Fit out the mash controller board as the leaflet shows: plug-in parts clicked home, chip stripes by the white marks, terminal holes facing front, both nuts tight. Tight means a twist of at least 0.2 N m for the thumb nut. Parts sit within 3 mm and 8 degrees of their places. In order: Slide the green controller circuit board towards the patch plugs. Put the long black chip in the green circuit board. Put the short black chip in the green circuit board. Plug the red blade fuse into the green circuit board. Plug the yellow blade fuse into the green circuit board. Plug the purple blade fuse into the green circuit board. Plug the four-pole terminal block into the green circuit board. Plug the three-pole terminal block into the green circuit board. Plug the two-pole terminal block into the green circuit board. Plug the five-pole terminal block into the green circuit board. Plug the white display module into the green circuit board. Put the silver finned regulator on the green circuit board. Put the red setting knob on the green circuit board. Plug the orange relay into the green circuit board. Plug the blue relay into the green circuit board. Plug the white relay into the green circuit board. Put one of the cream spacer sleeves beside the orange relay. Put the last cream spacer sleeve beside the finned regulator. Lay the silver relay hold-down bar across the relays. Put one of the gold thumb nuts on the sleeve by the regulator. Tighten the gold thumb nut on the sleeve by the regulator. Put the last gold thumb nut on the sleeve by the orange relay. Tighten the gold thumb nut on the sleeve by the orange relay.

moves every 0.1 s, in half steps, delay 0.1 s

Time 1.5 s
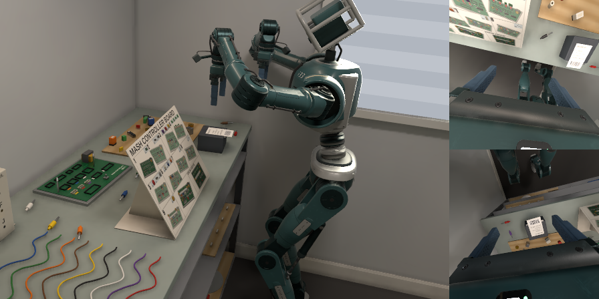C524 R546610675499600500478499402110e546589743 L501612611500600501522499598110e523583543

hold
B500501505
B501503516
B503506532
B504510547
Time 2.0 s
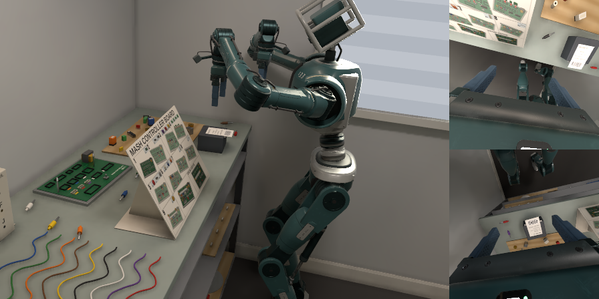C524 R545610674499600499480499402110e544589741 L501612609500600501520499598110e525583541

B505512559
B505513567
B505514570
B505514568
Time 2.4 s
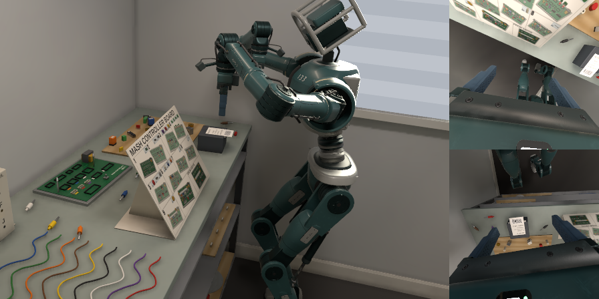C524 R536610656500600499499499400110e525589725 L506612584500600501501499600110e540583525

B505513564
B504511555
B503508543
B502505527
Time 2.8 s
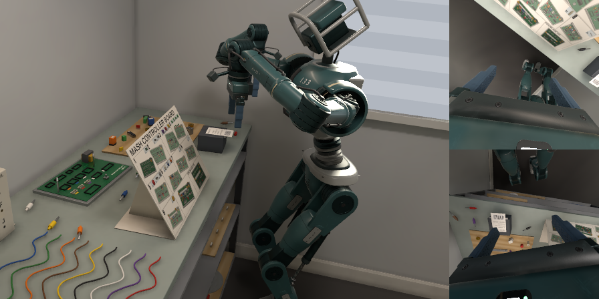C524 R532610637500600500517500401110e508589702 L515612561500600501483499599110e561583508

B501502512
B501501510
B503503521
B506506539
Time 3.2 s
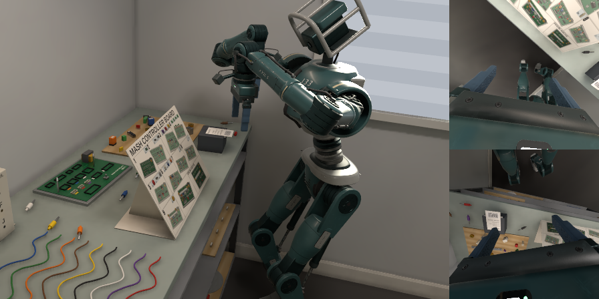C524 R532610634500600499521499402110e504589695 L518612557500600501479499598110e567583505

B508508552
B509509562
B510510569
B511511571
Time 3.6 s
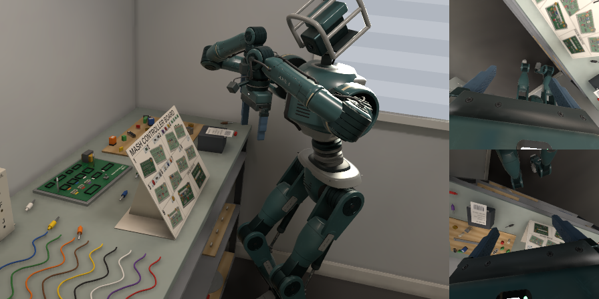C524 R530610619500600499535499406110e493589676 L527612541500600501465499594110e583583497

B510511568
B509509560
B507507550
B505505537
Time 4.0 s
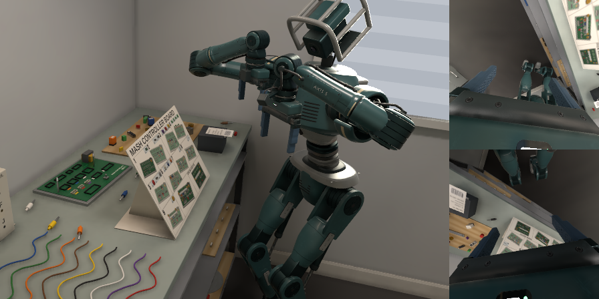C524 R530610599500600500553500415110e483589648 L543612522499600501447499585110e607583490

B503503521
B502501510
B503501513
B505502527
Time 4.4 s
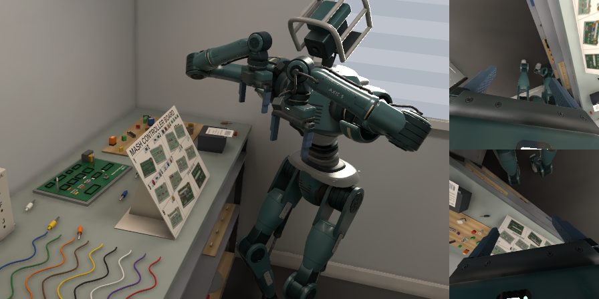C524 R531610592500600499560500420110e481589636 L551612516499600501440499580110e617583489

B509503544
B511504557
B513504566
B514505570
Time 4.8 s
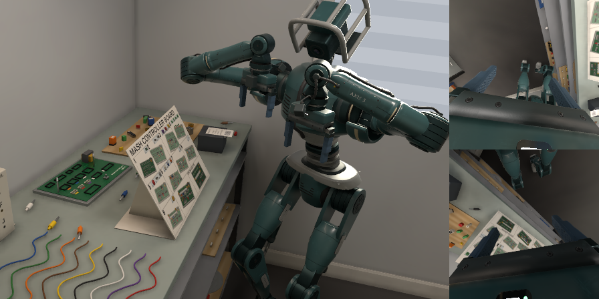C524 R533610579500600499570499429110e477589620 L563612507500600500430499571110e630583489

B513505569
B512505566
B511504559
B509503546
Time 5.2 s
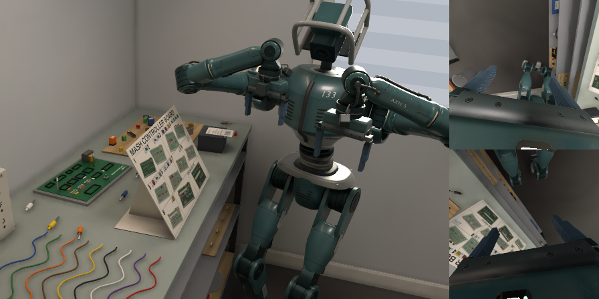C524 R540610562500600499583500445110e476589589 L584612497499600500417499555110e653583493

B506502532
B503501515
hold
hold
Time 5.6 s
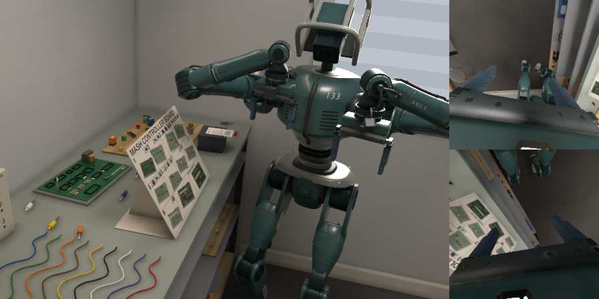C524 R543610555500600499588500452110e478589574 L592612494499600500412499548110e663583497

hold
hold
R473500507500524500460e473482539
R438500517500550500460e447462590
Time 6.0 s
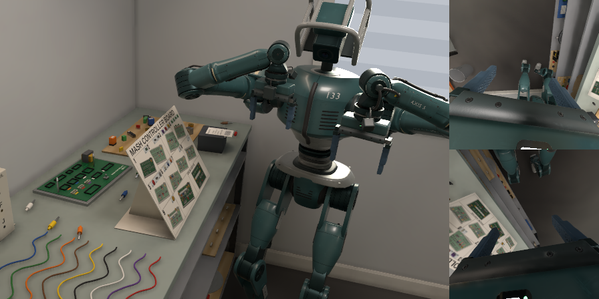C524 R543610555500600499587499450110e478589575 L592612494499600500413499549110e663583497

R407500526500572500460e435448636
R387498530500590500460e445444664
R377496532500600500460e458470663
R377498532500598500460e471508633
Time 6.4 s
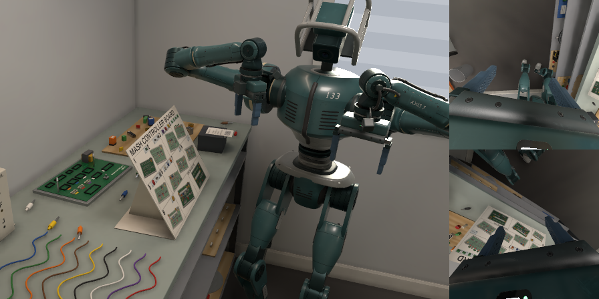C524 R524610560500600500552500415083e466579601 L592612494499600500413499549110e663583497

R377500532500598500460e482528612
R374500531500600500463e490534600
R373498534501602502500
R375498533503600501500
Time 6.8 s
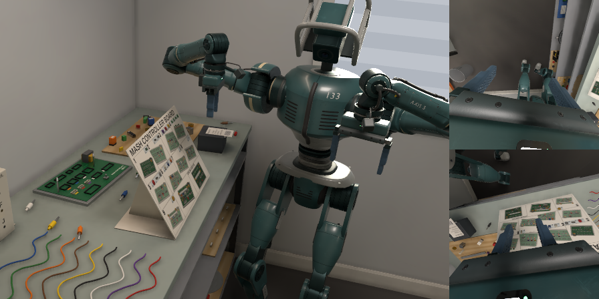C524 R498610567501600499481499402047e462584628 L592612494499600500413499549110e663583497

R372500532503602501500
R372500532503602501500e508510551
R374500531502600504500e511494541
R372498532502600504500e509496531
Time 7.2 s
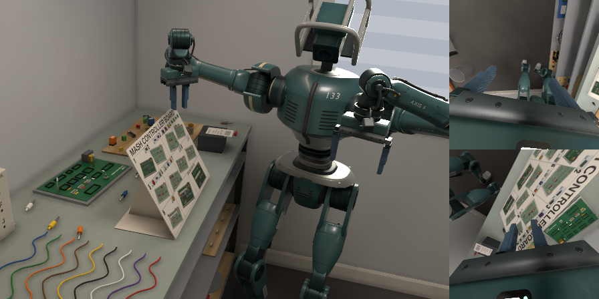C524 R467610575501600500413501450028e463589641 L592612494499600500413499549110e663583497

R375502528501600502500e504500516
R376508526499600503500
R388520517495598504500
R400536505490596506500
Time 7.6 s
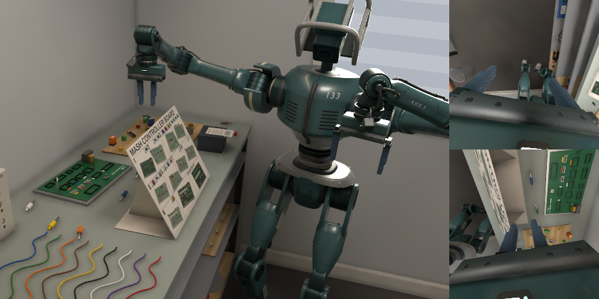C524 R441611581500600498402501522028e464589646 L592612494499600500413499549110e663583497

R412556491484594513500
R422570480482590519500
R433580474482586525500
R436586472485584530500
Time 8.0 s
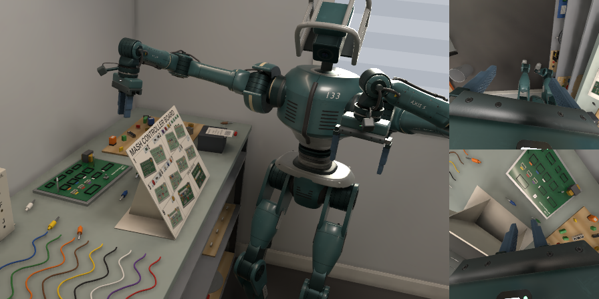C524 R424622579490599490432500574028e464593648 L592612494499600500413499549110e663583497

R443582474489578531500
R449574478493570529500
R463556483497552523500
R475538487498536516500
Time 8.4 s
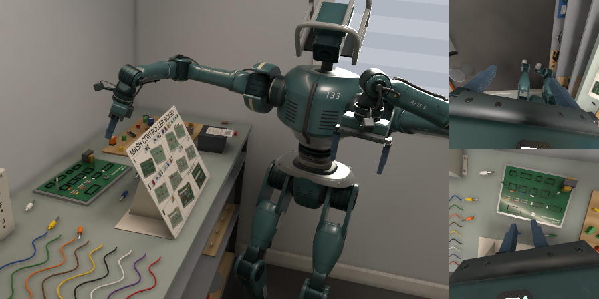C524 R412639575465593495484500599028e463595646 L592612494499600500413499549110e663583497

R488518492499520509500
hold
R499500498501500502500
hold
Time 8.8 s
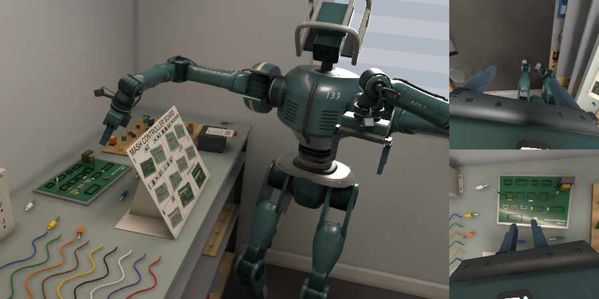C524 R409644573458591501502500600028e462596642 L592612494499600500413499549110e663583497

R500506500499500498500
R498530512499510483500
R497560523497520467500e497496482
R493586531494528455500e493506473
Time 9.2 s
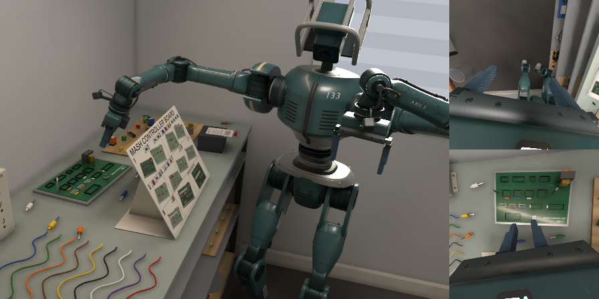C524 R409649575465594502507500600028e462596642 L592612494499600500413499549110e663583497

R492596534492532449500e493514464
R496594528492528460500
R495576515493516477500
R499558507495508489500
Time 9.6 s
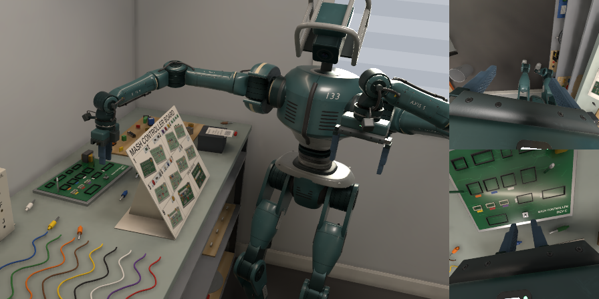C524 R407667581495600502526500597028e460598635 L591612494499600500413499549110e663583497

R499540503
R500518500
hold
hold
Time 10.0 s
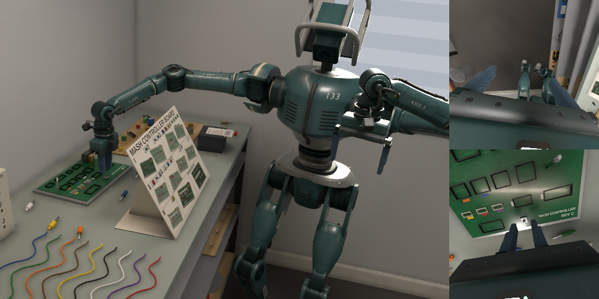C524 R407676581500600500529500596028e460601632 L592612494499600500413499549110e663583497

R500500500
R500504500
R501520502
R503534501
R502536499
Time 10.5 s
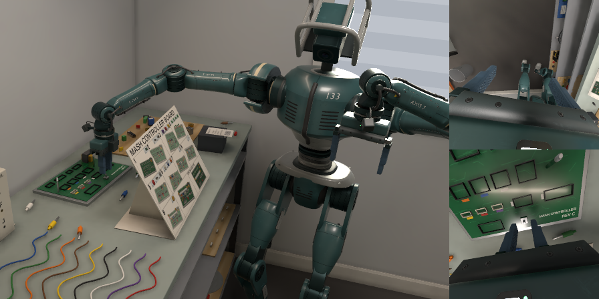C524 R407678582500600500529500596028e460602632 L592612494499600500413499549110e663583497

R500528500
R498516501
hold
hold
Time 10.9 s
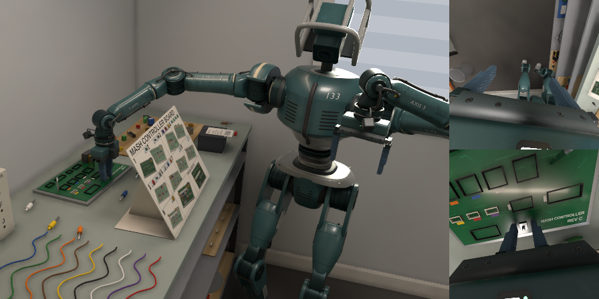C524 R407684582500600500529500596028e460604630 L592612494499600500413499549110e663583497

R502500499502500499472
hold
R500500500500500500500
hold
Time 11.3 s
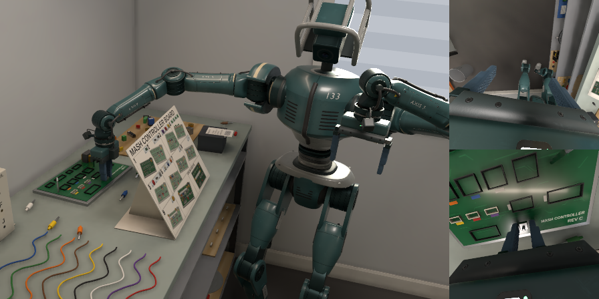C524 R408684582500600500529500596018e460604630 L592612494499600500413499549110e663583497

hold
hold
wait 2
R509500505500498500500
R518500506500494500500
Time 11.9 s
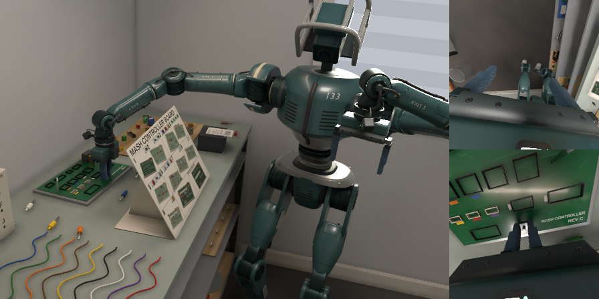C524 R407684581500600500528500596016e460604630 L592612494499600500413499549110e663583497

R527500508501492497500
R534500509501490497500
R534500509501490497500
R536500509502490495500
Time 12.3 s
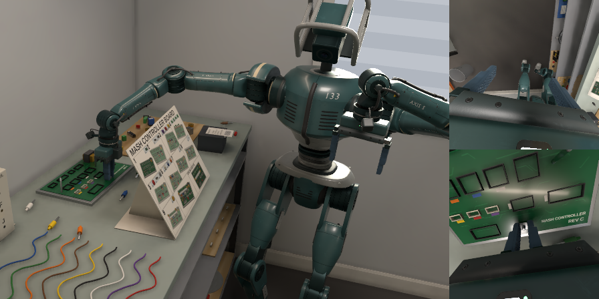C524 R410684582498600499525501597016e460603634 L591612494499600500413499549110e663583497

R535500507502490495500
R532500504500490496500
R530500505500492496500
R528500505500492496500
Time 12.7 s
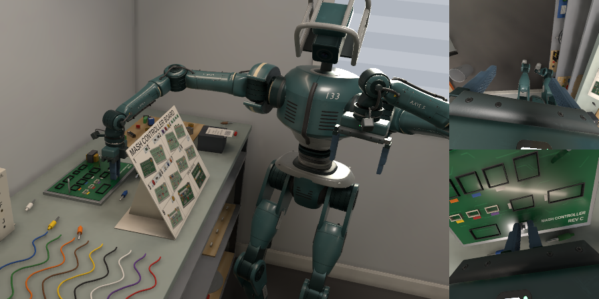C524 R415684584498600500520501598016e461603639 L591612494499600500413499549110e663583497

R525500503
R518500501500494496500
hold
R513500499
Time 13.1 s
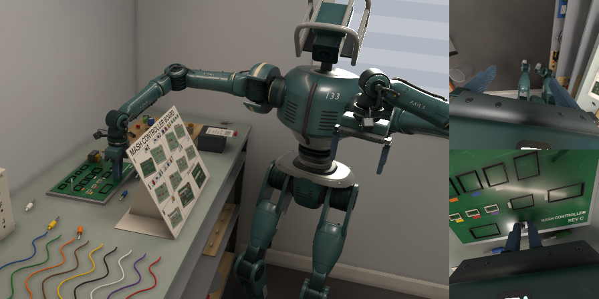C524 R417684585498600500517501599016e461602641 L591612494499600500413499549110e663583497

R502498499500500500500
hold
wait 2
R500500500500500500500
hold
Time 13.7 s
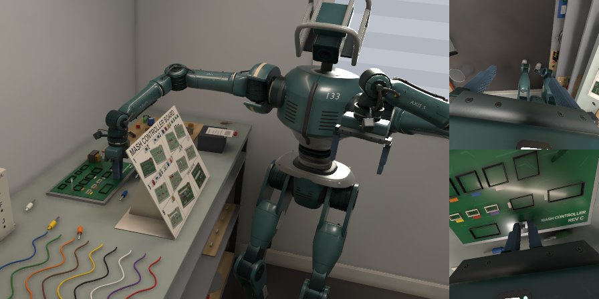C524 R417684585498600500518501598016e462603641 L592612494499600500413499549110e663583497

hold
hold
R500500500500500500514
R500500500500500500512
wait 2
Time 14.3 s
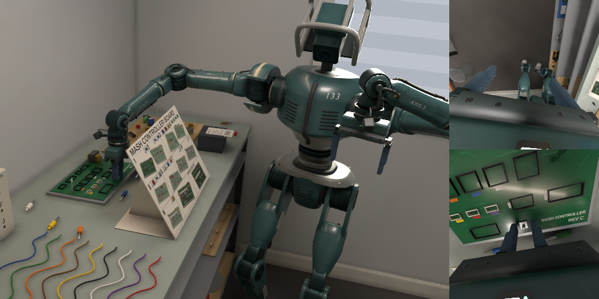C524 R417684584498600500518501598028e461603641 L592612494499600500413499549110e663583497

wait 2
R507470501500496496500
R512436502
R509410501501498497500
R505398507
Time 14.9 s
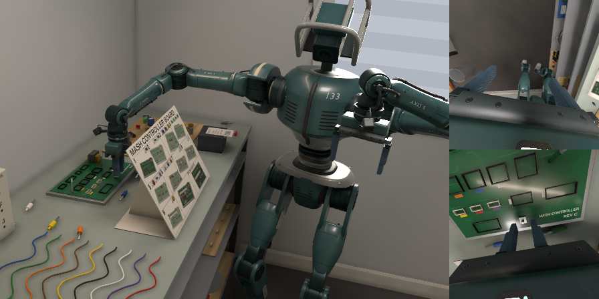C524 R418677585500600500516500599028e462601643 L592612494499600500413499549110e663583497

R506404534502498499500
R511414567503496501500
R517436597502494504500
R520456615502494504500
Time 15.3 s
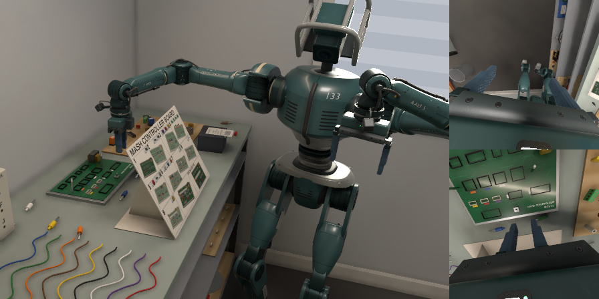C524 R419659590500600501515499599028e465600652 L592612494499600500413499549110e663583497

R520464626502494504500e555536590
R520466626502494504500e561542583
R523466627501494502500
R523466627501494502500e565520568
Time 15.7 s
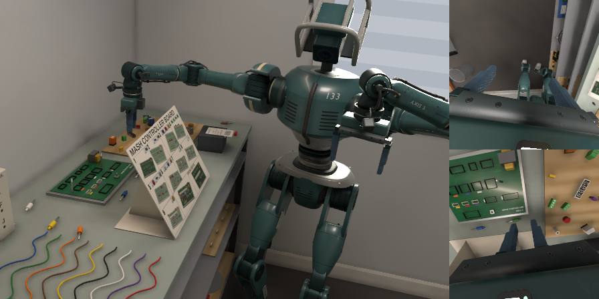C524 R424647618495600501511500599028e476607672 L592612494499600500413499549110e663584497

R521464628502494504500e569492566
R522464630502494504500e575466566
R522462625502494504500e578444561
R519462624502494504500e580436551 Le500502500
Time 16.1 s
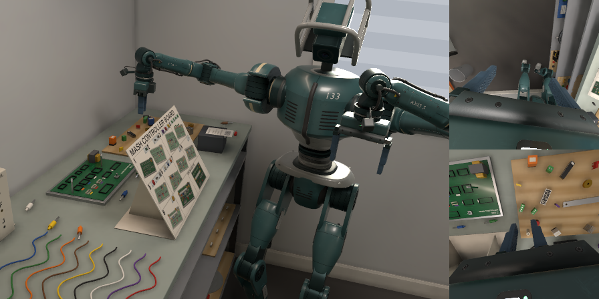C524 R428640645493600501506500600028e491607686 L592612494499600500413499549110e663583497

R519460624500494506500e573456539
R520462620500494506500
R518468610500494504500
R515474593501494502500
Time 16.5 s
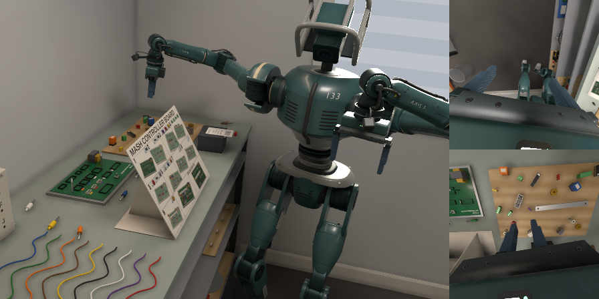C524 R432631672489599501502499600028e507597695 L592612494499600500413499549110e663583497

R510480572501496502500
R507486549e515500505
R504492524e503504501
hold
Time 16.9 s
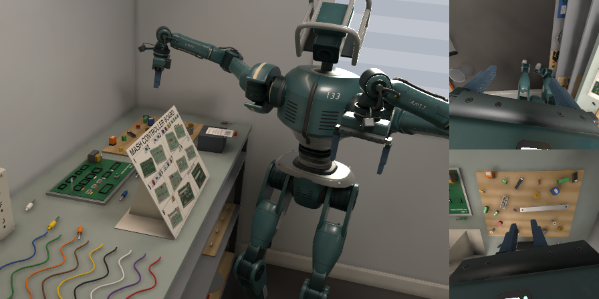C524 R435626688487599500498500600028e513596697 L592612494499600500413499549110e663583497

hold
hold
R522510500500498480500
R543518499501496461500e485458491
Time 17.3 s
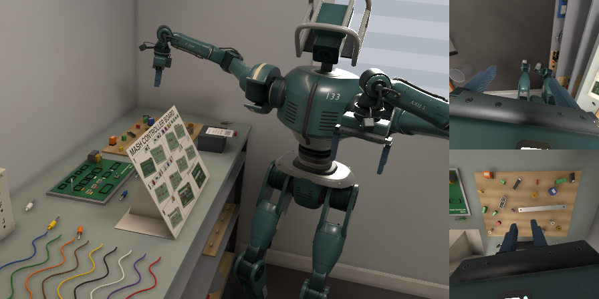C524 R435626689487599501499499600028e513596697 L592612494499600500413499549110e663584497

R545518499500496459500e486444488
R536512498499498468500e486454488
R519506499500500480500e490476491
R506502500
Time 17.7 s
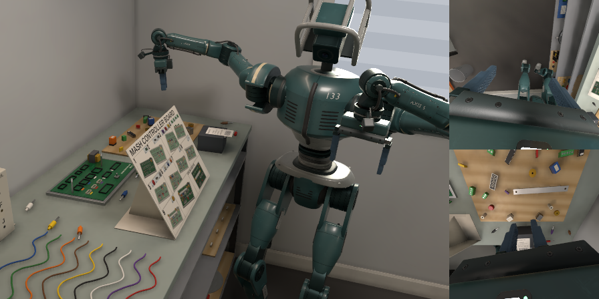C524 R443629689512599501496500600028e510587695 L592612494499600500413499549110e663583497

hold
hold
R478522499499514503500e491492493
R453548496500532506500e473496487
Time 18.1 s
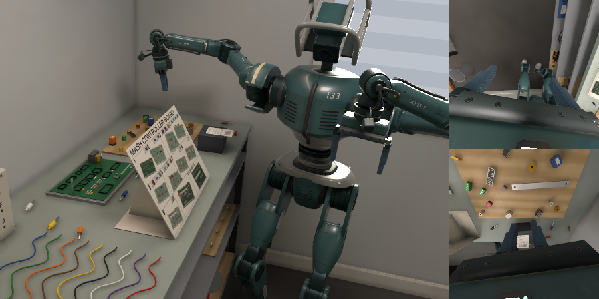C524 R445630689518598501496499600028e509586695 L592612494499600500413499549110e663583497

R430574493502548510500
R414590492503558512500
R406598492504564514500
R406598492505566513500
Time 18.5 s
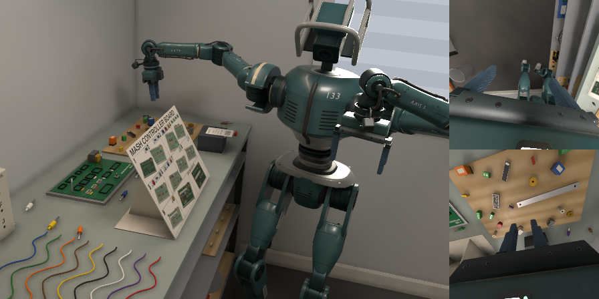C524 R431644687511599497528500596028e500589691 L592612494499600500413499549110e663583497

R413594493507562512500
R422590496508554510500
R445584497506538508500
R467574499504522505500
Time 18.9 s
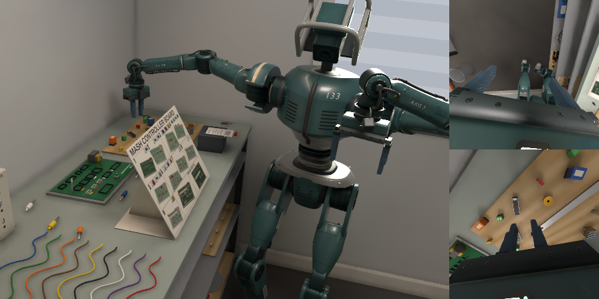C524 R413665686503600498567500574028e485597681 L592612494499600500413499549110e663583497

R485556500503510503500e480524483
R493538499
R498520501
hold
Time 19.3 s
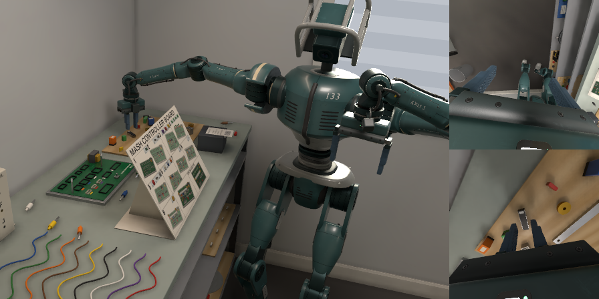C524 R408678685500600500574500567028e480602676 L592612494499600500413499549110e663584497

hold
hold
R500514500
R500528500
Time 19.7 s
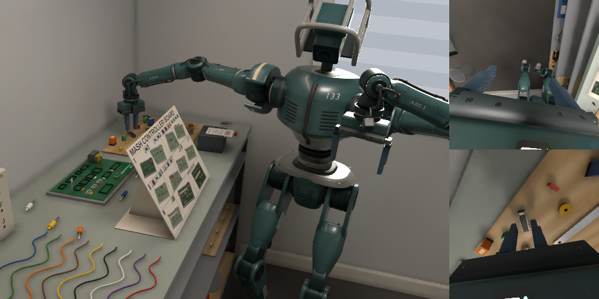C524 R408679686500600500574500567028e480602676 L592612494499600500413499549110e663584497

R500528500
R500520500
R500510500
hold
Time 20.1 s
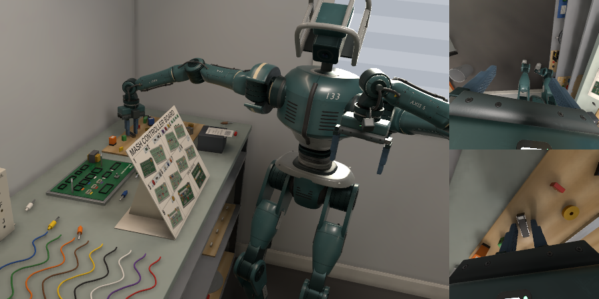C524 R408684686500600500574500567028e478603674 L592612494499600500413499549110e663584497

R500500500
R500500500500502500472
hold
R500500500500500500500
hold
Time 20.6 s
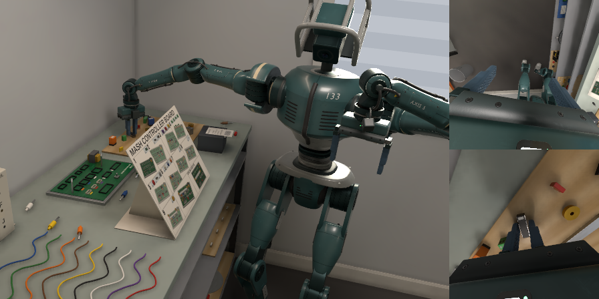C524 R408684686500600500575500566016e478603674 L592612494499600500413499549110e663584497

hold
hold
hold
R500470500
R500440496500496500500
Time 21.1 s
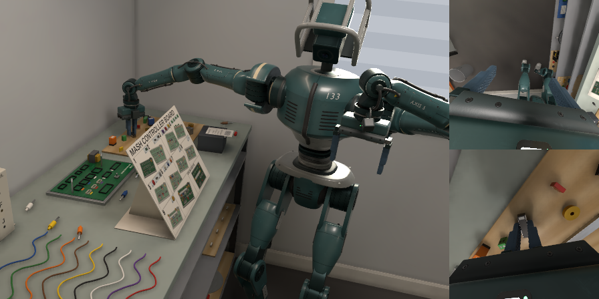C524 R408683685500600500575500567015e478603674 L592612494499600500413499549110e663584497

R503424471500476500500
R502424438500450500500e522480521
R501444409500426500500e511492511
R501464384500406500500
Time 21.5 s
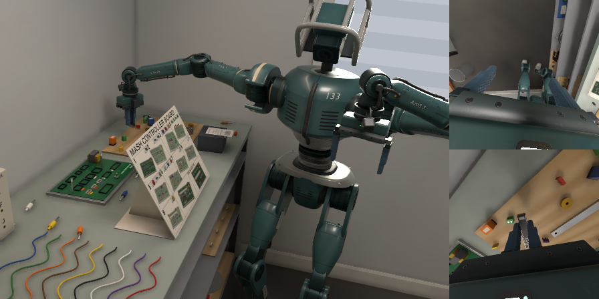C524 R408668677499600500556500583015e482599679 L592612494499600500413499549110e663583497

R502478376499400498500
R501480374499398498500
R501478372498396501500
R502480376498400501500
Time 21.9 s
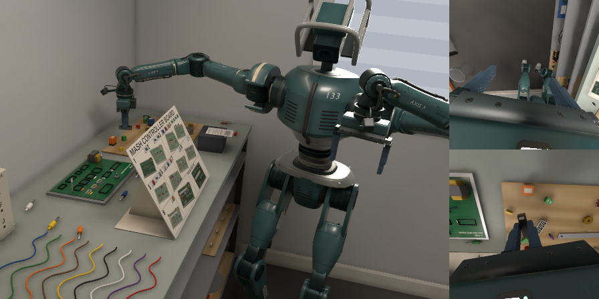C524 R409663650500600500484500599015e480598676 L592612494499600500413499549110e663583497

R504480375500398500500
R502480376500400500500
R502480380499404498500
R501488393499412498500
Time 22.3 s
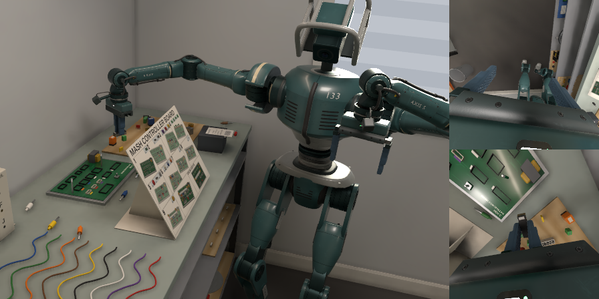C524 R409658623500600500421500561015e473599667 L592612494499600500413499549110e663583497

R500512418498432501500
R500536444498454501500
R499542472498478501500
R501536491500492500500
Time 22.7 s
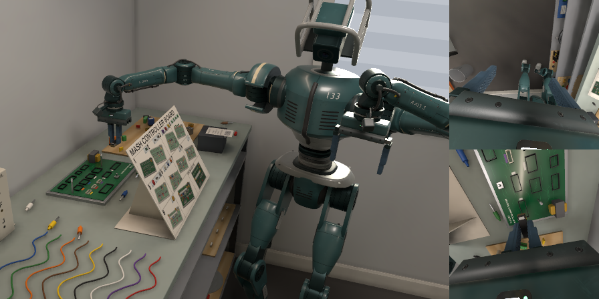C524 R410662607500600500402500520015e467602657 L592612494499600500413499549110e663583497

R500520500
hold
hold
hold
R500522500
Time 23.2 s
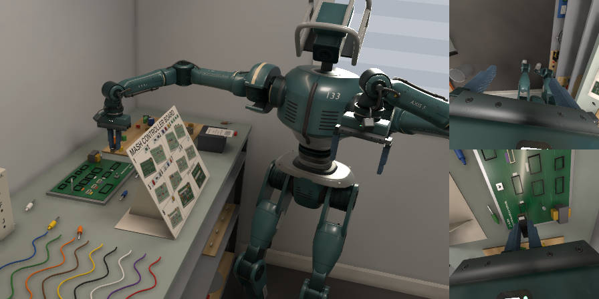C524 R410666607500600500402500519015e466602656 L592612494499600500413499549110e663583497

R500546500
R500558500
R500552500
R500540500
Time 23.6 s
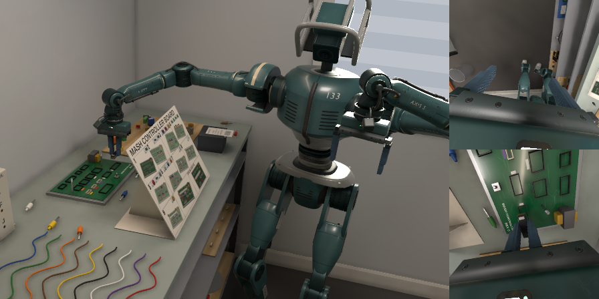C524 R410672607501600500402501519015e466603654 L592612494499600500413499549110e663583497

R500530500
R500516500
hold
hold
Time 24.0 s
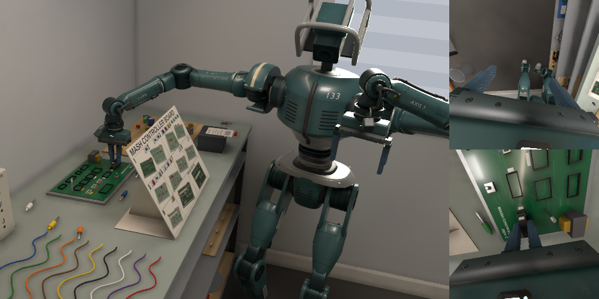C524 R410680606500600500402500519015e465605653 L592612494499600500413499549110e663583497

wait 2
R500500500
R499502498
R499506498
R500508500
R500508500
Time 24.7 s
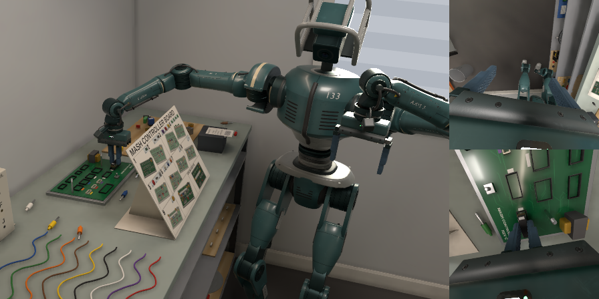C524 R410681606500600500402500519015e465605653 L592612494499600500413499549110e663583497

R500510500
R500510500
R501510502
R500510500
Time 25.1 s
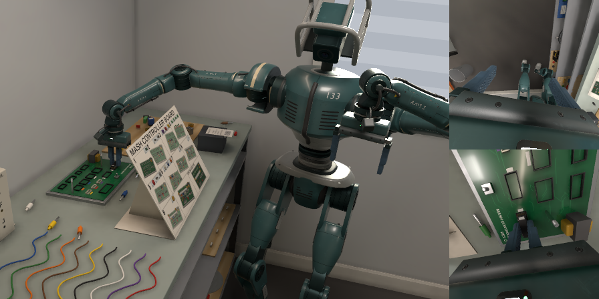C524 R410683606500600500402500519015e465605652 L592612494499600500413499549110e663583497

R501512502
R501514502
R498502501
R500502500
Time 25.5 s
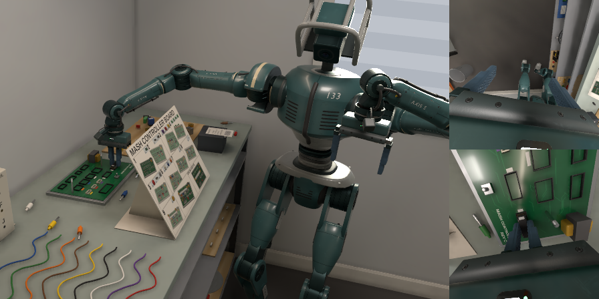C524 R410683606500600500402500519015e465605652 L592612494499600500413499549110e663583497

hold
hold
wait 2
R500502500500500500514
R501502502500500500508
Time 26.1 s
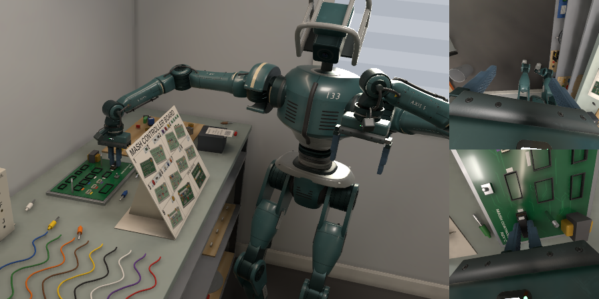C524 R410683606500600500402500519015e465605652 L592612494499600500413499549110e663583497

hold
hold
hold
hold
R500478500
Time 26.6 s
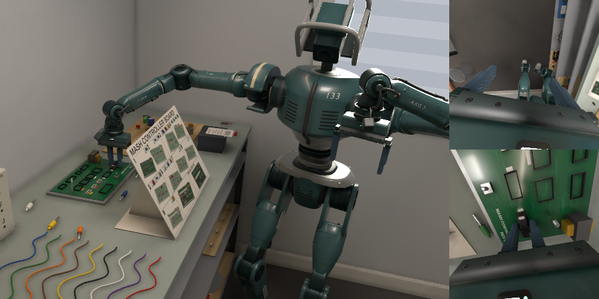C524 R410683606500600500402500519023e465605652 L592612494499600500413499549110e663583497

R500456500
R500438500
R500434500
R500440500
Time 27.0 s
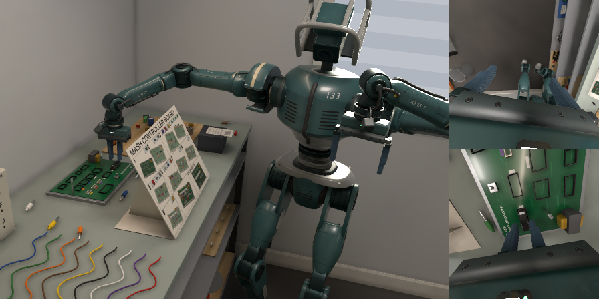C524 R410675606500600500402500519023e466604654 L592612494499600500413499549110e663583497

R500452500
R502476499
R499492498
R500500500
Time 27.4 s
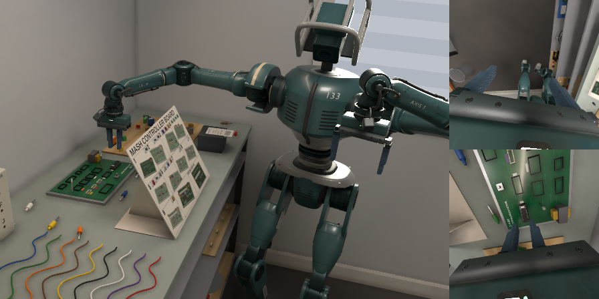C524 R410665606500600500402500519023e466602656 L592612494499600500413499549110e663583497

hold
B499500500
B493498499
B481494498
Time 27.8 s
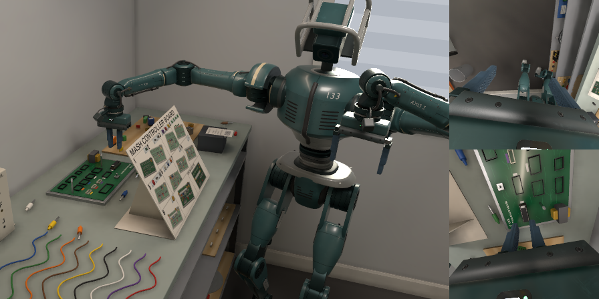C524 R410665607500600500402500519023e466602656 L592612495499600500413499549110e663583497

B467490496
B456486495
B447483494
B442482494
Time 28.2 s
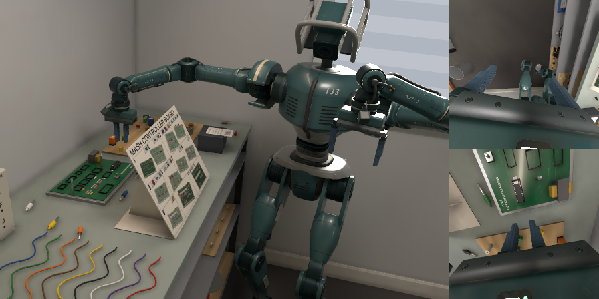C524 R413665624500600500402500520023e470602670 L594612510499600501413499550110e665583509

B441482494
B443483494
B450485494
R499500498501500502500 B459488495
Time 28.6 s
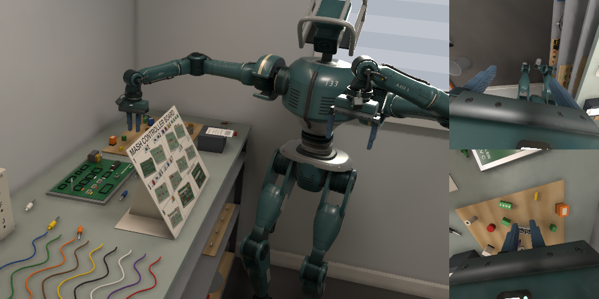C524 R419665653500600500402500522023e476602697 L598612536499600500414499551110e669583533

B471491497
B485495498
hold
hold
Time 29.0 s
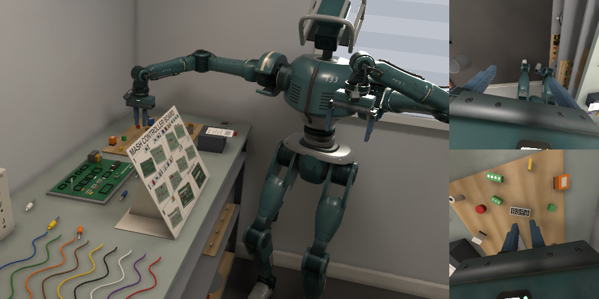C524 R422665666499600500403499523023e481602713 L599611547499600500415499552110e671583546

hold
hold
hold
hold
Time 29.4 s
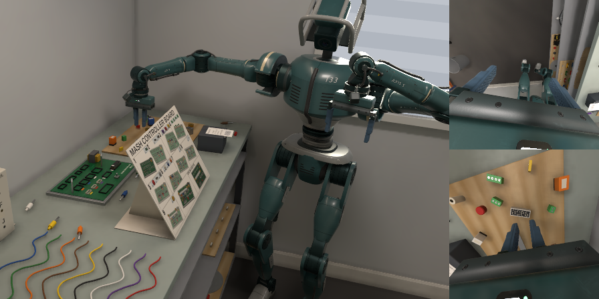C524 R422665665499600500403499523023e481602713 L599612546499600500415499552110e671583546

hold
R497500528498514501500
R495502560496528502500
R493504594495544503500
R491504612493554503500
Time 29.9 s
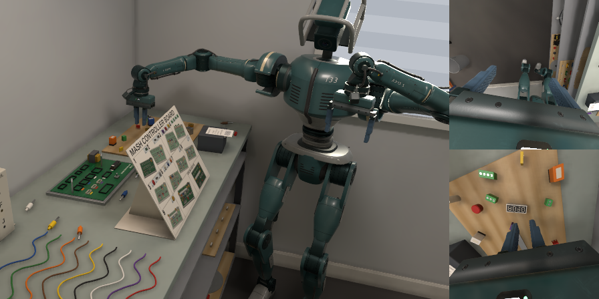C524 R421665671499600499405499533023e482601716 L599612546499600500415499552110e671583546

R491504621493558503500
R490504626493560503500
R490504624494560505500
R489504627494560507504e532492536
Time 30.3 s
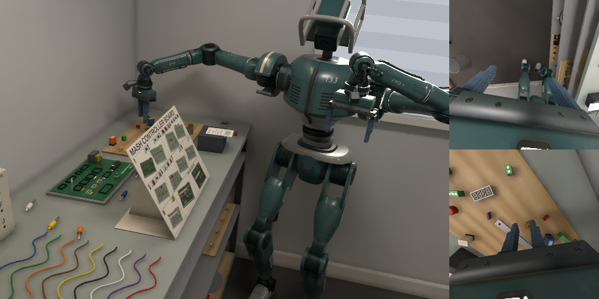C524 R419666697495600495427500569023e490596727 L599612546499600500415499552110e671583546

R489504627496558506500
R488504625497558508500
R489508618499556507500
R491512608499550507500
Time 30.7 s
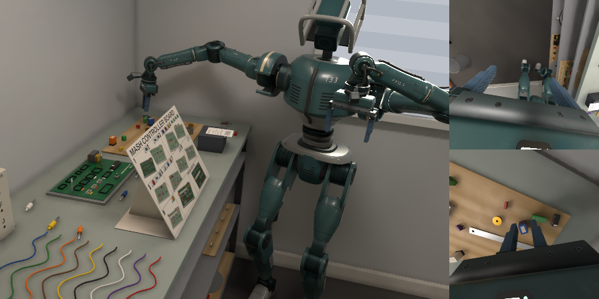C524 R417667721489599495459500591027e496594733 L599612546499600500415499552110e671583546

R493530579500536504500
R495546551502522504500
R497546521501510502500
R499534507
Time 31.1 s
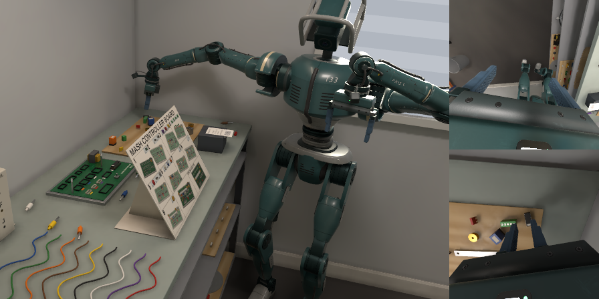C524 R415672741484599498491500600027e495596733 L599612546499600500415499552110e671583546

R500518500
hold
hold
R500500500
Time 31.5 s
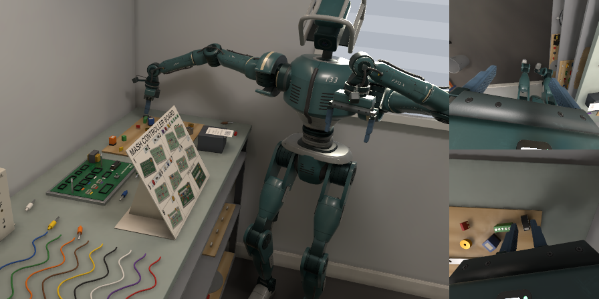C524 R415678743483599499493500600027e494598732 L599612546499600500415499552110e671583546

R500502500
R504514503
R504528505501500502500
R502528504
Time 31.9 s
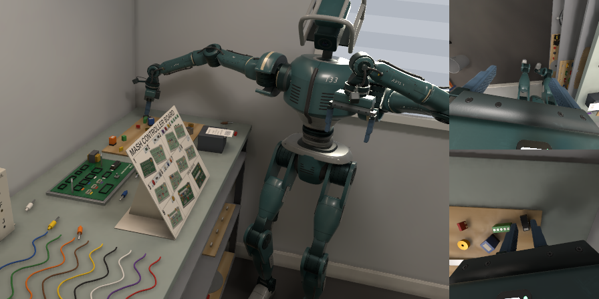C524 R415680743483599499493500600027e494598731 L599612546499600500415499552110e671583546

R500522500
R500510500
hold
hold
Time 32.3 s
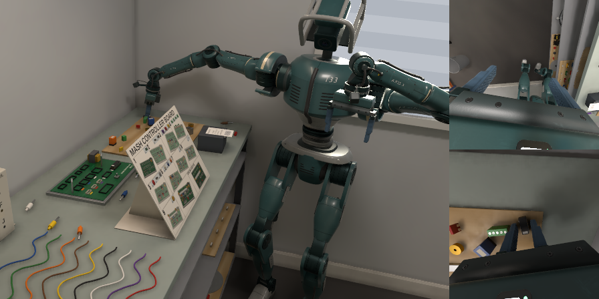C524 R415684744482598499493500600027e493600731 L599612546499600500415499552110e671583546

R500500500500502500473
hold
R500500500500500500500
hold
hold
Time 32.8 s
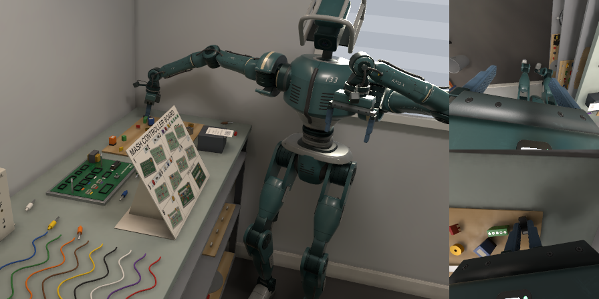C524 R415684744482598499494500600015e493600731 L599612546499600500415499552110e671583546

hold
R500472500
R502440495500504500500e522482523
R508420479499522498500
R512418455499544498500
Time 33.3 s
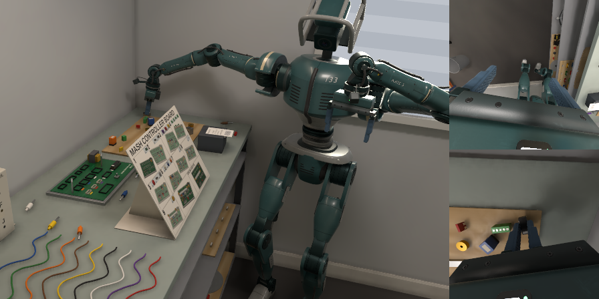C524 R415678743482598500495499600015e495597733 L599612546499600500415499552110e671583546

R515438433500564500500
R517460419500578500500
R522476415499584498500e496476491
R524478409499590498500e487490486
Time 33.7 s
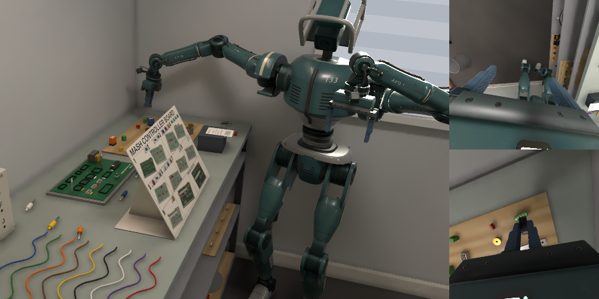C524 R419664730483598507538500593015e499588735 L599612546499600500415499552110e671583546

R524484405500594500500e480498481
R526498400500598500500e467510471
R526508400499598498500e462520467
R526510404499594498500e465528468
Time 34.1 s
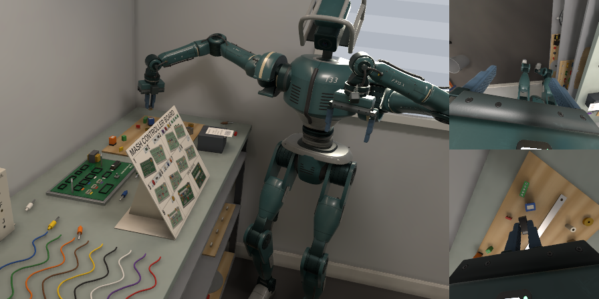C524 R424661710491598516588500548015e495587731 L599612546499600500415499552110e671583546

R523508417500582500500
R518506434500564500500
R513504456500544500500
R506502480500522500500
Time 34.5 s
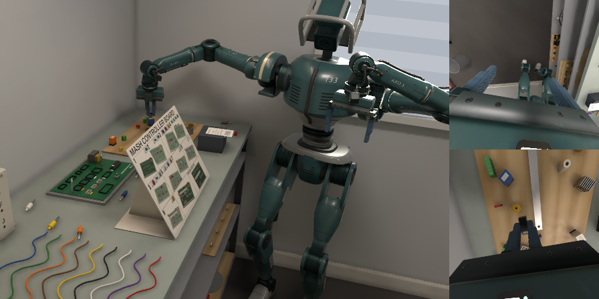C524 R429663692502598518600500490015e489592725 L599612546499600500415499552110e671583546

hold
hold
hold
R500492500e500492500 L500490500e500490500
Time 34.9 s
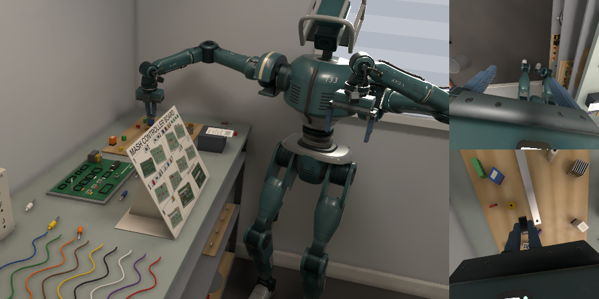C524 R430663690503598517598500481015e488593724 L599612546499600500415499552110e671583546

R500476500e500476500 L500476500e500476500
R500462500e500462500 L500462500e500462500
R500460500e500460500 L500462500e500460500
R500468500e500466500 L500468500e500468500
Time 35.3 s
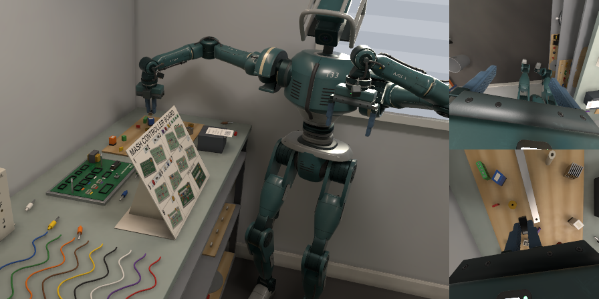C524 R430657690503598517598500481015e488589724 L599606546499600500415499552110e671579546

Le500484500
hold
R500500500 L500500500
hold
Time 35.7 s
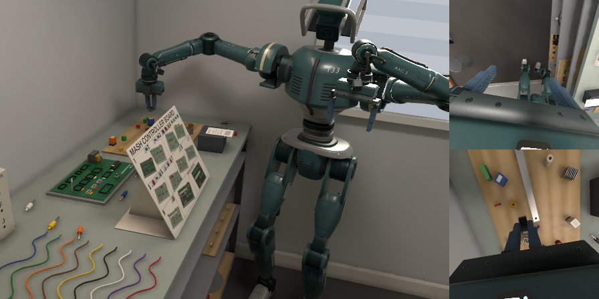C524 R430654690503598517598500481015e488584724 L599603546499600500415499552110e671574546

hold
B501500500
B504502500
B512504500
B521507500
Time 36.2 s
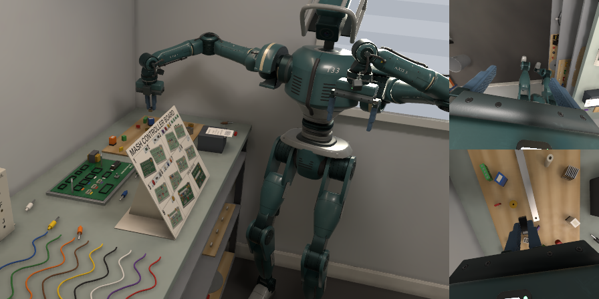C524 R430654689503598517598500481015e488584723 L599603546499600500415499552110e670574545

B530510501
B538513501
B545516501
B551518501
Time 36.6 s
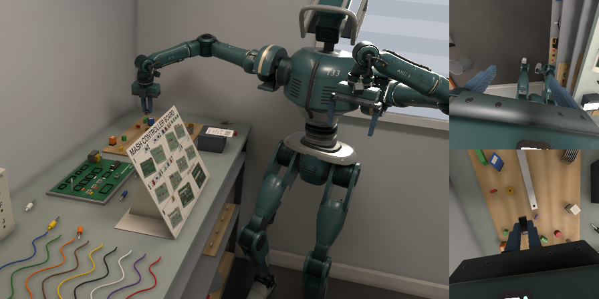C524 R427654679503598517598500481015e485584710 L597603536499600500415499552110e668574533

B556520501
B560521501
B564522501
B566523501
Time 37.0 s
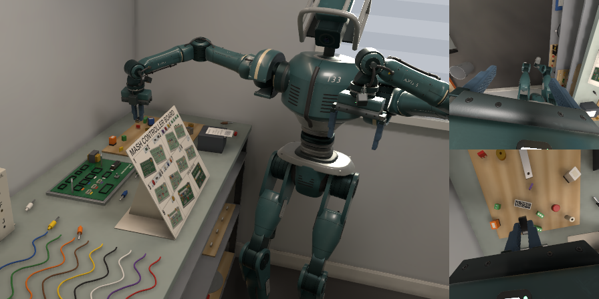C524 R421654651503598517598500481015e479584685 L591603509499600500414499552110e663574509

B566523501
B565523501
B561522501
B559521501
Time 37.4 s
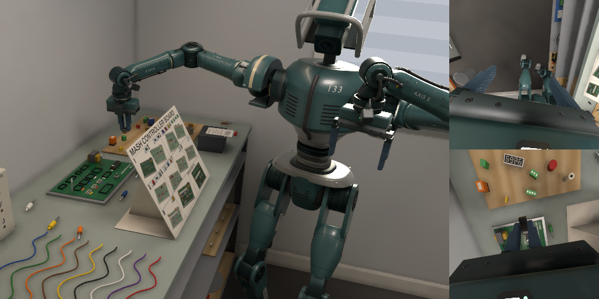C524 R416654625503598518598500482015e473584656 L586603482499600501414499551110e657574479

B555519501
B548516501
B541514501
B534512501
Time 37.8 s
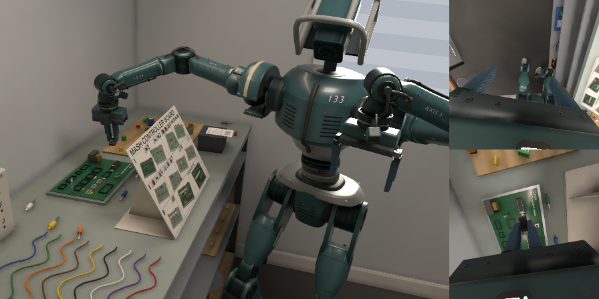C524 R410654598503598518598500482015e467584630 L581603456499600501414499551110e652574455

B526509501
B517506500
B508503500
hold
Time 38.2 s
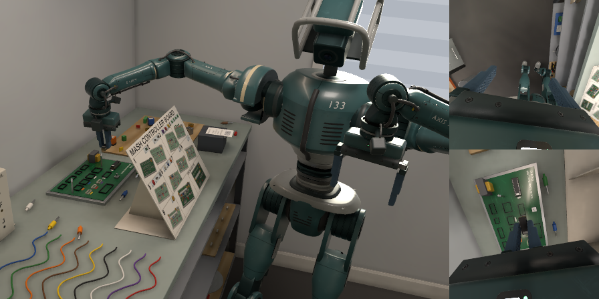C524 R407654583503598518598500482015e465584618 L578603442499600501414499551110e650574443

hold
hold
hold
R498524510
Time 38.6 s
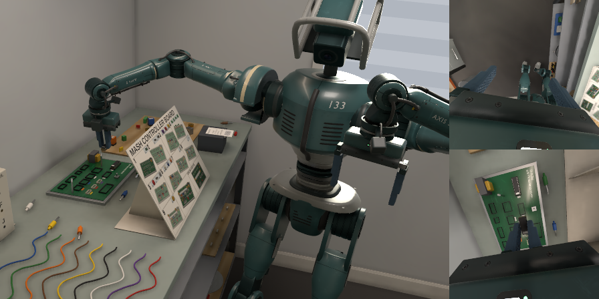C524 R407654583503598517598500482015e465584618 L578603442499600500414499551110e650574442

R496550521500502500500
R497572528
R496582530
R497578523
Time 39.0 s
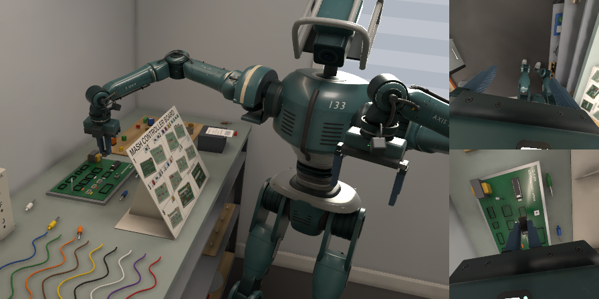C524 R407663587504598517598500481015e464585617 L578603442499600500414499551110e650574442

R499566512498502501500
R499548503
R500534500
R500516500
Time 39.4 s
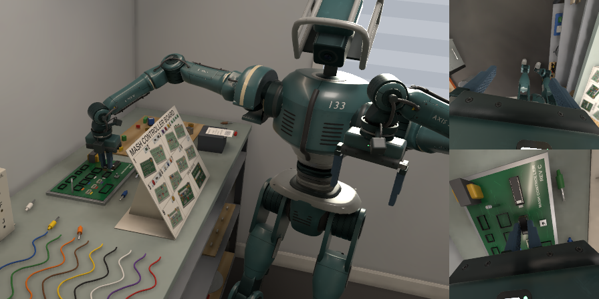C524 R406677590504599517598500481015e462588614 L578603442499600500414499551110e650574442

hold
R500500500
R500500500
hold
R499500498
R500502496
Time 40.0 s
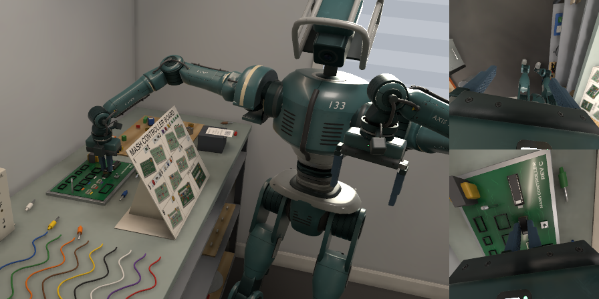C524 R406680590504599517598500481015e462589613 L578603442499600500414499551110e650574442

R499502494500498500500
R499502494
R500504496
R502508499
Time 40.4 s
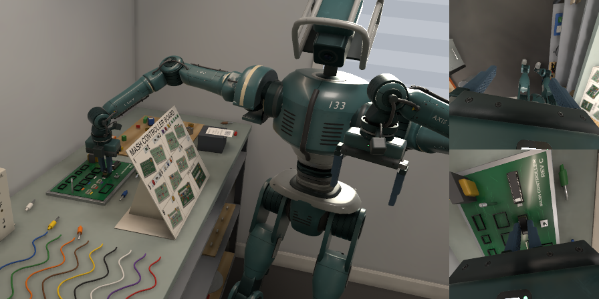C524 R406681589503599517598500481015e461590613 L578603442499600500414499551110e650574442

R500510500
R500510500
R500510500
R500510500
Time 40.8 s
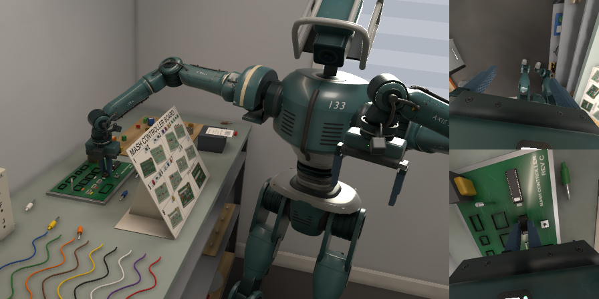C524 R406683588503599517598500481015e461591612 L578603442499600500414499551110e650574442

R500512500
R502514499
R498502501
R500502500
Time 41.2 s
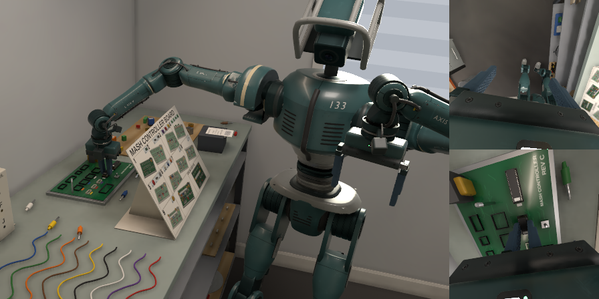C524 R406683588503599517598500481015e461591612 L579603442499600500414499551110e650574442

hold
hold
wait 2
R500502500500500500514
R501502502500500500508
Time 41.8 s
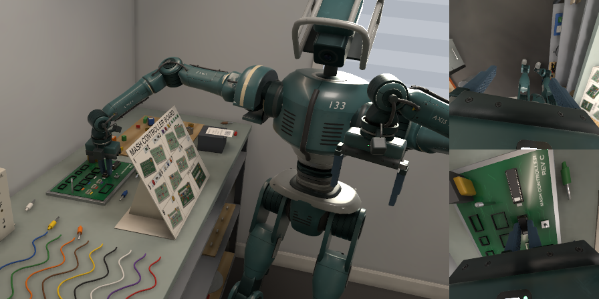C524 R406683588503599517598500481015e461591612 L578603442499600500414499551110e650574442

hold
hold
hold
hold
R500478500
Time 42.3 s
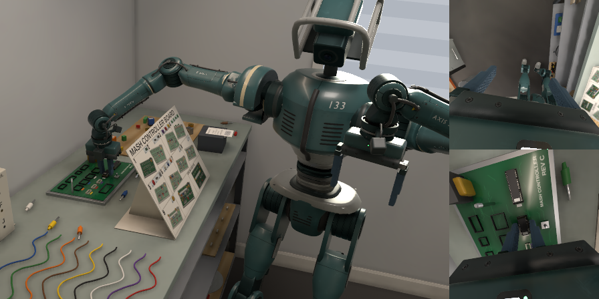C524 R406683589503599517598500482023e461591612 L578603442499600500414499551110e650574442

R500456500
R502438499
R502434499
R500442500
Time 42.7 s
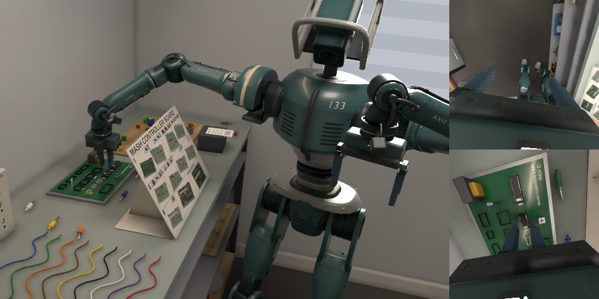C524 R406673589503599517598500481023e463587615 L578603442499600500414499551110e650574442

R500454500
R500474500
hold
R500500500
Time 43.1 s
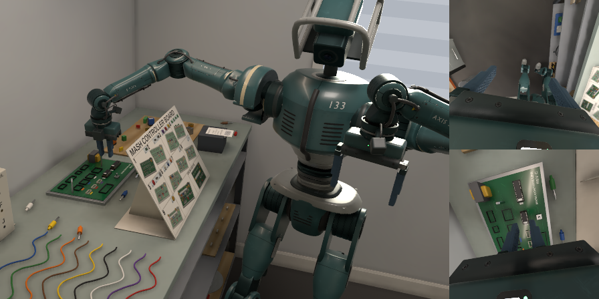C524 R406665589503599517598500481023e464584617 L578603442499600500414499551110e650574442

hold
hold
B494498500
B485494500
B473490499
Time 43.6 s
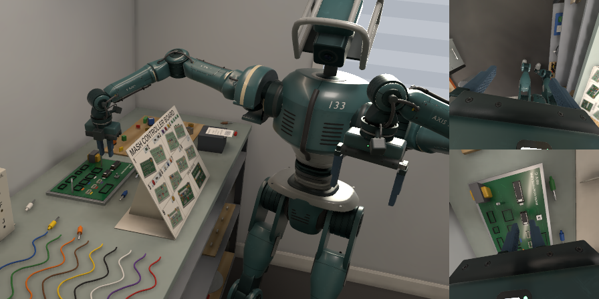C524 R407665590503598517598500481023e465584618 L579603443499600501414499551110e650574443

B463487499
B454484499
B447481499
B442479498
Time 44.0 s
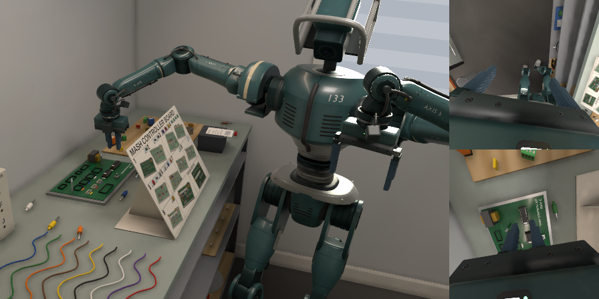C524 R410665608503599517598500481023e468584634 L582603461499600501414499551110e653574458

B438477498
B439478499
B440478499
B443479499
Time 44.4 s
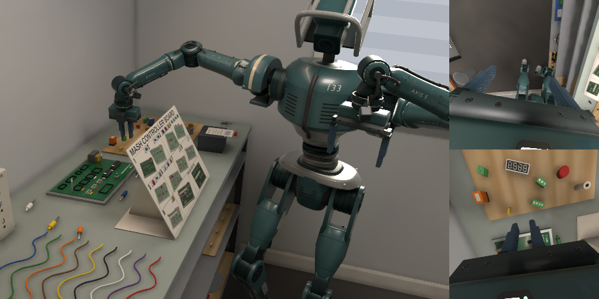C524 R416665637503599517598500481023e473584661 L587603489499600500414499552110e657574485

B447481498
B455484499
B463487499
B474491499
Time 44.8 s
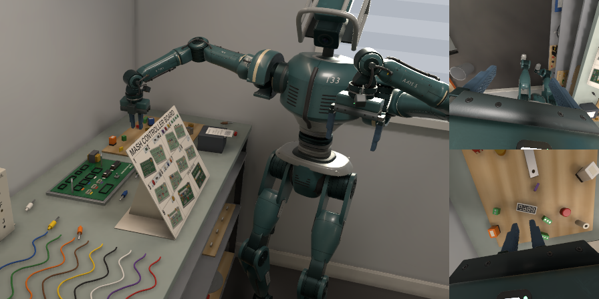C524 R420665658503599517598500480023e478584686 L590603509499600500414499552110e662574509

B484494499
hold
hold
hold
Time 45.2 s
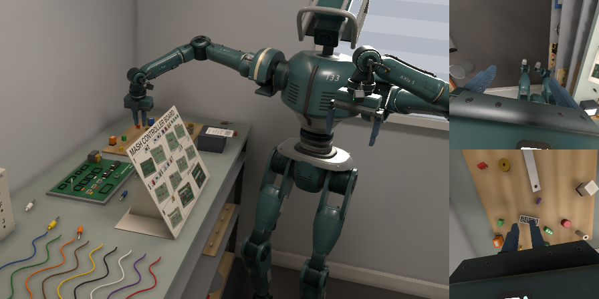C524 R422665667503599516598500480023e480584694 L592603518499600500415499552110e663574517

hold
hold
hold
hold
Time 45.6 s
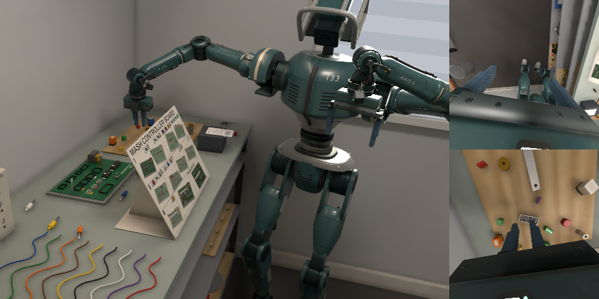C524 R422665666503599517598500480023e480584694 L592603517499600500415499552110e663574517

R495500518498478501500
R487502539496452500500
R484504560493430499500
R480504571491414500500
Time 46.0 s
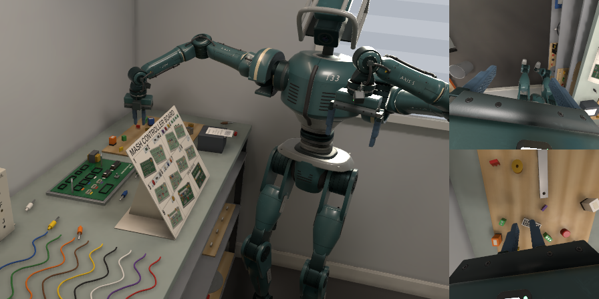C524 R420665672500599515600499504023e481582695 L592603517499600500415499552110e663574517

R480504576490406498500
R481504573492408497494
R481504573491408495500
R481504573493408494500
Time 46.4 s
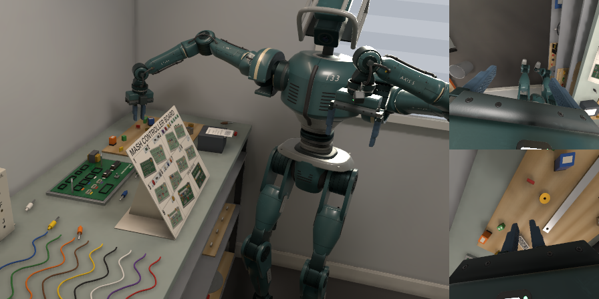C524 R416666688495600506576500565019e485579699 L592603517499600500415499552110e663574517

R482506570495410494500e496530500
R484510569497412493500
R490528558497426495500
R494548538500450496500
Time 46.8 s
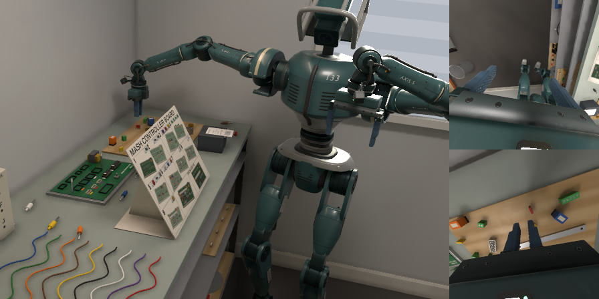C524 R412668703499600500521501598017e484585699 L592603517499600500415499552110e663574517

R494552520501474497500
R494542507
R499526503501498502500
hold
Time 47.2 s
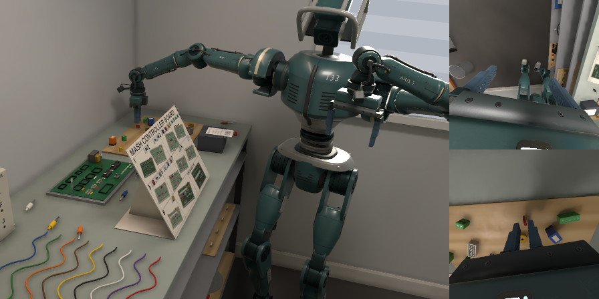C524 R411678707500600499504501600017e478592692 L592603517499600500415499552110e663574517

hold
hold
R500502500
R500514500
R503526501502500499500
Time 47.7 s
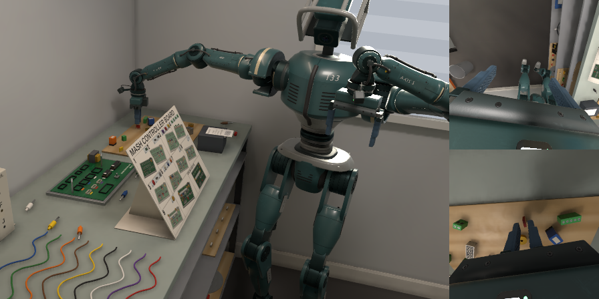C524 R411679707500600500504500600017e478592692 L592603517499600500415499552110e663574517

R501528502
R501520502
R500512500
hold
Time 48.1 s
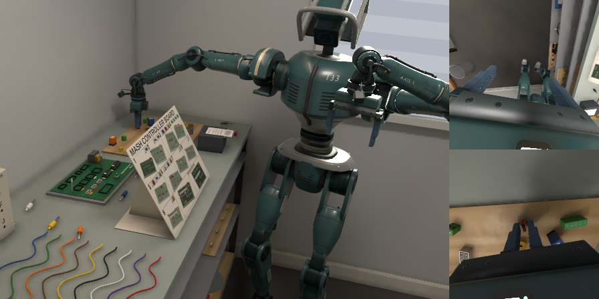C524 R412683707500600500504500600017e476595689 L592603517499600500415499552110e663574517

hold
R500500500500500500483
hold
hold
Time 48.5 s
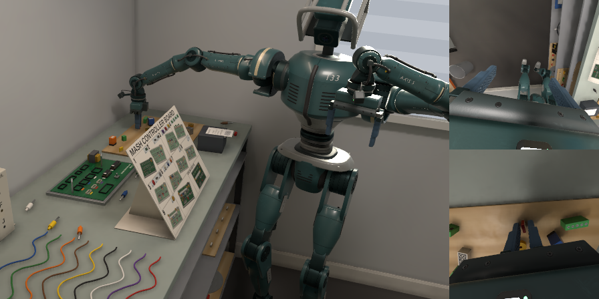C524 R412684707500600500504500600015e476595689 L592603517499600500415499552110e663574517

hold
hold
hold
R501472497
R501444497
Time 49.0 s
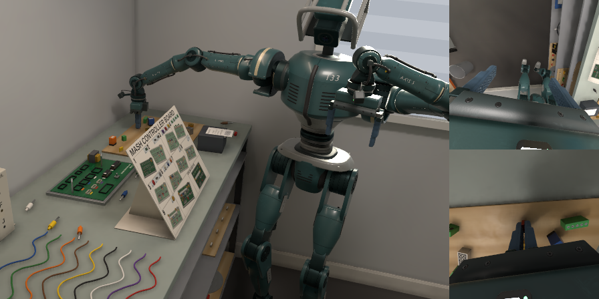C524 R412684707500600500504500600005e476595689 L592603517499600500415499552110e663574517

R505420491499494498500
R506414475499482498500
R509428438500456500500
R513450406500432500500
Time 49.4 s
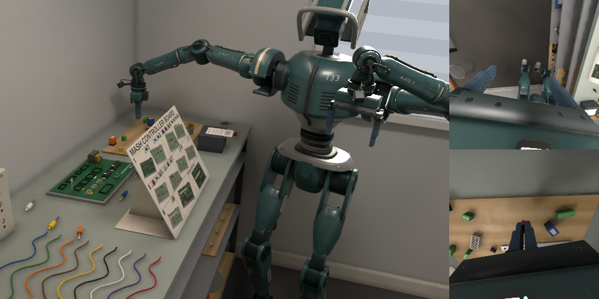C524 R412669705500600500498500600005e482587697 L592603517499600500415499552110e663574517

R516466387499420498500e512492512
R517476380499416498500
R516492378497416499500
R517508380499416498500
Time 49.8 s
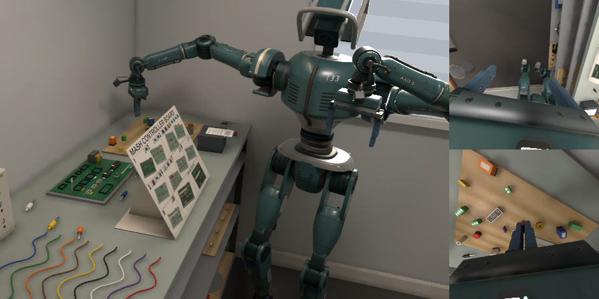C524 R415660682500600501445499583005e485584700 L592603517499600500415499552110e663575517

R516514387500420500500
R515514396498428501500
R512512417497444499500
R510510440499458498500
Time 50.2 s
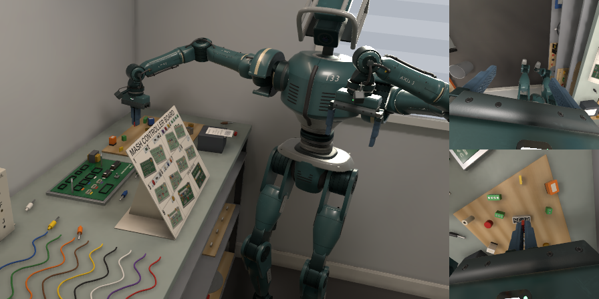C524 R419662657499600501408499538005e481587695 L592603517499600500415499552110e663575517

R504504467500476500500
hold
R500500500
hold
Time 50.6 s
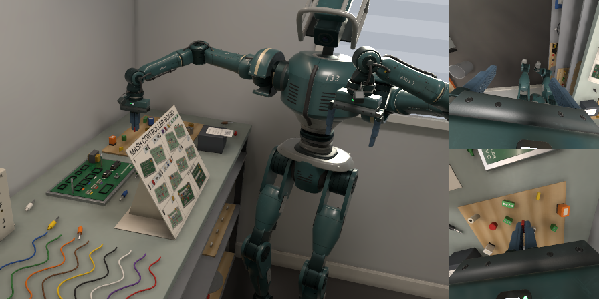C524 R420663649500600500402500519005e479589693 L592603517499600500415499552110e663575517

B501500500
B506502500
B515505500
B525509500
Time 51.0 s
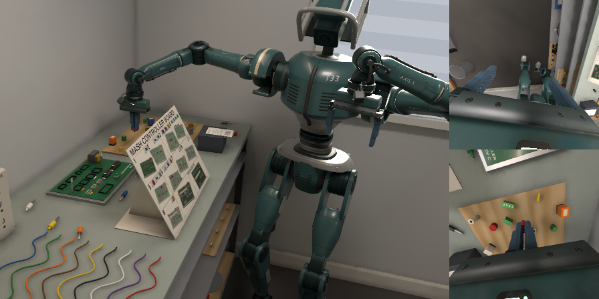C524 R420663649500600500402500519005e478589692 L592603517499600500415499552110e663575516

B535512500
B544515500
B552518500
B558520501
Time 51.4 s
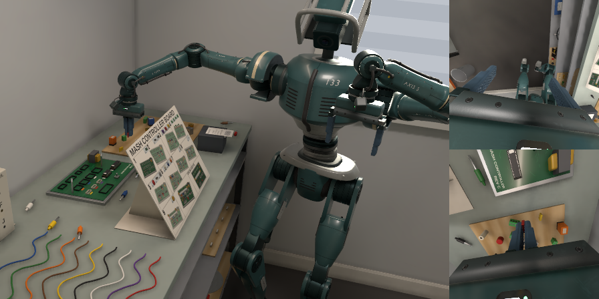C524 R416663631500600500402500519005e475589677 L588603499499600500415499552110e660575501

B561521501
B562522500
B562522500
B561521500
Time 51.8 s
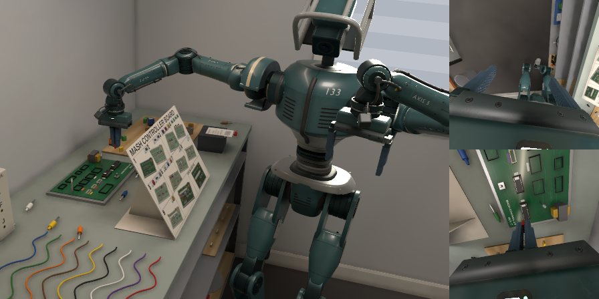C524 R411663607500600500402500519005e469589650 L582603475499600500414499552110e654575474

B559520500
B554519500
B547516500
B538513500
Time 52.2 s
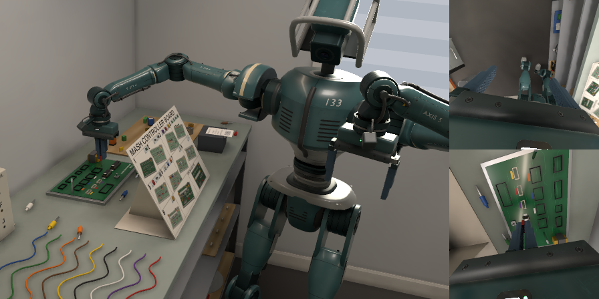C524 R404663577500600501402500519005e464589624 L576603445499600501414499552110e648575448

B529510500
B519507501
B509503501
hold
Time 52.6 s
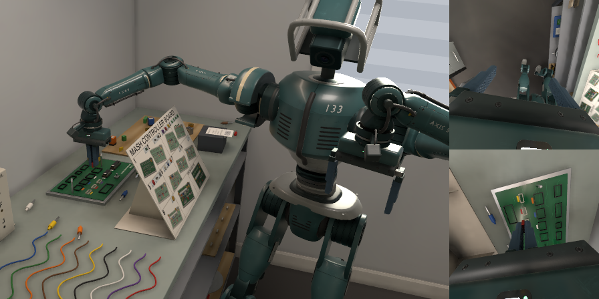C524 R402663565500600501402500519005e460589610 L574603434499600501414499552110e645575434

hold
hold
hold
hold
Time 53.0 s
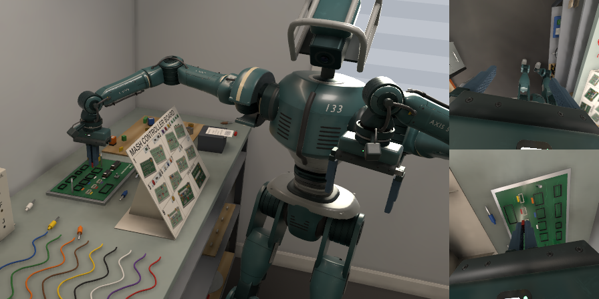C524 R402663566500600500402500519005e460589609 L574603434499600500414499552110e645575434

hold
R501526502
R503554503
R504568505
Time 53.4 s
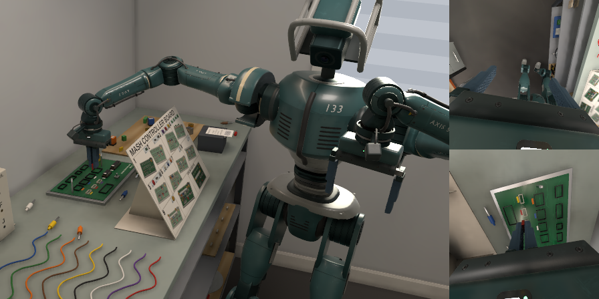C524 R402667566500600500402500519005e460589609 L574603434499600500414499552110e645575434

R502562504
R502548504
R501534502
R500518500
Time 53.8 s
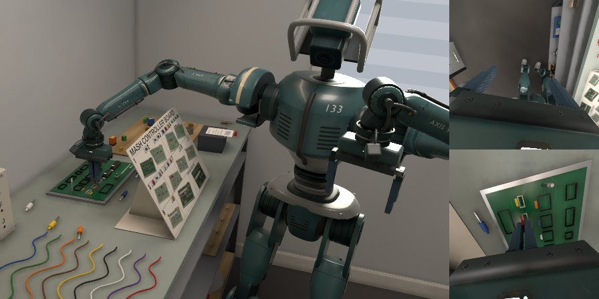C524 R402679567500600500402500519005e458591606 L574603434499600500414499552110e645575434

hold
R500500500
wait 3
R499500498
R497500497
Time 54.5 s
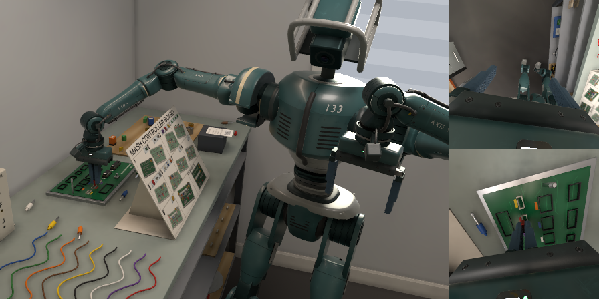C524 R402681567500600500402500519005e458592606 L574603434499600500414499552110e645575434

R496502495
R495502494
R496504495
R497508499
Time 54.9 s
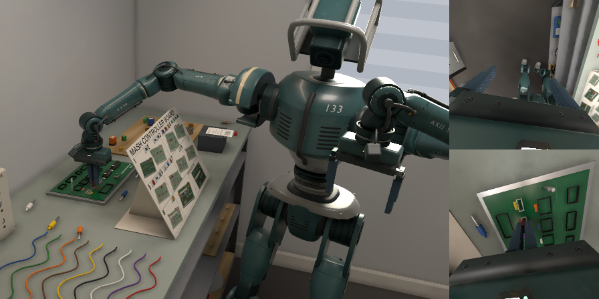C524 R401681566500600500402500519005e457593605 L574603434499600500414499552110e645575434

R498512501
R500512500
R500512500
R500512500
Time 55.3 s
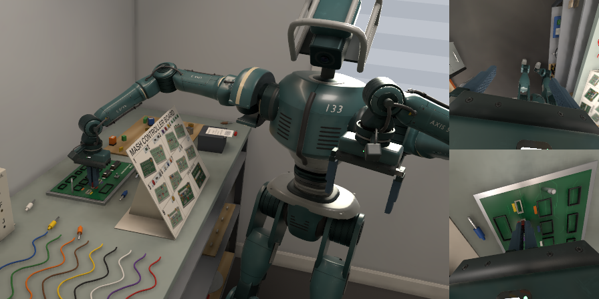C524 R401683566500600500402500519005e457594604 L574603434499600500414499552110e645575434

R500514500
R498502501
hold
hold
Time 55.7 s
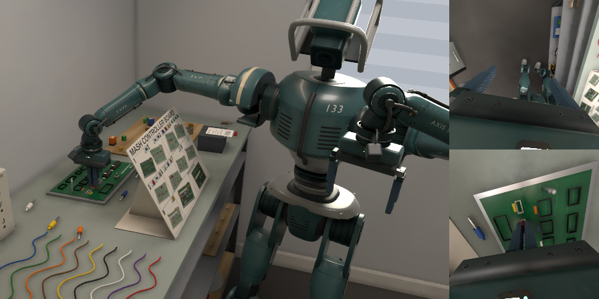C524 R401683566500600500402500519005e457594603 L574603434499600500414499552110e645575434

hold
hold
hold
R500500500
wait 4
R500500500500500500515
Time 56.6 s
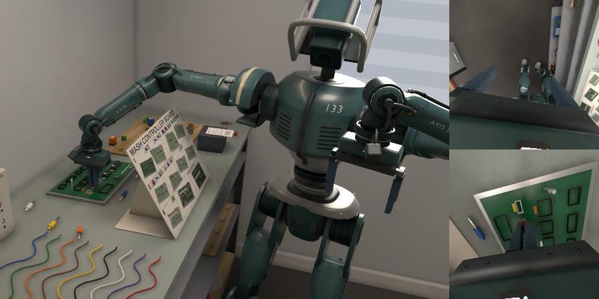C524 R401683566500600500402500519005e457594604 L574603434499600500414499552110e645575434

R500500500500500500508
hold
hold
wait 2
R500470500
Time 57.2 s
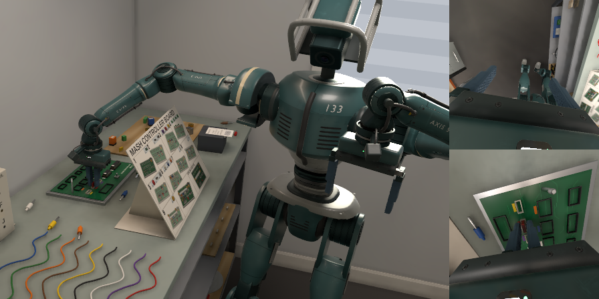C524 R401683566500600500402500519013e457594604 L574603434499600500414499552110e645575434

R501440506
R504420527500504500500
R505420553500506500500
R507448587499510498500
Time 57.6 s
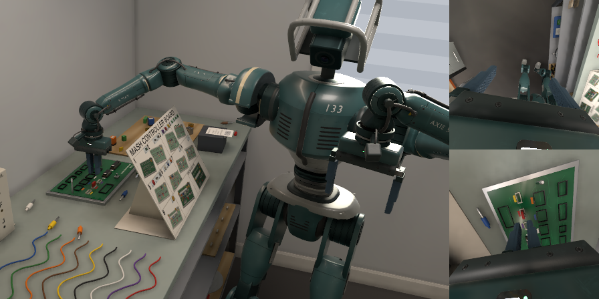C524 R401672568500600500402500520013e459589608 L574603434499600500414499552110e645575434

R508480617499516498500
R510494632500518500500e542468542
R510494636500518500504e540478539
R510496632500516500500
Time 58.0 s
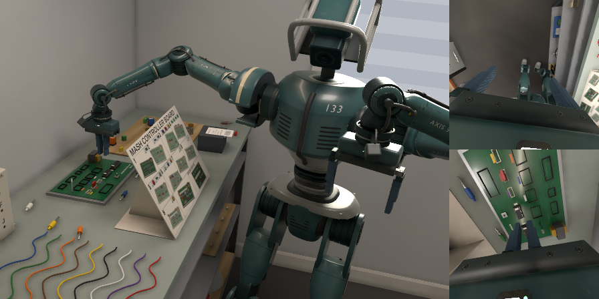C524 R403665591500600500405500530013e468581617 L574603434499600500414499552110e645575434

R510496632500516500500
R509496633500518500500
R509498635500518500500
R510510621500516500500
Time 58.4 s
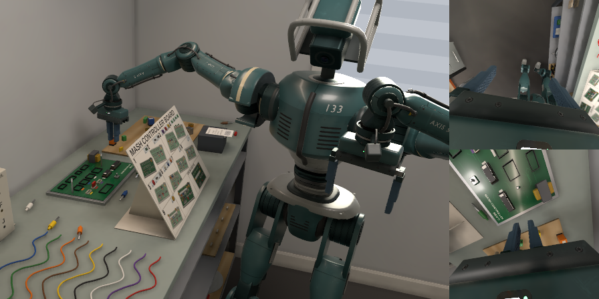C524 R405664624500600500410500544017e474579623 L574603434499600500414499552110e645575434

R509526606500512500500
R504548566502508499500
R501564530
R499558507
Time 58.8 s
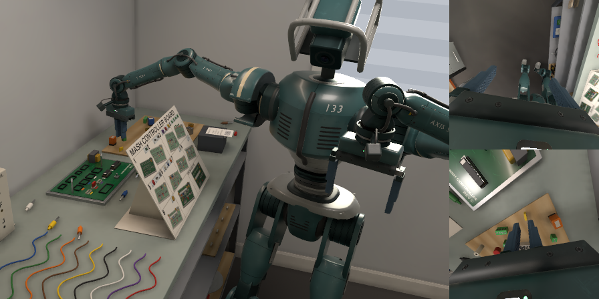C524 R407671642501600499414501551017e473584623 L574603434499600500414499552110e645575434

R498540501501500502500
R500520500
hold
hold
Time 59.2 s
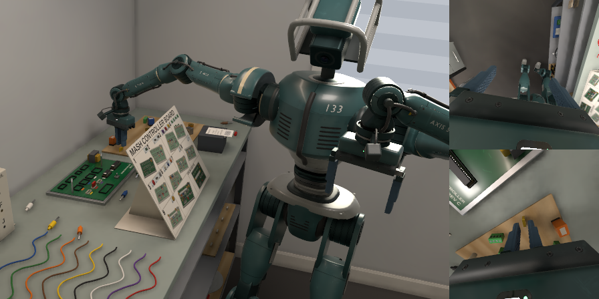C524 R407679643500600500414500551017e470589621 L574603434499600500414499552110e645575434

hold
R500514500502502499500
R500526500
R499528498500502500500
R499520498
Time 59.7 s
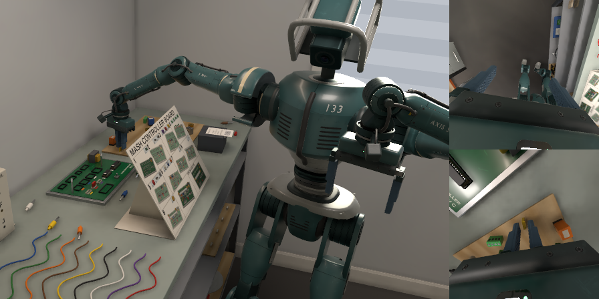C524 R407682643500600500414500552017e469591620 L574603434499600500414499552110e645575434

R500510500500502500500
hold
hold
R499500498500500500483
hold
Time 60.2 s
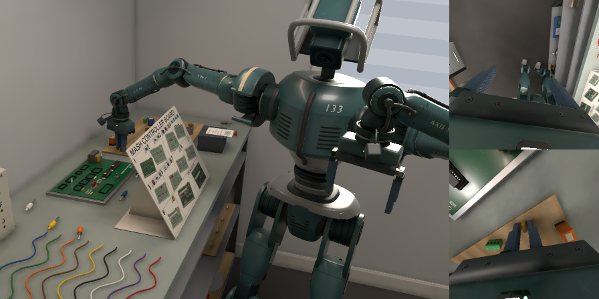C524 R407684643500600500415500553017e468592619 L574603434499600500414499552110e645575434

hold
hold
hold
hold
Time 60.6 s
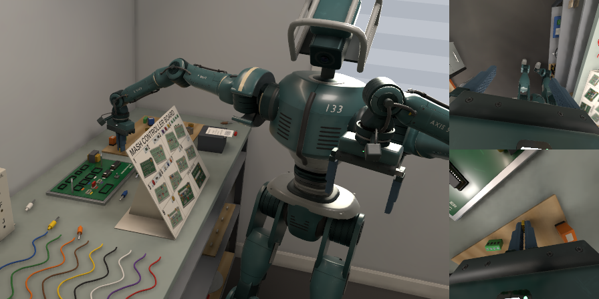C524 R407684643500600500415500553005e468592619 L574603434499600500414499552110e645575434

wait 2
R500476500e515490513
R500450500
R501430502
R501422502
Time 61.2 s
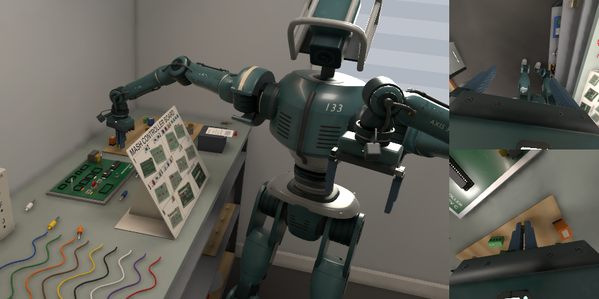C524 R406681642500600500415500552005e470590621 L574603434499600500414499552110e645574434

R500430500
R500446500
R500472500
R500492500
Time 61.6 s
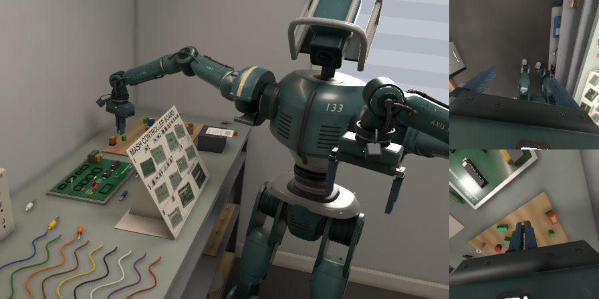C524 R406664643500600501415500553005e474582624 L574603434499600500414499552110e645574434

R499500498
hold
hold
Re508514507
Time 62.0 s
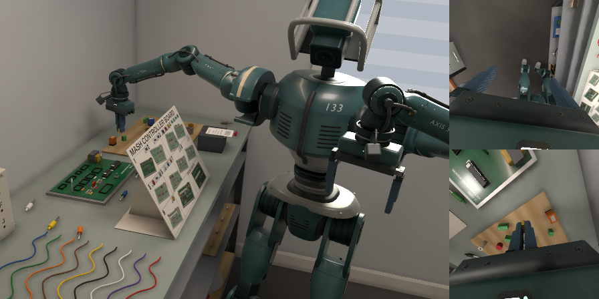C524 R406663643500600500415500553005e474582624 L574603434499600500414499552110e645574434

R500502500e515524513
Re515526513
Re512528512
Re511528510
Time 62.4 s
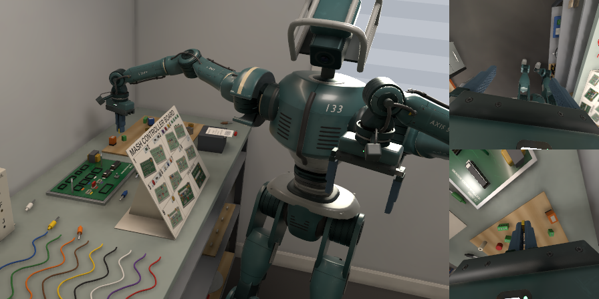C524 R406663643500600500415500553005e476586626 L574603434499600500414499552110e645574434

R502502499e511528510
Re510530511
Re509534505
Re506532504
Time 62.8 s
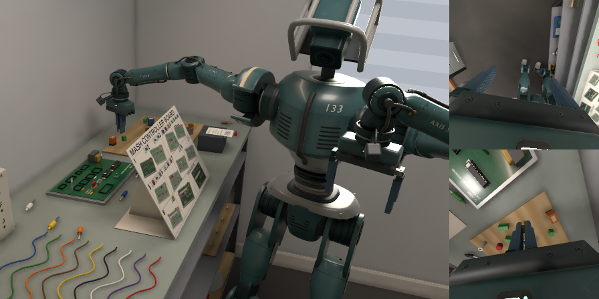C524 R407663643500600500415500553005e479592628 L574603434499600500414499552110e645575434

hold
hold
hold
hold
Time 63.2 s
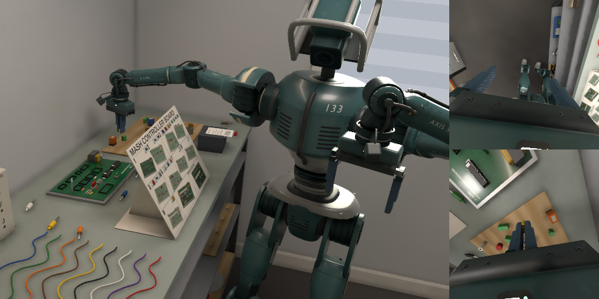C524 R407663643500600500415500553005e480596629 L574603434499600500414499552110e645574434

R496498469500496500500
R494498434500492500500e503500503
R491496400500486500500
R490492379498484501500
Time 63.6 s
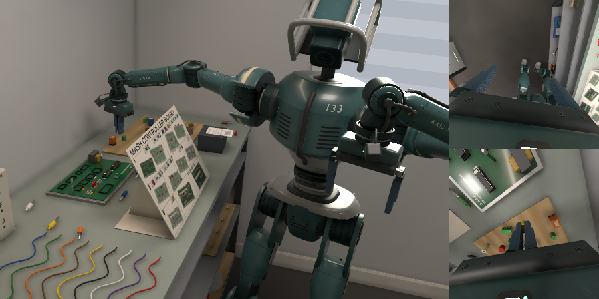C524 R406663636500600501414500550005e480596629 L574603434499600500414499552110e645575434

R490492368499484498500e477498484
R488494365499484498500e469500477
R487494367498484501500e462498471
R487494367498484501500e459498464
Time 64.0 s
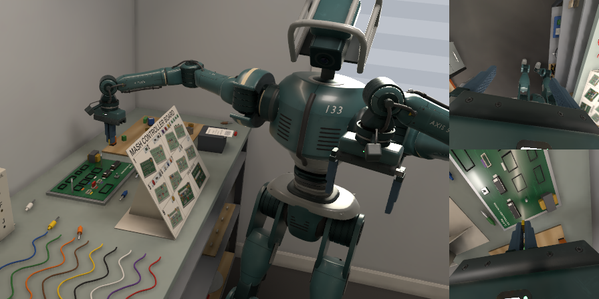C524 R404662612500600501409500541005e476595626 L574603434499600500414499552110e645575434

R487492367499484498500e452498454
R488492365499484498500e449496447
R489494366500484500500e448496440
R489500371498484501500
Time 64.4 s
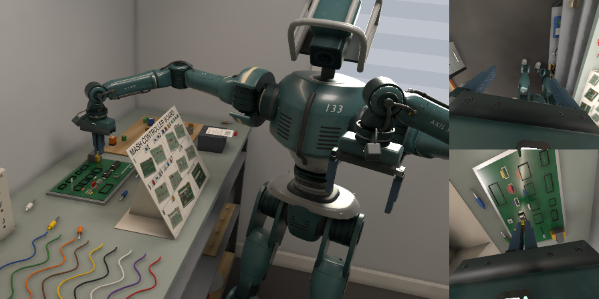C524 R401660580501600500404500528005e466594617 L574603434499600500414499552110e645574434

R490530397498488501500
R492562431500492500500
R496578467
R498574492
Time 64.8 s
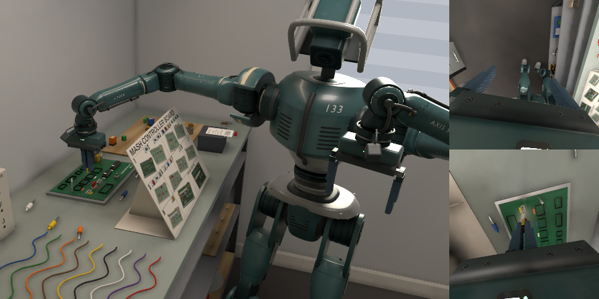C524 R399667557501600500402501519005e456594603 L574603434499600500414499552110e645575434

R501560502
R499540503
R500520500
hold
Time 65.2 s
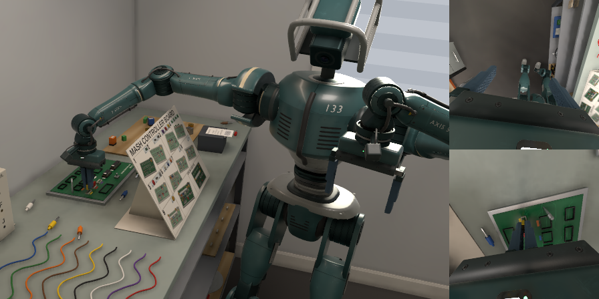C524 R399680556501600500402501519005e454595598 L574603434499600500414499552110e645575434

R501500502
hold
hold
R500502500
R498504501
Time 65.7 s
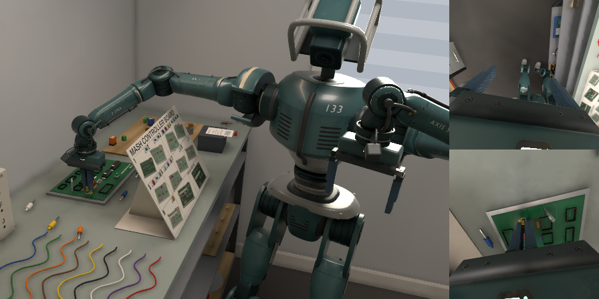C524 R399680556500600500402500519005e454595598 L574603434499600500414499552110e645575434

R500506500
R500508500
R500508500
R500508500
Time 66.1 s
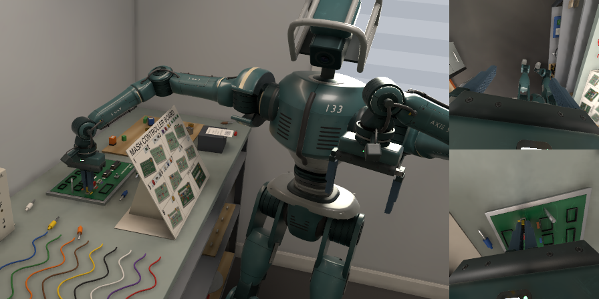C524 R399682556501600500402501519005e454595598 L574603434499600500414499552110e645575434

R500510500
R500510500
R500510500
R500514500
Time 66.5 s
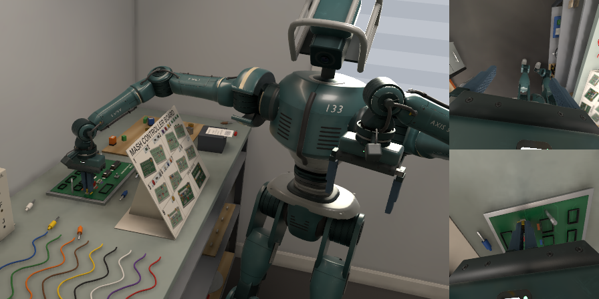C524 R399683556500600500402500519005e453596597 L574603434499600500414499552110e645575434

R498502501
hold
hold
hold
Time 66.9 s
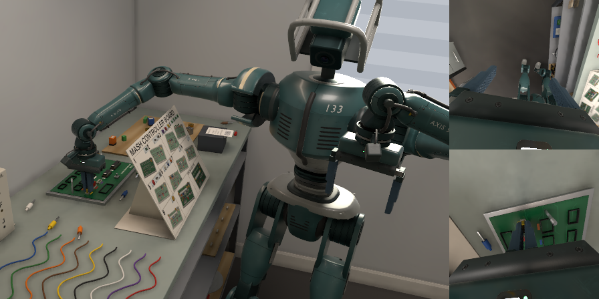C524 R399683556501600500402501519005e453596597 L574603434499600500414499552110e645575434

hold
hold
R500500500
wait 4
R500500500500500500514
R500500500500500500508
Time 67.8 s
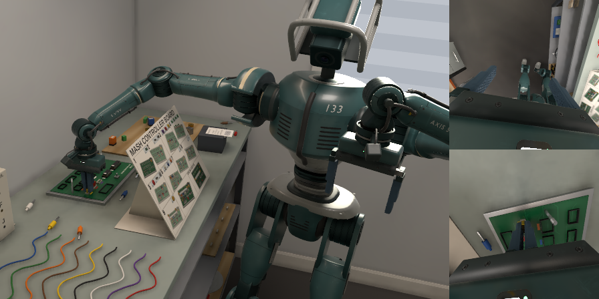C524 R399683556500600500402500519005e453596597 L574603434499600500414499552110e645575434

hold
hold
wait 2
R500470500
R501436502
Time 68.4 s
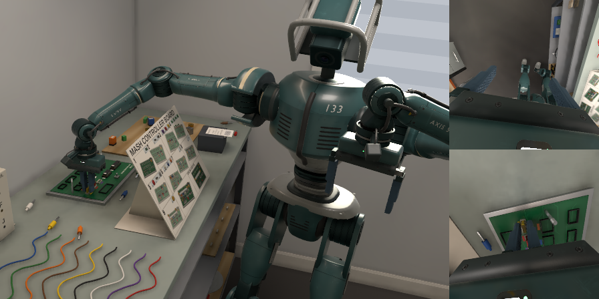C524 R399683556500600500402500519013e454596597 L574603434499600500414499552110e645575434

R503410507
R508408523500502500500
R520436561500510500500
R533470604500518500500
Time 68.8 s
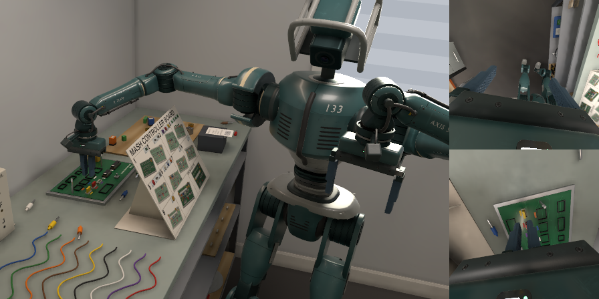C524 R400666558500600500402500519013e457594605 L574603434499600500414499552110e645575434

R539496627500522500500e566498586
R540506629500522500500e571502577
R541508626499522498500e571500568
R542508628499522498500e572498559
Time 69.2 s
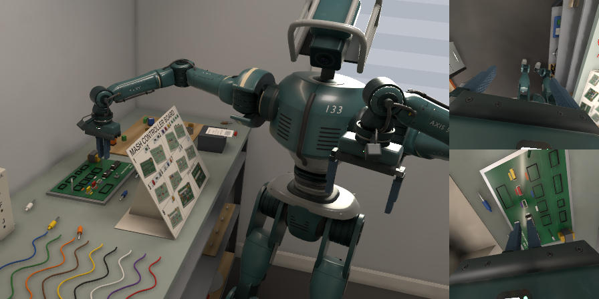C524 R407663583499600500406499534013e471593622 L574603434499600500414499552110e645575434

R541508631500522500500e573496552
R540508629500522500504e569500543
R540508629502522499500e562500535
R540510629502522499500e557500529
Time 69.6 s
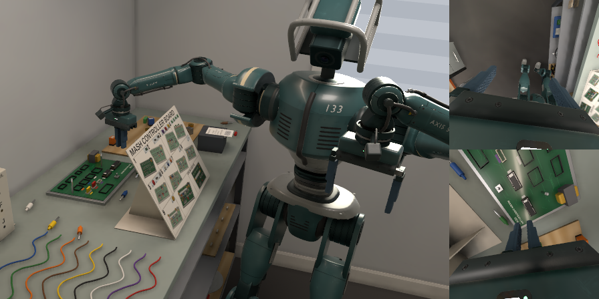C524 R415664608499600499412500547013e487593633 L574603434499600500414499552110e645575434

R541508631500522500500e552504522
R540508629500522500500e548508518
R539508627500522500500e536506512
R539508627500522500500e526510508
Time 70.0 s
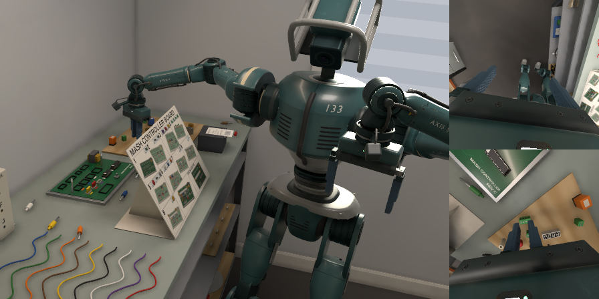C524 R424666640500600500422500563017e498594639 L574603434499600500414499552110e645575434

R539510623502522499500e515516504
R536514616502520499500
R526530585500514500500
R517548556501510502500
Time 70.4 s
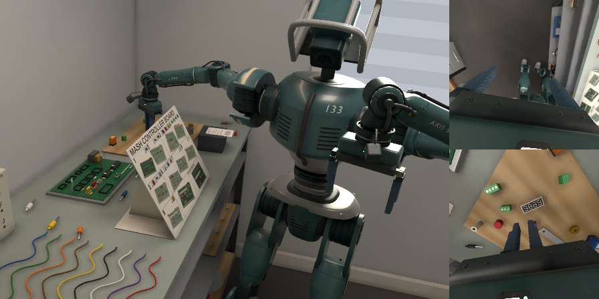C524 R433668666500600499433500574017e501597640 L574603434499600500414499552110e645575434

R505548526
R500538509502502499500
R498520501502500499500
R500506500
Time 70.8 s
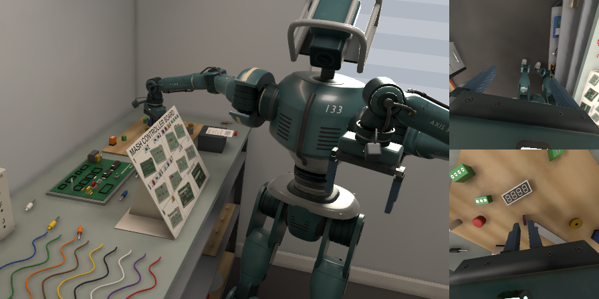C524 R435678674500600499437500577017e498603638 L574603434499600500414499552110e645575434

hold
R500500500
R498502501
R498514501500502500500
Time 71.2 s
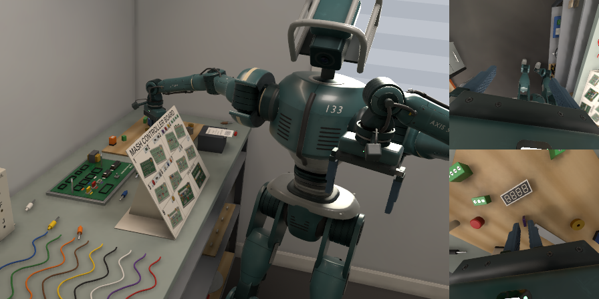C524 R435678674499600500437500577017e498603638 L574603434499600500414499552110e645575434

R500524500
R499526498500502500500
R500520500
R500510500
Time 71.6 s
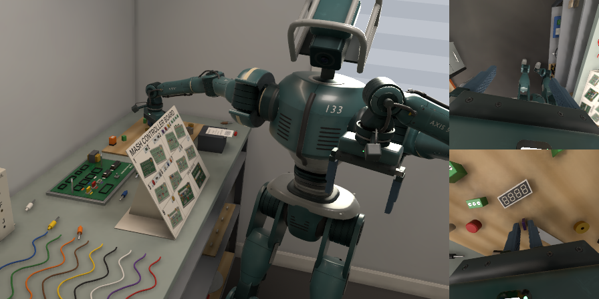C524 R435682674500600500438500578017e497606637 L574603434499600500414499552110e645575434

hold
hold
R500500500499502498483
hold
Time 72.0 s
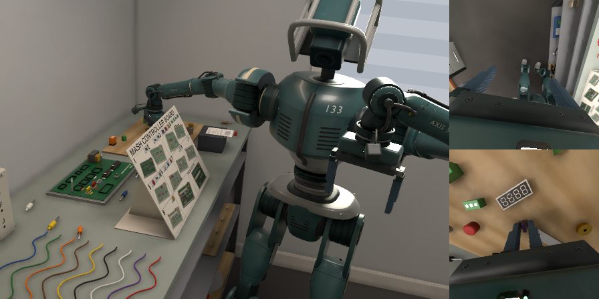C524 R435684674500600500438500578017e497606637 L574603434499600500414499552110e645575434

R500500500500500500500
hold
hold
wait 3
R499468498
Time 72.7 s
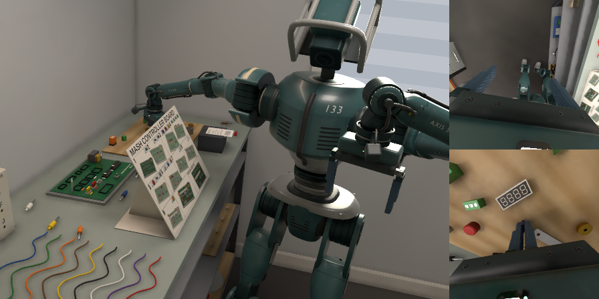C524 R435684674500600500438500579005e496606637 L574603434499600500414499552110e645575434

R496436491500498500500
R486430456500490500500
R473446418500482500500e518462509
R461468388500478500500e508474503
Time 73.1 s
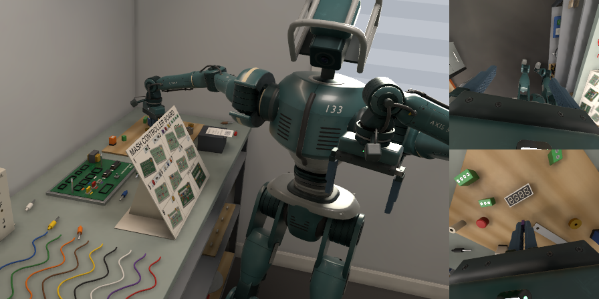C524 R434673670500600500436500577005e500599639 L574603434499600500414499552110e645575434

R460488375499476498500e488488497
R457498368499472498500e476494491
R457498368500472500500
R457496368498474501500
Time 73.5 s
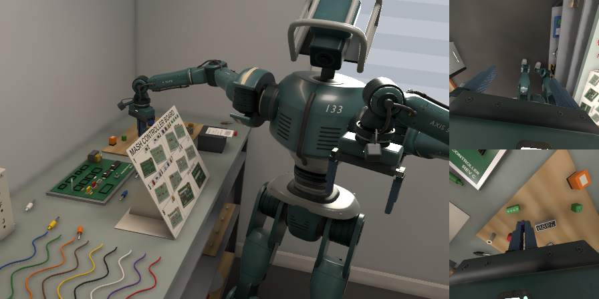C524 R426669648500600501425500566005e498595638 L574603434499600500414499552110e645575434

R457498368497474499500e444500475
R455498369497472499500e437502469
R456498371500472500500e437504463
R457496368500472500500e431502455
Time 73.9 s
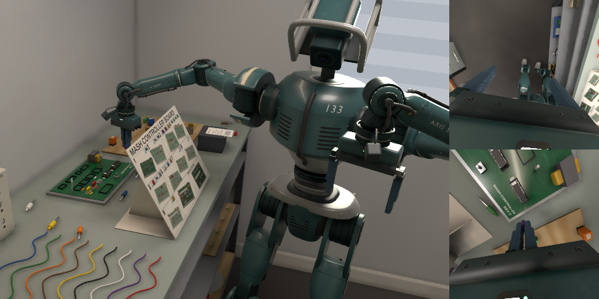C524 R417669619500600500413500549005e487594633 L574603434499600500414499552110e645575434

R457496368500474500500e426500446
R457502374498474501500e428500441
R463510387498476501500e434500438
R474530420500484500500e448498445
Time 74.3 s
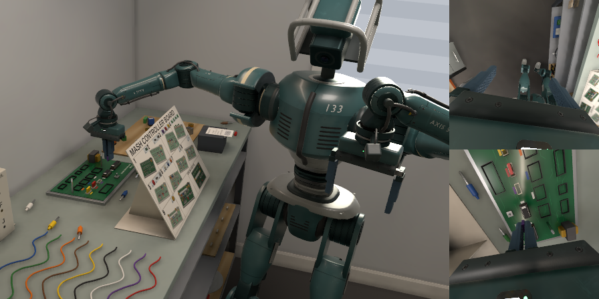C524 R408668591500600500405500530005e471595622 L574603434499600500414499552110e645575434

R484552450501490502500e462500456
R491554480
R496540495
R500520500
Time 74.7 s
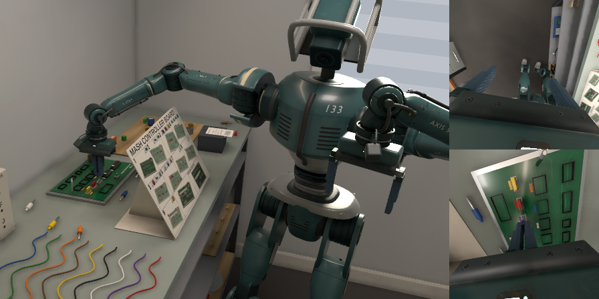C524 R403676575500600501402500519005e462595612 L574603434499600500414499552110e645575434

hold
hold
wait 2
R500502500
R500504500500498500500
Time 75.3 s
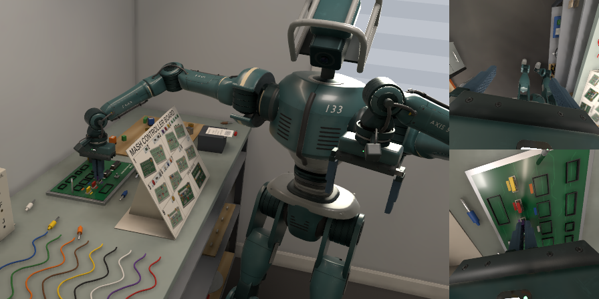C524 R403680575500600500402500519005e462595611 L574603434499600500414499552110e645575434

R500506500
R500508500
R500510500
R500510500
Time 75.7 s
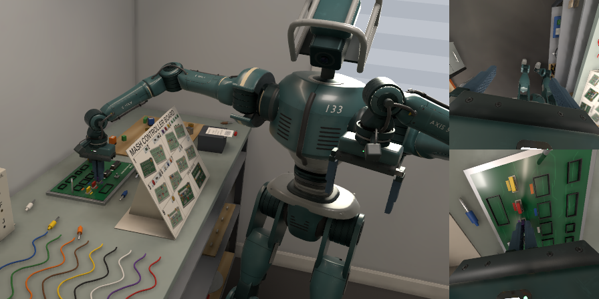C524 R403681575500600500402500518005e461595611 L574603434499600500414499552110e645575434

R500508500
R500508500
R500510500
R500512500
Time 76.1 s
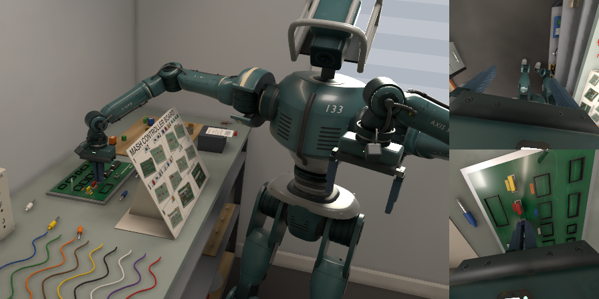C524 R403683575500600500402500519005e461595610 L574603434499600500414499552110e645575434

R500514500
R500502500
hold
hold
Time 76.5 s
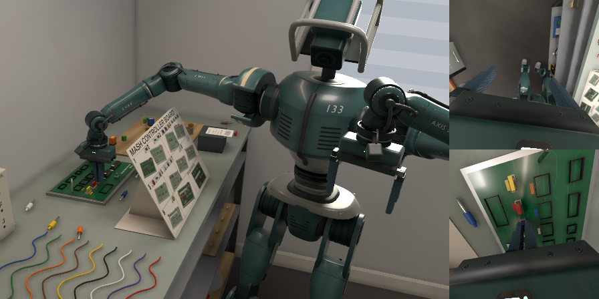C524 R403683575499600500402499518005e461595610 L574603434499600500414499552110e645575434

hold
hold
hold
R499502498500500500514
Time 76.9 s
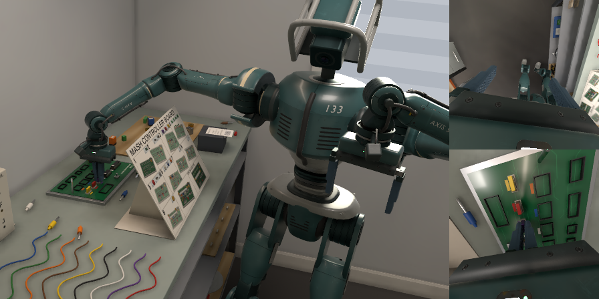C524 R403683575500600500402500519005e461595610 L574603434499600500414499552110e645575434

R499502498500500500508
hold
hold
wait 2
R501468502500502500500
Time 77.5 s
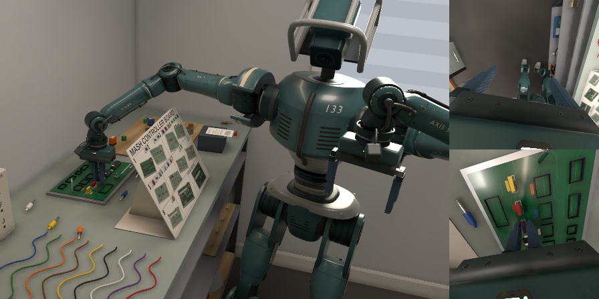C524 R403683575500600500402500519013e461595610 L574603434499600500414499552110e645575434

R505438511499510498500
R518434543499538498500
R529448577500570500500
R539470603500594500500e568496566
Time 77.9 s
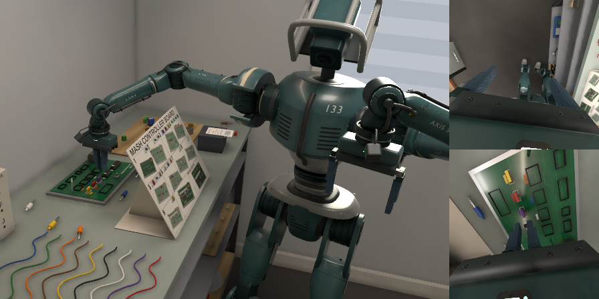C524 R404673579500600500405500530013e465594616 L574603434499600500414499552110e645575434

R542488610499604498500e568498561
R545496616501608497500e571498553
R545496616501608497512e570496547
R544496614500606500500e568498541
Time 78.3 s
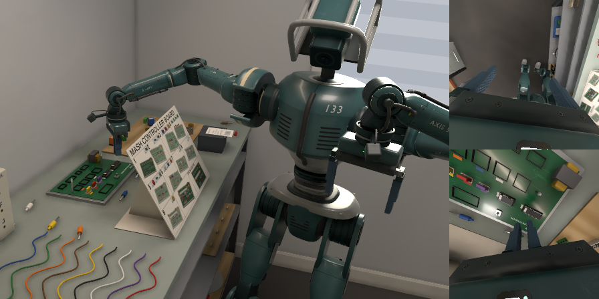C524 R414669605500600500459500591013e480593629 L574603434499600500414499552110e645575434

R544498614500606500500e564496534
R542498610501604497500e558494526
R539502603501598497500e549494519
R530522579502576499500e530504513
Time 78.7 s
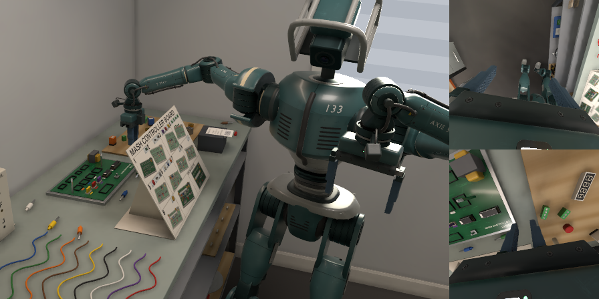C524 R423668629500600499536501593025e494592637 L574603434499600500414499552110e645575434

R521542554502550499500
R511546528500526500500
R504538509500510500500
R501522502
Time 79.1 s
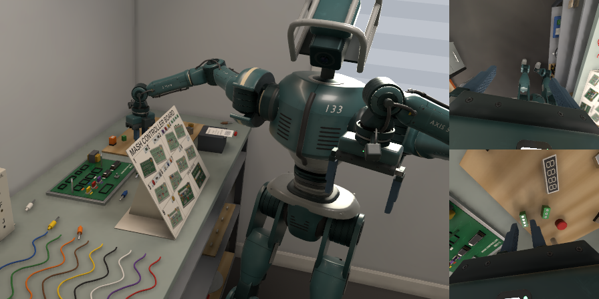C524 R427675639500600499564501577025e498594638 L574603434499600500414499552110e645575434

hold
hold
hold
R499514498
R499528498502498499500
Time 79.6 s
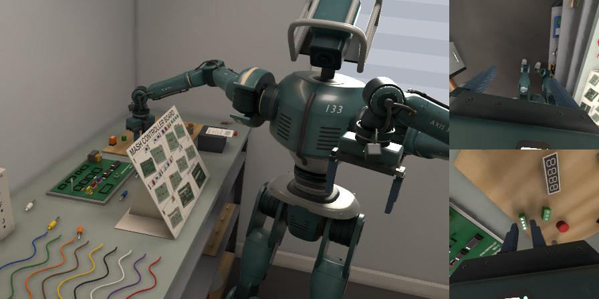C524 R427678640500600500564500577025e497595638 L574603434499600500414499552110e645575434

R499530498
R499522498
R502512499
hold
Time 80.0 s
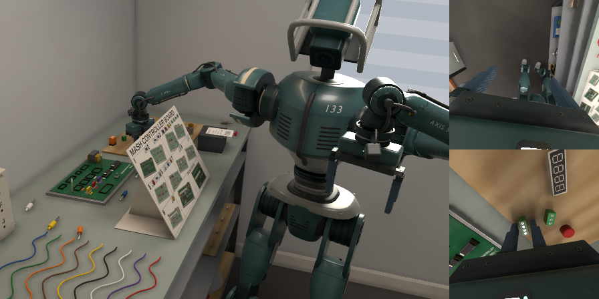C524 R427683639500600500564500577025e495597637 L574603434499600500414499552110e645575434

hold
R500500500500500500475
hold
hold
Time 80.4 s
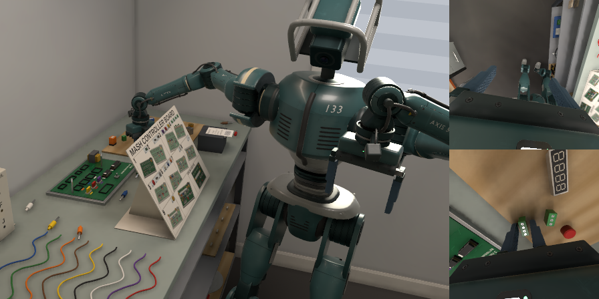C524 R427684639500600500564500577020e495597637 L574603434499600500414499552110e645575434

hold
hold
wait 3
R500468500e513492505
R495434498500494500500
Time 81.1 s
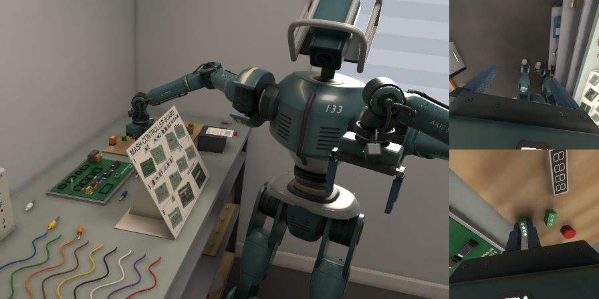C524 R427684639500600500564500577013e495597637 L574603434499600500414499552110e645575434

R478420481500468500500
R455428459500440500500
R436452442500416500500e451494479
R426474435500402500500e435506469
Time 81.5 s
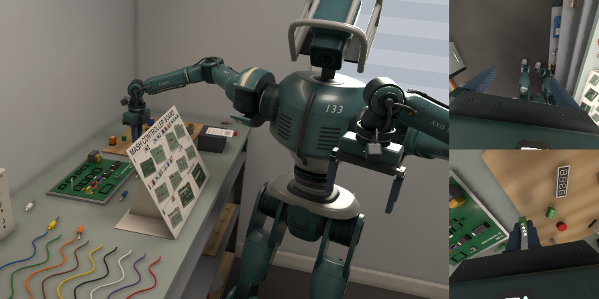C524 R422669635500600500544500590013e494592637 L574603434499600500414499552110e645575434

R422482431498396501500e426508459
R420482427498394501500e427506452
R422484431501394502500e429506447
R419484430501392502500e427506437
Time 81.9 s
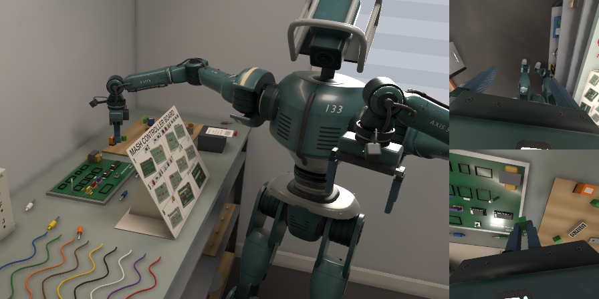C524 R406664620500600500471500596013e479593629 L574603434499600500414499552110e645575434

R422484431499394503500
R424490432498396501500
R436520444500412500500
R452554458501436502500
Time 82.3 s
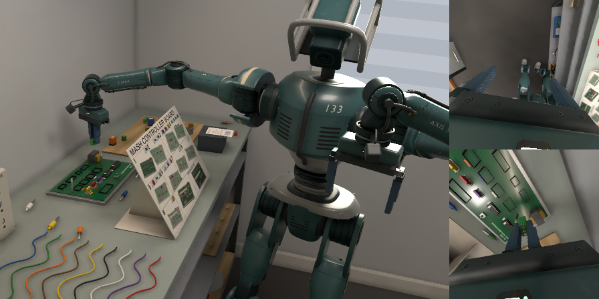C524 R389661605500600499412501547013e463594613 L574603434499600500414499552110e645575434

R473572479501466502500
R491574495501488502500
R499560503
R499540503
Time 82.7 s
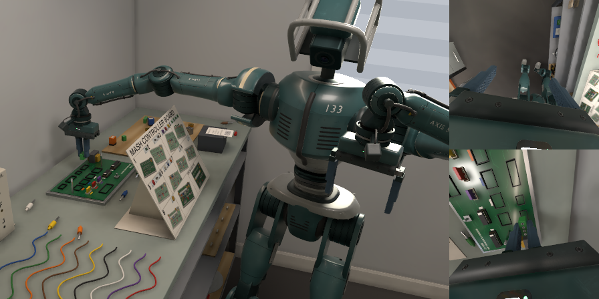C524 R383673599501600500402501519013e454596599 L574603434499600500414499552110e645575434

R498520501
hold
hold
hold
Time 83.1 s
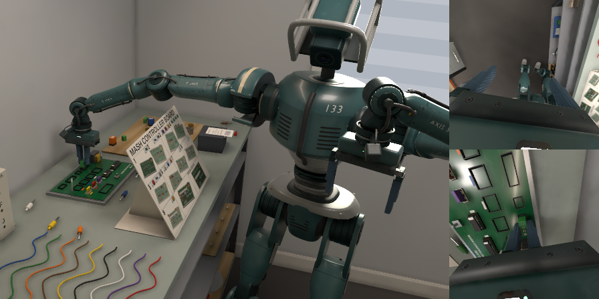C524 R383680599500600500402500518013e453598595 L574603434499600500414499552110e645575434

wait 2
R502502499500502500500
R503504501
R501506502
R500508500
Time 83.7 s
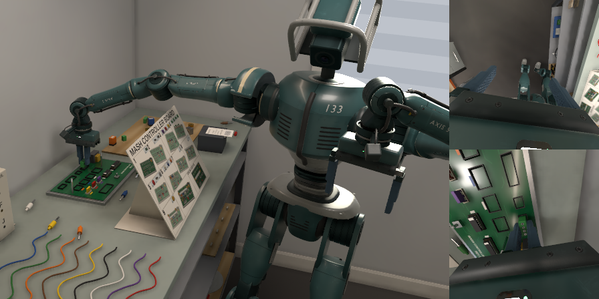C524 R383681599500600500402500519013e453598596 L574603434499600500414499552110e645575434

R499510498
R500510500
R500508500
R499508498
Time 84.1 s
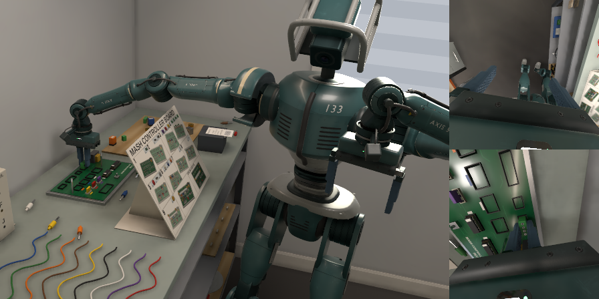C524 R383682599500600500402500519013e452599594 L574603434499600500414499552110e645575434

R499510498
R499512498498500501500
hold
R500502500500500500500
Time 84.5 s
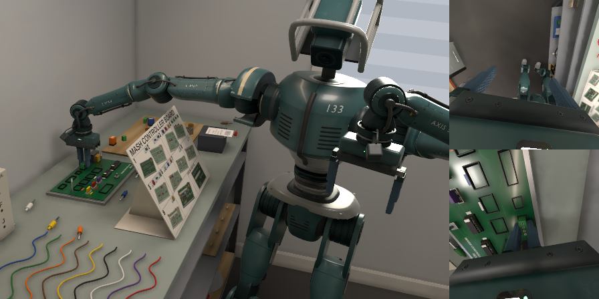C524 R383683600500600500402500519013e452600593 L574603434499600500414499552110e645575434

hold
hold
hold
hold
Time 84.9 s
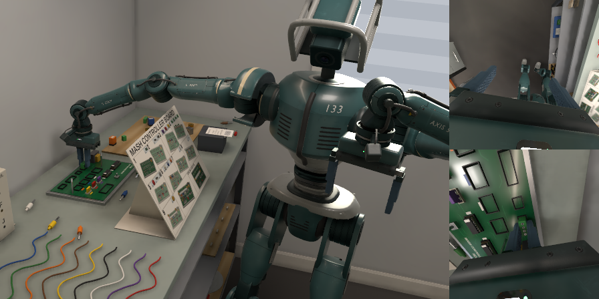C524 R383683600500600501402500519013e452600594 L574603434499600500414499552110e645575434

hold
R499502498498500501514
R499502498498500501508
hold
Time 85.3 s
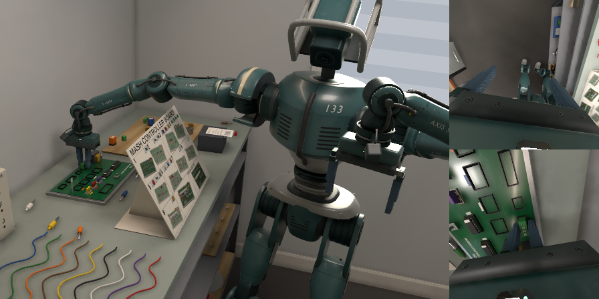C524 R383683599500600500402500519022e452600594 L574603434499600500414499552110e645575434

hold
hold
hold
R502472499
R503440501499500498500
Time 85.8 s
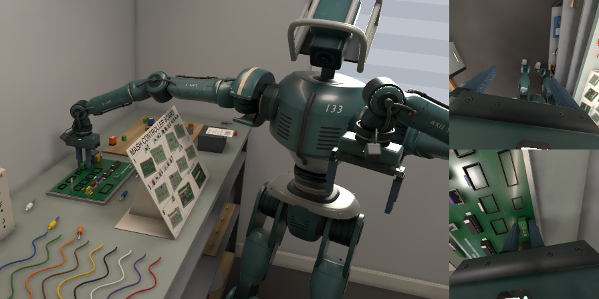C524 R383683599499600500402499519021e452600594 L574603434499600500414499552110e645575434

R506414504
R514408511499504498500
R540434539496518500500
R571468568494532501500
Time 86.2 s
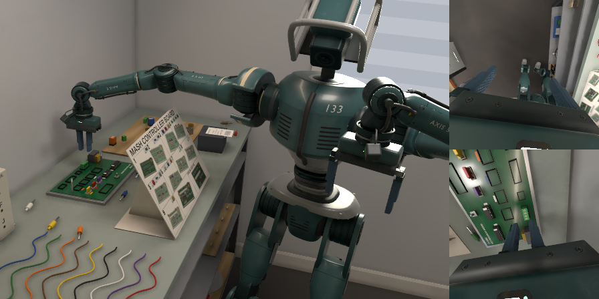C524 R385665601500600499402500522021e457594605 L574603434499600500414499552110e645575434

R589494587492538502500e598500607
R592506590490540502500e603502593
R594512589492542502500e602500578
R592512590493542503515e604500567
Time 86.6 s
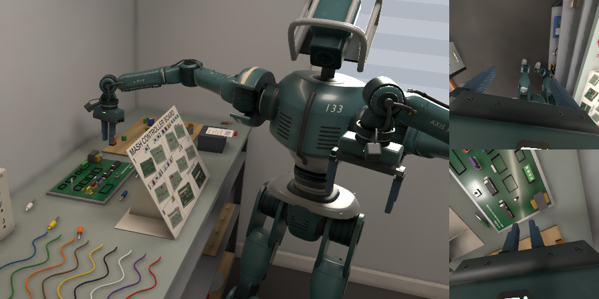C524 R403663620496600494413500548021e476594626 L574603434499600500414499552110e645574434

R591512588493540503500e604500553
R590512590494540505500e604502544
R585514584494538505500e597504532
R577518575494534505500e585510522
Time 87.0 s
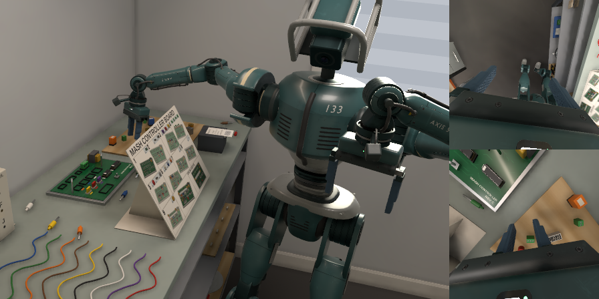C524 R423666639490599491431500573036e499594639 L574603434499600500414499552110e645575434

R557534555495526504500
R535550537498516501500
R515548517
R505536506500502500500
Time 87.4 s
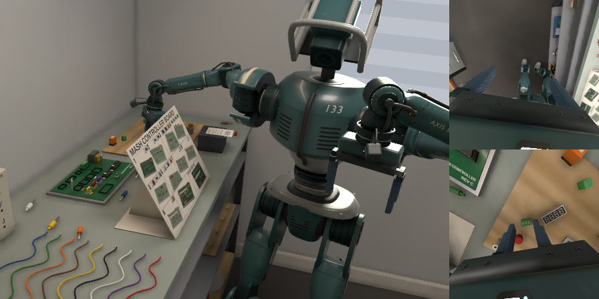C524 R433674650486598490444501583036e512597642 L574603434499600500414499552110e645575434

R501520502e497502499
Re496496500
hold
hold
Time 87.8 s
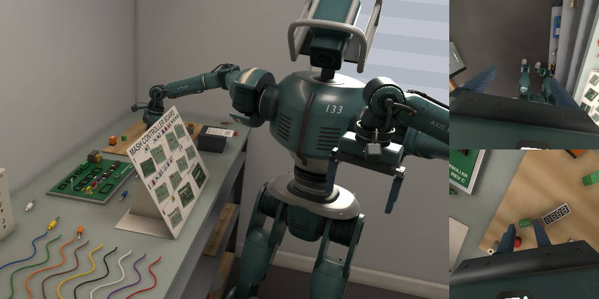C524 R434678650486598490445500583036e511599642 L574603434499600500414499552110e645575434

R500514500
R499526498
R499526498
R500520500
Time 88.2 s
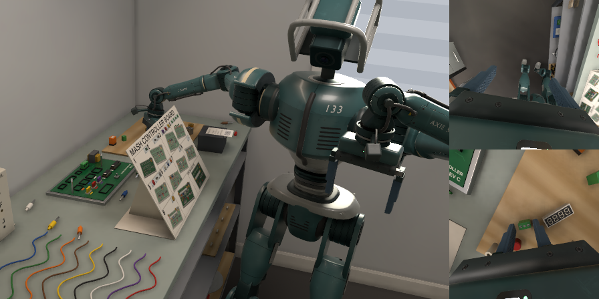C524 R433681650486598490445501583036e511600642 L574603434499600500414499552110e645575434

R500512500
hold
R500500500
R500500500502500499464
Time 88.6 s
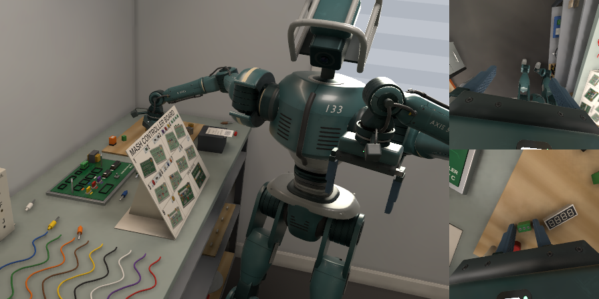C524 R433683650486598490445500583036e510601641 L574603434499600500414499552110e645575434

hold
hold
hold
hold
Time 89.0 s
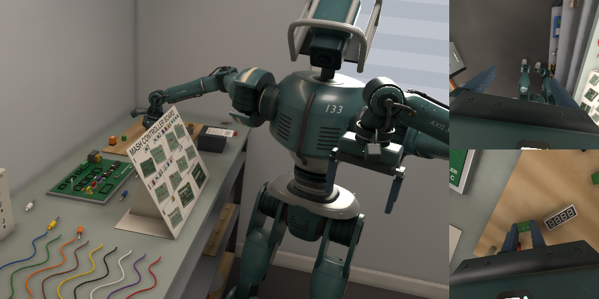C524 R433683650486599491445500583024e510601641 L574603434499600500414499552110e645575434

hold
R500466500
R496432495
R480420472500508500500
R459426440500516500500e483462497
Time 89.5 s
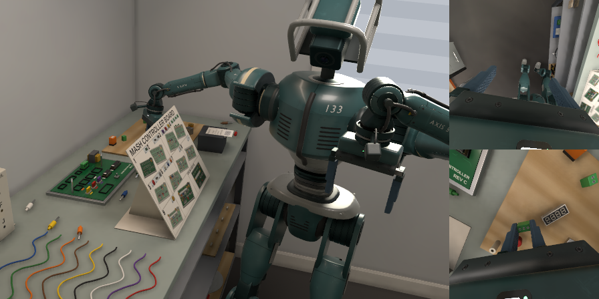C524 R433676650486599491445500583024e511597642 L574603434499600500414499552110e645575434

R438450410500522500500e458472491
R426474393500526500500e435482484
R422486384500530500500e420484475
R423486386500530500500e415490469
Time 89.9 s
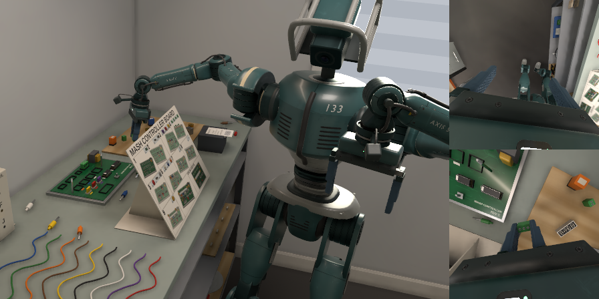C524 R419665629484599494461500592024e502590640 L574603434499600500414499552110e645574434

R423486386500530500500e413496461
R422486384498530501500e409498452
R423488386500530500500e410504443
R422484384501530502500e407510433
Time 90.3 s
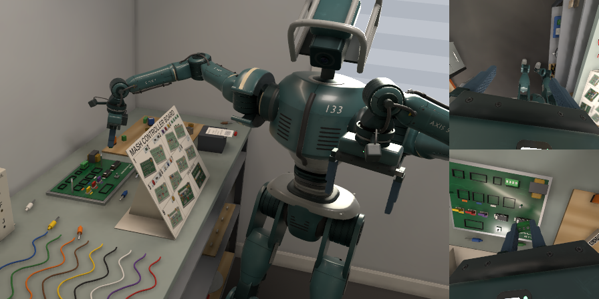C524 R403662604484599497482500598024e484589631 L574603434499600500414499552110e645575434

R423486386501530502500e412512424
R423486386500528500500e416516413
R422486384500528500500e418518399
R427494390501528502500
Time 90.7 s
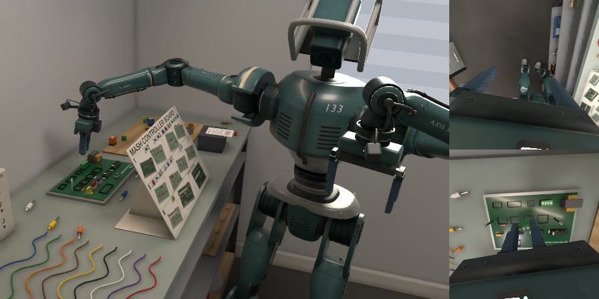C524 R386659579484599501504500600024e464591615 L574603434499600500414499552110e645574434

R443528414501522502500
R461564443501516502500
R479582474
R493582494
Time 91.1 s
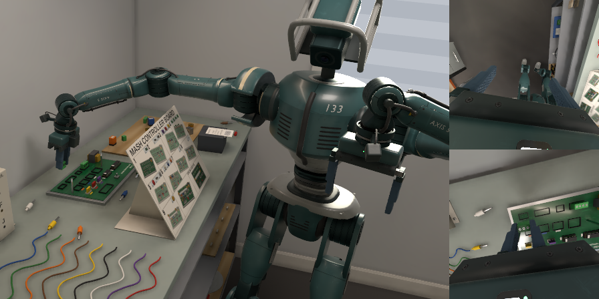C524 R376665563484599503518500598024e452595593 L574603434499600500414499552110e645574434

R500566504
R500544504
R501522502
hold
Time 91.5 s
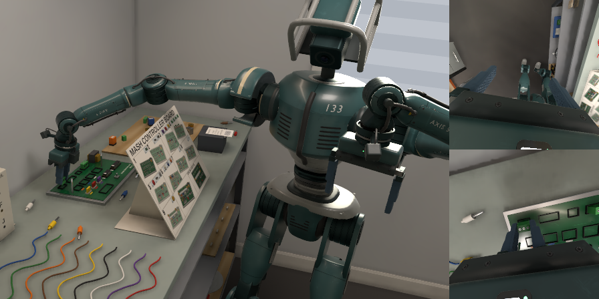C524 R375680562483599503519500598024e450600588 L574603434499600500414499552110e645574434

hold
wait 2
R498502501
R498504501
R500506500
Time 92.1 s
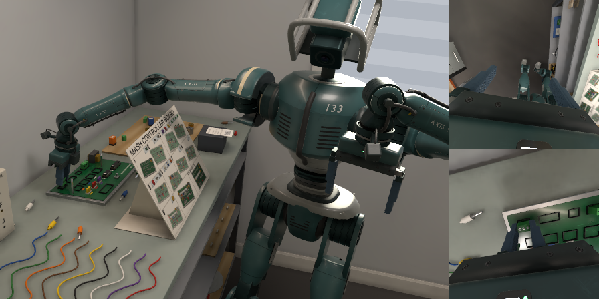C524 R375680562483599503519500598024e450600588 L574603434499600500414499552110e645574434

R500508500
R500510500
R500508500
R500508500500502500500
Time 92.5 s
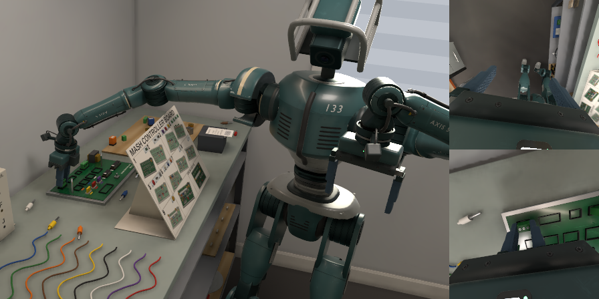C524 R375682562483599503518500598024e450601587 L574603434499600500414499552110e645574434

R501508502
R501510502
R501512502
R501512502
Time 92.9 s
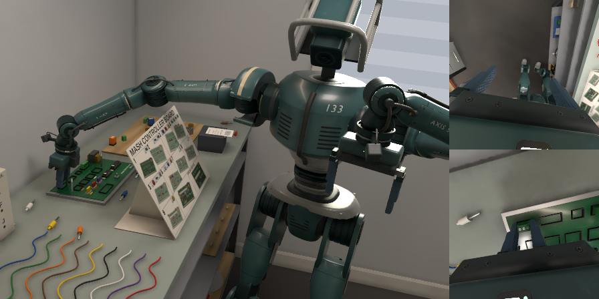C524 R375683562483598503519500598024e450601586 L574603434499600500414499552110e645574434

hold
R498502501
hold
R499502503500500500500
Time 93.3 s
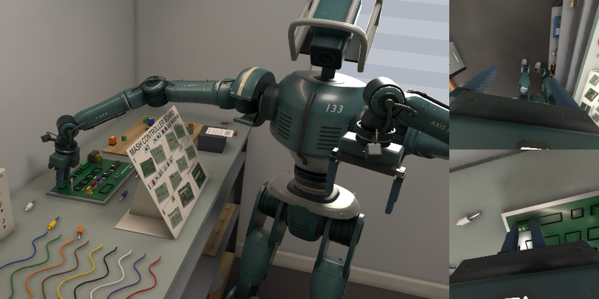C524 R375683562483598503519500598024e450601586 L574603434499600500414499552110e645575434

hold
hold
hold
R501502502502500499515
R501502502502500499508
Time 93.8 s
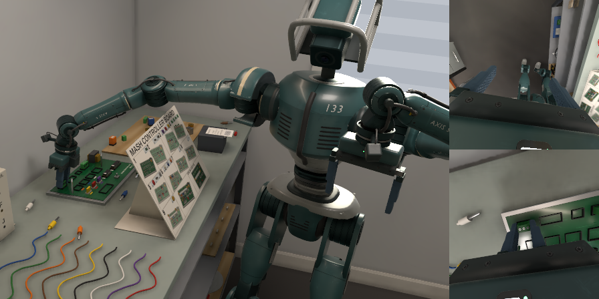C524 R375683562483599503519500598024e450601586 L574603434499600500414499552110e645574434

hold
hold
hold
hold
R500474500
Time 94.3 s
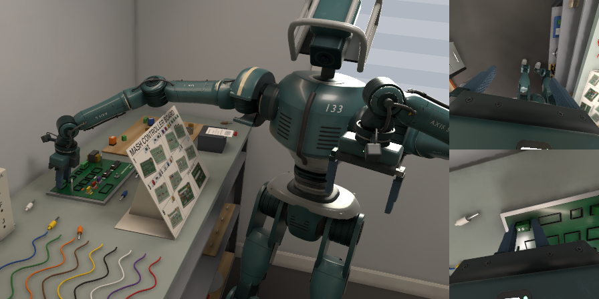C524 R375683562483599504519500598032e450601586 L574603434499600500414499552110e645574434

R500446500
R501422502498498501500
R503414507498492501500
R514422535500468500500
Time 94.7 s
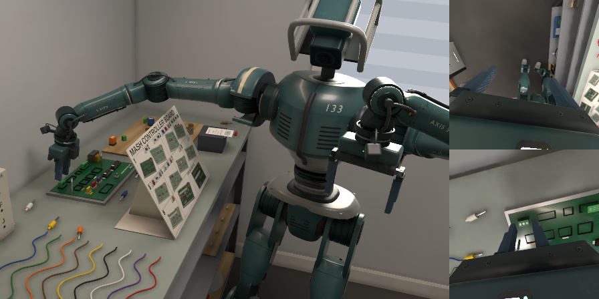C524 R375673562483598503519500598032e451598591 L574603434499600500414499552110e645574434

R528438564500440500500
R538466586499420498500
R541490593499412498493
R540514592498416501500
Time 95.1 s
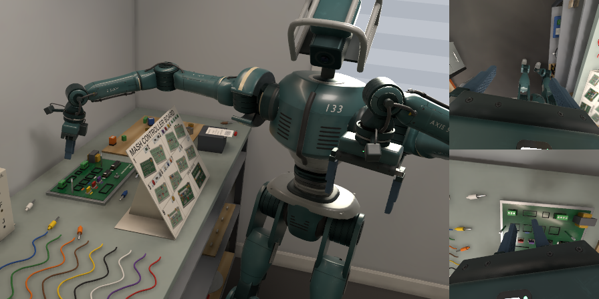C524 R380659575483598496480500598032e458592606 L574603434499600500414499552110e645574434

R538528582498422501500e536496549
R530528565500436500500
R522522547500454500500
R513512527500476500500
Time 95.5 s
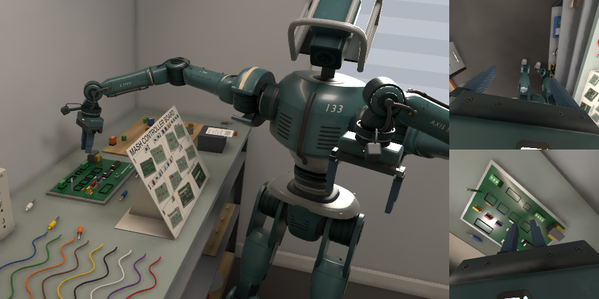C524 R388663592487598487431500572025e466591617 L574603434499600500414499552110e645574434

R504504509500490500500
hold
hold
hold
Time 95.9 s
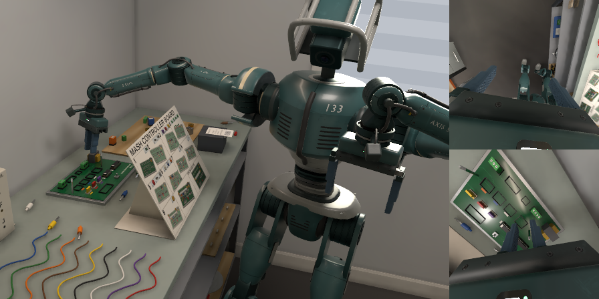C524 R390665595489598486423500563025e467591618 L574603434499600500414499552110e645574434

B494498500
B484495500
B472491500
B462487500
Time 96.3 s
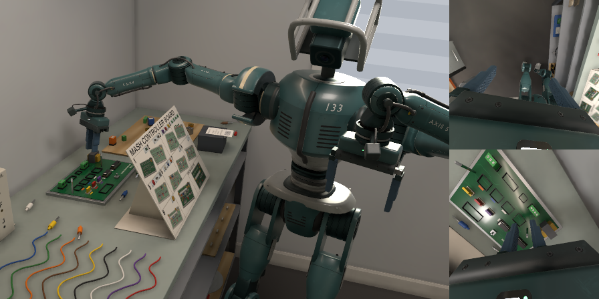C524 R391665599489598486423500563025e468591621 L575603438499600501414499552110e646574437

B453484499
B447482499
B442480499
R501500502 B439479500
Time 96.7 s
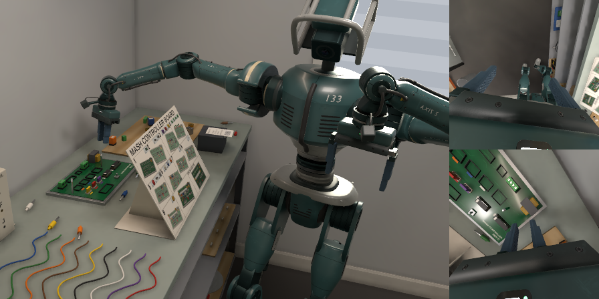C524 R396665622489598486423500564025e472591641 L579603460499600500415499552110e650574457

B438479500
B439479499
B444481499
B451483500
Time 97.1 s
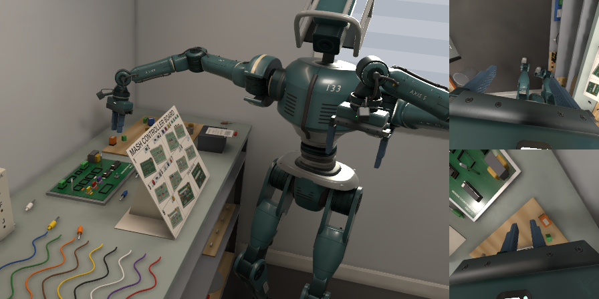C524 R402665650489598486423500564025e479591668 L585603488499600500415499552110e656574484

B458486500
B468489500
B478493499
B489496500
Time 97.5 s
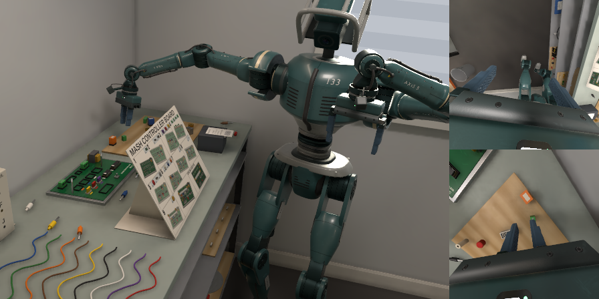C524 R406665666489598486423501564025e483591688 L589603504499600500415499552110e661574503

hold
hold
hold
hold
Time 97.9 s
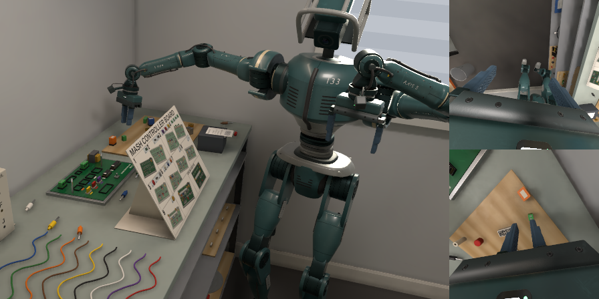C524 R406665668489598486423500564025e484591691 L590603506499600500415499552110e661574506

hold
hold
hold
R492520506511500490500
R484538512523500483500
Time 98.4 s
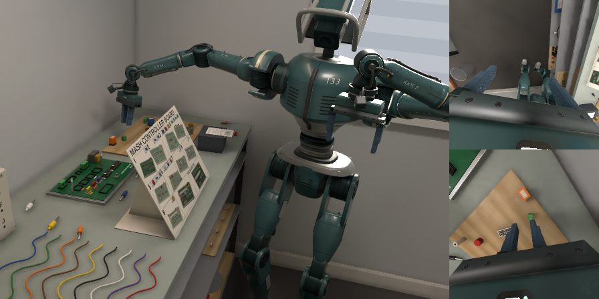C524 R406665668489598486423500564025e484591691 L590603506499600500415499552110e661574506

R486548507521500484500
R492548506513502490500
R498538505
R499526503
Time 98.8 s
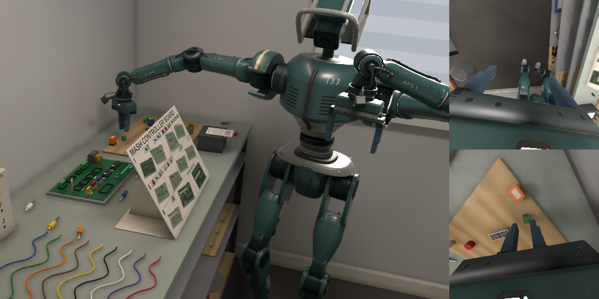C524 R404674670500600499423501564025e474594679 L589603506499600500415499552110e661574506

R500514500
hold
hold
hold
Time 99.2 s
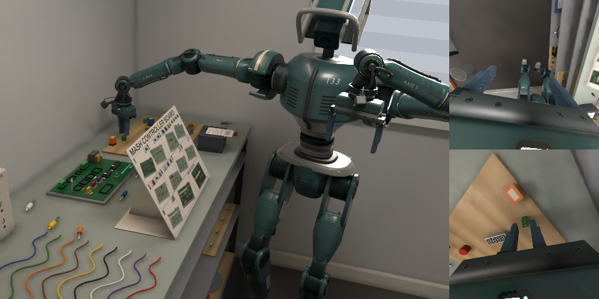C524 R404678670500600500424500564025e473595677 L590603506499600500415499552110e661574506

R499514503502500499500
R498528505
R497530504
R498522501501502502500
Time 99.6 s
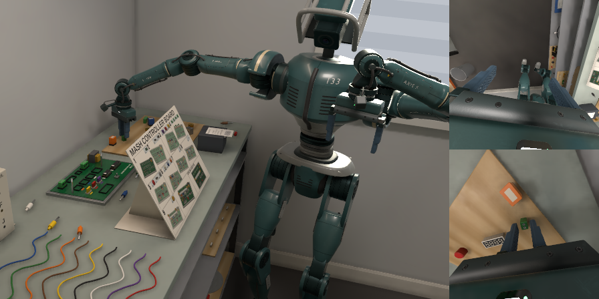C524 R403682671501600500424500564025e472596674 L590603506499600500415499552110e661574506

R500510500
R500502500500500500500
R500500500
R500500500500500500475
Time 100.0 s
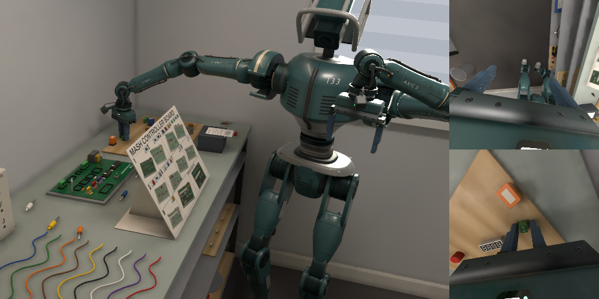C524 R403684671500600501424500565025e471597673 L590603506499600500415499552110e661574506

hold
R500500500
hold
hold
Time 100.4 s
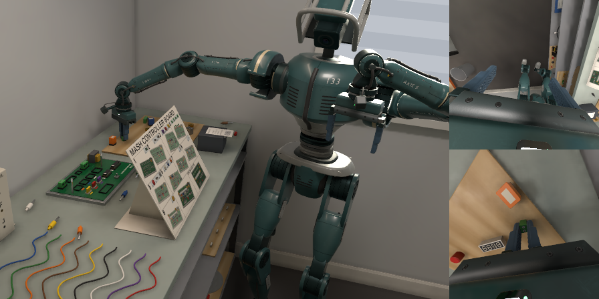C524 R403684671500600501424500565013e471597673 L590603506499600500415499552110e661574506

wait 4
R499502498
hold
hold
hold
R502472499
R502440499500504500500
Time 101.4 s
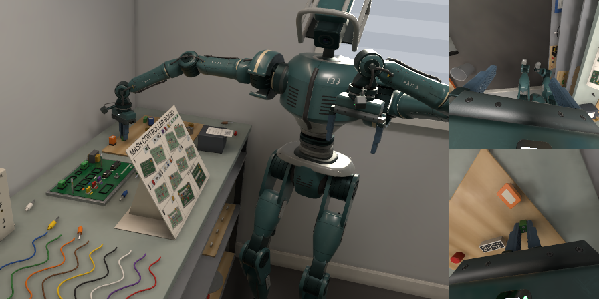C524 R403684671500600501424499565013e471597673 L590603506499600500415499552110e661574506

R504424503500522500500
R504428503499546498500
R504450503499572498500
R506472504500592500500
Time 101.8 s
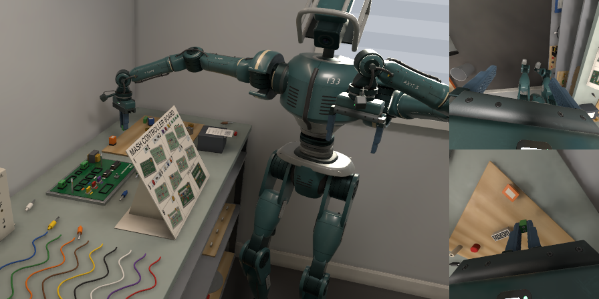C524 R404670671500600500436500577013e475593680 L590603506499600500415499552110e661574506

R506484504500602500500
R507484506499602498500
R506484504499602498500e505500511
R506486504502602499500e505502511
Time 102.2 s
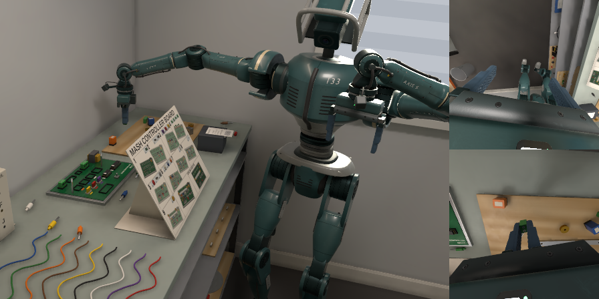C524 R405665672500600500503500600013e477591683 L590603506499600500415499552110e661574506

R506492504502604499500e507500510
R506500504499604498500e505498506
R506502504499604498500
R506502504500602500500
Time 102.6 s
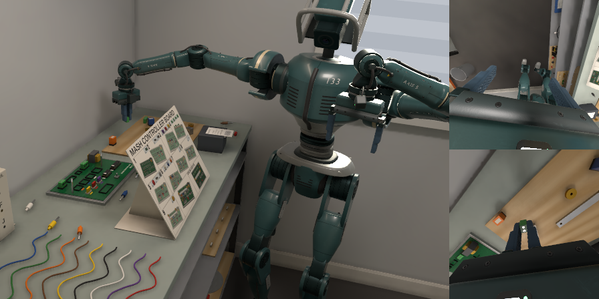C524 R406663673501600500571500570013e479591685 L590603506499600500415499552110e661574506

R506502504502596499500
R504500505502586499500
R504500503500572500500
R503500501500554500500e506504508
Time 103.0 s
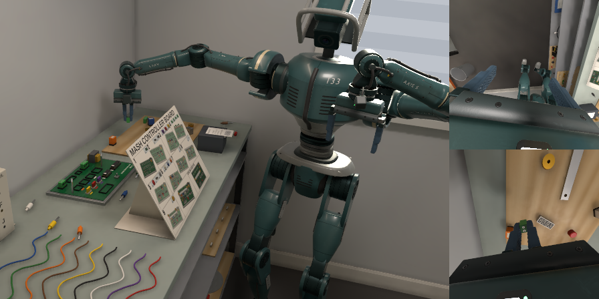C524 R407663674501600500599499514013e480590686 L590603506499600500415499552110e661574506

R503500501500530500500
hold
hold
hold
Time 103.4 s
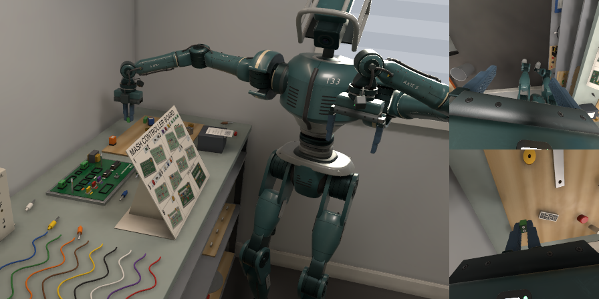C524 R408663674500600500598500481013e480591687 L590603506499600500415499552110e661574506

B503501500
B509503500
B519506500
B529510500
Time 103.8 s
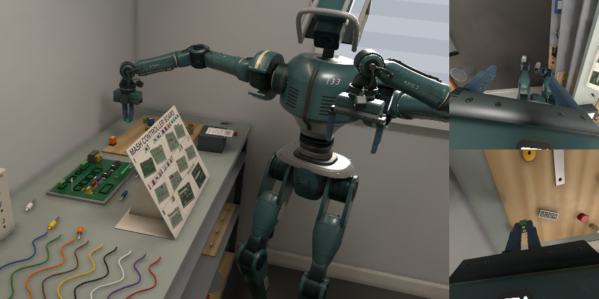C524 R407663672500600499598500482013e480591685 L589602504499600500415499552110e661574504

B539513500
B547516500
B553517500
B558519500
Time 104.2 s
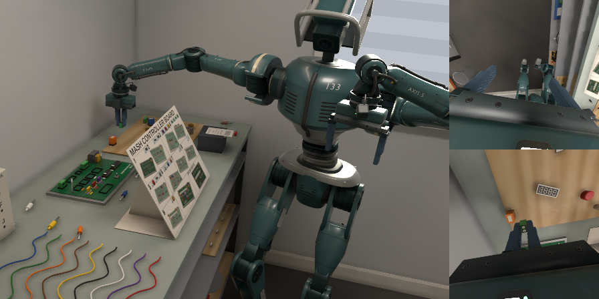C524 R403663654500600500598500482013e476591669 L585603486499600500415499552110e657574488

B561520500
B563521500
R500500500 B564522500
B563521500
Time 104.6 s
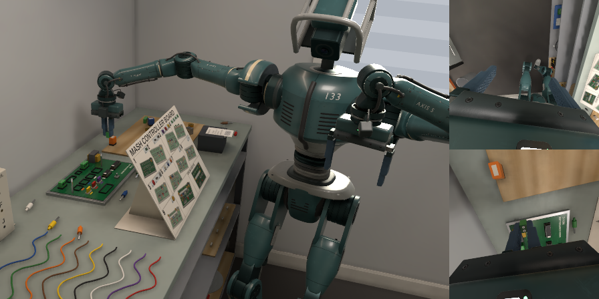C524 R397663626500600500598500482013e470591642 L578603458499600500415499552110e651574462

B561520500
B556519500
B549517500
B543514500
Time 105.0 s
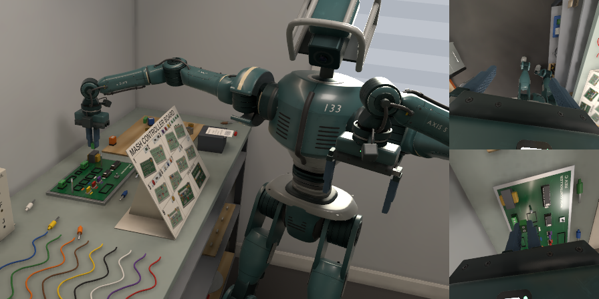C524 R390663599500600500598500482013e464591615 L572603432499600501415499552110e644574435

B535511500
B525508500
B515505500
hold
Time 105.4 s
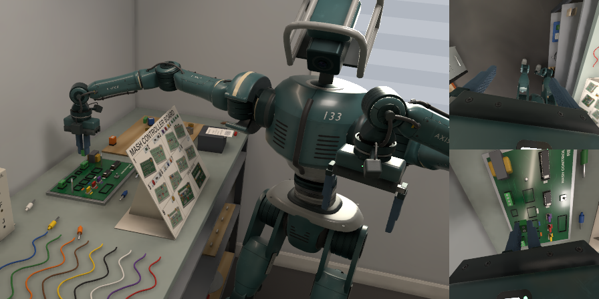C524 R387663585500600500598500482013e460591599 L569603418499600501415499552110e641574419

hold
R497504504 B500500500
R483522515
R469542523
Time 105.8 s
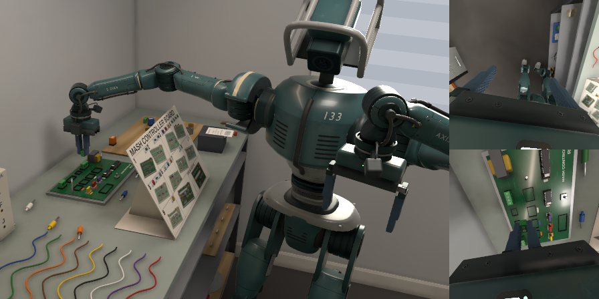C524 R386664586500600499598500482013e459591598 L569603418499600500415499552110e640574417

R470558525
R480566518501502502500
R491554509
R497538504
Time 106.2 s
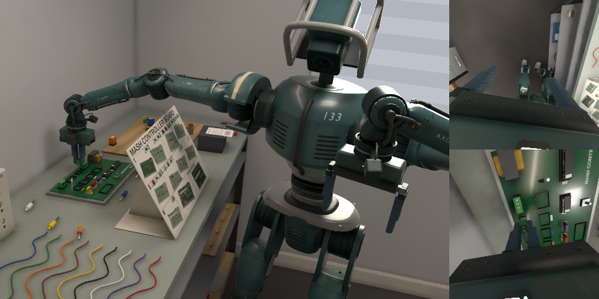C524 R381677590500600500598500481013e452595587 L569603418499600500415499552110e640574417

R499520503
hold
hold
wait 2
R501500497
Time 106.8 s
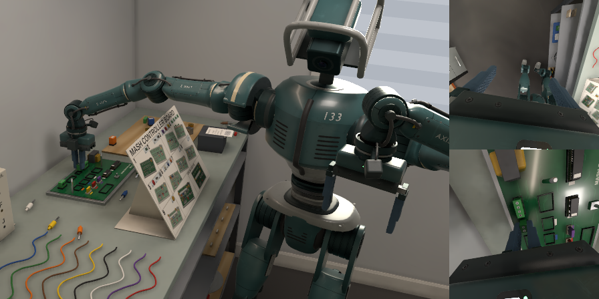C524 R381680590500600500598500481013e451597584 L569603417499600500415499552110e640574417

R500500496
R498502492
R498502490
R498504492
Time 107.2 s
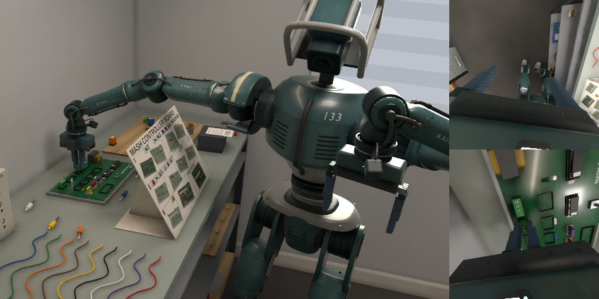C524 R381680589500600500598500481013e450597584 L569603417499600500415499552110e640574417

R500506496
R502510499
R500510500
R500512500
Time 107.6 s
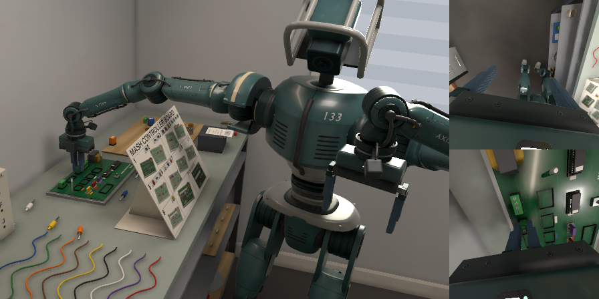C524 R381682588500600500598500481013e450597583 L569603417499600500415499552110e640574417

R502514499
R503514501
hold
R500502500
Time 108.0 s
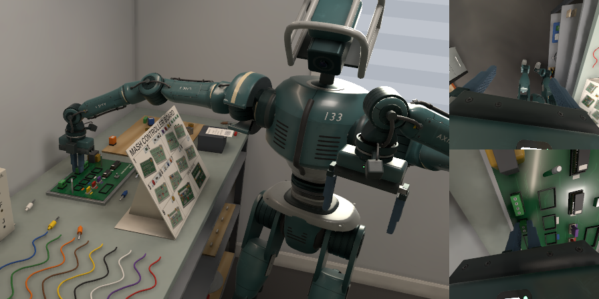C524 R381683588499600499598501481013e450598582 L569603417499600500415499552110e640574417

hold
hold
hold
hold
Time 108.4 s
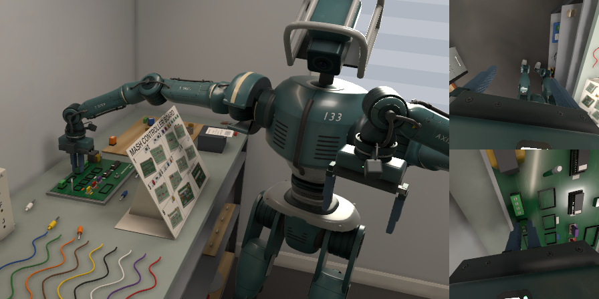C524 R380683588500600500598500481013e450598582 L569603417499600500415499552110e640575417

hold
R503502501500500500515
R503502501500500500508
hold
hold
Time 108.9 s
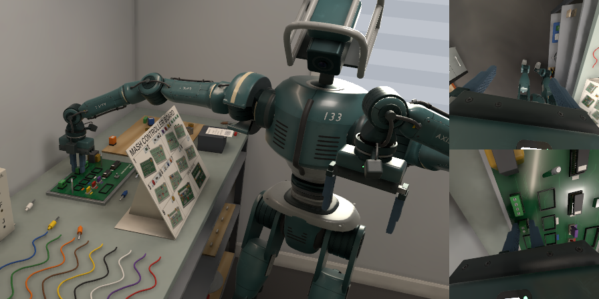C524 R381683588500600500598500481020e450598582 L569603417499600500415499552110e640574417

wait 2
R502466499500498500500
R504434503500490500500
R514420516500462500500
R523428527500428500500
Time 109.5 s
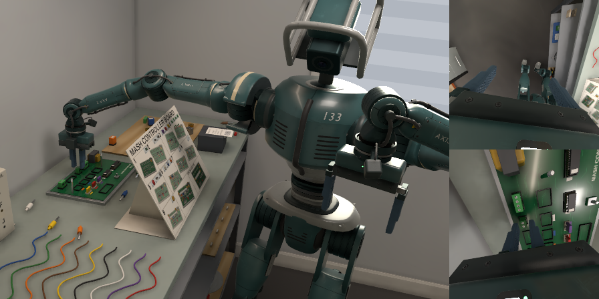C524 R381676588500600500599500484021e452595587 L569603417499600500415499552110e640574417

R530444535500404500500
R530462537500394500530
R531482538500390500500e535494541
R531498538499392498500e530500532
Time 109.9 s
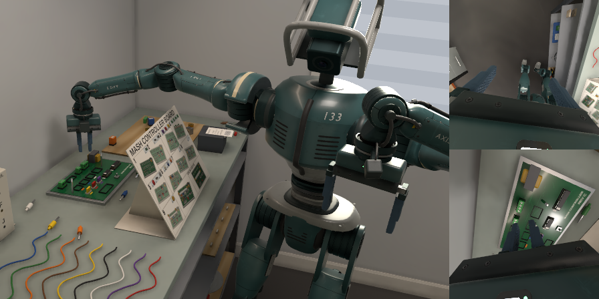C524 R386664594500600500593500537021e460590599 L569603417499600500415499552110e640574417

R531508538499396498500e526500528
R530510535500404500500e525498526
R524510528500420500500
R518506520500440500500
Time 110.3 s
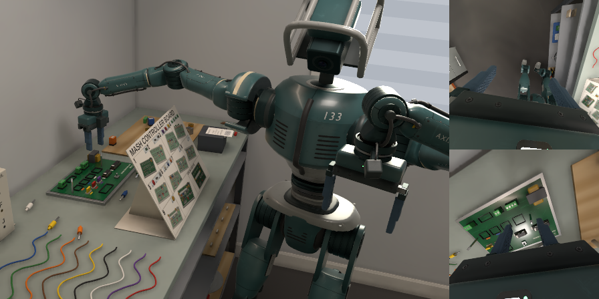C524 R393664603500600500532500595051e466590605 L569603417499600500415499552110e640574417

R509504509498468501500
R502502504500490500500
hold
R500500500500500500500
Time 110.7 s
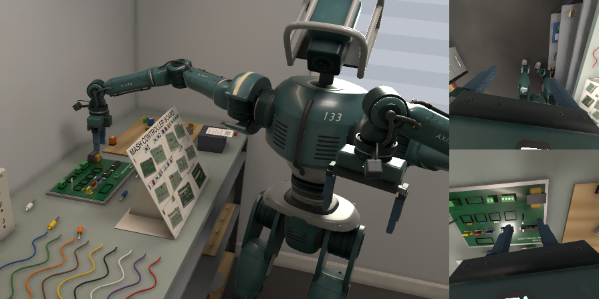C524 R395665606500600500504500600051e468590607 L569603417499600500415499552110e640574417

hold
hold
B496499500
B489496500
B481493500
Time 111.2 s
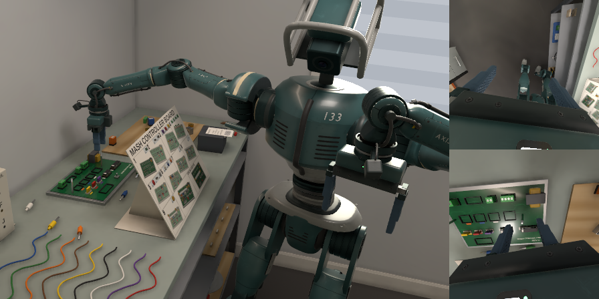C524 R396665607500600500504500600051e468590608 L569603418499600501415499552110e640574417

B472491500
B465489500
B458486500
B453484500
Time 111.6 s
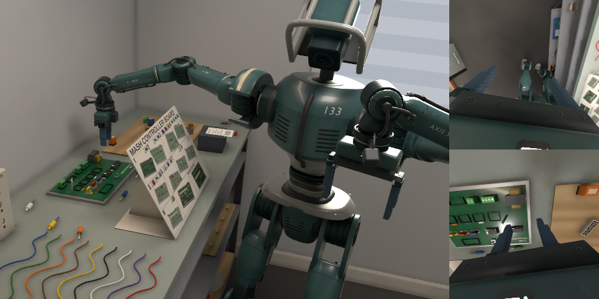C524 R399665620500600500504500600051e471590619 L572603431499600501415499552110e643575429

B447483500
B443481500
B439480500
B436479500
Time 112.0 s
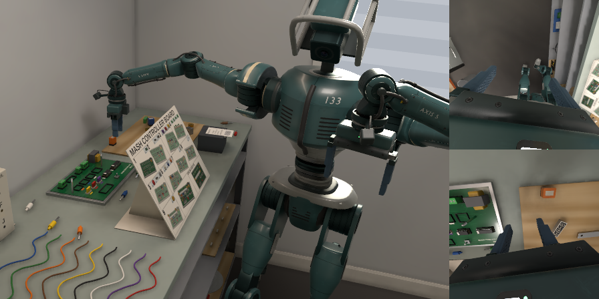C524 R404665644500600500504500600051e476590642 L578603455499600501415499552110e648574452

B434478500
B432478500
B433478499
B433478499
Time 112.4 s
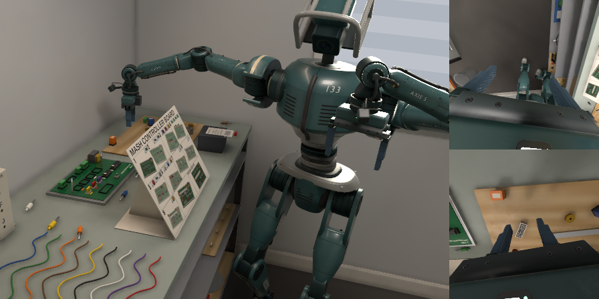C524 R411665674500600500504500600051e483590671 L585603485499600500415499552110e655574481

B435479500
B437479500
B442481500
B447482500
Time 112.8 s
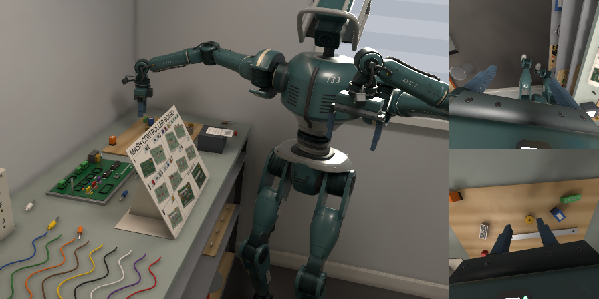C524 R419665703500600500504500600051e490590700 L592603514499600500415499552110e662574510

B453484500
B459487500
B465489500
B472491500
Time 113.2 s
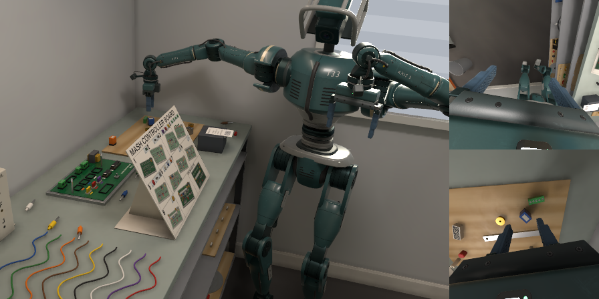C524 R423665723500600500504500600051e496590722 L596603534499600500415499552110e667574531

B480493500
B488496500
B495498500
hold
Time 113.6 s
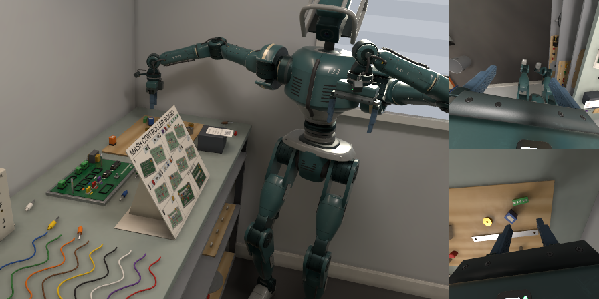C524 R425665731500600500504500600051e498590731 L598603542499600500415499552110e670574541

hold
hold
hold
R473512499500500513500
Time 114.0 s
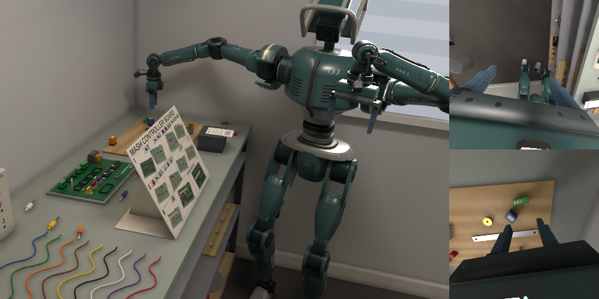C524 R425665730500600500504500600051e498590731 L598603542499600500415499552110e669574541

R446526499501502526500
R448540498500502524500
R464550499501500517500
R482546500501500511500
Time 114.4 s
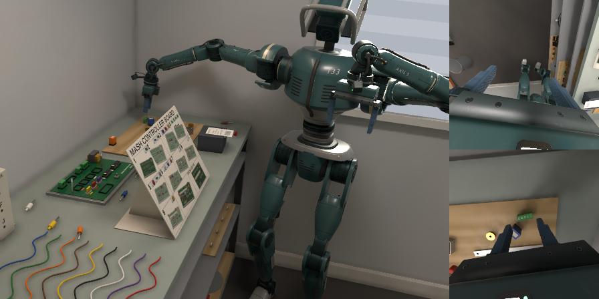C524 R416672730486599500505500600051e496592730 L598603542499600500415499552110e670574541

R493534499
R500516500
R500504500
hold
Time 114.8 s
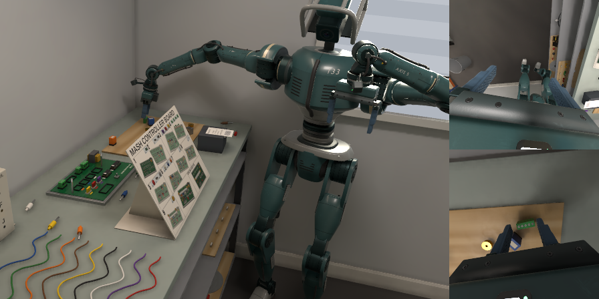C524 R415678730483598500505500600051e494594728 L598603542499600500415499552110e670574541

hold
R503514501502500499500
R506528504
R504530503
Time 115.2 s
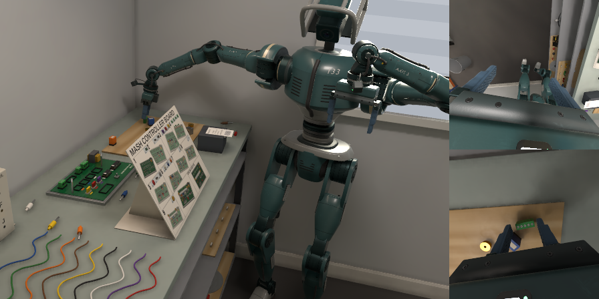C524 R415680730483599501505500600051e493594727 L598603542499600500415499552110e669574541

R501522502
R500510500
hold
hold
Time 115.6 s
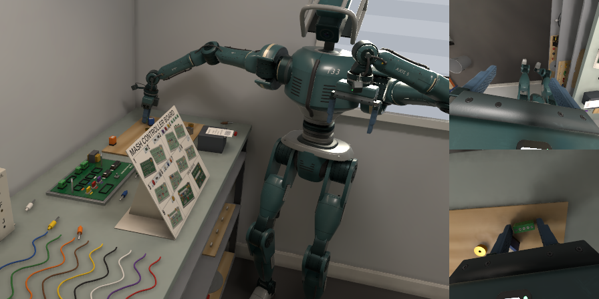C524 R415683731483599501505500600051e492595726 L598603542499600500415499552110e670574541

R500500500500500500460
R500502500500500500460
R500502500500500500460
R500500500500500500460
hold
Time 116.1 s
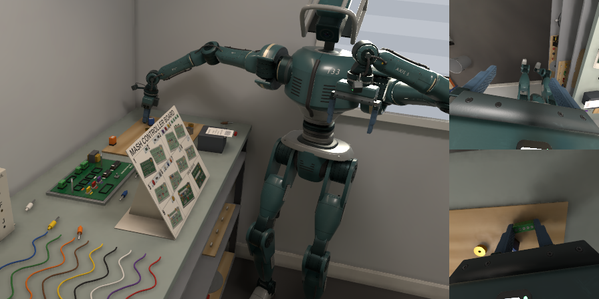C524 R416684731483599501505500600039e492595726 L598603542499600500415499552110e669574541

hold
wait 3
R500472500
R501442497e521490526
R501420488e527486529
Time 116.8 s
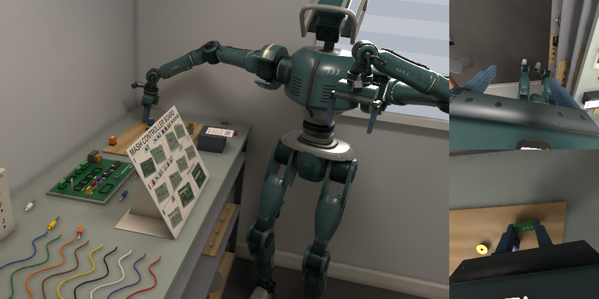C524 R415681731483598501505500600039e493594726 L598603542499600500415499552110e670574541

R498412472500502500500
R495426438500506500500
R493446406499510498500
R490470385499510498500
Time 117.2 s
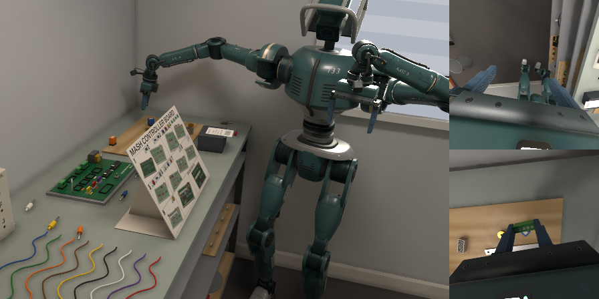C524 R415664724482598502507500600039e497590731 L598603542499600500415499552110e670574541

R491488383500510500500
R491502387500510500500e467512467
R493512400500510500500
R495514418500508500500
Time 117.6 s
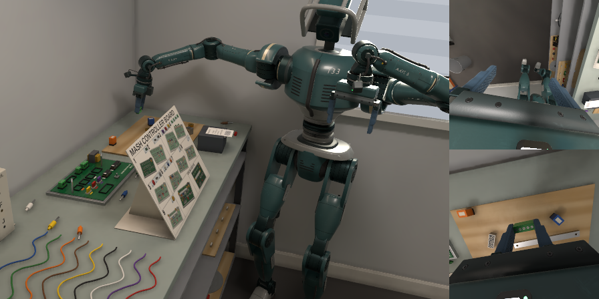C524 R413661697483598503516500599039e491590725 L598603542499600500415499552110e670574541

R495512438500506500500
R498506468
hold
hold
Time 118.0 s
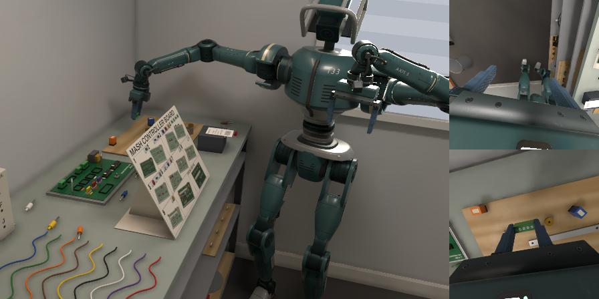C524 R413663686483598504519499598039e487591719 L598603542499600500415499552110e670574541

hold
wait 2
R498498501
hold
hold
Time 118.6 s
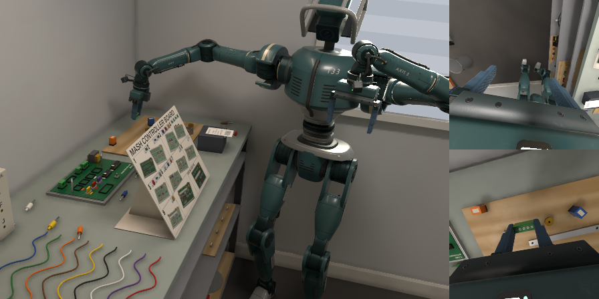C524 R413663686483598504519500598039e487591719 L598603542499600500415499552110e670574541

R500500500
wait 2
B502501500
B508503500
B516505500
B525508500
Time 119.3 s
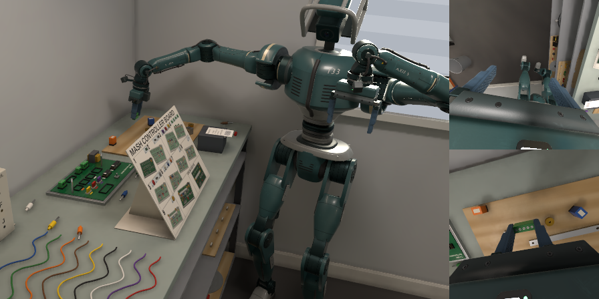C524 R412663686483598503519500598039e486591718 L598602541499600500415499552110e669574540

B533511500
B541513500
B548515500
B553517500
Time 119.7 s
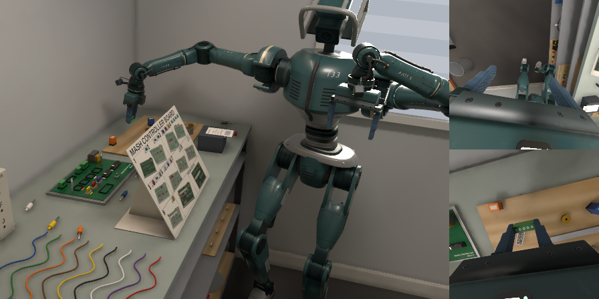C524 R409663672483598503519500598039e483591704 L595603527499600500415499552110e666574526

B558519499
B560520499
B564521500
B565521500
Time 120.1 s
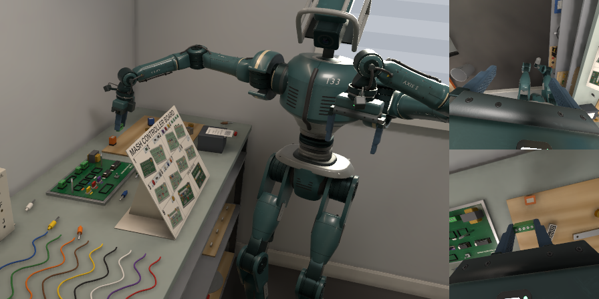C524 R403663647483598504519500598039e477591679 L588603502499600500415499552110e660574501

B567521500
B567522500
B564521500
B563520499
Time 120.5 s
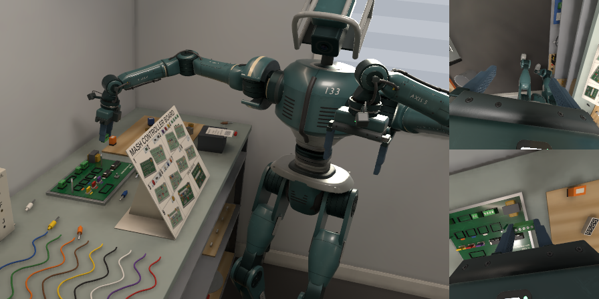C524 R395663617483598504519500598039e470591650 L581603472499600501415499552110e652574472

B558518499
B553518500
B547516500
B541513500
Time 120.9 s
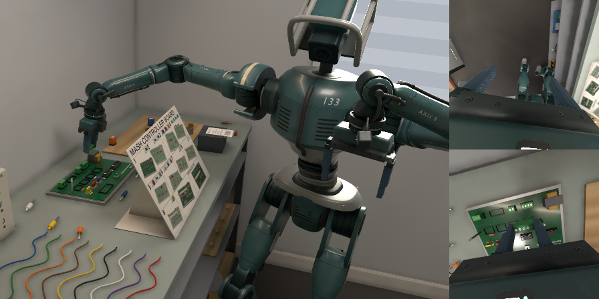C524 R390663594483598504519500598039e463591624 L575603449499600501415499552110e646574446

B534511500
B525508500
B517506500
B509503500
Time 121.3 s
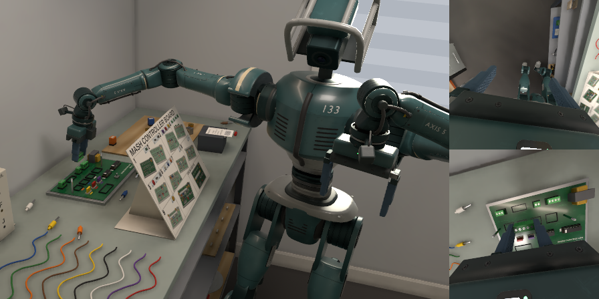C524 R385663576483598504519499598039e460591609 L570603430499600501415499552110e642574430

hold
hold
hold
hold
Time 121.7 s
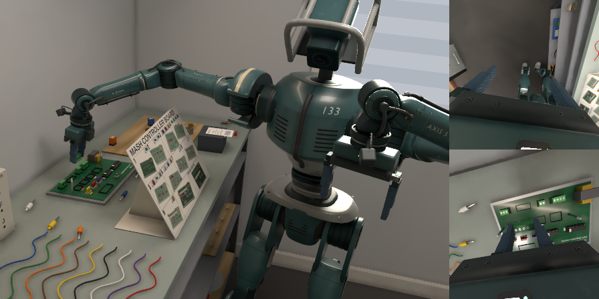C524 R385663574483598504519500598039e459591607 L570603429499600500415499552110e642574428

hold
hold
hold
R481522511
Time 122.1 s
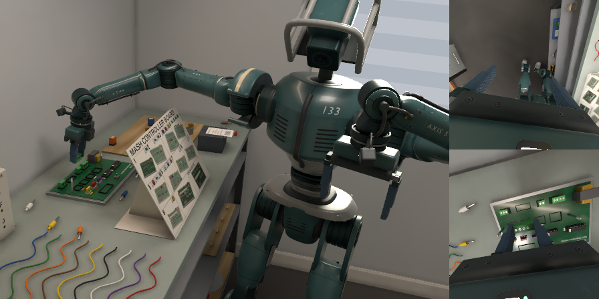C524 R385663574483598504519500598039e459591607 L570603429499600500415499552110e642574428

R466544521
R467562520
R479564512
R492554506
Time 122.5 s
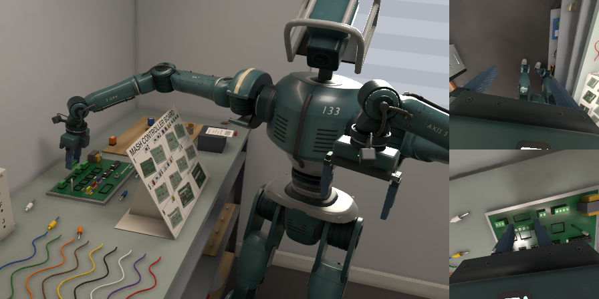C524 R380671577484599504519500598039e456593601 L570603429499600500415499552110e642574428

R498538501
R500520500
hold
hold
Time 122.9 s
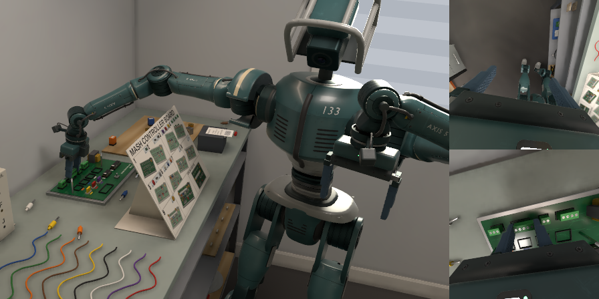C524 R379680578483599504519500598039e453595597 L570603429499600500415499552110e642574428

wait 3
R498502496
R497502493
R496502491
R497502493
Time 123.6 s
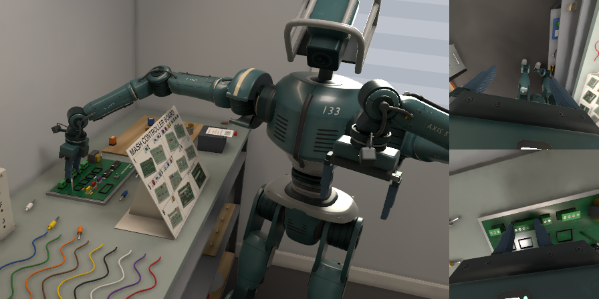C524 R378680577483599504519500598039e453595597 L570603429499600500415499552110e642574428

R500506496
R499508498
R500508500
R500508500
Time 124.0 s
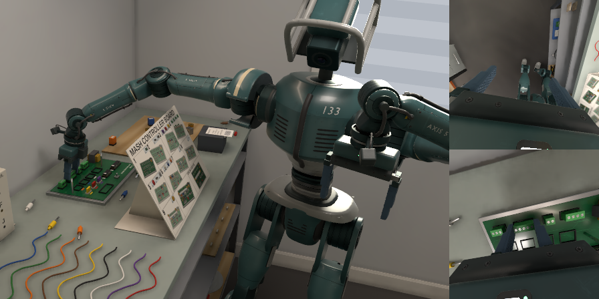C524 R378681576483599504519500598039e452596595 L570603429499600500415499552110e642574428

R500510500
R500510500
R501510502500500500500
R501514502
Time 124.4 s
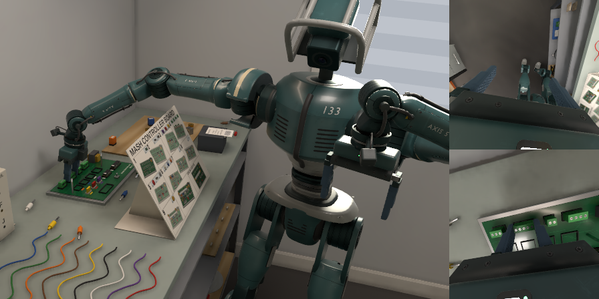C524 R378682576483598503519500598039e452596595 L570603429499600500415499552110e642574428

hold
R499502503
hold
hold
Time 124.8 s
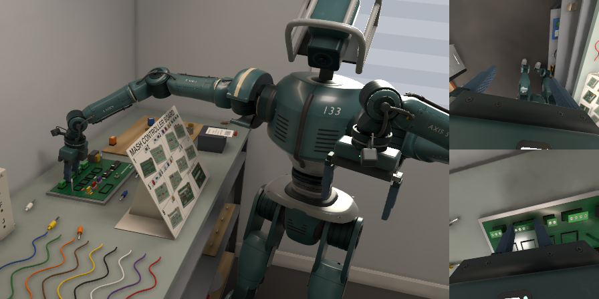C524 R378682576483598503519500598039e452596595 L570603429499600500415499552110e642574428

hold
hold
hold
R500502500
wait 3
R498502501500500500515
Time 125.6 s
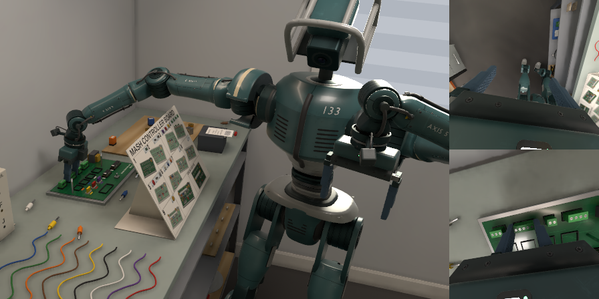C524 R378682576483598503519500598039e452596595 L570603429499600500415499552110e642574428

R498502501500500500508
R500500500
hold
hold
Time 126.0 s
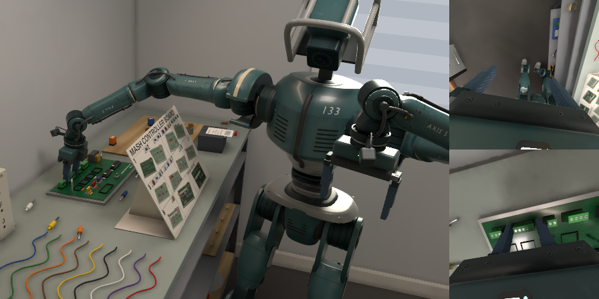C524 R378683576483598503519500598047e452596595 L570603429499600500415499552110e642574428

hold
R500468500
R503434505
R514416524499502498500
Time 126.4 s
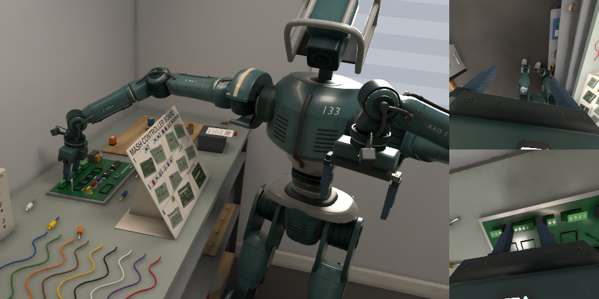C524 R378680576483598503519500598047e453595596 L570603429499600500415499552110e642574428

R527420547498506496500
R543448581497512495500
R558482610499516494500
R565500624498516492500e562480566
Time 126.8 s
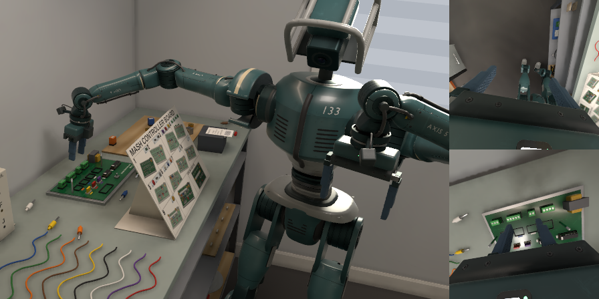C524 R383664586485599503524500597047e460590608 L570603429499600500415499552110e642574428

R565504624497516493500e561490559
R565504624497518493500e562490552
R567502623497518493486e554490543
R565502624498518492500e552492535
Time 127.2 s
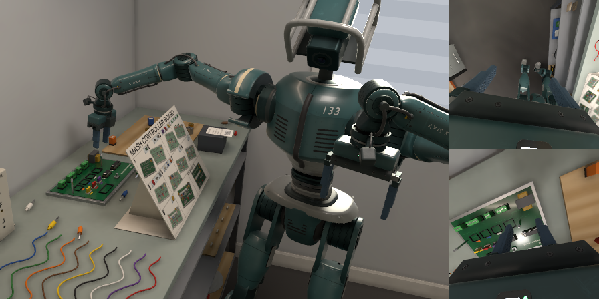C524 R397665613490599503536501593047e474587621 L570603429499600500415499552110e641574428

R564502622497516493500e548500531
R565502624497516493500e543506526
R565502624497518495500e537512522
R563506619497518495500
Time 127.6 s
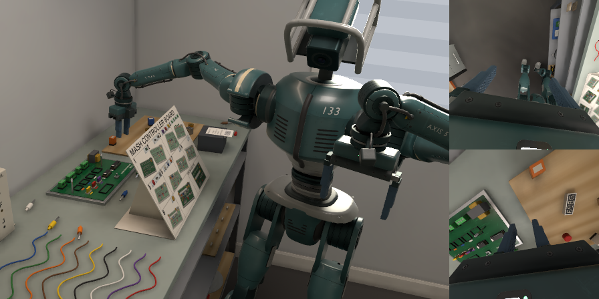C524 R411665640496600502548501588033e484587628 L570603429499600500415499552110e642575428

R557516606497514495500
R540538576497510495500
R523558544
R508558516502502499500
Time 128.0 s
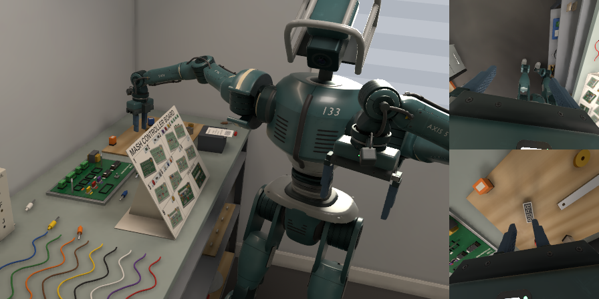C524 R423669662500600499557501582033e488592630 L570603429499600500415499552110e641575428

R501542506
R498522501
R499506498500500500500
hold
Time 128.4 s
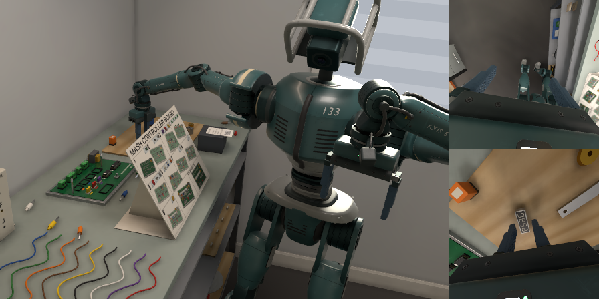C524 R424678664500600500558500582033e485598629 L570603429499600500415499552110e641575428

hold
R500514500
R498528501
R497528499
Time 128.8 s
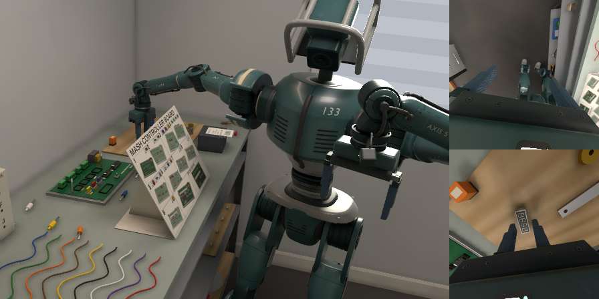C524 R424679664500600500558500582033e485599629 L570603429499600500415499552110e641575428

R499520498
R500510500
hold
R500500500
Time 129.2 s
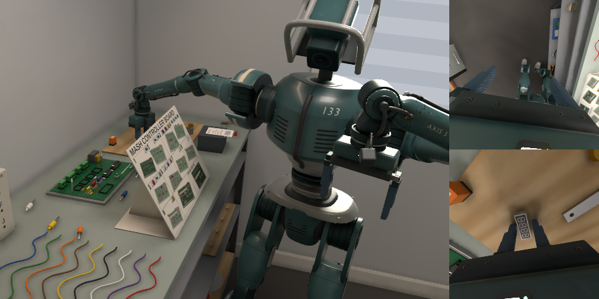C524 R424684664500600500558500582033e484602628 L570603429499600500415499552110e641575428

R499500498500502500467
R500500500
R500500500500500500500
hold
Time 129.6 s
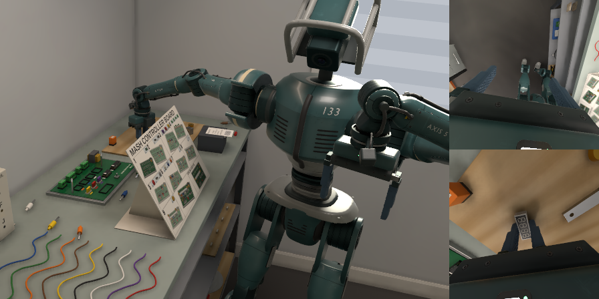C524 R424684664500600500559500581022e484602628 L570603429499600500415499552110e641575428

hold
hold
R499470498500498500500
R499440489500494500500
R496434453500474500500e534442520
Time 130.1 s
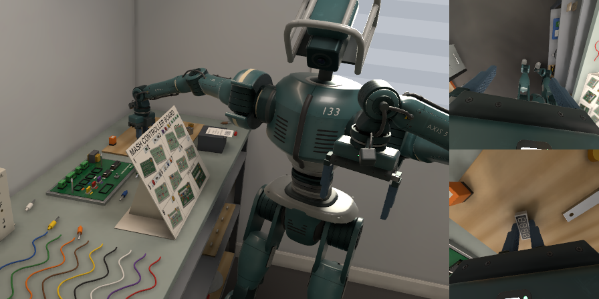C524 R423682664500600500558500582021e484600628 L570603429499600500415499552110e641575428

R489448412500450500500e535448517 Le500498500
R485470383500432500500
R486488372500426500500
R483496366497424499500
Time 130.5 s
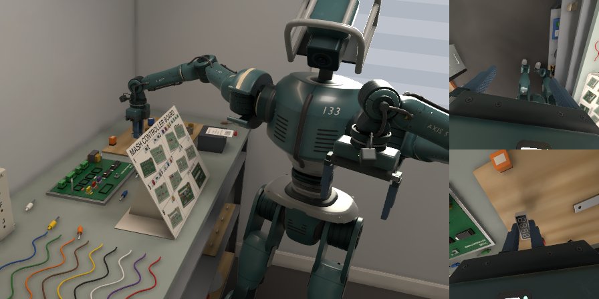C524 R422671651500600501535499594021e490589631 L570603429499600500415499552110e641574428

R483498366497424499500e483496492
R483498366498424501500e477498489
R484496368498424501500e468500484
R485496370499424498500e458504478
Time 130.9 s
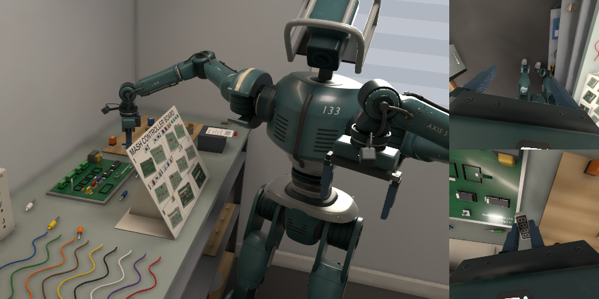C524 R418670619500600500472500596021e487586630 L570603429499600500415499552110e642574428

R483496366500424500500e451508472
R483496366500424500500e446508466
R484496368500424500500e441514459
R483500375497428499500
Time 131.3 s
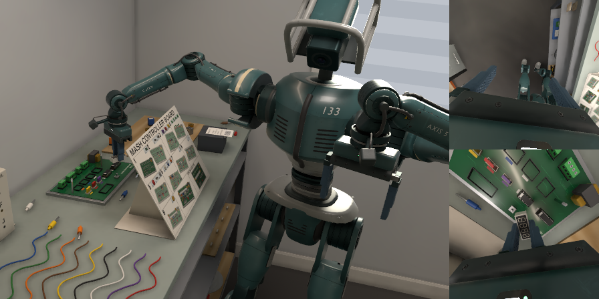C524 R415669590500600501424500565021e477587624 L570603429499600500415499552110e641574428

R485510385497434499500
R491534420500454500500
R495552456501474502500
R496552482498490501500
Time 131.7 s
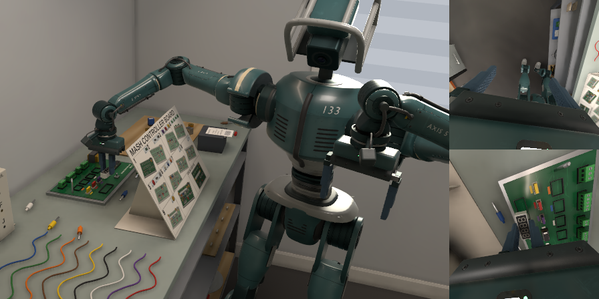C524 R412672567501600500403500524021e465590613 L570603428499600500415499552110e642574428

R498538496498498501500
R501520502
hold
R500500500
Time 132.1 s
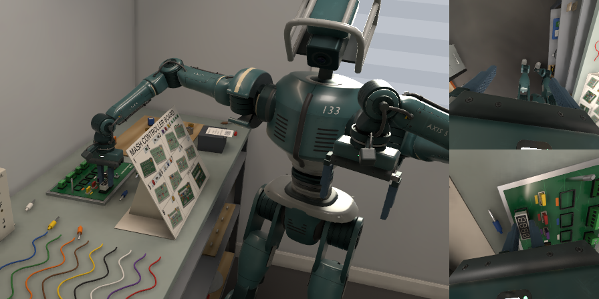C524 R412680564500600500402500519021e462591610 L570603429499600500415499552110e642574428

hold
hold
R500502500
R499504498
R499506498
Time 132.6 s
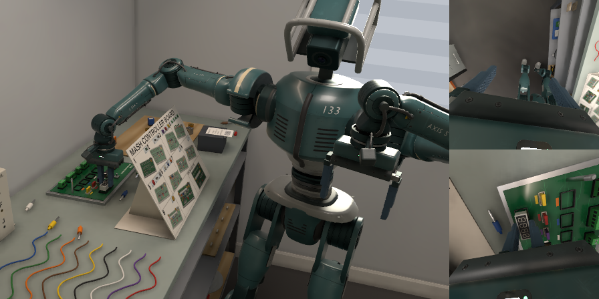C524 R412681564500600500402500519021e461591610 L570603429499600500415499552110e642574428

R500508500
R501508502
R500508500
R500508500
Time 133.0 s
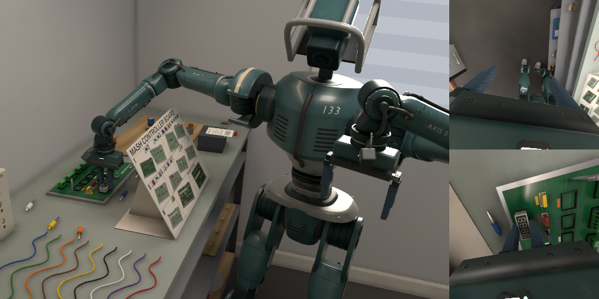C524 R412682564500600500402500519021e461591609 L570603429499600500415499552110e642574428

R498510501
R500512500
R500514500
R500502500
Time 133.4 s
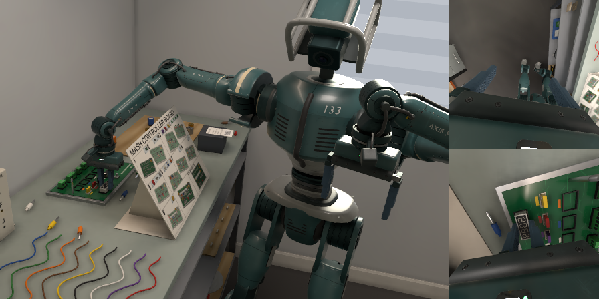C524 R412683564500600500402500519021e460591608 L570603429499600500415499552110e642574428

hold
hold
hold
hold
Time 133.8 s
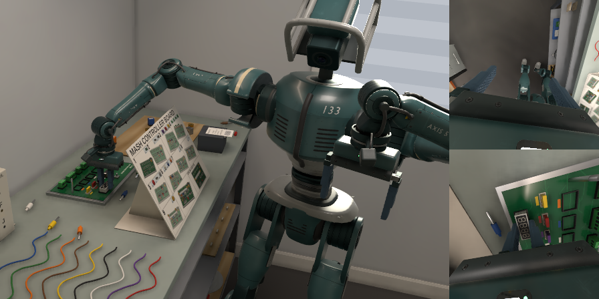C524 R412683564500600500402500519021e461591608 L570603429499600500415499552110e642574428

hold
R500502500500500500515
R500502500500500500508
hold
hold
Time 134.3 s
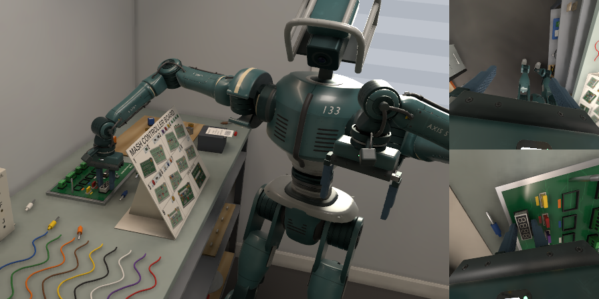C524 R412683564500600500402500519029e461591608 L570603429499600500415499552110e642574428

hold
hold
R500478500
R500456500
R500440500
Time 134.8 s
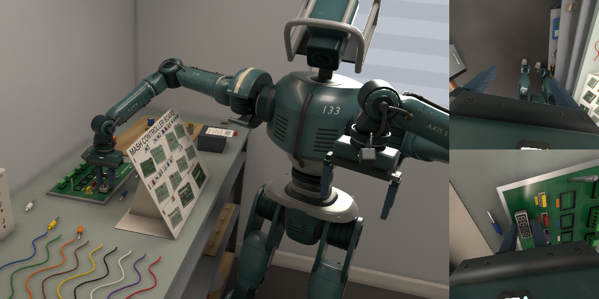C524 R412680564500600500402500519029e461591609 L570603429499600500415499552110e642574428

R500434500
R500440500
R500454500
R500474500
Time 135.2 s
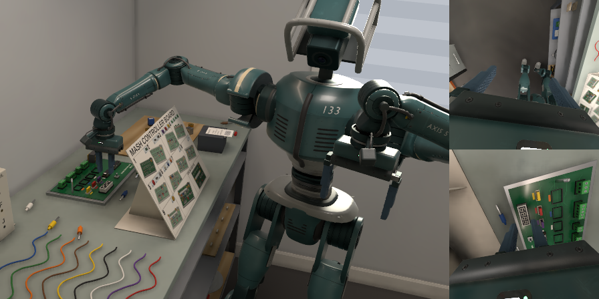C524 R412667564499600500402500519029e464589613 L570603429499600500415499552110e642574428

hold
hold
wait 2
B499500500
B493497498
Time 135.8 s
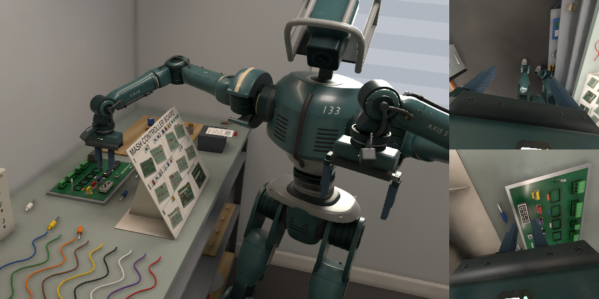C524 R412665564500600500402500519029e465589614 L570603429499600500415499552110e642574428

B481493495
B466488491
B454483488
B447481486
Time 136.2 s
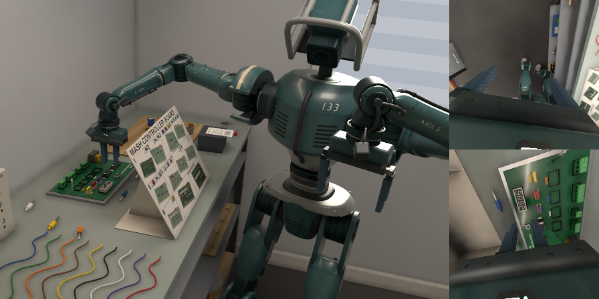C524 R414665577500600500402500521029e468589623 L570603439499600501416499554110e642574435

B444480485
B446481486
B452482487
B461485489
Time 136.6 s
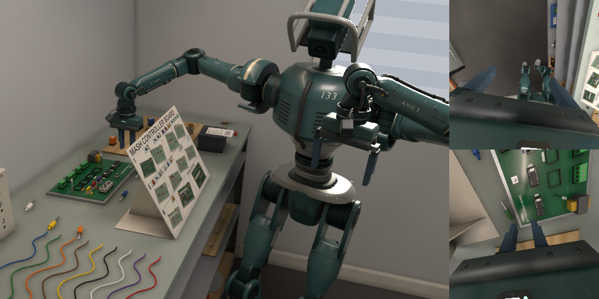C524 R422665609500600500403500526029e477589652 L571603464499600500418499558110e642574456

B473490492
B487496497
B492497498
B486494496
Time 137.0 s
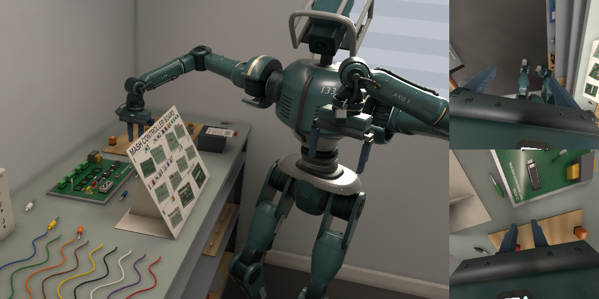C524 R425665623500600500404500527029e482589668 L572603475499600500419499559110e643574468

B473488493
B460482490
B450478487
B445476486
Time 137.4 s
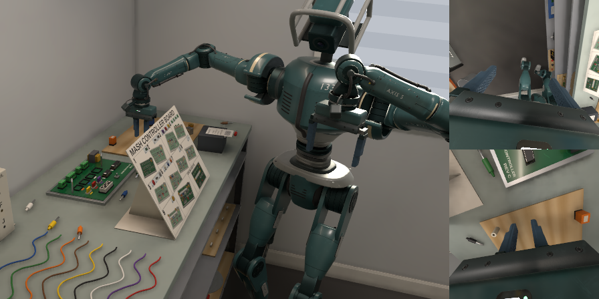C524 R429665640500600500404500530029e486589680 L572603489499600501421499561110e643574478

B446476486
B450478487
B458482489
B469487492
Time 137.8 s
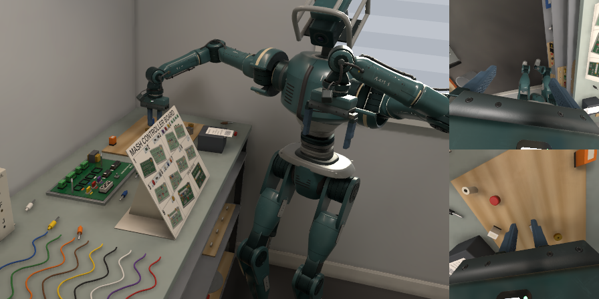C524 R436665668500600500406500533029e496589709 L574603511499600500423499564110e645574500

B482492495
hold
hold
hold
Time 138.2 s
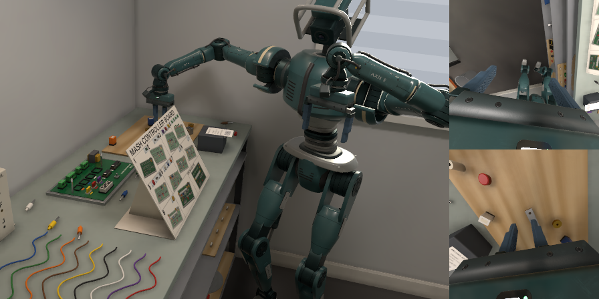C524 R440665680500600500406500535029e500589720 L575603521499600500424499565110e645574509

hold
hold
hold
hold
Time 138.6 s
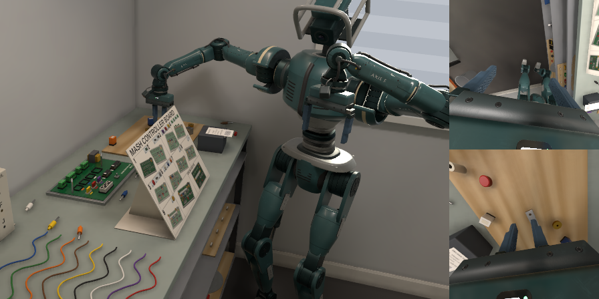C524 R440665679500600500406500535029e500589720 L575603521499600500424499565110e645574508

R524500517500474500500
R552502540500446500500
R577502559500422500500
R591502569498404501506e593478548
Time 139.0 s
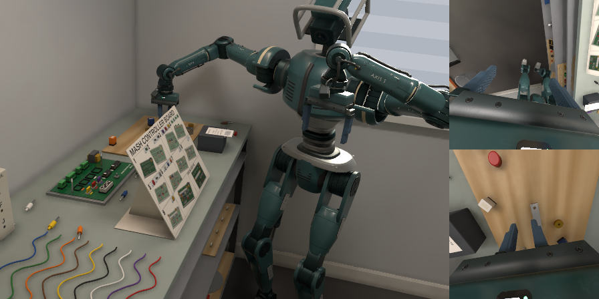C524 R447665685500600500400500508029e505587723 L575603521499600501424499565110e645574509

R596504573497398499500e603480544
R591508569499402498500e595482532
R569526552500424500500e566490518
R548544535500448500500e534496508
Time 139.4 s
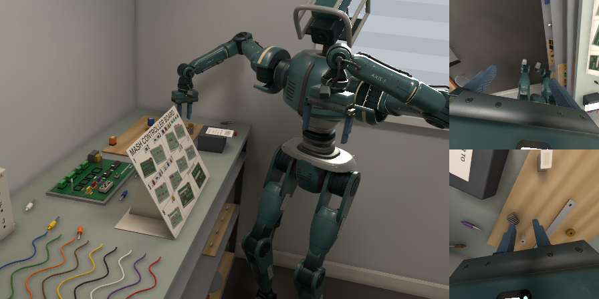C524 R466667700499600500419500441035e526582732 L575603521499600501424499565110e645574509

R525548519499472498500e506504501
R508540509502490499500e496508501
R501522502e489506498
hold
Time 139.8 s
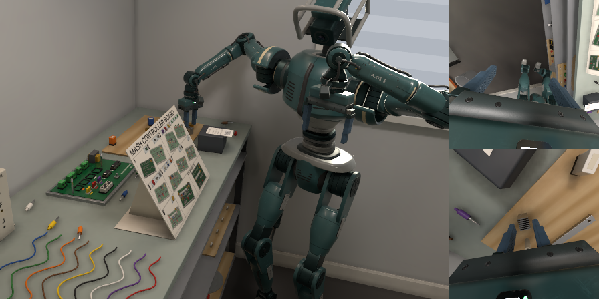C524 R471676704500600500431500427035e530583733 L575603521499600501424499565110e645574509

R500500500
hold
R498502501
R498516504
R498532504497500499500
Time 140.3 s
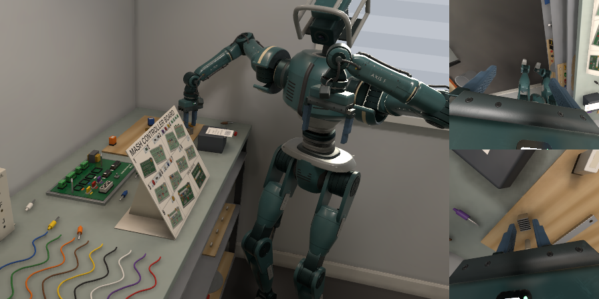C524 R471677704500600500431500427035e529583733 L575603521499600501424499565110e645574509

R499532503
R498524501
R500514500
hold
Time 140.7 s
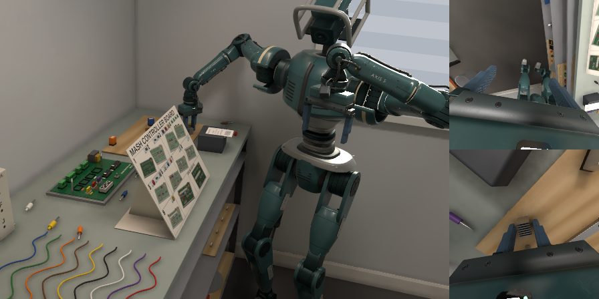C524 R471682704500600499431499427035e526584733 L575603521499600501424499565110e645574509

hold
R500498500500500500465
hold
R500500500
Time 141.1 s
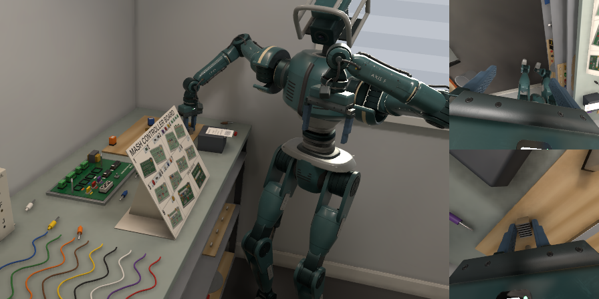C524 R471683704500600499431500427028e526584733 L575603521499600501424499565110e645574509

hold
hold
hold
R500472500e518496505
R497442499e529488507
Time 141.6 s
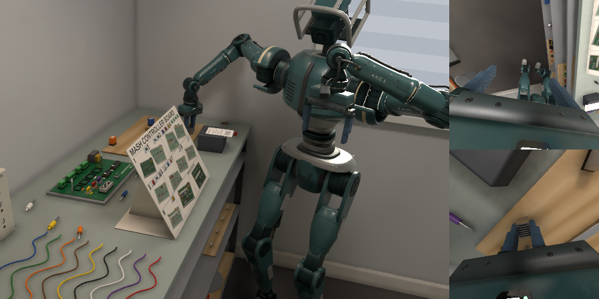C524 R471682704500600499431500427023e526584733 L575603521499600501424499565110e645574509

R488418493500506500500e521482503
R474412486502514499500e507482500
R441432467502532499500e462500490
R410458450500548500500e422512478
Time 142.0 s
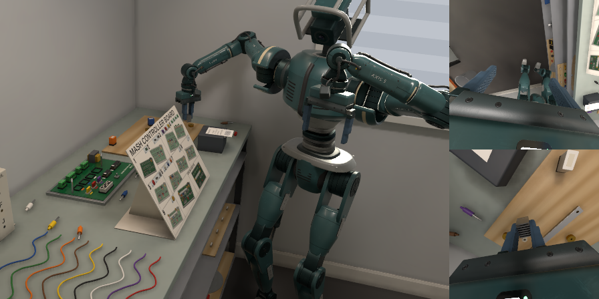C524 R468667703500600500428500431023e530581733 L575603521499600501424499565110e645574509

R393474443500556500500e399520465
R390478442500560500500e397524456
R389484440500560500500e398524446
R389494440501560502500e401526437
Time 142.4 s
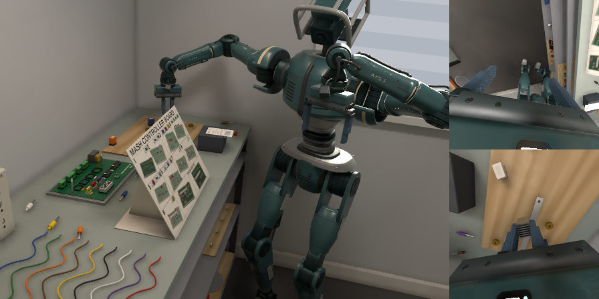C524 R447660692500600499406500465023e511585726 L575603521499600500424499565110e645574509

R388504439501560502500e404530427
R388510439501560502500
R394512444501558502500
R402512448501552502500
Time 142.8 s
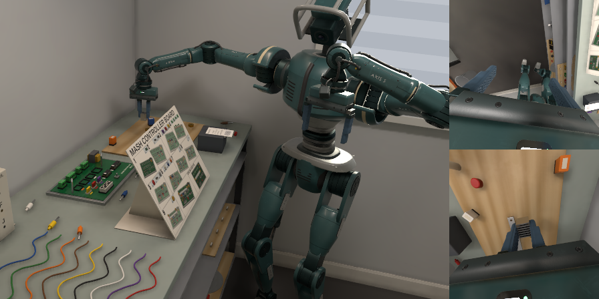C524 R423660678501600499400501509023e490591711 L575603521499600500424499565110e645574509

R422510461502540503500
R442508469502530503500
R468502485501518502500
hold
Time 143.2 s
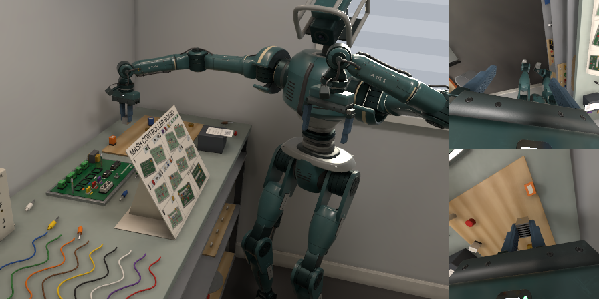C524 R407662669500600500408501540023e478596692 L575603521499600500424499565110e645574509

hold
hold
B501500501
B508503510
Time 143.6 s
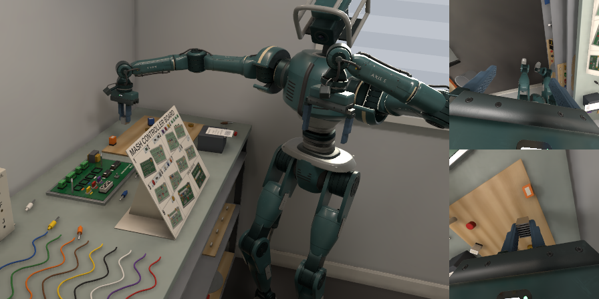C524 R405662668500600500410500543023e477597690 L575603521499600500424499565110e645574509

B519508527
B530512545
B538516556
R501500497501500502500 B541517559
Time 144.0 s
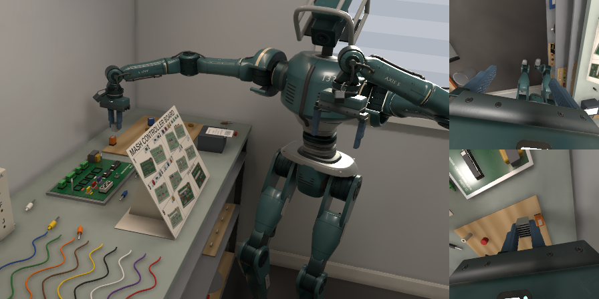C524 R399662640500600500406500534023e470597673 L582603509499600500418499558110e652574505

R500500500 B537515553
B529512543
B517507525
hold
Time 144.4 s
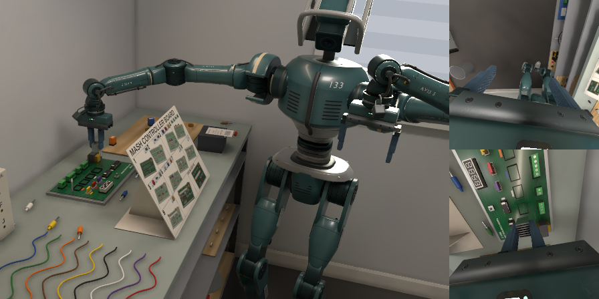C524 R396662595500600500402500519023e460597636 L596603492499600501411499545110e666574499

hold
hold
hold
hold
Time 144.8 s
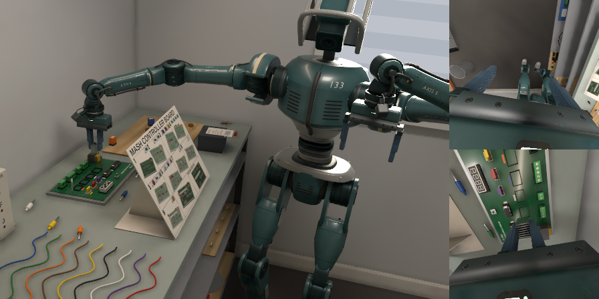C524 R395662595500600499402500519023e460597633 L596603493499600500411499545110e667574498

hold
hold
hold
hold
R501498504
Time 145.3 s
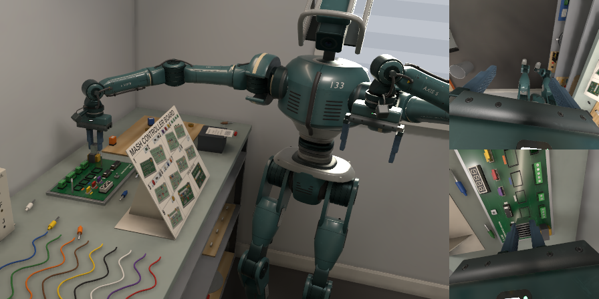C524 R395662594500600500402500519023e460597633 L596603493499600500410499545110e667574498

R501502508
R500530506
R501562502502500499500
R500570500
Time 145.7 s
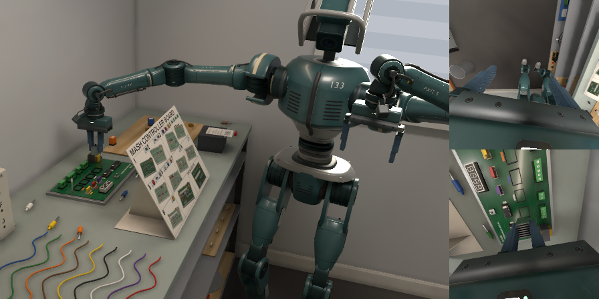C524 R396664595499600499402500519023e460597633 L596603493499600500410499545110e667574498

R500558500
R500544500
R500530500
R500516500
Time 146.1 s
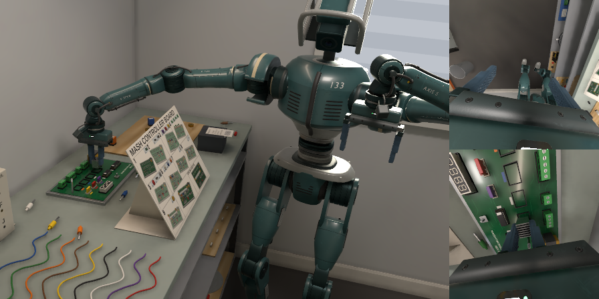C524 R396677595500600500402500519023e460602629 L596603492499600500410499545110e667574498

hold
hold
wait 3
R498500501
R497504499
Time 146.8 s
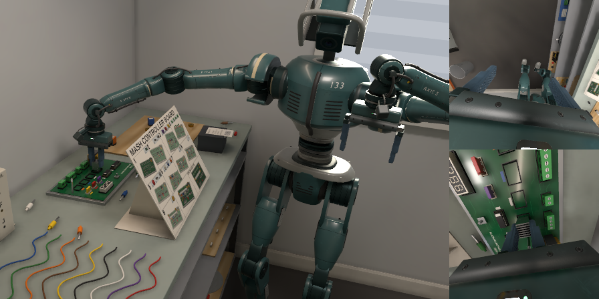C524 R396679595500600500402500519023e460603629 L596603492499600500410499545110e667574498

R497506499
R499508498
R500508500
R500510500
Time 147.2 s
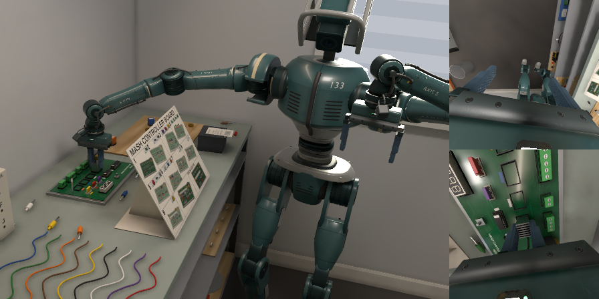C524 R395680595500600500402500519023e460603627 L596603492499600500410499545110e667574498

R500508500
R500508500
R500510500
R500512500
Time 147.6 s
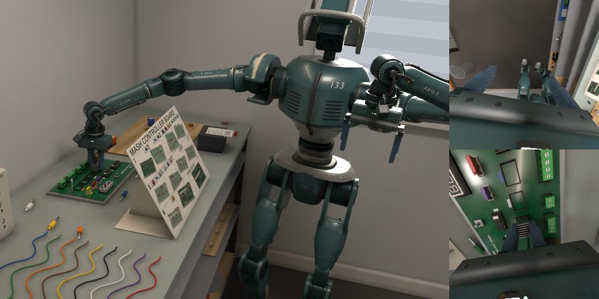C524 R395682595500600500402500519023e460604627 L596603493499600500410499545110e667574498

hold
R498502501500500500500
hold
hold
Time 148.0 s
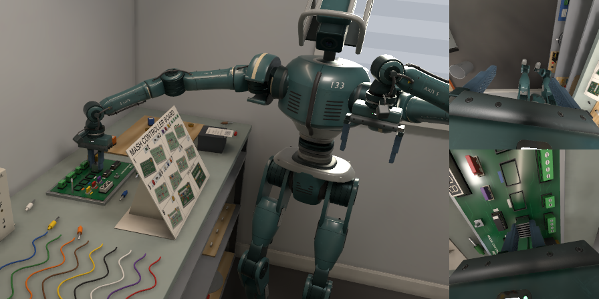C524 R395682595500600500402500519023e460604627 L596603492499600500410499545110e667574498

hold
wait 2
R500500500
hold
hold
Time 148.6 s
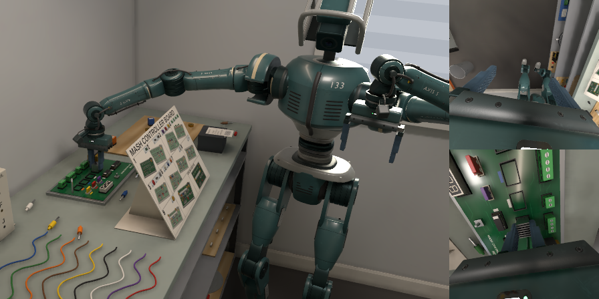C524 R395682595500600500402500519023e460604627 L596603492499600500410499545110e667574498

hold
R500500500500500500514
R500500500500500500508
hold
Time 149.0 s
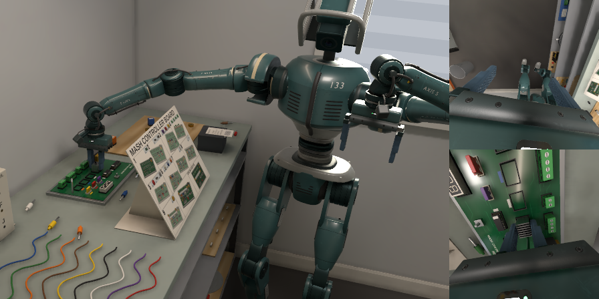C524 R395682595500600500402500519027e460604627 L596603492499600500410499545110e667574498

hold
hold
hold
R500470500
R501438502
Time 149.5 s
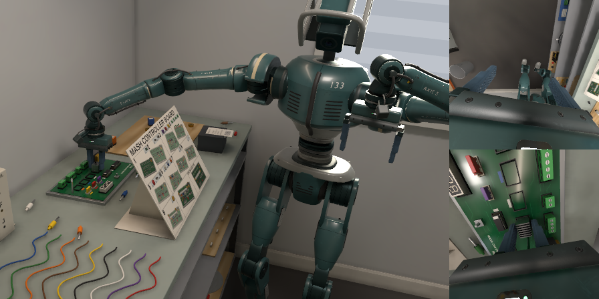C524 R395681595500600500402500519031e460604627 L596603492499600500410499545110e667574498

R506414511
R515410524499500498500
R538440558
R560478593
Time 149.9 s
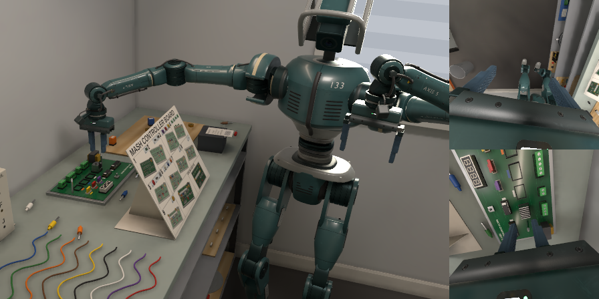C524 R398664599500600499402500519031e460597636 L596603492499600500410499545110e667574498

R572502610
R579510610
R585512605e570462602
R594514600501500497504e577464593
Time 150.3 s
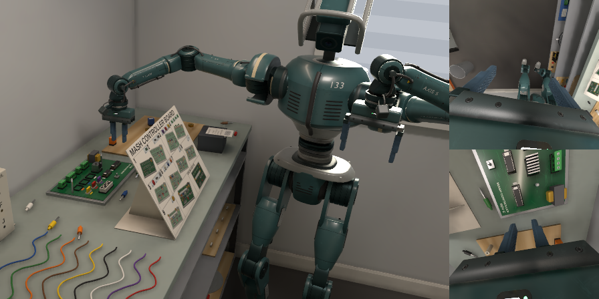C524 R413664621499600500402499519031e470588661 L596603492499600500410499545110e667574498

R601514591e582466583
R605514583
R604514575
R594520565
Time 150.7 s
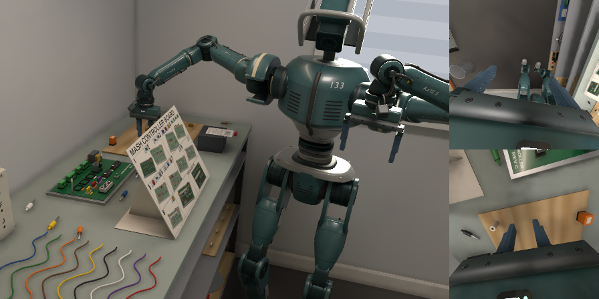C524 R432666639500600500402500519035e488581679 L596603493499600500410499545110e667574498

R571538548
R540554528e514506510
R517552513e496516501
R506538504
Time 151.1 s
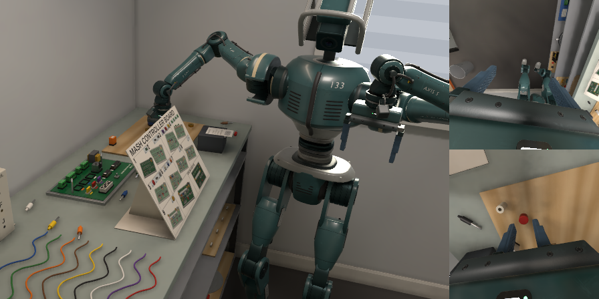C524 R447673649500600500402500519035e498577686 L596603492499600500410499545110e667574498

R501520502
hold
hold
hold
R500514500
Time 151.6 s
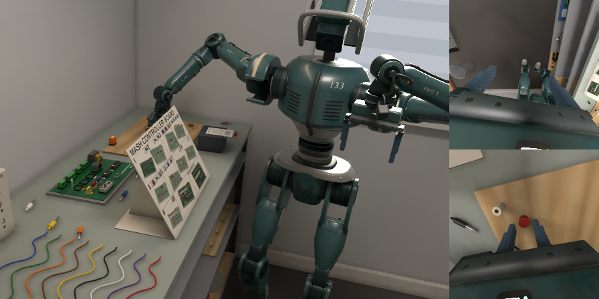C524 R448679650500600500402500519035e497579685 L596603492499600500410499545110e667574498

R502528499
R499530498
R499524498
R500512500
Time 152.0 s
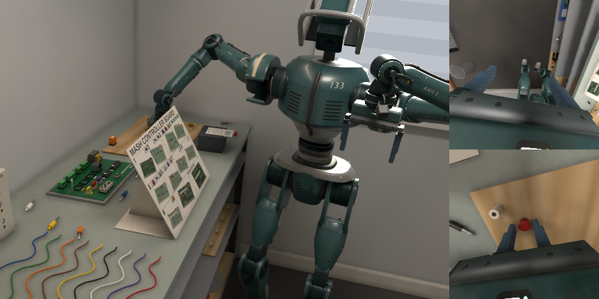C524 R448683650501600500402501519035e494580684 L596603492499600500410499545110e667574498

hold
hold
R500500500498500501465
hold
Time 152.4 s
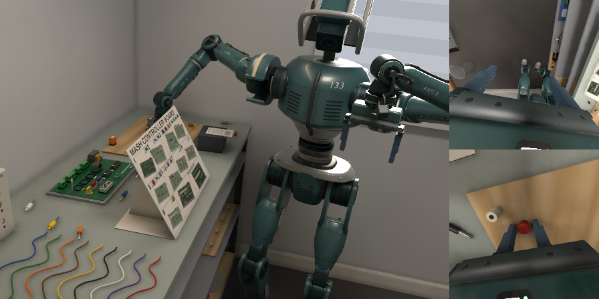C524 R448685650500600500402500519035e494580683 L596603492499600500410499545110e667574498

hold
hold
hold
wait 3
R500470500
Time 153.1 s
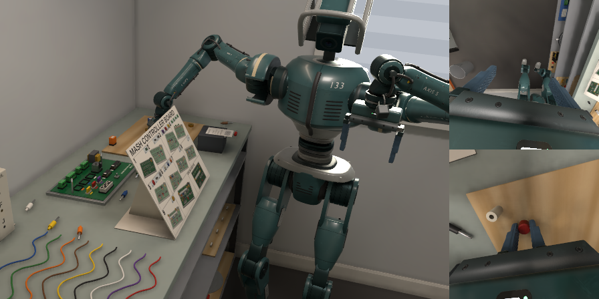C524 R448685650500600499402500519023e494581684 L596603492499600500410499545110e667574498

R500438500e528480513
R492414496e533478515
R478410487e520484508
R443436468e476502486
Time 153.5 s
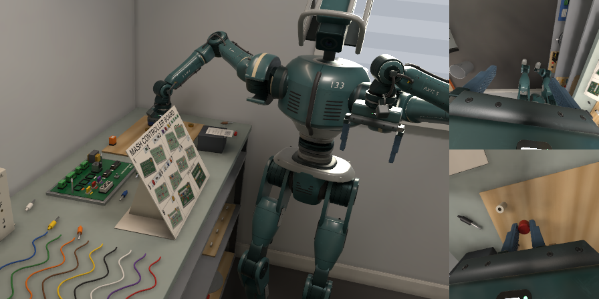C524 R446671649500600500402500519023e499577686 L596603492499600500410499545110e667574498

R411468450e433522463
R389488436e412532445
R386494433e409536433
R397496423501500502500e417536426
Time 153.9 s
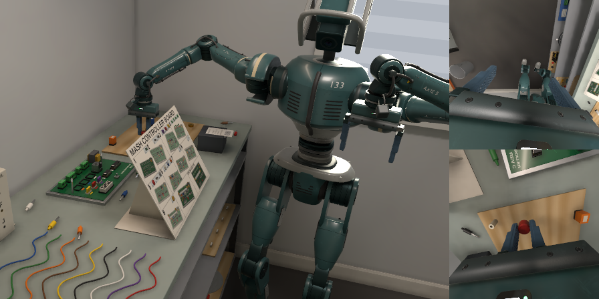C524 R430664640501600500402501519023e488580679 L596603492499600500410499545110e667574498

R413496408e424538419
R447498392e439536427
R478498376
R502498373
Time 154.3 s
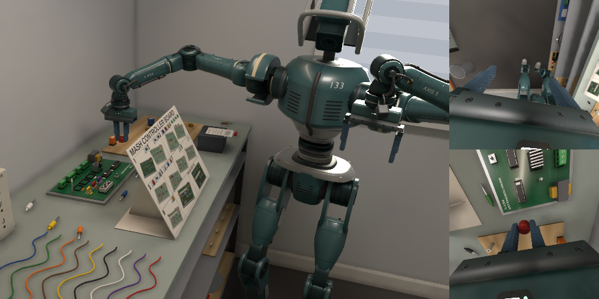C524 R413663620501600500402501519023e472588663 L596603492499600500410499545110e667574498

R515500373
R517510383
R515524396
R510546435
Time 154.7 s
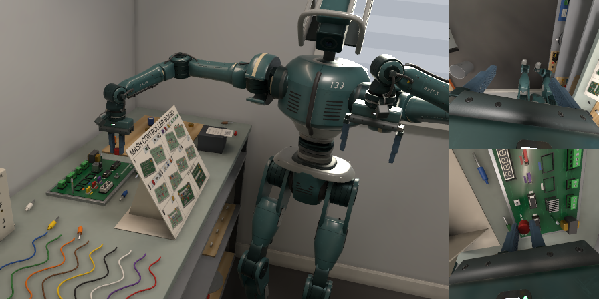C524 R415664591500600500402500519023e464593649 L596603492499600500410499545110e667574498

R504560471
R502556493
R500538500
R500518500
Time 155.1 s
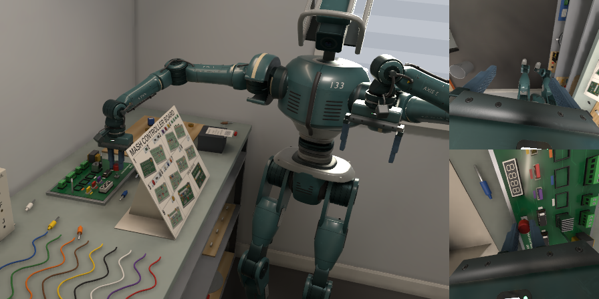C524 R416676584500600500402500519023e462598641 L596603493499600500411499545110e667574498

hold
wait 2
R500502500
R498504501
R499508503
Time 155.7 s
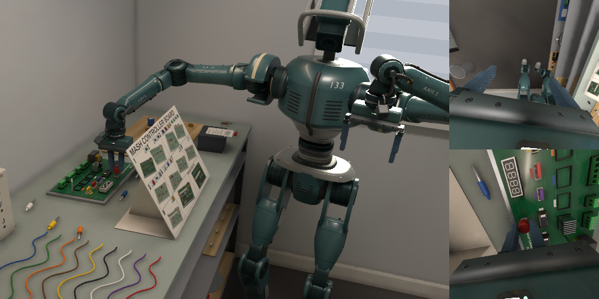C524 R416677584500600499402500519023e461598640 L596603492499600500410499545110e667574498

R501510502
R500512500
R500510500
R500510500
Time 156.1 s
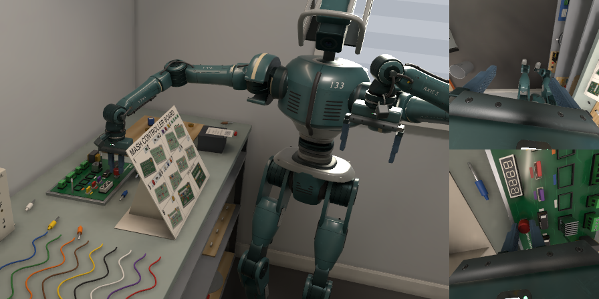C524 R416679585500600499402500519023e461599640 L596603492499600500410499545110e667574498

R502512499
R502512499
R500510500
R500514500
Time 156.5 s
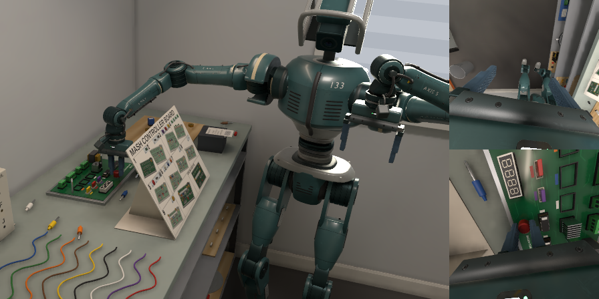C524 R416681585500600500402500519023e461599639 L596603492499600500410499545110e667574498

R500518500
R498502501
R500500500
hold
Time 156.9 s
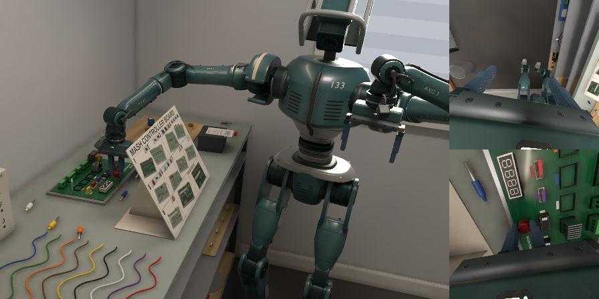C524 R416681584500600499402500519023e461599639 L596603493499600500410499545110e668574498

hold
hold
hold
R500500500500500500514
R500500500500500500508
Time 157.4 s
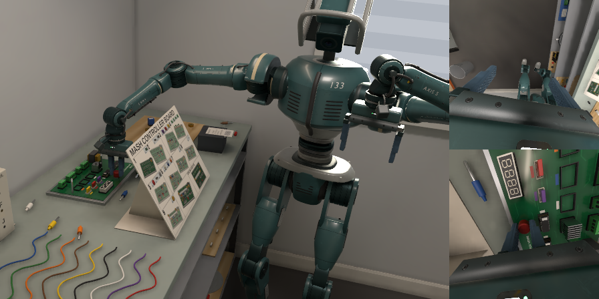C524 R416681585500600500402500519023e461599639 L596603492499600500410499545110e667574498

hold
hold
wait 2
R500470500
R500440504
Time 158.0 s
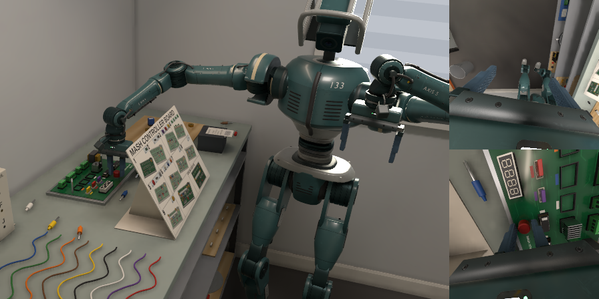C524 R416681585500600500402500519031e461599639 L596603492499600500410499545110e667574498

R494422524500502500500
R486424550
R475452584
R468480610502502499500
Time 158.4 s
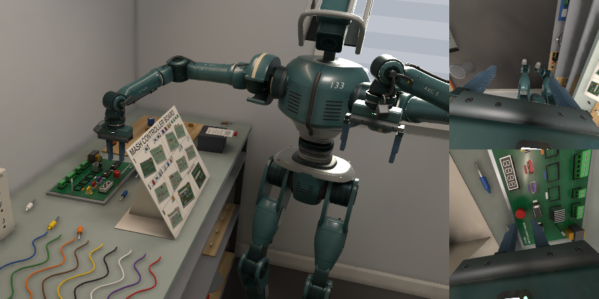C524 R415667590500600500402500520031e463595646 L596603492499600500410499545110e667574498

R465496624502504499500
R465498624
R465498624500502500500
R464498622500504500500
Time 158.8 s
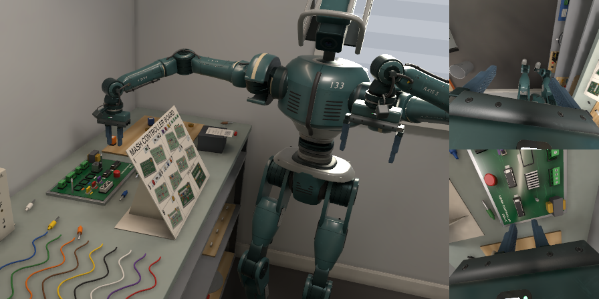C524 R408664612500600500402500522031e468590656 L596603492499600500410499545110e667574498

R463498625
R464498622500502500500
R466502617500502500500
R470514603501502502500
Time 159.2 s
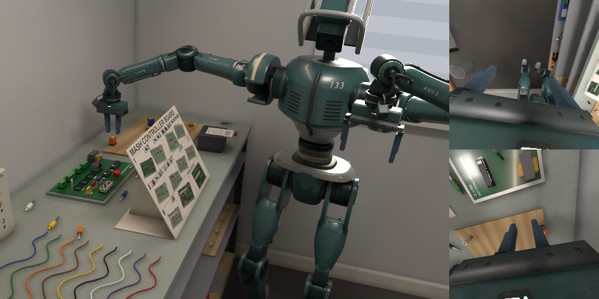C524 R399664641501600500403501524031e469588659 L596603492499600500410499545110e667574498

R479534571501502502500
R489550538
R493548515
R498536505
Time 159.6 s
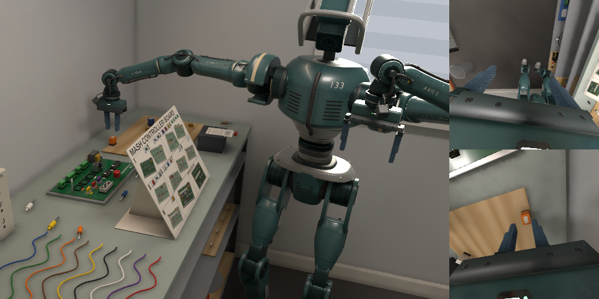C524 R395669657500600500403500525031e466593654 L596603493499600500410499545110e667574498

R499520503
hold
hold
hold
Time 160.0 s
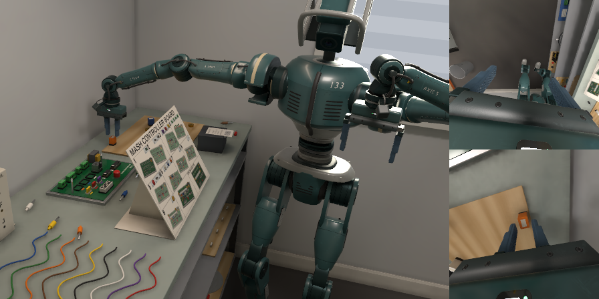C524 R394675659500600500403500525031e465596651 L596603492499600500410499545110e667574498

hold
R501518497
R501534497
R499538498
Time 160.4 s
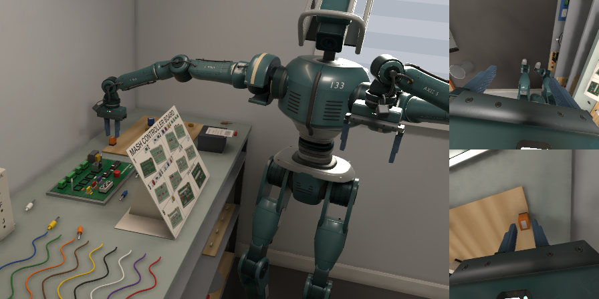C524 R395678658500600500403500525031e465596650 L596603493499600500410499545110e667574498

R498528501501500502500
R500514500
hold
hold
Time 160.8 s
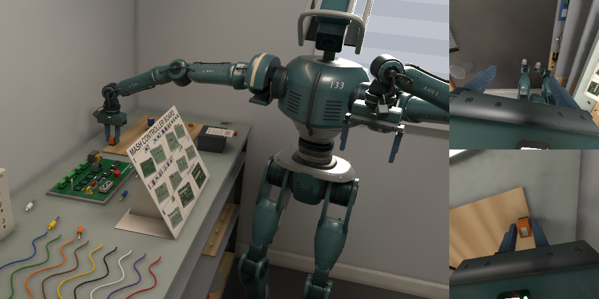C524 R395683658500600500403500525031e464600647 L596603492499600500410499545110e667574498

R500500500500500500469
hold
hold
hold
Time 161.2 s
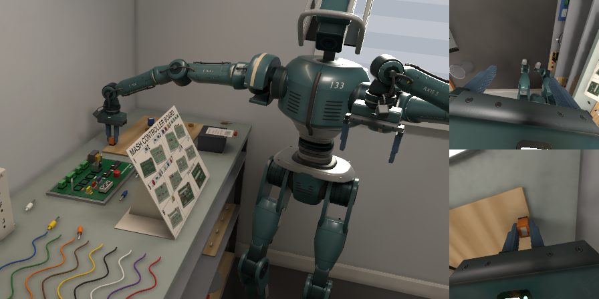C524 R395683658500600500403500525021e464600647 L596603492499600500410499545110e667574498

hold
hold
R501466497
R505432492499500498500
R517414464499498498500
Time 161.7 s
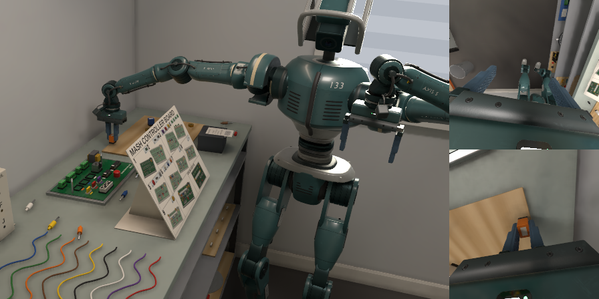C524 R394678658499600500403499525020e464598649 L596603492499600500410499545110e667574498

R525414433499494498500e531460561
R530432408500492500500e527476545
R536460395500494500500e515490524
R534486402502494499500
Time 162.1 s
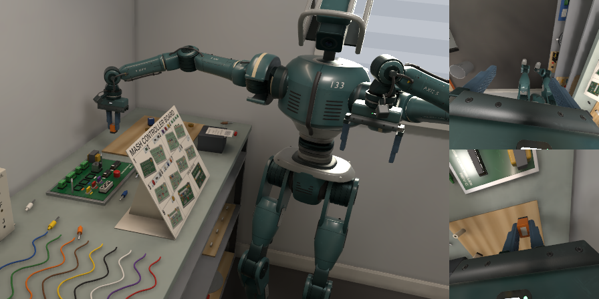C524 R400662642499600500402499521020e471589661 L596603493499600500410499545110e667574498

R527500422499494498500
R516506456
R505504485
hold
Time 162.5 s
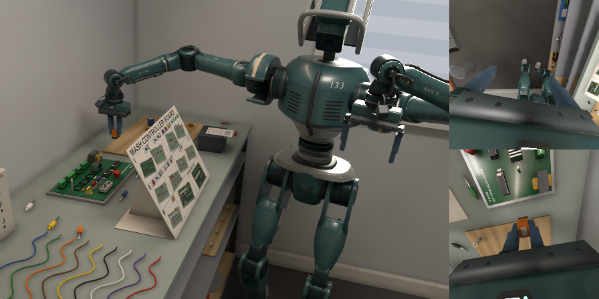C524 R405661629500600500402500518020e471588661 L596603492499600500410499545110e667574498

hold
hold
B505501500
B516504500
B528507499
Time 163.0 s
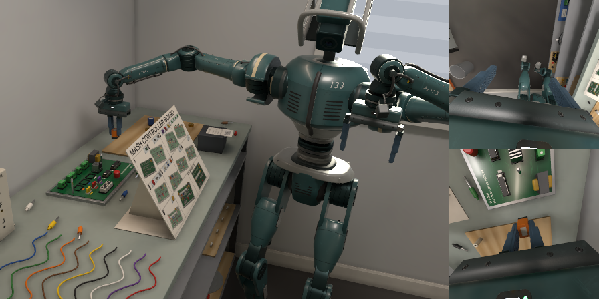C524 R404661628500600500402500518020e470589661 L596602492499600500410499545110e667574498

B540510499
R500500496 B549512499
B556513499
B561514499
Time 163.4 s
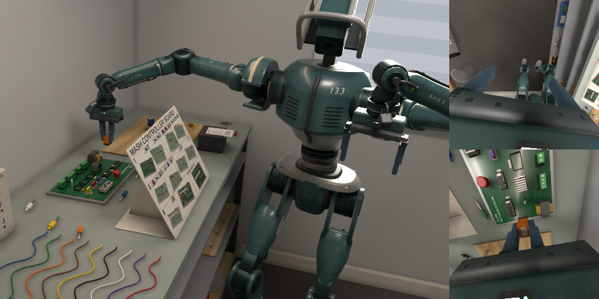C524 R400661610500600500402500518020e467588645 L591603473499600500411499545110e663574482

B563515499
B562516499
B559515499
B554513499
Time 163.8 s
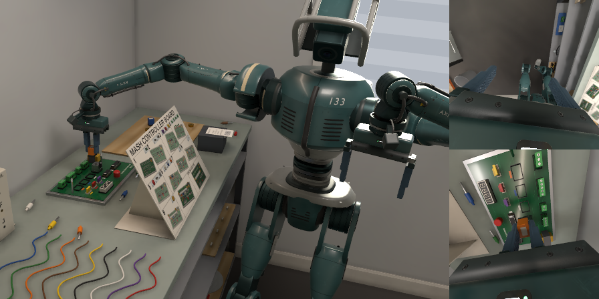C524 R395661586500600500402500519020e461588619 L585603449499600500411499545110e657574455

B547511499
B537509499
B527506499
B515504499
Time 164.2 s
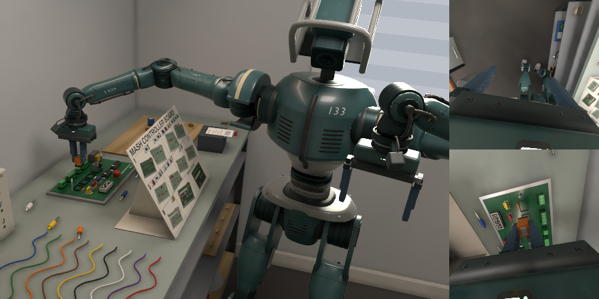C524 R390661566500600500402500519020e456588598 L580603428499600501411499545110e651574433

hold
hold
hold
hold
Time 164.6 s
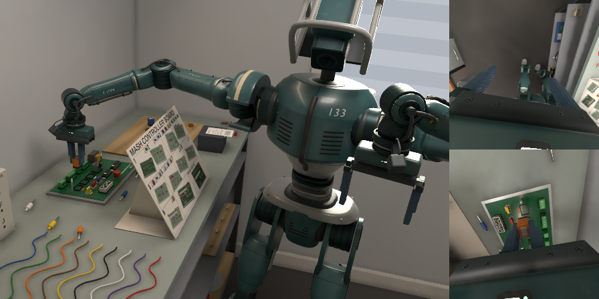C524 R389661563500600500402500519020e455588595 L579603425499600500411499546110e650574430

hold
hold
hold
R500524500
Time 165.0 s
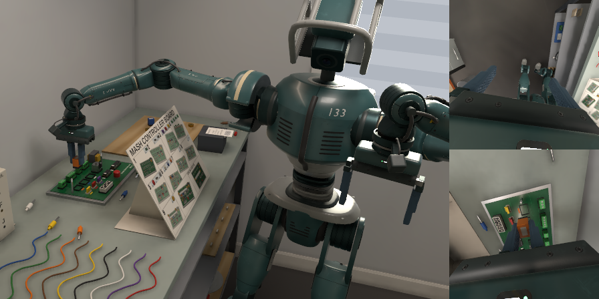C524 R389661563500600500402500519020e455588595 L579603425499600500411499545110e650574430

R498548501
R497562499
R497564499
R498554501
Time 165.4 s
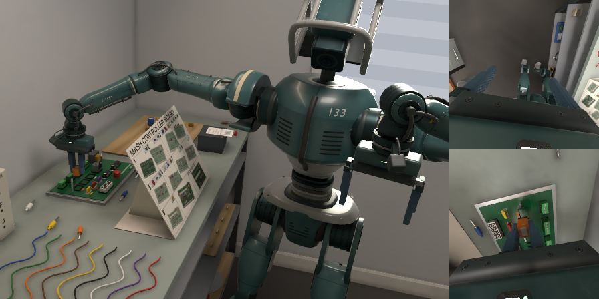C524 R389670563500600500402500519020e454590592 L579603425499600500411499545110e650574430

R500538500
R500518500
hold
R500500500
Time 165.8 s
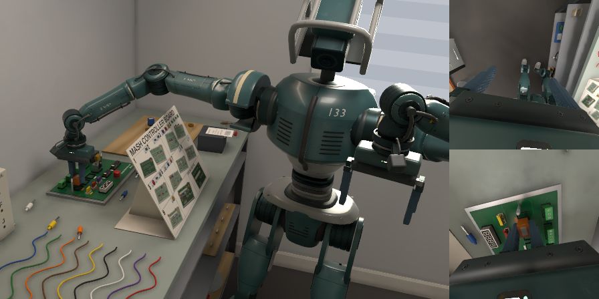C524 R389679563500600500402500519020e452592589 L579603425499600500411499545110e650574430

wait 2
R499500498
R500500496
R500502494
R500502494
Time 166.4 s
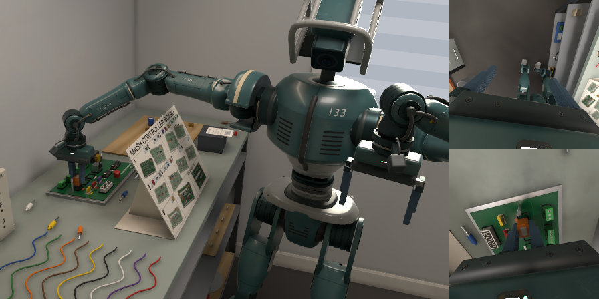C524 R389679562500600500402500519020e452592589 L579603425499600500411499545110e650574430

R499504498
R500508500
R500510500
R500508500
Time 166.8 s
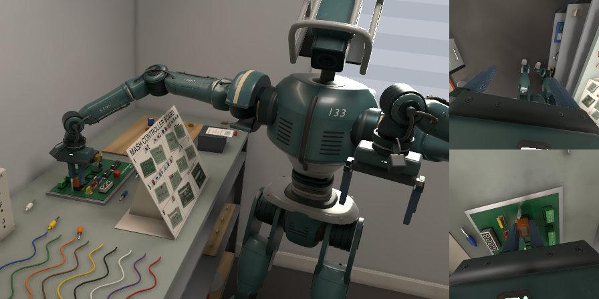C524 R389680562500600500402500519020e451592588 L579603425499600500411499545110e650574430

R500508500
R500510500
R500510500
R502512499
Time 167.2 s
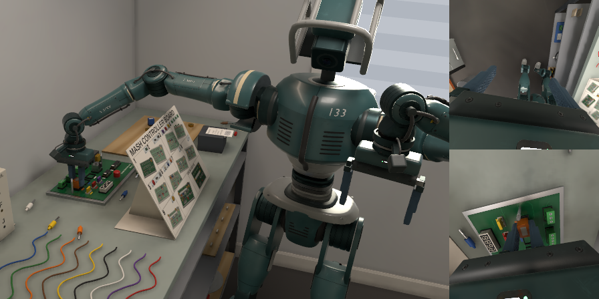C524 R389681562500600500402500519020e451593587 L579603425499600500411499545110e650574430

R502514499
R498502501
R500502500
hold
hold
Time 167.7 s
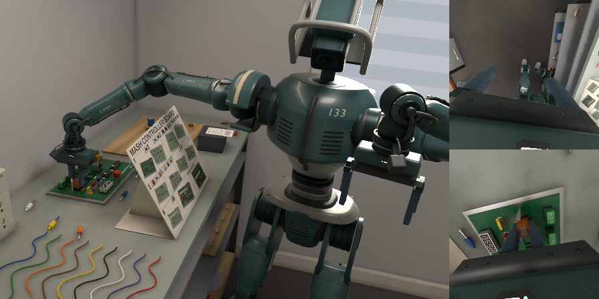C524 R389681562500600500402500519020e451593588 L579603425499600500411499545110e650574430

hold
hold
R500502500500500500514
R500502500500500500508
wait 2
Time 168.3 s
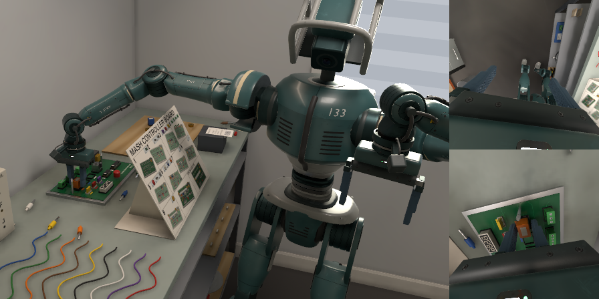C524 R389681562500600500402500519028e451593587 L579603425499600500411499545110e650574430

hold
hold
R502466499
R502434499
R500422500
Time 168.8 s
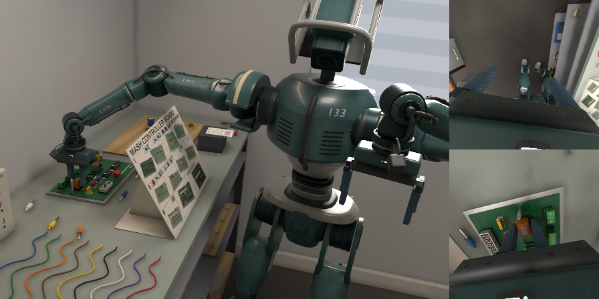C524 R389679562500600500402500519028e452592589 L579603425499600500411499545110e650574430

R500432500
R500462500
R500488500
R500500500
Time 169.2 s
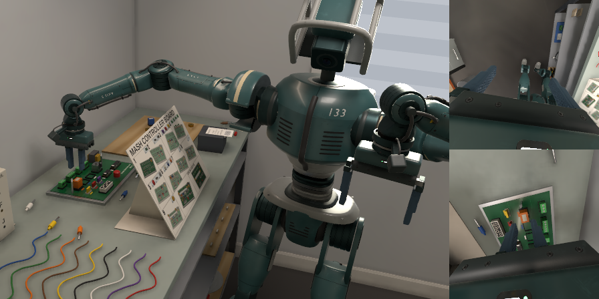C524 R389665562500600500402500519028e454589593 L579603425499600500411499545110e650574430

hold
B499500499
B492497494
R500500500 B479493485
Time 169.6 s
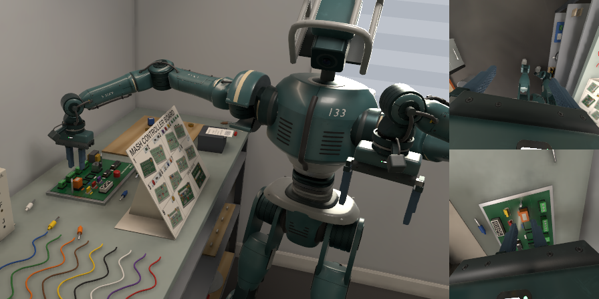C524 R389665562500600500402500519028e454589593 L579603425499600500411499546110e650574430

B464488475
B453485467
B446483462
B446483462
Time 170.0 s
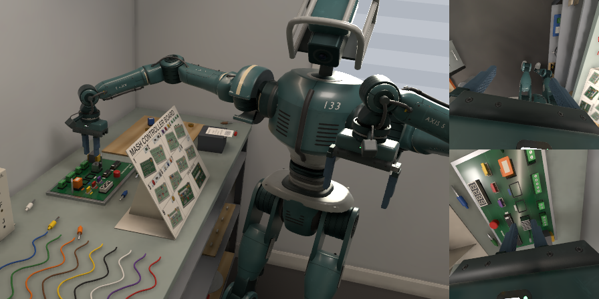C524 R394665595500600500404500527028e461589615 L573603442499600501415499553110e645574439

B450484464
B458486470
B471490479
B485495489
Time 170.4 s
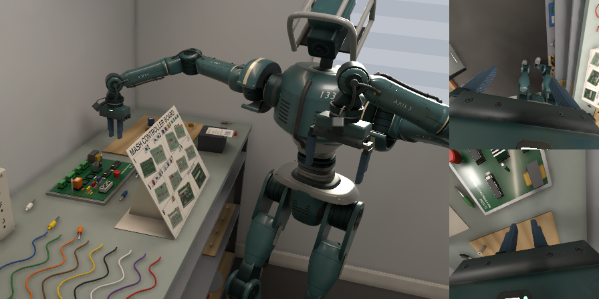C524 R405665634500600500407500537028e474589650 L567602465499600500421499561110e639574454

B493497494
B487492490
B473484480
B460477471
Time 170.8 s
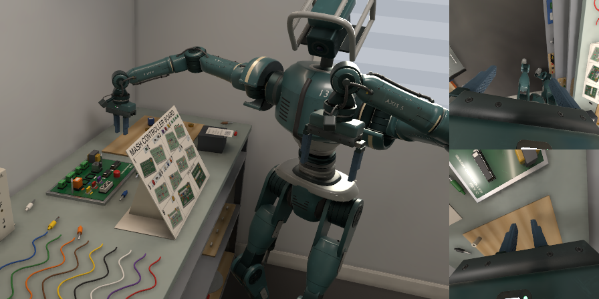C524 R408665644500600501408500540028e478589660 L565604469500600501423499563110e637574459

B452474465
B449472462
B452473464
B459477470
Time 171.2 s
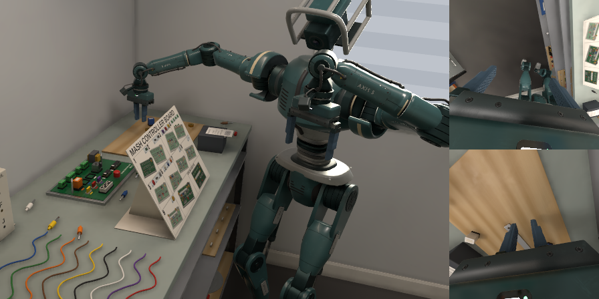C524 R421665687500600500413500549028e491589691 L558603497499600500430499571110e629574476

B468482477
B481490486
hold
hold
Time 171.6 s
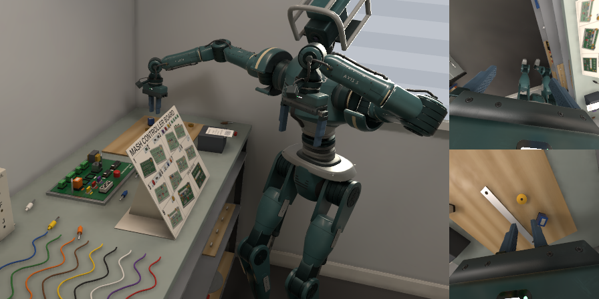C524 R430665711500600500416500554028e502589714 L556602513499600500434500575110e624574490

hold
hold
hold
hold
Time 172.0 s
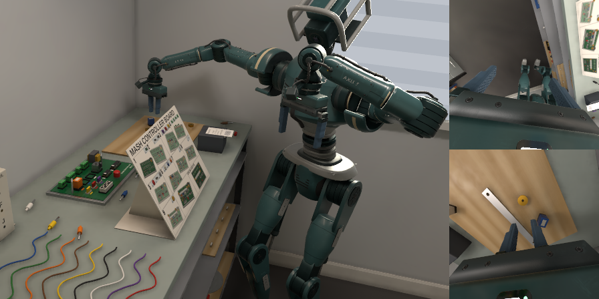C524 R430665709500600500416500554028e502589714 L556603511500600501434499575110e624574489

hold
hold
hold
R491500514500518500500
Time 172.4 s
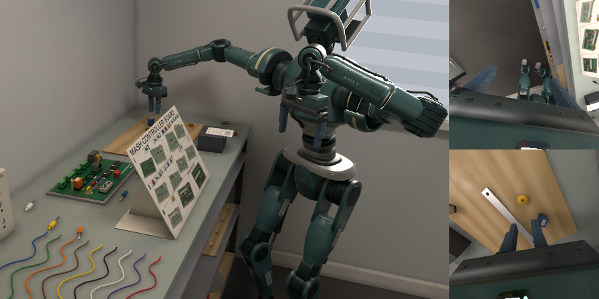C524 R430665709500600500416500554028e502589714 L556603511499600501434499575110e624574489

R482500530500538500504
R474506543500554500500
R471514545500558500500
R477530537500546500500
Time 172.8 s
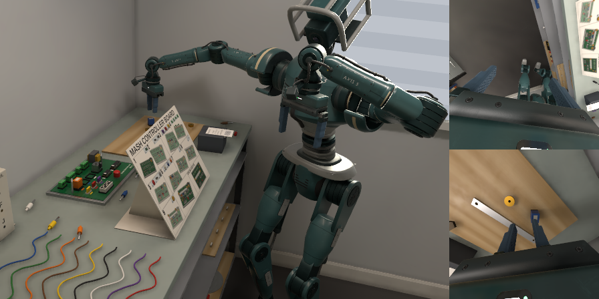C524 R426666716500600500436500577032e499590712 L556603511499600501434499575110e624574490

R486544523500528500500
R494542511501514501500
R497530503
hold
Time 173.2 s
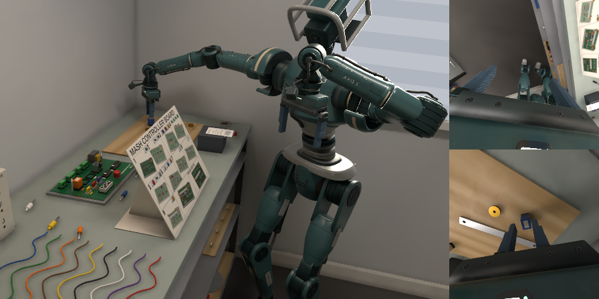C524 R423674720500600500452500587032e493595706 L556603511499600501434499575110e624574490

R500504500
hold
hold
R504518504
R507534510500500497500
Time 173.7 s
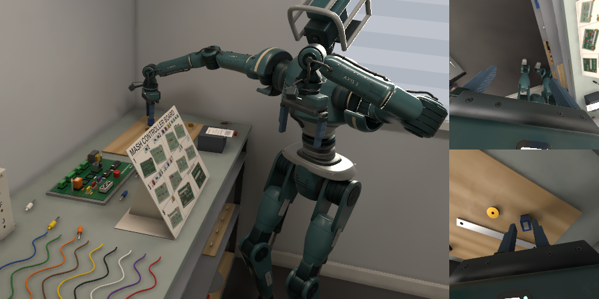C524 R423676720499600500451500587032e493595706 L556603511499600501434499575110e624574490

R505536509
R503528503
R500516500
hold
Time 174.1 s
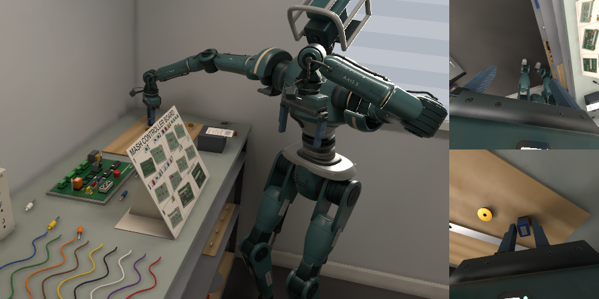C524 R424683722501600500451501587032e491599703 L556603511499600501434499575110e624574490

hold
R500500500500500500468
hold
hold
hold
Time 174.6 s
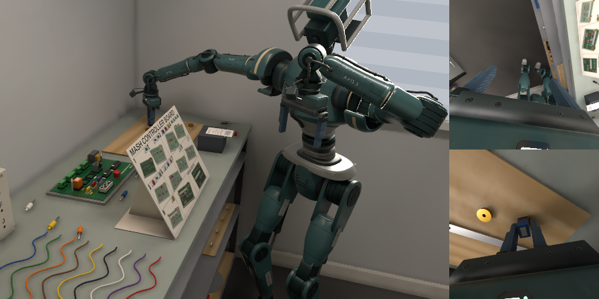C524 R424683722501600500451501587022e491599703 L556603511499600501434499575110e624574490

hold
hold
R500476500
R500450500
R501428501
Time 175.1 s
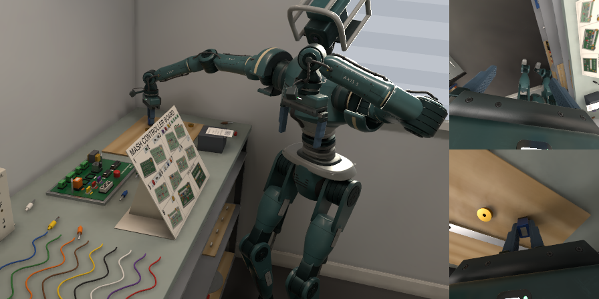C524 R424681722501600500451500587020e491598704 L556603511500600501434499575110e624574490

R501422499
R501430499
R500446500
R500470500
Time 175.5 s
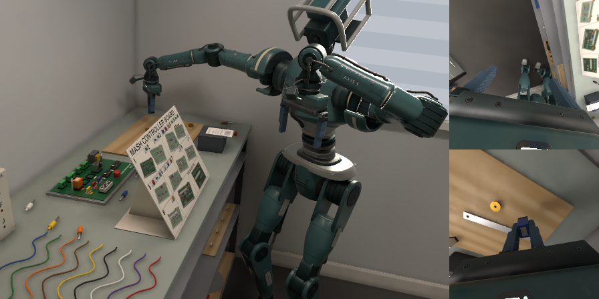C524 R424667722500600500451500587020e496592709 L556603511500600501434499575110e624574490

hold
hold
R500500500
R500498500
R500488500e501490501 L500490500e500490500
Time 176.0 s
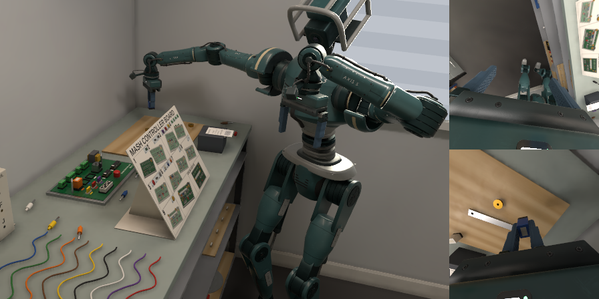C524 R424662722501600500452500587020e497592709 L556603511500600501434499575110e624574490

R500474500e501474501 L500474500e500474500
R500464500e500462500 L500462500e500462500
R500464500e500462500 L500464500e500462500
R500476500e500474500 L500476500e500474500
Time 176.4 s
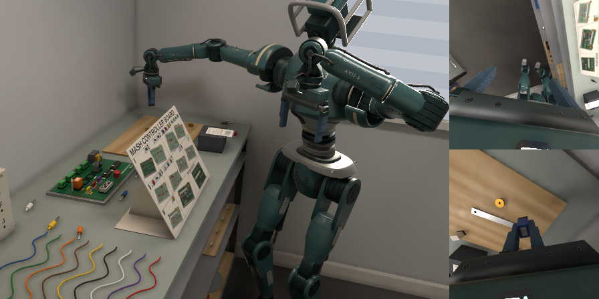C524 R424657722501600500452500587020e497587710 L556598511499600501434499575110e624569490

L500490500
hold
hold
R500498500
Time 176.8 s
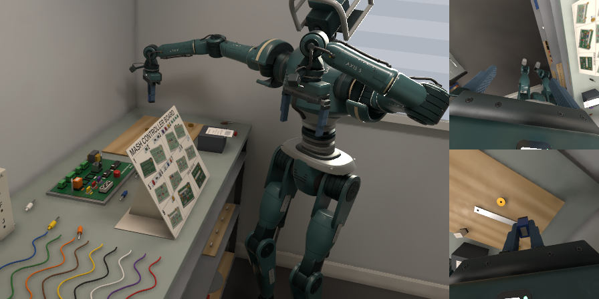C524 R424654722501600500452500587020e497584709 L556595511500600501434499575110e624566490

hold
B501501500
B505504500
B512508500
B519513500
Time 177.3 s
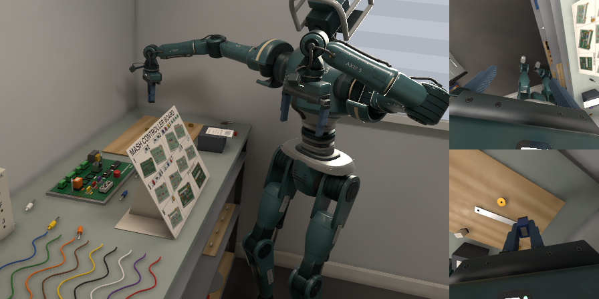C524 R424654721501600500452500587020e497584709 L556594511499600500434499575110e624566489

B525519500
B531523500
B537527500
B542530500
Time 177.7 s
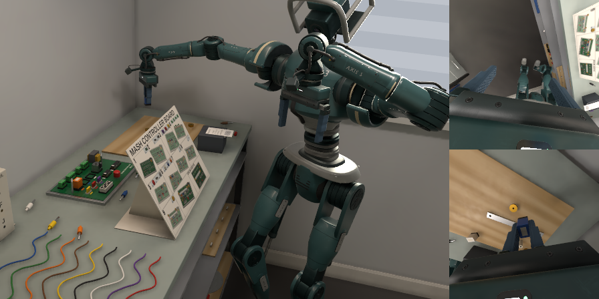C524 R421654709501600500452500587020e494584696 L553594499499600500434499575110e621566476

B545533500
B547535501
B550537501
B551536500
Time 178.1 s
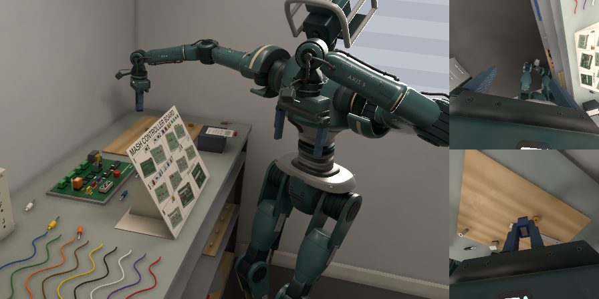C524 R417654689501600500451500587020e488584673 L548595478500600500434499575110e616566453

B551536500
B550536500
B549536500
B546534500
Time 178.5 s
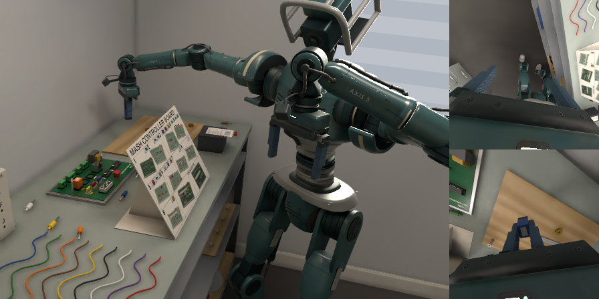C524 R409654659501600500451500587020e482584646 L541594449500600501434499575110e610566427

B542531500
B539528500
B534525500
B528521500
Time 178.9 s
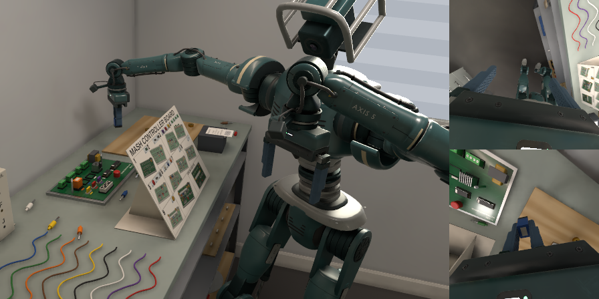C524 R404653636501600500451500587020e477584624 L536595426499600501434499575110e605566404

B521516500
B515511500
B508506500
hold
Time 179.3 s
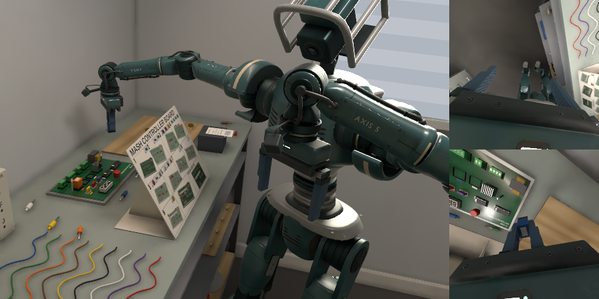C524 R402653623501600500451500587020e474584612 L534595413500600501434499575110e602566392

hold
hold
hold
hold
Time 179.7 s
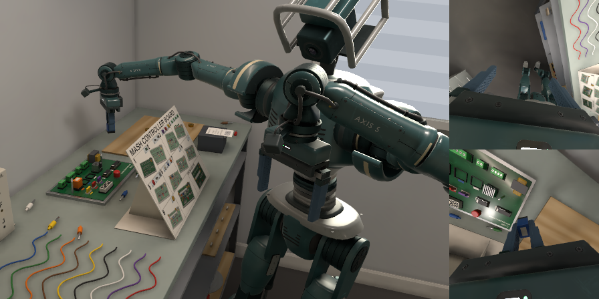C524 R402654623501600500451500587020e474584611 L534594413499600501434499575110e602566391

hold
hold
R493506469500484500500
R485512433500466500500
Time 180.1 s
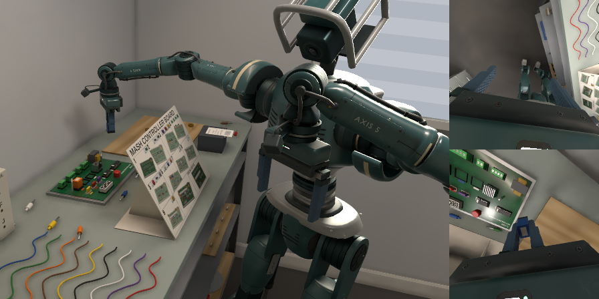C524 R402653623501600500451500587020e474584611 L534595413499600501434499575110e602566391

R476518400500448500500
R472522380500438500500
R471526370499434501500
R471526370499434501500
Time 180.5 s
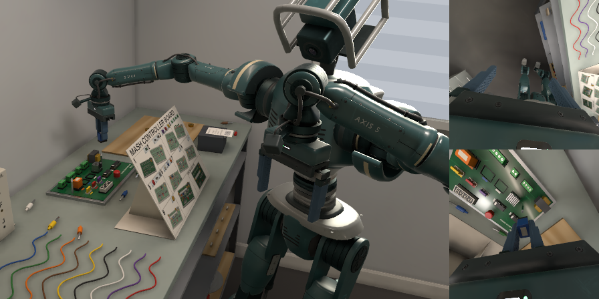C524 R398656607501600500428500570020e470586607 L534595413499600501434499575110e602566391

R473538378499438501500
R476550397500446500500
R486564437500466500500
R493572474499486501500
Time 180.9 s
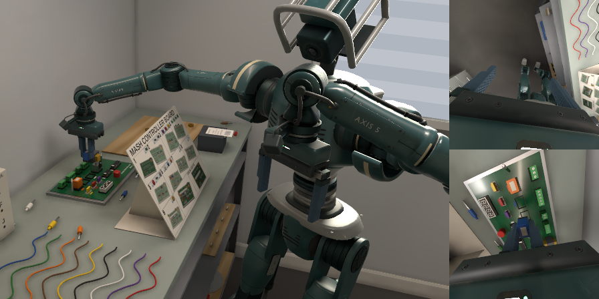C524 R392665578500600500403500525020e462592597 L534595413499600501434499575110e602566391

R499560496
R500542500
R499520501
hold
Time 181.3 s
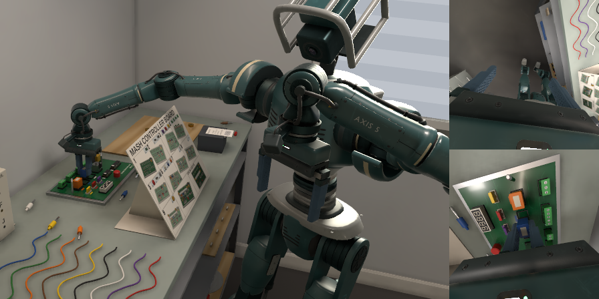C524 R391678574500600499402500519020e460597591 L534595413499600501434499575110e602566391

R500500500
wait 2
R500500497
R500502494
R500502492
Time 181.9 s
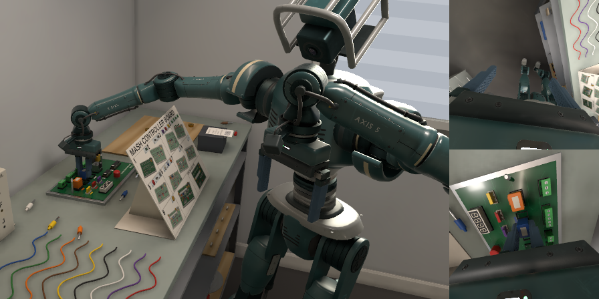C524 R391679574500600500402500519020e460598591 L534595413500600501434499575110e602566391

R500502492
R500506494
R499510499
R499512501
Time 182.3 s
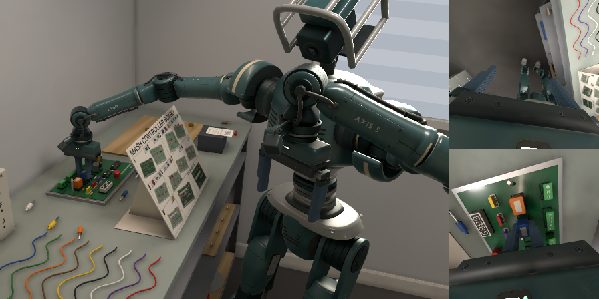C524 R391680572500600500402500519020e459598590 L534595413499600501434499575110e602566391

R500510500
R500510500
R500514500
R500514500500500500500
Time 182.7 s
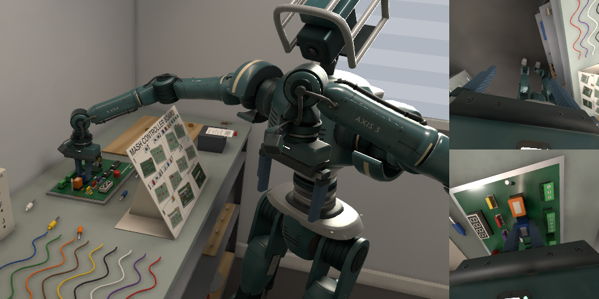C524 R391681573500600500402500519020e459599589 L534595413499600501434499575110e602566391

R499502501
R500502500
hold
hold
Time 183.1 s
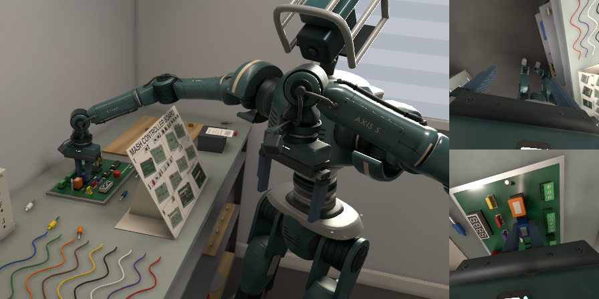C524 R391682573500600500402500519020e459599590 L534595413500600501434499575110e602566391

hold
hold
R500502500500500500515
R500502500500500500508
hold
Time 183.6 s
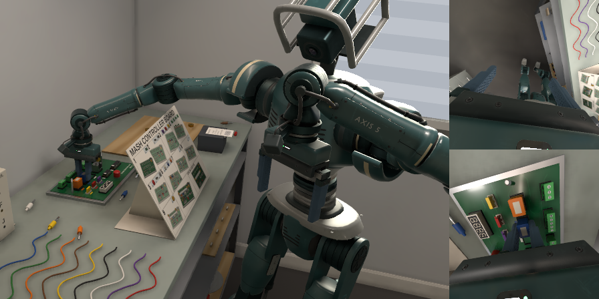C524 R391682573500600500402500519020e459599589 L534595413499600501434499575110e602566391

hold
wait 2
R500470500
R503438503
R512418525500498500500
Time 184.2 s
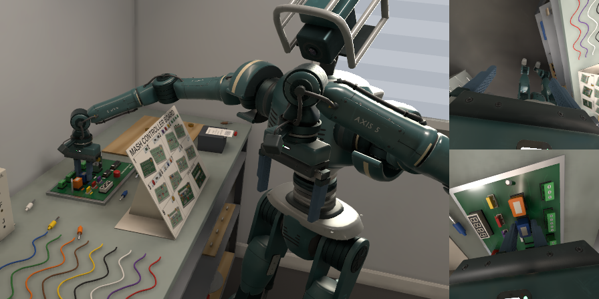C524 R391680573500600500402500519028e459598590 L534595413500600501434499575110e602566391

R523420549500494500500
R536448584499488499500
R549478610499482499500
R554496624500480500500
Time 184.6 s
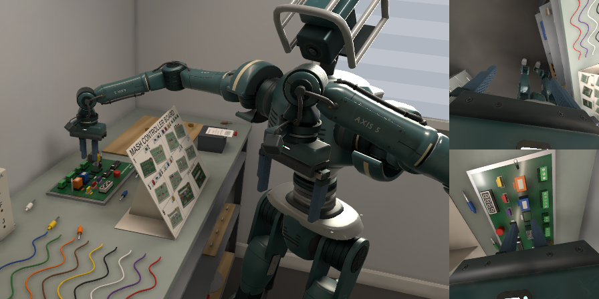C524 R395664583500600500401500514028e466590602 L534595413499600501434499575110e602566391

R555498623500482500500
R555496623500482500500
R557496622500482500500
R563496619500482500500e545468532
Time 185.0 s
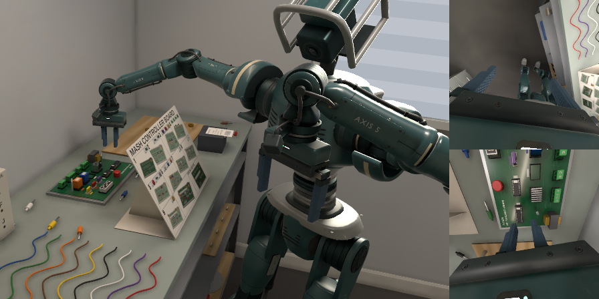C524 R407663609500600500400500500028e477581613 L534595413499600501434499575110e602566391

R571498614500480500504e550472531
R584496604500480500500e558468531
R593496593501482499500e562470530
R602496588501482499500
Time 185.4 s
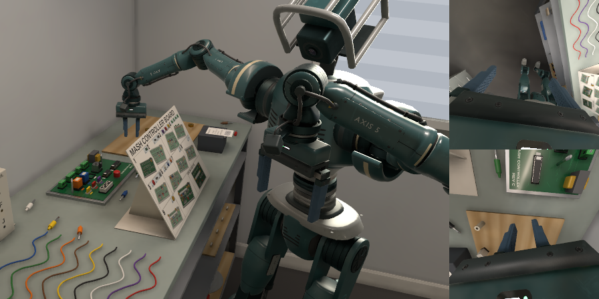C524 R422663634499600500401499486032e488574620 L534595413500600501434499575110e602566391

R605498586500480500500
R605498583499480499500
R605498583499482499500
R598504578500484500500
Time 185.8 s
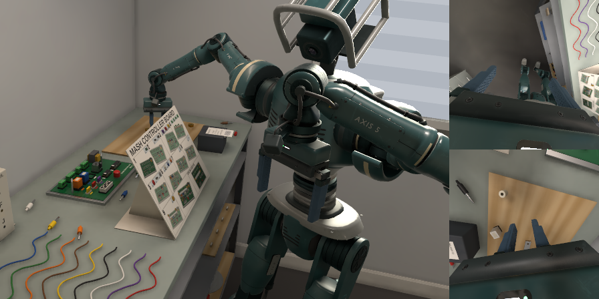C524 R444662653500600500404500472032e504569626 L534595413499600501434499575110e602566391

R589514568500484500500
R563538548501488499500
R531558526501494499500
R509556510
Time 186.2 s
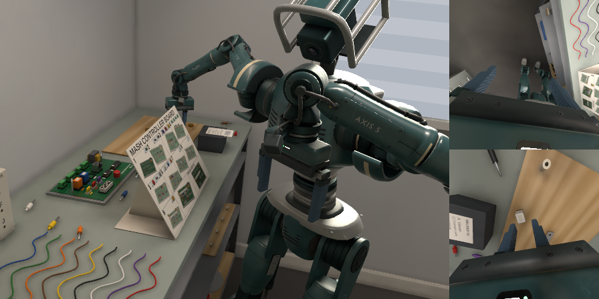C524 R463666667500600500408500461032e514571629 L534595413499600501434499575110e602566391

R501540501
R500518500
R500506500
hold
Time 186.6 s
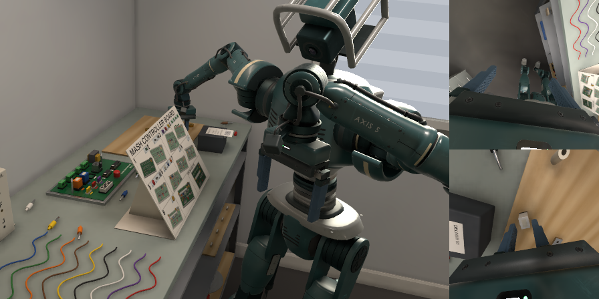C524 R464675669500600500408500461032e512577629 L534595413499600501434499575110e602566391

hold
R499518499
R500536497
R499538496
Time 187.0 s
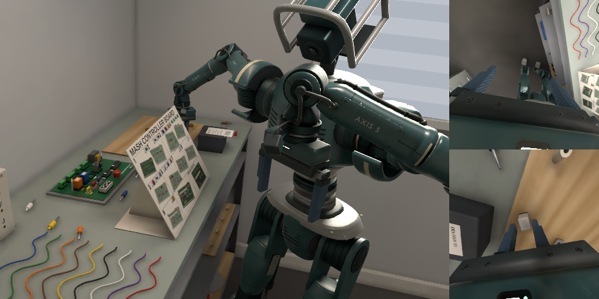C524 R464677668500600500408500461032e512578629 L534595413499600501434499575110e602566391

R499528499
R500514500
R500506500
hold
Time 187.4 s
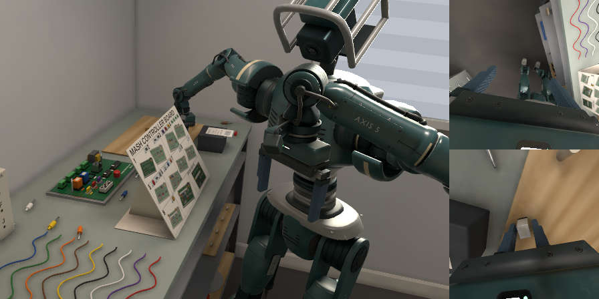C524 R464682668500600500408500461032e510582629 L534595413499600501434499575110e602566391

R500500500500498500468
hold
hold
hold
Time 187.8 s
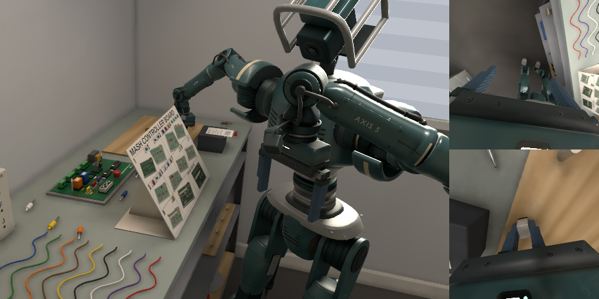C524 R464682668500600500408500460021e510582629 L534595413499600501434499575110e602566391

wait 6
R501500501
hold
hold
hold
R500476500e511490503
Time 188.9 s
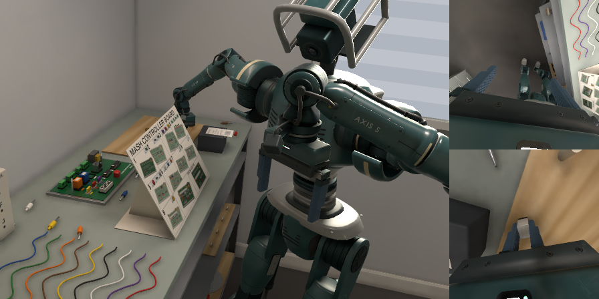C524 R464682668500600500408500460020e510583629 L534595413499600501434499575110e602566391

R500450500
R501430499
R500424500
R500430500
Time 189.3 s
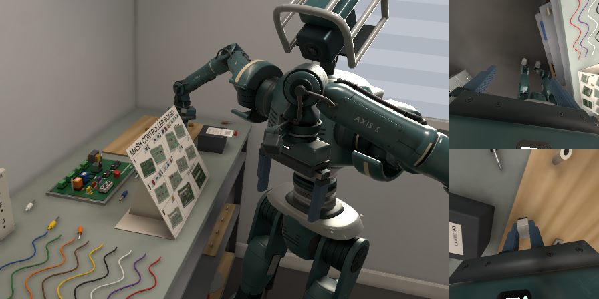C524 R464673668500600501408500460020e514577629 L534595413500600501434499575110e602566391

R500446500
R500472500
R499492499
hold
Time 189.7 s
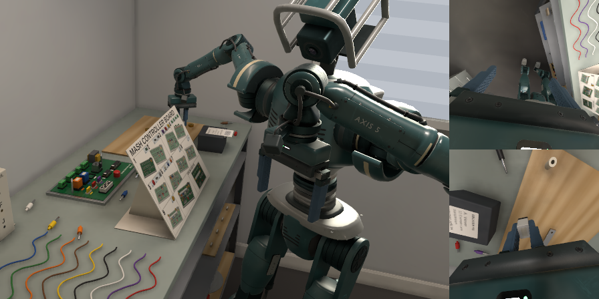C524 R464662668500600500408500460020e516569629 L534595413500600501434499575110e602566391

hold
hold
Re513516505
Re527532508
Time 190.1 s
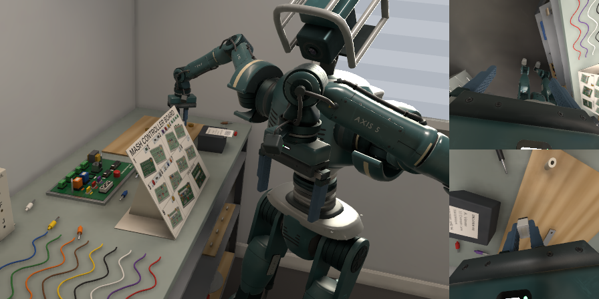C524 R464662668500600500408500460020e516569629 L534595413499600501434499575110e602566391

Re529538508
R501502499e528542507
Re524542505
Re520542504
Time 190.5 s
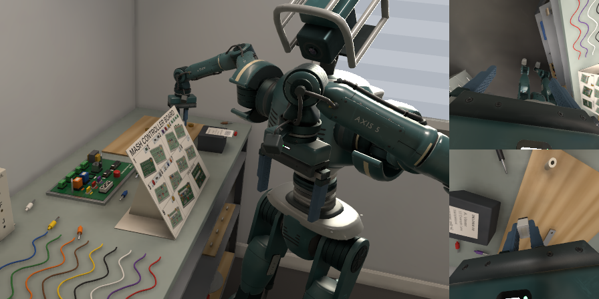C524 R464662668500600500408500460020e522577630 L534595413499600501434499575110e602566391

Re515538502 Le497502500
R500500500
hold
hold
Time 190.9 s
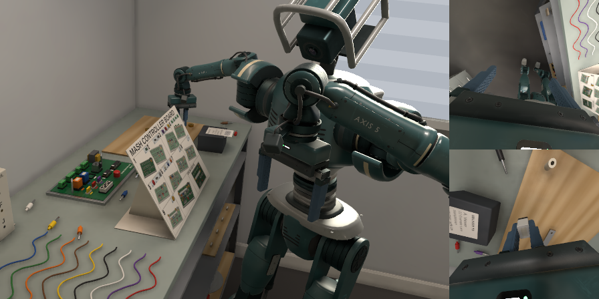C524 R464662668500600500408500460020e526584631 L534594413499600501434499575110e602566391

hold
R493472495499502501500
R482446484499504501500
R452456457500510500500
R423480430499516499500e455488498
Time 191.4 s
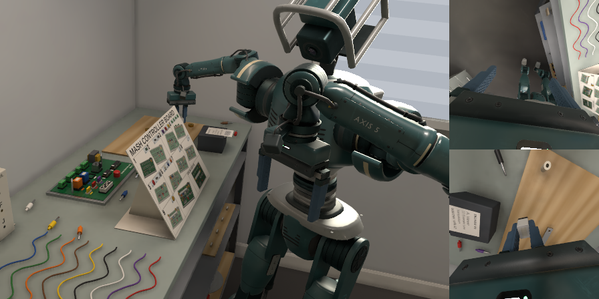C524 R463658668500600500408500461020e526581631 L534594413500600501434499575110e602566391

R408500417499518499500e442500496
R402508413500520500500e434506493
R402512413500520500500
R402512411499520501500
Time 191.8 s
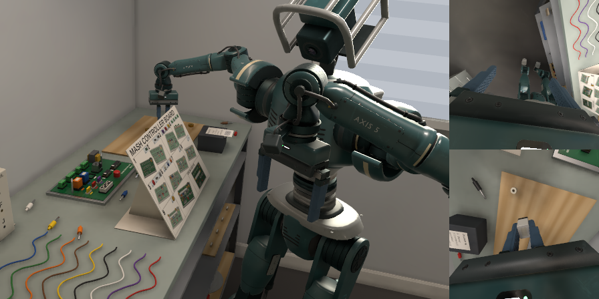C524 R444655650500600500403500474020e514580630 L534594413500600501434499575110e602566391

R405512408500520500500
R408512405501520501500e422514474
R415512398501520501500
R421512396500522500500
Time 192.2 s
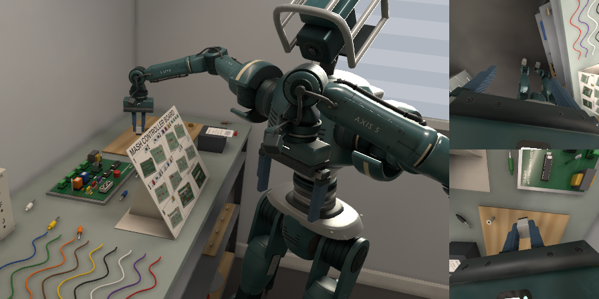C524 R424658630500600500401500489020e496582625 L534595413499600501434499575110e602566391

R427512393500520500500
R426512389499520501500
R430512391500520500500
R430514391500520500500
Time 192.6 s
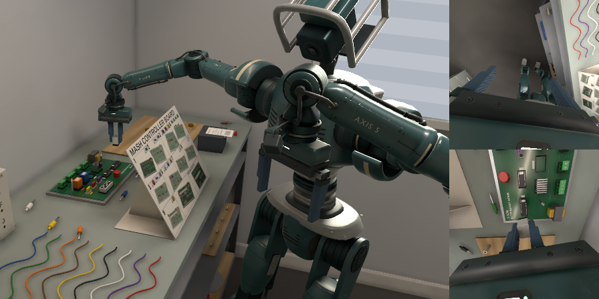C524 R408660607500600500400500504020e480584615 L534595413500600501434499575110e602566391

R436528404501518501500
R446544417500516503500
R468558450
R487566480500504500500
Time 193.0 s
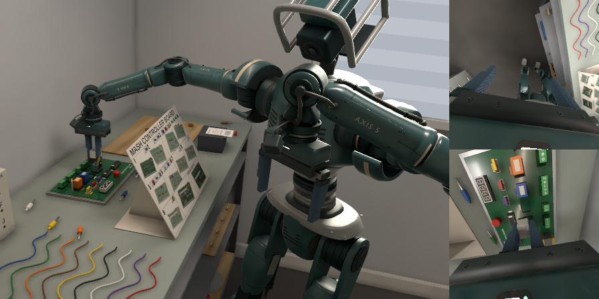C524 R396665588500600500401500516020e465588601 L534595413499600501434499575110e602566391

R497556500
R500540503
R500518503
R500504500
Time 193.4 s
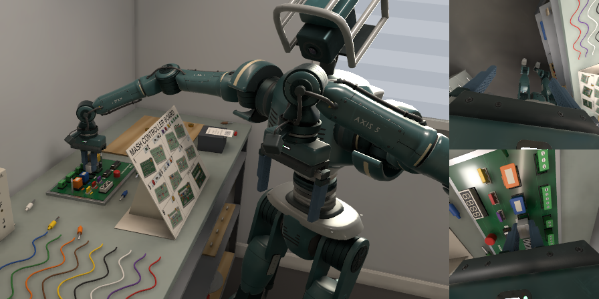C524 R393678583500600500402500520020e461592594 L534595413499600501434499575110e602566391

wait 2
R500500500
hold
R500502500
R500504500
R500506500
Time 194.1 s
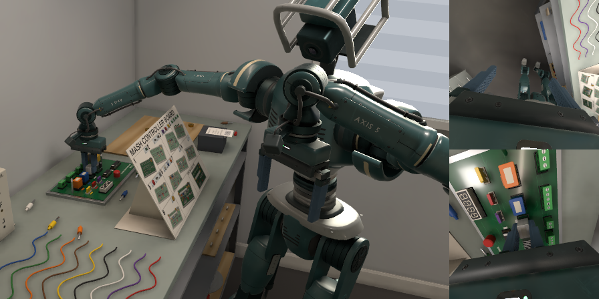C524 R393679583500600500402500519020e461593594 L534595413499600501434499575110e602566391

R500508500
R500508500
R500508500
R500508500
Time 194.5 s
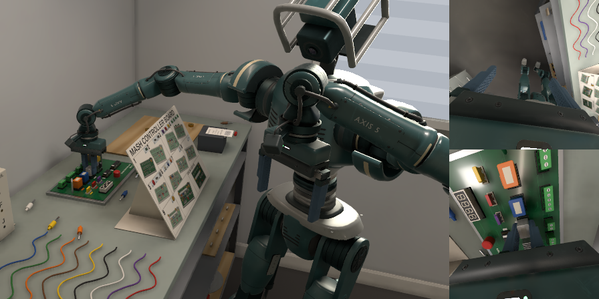C524 R393681583500600500402500519020e460594593 L534595413499600501434499575110e602566391

R500510500
R500512500
R500514500
R499502501
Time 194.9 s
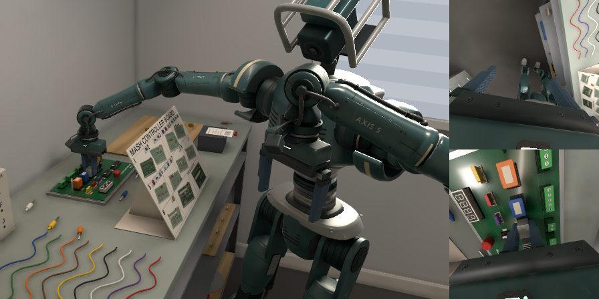C524 R393681583500600500402500519020e460594593 L534595413499600501434499575110e602566391

R500502500
hold
hold
hold
hold
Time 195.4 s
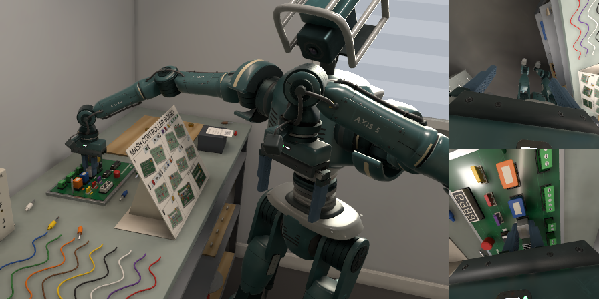C524 R393681583500600500402500519020e460594593 L534595413499600501434499575110e602566391

R500502500500500500514
R500502500500498500508
hold
hold
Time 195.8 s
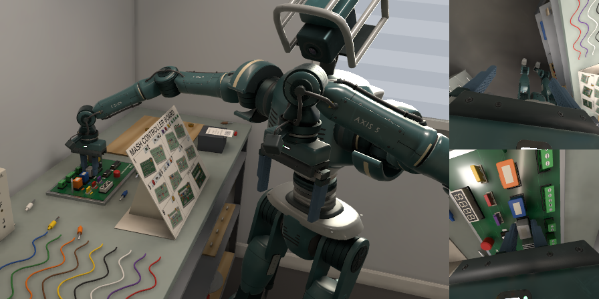C524 R393682583500600500402500519028e460594593 L534595413500600501434499575110e602566391

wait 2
R500470500
R503436503
R512416519500502500500
R525416542500506500500
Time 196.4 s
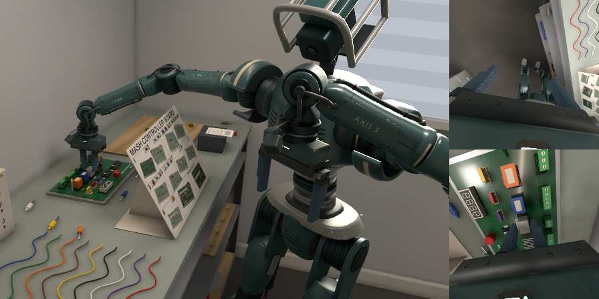C524 R393675583500600500402500518028e462591596 L534595413500600501434499575110e602566391

R543440577499508499500
R559468603499510499500
R567484615500510500500
R571486614500512500500
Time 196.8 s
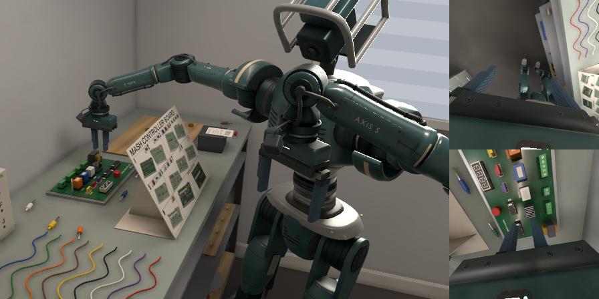C524 R401662598500600500403500524028e473585610 L534595413500600501434499575110e602566391

R580486603499512499500e580480555
R593486593499512499500e591478552
R606486574500512500500e601476549
R619486565501512499500e611470542
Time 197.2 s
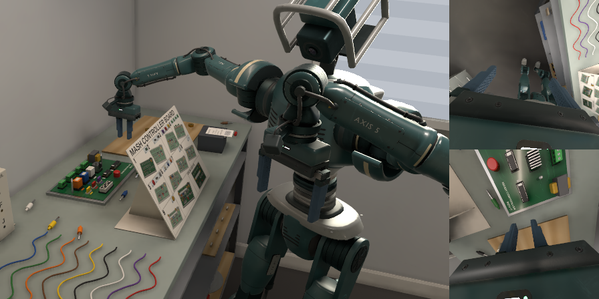C524 R418659621499600499405500532028e490580622 L534595413500600501434499575110e602566391

R624486552501510499500e613474532
R622492548499510499500
R606518539499510499500
R579548528500508497500
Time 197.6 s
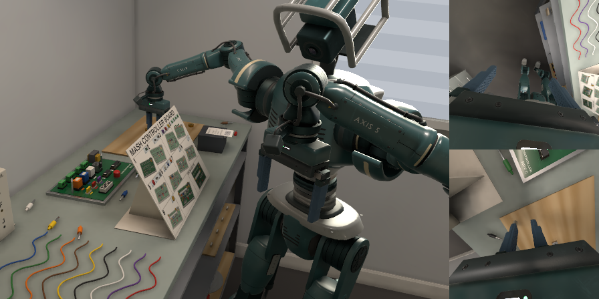C524 R444656634499600500408499540028e515574629 L534595413500600501434499575110e602566391

R542568516
R514574506500502500500e491528502
R500560500e486530502
R500540500
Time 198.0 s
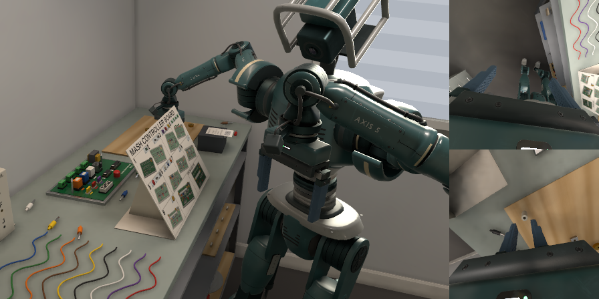C524 R455669638500600500410500543028e520576630 L534595413499600501434499575110e602566391

R500520500
R500506500
hold
hold
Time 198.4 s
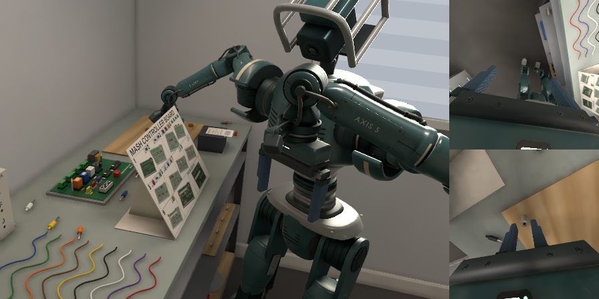C524 R455675638500600500410500543028e518579630 L534595413499600501434499575110e602566391

R500516500
R499532501
R499534501
R499524501
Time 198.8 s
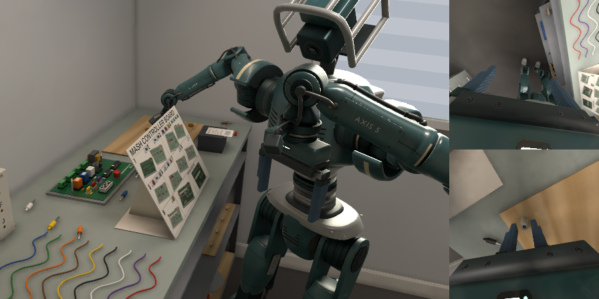C524 R455679638500600500410500543028e517580630 L534595413499600501434499575110e602566391

R503512500
hold
R500500500
R499500501501500499472
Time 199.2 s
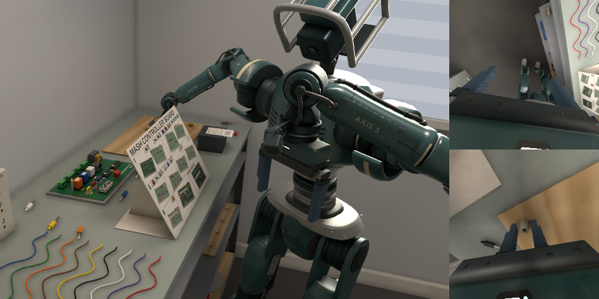C524 R455681638500600500410500543028e516581630 L534595413499600501434499575110e602566391

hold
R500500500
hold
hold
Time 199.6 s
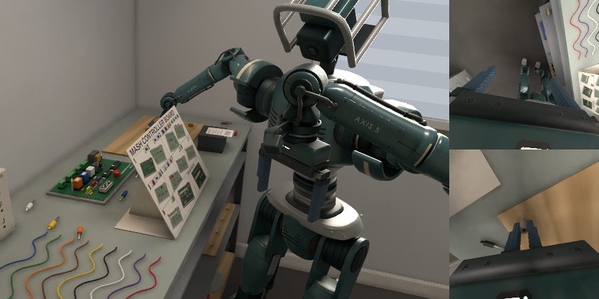C524 R455681638500600501410500543015e515581630 L534595413499600501434499575110e602566391

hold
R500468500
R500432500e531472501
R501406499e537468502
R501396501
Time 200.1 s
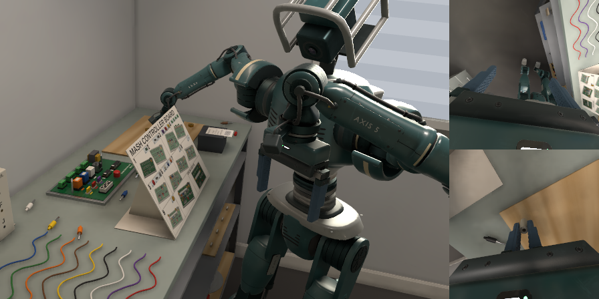C524 R455677638500600501410500543015e518578630 L534595413500600501434499575110e602566391

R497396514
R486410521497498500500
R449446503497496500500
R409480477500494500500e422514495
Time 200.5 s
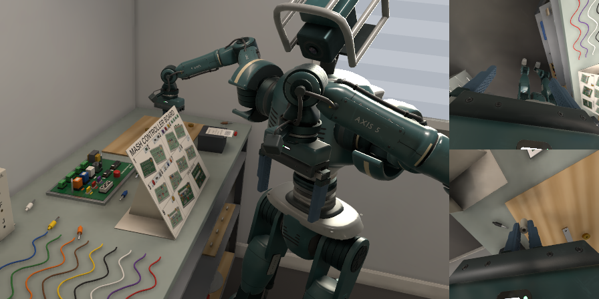C524 R454653640500600500410500543015e523571630 L534595413499600501434499575110e602566391

R386500450501492499500e400524488
R381502432500492500500e395524480
R382502427500492500500e391526470
R383502425501492501500e397528461
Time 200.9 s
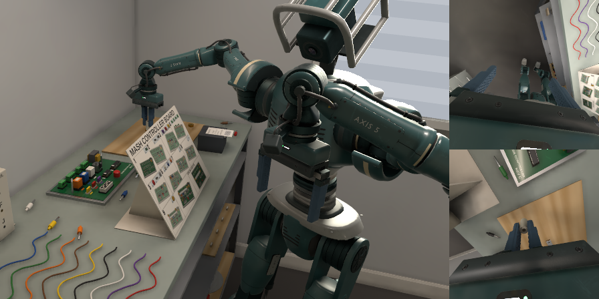C524 R432651631501600500408501538015e504574627 L534595413500600501434499575110e602566391

R385502421501492501500e399530451
R392502414501492501500
R410502398501490501500
R427500385501490501500
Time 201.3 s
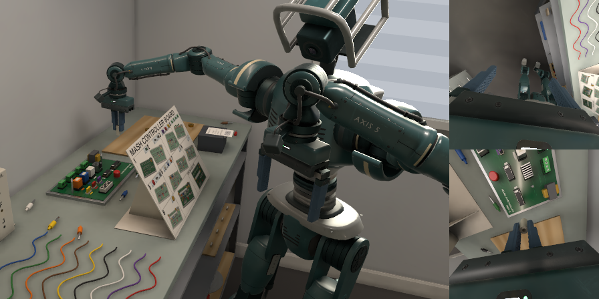C524 R408651614501600500406501533015e482581617 L534595413499600501434499575110e602566391

R446500376500490500500
R461502371499492501500
R465502364499492501500
R467502365500492500500
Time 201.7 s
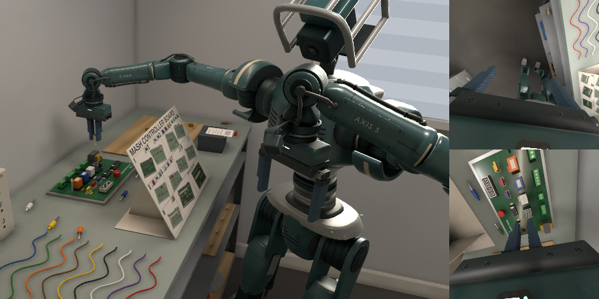C524 R396652588500600500404500526015e468586605 L534595413500600501434499575110e602566391

R466506374500492500500e448512425
R468514385500492500500
R478536417499494501500
R488558454
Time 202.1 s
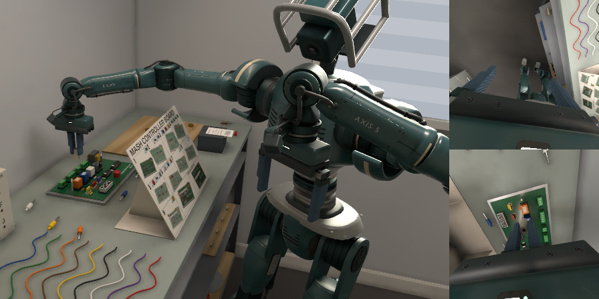C524 R388653560501600500402501521015e457589589 L534594413499600501434499575110e602566391

R495556483
R499542496
R501522501501500501500
hold
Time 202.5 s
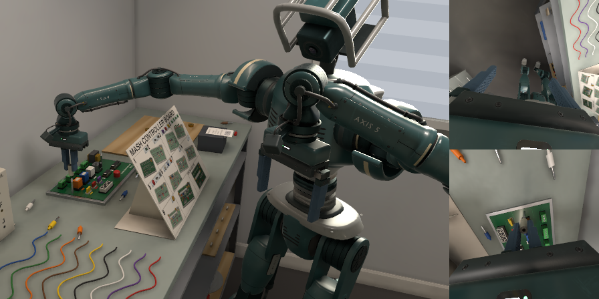C524 R387664554500600499402500519015e455593583 L534595413500600501434499575110e602566391

hold
hold
hold
R500502500
R499504499
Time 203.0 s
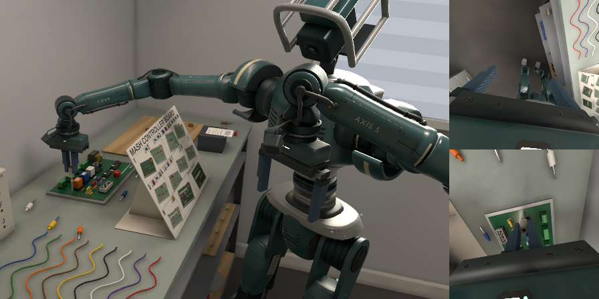C524 R387665554500600500402500519015e455594583 L534595413499600501434499575110e602566391

R499508499
R500508500
R501508501
R500510500
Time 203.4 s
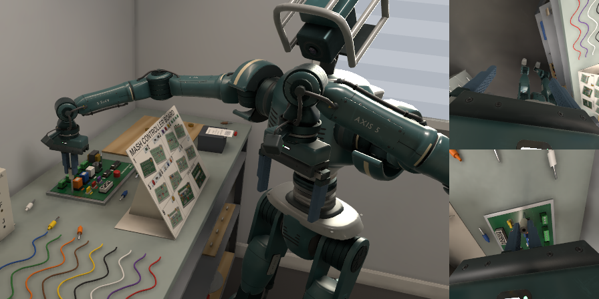C524 R387666554500600500402500519015e455594582 L534595413499600501434499575110e602566391

R500510500
R500508500
R499508501
R499510501
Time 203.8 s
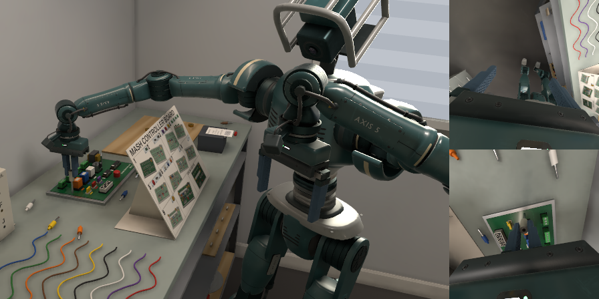C524 R387668554500600500402500519015e455595582 L534595413499600501434499575110e602566391

R500510500
R501508499
hold
R500502500
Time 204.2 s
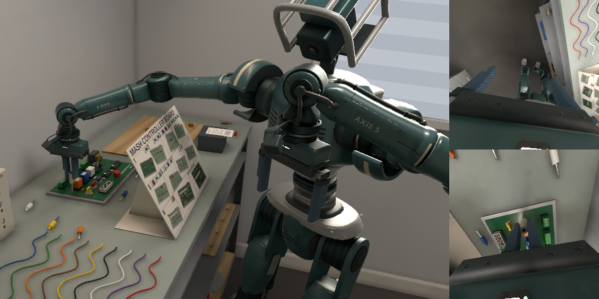C524 R387670554500600500402500519015e455596581 L534595413499600501434499575110e602566391

hold
hold
R500516500
R500532500
R499540499
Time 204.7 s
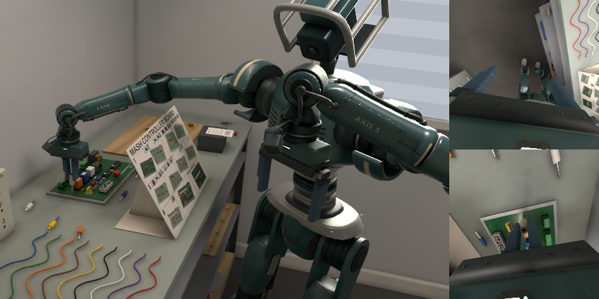C524 R387672554500600500402500519015e455596581 L534595413499600501434499575110e602566391

R500538500
R500528500
R500518500
R500508500
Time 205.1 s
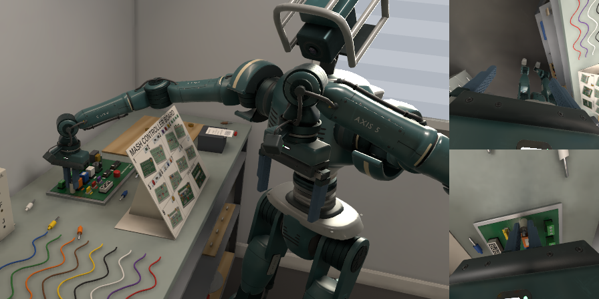C524 R387680554500600500402500519015e454600578 L534595413499600501434499575110e602566391

R500504500
hold
hold
R500500500500500500514
R500500500500500500508
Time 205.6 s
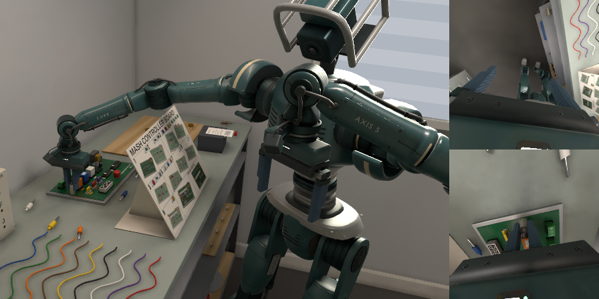C524 R387680554500600500402500519015e454600577 L534595413499600501434499575110e602566391

hold
hold
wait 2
R500468500
R500438500
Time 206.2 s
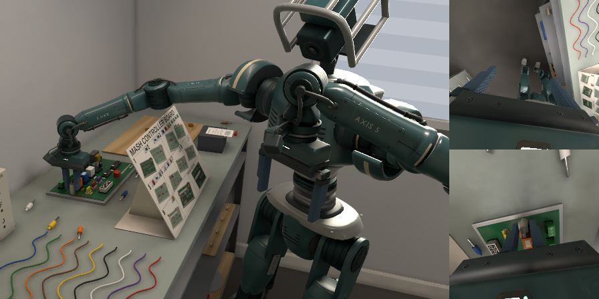C524 R387680554500600500402500519023e454600577 L534595413500600501434499575110e602566391

R500426500
R500438500
R500462500
hold
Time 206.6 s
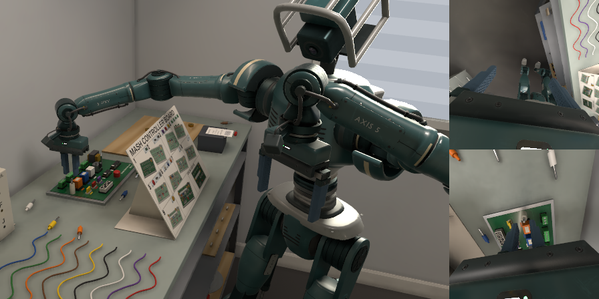C524 R387666554499600500402499519023e455595582 L534595413499600501434499575110e602566391

hold
R500500500
B499500500
B494496503
B485489508
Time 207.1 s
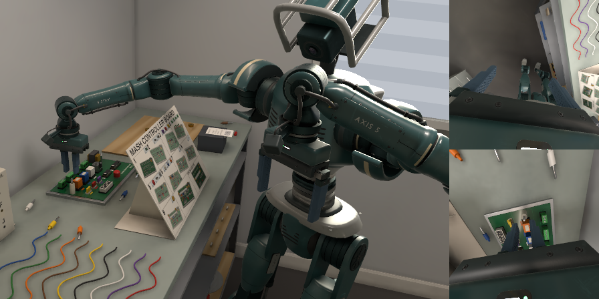C524 R387665554500600500402500519023e455594583 L534595413500600501434499575110e602566391

B474481513
B463475517
B457470520
B453467523
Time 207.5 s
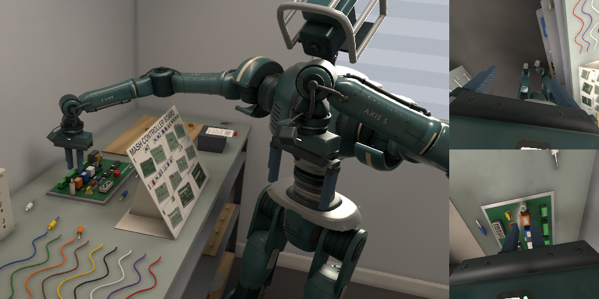C524 R389665559500600500401500516023e456594590 L540595423500600501431499573110e609566404

B452466524
B454468522
B459471520
B466476517
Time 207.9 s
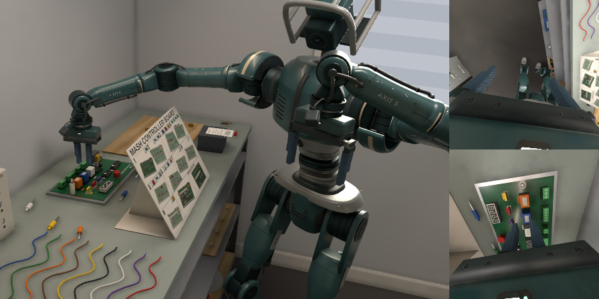C524 R392665572500600500400500509023e457594607 L554594449499600500426499567110e623566431

B475483512
B487491506
hold
hold
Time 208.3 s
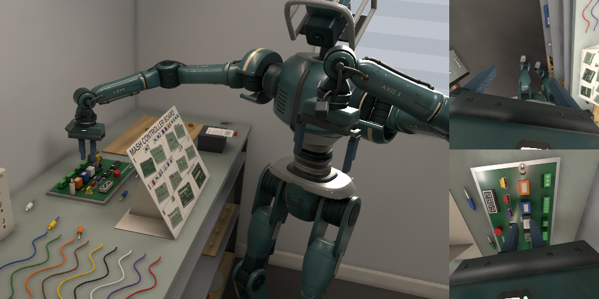C524 R394665578500600500400500505023e457594616 L559594459499600500424499565110e629566447

hold
hold
hold
hold
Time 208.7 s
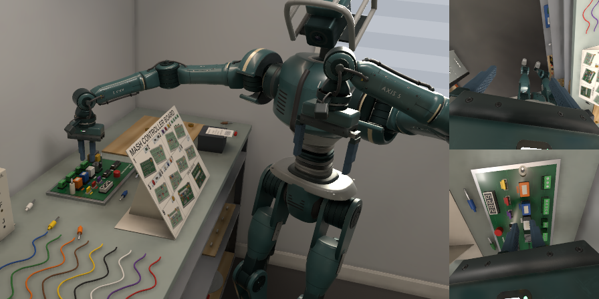C524 R393665577500600500400500505023e457594615 L558594458499600500424499565110e629566446

hold
R514498527
R528496559
R542496590
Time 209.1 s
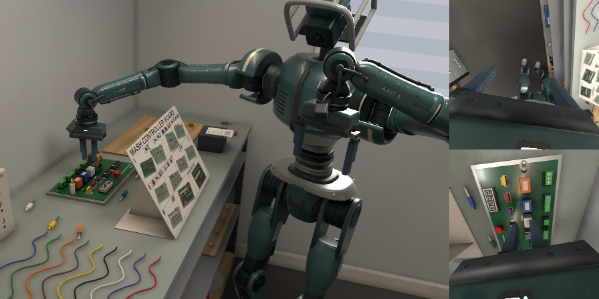C524 R395665581500600500400500505023e457594618 L558595458499600501424499565110e629566446

R553498609
R557498619
R556500621
R557500619
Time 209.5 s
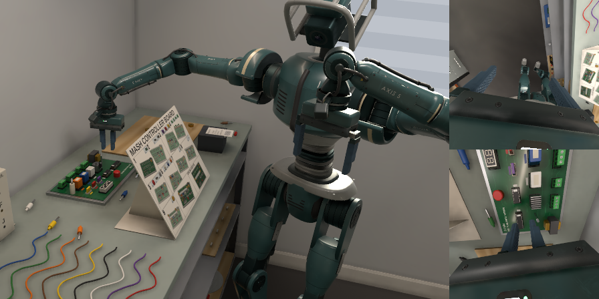C524 R406664604499600500400499505023e467587639 L558595458499600501424499565110e629566446

R557500623
R557498619e562462559
R558498620
R558500620
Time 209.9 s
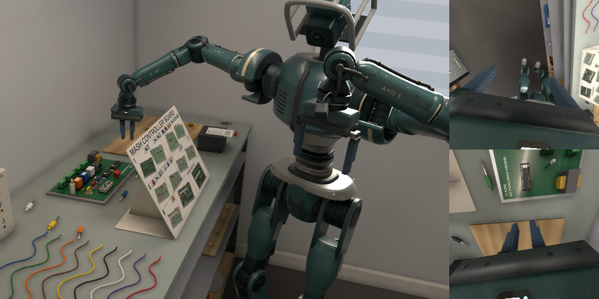C524 R418664631499600500400499505023e480578654 L558595458499600501424499565110e629566446

R557500619499500498504
R555500620
R555500620e558484528
R555500620e557494527
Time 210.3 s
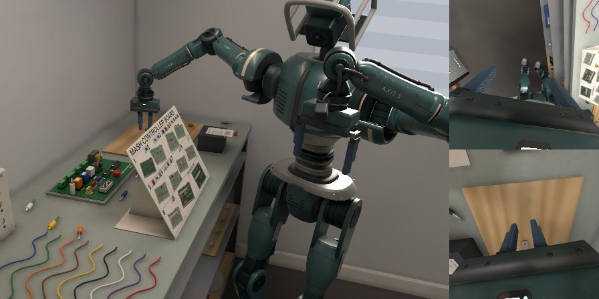C524 R430664657500600500400500505027e493571663 L558595458499600501424499565110e629566446

R558500620e555498523
R558500620e548506521
R558500620e544514518
R557500619e537522516
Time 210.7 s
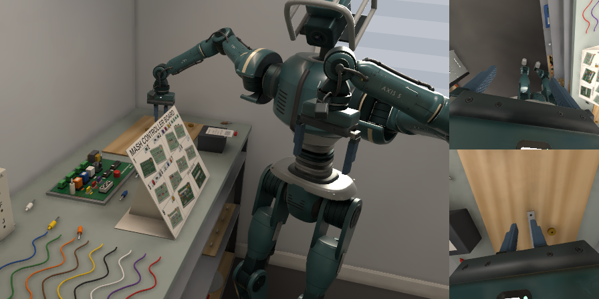C524 R443664683500600499400500505027e505570668 L558595458499600501424499565110e629566446

R555500620
R554502615
R548508603
R536526577
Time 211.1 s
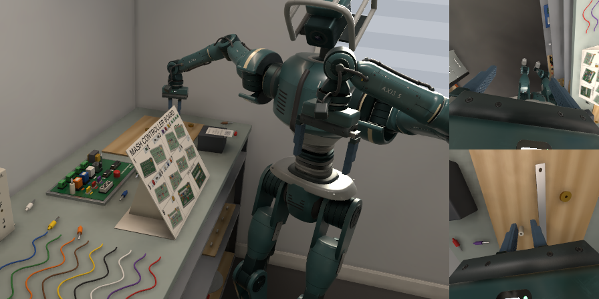C524 R454664708500600499400500505027e511576671 L558595458499600501424499565110e629566446

R523544552
R510548525
R503538508
R500520500
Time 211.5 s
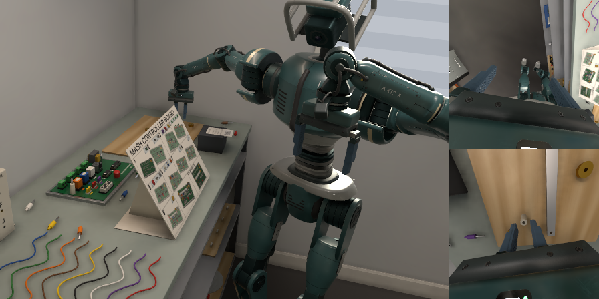C524 R459672718500600499400500505027e509587670 L558595458499600501424499565110e629566446

hold
R500500500501500502500
hold
hold
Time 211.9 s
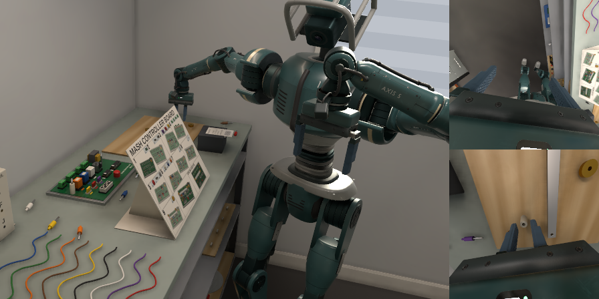C524 R459674718500600500400500505027e509589670 L558595458499600501424499565110e629566446

hold
hold
R499500498
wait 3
R501516502
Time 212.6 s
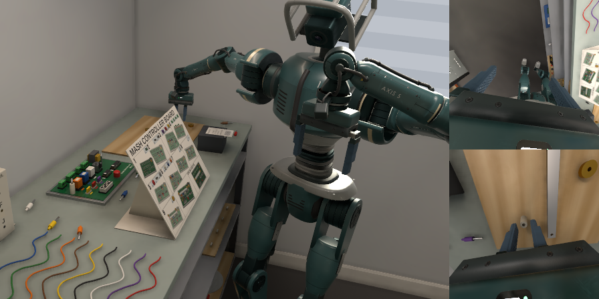C524 R459674717500600500400500505027e509589670 L558595458499600501424499565110e629566446

R502530503e493536497
R502534503e492540496
R501526502499500498500e494530492
R500512500
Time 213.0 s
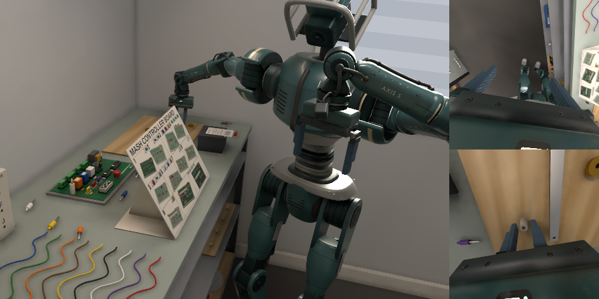C524 R459678718500600500400500505027e508594669 L558594458499600501424499565110e629566446

hold
R500500500
R500500500502500499473
R500500500
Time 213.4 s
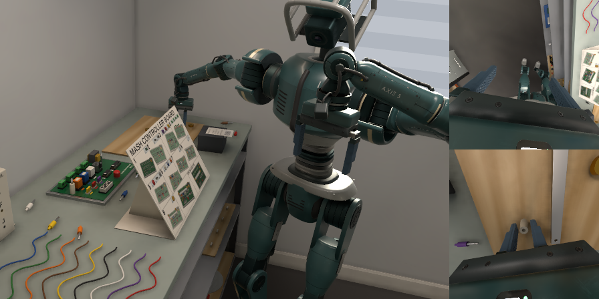C524 R459681718500600500400500505027e507596669 L558595458499600501424499565110e629566446

hold
hold
hold
hold
R499470498
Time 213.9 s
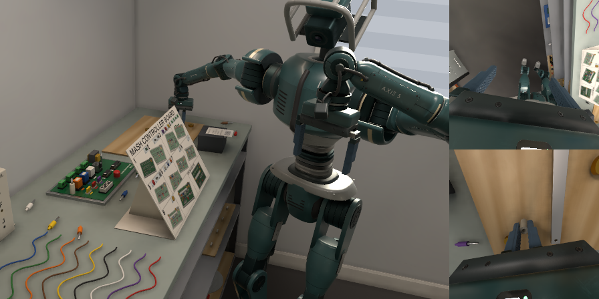C524 R459681718501600500400501505015e507596669 L558595458499600501424499565110e629566446

R496440491
R481432462
R460440428498498501500
R445460402498496501500
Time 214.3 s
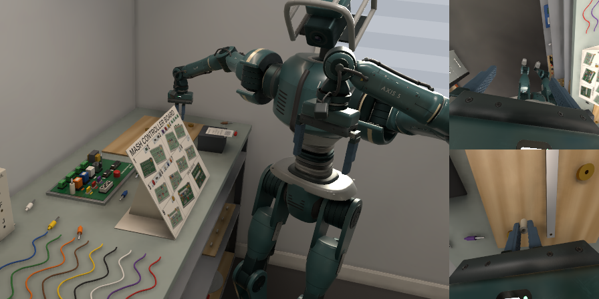C524 R457671715501600501400501505015e511586671 L559595458499600500424499565110e629566446

R437478390500496500500e488458493
R437486386500496500500e474472491
R436486384e465480488
R434486383498496501500e460484484
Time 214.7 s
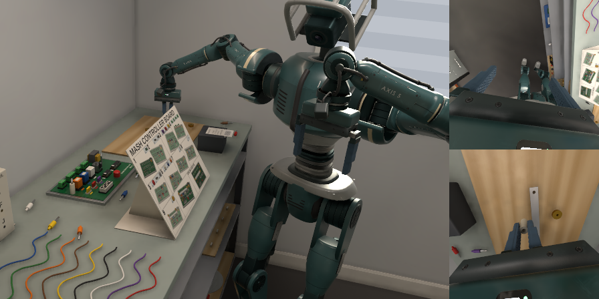C524 R445665692500600501400500502015e508576670 L558594458499600500424499565110e629566446

R437486386e454494483
R438486387499496498500e449502479
R436486384
R437486386500496500500
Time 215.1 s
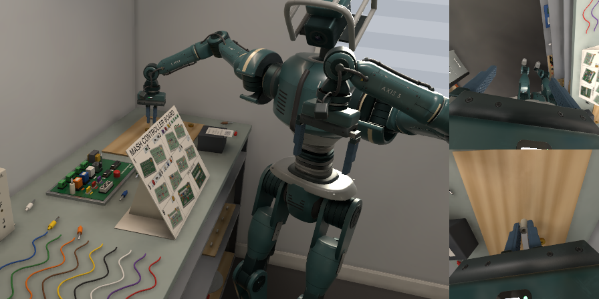C524 R431662667500600500400500500015e499574666 L558595458499600500424499565110e629566446

R437486386
R436486384500496500500
R434486383500496500500
R435486387500496500500
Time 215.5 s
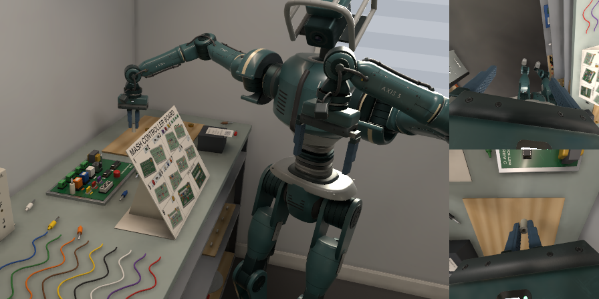C524 R417659641501600500400501497015e485576658 L559595458499600500424499565110e629566446

R436486384
R439490389500496500500
R443496399
R454516422499498503500
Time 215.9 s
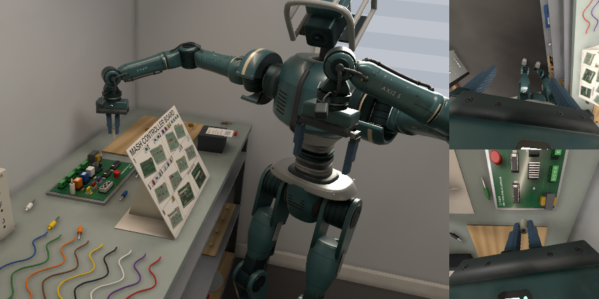C524 R404656617501600500400501495015e471584645 L558595458499600500424499565110e629566446

R471536450499498503500
R486542476e484510472
R494536492
R498520501
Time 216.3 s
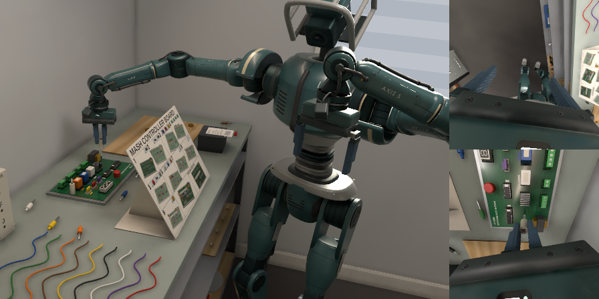C524 R397661605501600500400501493015e464589634 L558595458499600500424499565110e629566446

hold
hold
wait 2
R502502499
R502506499
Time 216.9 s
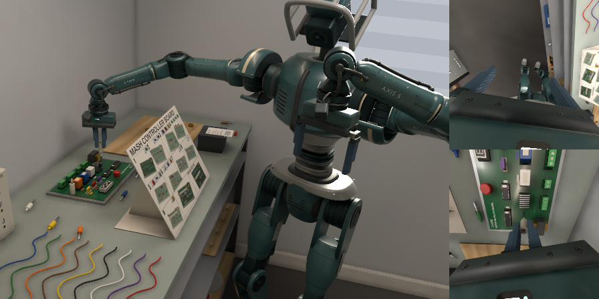C524 R397665605500600500400500493015e463589634 L558595458499600501424499565110e629566446

R502510499
R500510500
R500510500
R500512500
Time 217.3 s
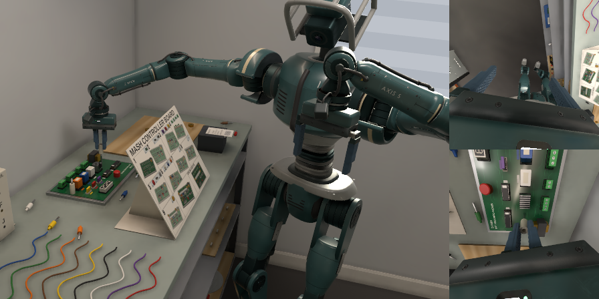C524 R397666604500600500400500493015e463590633 L558595458499600501424499565110e629566446

R500512500
R500512500
R500512500
R500508500
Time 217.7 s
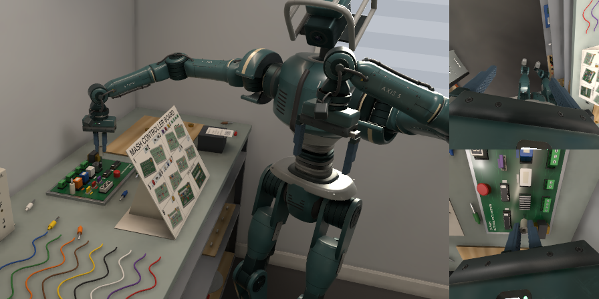C524 R397669604500600500400500493015e463590633 L558595458499600501424499565110e629566446

R500504500
hold
hold
R500516500
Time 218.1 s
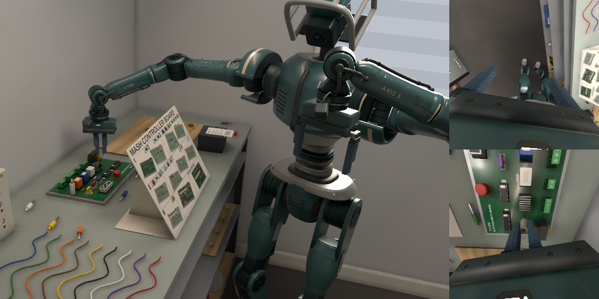C524 R397670604500600500400500493015e463591632 L558595458499600501424499565110e629566446

R500534500
R500540500
R500536500
R500528500
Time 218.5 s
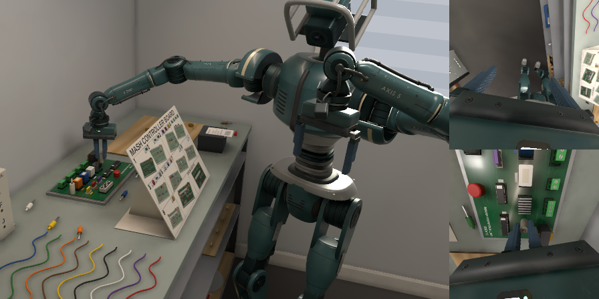C524 R397676604500600500400500493015e462593630 L558595458499600501424499565110e629566446

R500518500
R500510500
hold
hold
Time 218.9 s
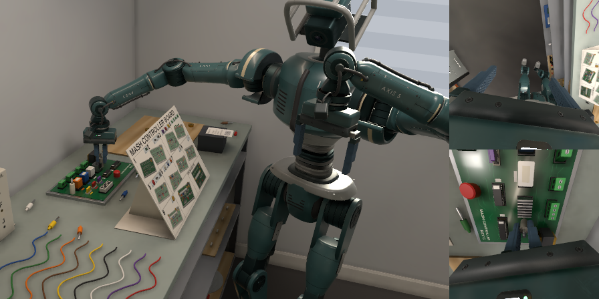C524 R397680604500600500400500493015e462595629 L558595458499600501424499565110e629566446

hold
R500502500
R500504500
R500504500
hold
R500500500
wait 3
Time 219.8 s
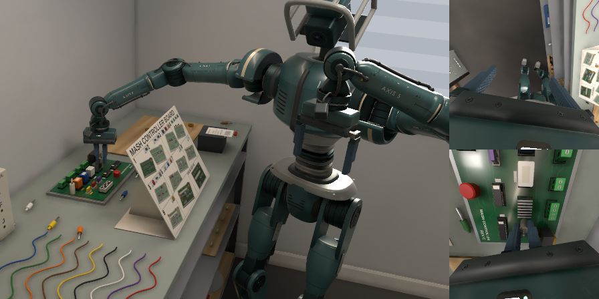C524 R397680604500600500400500493015e462595629 L558595458499600501424499565110e629566446

hold
hold
R500502500500500500514
R500502500500500500508
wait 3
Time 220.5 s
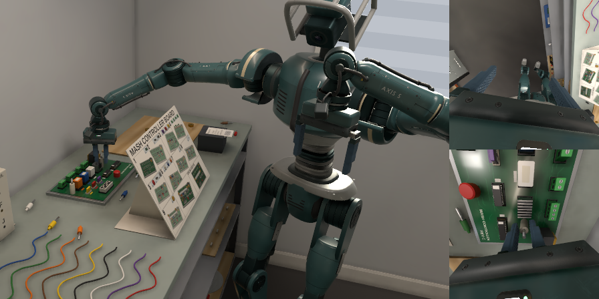C524 R397681604500600500400500493023e462595629 L558595458499600501424499565110e629566446

hold
R500468500
R501438502
R507414514
R516414530500502500500
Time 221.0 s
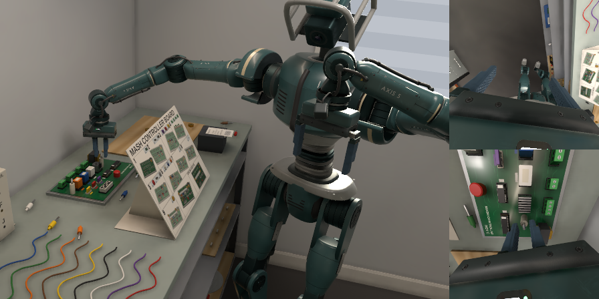C524 R397672605500600500400500493023e462592631 L558595458499600501424499565110e629566446

R529444567500506500500
R544482600500506500500
R552502619500506500500
R553508621500508500500
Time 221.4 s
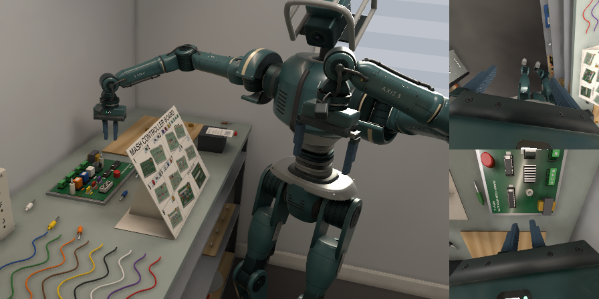C524 R404662621499600500400499497023e470584644 L558595458499600501424499565110e629566446

R555508620499508498500
R554508618499506498500e552474544
R552508619500506500500
R551510618500508500510
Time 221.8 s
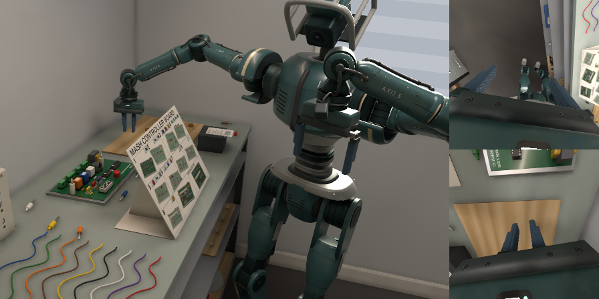C524 R415664644500600500400500502023e482577656 L558595458499600501424499565110e629566446

R553510621502508499500
R553508621502508499500
R552508619500506500500e535506522
R551510618500506500500e534518521
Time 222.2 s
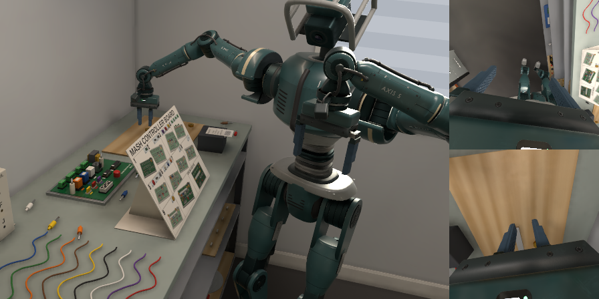C524 R427666673500600500400500508033e491573662 L558595458499600501424499565110e629566446

R549512612500506500500e522520514
R547516604500506500500e513524508
R535532576500506500500e502536503
R522548546e493544500
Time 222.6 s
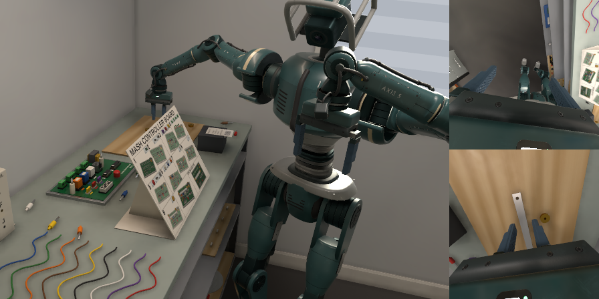C524 R436668695500600500401500512033e496578665 L558594458499600501424499565110e629566446

R507546522e488540493 Le500502500
R501536509
R501518502
R500506500
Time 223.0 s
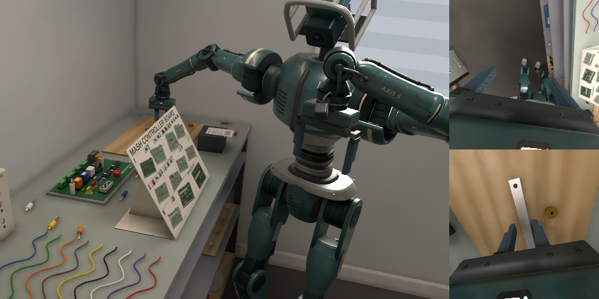C524 R439678701500600500401500513033e494586664 L558595458499600501424499565110e629566446

hold
hold
R500520500
R500536500
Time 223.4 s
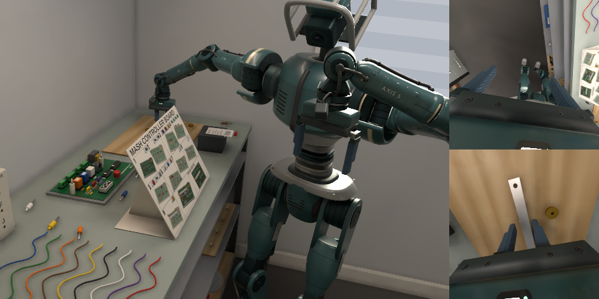C524 R439678701500600500401500513033e494587664 L558595458499600501424499565110e629566446

R497536499e499542496
R497528499502500499500e508542497
R502516499e507526500
hold
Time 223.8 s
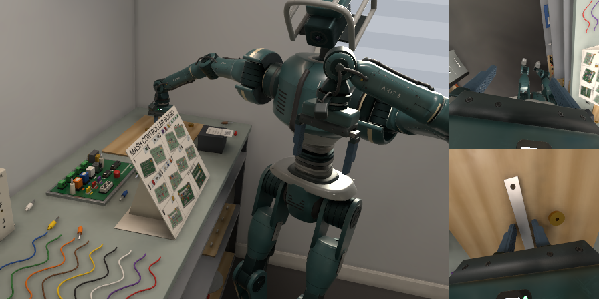C524 R439685701500600500401500513033e494595663 L558594458499600501424499565110e629566446

R501500502
R501500502500500500467
hold
hold
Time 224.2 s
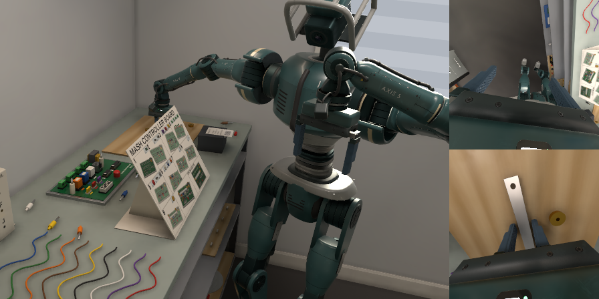C524 R439685701500600501401500513027e494596663 L558595458499600501424499565110e629566446

hold
hold
hold
R500470500
R500434500e520450518
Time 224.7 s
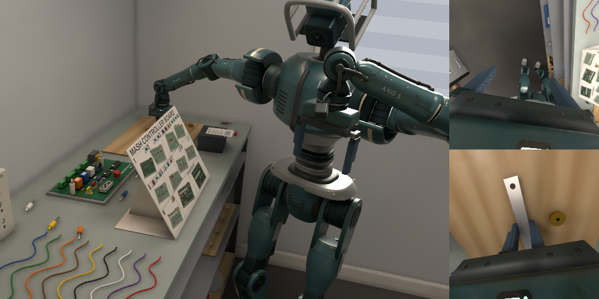C524 R439685701500600501401500513021e494596663 L558595458499600501424499565110e629566446

R500406500e526438521
R499394498
R492394481
R483406458
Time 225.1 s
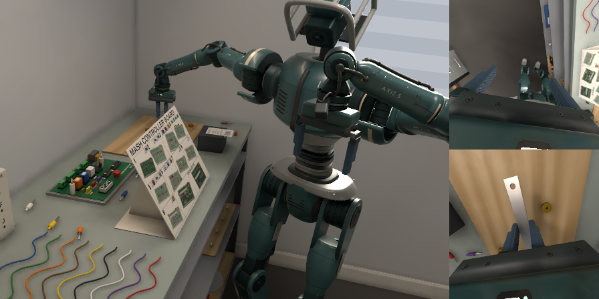C524 R439665701500600501401500513021e499583667 L558595458499600500424499565110e629566446

R469442419
R458480388500502500500e495474493
R449498372
R449500372498502501500
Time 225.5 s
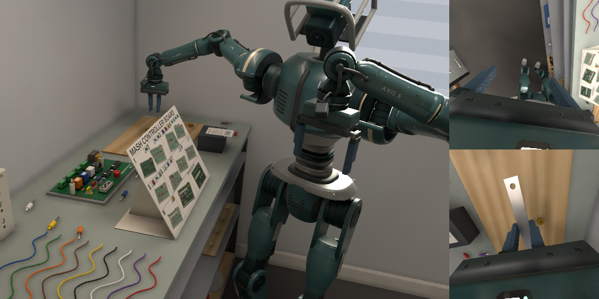C524 R432655682500600501401500514021e501572667 L558595458499600500424499565110e629566446

R452500373
R454500372500502500500
R453502370e445518472
R452502373499502498500e445528470
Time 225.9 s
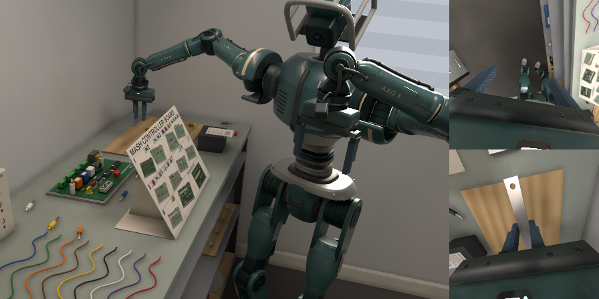C524 R422655654500600501401500515021e493571662 L558595458499600500424499565110e629566446

R448500371e444532463
R449500372500502500500
R452500373
R452502373
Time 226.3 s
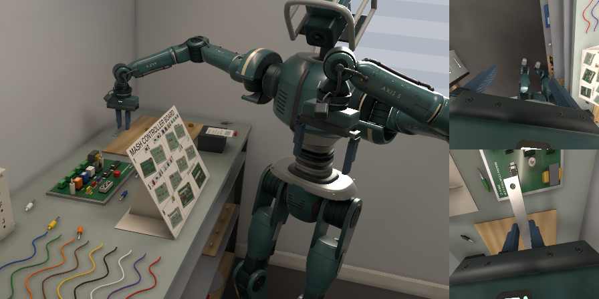C524 R412655630501600500401501517021e480578654 L558595458499600500424499565110e629566446

R452502373499502503500
R452500373
R451500371500502500500
R452502376
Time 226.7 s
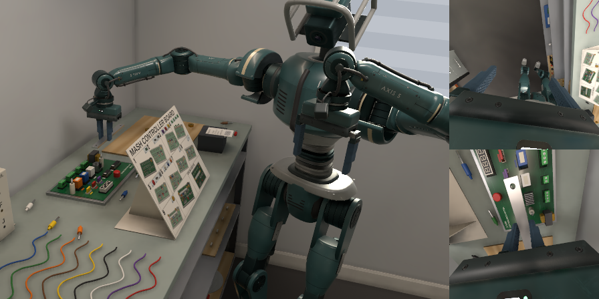C524 R401655599500600500402500518021e467587639 L558595458499600500424499565110e629566446

R454508379
R459516390e463518385
R473540424e477518409
R484556462499502503500
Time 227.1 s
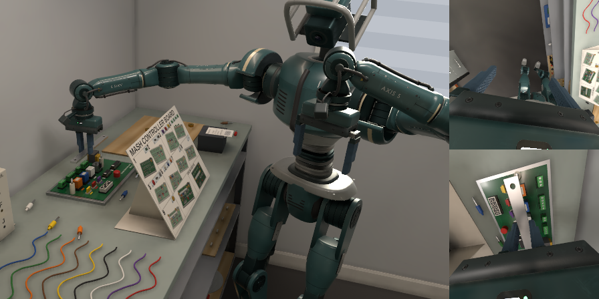C524 R393658576501600500402501519021e456594614 L558595458499600500424499565110e629566446

R493558490
R497542499
R498522501
hold
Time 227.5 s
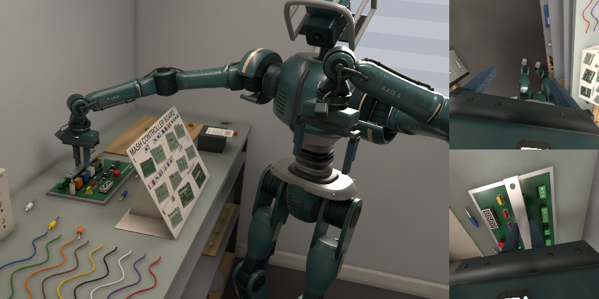C524 R391669571500600500402500520021e456598606 L558594458499600500424499565110e629566446

hold
hold
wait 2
R501502502
R501504502
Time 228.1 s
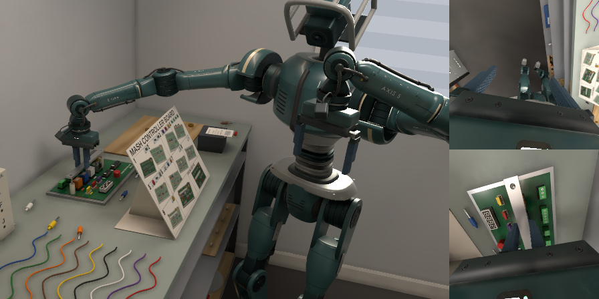C524 R391669571500600500402500520021e456599606 L558595458499600501424499565110e629566446

R501506502
R500508500
R500510500
R500508500
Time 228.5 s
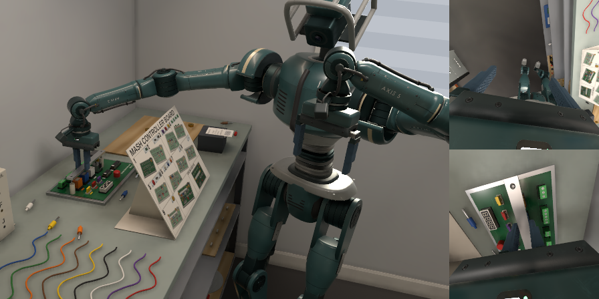C524 R391671571500600500402500519021e456599606 L558595458499600501424499565110e629566446

R500508500
R500508500
R500510500
R500510500
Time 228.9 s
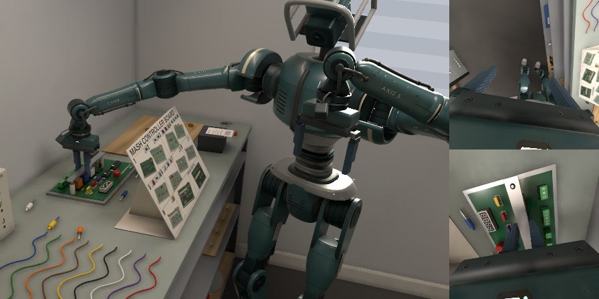C524 R391673572500600500402500520021e456600605 L558595458499600501424499565110e629566446

R502510499
R500508500
R500508500
R500508500
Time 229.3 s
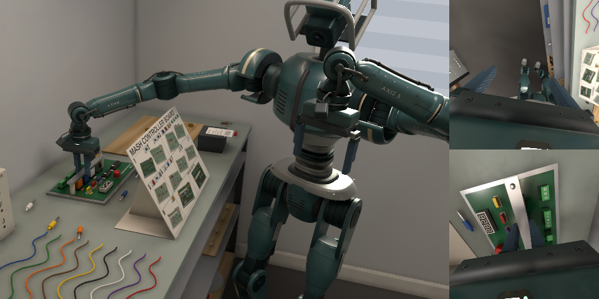C524 R391675571500600500402500519021e456601604 L558595458499600501424499565110e629566446

R500506500
hold
hold
R500500500
hold
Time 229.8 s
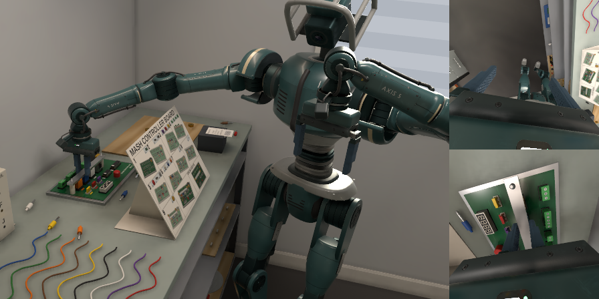C524 R391676571500600500402500519021e456601604 L559595458499600500424499565110e629566446

hold
hold
R500502500500500500515
R500502500500500500508
hold
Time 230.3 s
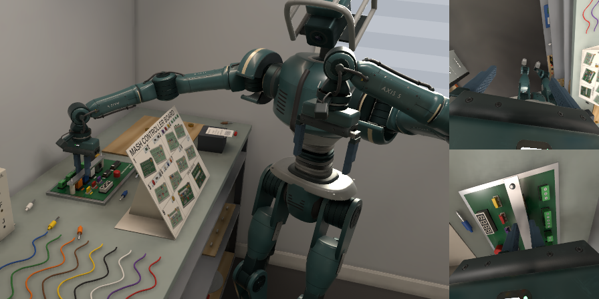C524 R391676571500600500402500519026e456601604 L559595458499600501424499565110e629566446

hold
hold
hold
hold
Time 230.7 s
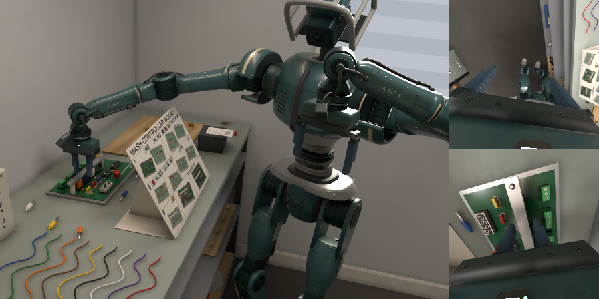C524 R391676571500600500402500519034e456602604 L558595458499600501424499565110e629566446

hold
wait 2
R500478500
R500458500
R500450500
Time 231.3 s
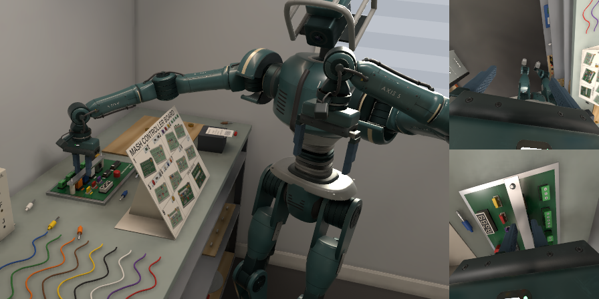C524 R391674571500600500402500519029e456601604 L558595458499600501424499565110e629566446

R500454500
R500472500
hold
R500500500
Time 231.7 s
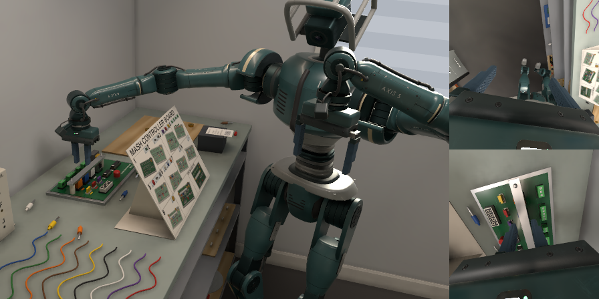C524 R391665571500600500402500519029e456597608 L558595458499600501424499565110e629566446

hold
B499500500
B492496500
B478489500
B465482500
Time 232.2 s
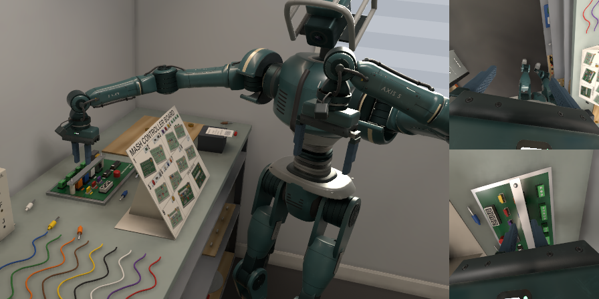C524 R391665572500600500402500519029e456597609 L559595459499600501424499565110e629566448

R501498509500500500500 B456479500
B455478500
B461481500
B473486500
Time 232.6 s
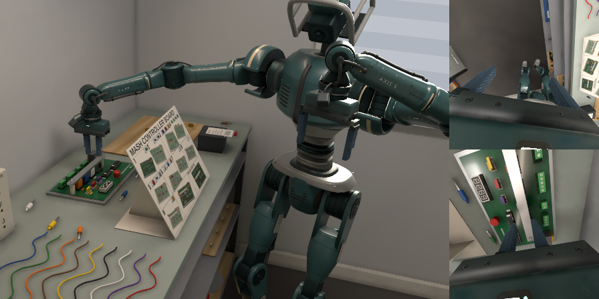C524 R396665592500600500402500520029e461597627 L564594478499600500424499565110e634566466

B488494500
R499502496
hold
hold
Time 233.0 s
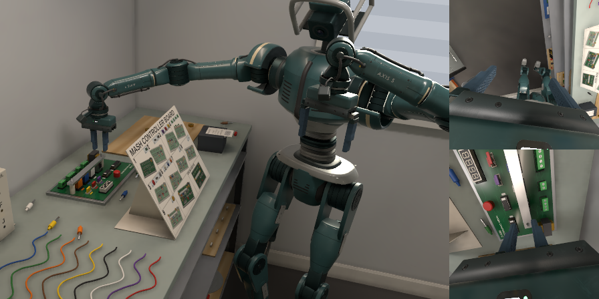C524 R398665599500600500402500519029e463597635 L566594486499600500424499565110e636566474

hold
hold
hold
hold
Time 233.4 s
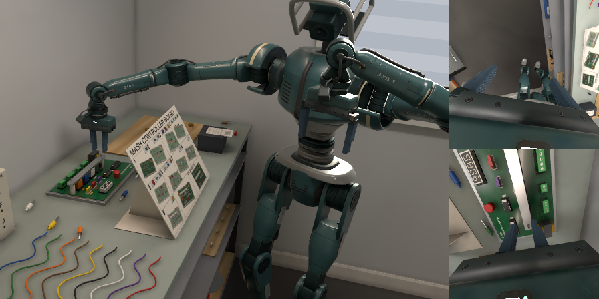C524 R398665599500600500402500519029e463597635 L566594486499600500424499565110e636566474

hold
R502472511
R507448524
R518456565
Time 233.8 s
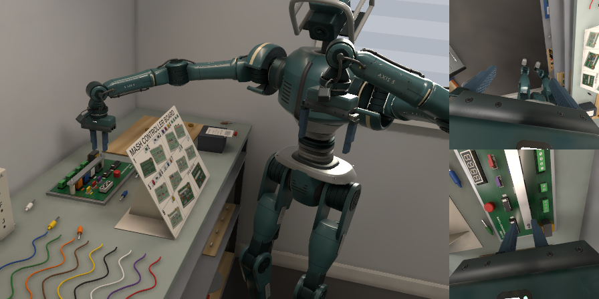C524 R398665599500600501402500519029e463596636 L566595486499600501424499565110e636566474

R528484605
R532506626
R534514627
R535516629
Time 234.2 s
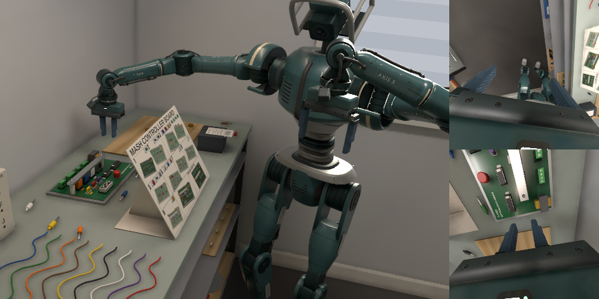C524 R402658616500600501402500520029e468591655 L566595486499600501424499565110e636566474

R535516629
R535516629
R534516627500500500509
R534516632
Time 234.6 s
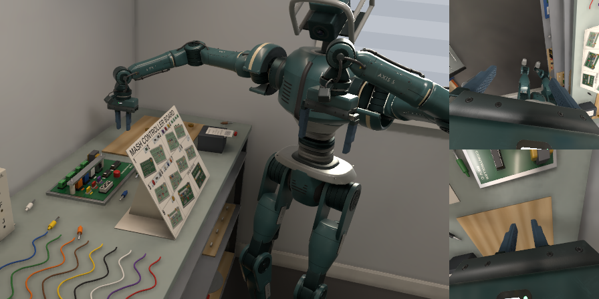C524 R410662647500600500402500519029e478584672 L566595486499600501424499565110e636566474

R534516632
R532514628e533484531
R532516626e525490522
R533518623498500501500e516494516
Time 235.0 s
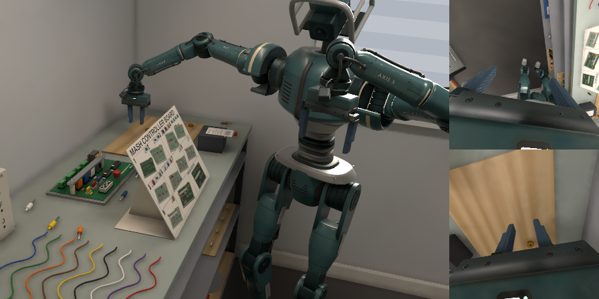C524 R417665675500600501402500519038e485578680 L566595486499600501424499565110e636566474

R531522617
R521536585
R513550551
R504548524
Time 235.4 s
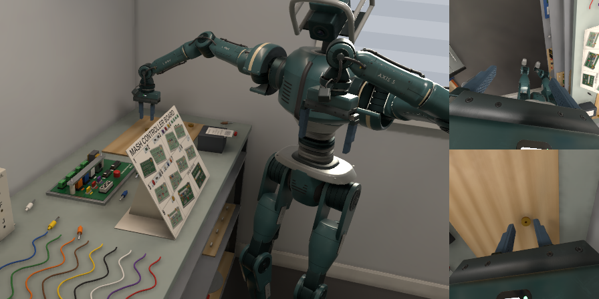C524 R424671698500600500402500519038e487578682 L566594486499600501424499565110e636566474

R500536510
R499520503
hold
hold
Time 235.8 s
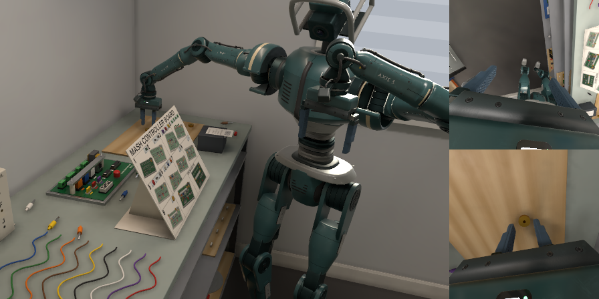C524 R424679702500600500402500519038e483583678 L566595486499600501424499565110e636566474

hold
R502516499
R500532500
R500532500
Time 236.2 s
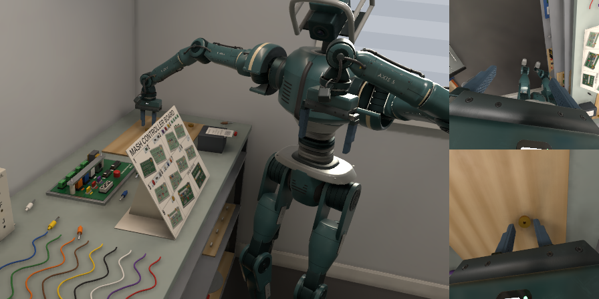C524 R424681702500600500402500519038e482584677 L566595486499600501424499565110e636566474

R498522501
R500512500
hold
hold
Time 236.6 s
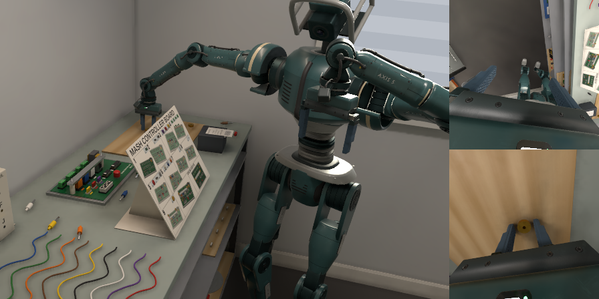C524 R424685702500600500402500519038e479587674 L566595486499600501424499565110e636566474

R500500500502500499462
hold
hold
hold
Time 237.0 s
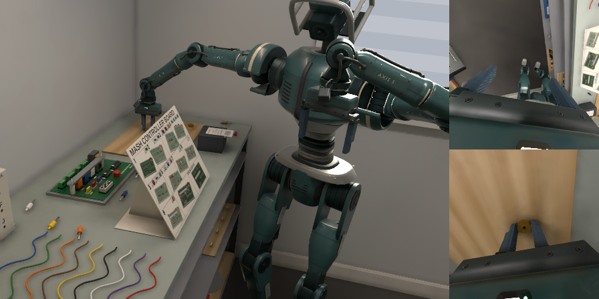C524 R424685702500600501402500519027e479587674 L566595486499600501424499565110e636566474

hold
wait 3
R501470497
R500440490497496499500
R490430461497478499500
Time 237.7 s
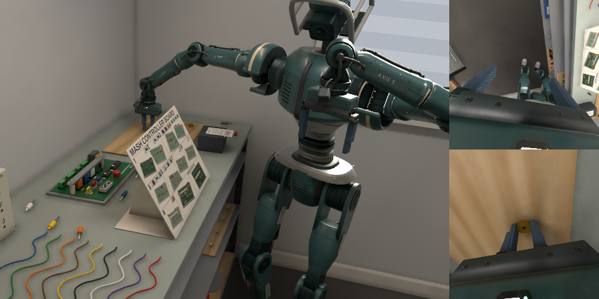C524 R424683701501600501402500519026e481585676 L565595486500600501424499565110e636566474

R479438423500458500500
R468454393501442502500
R465472378500434500500
R465482374499432498500
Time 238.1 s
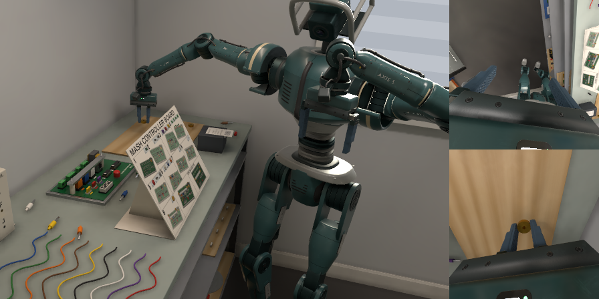C524 R420670687500600500400500491026e486579681 L566595486499600500424499565110e636566474

R463484371500430500500
R464484372500430500500
R465484371500432500500
R465482374500432500500
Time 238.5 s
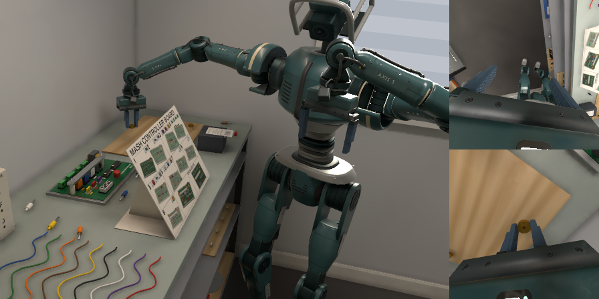C524 R413666663500600500414500448026e480582675 L566595486499600500424499565110e636566474

R464482372500432500500
R464482372500432500500
R464484372498430501500e455524419
R465484378498434501500e456516411
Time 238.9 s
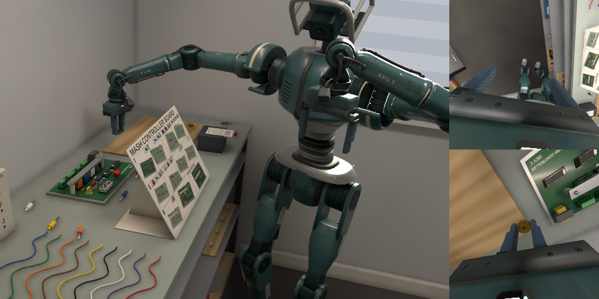C524 R405662632500600501457501410026e471589662 L566595486499600500424499565110e636566474

R467488387500440500500
R476514412500452500500
R484538441501468502500
R491544472499484503500
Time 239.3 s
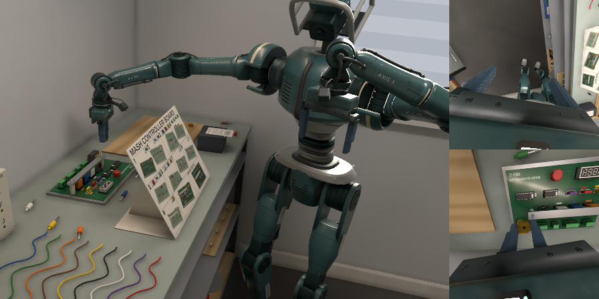C524 R398661608500600500499500400026e464593643 L566595486499600500424499565110e636566474

R496536491498494501500
R500518500
hold
hold
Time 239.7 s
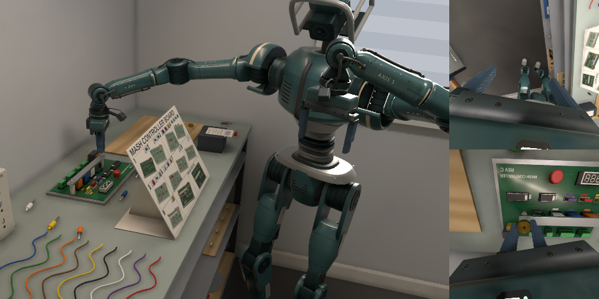C524 R397668604500600500507500400026e463596638 L566595486499600500424499565110e636566474

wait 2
R500502500
R500504500
R500506500
R500506500
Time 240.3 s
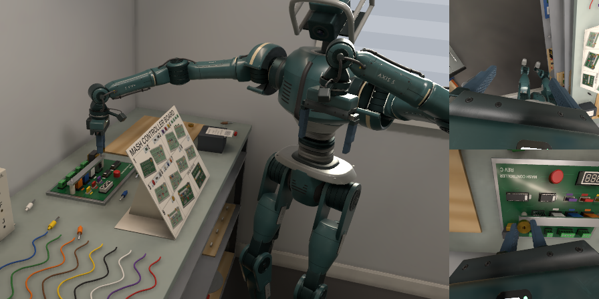C524 R397669604500600500507500400026e463596638 L566595486499600501424499565110e636566474

R500508500
R499508498
R499508498
R502510499
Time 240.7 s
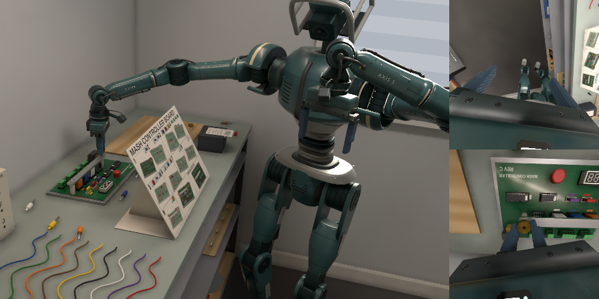C524 R397670604500600500507500400026e463597637 L566595486499600501424499565110e636566474

R502510499
R502510499
R502508499
R500500500500500500500
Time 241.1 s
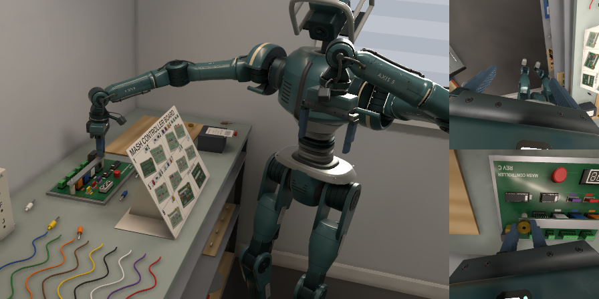C524 R397672604500600500506500400026e463598636 L565595486499600500424499565110e636566474

R502500499
hold
hold
hold
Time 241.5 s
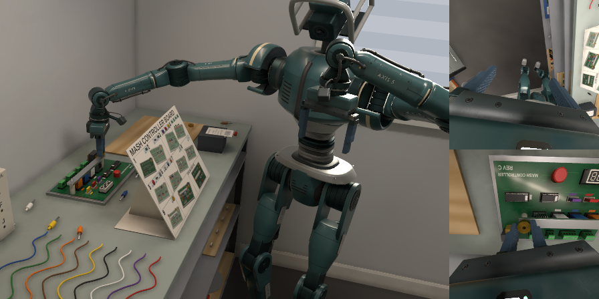C524 R397672604499600500506500400026e463598637 L565595486499600501424499565110e636566474

hold
R502500499500516500500
R502500499500536500500
R502500499501564497500
R502500499501588497500
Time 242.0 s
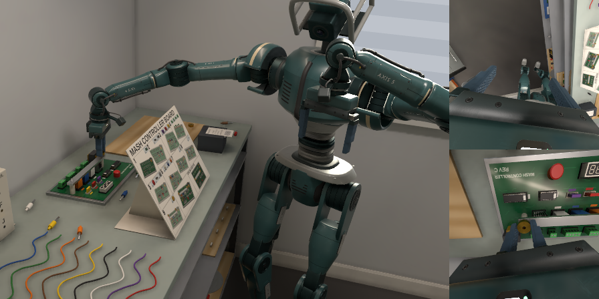C524 R397672604499600500494500400026e463598637 L566595486499600500424499565110e636566474

R503500498500602500500
R502500499500604500500
R502500499500604500500
R502500499500606500500
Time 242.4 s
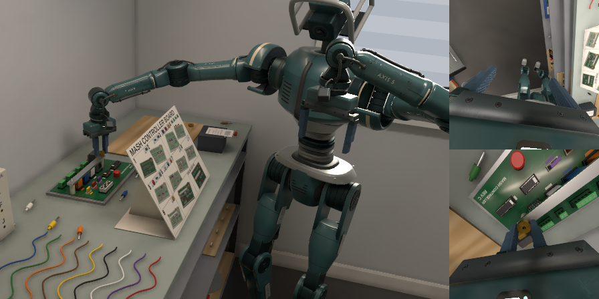C524 R397672604500600500431500428026e463598636 L565595486499600500424499565110e636566474

R503500498499606498500
R503500498499602498500
R503500498500602500500
R502500499500604500500
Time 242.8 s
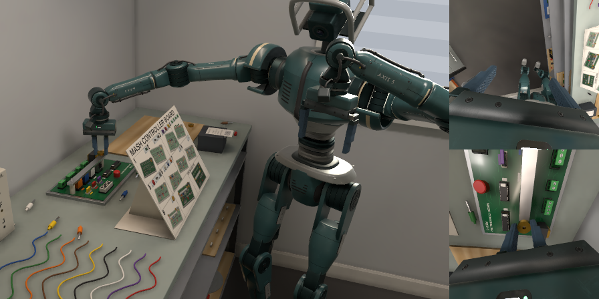C524 R397672604500600500401500488026e463598636 L565595486499600500424499565110e636566474

R502500499499604498500
R503500498499604498500
R503500498500606500500
R503500498500604500500
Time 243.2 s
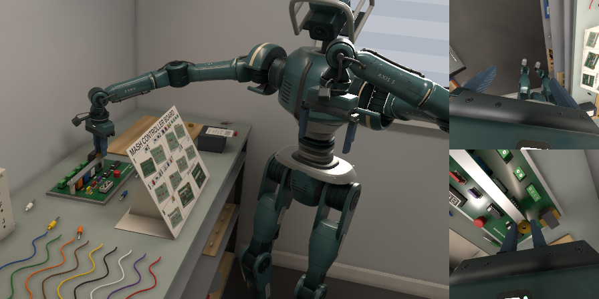C524 R397672604500600500427500568026e463598636 L566595486499600501424499565110e636566474

R503500498499604498500
R503500498499604498500
R503500498499604498500
R503500498499604498500
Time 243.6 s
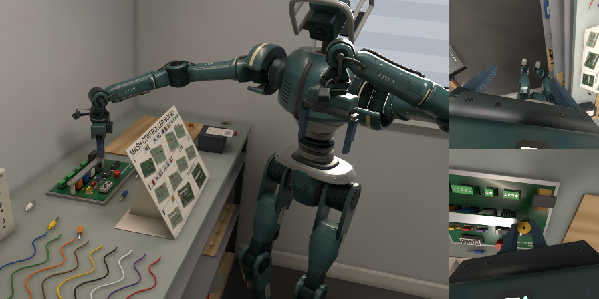C524 R397672605500600500495500600026e463599636 L565595486499600501424499565110e636566474

R503500498499604498500
R503500498500606500500
R503500498500604500500e498494501
R503500498499602498500
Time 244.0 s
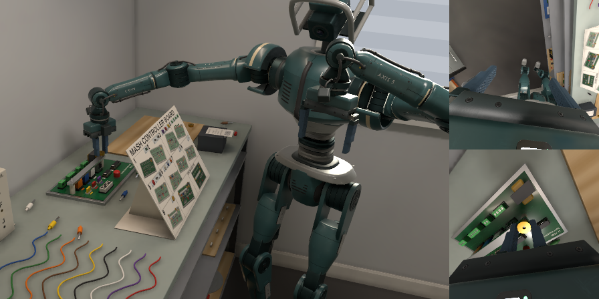C524 R397672605500600500559500581026e463599637 L565595486499600501424499565110e636566474

R502500499499604498500
R502500499499604498500
R502500499499606498500
R503500498499604498500
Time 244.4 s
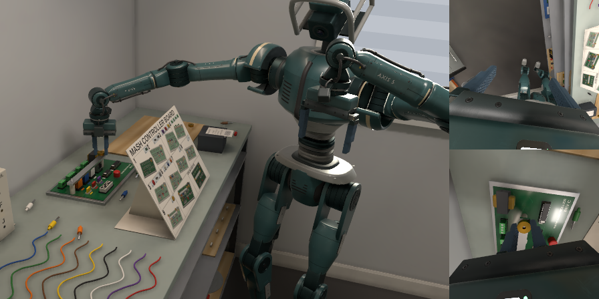C524 R397672604499600500599501516026e463598636 L566595486499600500424499565110e636566474

R503500498500602500500
R502500499499596498500
R502500499499562498500
hold
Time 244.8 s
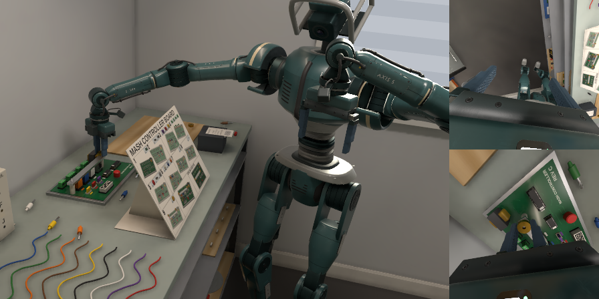C524 R397672604499600500578501437026e463598637 L565595486499600500424499565110e636566474

R502498499500504500500
hold
hold
R502500499499500498514
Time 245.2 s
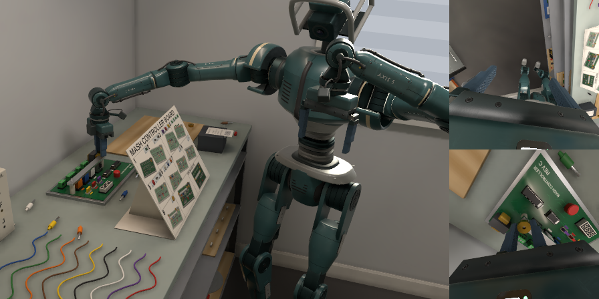C524 R397672604499600500570501429026e463598637 L565595486499600500424499565110e636566474

R502500499499498498509
hold
hold
R500500500500498500500
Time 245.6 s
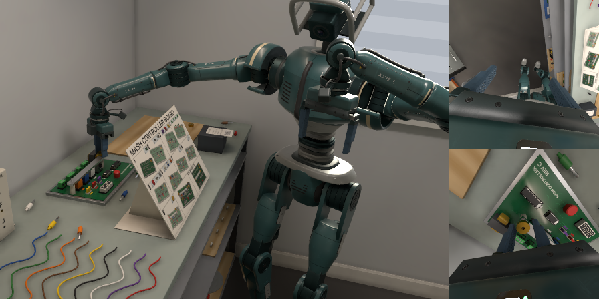C524 R397672604500600500571500429035e463598636 L566595486499600501424499565110e636566474

R500500500500486500500
R500500500500466500500
R500500500501432502500
R500500500501404502500
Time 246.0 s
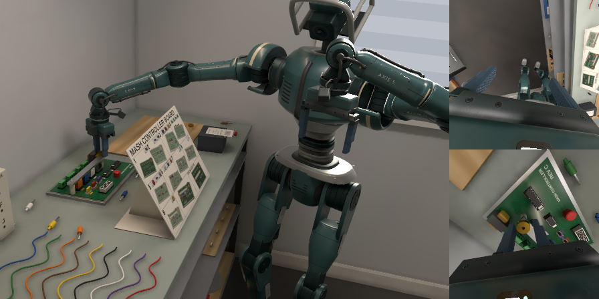C524 R397672604500600500582500443035e463598636 L566595486499600501424499565110e636566474

R500500500500392500500
R500500500500392500500
R500502500500388500500
R500500500500388500500
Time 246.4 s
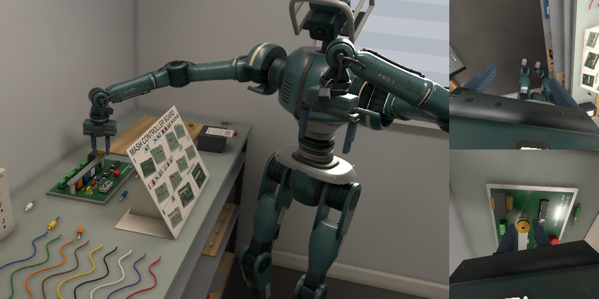C524 R398672604500600500600500509035e463598637 L566595486499600501424499565110e636566474

R500500500500390500500
R499500498500390500500
R500500500500390500500
R500500500498390501500
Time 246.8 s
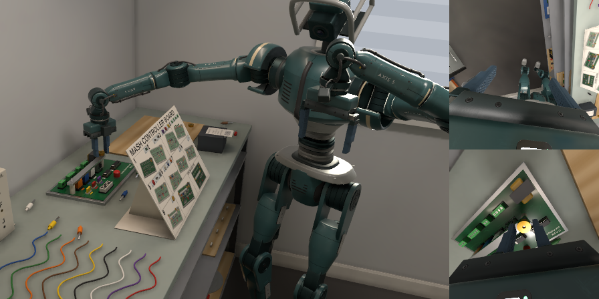C524 R398672604500600500552500585035e463599636 L566595486499600501424499565110e636566474

R498500501498390501500
R500500500500388500500
R500500500500390500500
R500500500500390500500
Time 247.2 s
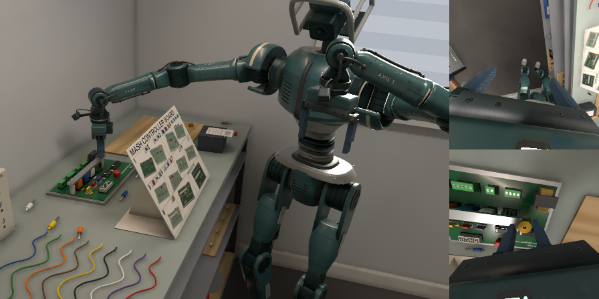C524 R398672604500600500473500596035e463599636 L566595486499600501424499565110e636566474

R500500500500390500500
R500500500500390500500
R500500500500388500500e501492502
R501500502500390500500
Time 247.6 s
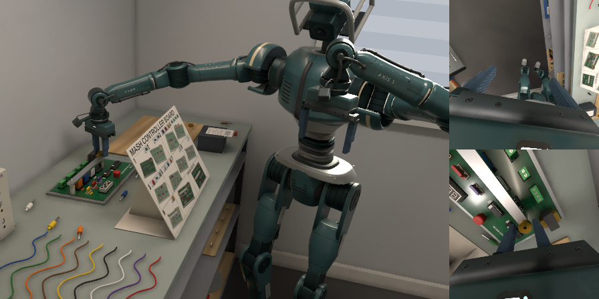C524 R397672604500600500411500545035e463599636 L566595486499600501424499565110e636566474

R498500501498390501500
R500500500500388500500
R500500500500388500500
R500500500500390500500
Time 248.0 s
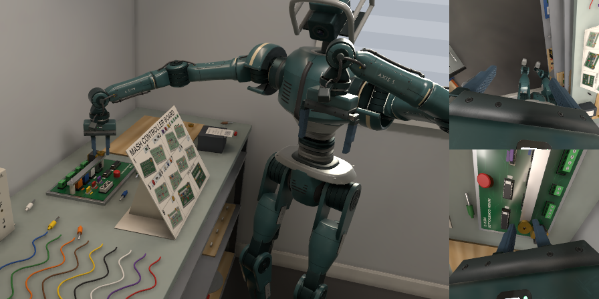C524 R397672604500600501406500465035e463598636 L566595486499600501424499565110e636566474

R500500500500392500500
R500500500500388500500
R500500500500388500500
R500500500500396500500
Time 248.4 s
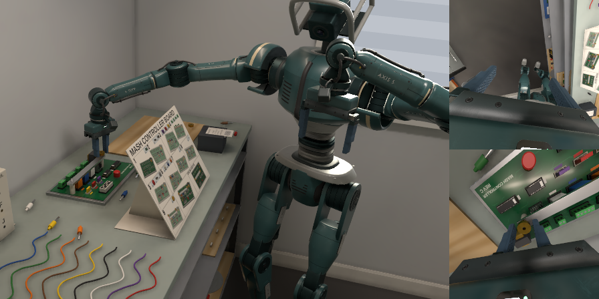C524 R397672604500600500462500408035e463598636 L566595486499600501424499565110e636566474

R500500500500436500500
R500500500500476500500
hold
R500500500500500500465
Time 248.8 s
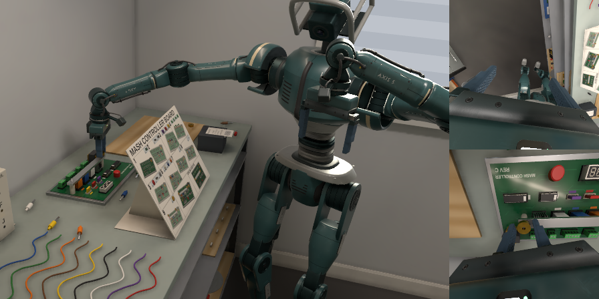C524 R397672604499600500500500400035e463598637 L566595486499600501424499565110e636566474

hold
hold
hold
R501500497499508498500
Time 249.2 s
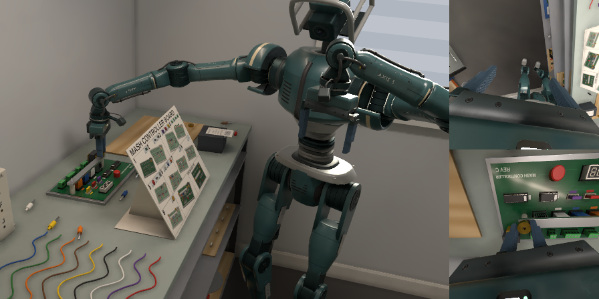C524 R397672605499600500500500400026e463598637 L566595486499600501424499565110e636566474

R501500497499544498500
R501500497500582500500
R499500498500602500500
R500500500500604500500
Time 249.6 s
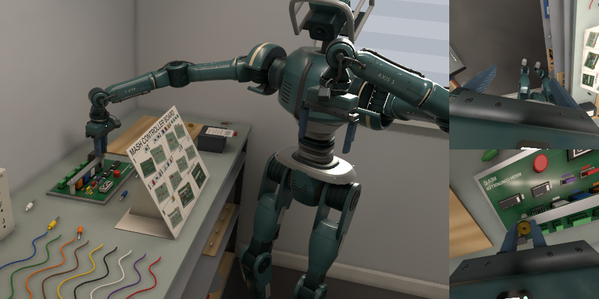C524 R397672604500600500460500408026e463599636 L566595486499600500424499565110e636566474

R500500500500606500500
R500500500500606500500
R502500499500604500500
R502500499500606500500
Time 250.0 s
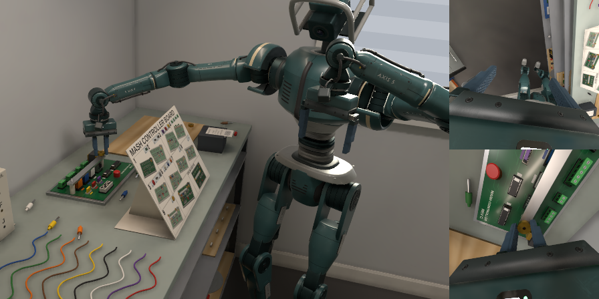C524 R397672604500600500407500463026e463599636 L566595486499600501424499565110e636566474

R502500499500606500500
R502500499500606500500
R503500501500606500500
R503500501499606498500e497494499
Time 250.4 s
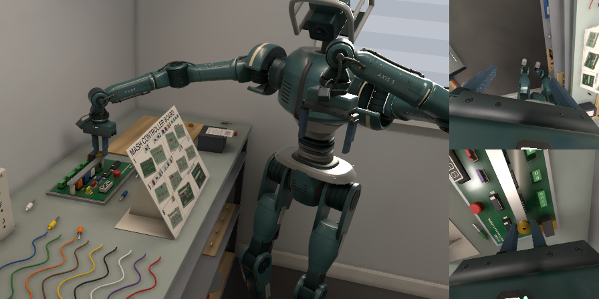C524 R397672604500600500408500540026e463599636 L565595486499600501424499565110e636566474

R503500501501604497500
R504500499501606497500
R504500499502606499500
R504500499502604499500
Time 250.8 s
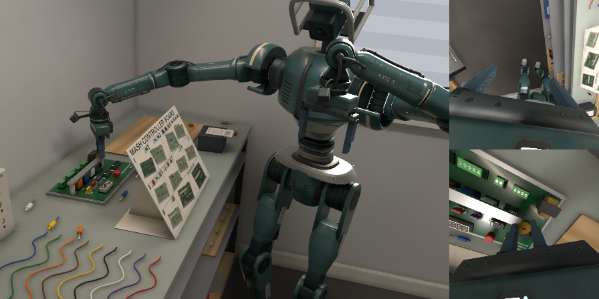C524 R397672604500600500463500593026e463598636 L565595486499600501424499565110e636566474

R503500498499606498500
R503500498499604498500
R503500498499606498500
R503500498499604498500
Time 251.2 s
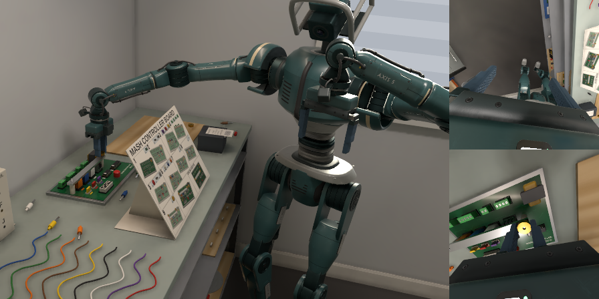C524 R397672605500600500540500592026e463598636 L565595486499600500424499565110e636566474

R503500498499606498500
R503498498499604498500
R502498496500606500500
R502498496500606500500
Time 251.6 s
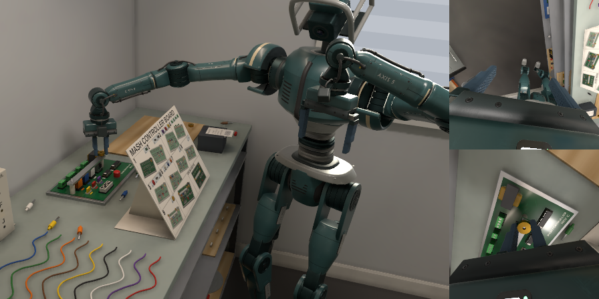C524 R397672605499600500593501537026e463598637 L565595486499600500424499565110e636566474

R502498496499606498500
R502498496499606498500
R502498496499604498500
R502498496499598498500
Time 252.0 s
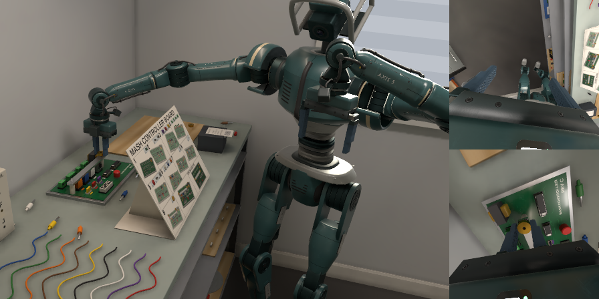C524 R397672605500600500592501461026e463598637 L566595486499600500424499565110e636566474

R502498496500564500500
hold
hold
hold
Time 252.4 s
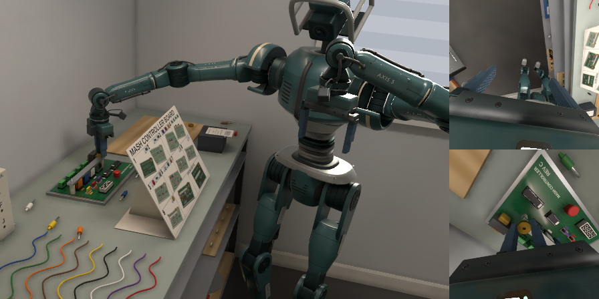C524 R397672605500600501571501429026e463599637 L565595486499600500424499565110e636566474

R501498497500500500514
R501498497500500500509
hold
hold
R498502501500490500500
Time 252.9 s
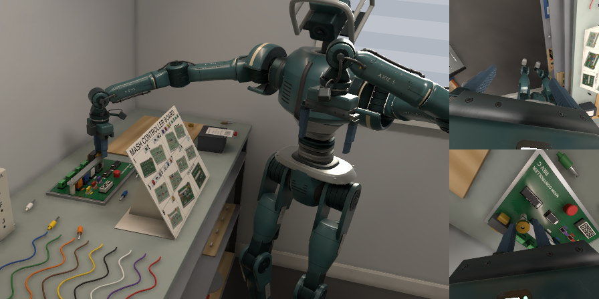C524 R398672604500600501571501429035e463599636 L566595486499600501424499565110e636566474

R500502500500476500500
R502502499500450500500
R500500500500418500500
R498500501499396498500
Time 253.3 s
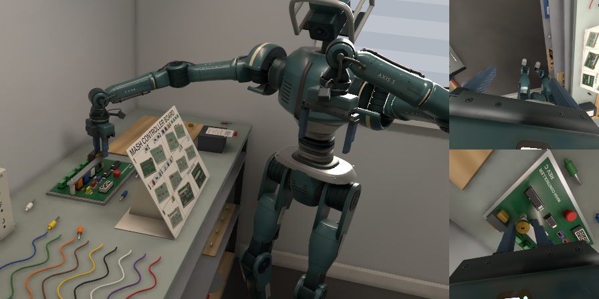C524 R398672604500600500583501444035e463599636 L566595486499600501424499565110e636566474

R500500500499390498500
R500500500498390501500
R500500500498390501500
R500500500500388500500
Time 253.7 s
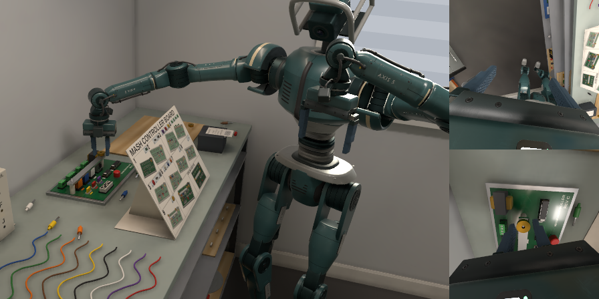C524 R397672604500600500598500520035e463599636 L566595486499600501424499565110e636566474

R500500500500390500500e498492497
R500500500500390500500
R498500501498390501500
R500500500498390501500
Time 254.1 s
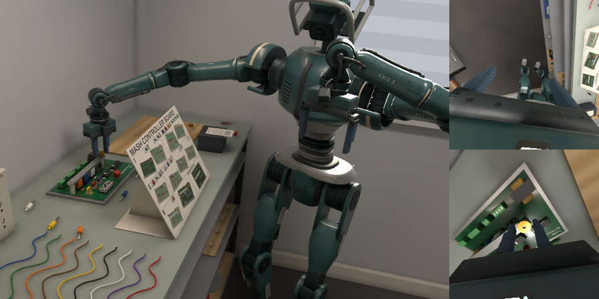C524 R397672604500600500552500586035e463598636 L566595486499600501424499565110e636566474

R501500502500390500500
R500500500500388500500
R500500500500390500500
R500500500500390500500
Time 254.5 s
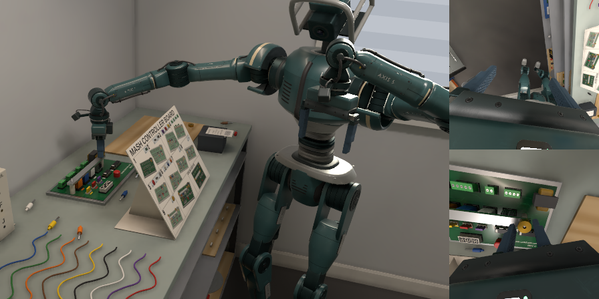C524 R397672604501600500472500596035e463598636 L566595486499600501424499565110e636566474

R500500500498388501500
R500500500498388501500
R500500500500388500500
R500500500500390500500
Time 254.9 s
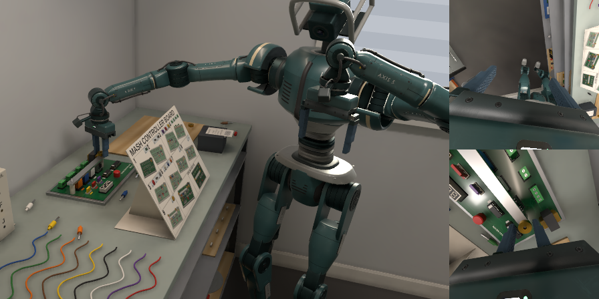C524 R397672604500600500411500545035e463598636 L566595486499600501424499565110e636566474

R500500500500390500500
R500500500498390501500
R500500500498390501500
R500500500500390500500
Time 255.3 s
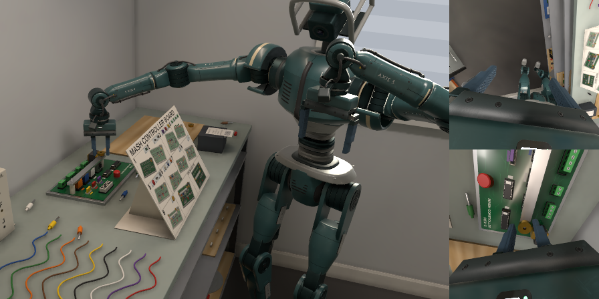C524 R397672604500600500406500465035e463599636 L566595486499600501424499565110e636566474

R500500500500388500500
R499500498500388500500
R500500500500390500500
R500500500500412500500
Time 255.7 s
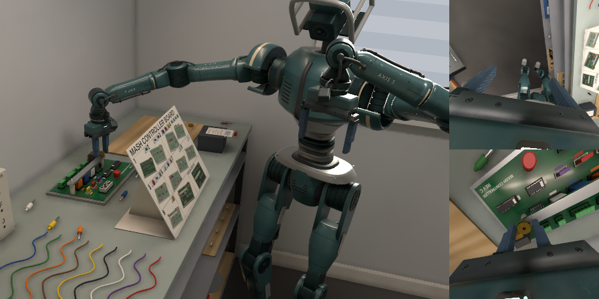C524 R397672604500600500453500412035e463599636 L566595486499600501424499565110e636566474

R500500500500458500500
hold
hold
R500500500500500500465
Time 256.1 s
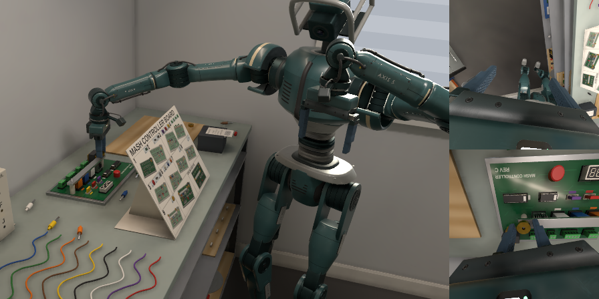C524 R397672604500600500501500400035e463599636 L566595486499600501424499565110e636566474

hold
hold
hold
R501500497500524500500
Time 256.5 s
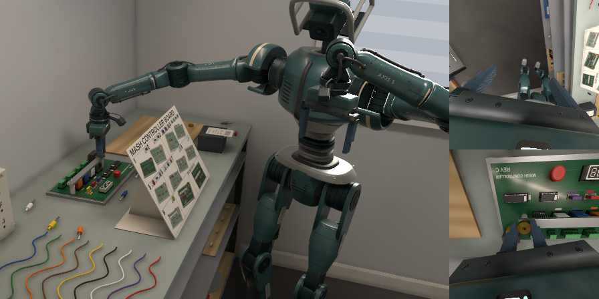C524 R397672605500600500501500400026e463599636 L566595486499600500424499565110e636566474

R501500497500566500500
R501500497500594500500
R501500497500604500500
R500500500500606500500
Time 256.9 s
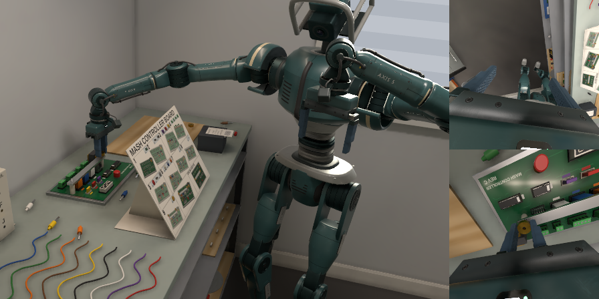C524 R397672604500600500470500405026e463599636 L566595486499600500424499565110e636566474

R502500499500606500500
R502500499500604500500
R502500499500606500500e496494498
R502500499500604500500
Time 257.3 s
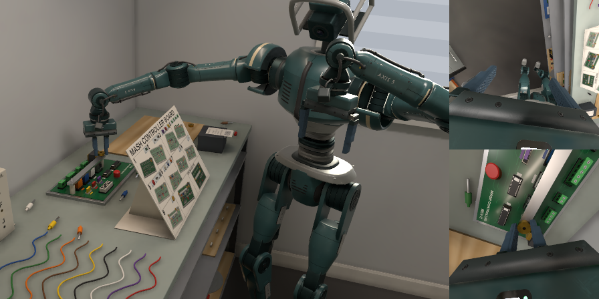C524 R397672604500600500407500463026e463599636 L565595486499600501424499565110e636566474

R502500499499606498500
R502500499499606498500
R502500499500606500500
R503500501502606499500
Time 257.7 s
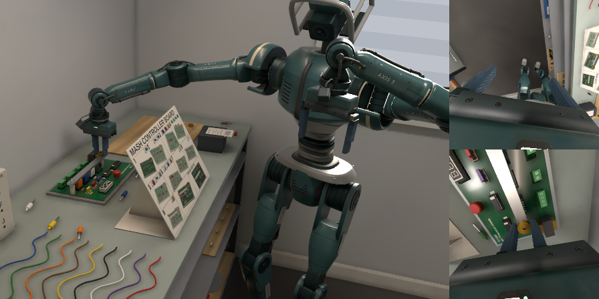C524 R397672604500600500405500530026e463598636 L565595486499600501424499565110e636566474

R503500501501604497500
R504500499499608498500
R503500498500606500500
R503500498499604498500
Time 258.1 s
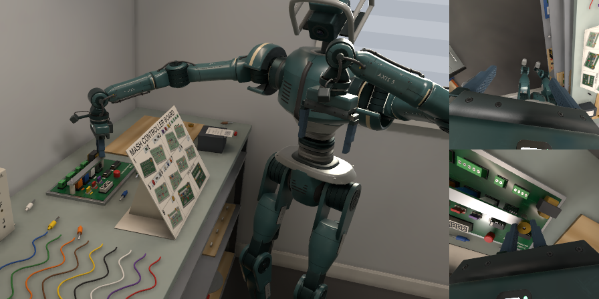C524 R397672604500600500454500589026e463598636 L565595486499600501424499565110e636566474

R503500498499604498500
R503498498501606497500
R503498498499606498500
R503498498500604500500
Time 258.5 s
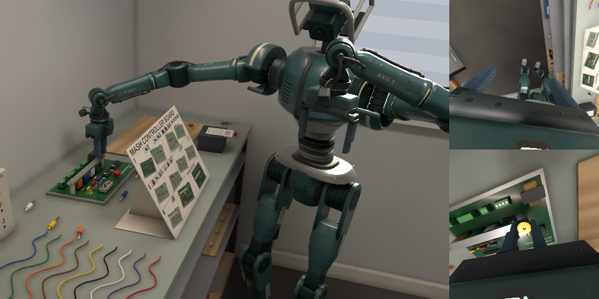C524 R397672605500600500540500592026e463599636 L565595486499600500424499565110e636566474

R503498498500606500500
R502498496499606498500
R502498496499606498500
R502498496499606498500
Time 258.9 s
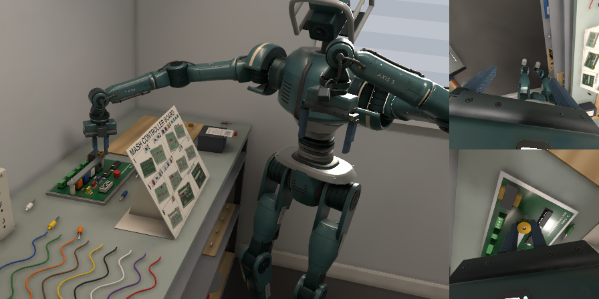C524 R397672605499600500593500537026e463599636 L565595486499600500424499565110e636566474

R502498496499604498500
R502498496500606500500
R502498496500606500500e500492500
R502498496499582498500
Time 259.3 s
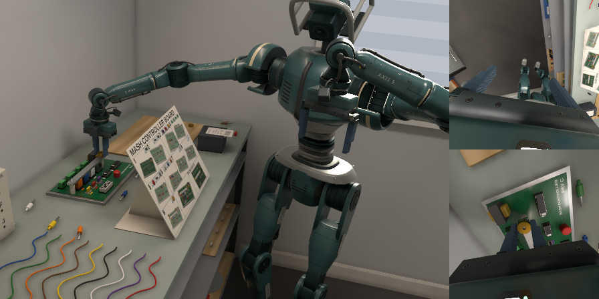C524 R397672605500600501592501460026e463599636 L565595486499600500424499565110e636566474

R501498497497540499500
R501498497498510501500
hold
hold
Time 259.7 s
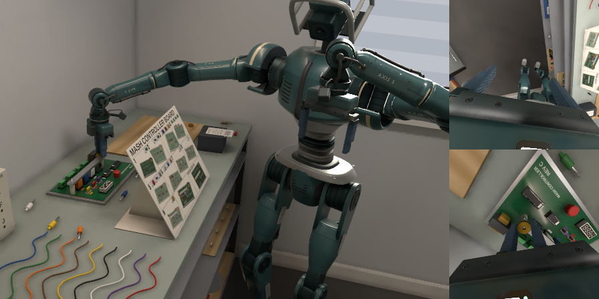C524 R397672605500600500571500429026e463598636 L566595486499600500424499565110e636566474

hold
R501498497500498500514
R501498497500498500509
hold
hold
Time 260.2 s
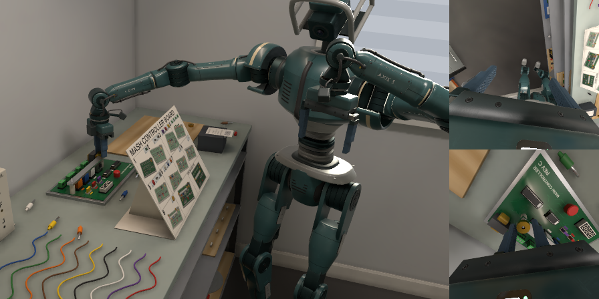C524 R397672604500600500571500430035e463598636 L566595486499600501424499565110e636566474

R499502503500492500500
R500502500500478500500
R500502500500450500500
R500500500500418500500
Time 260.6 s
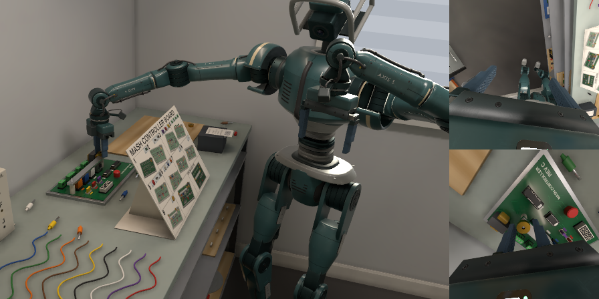C524 R397672604499600500576500435035e463598636 L566595486499600501424499565110e636566474

R500500500500398500500
R500500500500390500500
R500500500500390500500
R500500500500390500500
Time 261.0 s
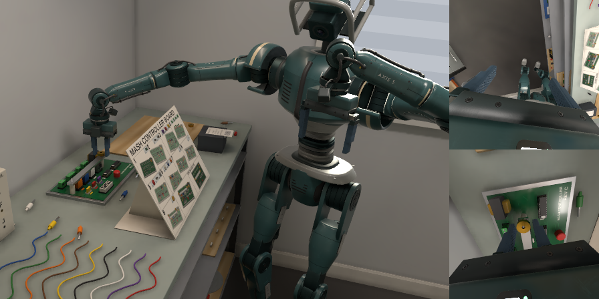C524 R397673604500600500600500499035e463598636 L566595486499600501424499565110e636566474

R500500500500388500500
R500500500500390500500
R500500500500390500500
R500500500498390501500
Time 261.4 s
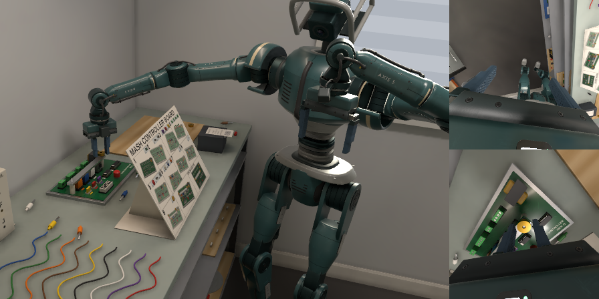C524 R397673604500600500568500573035e463599636 L566595486499600501424499565110e636566474

R500500500498390501500
R500500500500388500500
R500500500500390500500
R500500500500388500500
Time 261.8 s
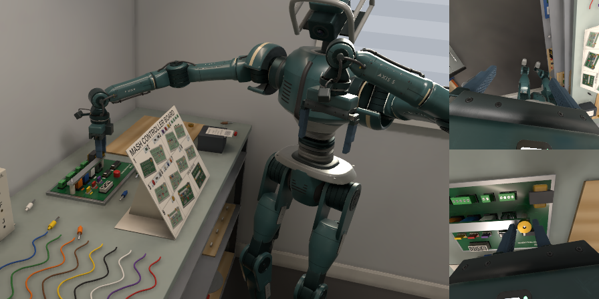C524 R397673604500600500503500600035e463599636 L566595486499600501424499565110e636566474

R499500503500390500500
R500500500498390501500
R500500500498390501500
R500500500500390500500
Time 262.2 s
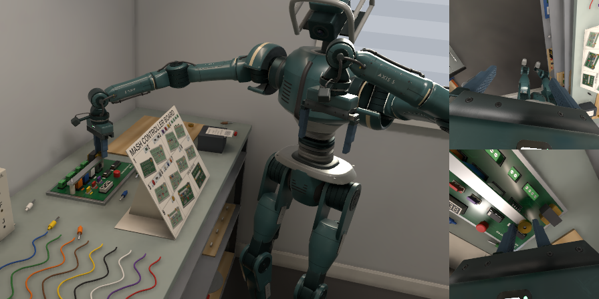C524 R397673604501600500429500570035e463599636 L566595486499600501424499565110e636566474

R500500500500388500500
R499500498500388500500
R500500500500388500500
R500500500500388500500
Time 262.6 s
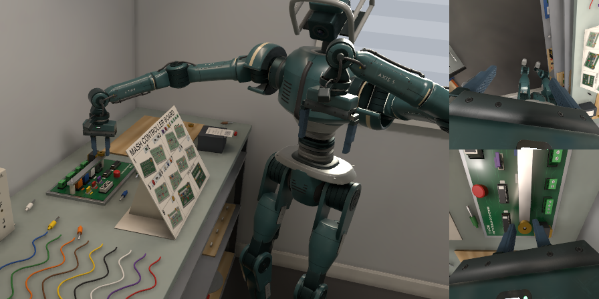C524 R397673604500600500400500496035e463599636 L566595486499600501424499565110e636566474

R499500503500390500500
R500500500500390500500
R500500500500390500500
R500500500500390500500
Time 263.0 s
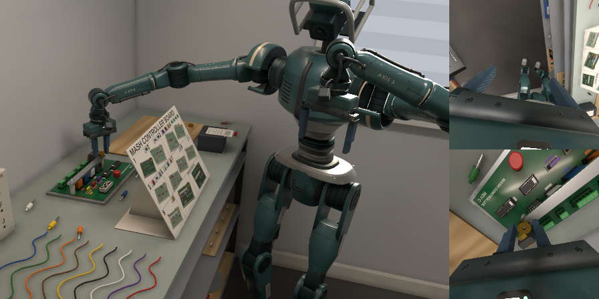C524 R397672604500600500436500423035e463599636 L566595486499600501424499565110e636566474

R500500500500412500500
R500500500500458500500
hold
hold
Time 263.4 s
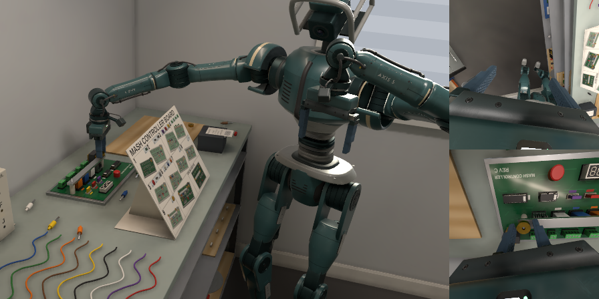C524 R397672604500600500500500400035e463599636 L566595486499600501424499565110e636566474

R500500500500500500465
hold
hold
hold
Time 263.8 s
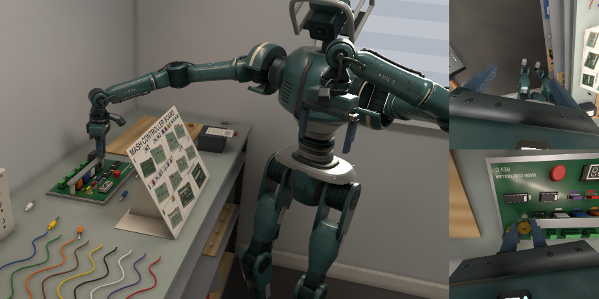C524 R397672605500600501501501400027e463599636 L566595486499600501424499565110e636566474

hold
hold
R501500497500524500500
R501500497500566500500
R501500497500596500500e499494498
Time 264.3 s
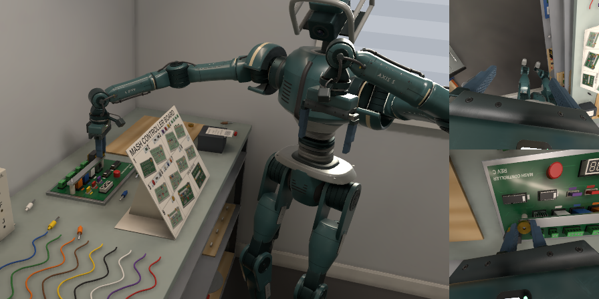C524 R397672604500600501494501400026e463599636 L566595486499600500424499565110e636566474

R501500497500604500500
R502500499500604500500
R502500499500606500500
R502500499500606500500
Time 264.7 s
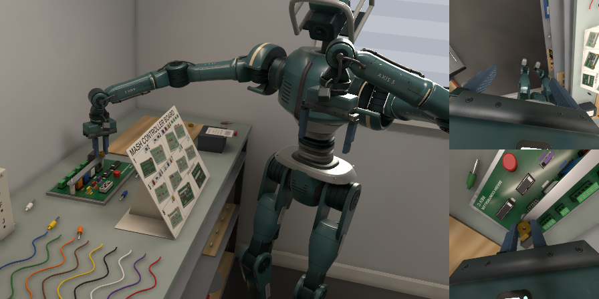C524 R397673604500600501422500437026e463598636 L565595486499600501424499565110e636566474

R502500499500606500500
R502500499500608500500
R502500499500608500500
R502500499500604500500
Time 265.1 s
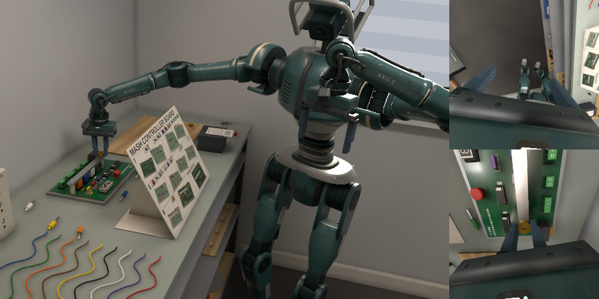C524 R397673604500600501401500512026e463599635 L565595486499600500424499565110e636566474

R502500499500604500500
R502500499500606500500
R502500499500604500500
R503500498500606500500
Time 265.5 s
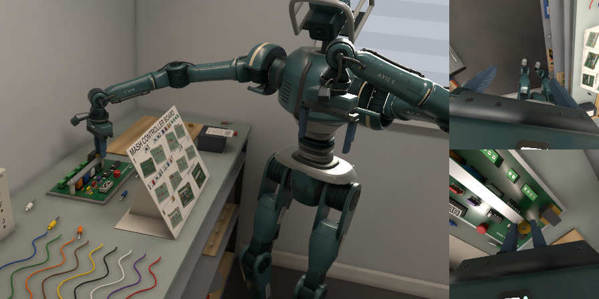C524 R397673604500600500438500578026e463599635 L565595486499600500424499565110e636566474

R503500498500606500500
R503500498500606500500
R503500498499606498500
R503500498499606498500
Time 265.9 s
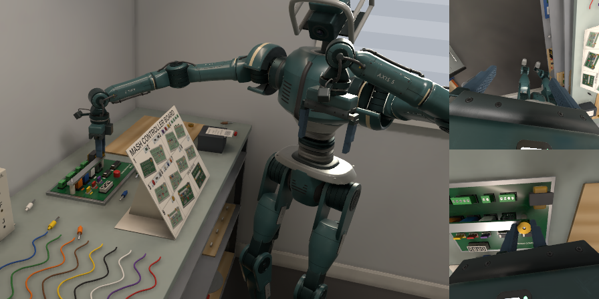C524 R397673605499600500511500599026e463599636 L565595486499600500424499565110e636566474

R503500498499606498500
R503500498499604498500e496492498
R503500498499604498500
R502500496500606500500
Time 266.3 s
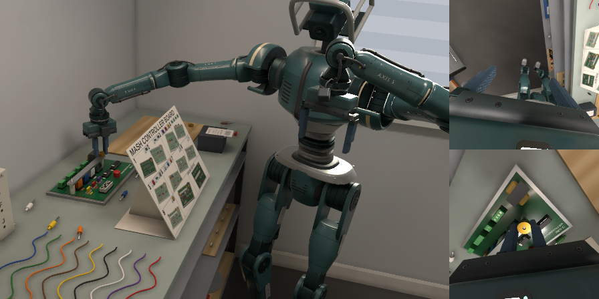C524 R397673605500600500578500563026e463598636 L566595486499600500424499565110e636566474

R502500496500606500500
R502500496499604498500
R502500496499606498500
R502500496499606498500
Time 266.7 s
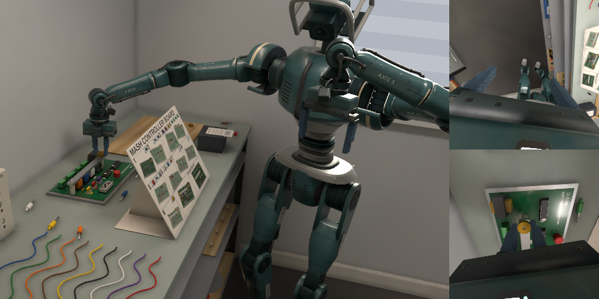C524 R397673605500600500599500489026e463598636 L566595486499600500424499565110e636566474

R502498496499606498500
R502498496500584500500
R501498497500540500500
hold
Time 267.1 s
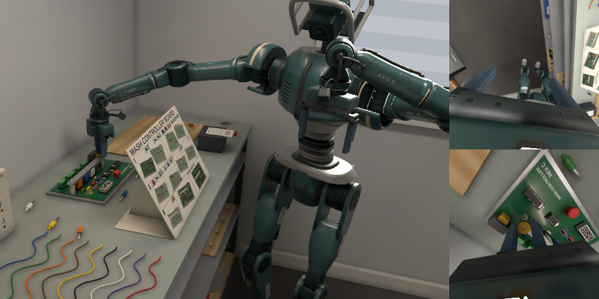C524 R397673605500600501572501430026e463598636 L565595486499600500424499565110e636566474

hold
hold
R501498497500500500514
R501498497500500500509
hold
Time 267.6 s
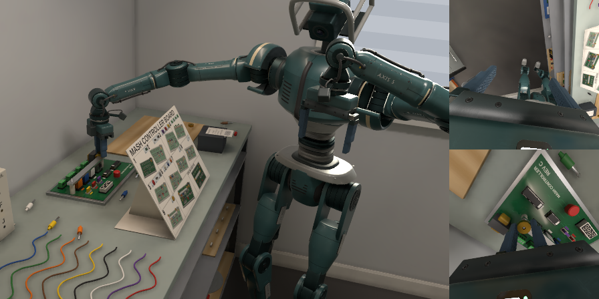C524 R397673604500600500571501429032e463598636 L566595486499600500424499565110e636566474

hold
R500502500500490500500
R500502500500476500500
R500500500500452500500
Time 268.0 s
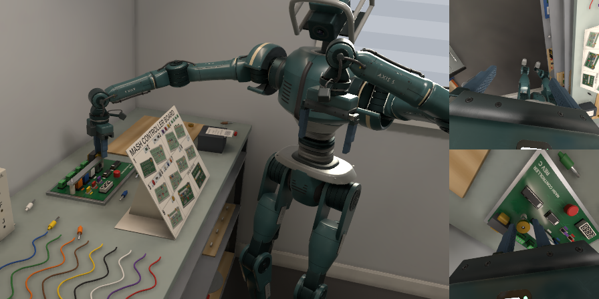C524 R397673604500600500573501431035e463598636 L566595486499600500424499565110e636566474

R500500500500422500500
R501500502500404500500
R501500502500400500500
R498500501500400500500
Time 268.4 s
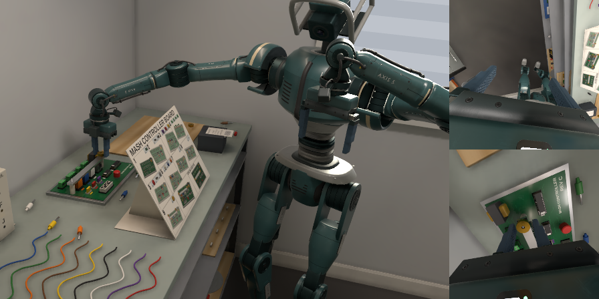C524 R397673604500600500597500477035e463598636 L566595486499600501424499565110e636566474

R500500500500396500500
R500500500500396500500
R500500500500398500500
R500500500500398500500
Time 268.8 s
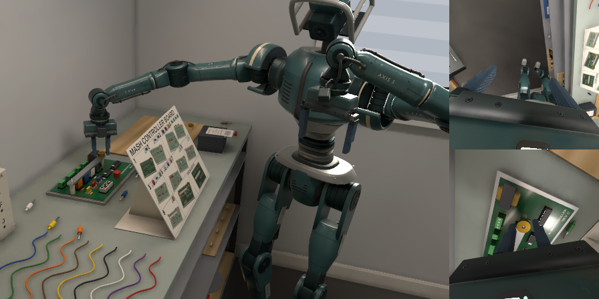C524 R397673604500600500587500550035e463598636 L566595486499600501424499565110e636566474

R500500500500398500500
R500500500500398500500
R499500498500398500500
R499500498500398500500
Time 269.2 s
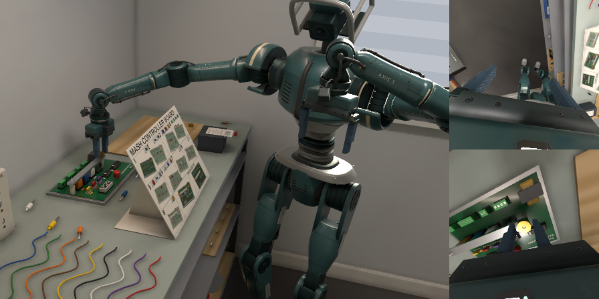C524 R397673604500600500528500596035e463599636 L566595486499600501424499565110e636566474

R500500500500396500500
R501500502500398500500
R500500500499398498500
R500500500499396498500
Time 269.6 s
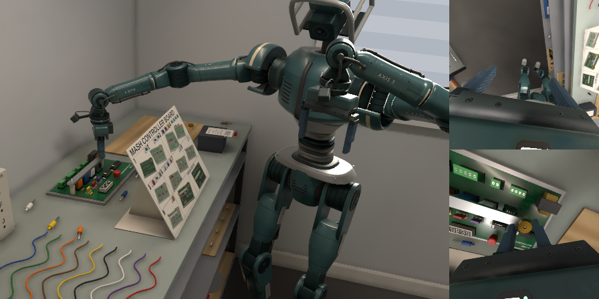C524 R397673604500600500463500593035e463599636 L566595486499600501424499565110e636566474

R500500500498398501500
R500500500498398501500
R498500501500398500500
R500500500500396500500
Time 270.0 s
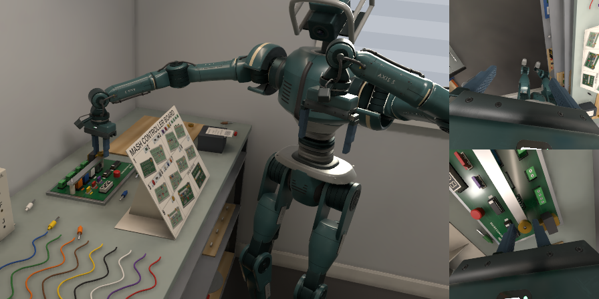C524 R397673604500600500406500534035e463599636 L566595486499600501424499565110e636566474

R500500500500398500500
R500500500500398500500
R500500500500398500500
R500500500500420500500
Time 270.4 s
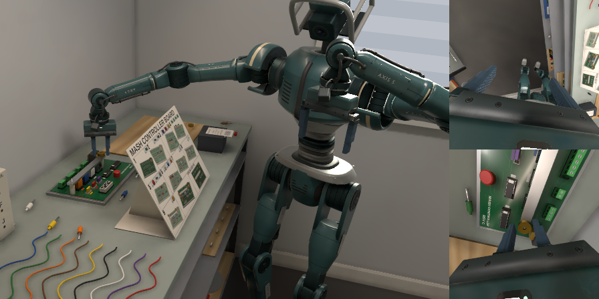C524 R397673604500600500409500459035e463599636 L566595486499600501424499565110e636566474

R500500500500462500500
R500500500500490500500
hold
R500500500500500500465
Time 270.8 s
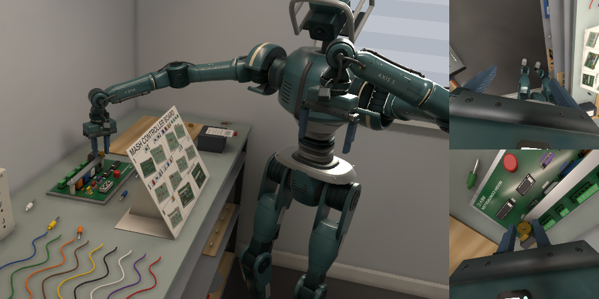C524 R397673604500600500430500429035e463599636 L566595486499600501424499565110e636566474

hold
hold
hold
R500500500500524500500
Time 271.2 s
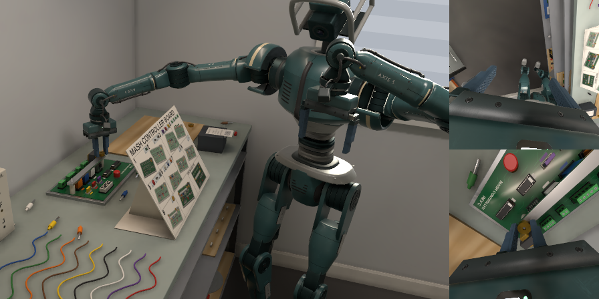C524 R397673604500600501430501429026e463599636 L566595486499600501424499565110e636566474

R500500500500568500500
R500500500500598500500
R500500500500604500500e500492500
R501500502500606500500
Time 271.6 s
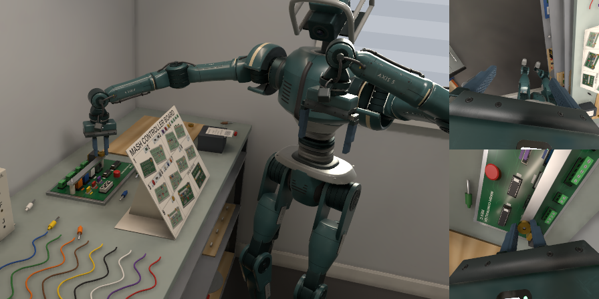C524 R397673604500600500407500464026e463599636 L566595486499600501424499565110e636566474

R501500502500608500500
R503500501500606500500
R503500501500608500500
R503500501502608499500
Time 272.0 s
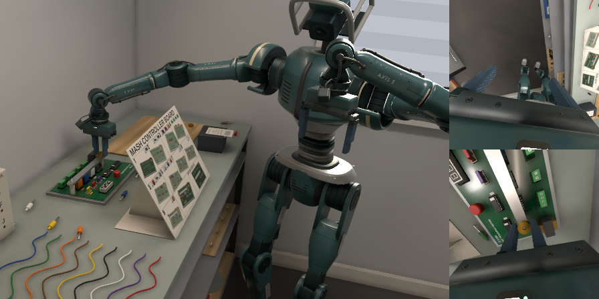C524 R397673604500600500409500541026e463598636 L565595486499600501424499565110e636566474

R503500501501606497500
R504500499501606497500
R504500499500606500500
R504500499500606500500
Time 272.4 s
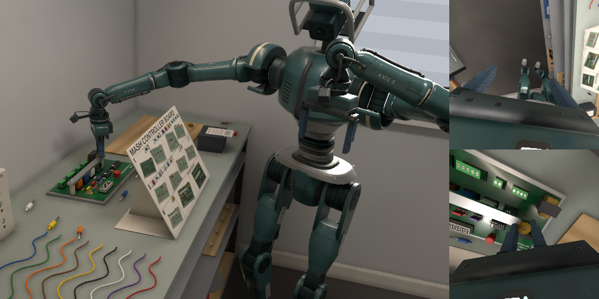C524 R397673604500600500466500594026e463599635 L565595486499600501424499565110e636566474

R506500498501606497500
R505500497501588497500
R505500497499556498500
R505500497499532498500
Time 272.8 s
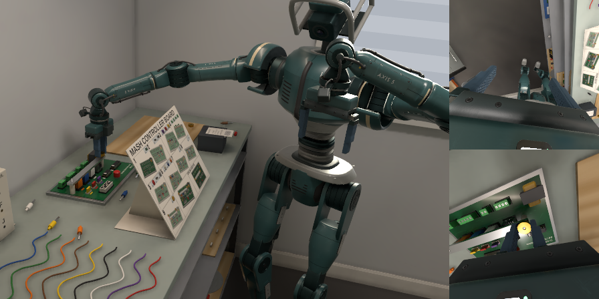C524 R397673605499600500532500595026e463599636 L565595486499600501424499565110e636566474

R505500497499524498500
R505500497499524498500
R505500497499522498500
R505500497499522498500
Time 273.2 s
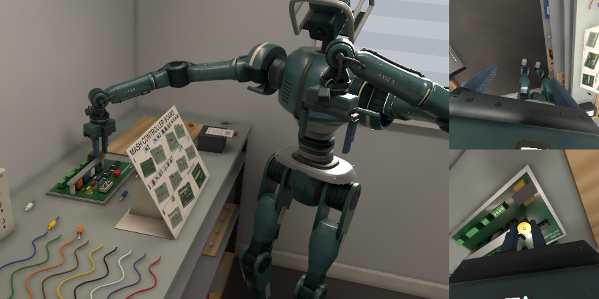C524 R397673605499600500558500582026e463599636 L565595486499600500424499565110e636566474

R504500495499522498500
R504500495499522498500
R504500495499522498500
R504500495499524498500
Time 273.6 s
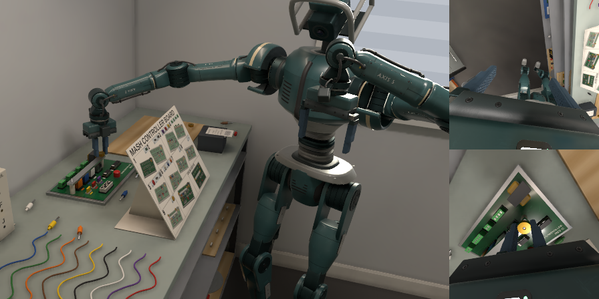C524 R397673605499600500569500573026e463599636 L566595486499600500424499565110e636566474

R504500495499524498500
R502500496499524498500
R502500496499522498500
R502500499500522500500
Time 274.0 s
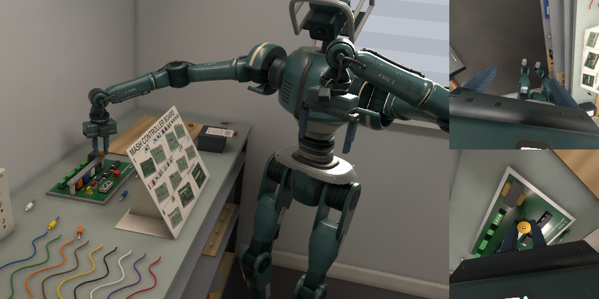C524 R397673604500600500582500557026e463599636 L566595486499600500424499565110e636566474

R502500499500524500500
R500500500500524500500
R500500500500524500500
R500500500500522500500
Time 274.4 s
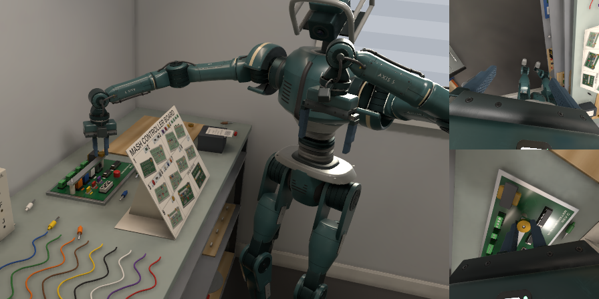C524 R397673604500600500591500542026e463599636 L566595486499600501424499565110e636566474

R501500502500522500500
R501500502500524500500
R501500502500524500500
R501500502500524500500
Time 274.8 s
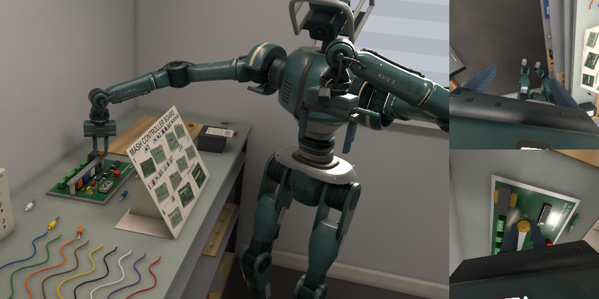C524 R397673604500600500596500528025e463599636 L566595486499600501424499565110e636566474

R501500502502524499500
R501500502502520499500
R501500502500514500500
R501500502500510500500
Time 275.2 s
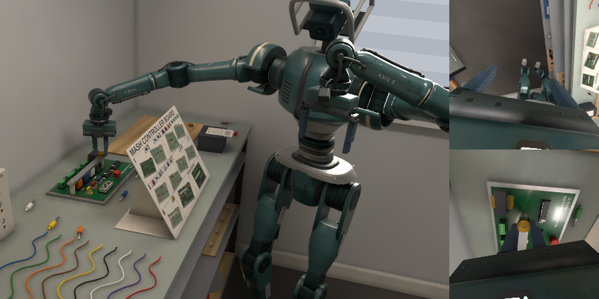C524 R397673604500600500599500511024e463599636 L566595486499600501424499565110e636566474

R501500502500510500500
R501500502502510499500
R501500502502510499500
R500500500500498500500
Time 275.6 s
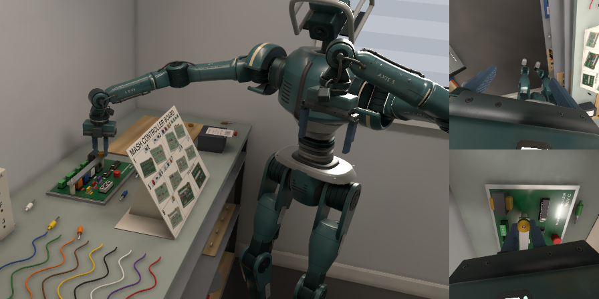C524 R397673604499600500600501504024e463599636 L566595486499600501424499565110e636566474

hold
hold
hold
hold
R500500500500506500500
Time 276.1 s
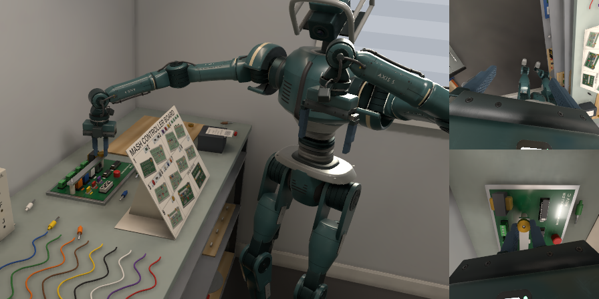C524 R397673604499600500600501504024e463599636 L566595486499600501424499565110e636566474

R500500500500514500500
R500500500500520500500
R500500500500520500500
R500500500500514500500
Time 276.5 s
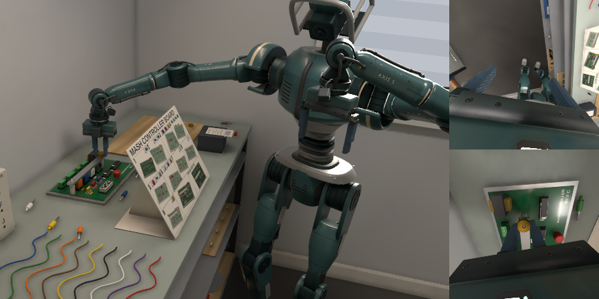C524 R397673604499600500600501496024e463599636 L566595486499600501424499565110e636566474

hold
hold
R500500500500502500514
R500500500500502500511
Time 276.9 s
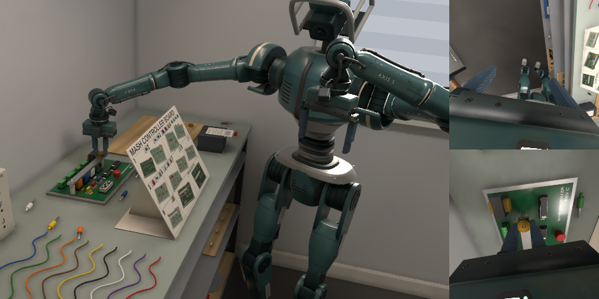C524 R397673604499600500600501492024e463599636 L566595486499600501424499565110e636566474

hold
hold
hold
hold
R502470503
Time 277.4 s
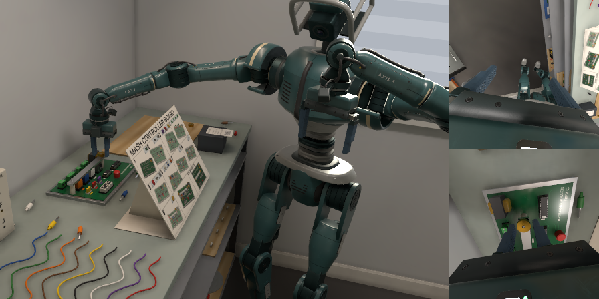C524 R397673604499600500600501491035e463599636 L566595486499600501424499565110e636566474

R508442512
R528442544500496500500
R549462578499490498500
R562482605499486498500
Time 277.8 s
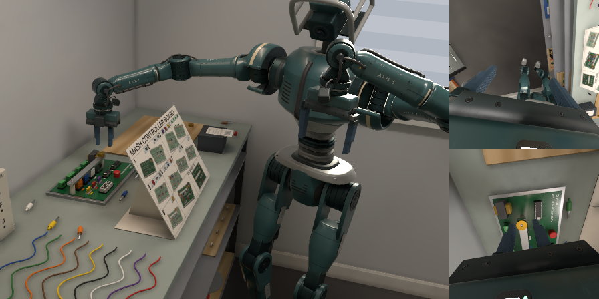C524 R400664608499600500600501493035e464594645 L566595486499600501424499565110e636566474

R569498612499486498500
R571506614499486498500
R569508612499486498500
R571508614502486499500
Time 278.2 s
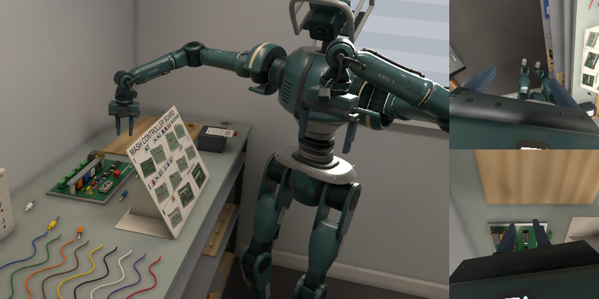C524 R413662631499600500600501503035e475586669 L566595486499600501424499565110e636566474

R569508612500486500500e567454566
R568506611499486498500
R569506612499486498503
R571508614502486499500
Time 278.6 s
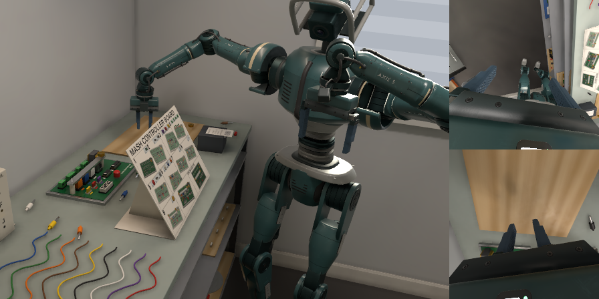C524 R430664658500600500599501515035e490575684 L566595486499600501424499565110e636566474

R568508611500486500500
R568506614500486500500e567474531
R568506614500486500500e566488530
R568506614500486500500e567494527
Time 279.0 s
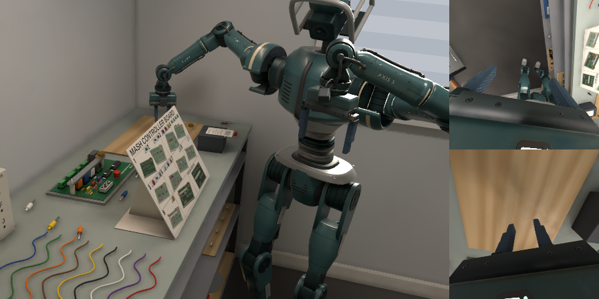C524 R445665683499600500597501525038e504567691 L566595486499600501424499565110e636566474

R568506611500486500500e562500523
R568508611502486499500e560506520
R568508611502486499500e556514518
R566510607500488500500e552520516
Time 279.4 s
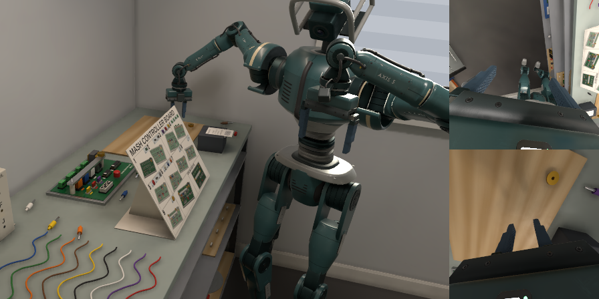C524 R459667707500600500594500535038e518567697 L566595486499600501424499565110e636566474

R559514598500488500500e542526512
R544530572500490500500
R528546544500494500500
R513548523
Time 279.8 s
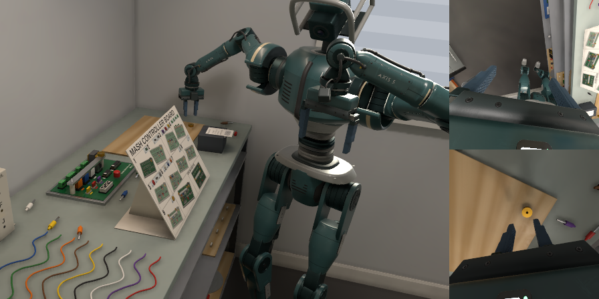C524 R470672725499600499591501542038e527573700 L566595486499600501424499565110e636566474

R503538508
R500518500502500499500
R500504500
R500500500
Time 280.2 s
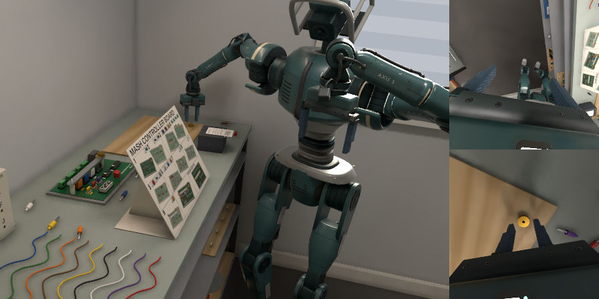C524 R471678727500600500591500542038e526579700 L566595486499600501424499565110e636566474

hold
R500502500
R500516500
R500530500
R499532498
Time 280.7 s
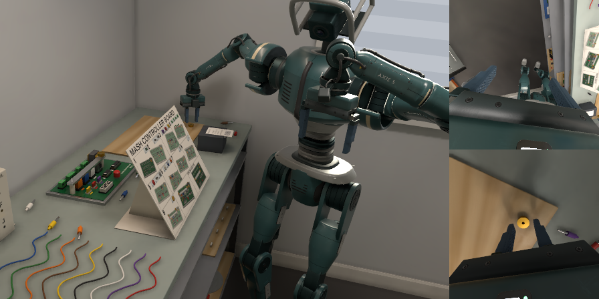C524 R471680727500600500591500542038e525579700 L566595486499600501424499565110e636566474

R497524499
R499512498
hold
hold
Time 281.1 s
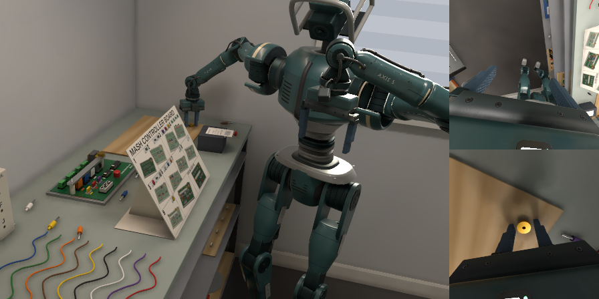C524 R471685727500600500591500542038e523583700 L566595486499600501424499565110e636566474

R501500502500500500462
hold
R500500500
hold
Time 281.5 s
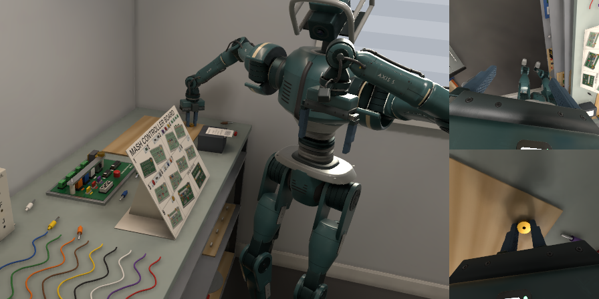C524 R471685727500600500591500543025e524583700 L566595486499600501424499565110e636566474

hold
hold
R499468498500498500500
R494438492500490500500e516458501
R480432470500462500500e510460500
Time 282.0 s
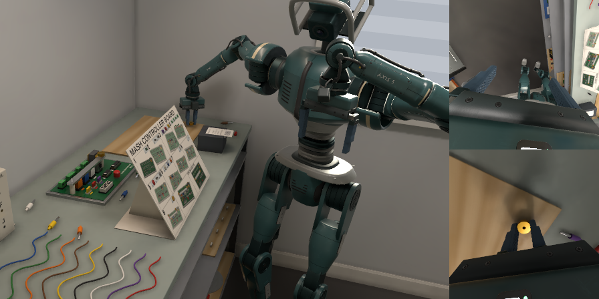C524 R471680727500600500590500544024e524581700 L565594486499600500424499565110e636566474

R462444444500430500500e498466497
R449462426500408500500e487476495
R444476417500398500500e477490494
R444484417498398501500e469502494
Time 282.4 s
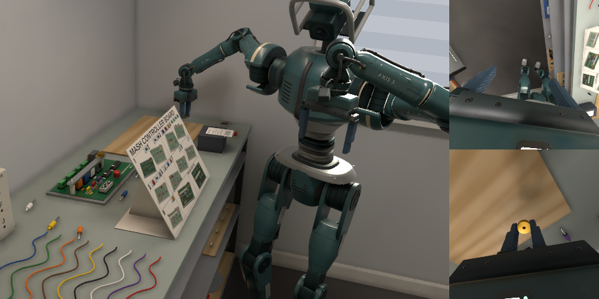C524 R462670714500600500554500584024e524573699 L566595486499600500424499565110e636566474

R445486419498398501500e467506494
R444486417498398501500e463508492
R443486416500398500500e456510489
R444486417500398500500e455514487
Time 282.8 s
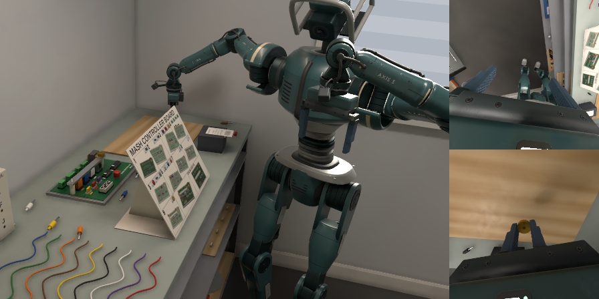C524 R450667696500600500480500598024e517574698 L566595486499600500424499565110e636566474

R442484419498398501500
R444486417498396501500
R445490419500398500500
R443496416500396500500e442520472
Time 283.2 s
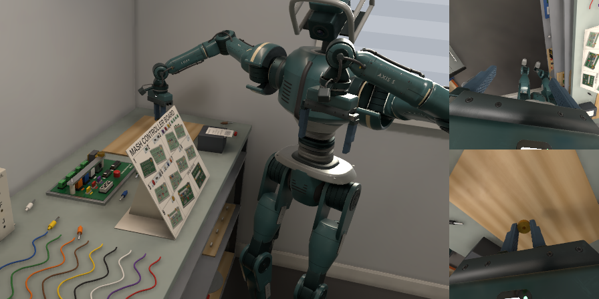C524 R440664681500600500423500564024e507576694 L566595486499600500424499565110e636566474

R444500417498398501500e439524467
R444502417498396501500e437518461
R444502417501396502500e435516455
R444502417501398502500e437518451
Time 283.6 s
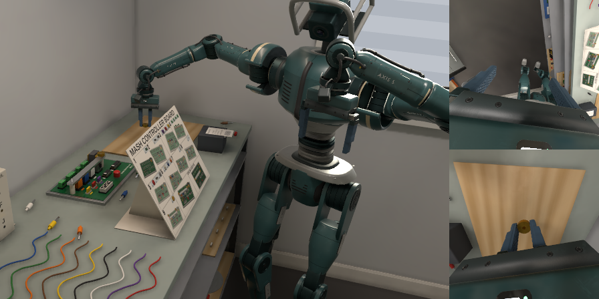C524 R426663660500600500402500483024e493580687 L566594486499600500424499565110e636566474

R444502417498396501500
R441502417498394501500
R443502420500398500500
R446500421500402500500
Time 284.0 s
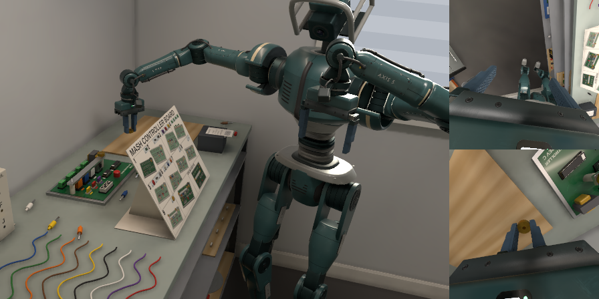C524 R414664642500600500442500419024e480584675 L566595486499600500424499565110e636566474

R452500429499410503500
R461500442499426503500
R471502457501446502500
R484500477500470500500
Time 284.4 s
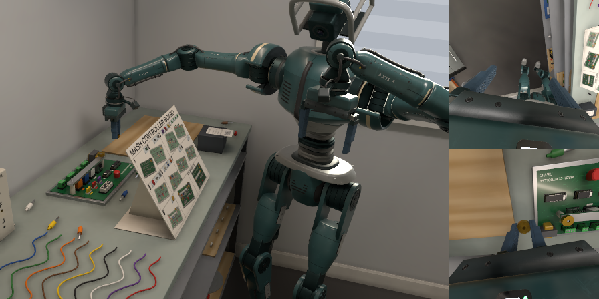C524 R405664629500600500493500400024e470588661 L566595486499600500424499565110e636566474

hold
hold
R500500500
R500500500500500500500
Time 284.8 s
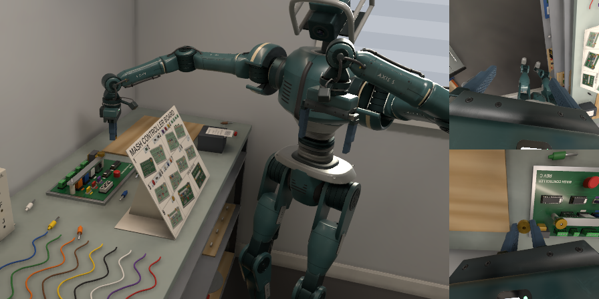C524 R403664626500600500507500400024e469588657 L566595486499600500424499565110e636566474

B505503500
B515508500
B526514500
B536519500
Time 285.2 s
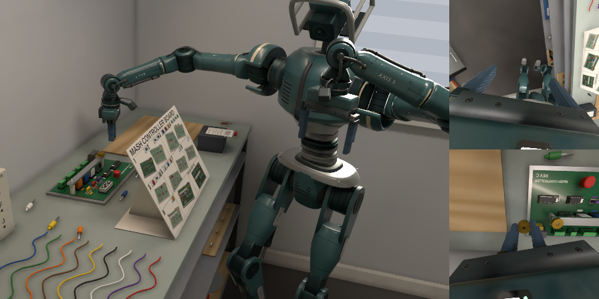C524 R402664622500600499507499400024e468588655 L565594482499600500424499565110e635566471

B544523500
B551526500
B554529500
B558531500
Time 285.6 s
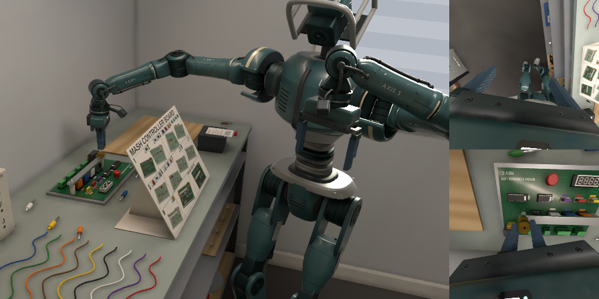C524 R397664600500600500507500400024e463588635 L560594460499600500424499565110e631566451

B558530500
B556529500
B552528500
B548525500
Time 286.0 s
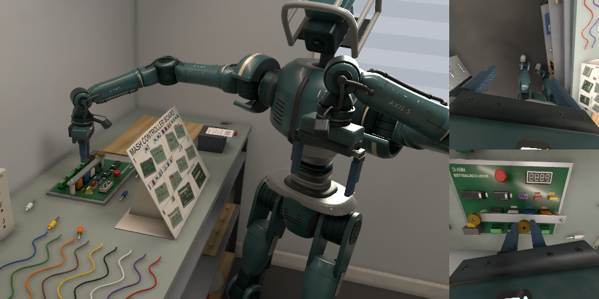C524 R392664576500600500507500400024e457588608 L554595436499600501424499565110e625566424

B539521500
B531516500
B521511500
B511506500
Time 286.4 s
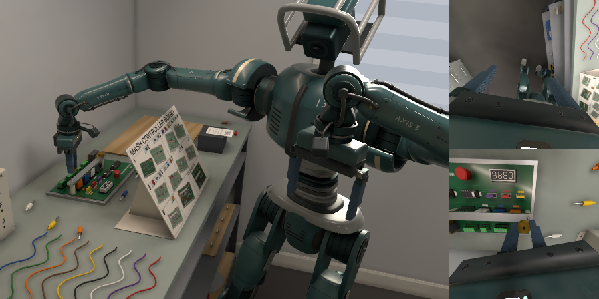C524 R387664555500600500507500400024e453588588 L549595414499600501424499565110e620566404

hold
hold
hold
hold
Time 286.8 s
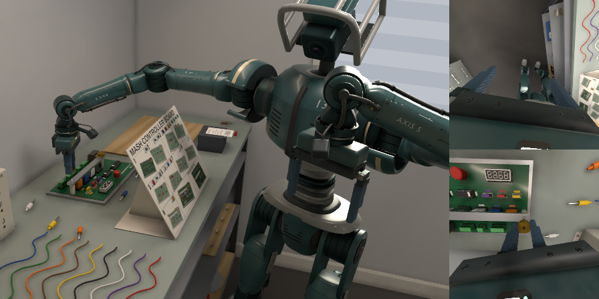C524 R387664554500600500507500400024e452588585 L549594413499600501424499565110e619566401

hold
hold
hold
R505500504
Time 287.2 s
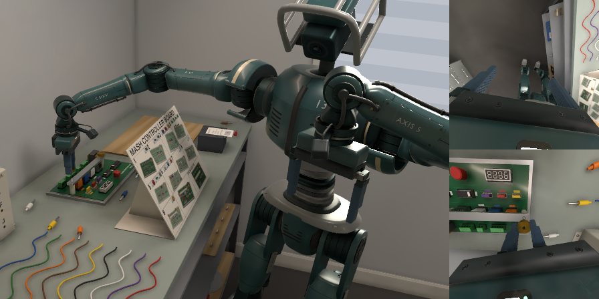C524 R387664553500600500507500400024e452588585 L549595413499600501424499565110e619566401

R509502506
R509514506
R504526502
R500522500
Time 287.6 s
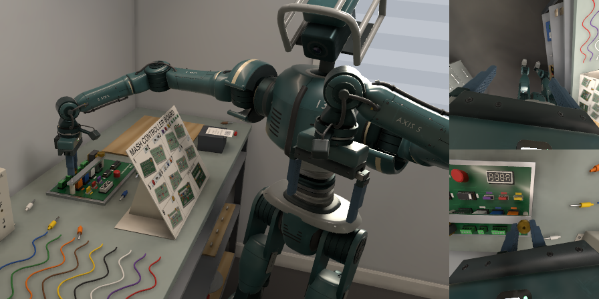C524 R388666554500600500507500400024e453588586 L549595413499600500424499565110e619566401

hold
hold
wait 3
R499500498
R496502498
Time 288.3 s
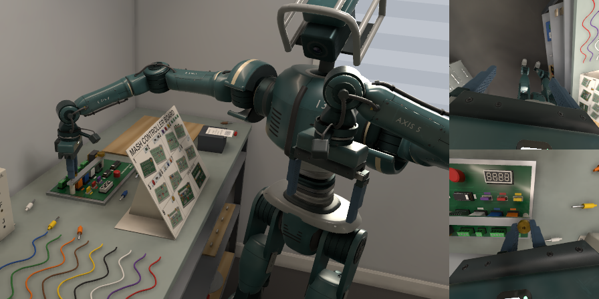C524 R388668554500600500507500400024e452589585 L549595413499600501424499565110e619566401

R495502496
R497502495
R499504498
R500508500
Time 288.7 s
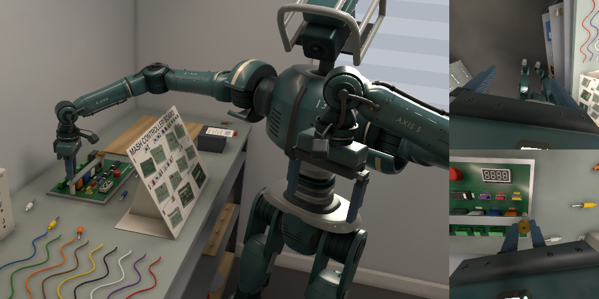C524 R387669554500600500507500400024e452590584 L549595413499600501424499565110e619566401

R500510500
R500508500
R500508500
R500508500
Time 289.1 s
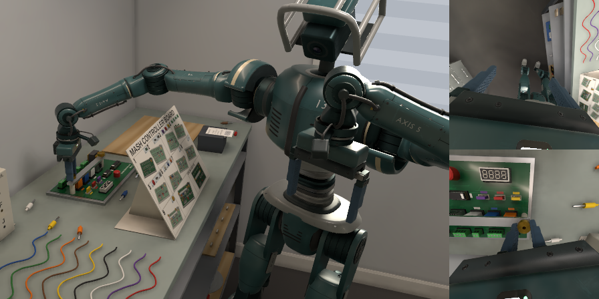C524 R387670554500600500507500400024e452590584 L549595413499600501424499565110e619566401

R500508500
R501508502
R501506502
hold
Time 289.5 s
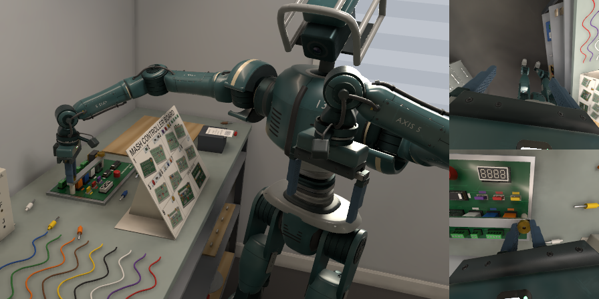C524 R387672553500600500507500400024e451591583 L549595413499600501424499565110e619566401

R500500500
hold
hold
hold
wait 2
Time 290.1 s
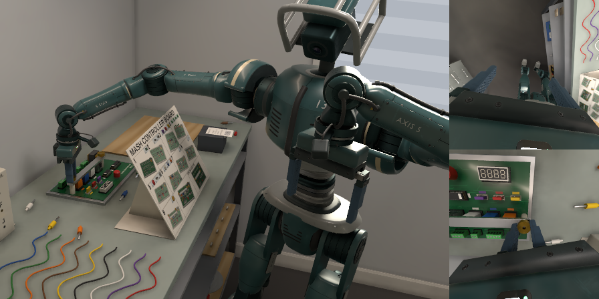C524 R387672553500600500507500400024e451591583 L549595413499600501424499565110e619566401

R501500502500516500500
R501502502500536500500
R501502502500564500500
R501502502500590500500
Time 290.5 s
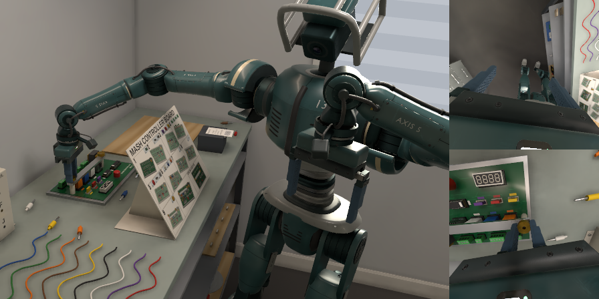C524 R387672553500600500488500401024e451591583 L549595413499600501424499565110e619566401

R501502502500602500500
R501502502502604499500
R501502502502606499500
R501502502500606500500
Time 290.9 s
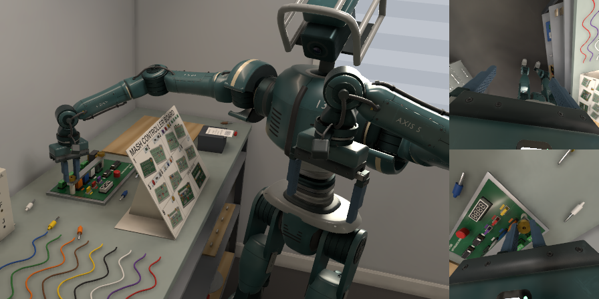C524 R387672553500600500424500435024e451591583 L549595413499600501424499565110e619566401

R501502502500604500500
R501502502502604499500
R501502502502604499500
R501502502500606500500e496494498
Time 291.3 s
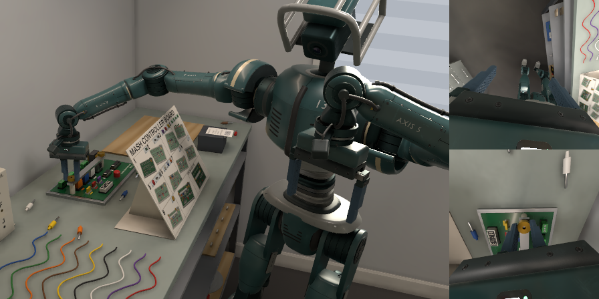C524 R387672554500600500400500508024e451591583 L549595413499600501424499565110e619566401

R501500502500606500500
R501500502501606497500
R501500502501604497500
R501500502500606500500
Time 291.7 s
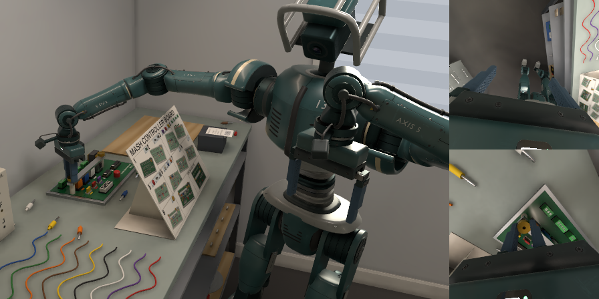C524 R387672553500600500434500575024e451590583 L549595413499600501424499565110e619566401

R501500502500604500500
R501500502502606499500
R501500502502604499500
R501500502502604499500
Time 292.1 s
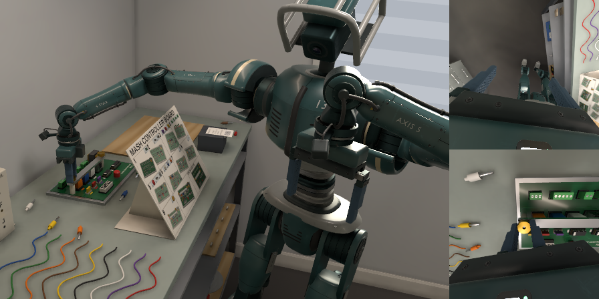C524 R387672553500600500497500600024e451590583 L549595413499600501424499565110e619566401

R501500502502606499500
R501500502500606500500
R501500502502604499500
R501500502501606497500e501494497
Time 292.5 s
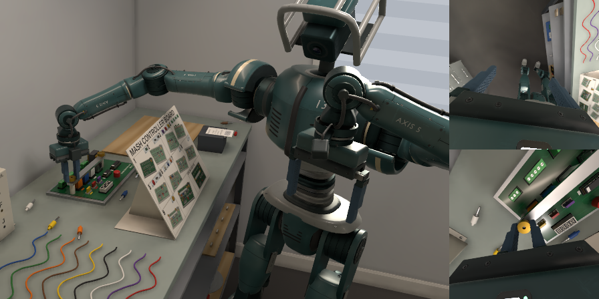C524 R387672553500600500575500566024e451591583 L549595413499600501424499565110e619566401

R501500502499604498500
R501500502502604499500
R501500502502604499500
R501500502501604497500
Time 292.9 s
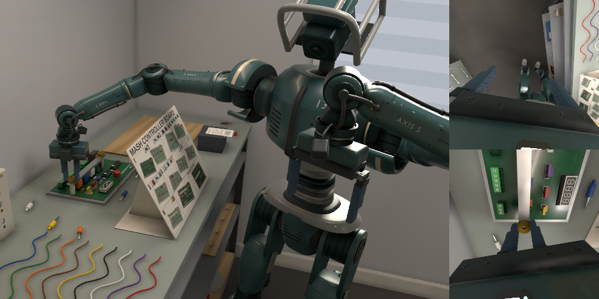C524 R387672553500600500600500504024e451590583 L549595413499600501424499565110e619566401

R501500502501606497500
R501500502502598499500
R501500502500562500500
R501500502500522500500
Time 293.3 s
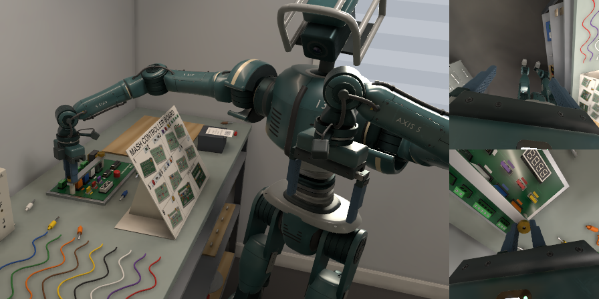C524 R387672553500600500572500430024e451590583 L549595413499600501424499565110e619566401

hold
hold
R501500502500500500515
R501500502500500500511
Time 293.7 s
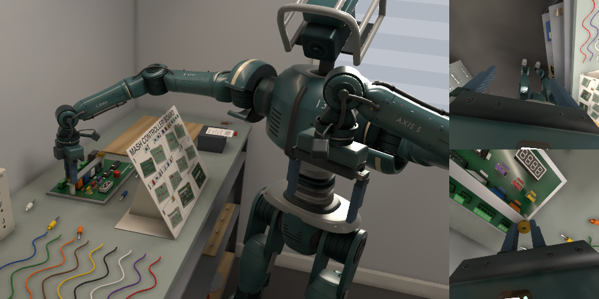C524 R387672553500600500568500427024e451590583 L549595413499600501424499565110e619566401

hold
hold
R501500497500496500500
R500500500500484500500
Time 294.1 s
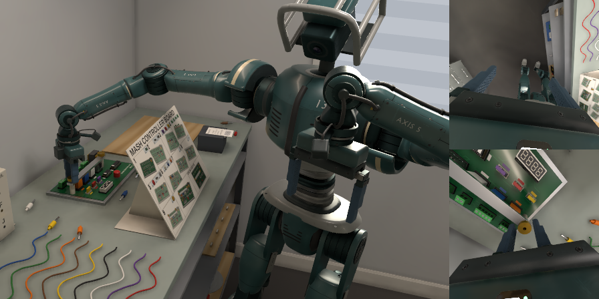C524 R387672554500600500569500427035e451590583 L549595413499600501424499565110e619566401

R500502500500466500500
R500502500500434500500
R499500498500404500500
R500500500500392500500e498492497
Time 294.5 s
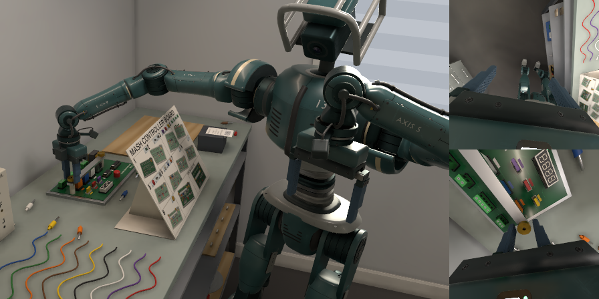C524 R387672554500600500586500449035e451590583 L549595413499600501424499565110e619566401

R500500500500390500500
R499498498500390500500
R500500500500388500500
R501500502500388500500
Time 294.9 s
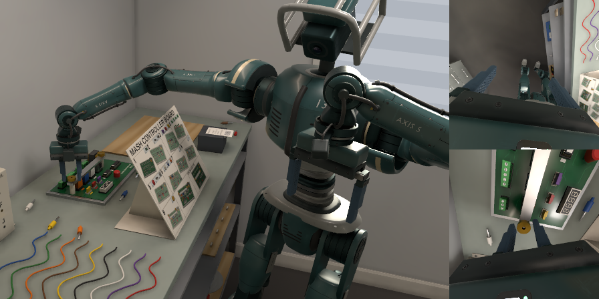C524 R387672553500600500593500536035e451590583 L549595413499600500424499565110e619566401

R501500502498388501500
R500500500498390501500
R500500500500390500500
R500500500500392500500
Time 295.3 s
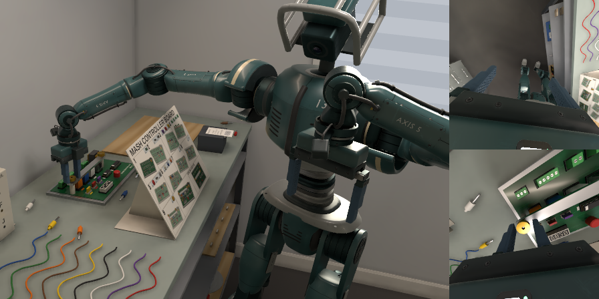C524 R387672554500600500536500593035e451590583 L549595413499600501424499565110e619566401

R499500498500390500500
R498500501500390500500
R500500500500390500500
R500500500498388501500
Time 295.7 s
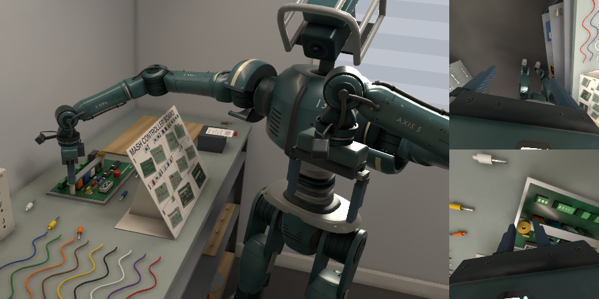C524 R387672554500600500466500594035e451591583 L549595413499600501424499565110e619566401

R500500500498390501500
R500500500500390500500
R500500500500390500500e499492498
R500500500500388500500
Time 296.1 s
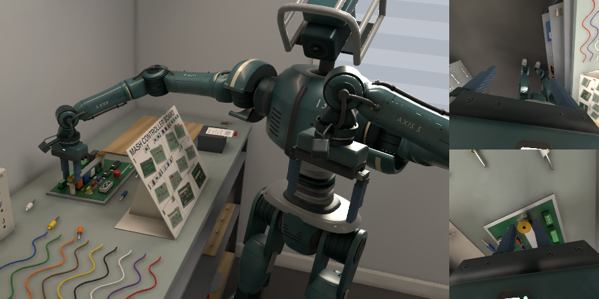C524 R387672554500600500404500529035e452591583 L549595413499600501424499565110e619566401

R500500500498390501500
R501502502500390500500
R500500500500388500500
R499498498500388500500
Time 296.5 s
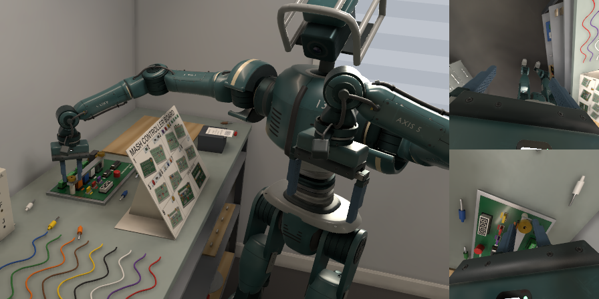C524 R387672554500600500413500450035e451590583 L549595413499600501424499565110e619566401

R500500500500388500500
R500500500500390500500
R500500500500398500500
R500500500500436500500
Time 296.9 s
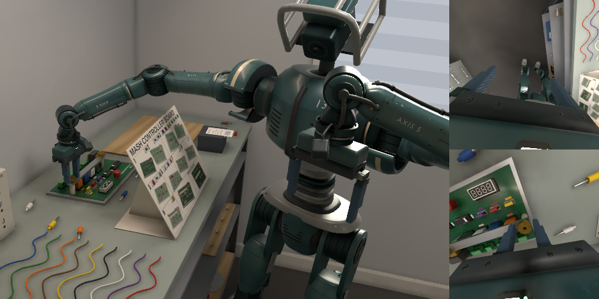C524 R387672554500600500478500402035e452591583 L549595413499600501424499565110e619566401

R500500500500476500500
hold
R500500500500500500465
hold
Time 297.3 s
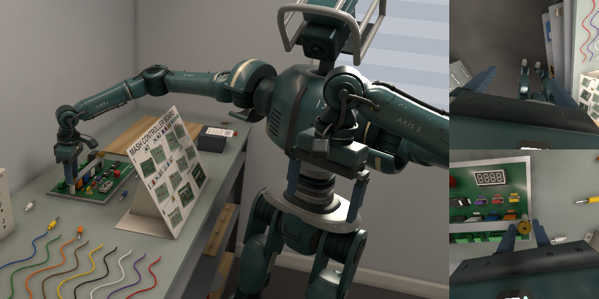C524 R387672554500600500497500400035e452591583 L549595413499600501424499565110e619566401

hold
hold
R499500503500508500500
R499500503500544500500
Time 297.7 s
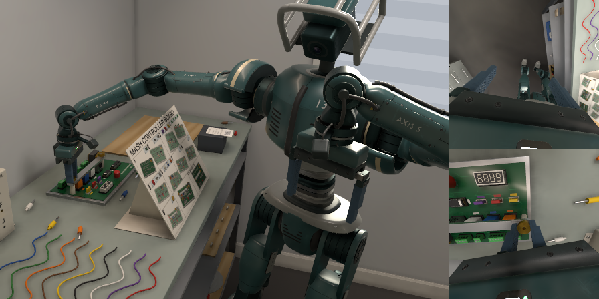C524 R387672553500600500498500400024e452591583 L549595413499600501424499565110e619566401

R499500503500584500500
R499500503502604499500
R499500503502606499500
R499500503500606500500e496494498
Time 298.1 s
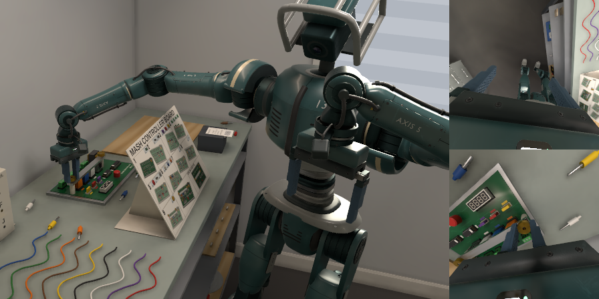C524 R387672553500600500441500419024e452591583 L549595413499600501424499565110e619566401

R499500503500606500500
R499500503502606499500
R499500503502608499500
R501500502500608500500
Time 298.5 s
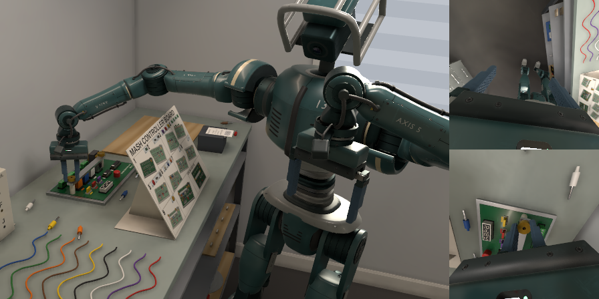C524 R387672553500600500401500485024e451591583 L549595413499600501424499565110e619566401

R502500503500604500500
R502500503502604499500
R502500503502606499500
R502500503502606499500
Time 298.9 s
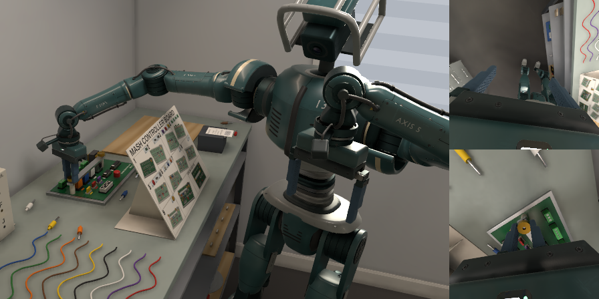C524 R387672553499600500420500559024e451591583 L549595413499600501424499565110e619566401

R502500503501604497500
R502500503501606497500
R502500503502608499500e499494498
R504500502502606499500
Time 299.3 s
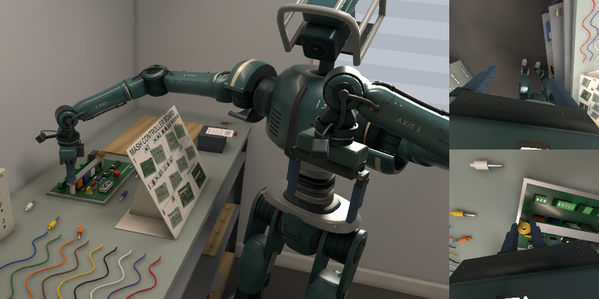C524 R387672553500600500485500599024e451591583 L549595413499600501424499565110e619566401

R503500501500606500500
R503500501500604500500
R503500501501604497500
R503500501501606497500
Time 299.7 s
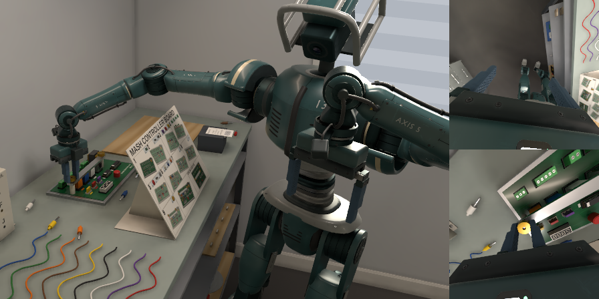C524 R387672554499600500559500580024e451590583 L549595413499600501424499565110e619566401

R503500501499604498500
R503500501500604500500
R503500501502606499500
R503500501501606497500e497496495
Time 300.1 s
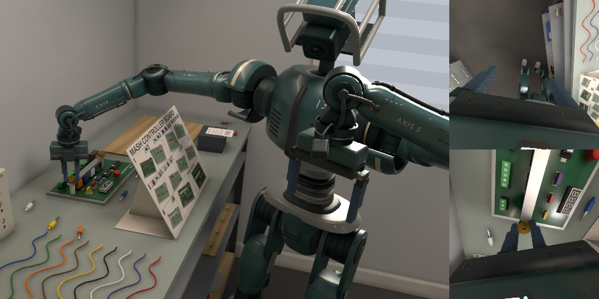C524 R387672554499600500597501525024e451590583 L549595413499600501424499565110e619566401

R503500501499606498500
R500500500499604498500
R500500500501598497500
R500500500502562499500
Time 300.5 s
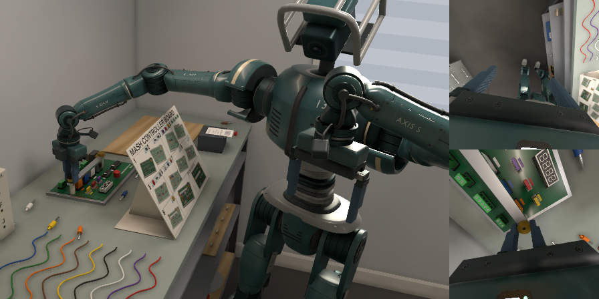C524 R387672554500600500586500449024e451590583 L549595413499600501424499565110e619566401

hold
R500500500500504500500
hold
R500500500500500500514
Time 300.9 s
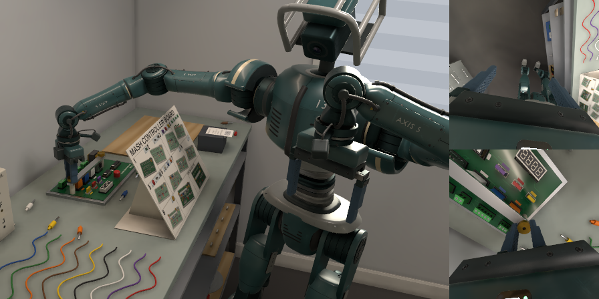C524 R387672554500600500569500427024e451590583 L549595413499600501424499565110e619566401

R500500500500500500511
hold
hold
R500500500500496500500
R500500500500484500500
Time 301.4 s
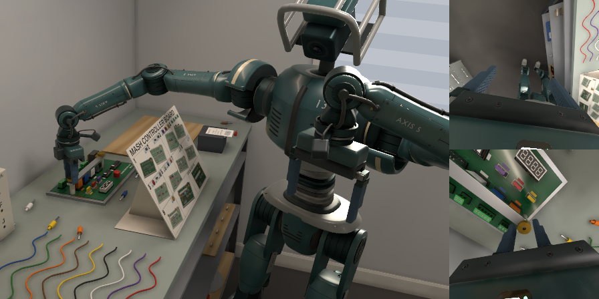C524 R387672554500600500569500427035e451590583 L549595413499600501424499565110e619566401

R500500500500466500500
R500500500500434500500
R500500500500406500500
R500500500500392500500
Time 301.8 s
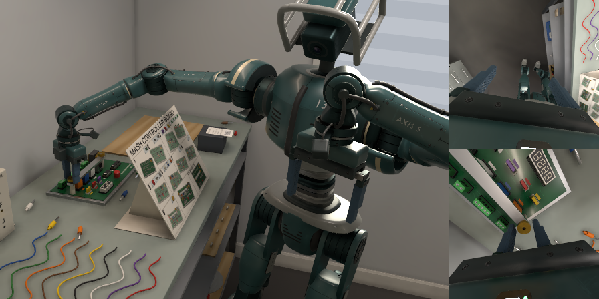C524 R387672554500600500586500449035e451590583 L549595413499600501424499565110e619566401

R500502500500388500500
R500500500500390500500
R500500500498388501500e497494499
R501500502498390501500
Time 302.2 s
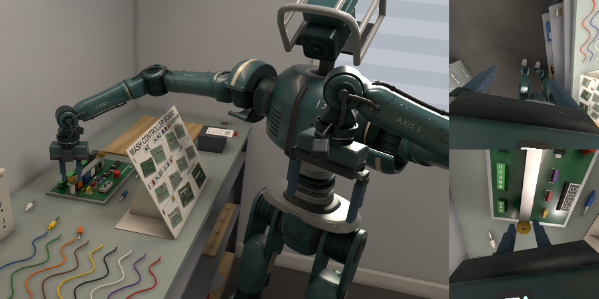C524 R387672554500600500596500527035e451591583 L549595413499600501424499565110e619566401

R500498500500390500500
R500500500500390500500
R499502498500388500500
R500500500500388500500
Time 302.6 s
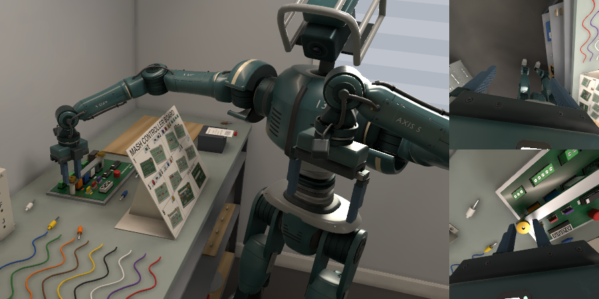C524 R387672554500600500546500589035e451590583 L549595413499600501424499565110e619566401

R500500500500390500500
R499500503498390501500
R498500501498390501500
R500500500500388500500
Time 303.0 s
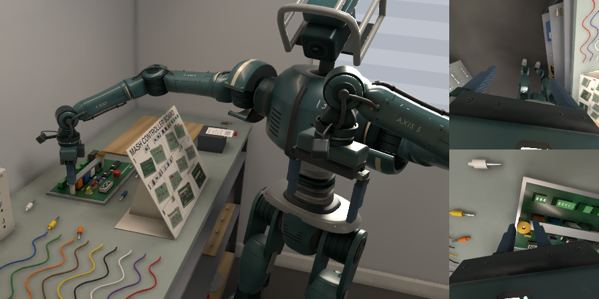C524 R387673554500600500466500594035e451591583 L549595413499600501424499565110e619566401

R502500499500390500500
R499500498500390500500
R500500500500390500500
R500500500500390500500e499494498
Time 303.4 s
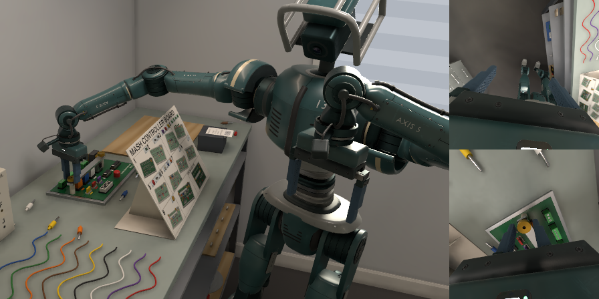C524 R387672554500600500412500548035e451591583 L549595413499600501424499565110e619566401

R501500502498390501500
R499500498498388501500
R500502500500388500500
R500500500500390500500
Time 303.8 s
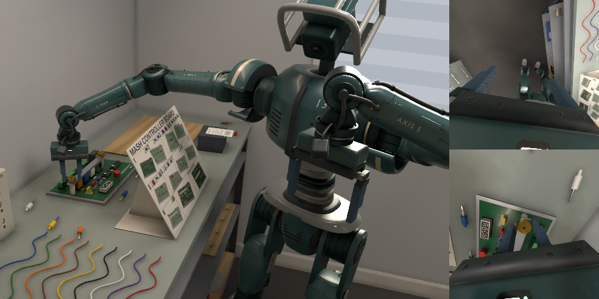C524 R387673554499600500409499458035e452591583 L549595413499600501424499565110e619566401

R500500500500390500500
R500500500500388500500
R500500500500396500500
R500500500500436500500
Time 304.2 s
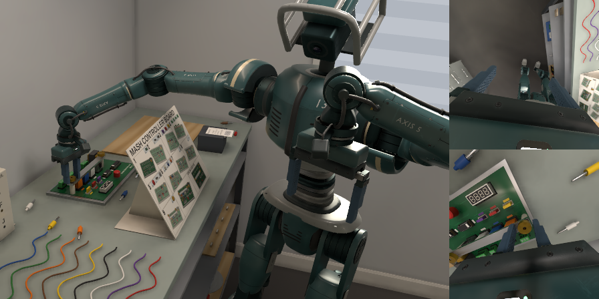C524 R387673554500600500469500405035e452591583 L549595413499600501424499565110e619566401

R500500500500476500500
hold
R500500500500500500465
hold
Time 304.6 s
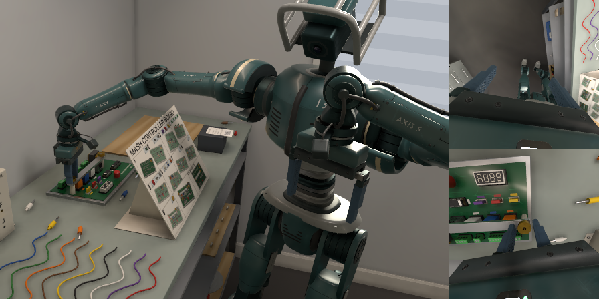C524 R387673554500600500498500400035e452591583 L549595413499600501424499565110e619566401

hold
hold
R501500502500508500500
R501500502500544500500
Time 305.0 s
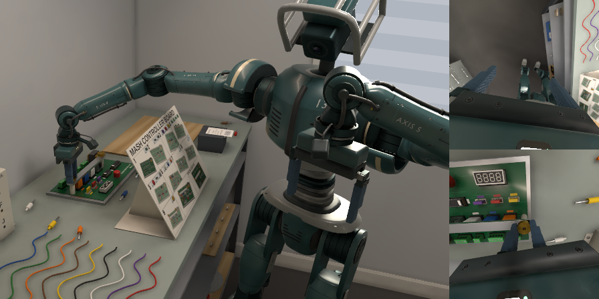C524 R387673553500600500498500400024e452591583 L549595413499600501424499565110e619566401

R501500502502584499500
R499500503502602499500
R499500503502606499500e498494497
R499500503502604499500
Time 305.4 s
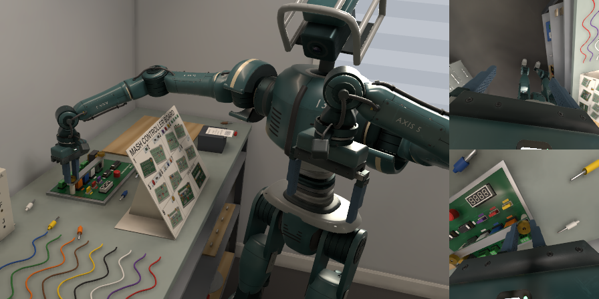C524 R387673553500600500449500414024e452592583 L549595413499600501424499565110e619566401

R499500503502606499500
R499500503502606499500
R501500502502608499500
R501498502502606499500
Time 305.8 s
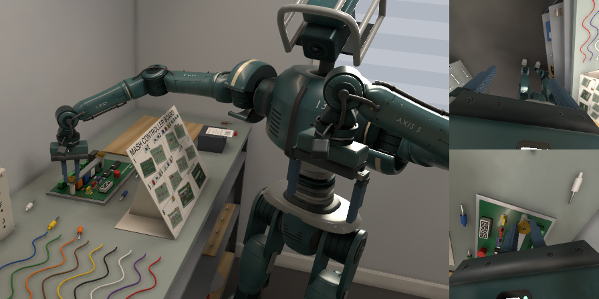C524 R387673553500600500403500475024e451591583 L549595413499600501424499565110e619566401

R502498503502604499500
R502498503502606499500
R502498503502606499500
R501498502502606499500
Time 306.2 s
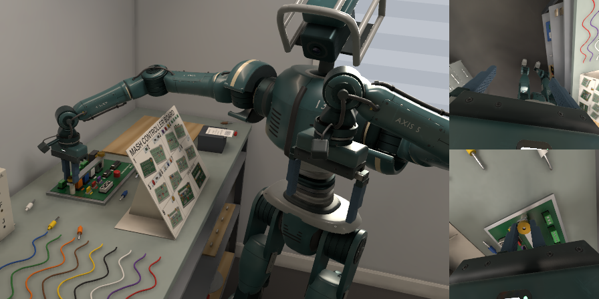C524 R387673553500600500414500551024e451591583 L549595413499600501424499565110e619566401

R501498502502606499500e497494495
R502498503500604500500
R502498503500608500500
R502498503501606497500
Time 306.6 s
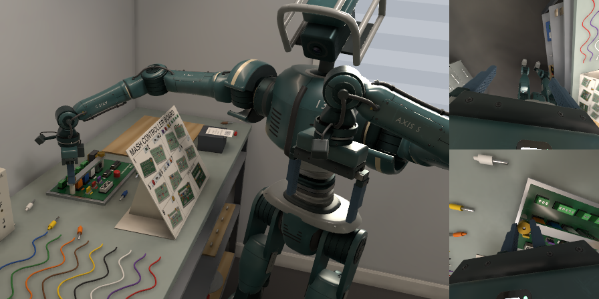C524 R387673553499600500475500597024e451590583 L549595413499600501424499565110e619566401

R503498501501606497500
R503498501502606499500
R503498501500606500500
R503498501500606500500
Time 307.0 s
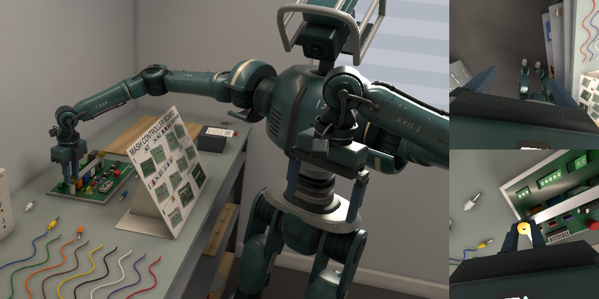C524 R387673554500600500542500591024e451591583 L549595413499600501424499565110e619566401

R503498501502606499500
R503498501501606497500
R503498501499606498500
R503498501500606500500e497492499
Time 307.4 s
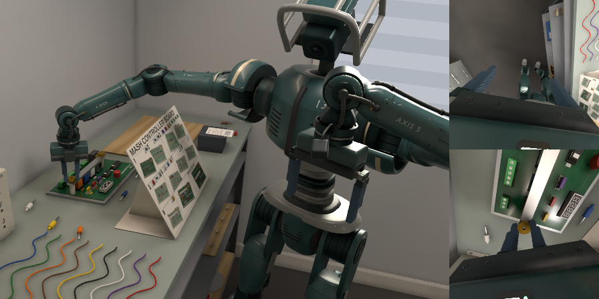C524 R387673554500600500597500525024e451591583 L549595413499600501424499565110e619566401

R501498502502604499500
R501498502501606497500
R500498500500600500500
R500498500500564500500
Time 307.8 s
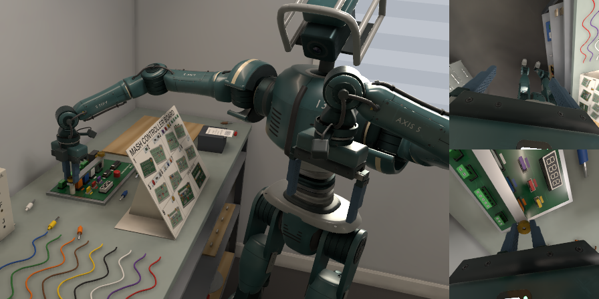C524 R387673554500600500591500458024e451590583 L549595413499600501424499565110e619566401

R501498502500524500500
hold
hold
R500498500500500500514
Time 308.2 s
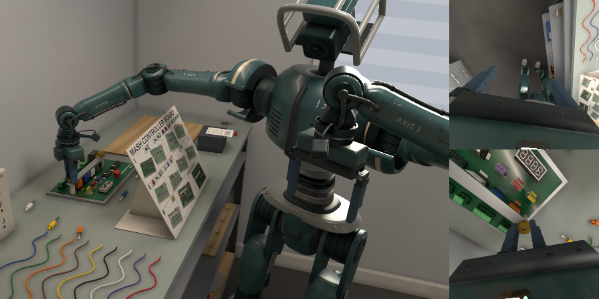C524 R387673554500600500569500427024e451590583 L549595413499600501424499565110e619566401

R500498500500500500511
hold
hold
R500500500500496500500
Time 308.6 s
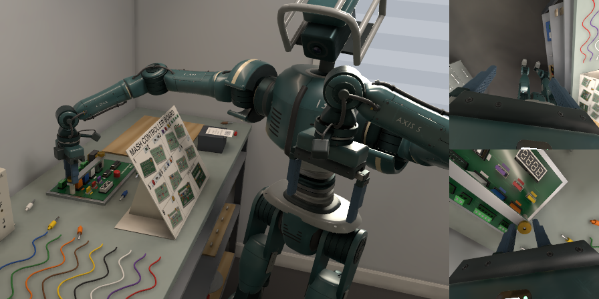C524 R387672554500600500568500427035e451590583 L549595413499600501424499565110e619566401

R500500500500484500500
R500502500500466500500
R500502500500434500500
R500500500500404500500
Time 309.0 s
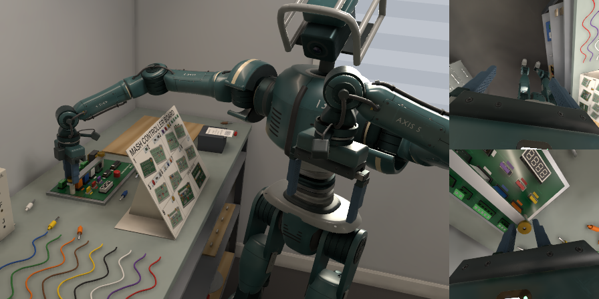C524 R387673554500600500577500436035e451590583 L549595413499600501424499565110e619566401

R500500500500392500500
R500500500500390500500
R500500500500390500500
R500500500500388500500
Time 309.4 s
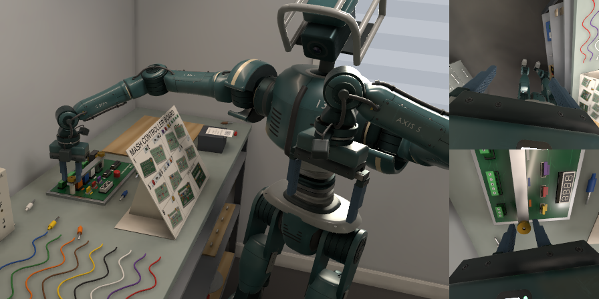C524 R387673554500600500600500506035e451590583 L549595413499600501424499565110e619566401

R500500500500388500500
R500500500500388500500e499494498
R500500500498390501500
R500500500498390501500
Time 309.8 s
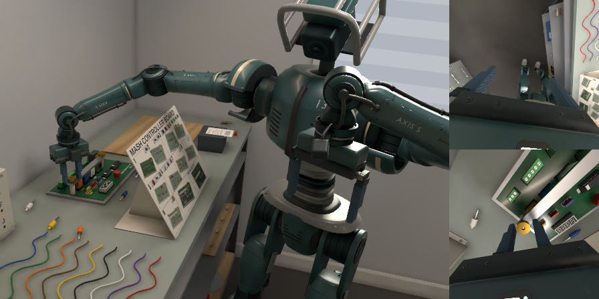C524 R387673554500600500563499578035e451590583 L549595413499600501424499565110e619566401

R501500502500390500500
R500500500500390500500
R499500498500388500500
R500500500500390500500
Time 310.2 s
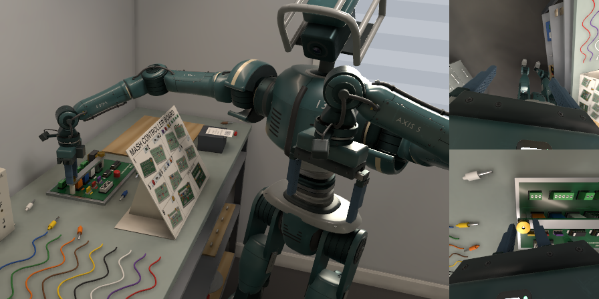C524 R387673554500600500485500599035e451591583 L549595413499600501424499565110e619566401

R500500500500388500500
R500500500500390500500
R500500500498390501500
R500500500498390501500
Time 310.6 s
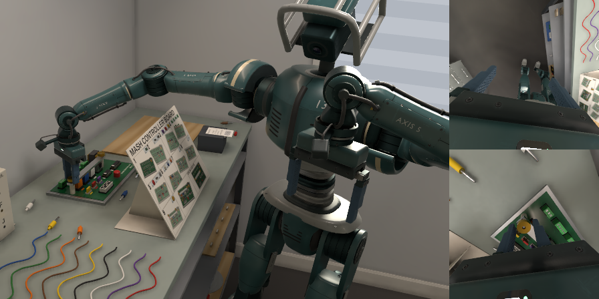C524 R387673554500600501417500556035e451591583 L549595413499600501424499565110e619566401

R500500500500390500500
R500500500500390500500e499496498
R500500500500390500500
R500500500500390500500
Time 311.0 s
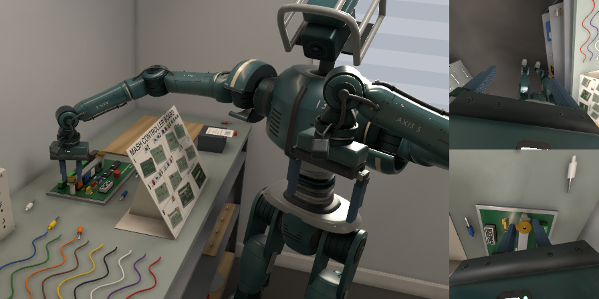C524 R387673554500600500403500478035e451591583 L549595413499600501424499565110e619566401

R500500500500388500500
R499500498500390500500
R500500500500390500500
R500500500500396500500
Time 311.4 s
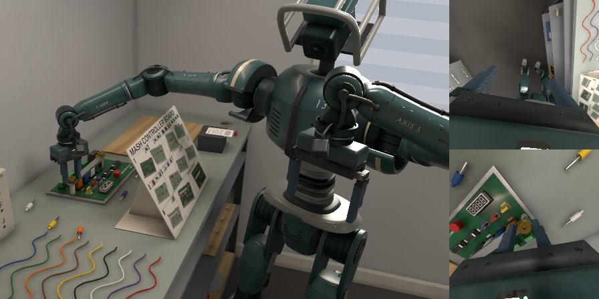C524 R387673554500600500450500413035e451591583 L549595413499600501424499565110e619566401

R500500500500434500500
R500500500
hold
R500500500500500500465
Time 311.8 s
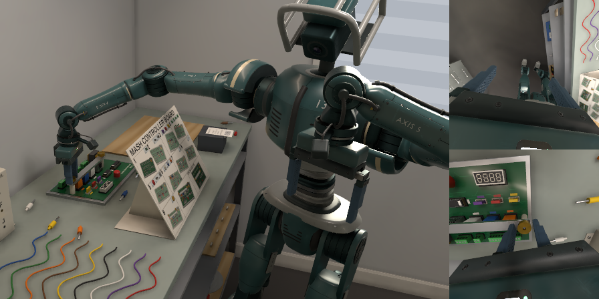C524 R387673554500600500497500400035e452592583 L549595413499600501424499565110e619566401

hold
hold
hold
R501500502500508500500
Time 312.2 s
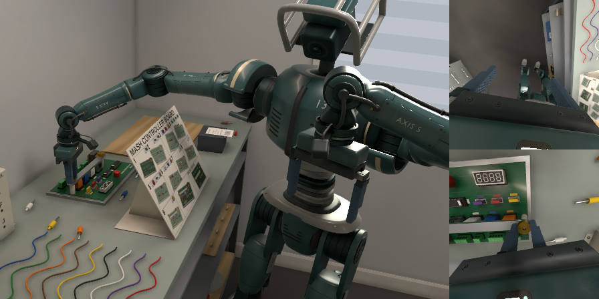C524 R387673553500600500498500400025e452592583 L549595413499600501424499565110e619566401

R501500502500544500500
R501500502500582500500
R501500502500602500500e496494498
R499500503500606500500
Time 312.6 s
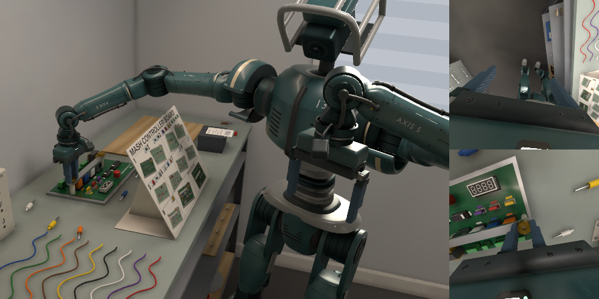C524 R387673553500600500467500406024e452592583 L549595413499600501424499565110e619566401

R499500503500608500500
R499500503500608500500
R501500502499606498500
R501500502499604498500
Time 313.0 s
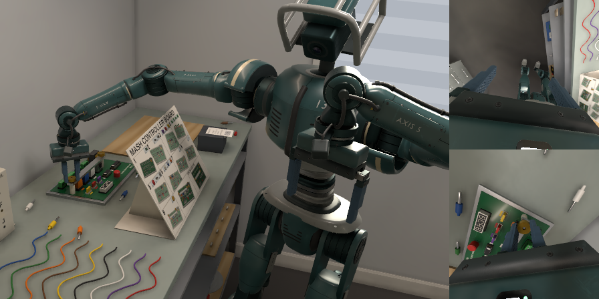C524 R387673553499600500410499457024e451591583 L549595413499600501424499565110e619566401

R501500502502606499500
R502500503502606499500
R502500503502606499500
R502500503502606499500
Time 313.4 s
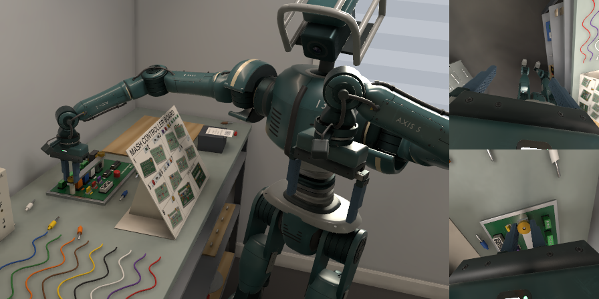C524 R387673553499600500406500533024e451591583 L549595413499600501424499565110e619566401

R502500503501606497500
R502500503501606497500e497494495
R502500503500606500500
R501500502500604500500
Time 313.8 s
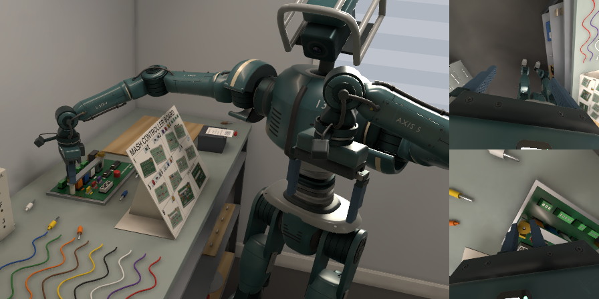C524 R387673553500600500457500590024e451591583 L549595413499600501424499565110e619566401

R501500502501606497500
R503500501501606497500
R503500501502608499500
R503498501502606499500
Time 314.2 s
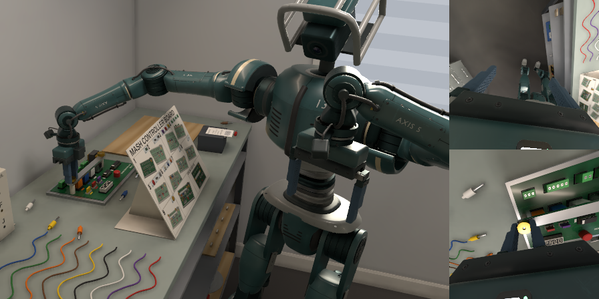C524 R387673554500600500533500594024e451591583 L549595413499600501424499565110e619566401

R503498501502604499500
R503498501502606499500
R503498501500606500500
R503498501499606498500
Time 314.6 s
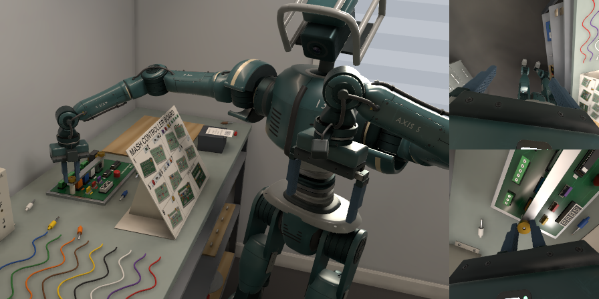C524 R387673554500600500590500544024e451591583 L549595413499600501424499565110e619566401

R503498501499606498500
R501498502501606497500e495492493
R501498502501606497500
R500498500502598499500
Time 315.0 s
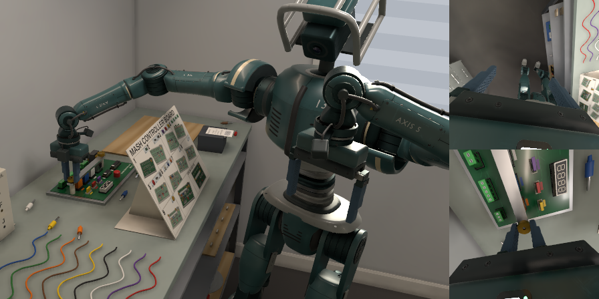C524 R387673554500600500594500466024e451590583 L549595413499600501424499565110e619566401

R500498500500562500500
hold
R501498502500504500500
hold
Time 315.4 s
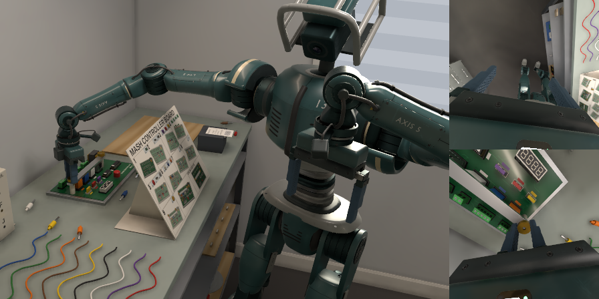C524 R387673554500600500569500428024e451590582 L549595413499600501424499565110e619566401

hold
R500498500500500500515
R500498500500500500511
hold
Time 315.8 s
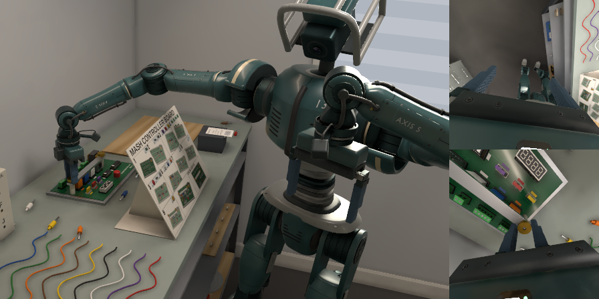C524 R387673554500600500568500427034e451590583 L549595413499600501424499565110e619566401

hold
R500500500500492500500
R500500500500456500500
R500500500500416500500
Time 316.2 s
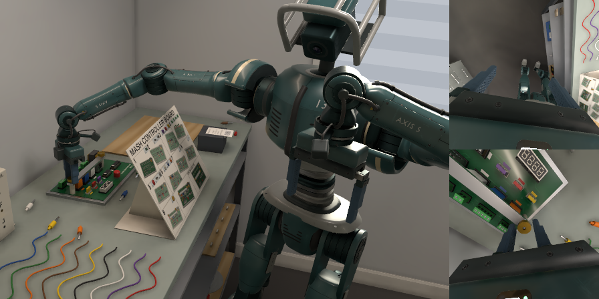C524 R387673554500600500573500432035e451590583 L549595413499600501424499565110e619566401

R500502500500398500500
R500502500500394500500
R500500500500396500500
R500500500500396500500
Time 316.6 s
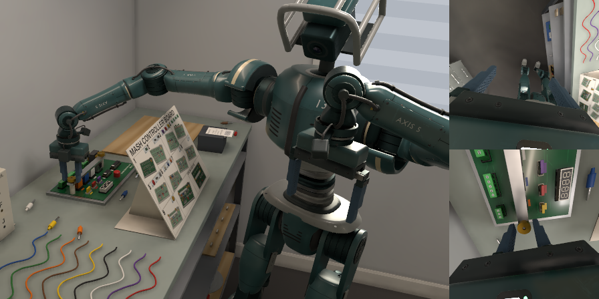C524 R387673554500600500600500499035e451590583 L549595413499600501424499565110e619566401

R500500500500394500500
R500500500500392500500
R500500500498394501500
R500500500498396501500
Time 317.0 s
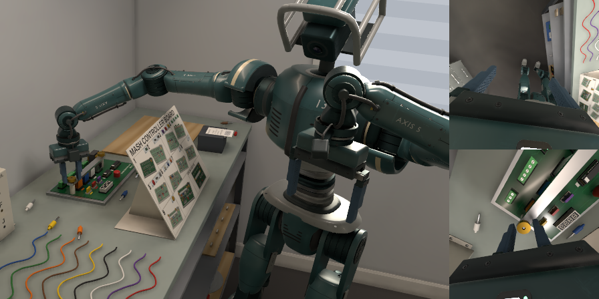C524 R387673554500600500571500570035e451591583 L549595413499600501424499565110e619566401

R501500502500394500500
R500500500500394500500
R499500498500396500500e498496497
R500500500500396500500
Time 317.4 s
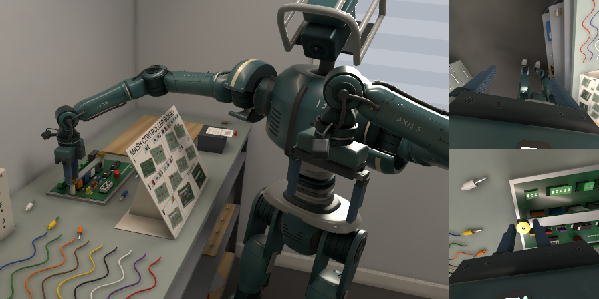C524 R387673554500600500501500600035e451591583 L549595413499600501424499565110e619566401

R500498500498394501500
R501500502500394500500
R500500500500394500500
R499500498500394500500
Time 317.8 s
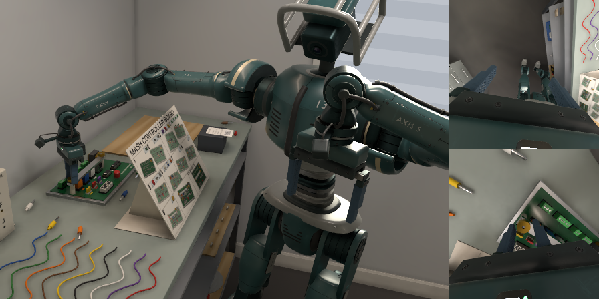C524 R387673554500600500430500572035e451591583 L549595413499600501424499565110e619566401

R500500500500394500500
R500500500498400501500
R500500500500438500500
hold
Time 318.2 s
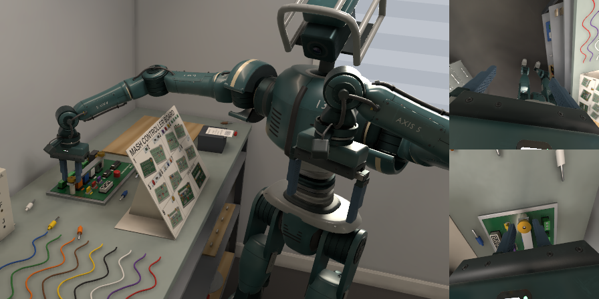C524 R387673554500600500400500507035e451591583 L549595413499600501424499565110e619566401

hold
R500500500500500500465
hold
hold
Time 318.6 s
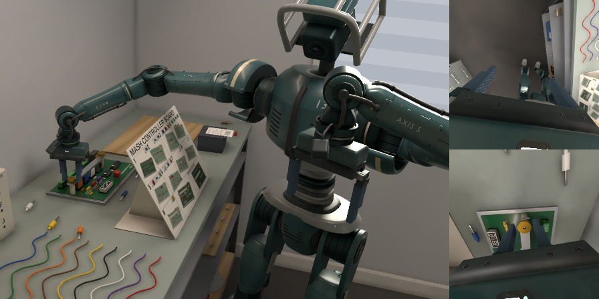C524 R387673554500600501400500502031e451591583 L549595413499600501424499565110e619566401

hold
hold
hold
R501500502500508500500
R501500502500544500500
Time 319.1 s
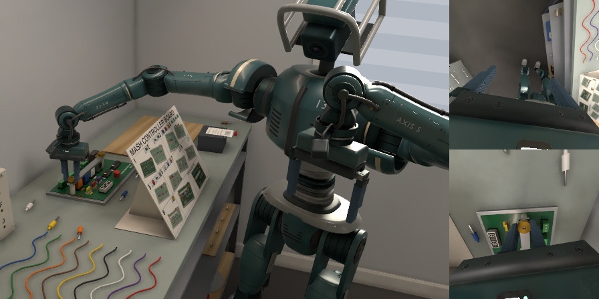C524 R387673554500600500400500502024e451591583 L549595413499600501424499565110e619566401

R501500502500582500500e500494500
R501500502500602500500
R501500502500606500500
R501500502500606500500
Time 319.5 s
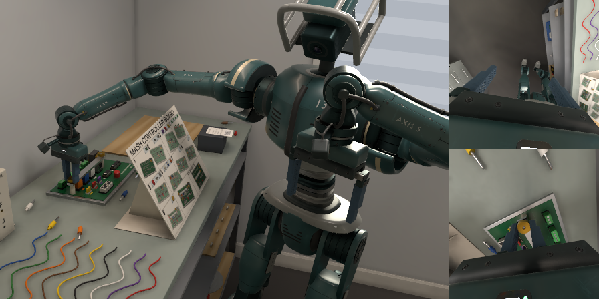C524 R387673554500600500414500551024e451591583 L549595413499600501424499565110e619566401

R501500502500606500500
R501500502500604500500
R501500502500606500500
R501500502500606500500
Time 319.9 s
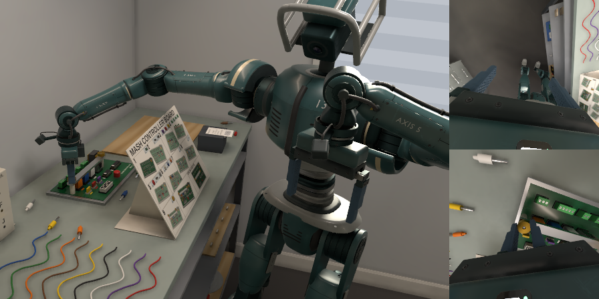C524 R387673553500600500475500597024e451591583 L549595413499600501424499565110e619566401

R501500502500606500500
R501500502500606500500e496494498
R501500502500606500500
R501500502500604500500
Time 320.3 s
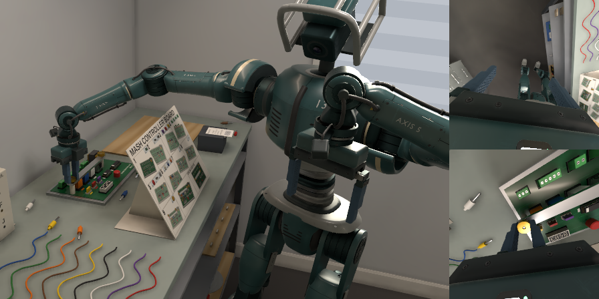C524 R387673553500600500551500586024e451590583 L549595413499600501424499565110e619566401

R501500502499600498500
R501500502499572498500
R501500502502540499500
R501500502502526499500
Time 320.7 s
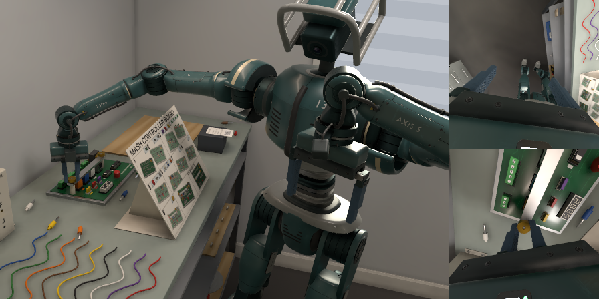C524 R387673553500600500594500534024e451590583 L549595413499600501424499565110e619566401

R501500502500524500500
R501500502500524500500
R501500502500522500500
R501500502500522500500
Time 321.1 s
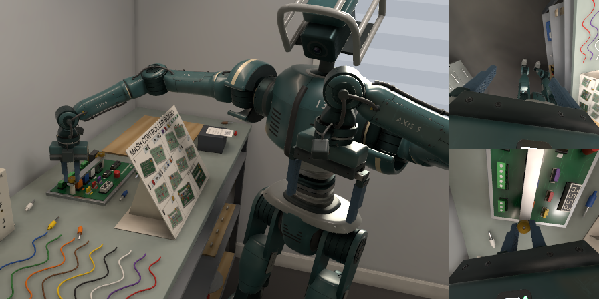C524 R387673553500600500598500518024e451590583 L549595413499600501424499565110e619566401

R501500502500524500500
R501500502502524499500
R501500502502524499500
R501500502500524500500
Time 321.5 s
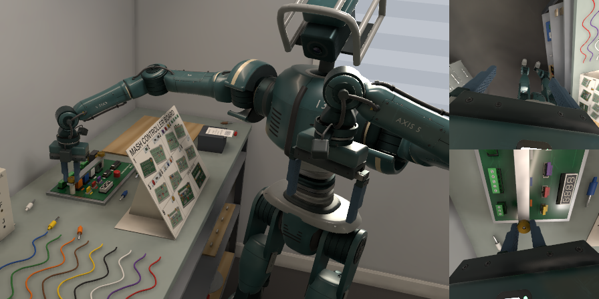C524 R387673553500600500600500499024e451590583 L549595413499600501424499565110e619566401

R501500502500524500500
R501500502500524500500
R501500502500522500500
R501500502499518498500
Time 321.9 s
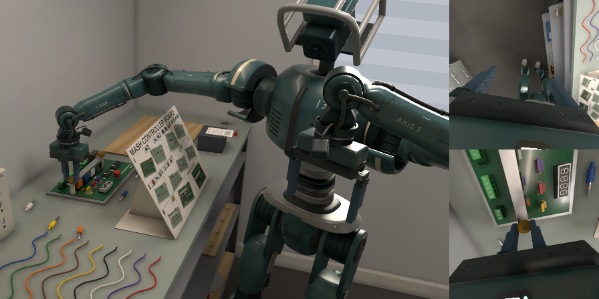C524 R387673553500600500598500482024e451590583 L549595413499600501424499565110e619566401

R501500502499512498500
R501500502502510499500
R501500502502510499500
R501500502500508500500
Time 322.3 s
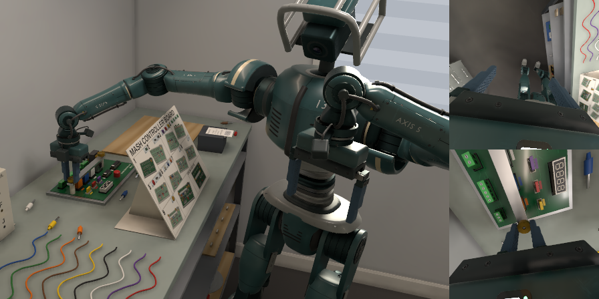C524 R387673553500600500596500472024e451590583 L549595413499600501424499565110e619566401

R501500502500508500500
R500500500500500500500
hold
hold
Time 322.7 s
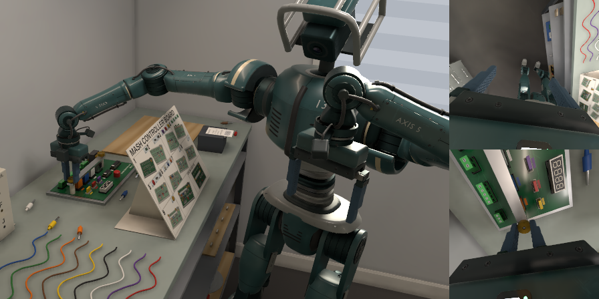C524 R387673553500600500595500469024e451590583 L549595413499600501424499565110e619566401

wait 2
R500500500500506500500
R500500500500514500500
R500500500500520500500
R500500500500520500500
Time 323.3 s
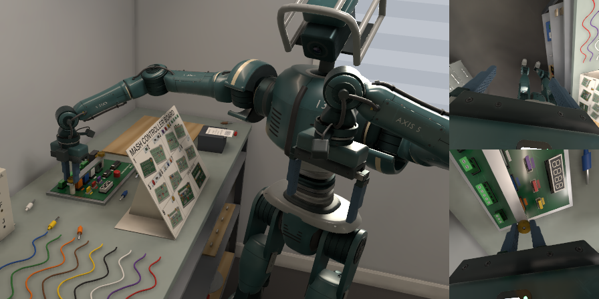C524 R387673553500600500594500466024e451590583 L549595413499600501424499565110e619566401

hold
R500500500500506500500
hold
hold
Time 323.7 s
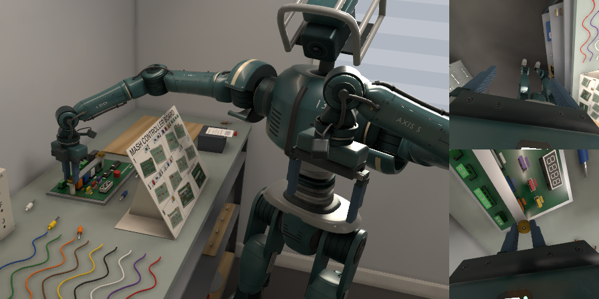C524 R387673553500600500591500458024e451590583 L549595413499600501424499565110e619566401

R500500500500504500514
R500500500500502500511
hold
hold
hold
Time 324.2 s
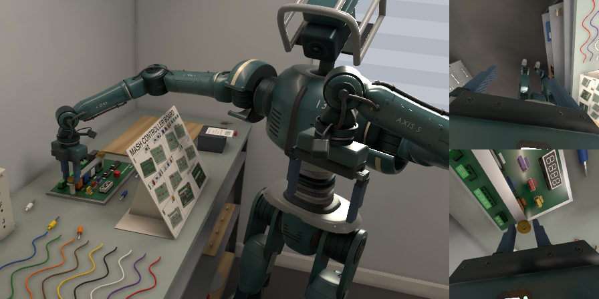C524 R387673553500600500591500458035e451590583 L549595413499600501424499565110e619566401

hold
R500470500
R501438504503504498500
R504416527513512491500
R506410552524520486500
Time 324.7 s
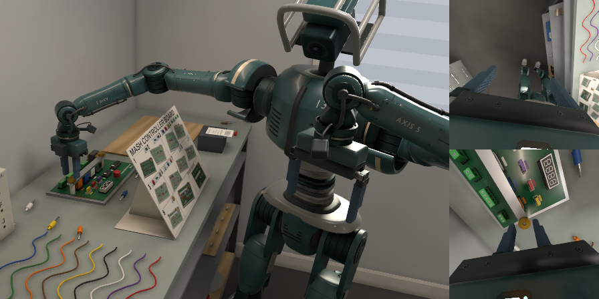C524 R387666554500600501590500457035e452589585 L549595413499600501424499565110e619566401

R508424572534530479500
R511442580538534474500
R511460565532528476500
R507472546521520481500
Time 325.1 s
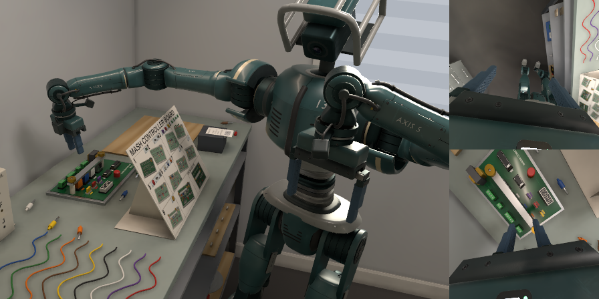C524 R389650568516596521580500439035e450586581 L549595413499600500424499565110e619566401

R505486525512512489500
hold
R501500502
hold
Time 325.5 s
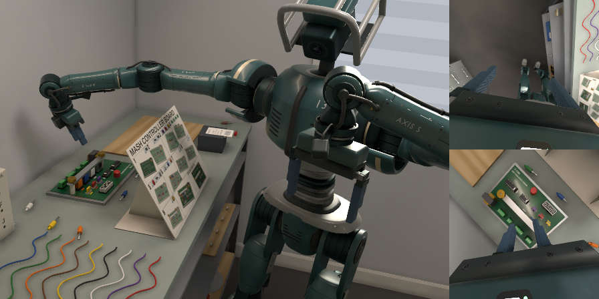C524 R390646574527592528573500432035e448586575 L549595413499600500424499565110e619566401

hold
hold
hold
hold
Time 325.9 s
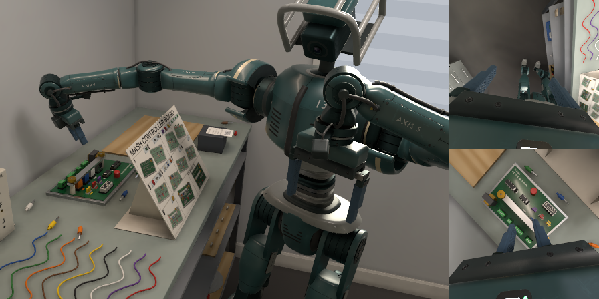C524 R390646574527592529573500432035e448586575 L549595413499600501424499565110e619566401

hold
hold
hold
hold
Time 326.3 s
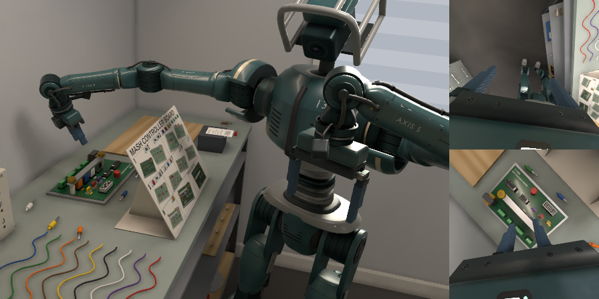C524 R390646574527592529573500432035e448586575 L549595413499600501424499565110e619566401

done
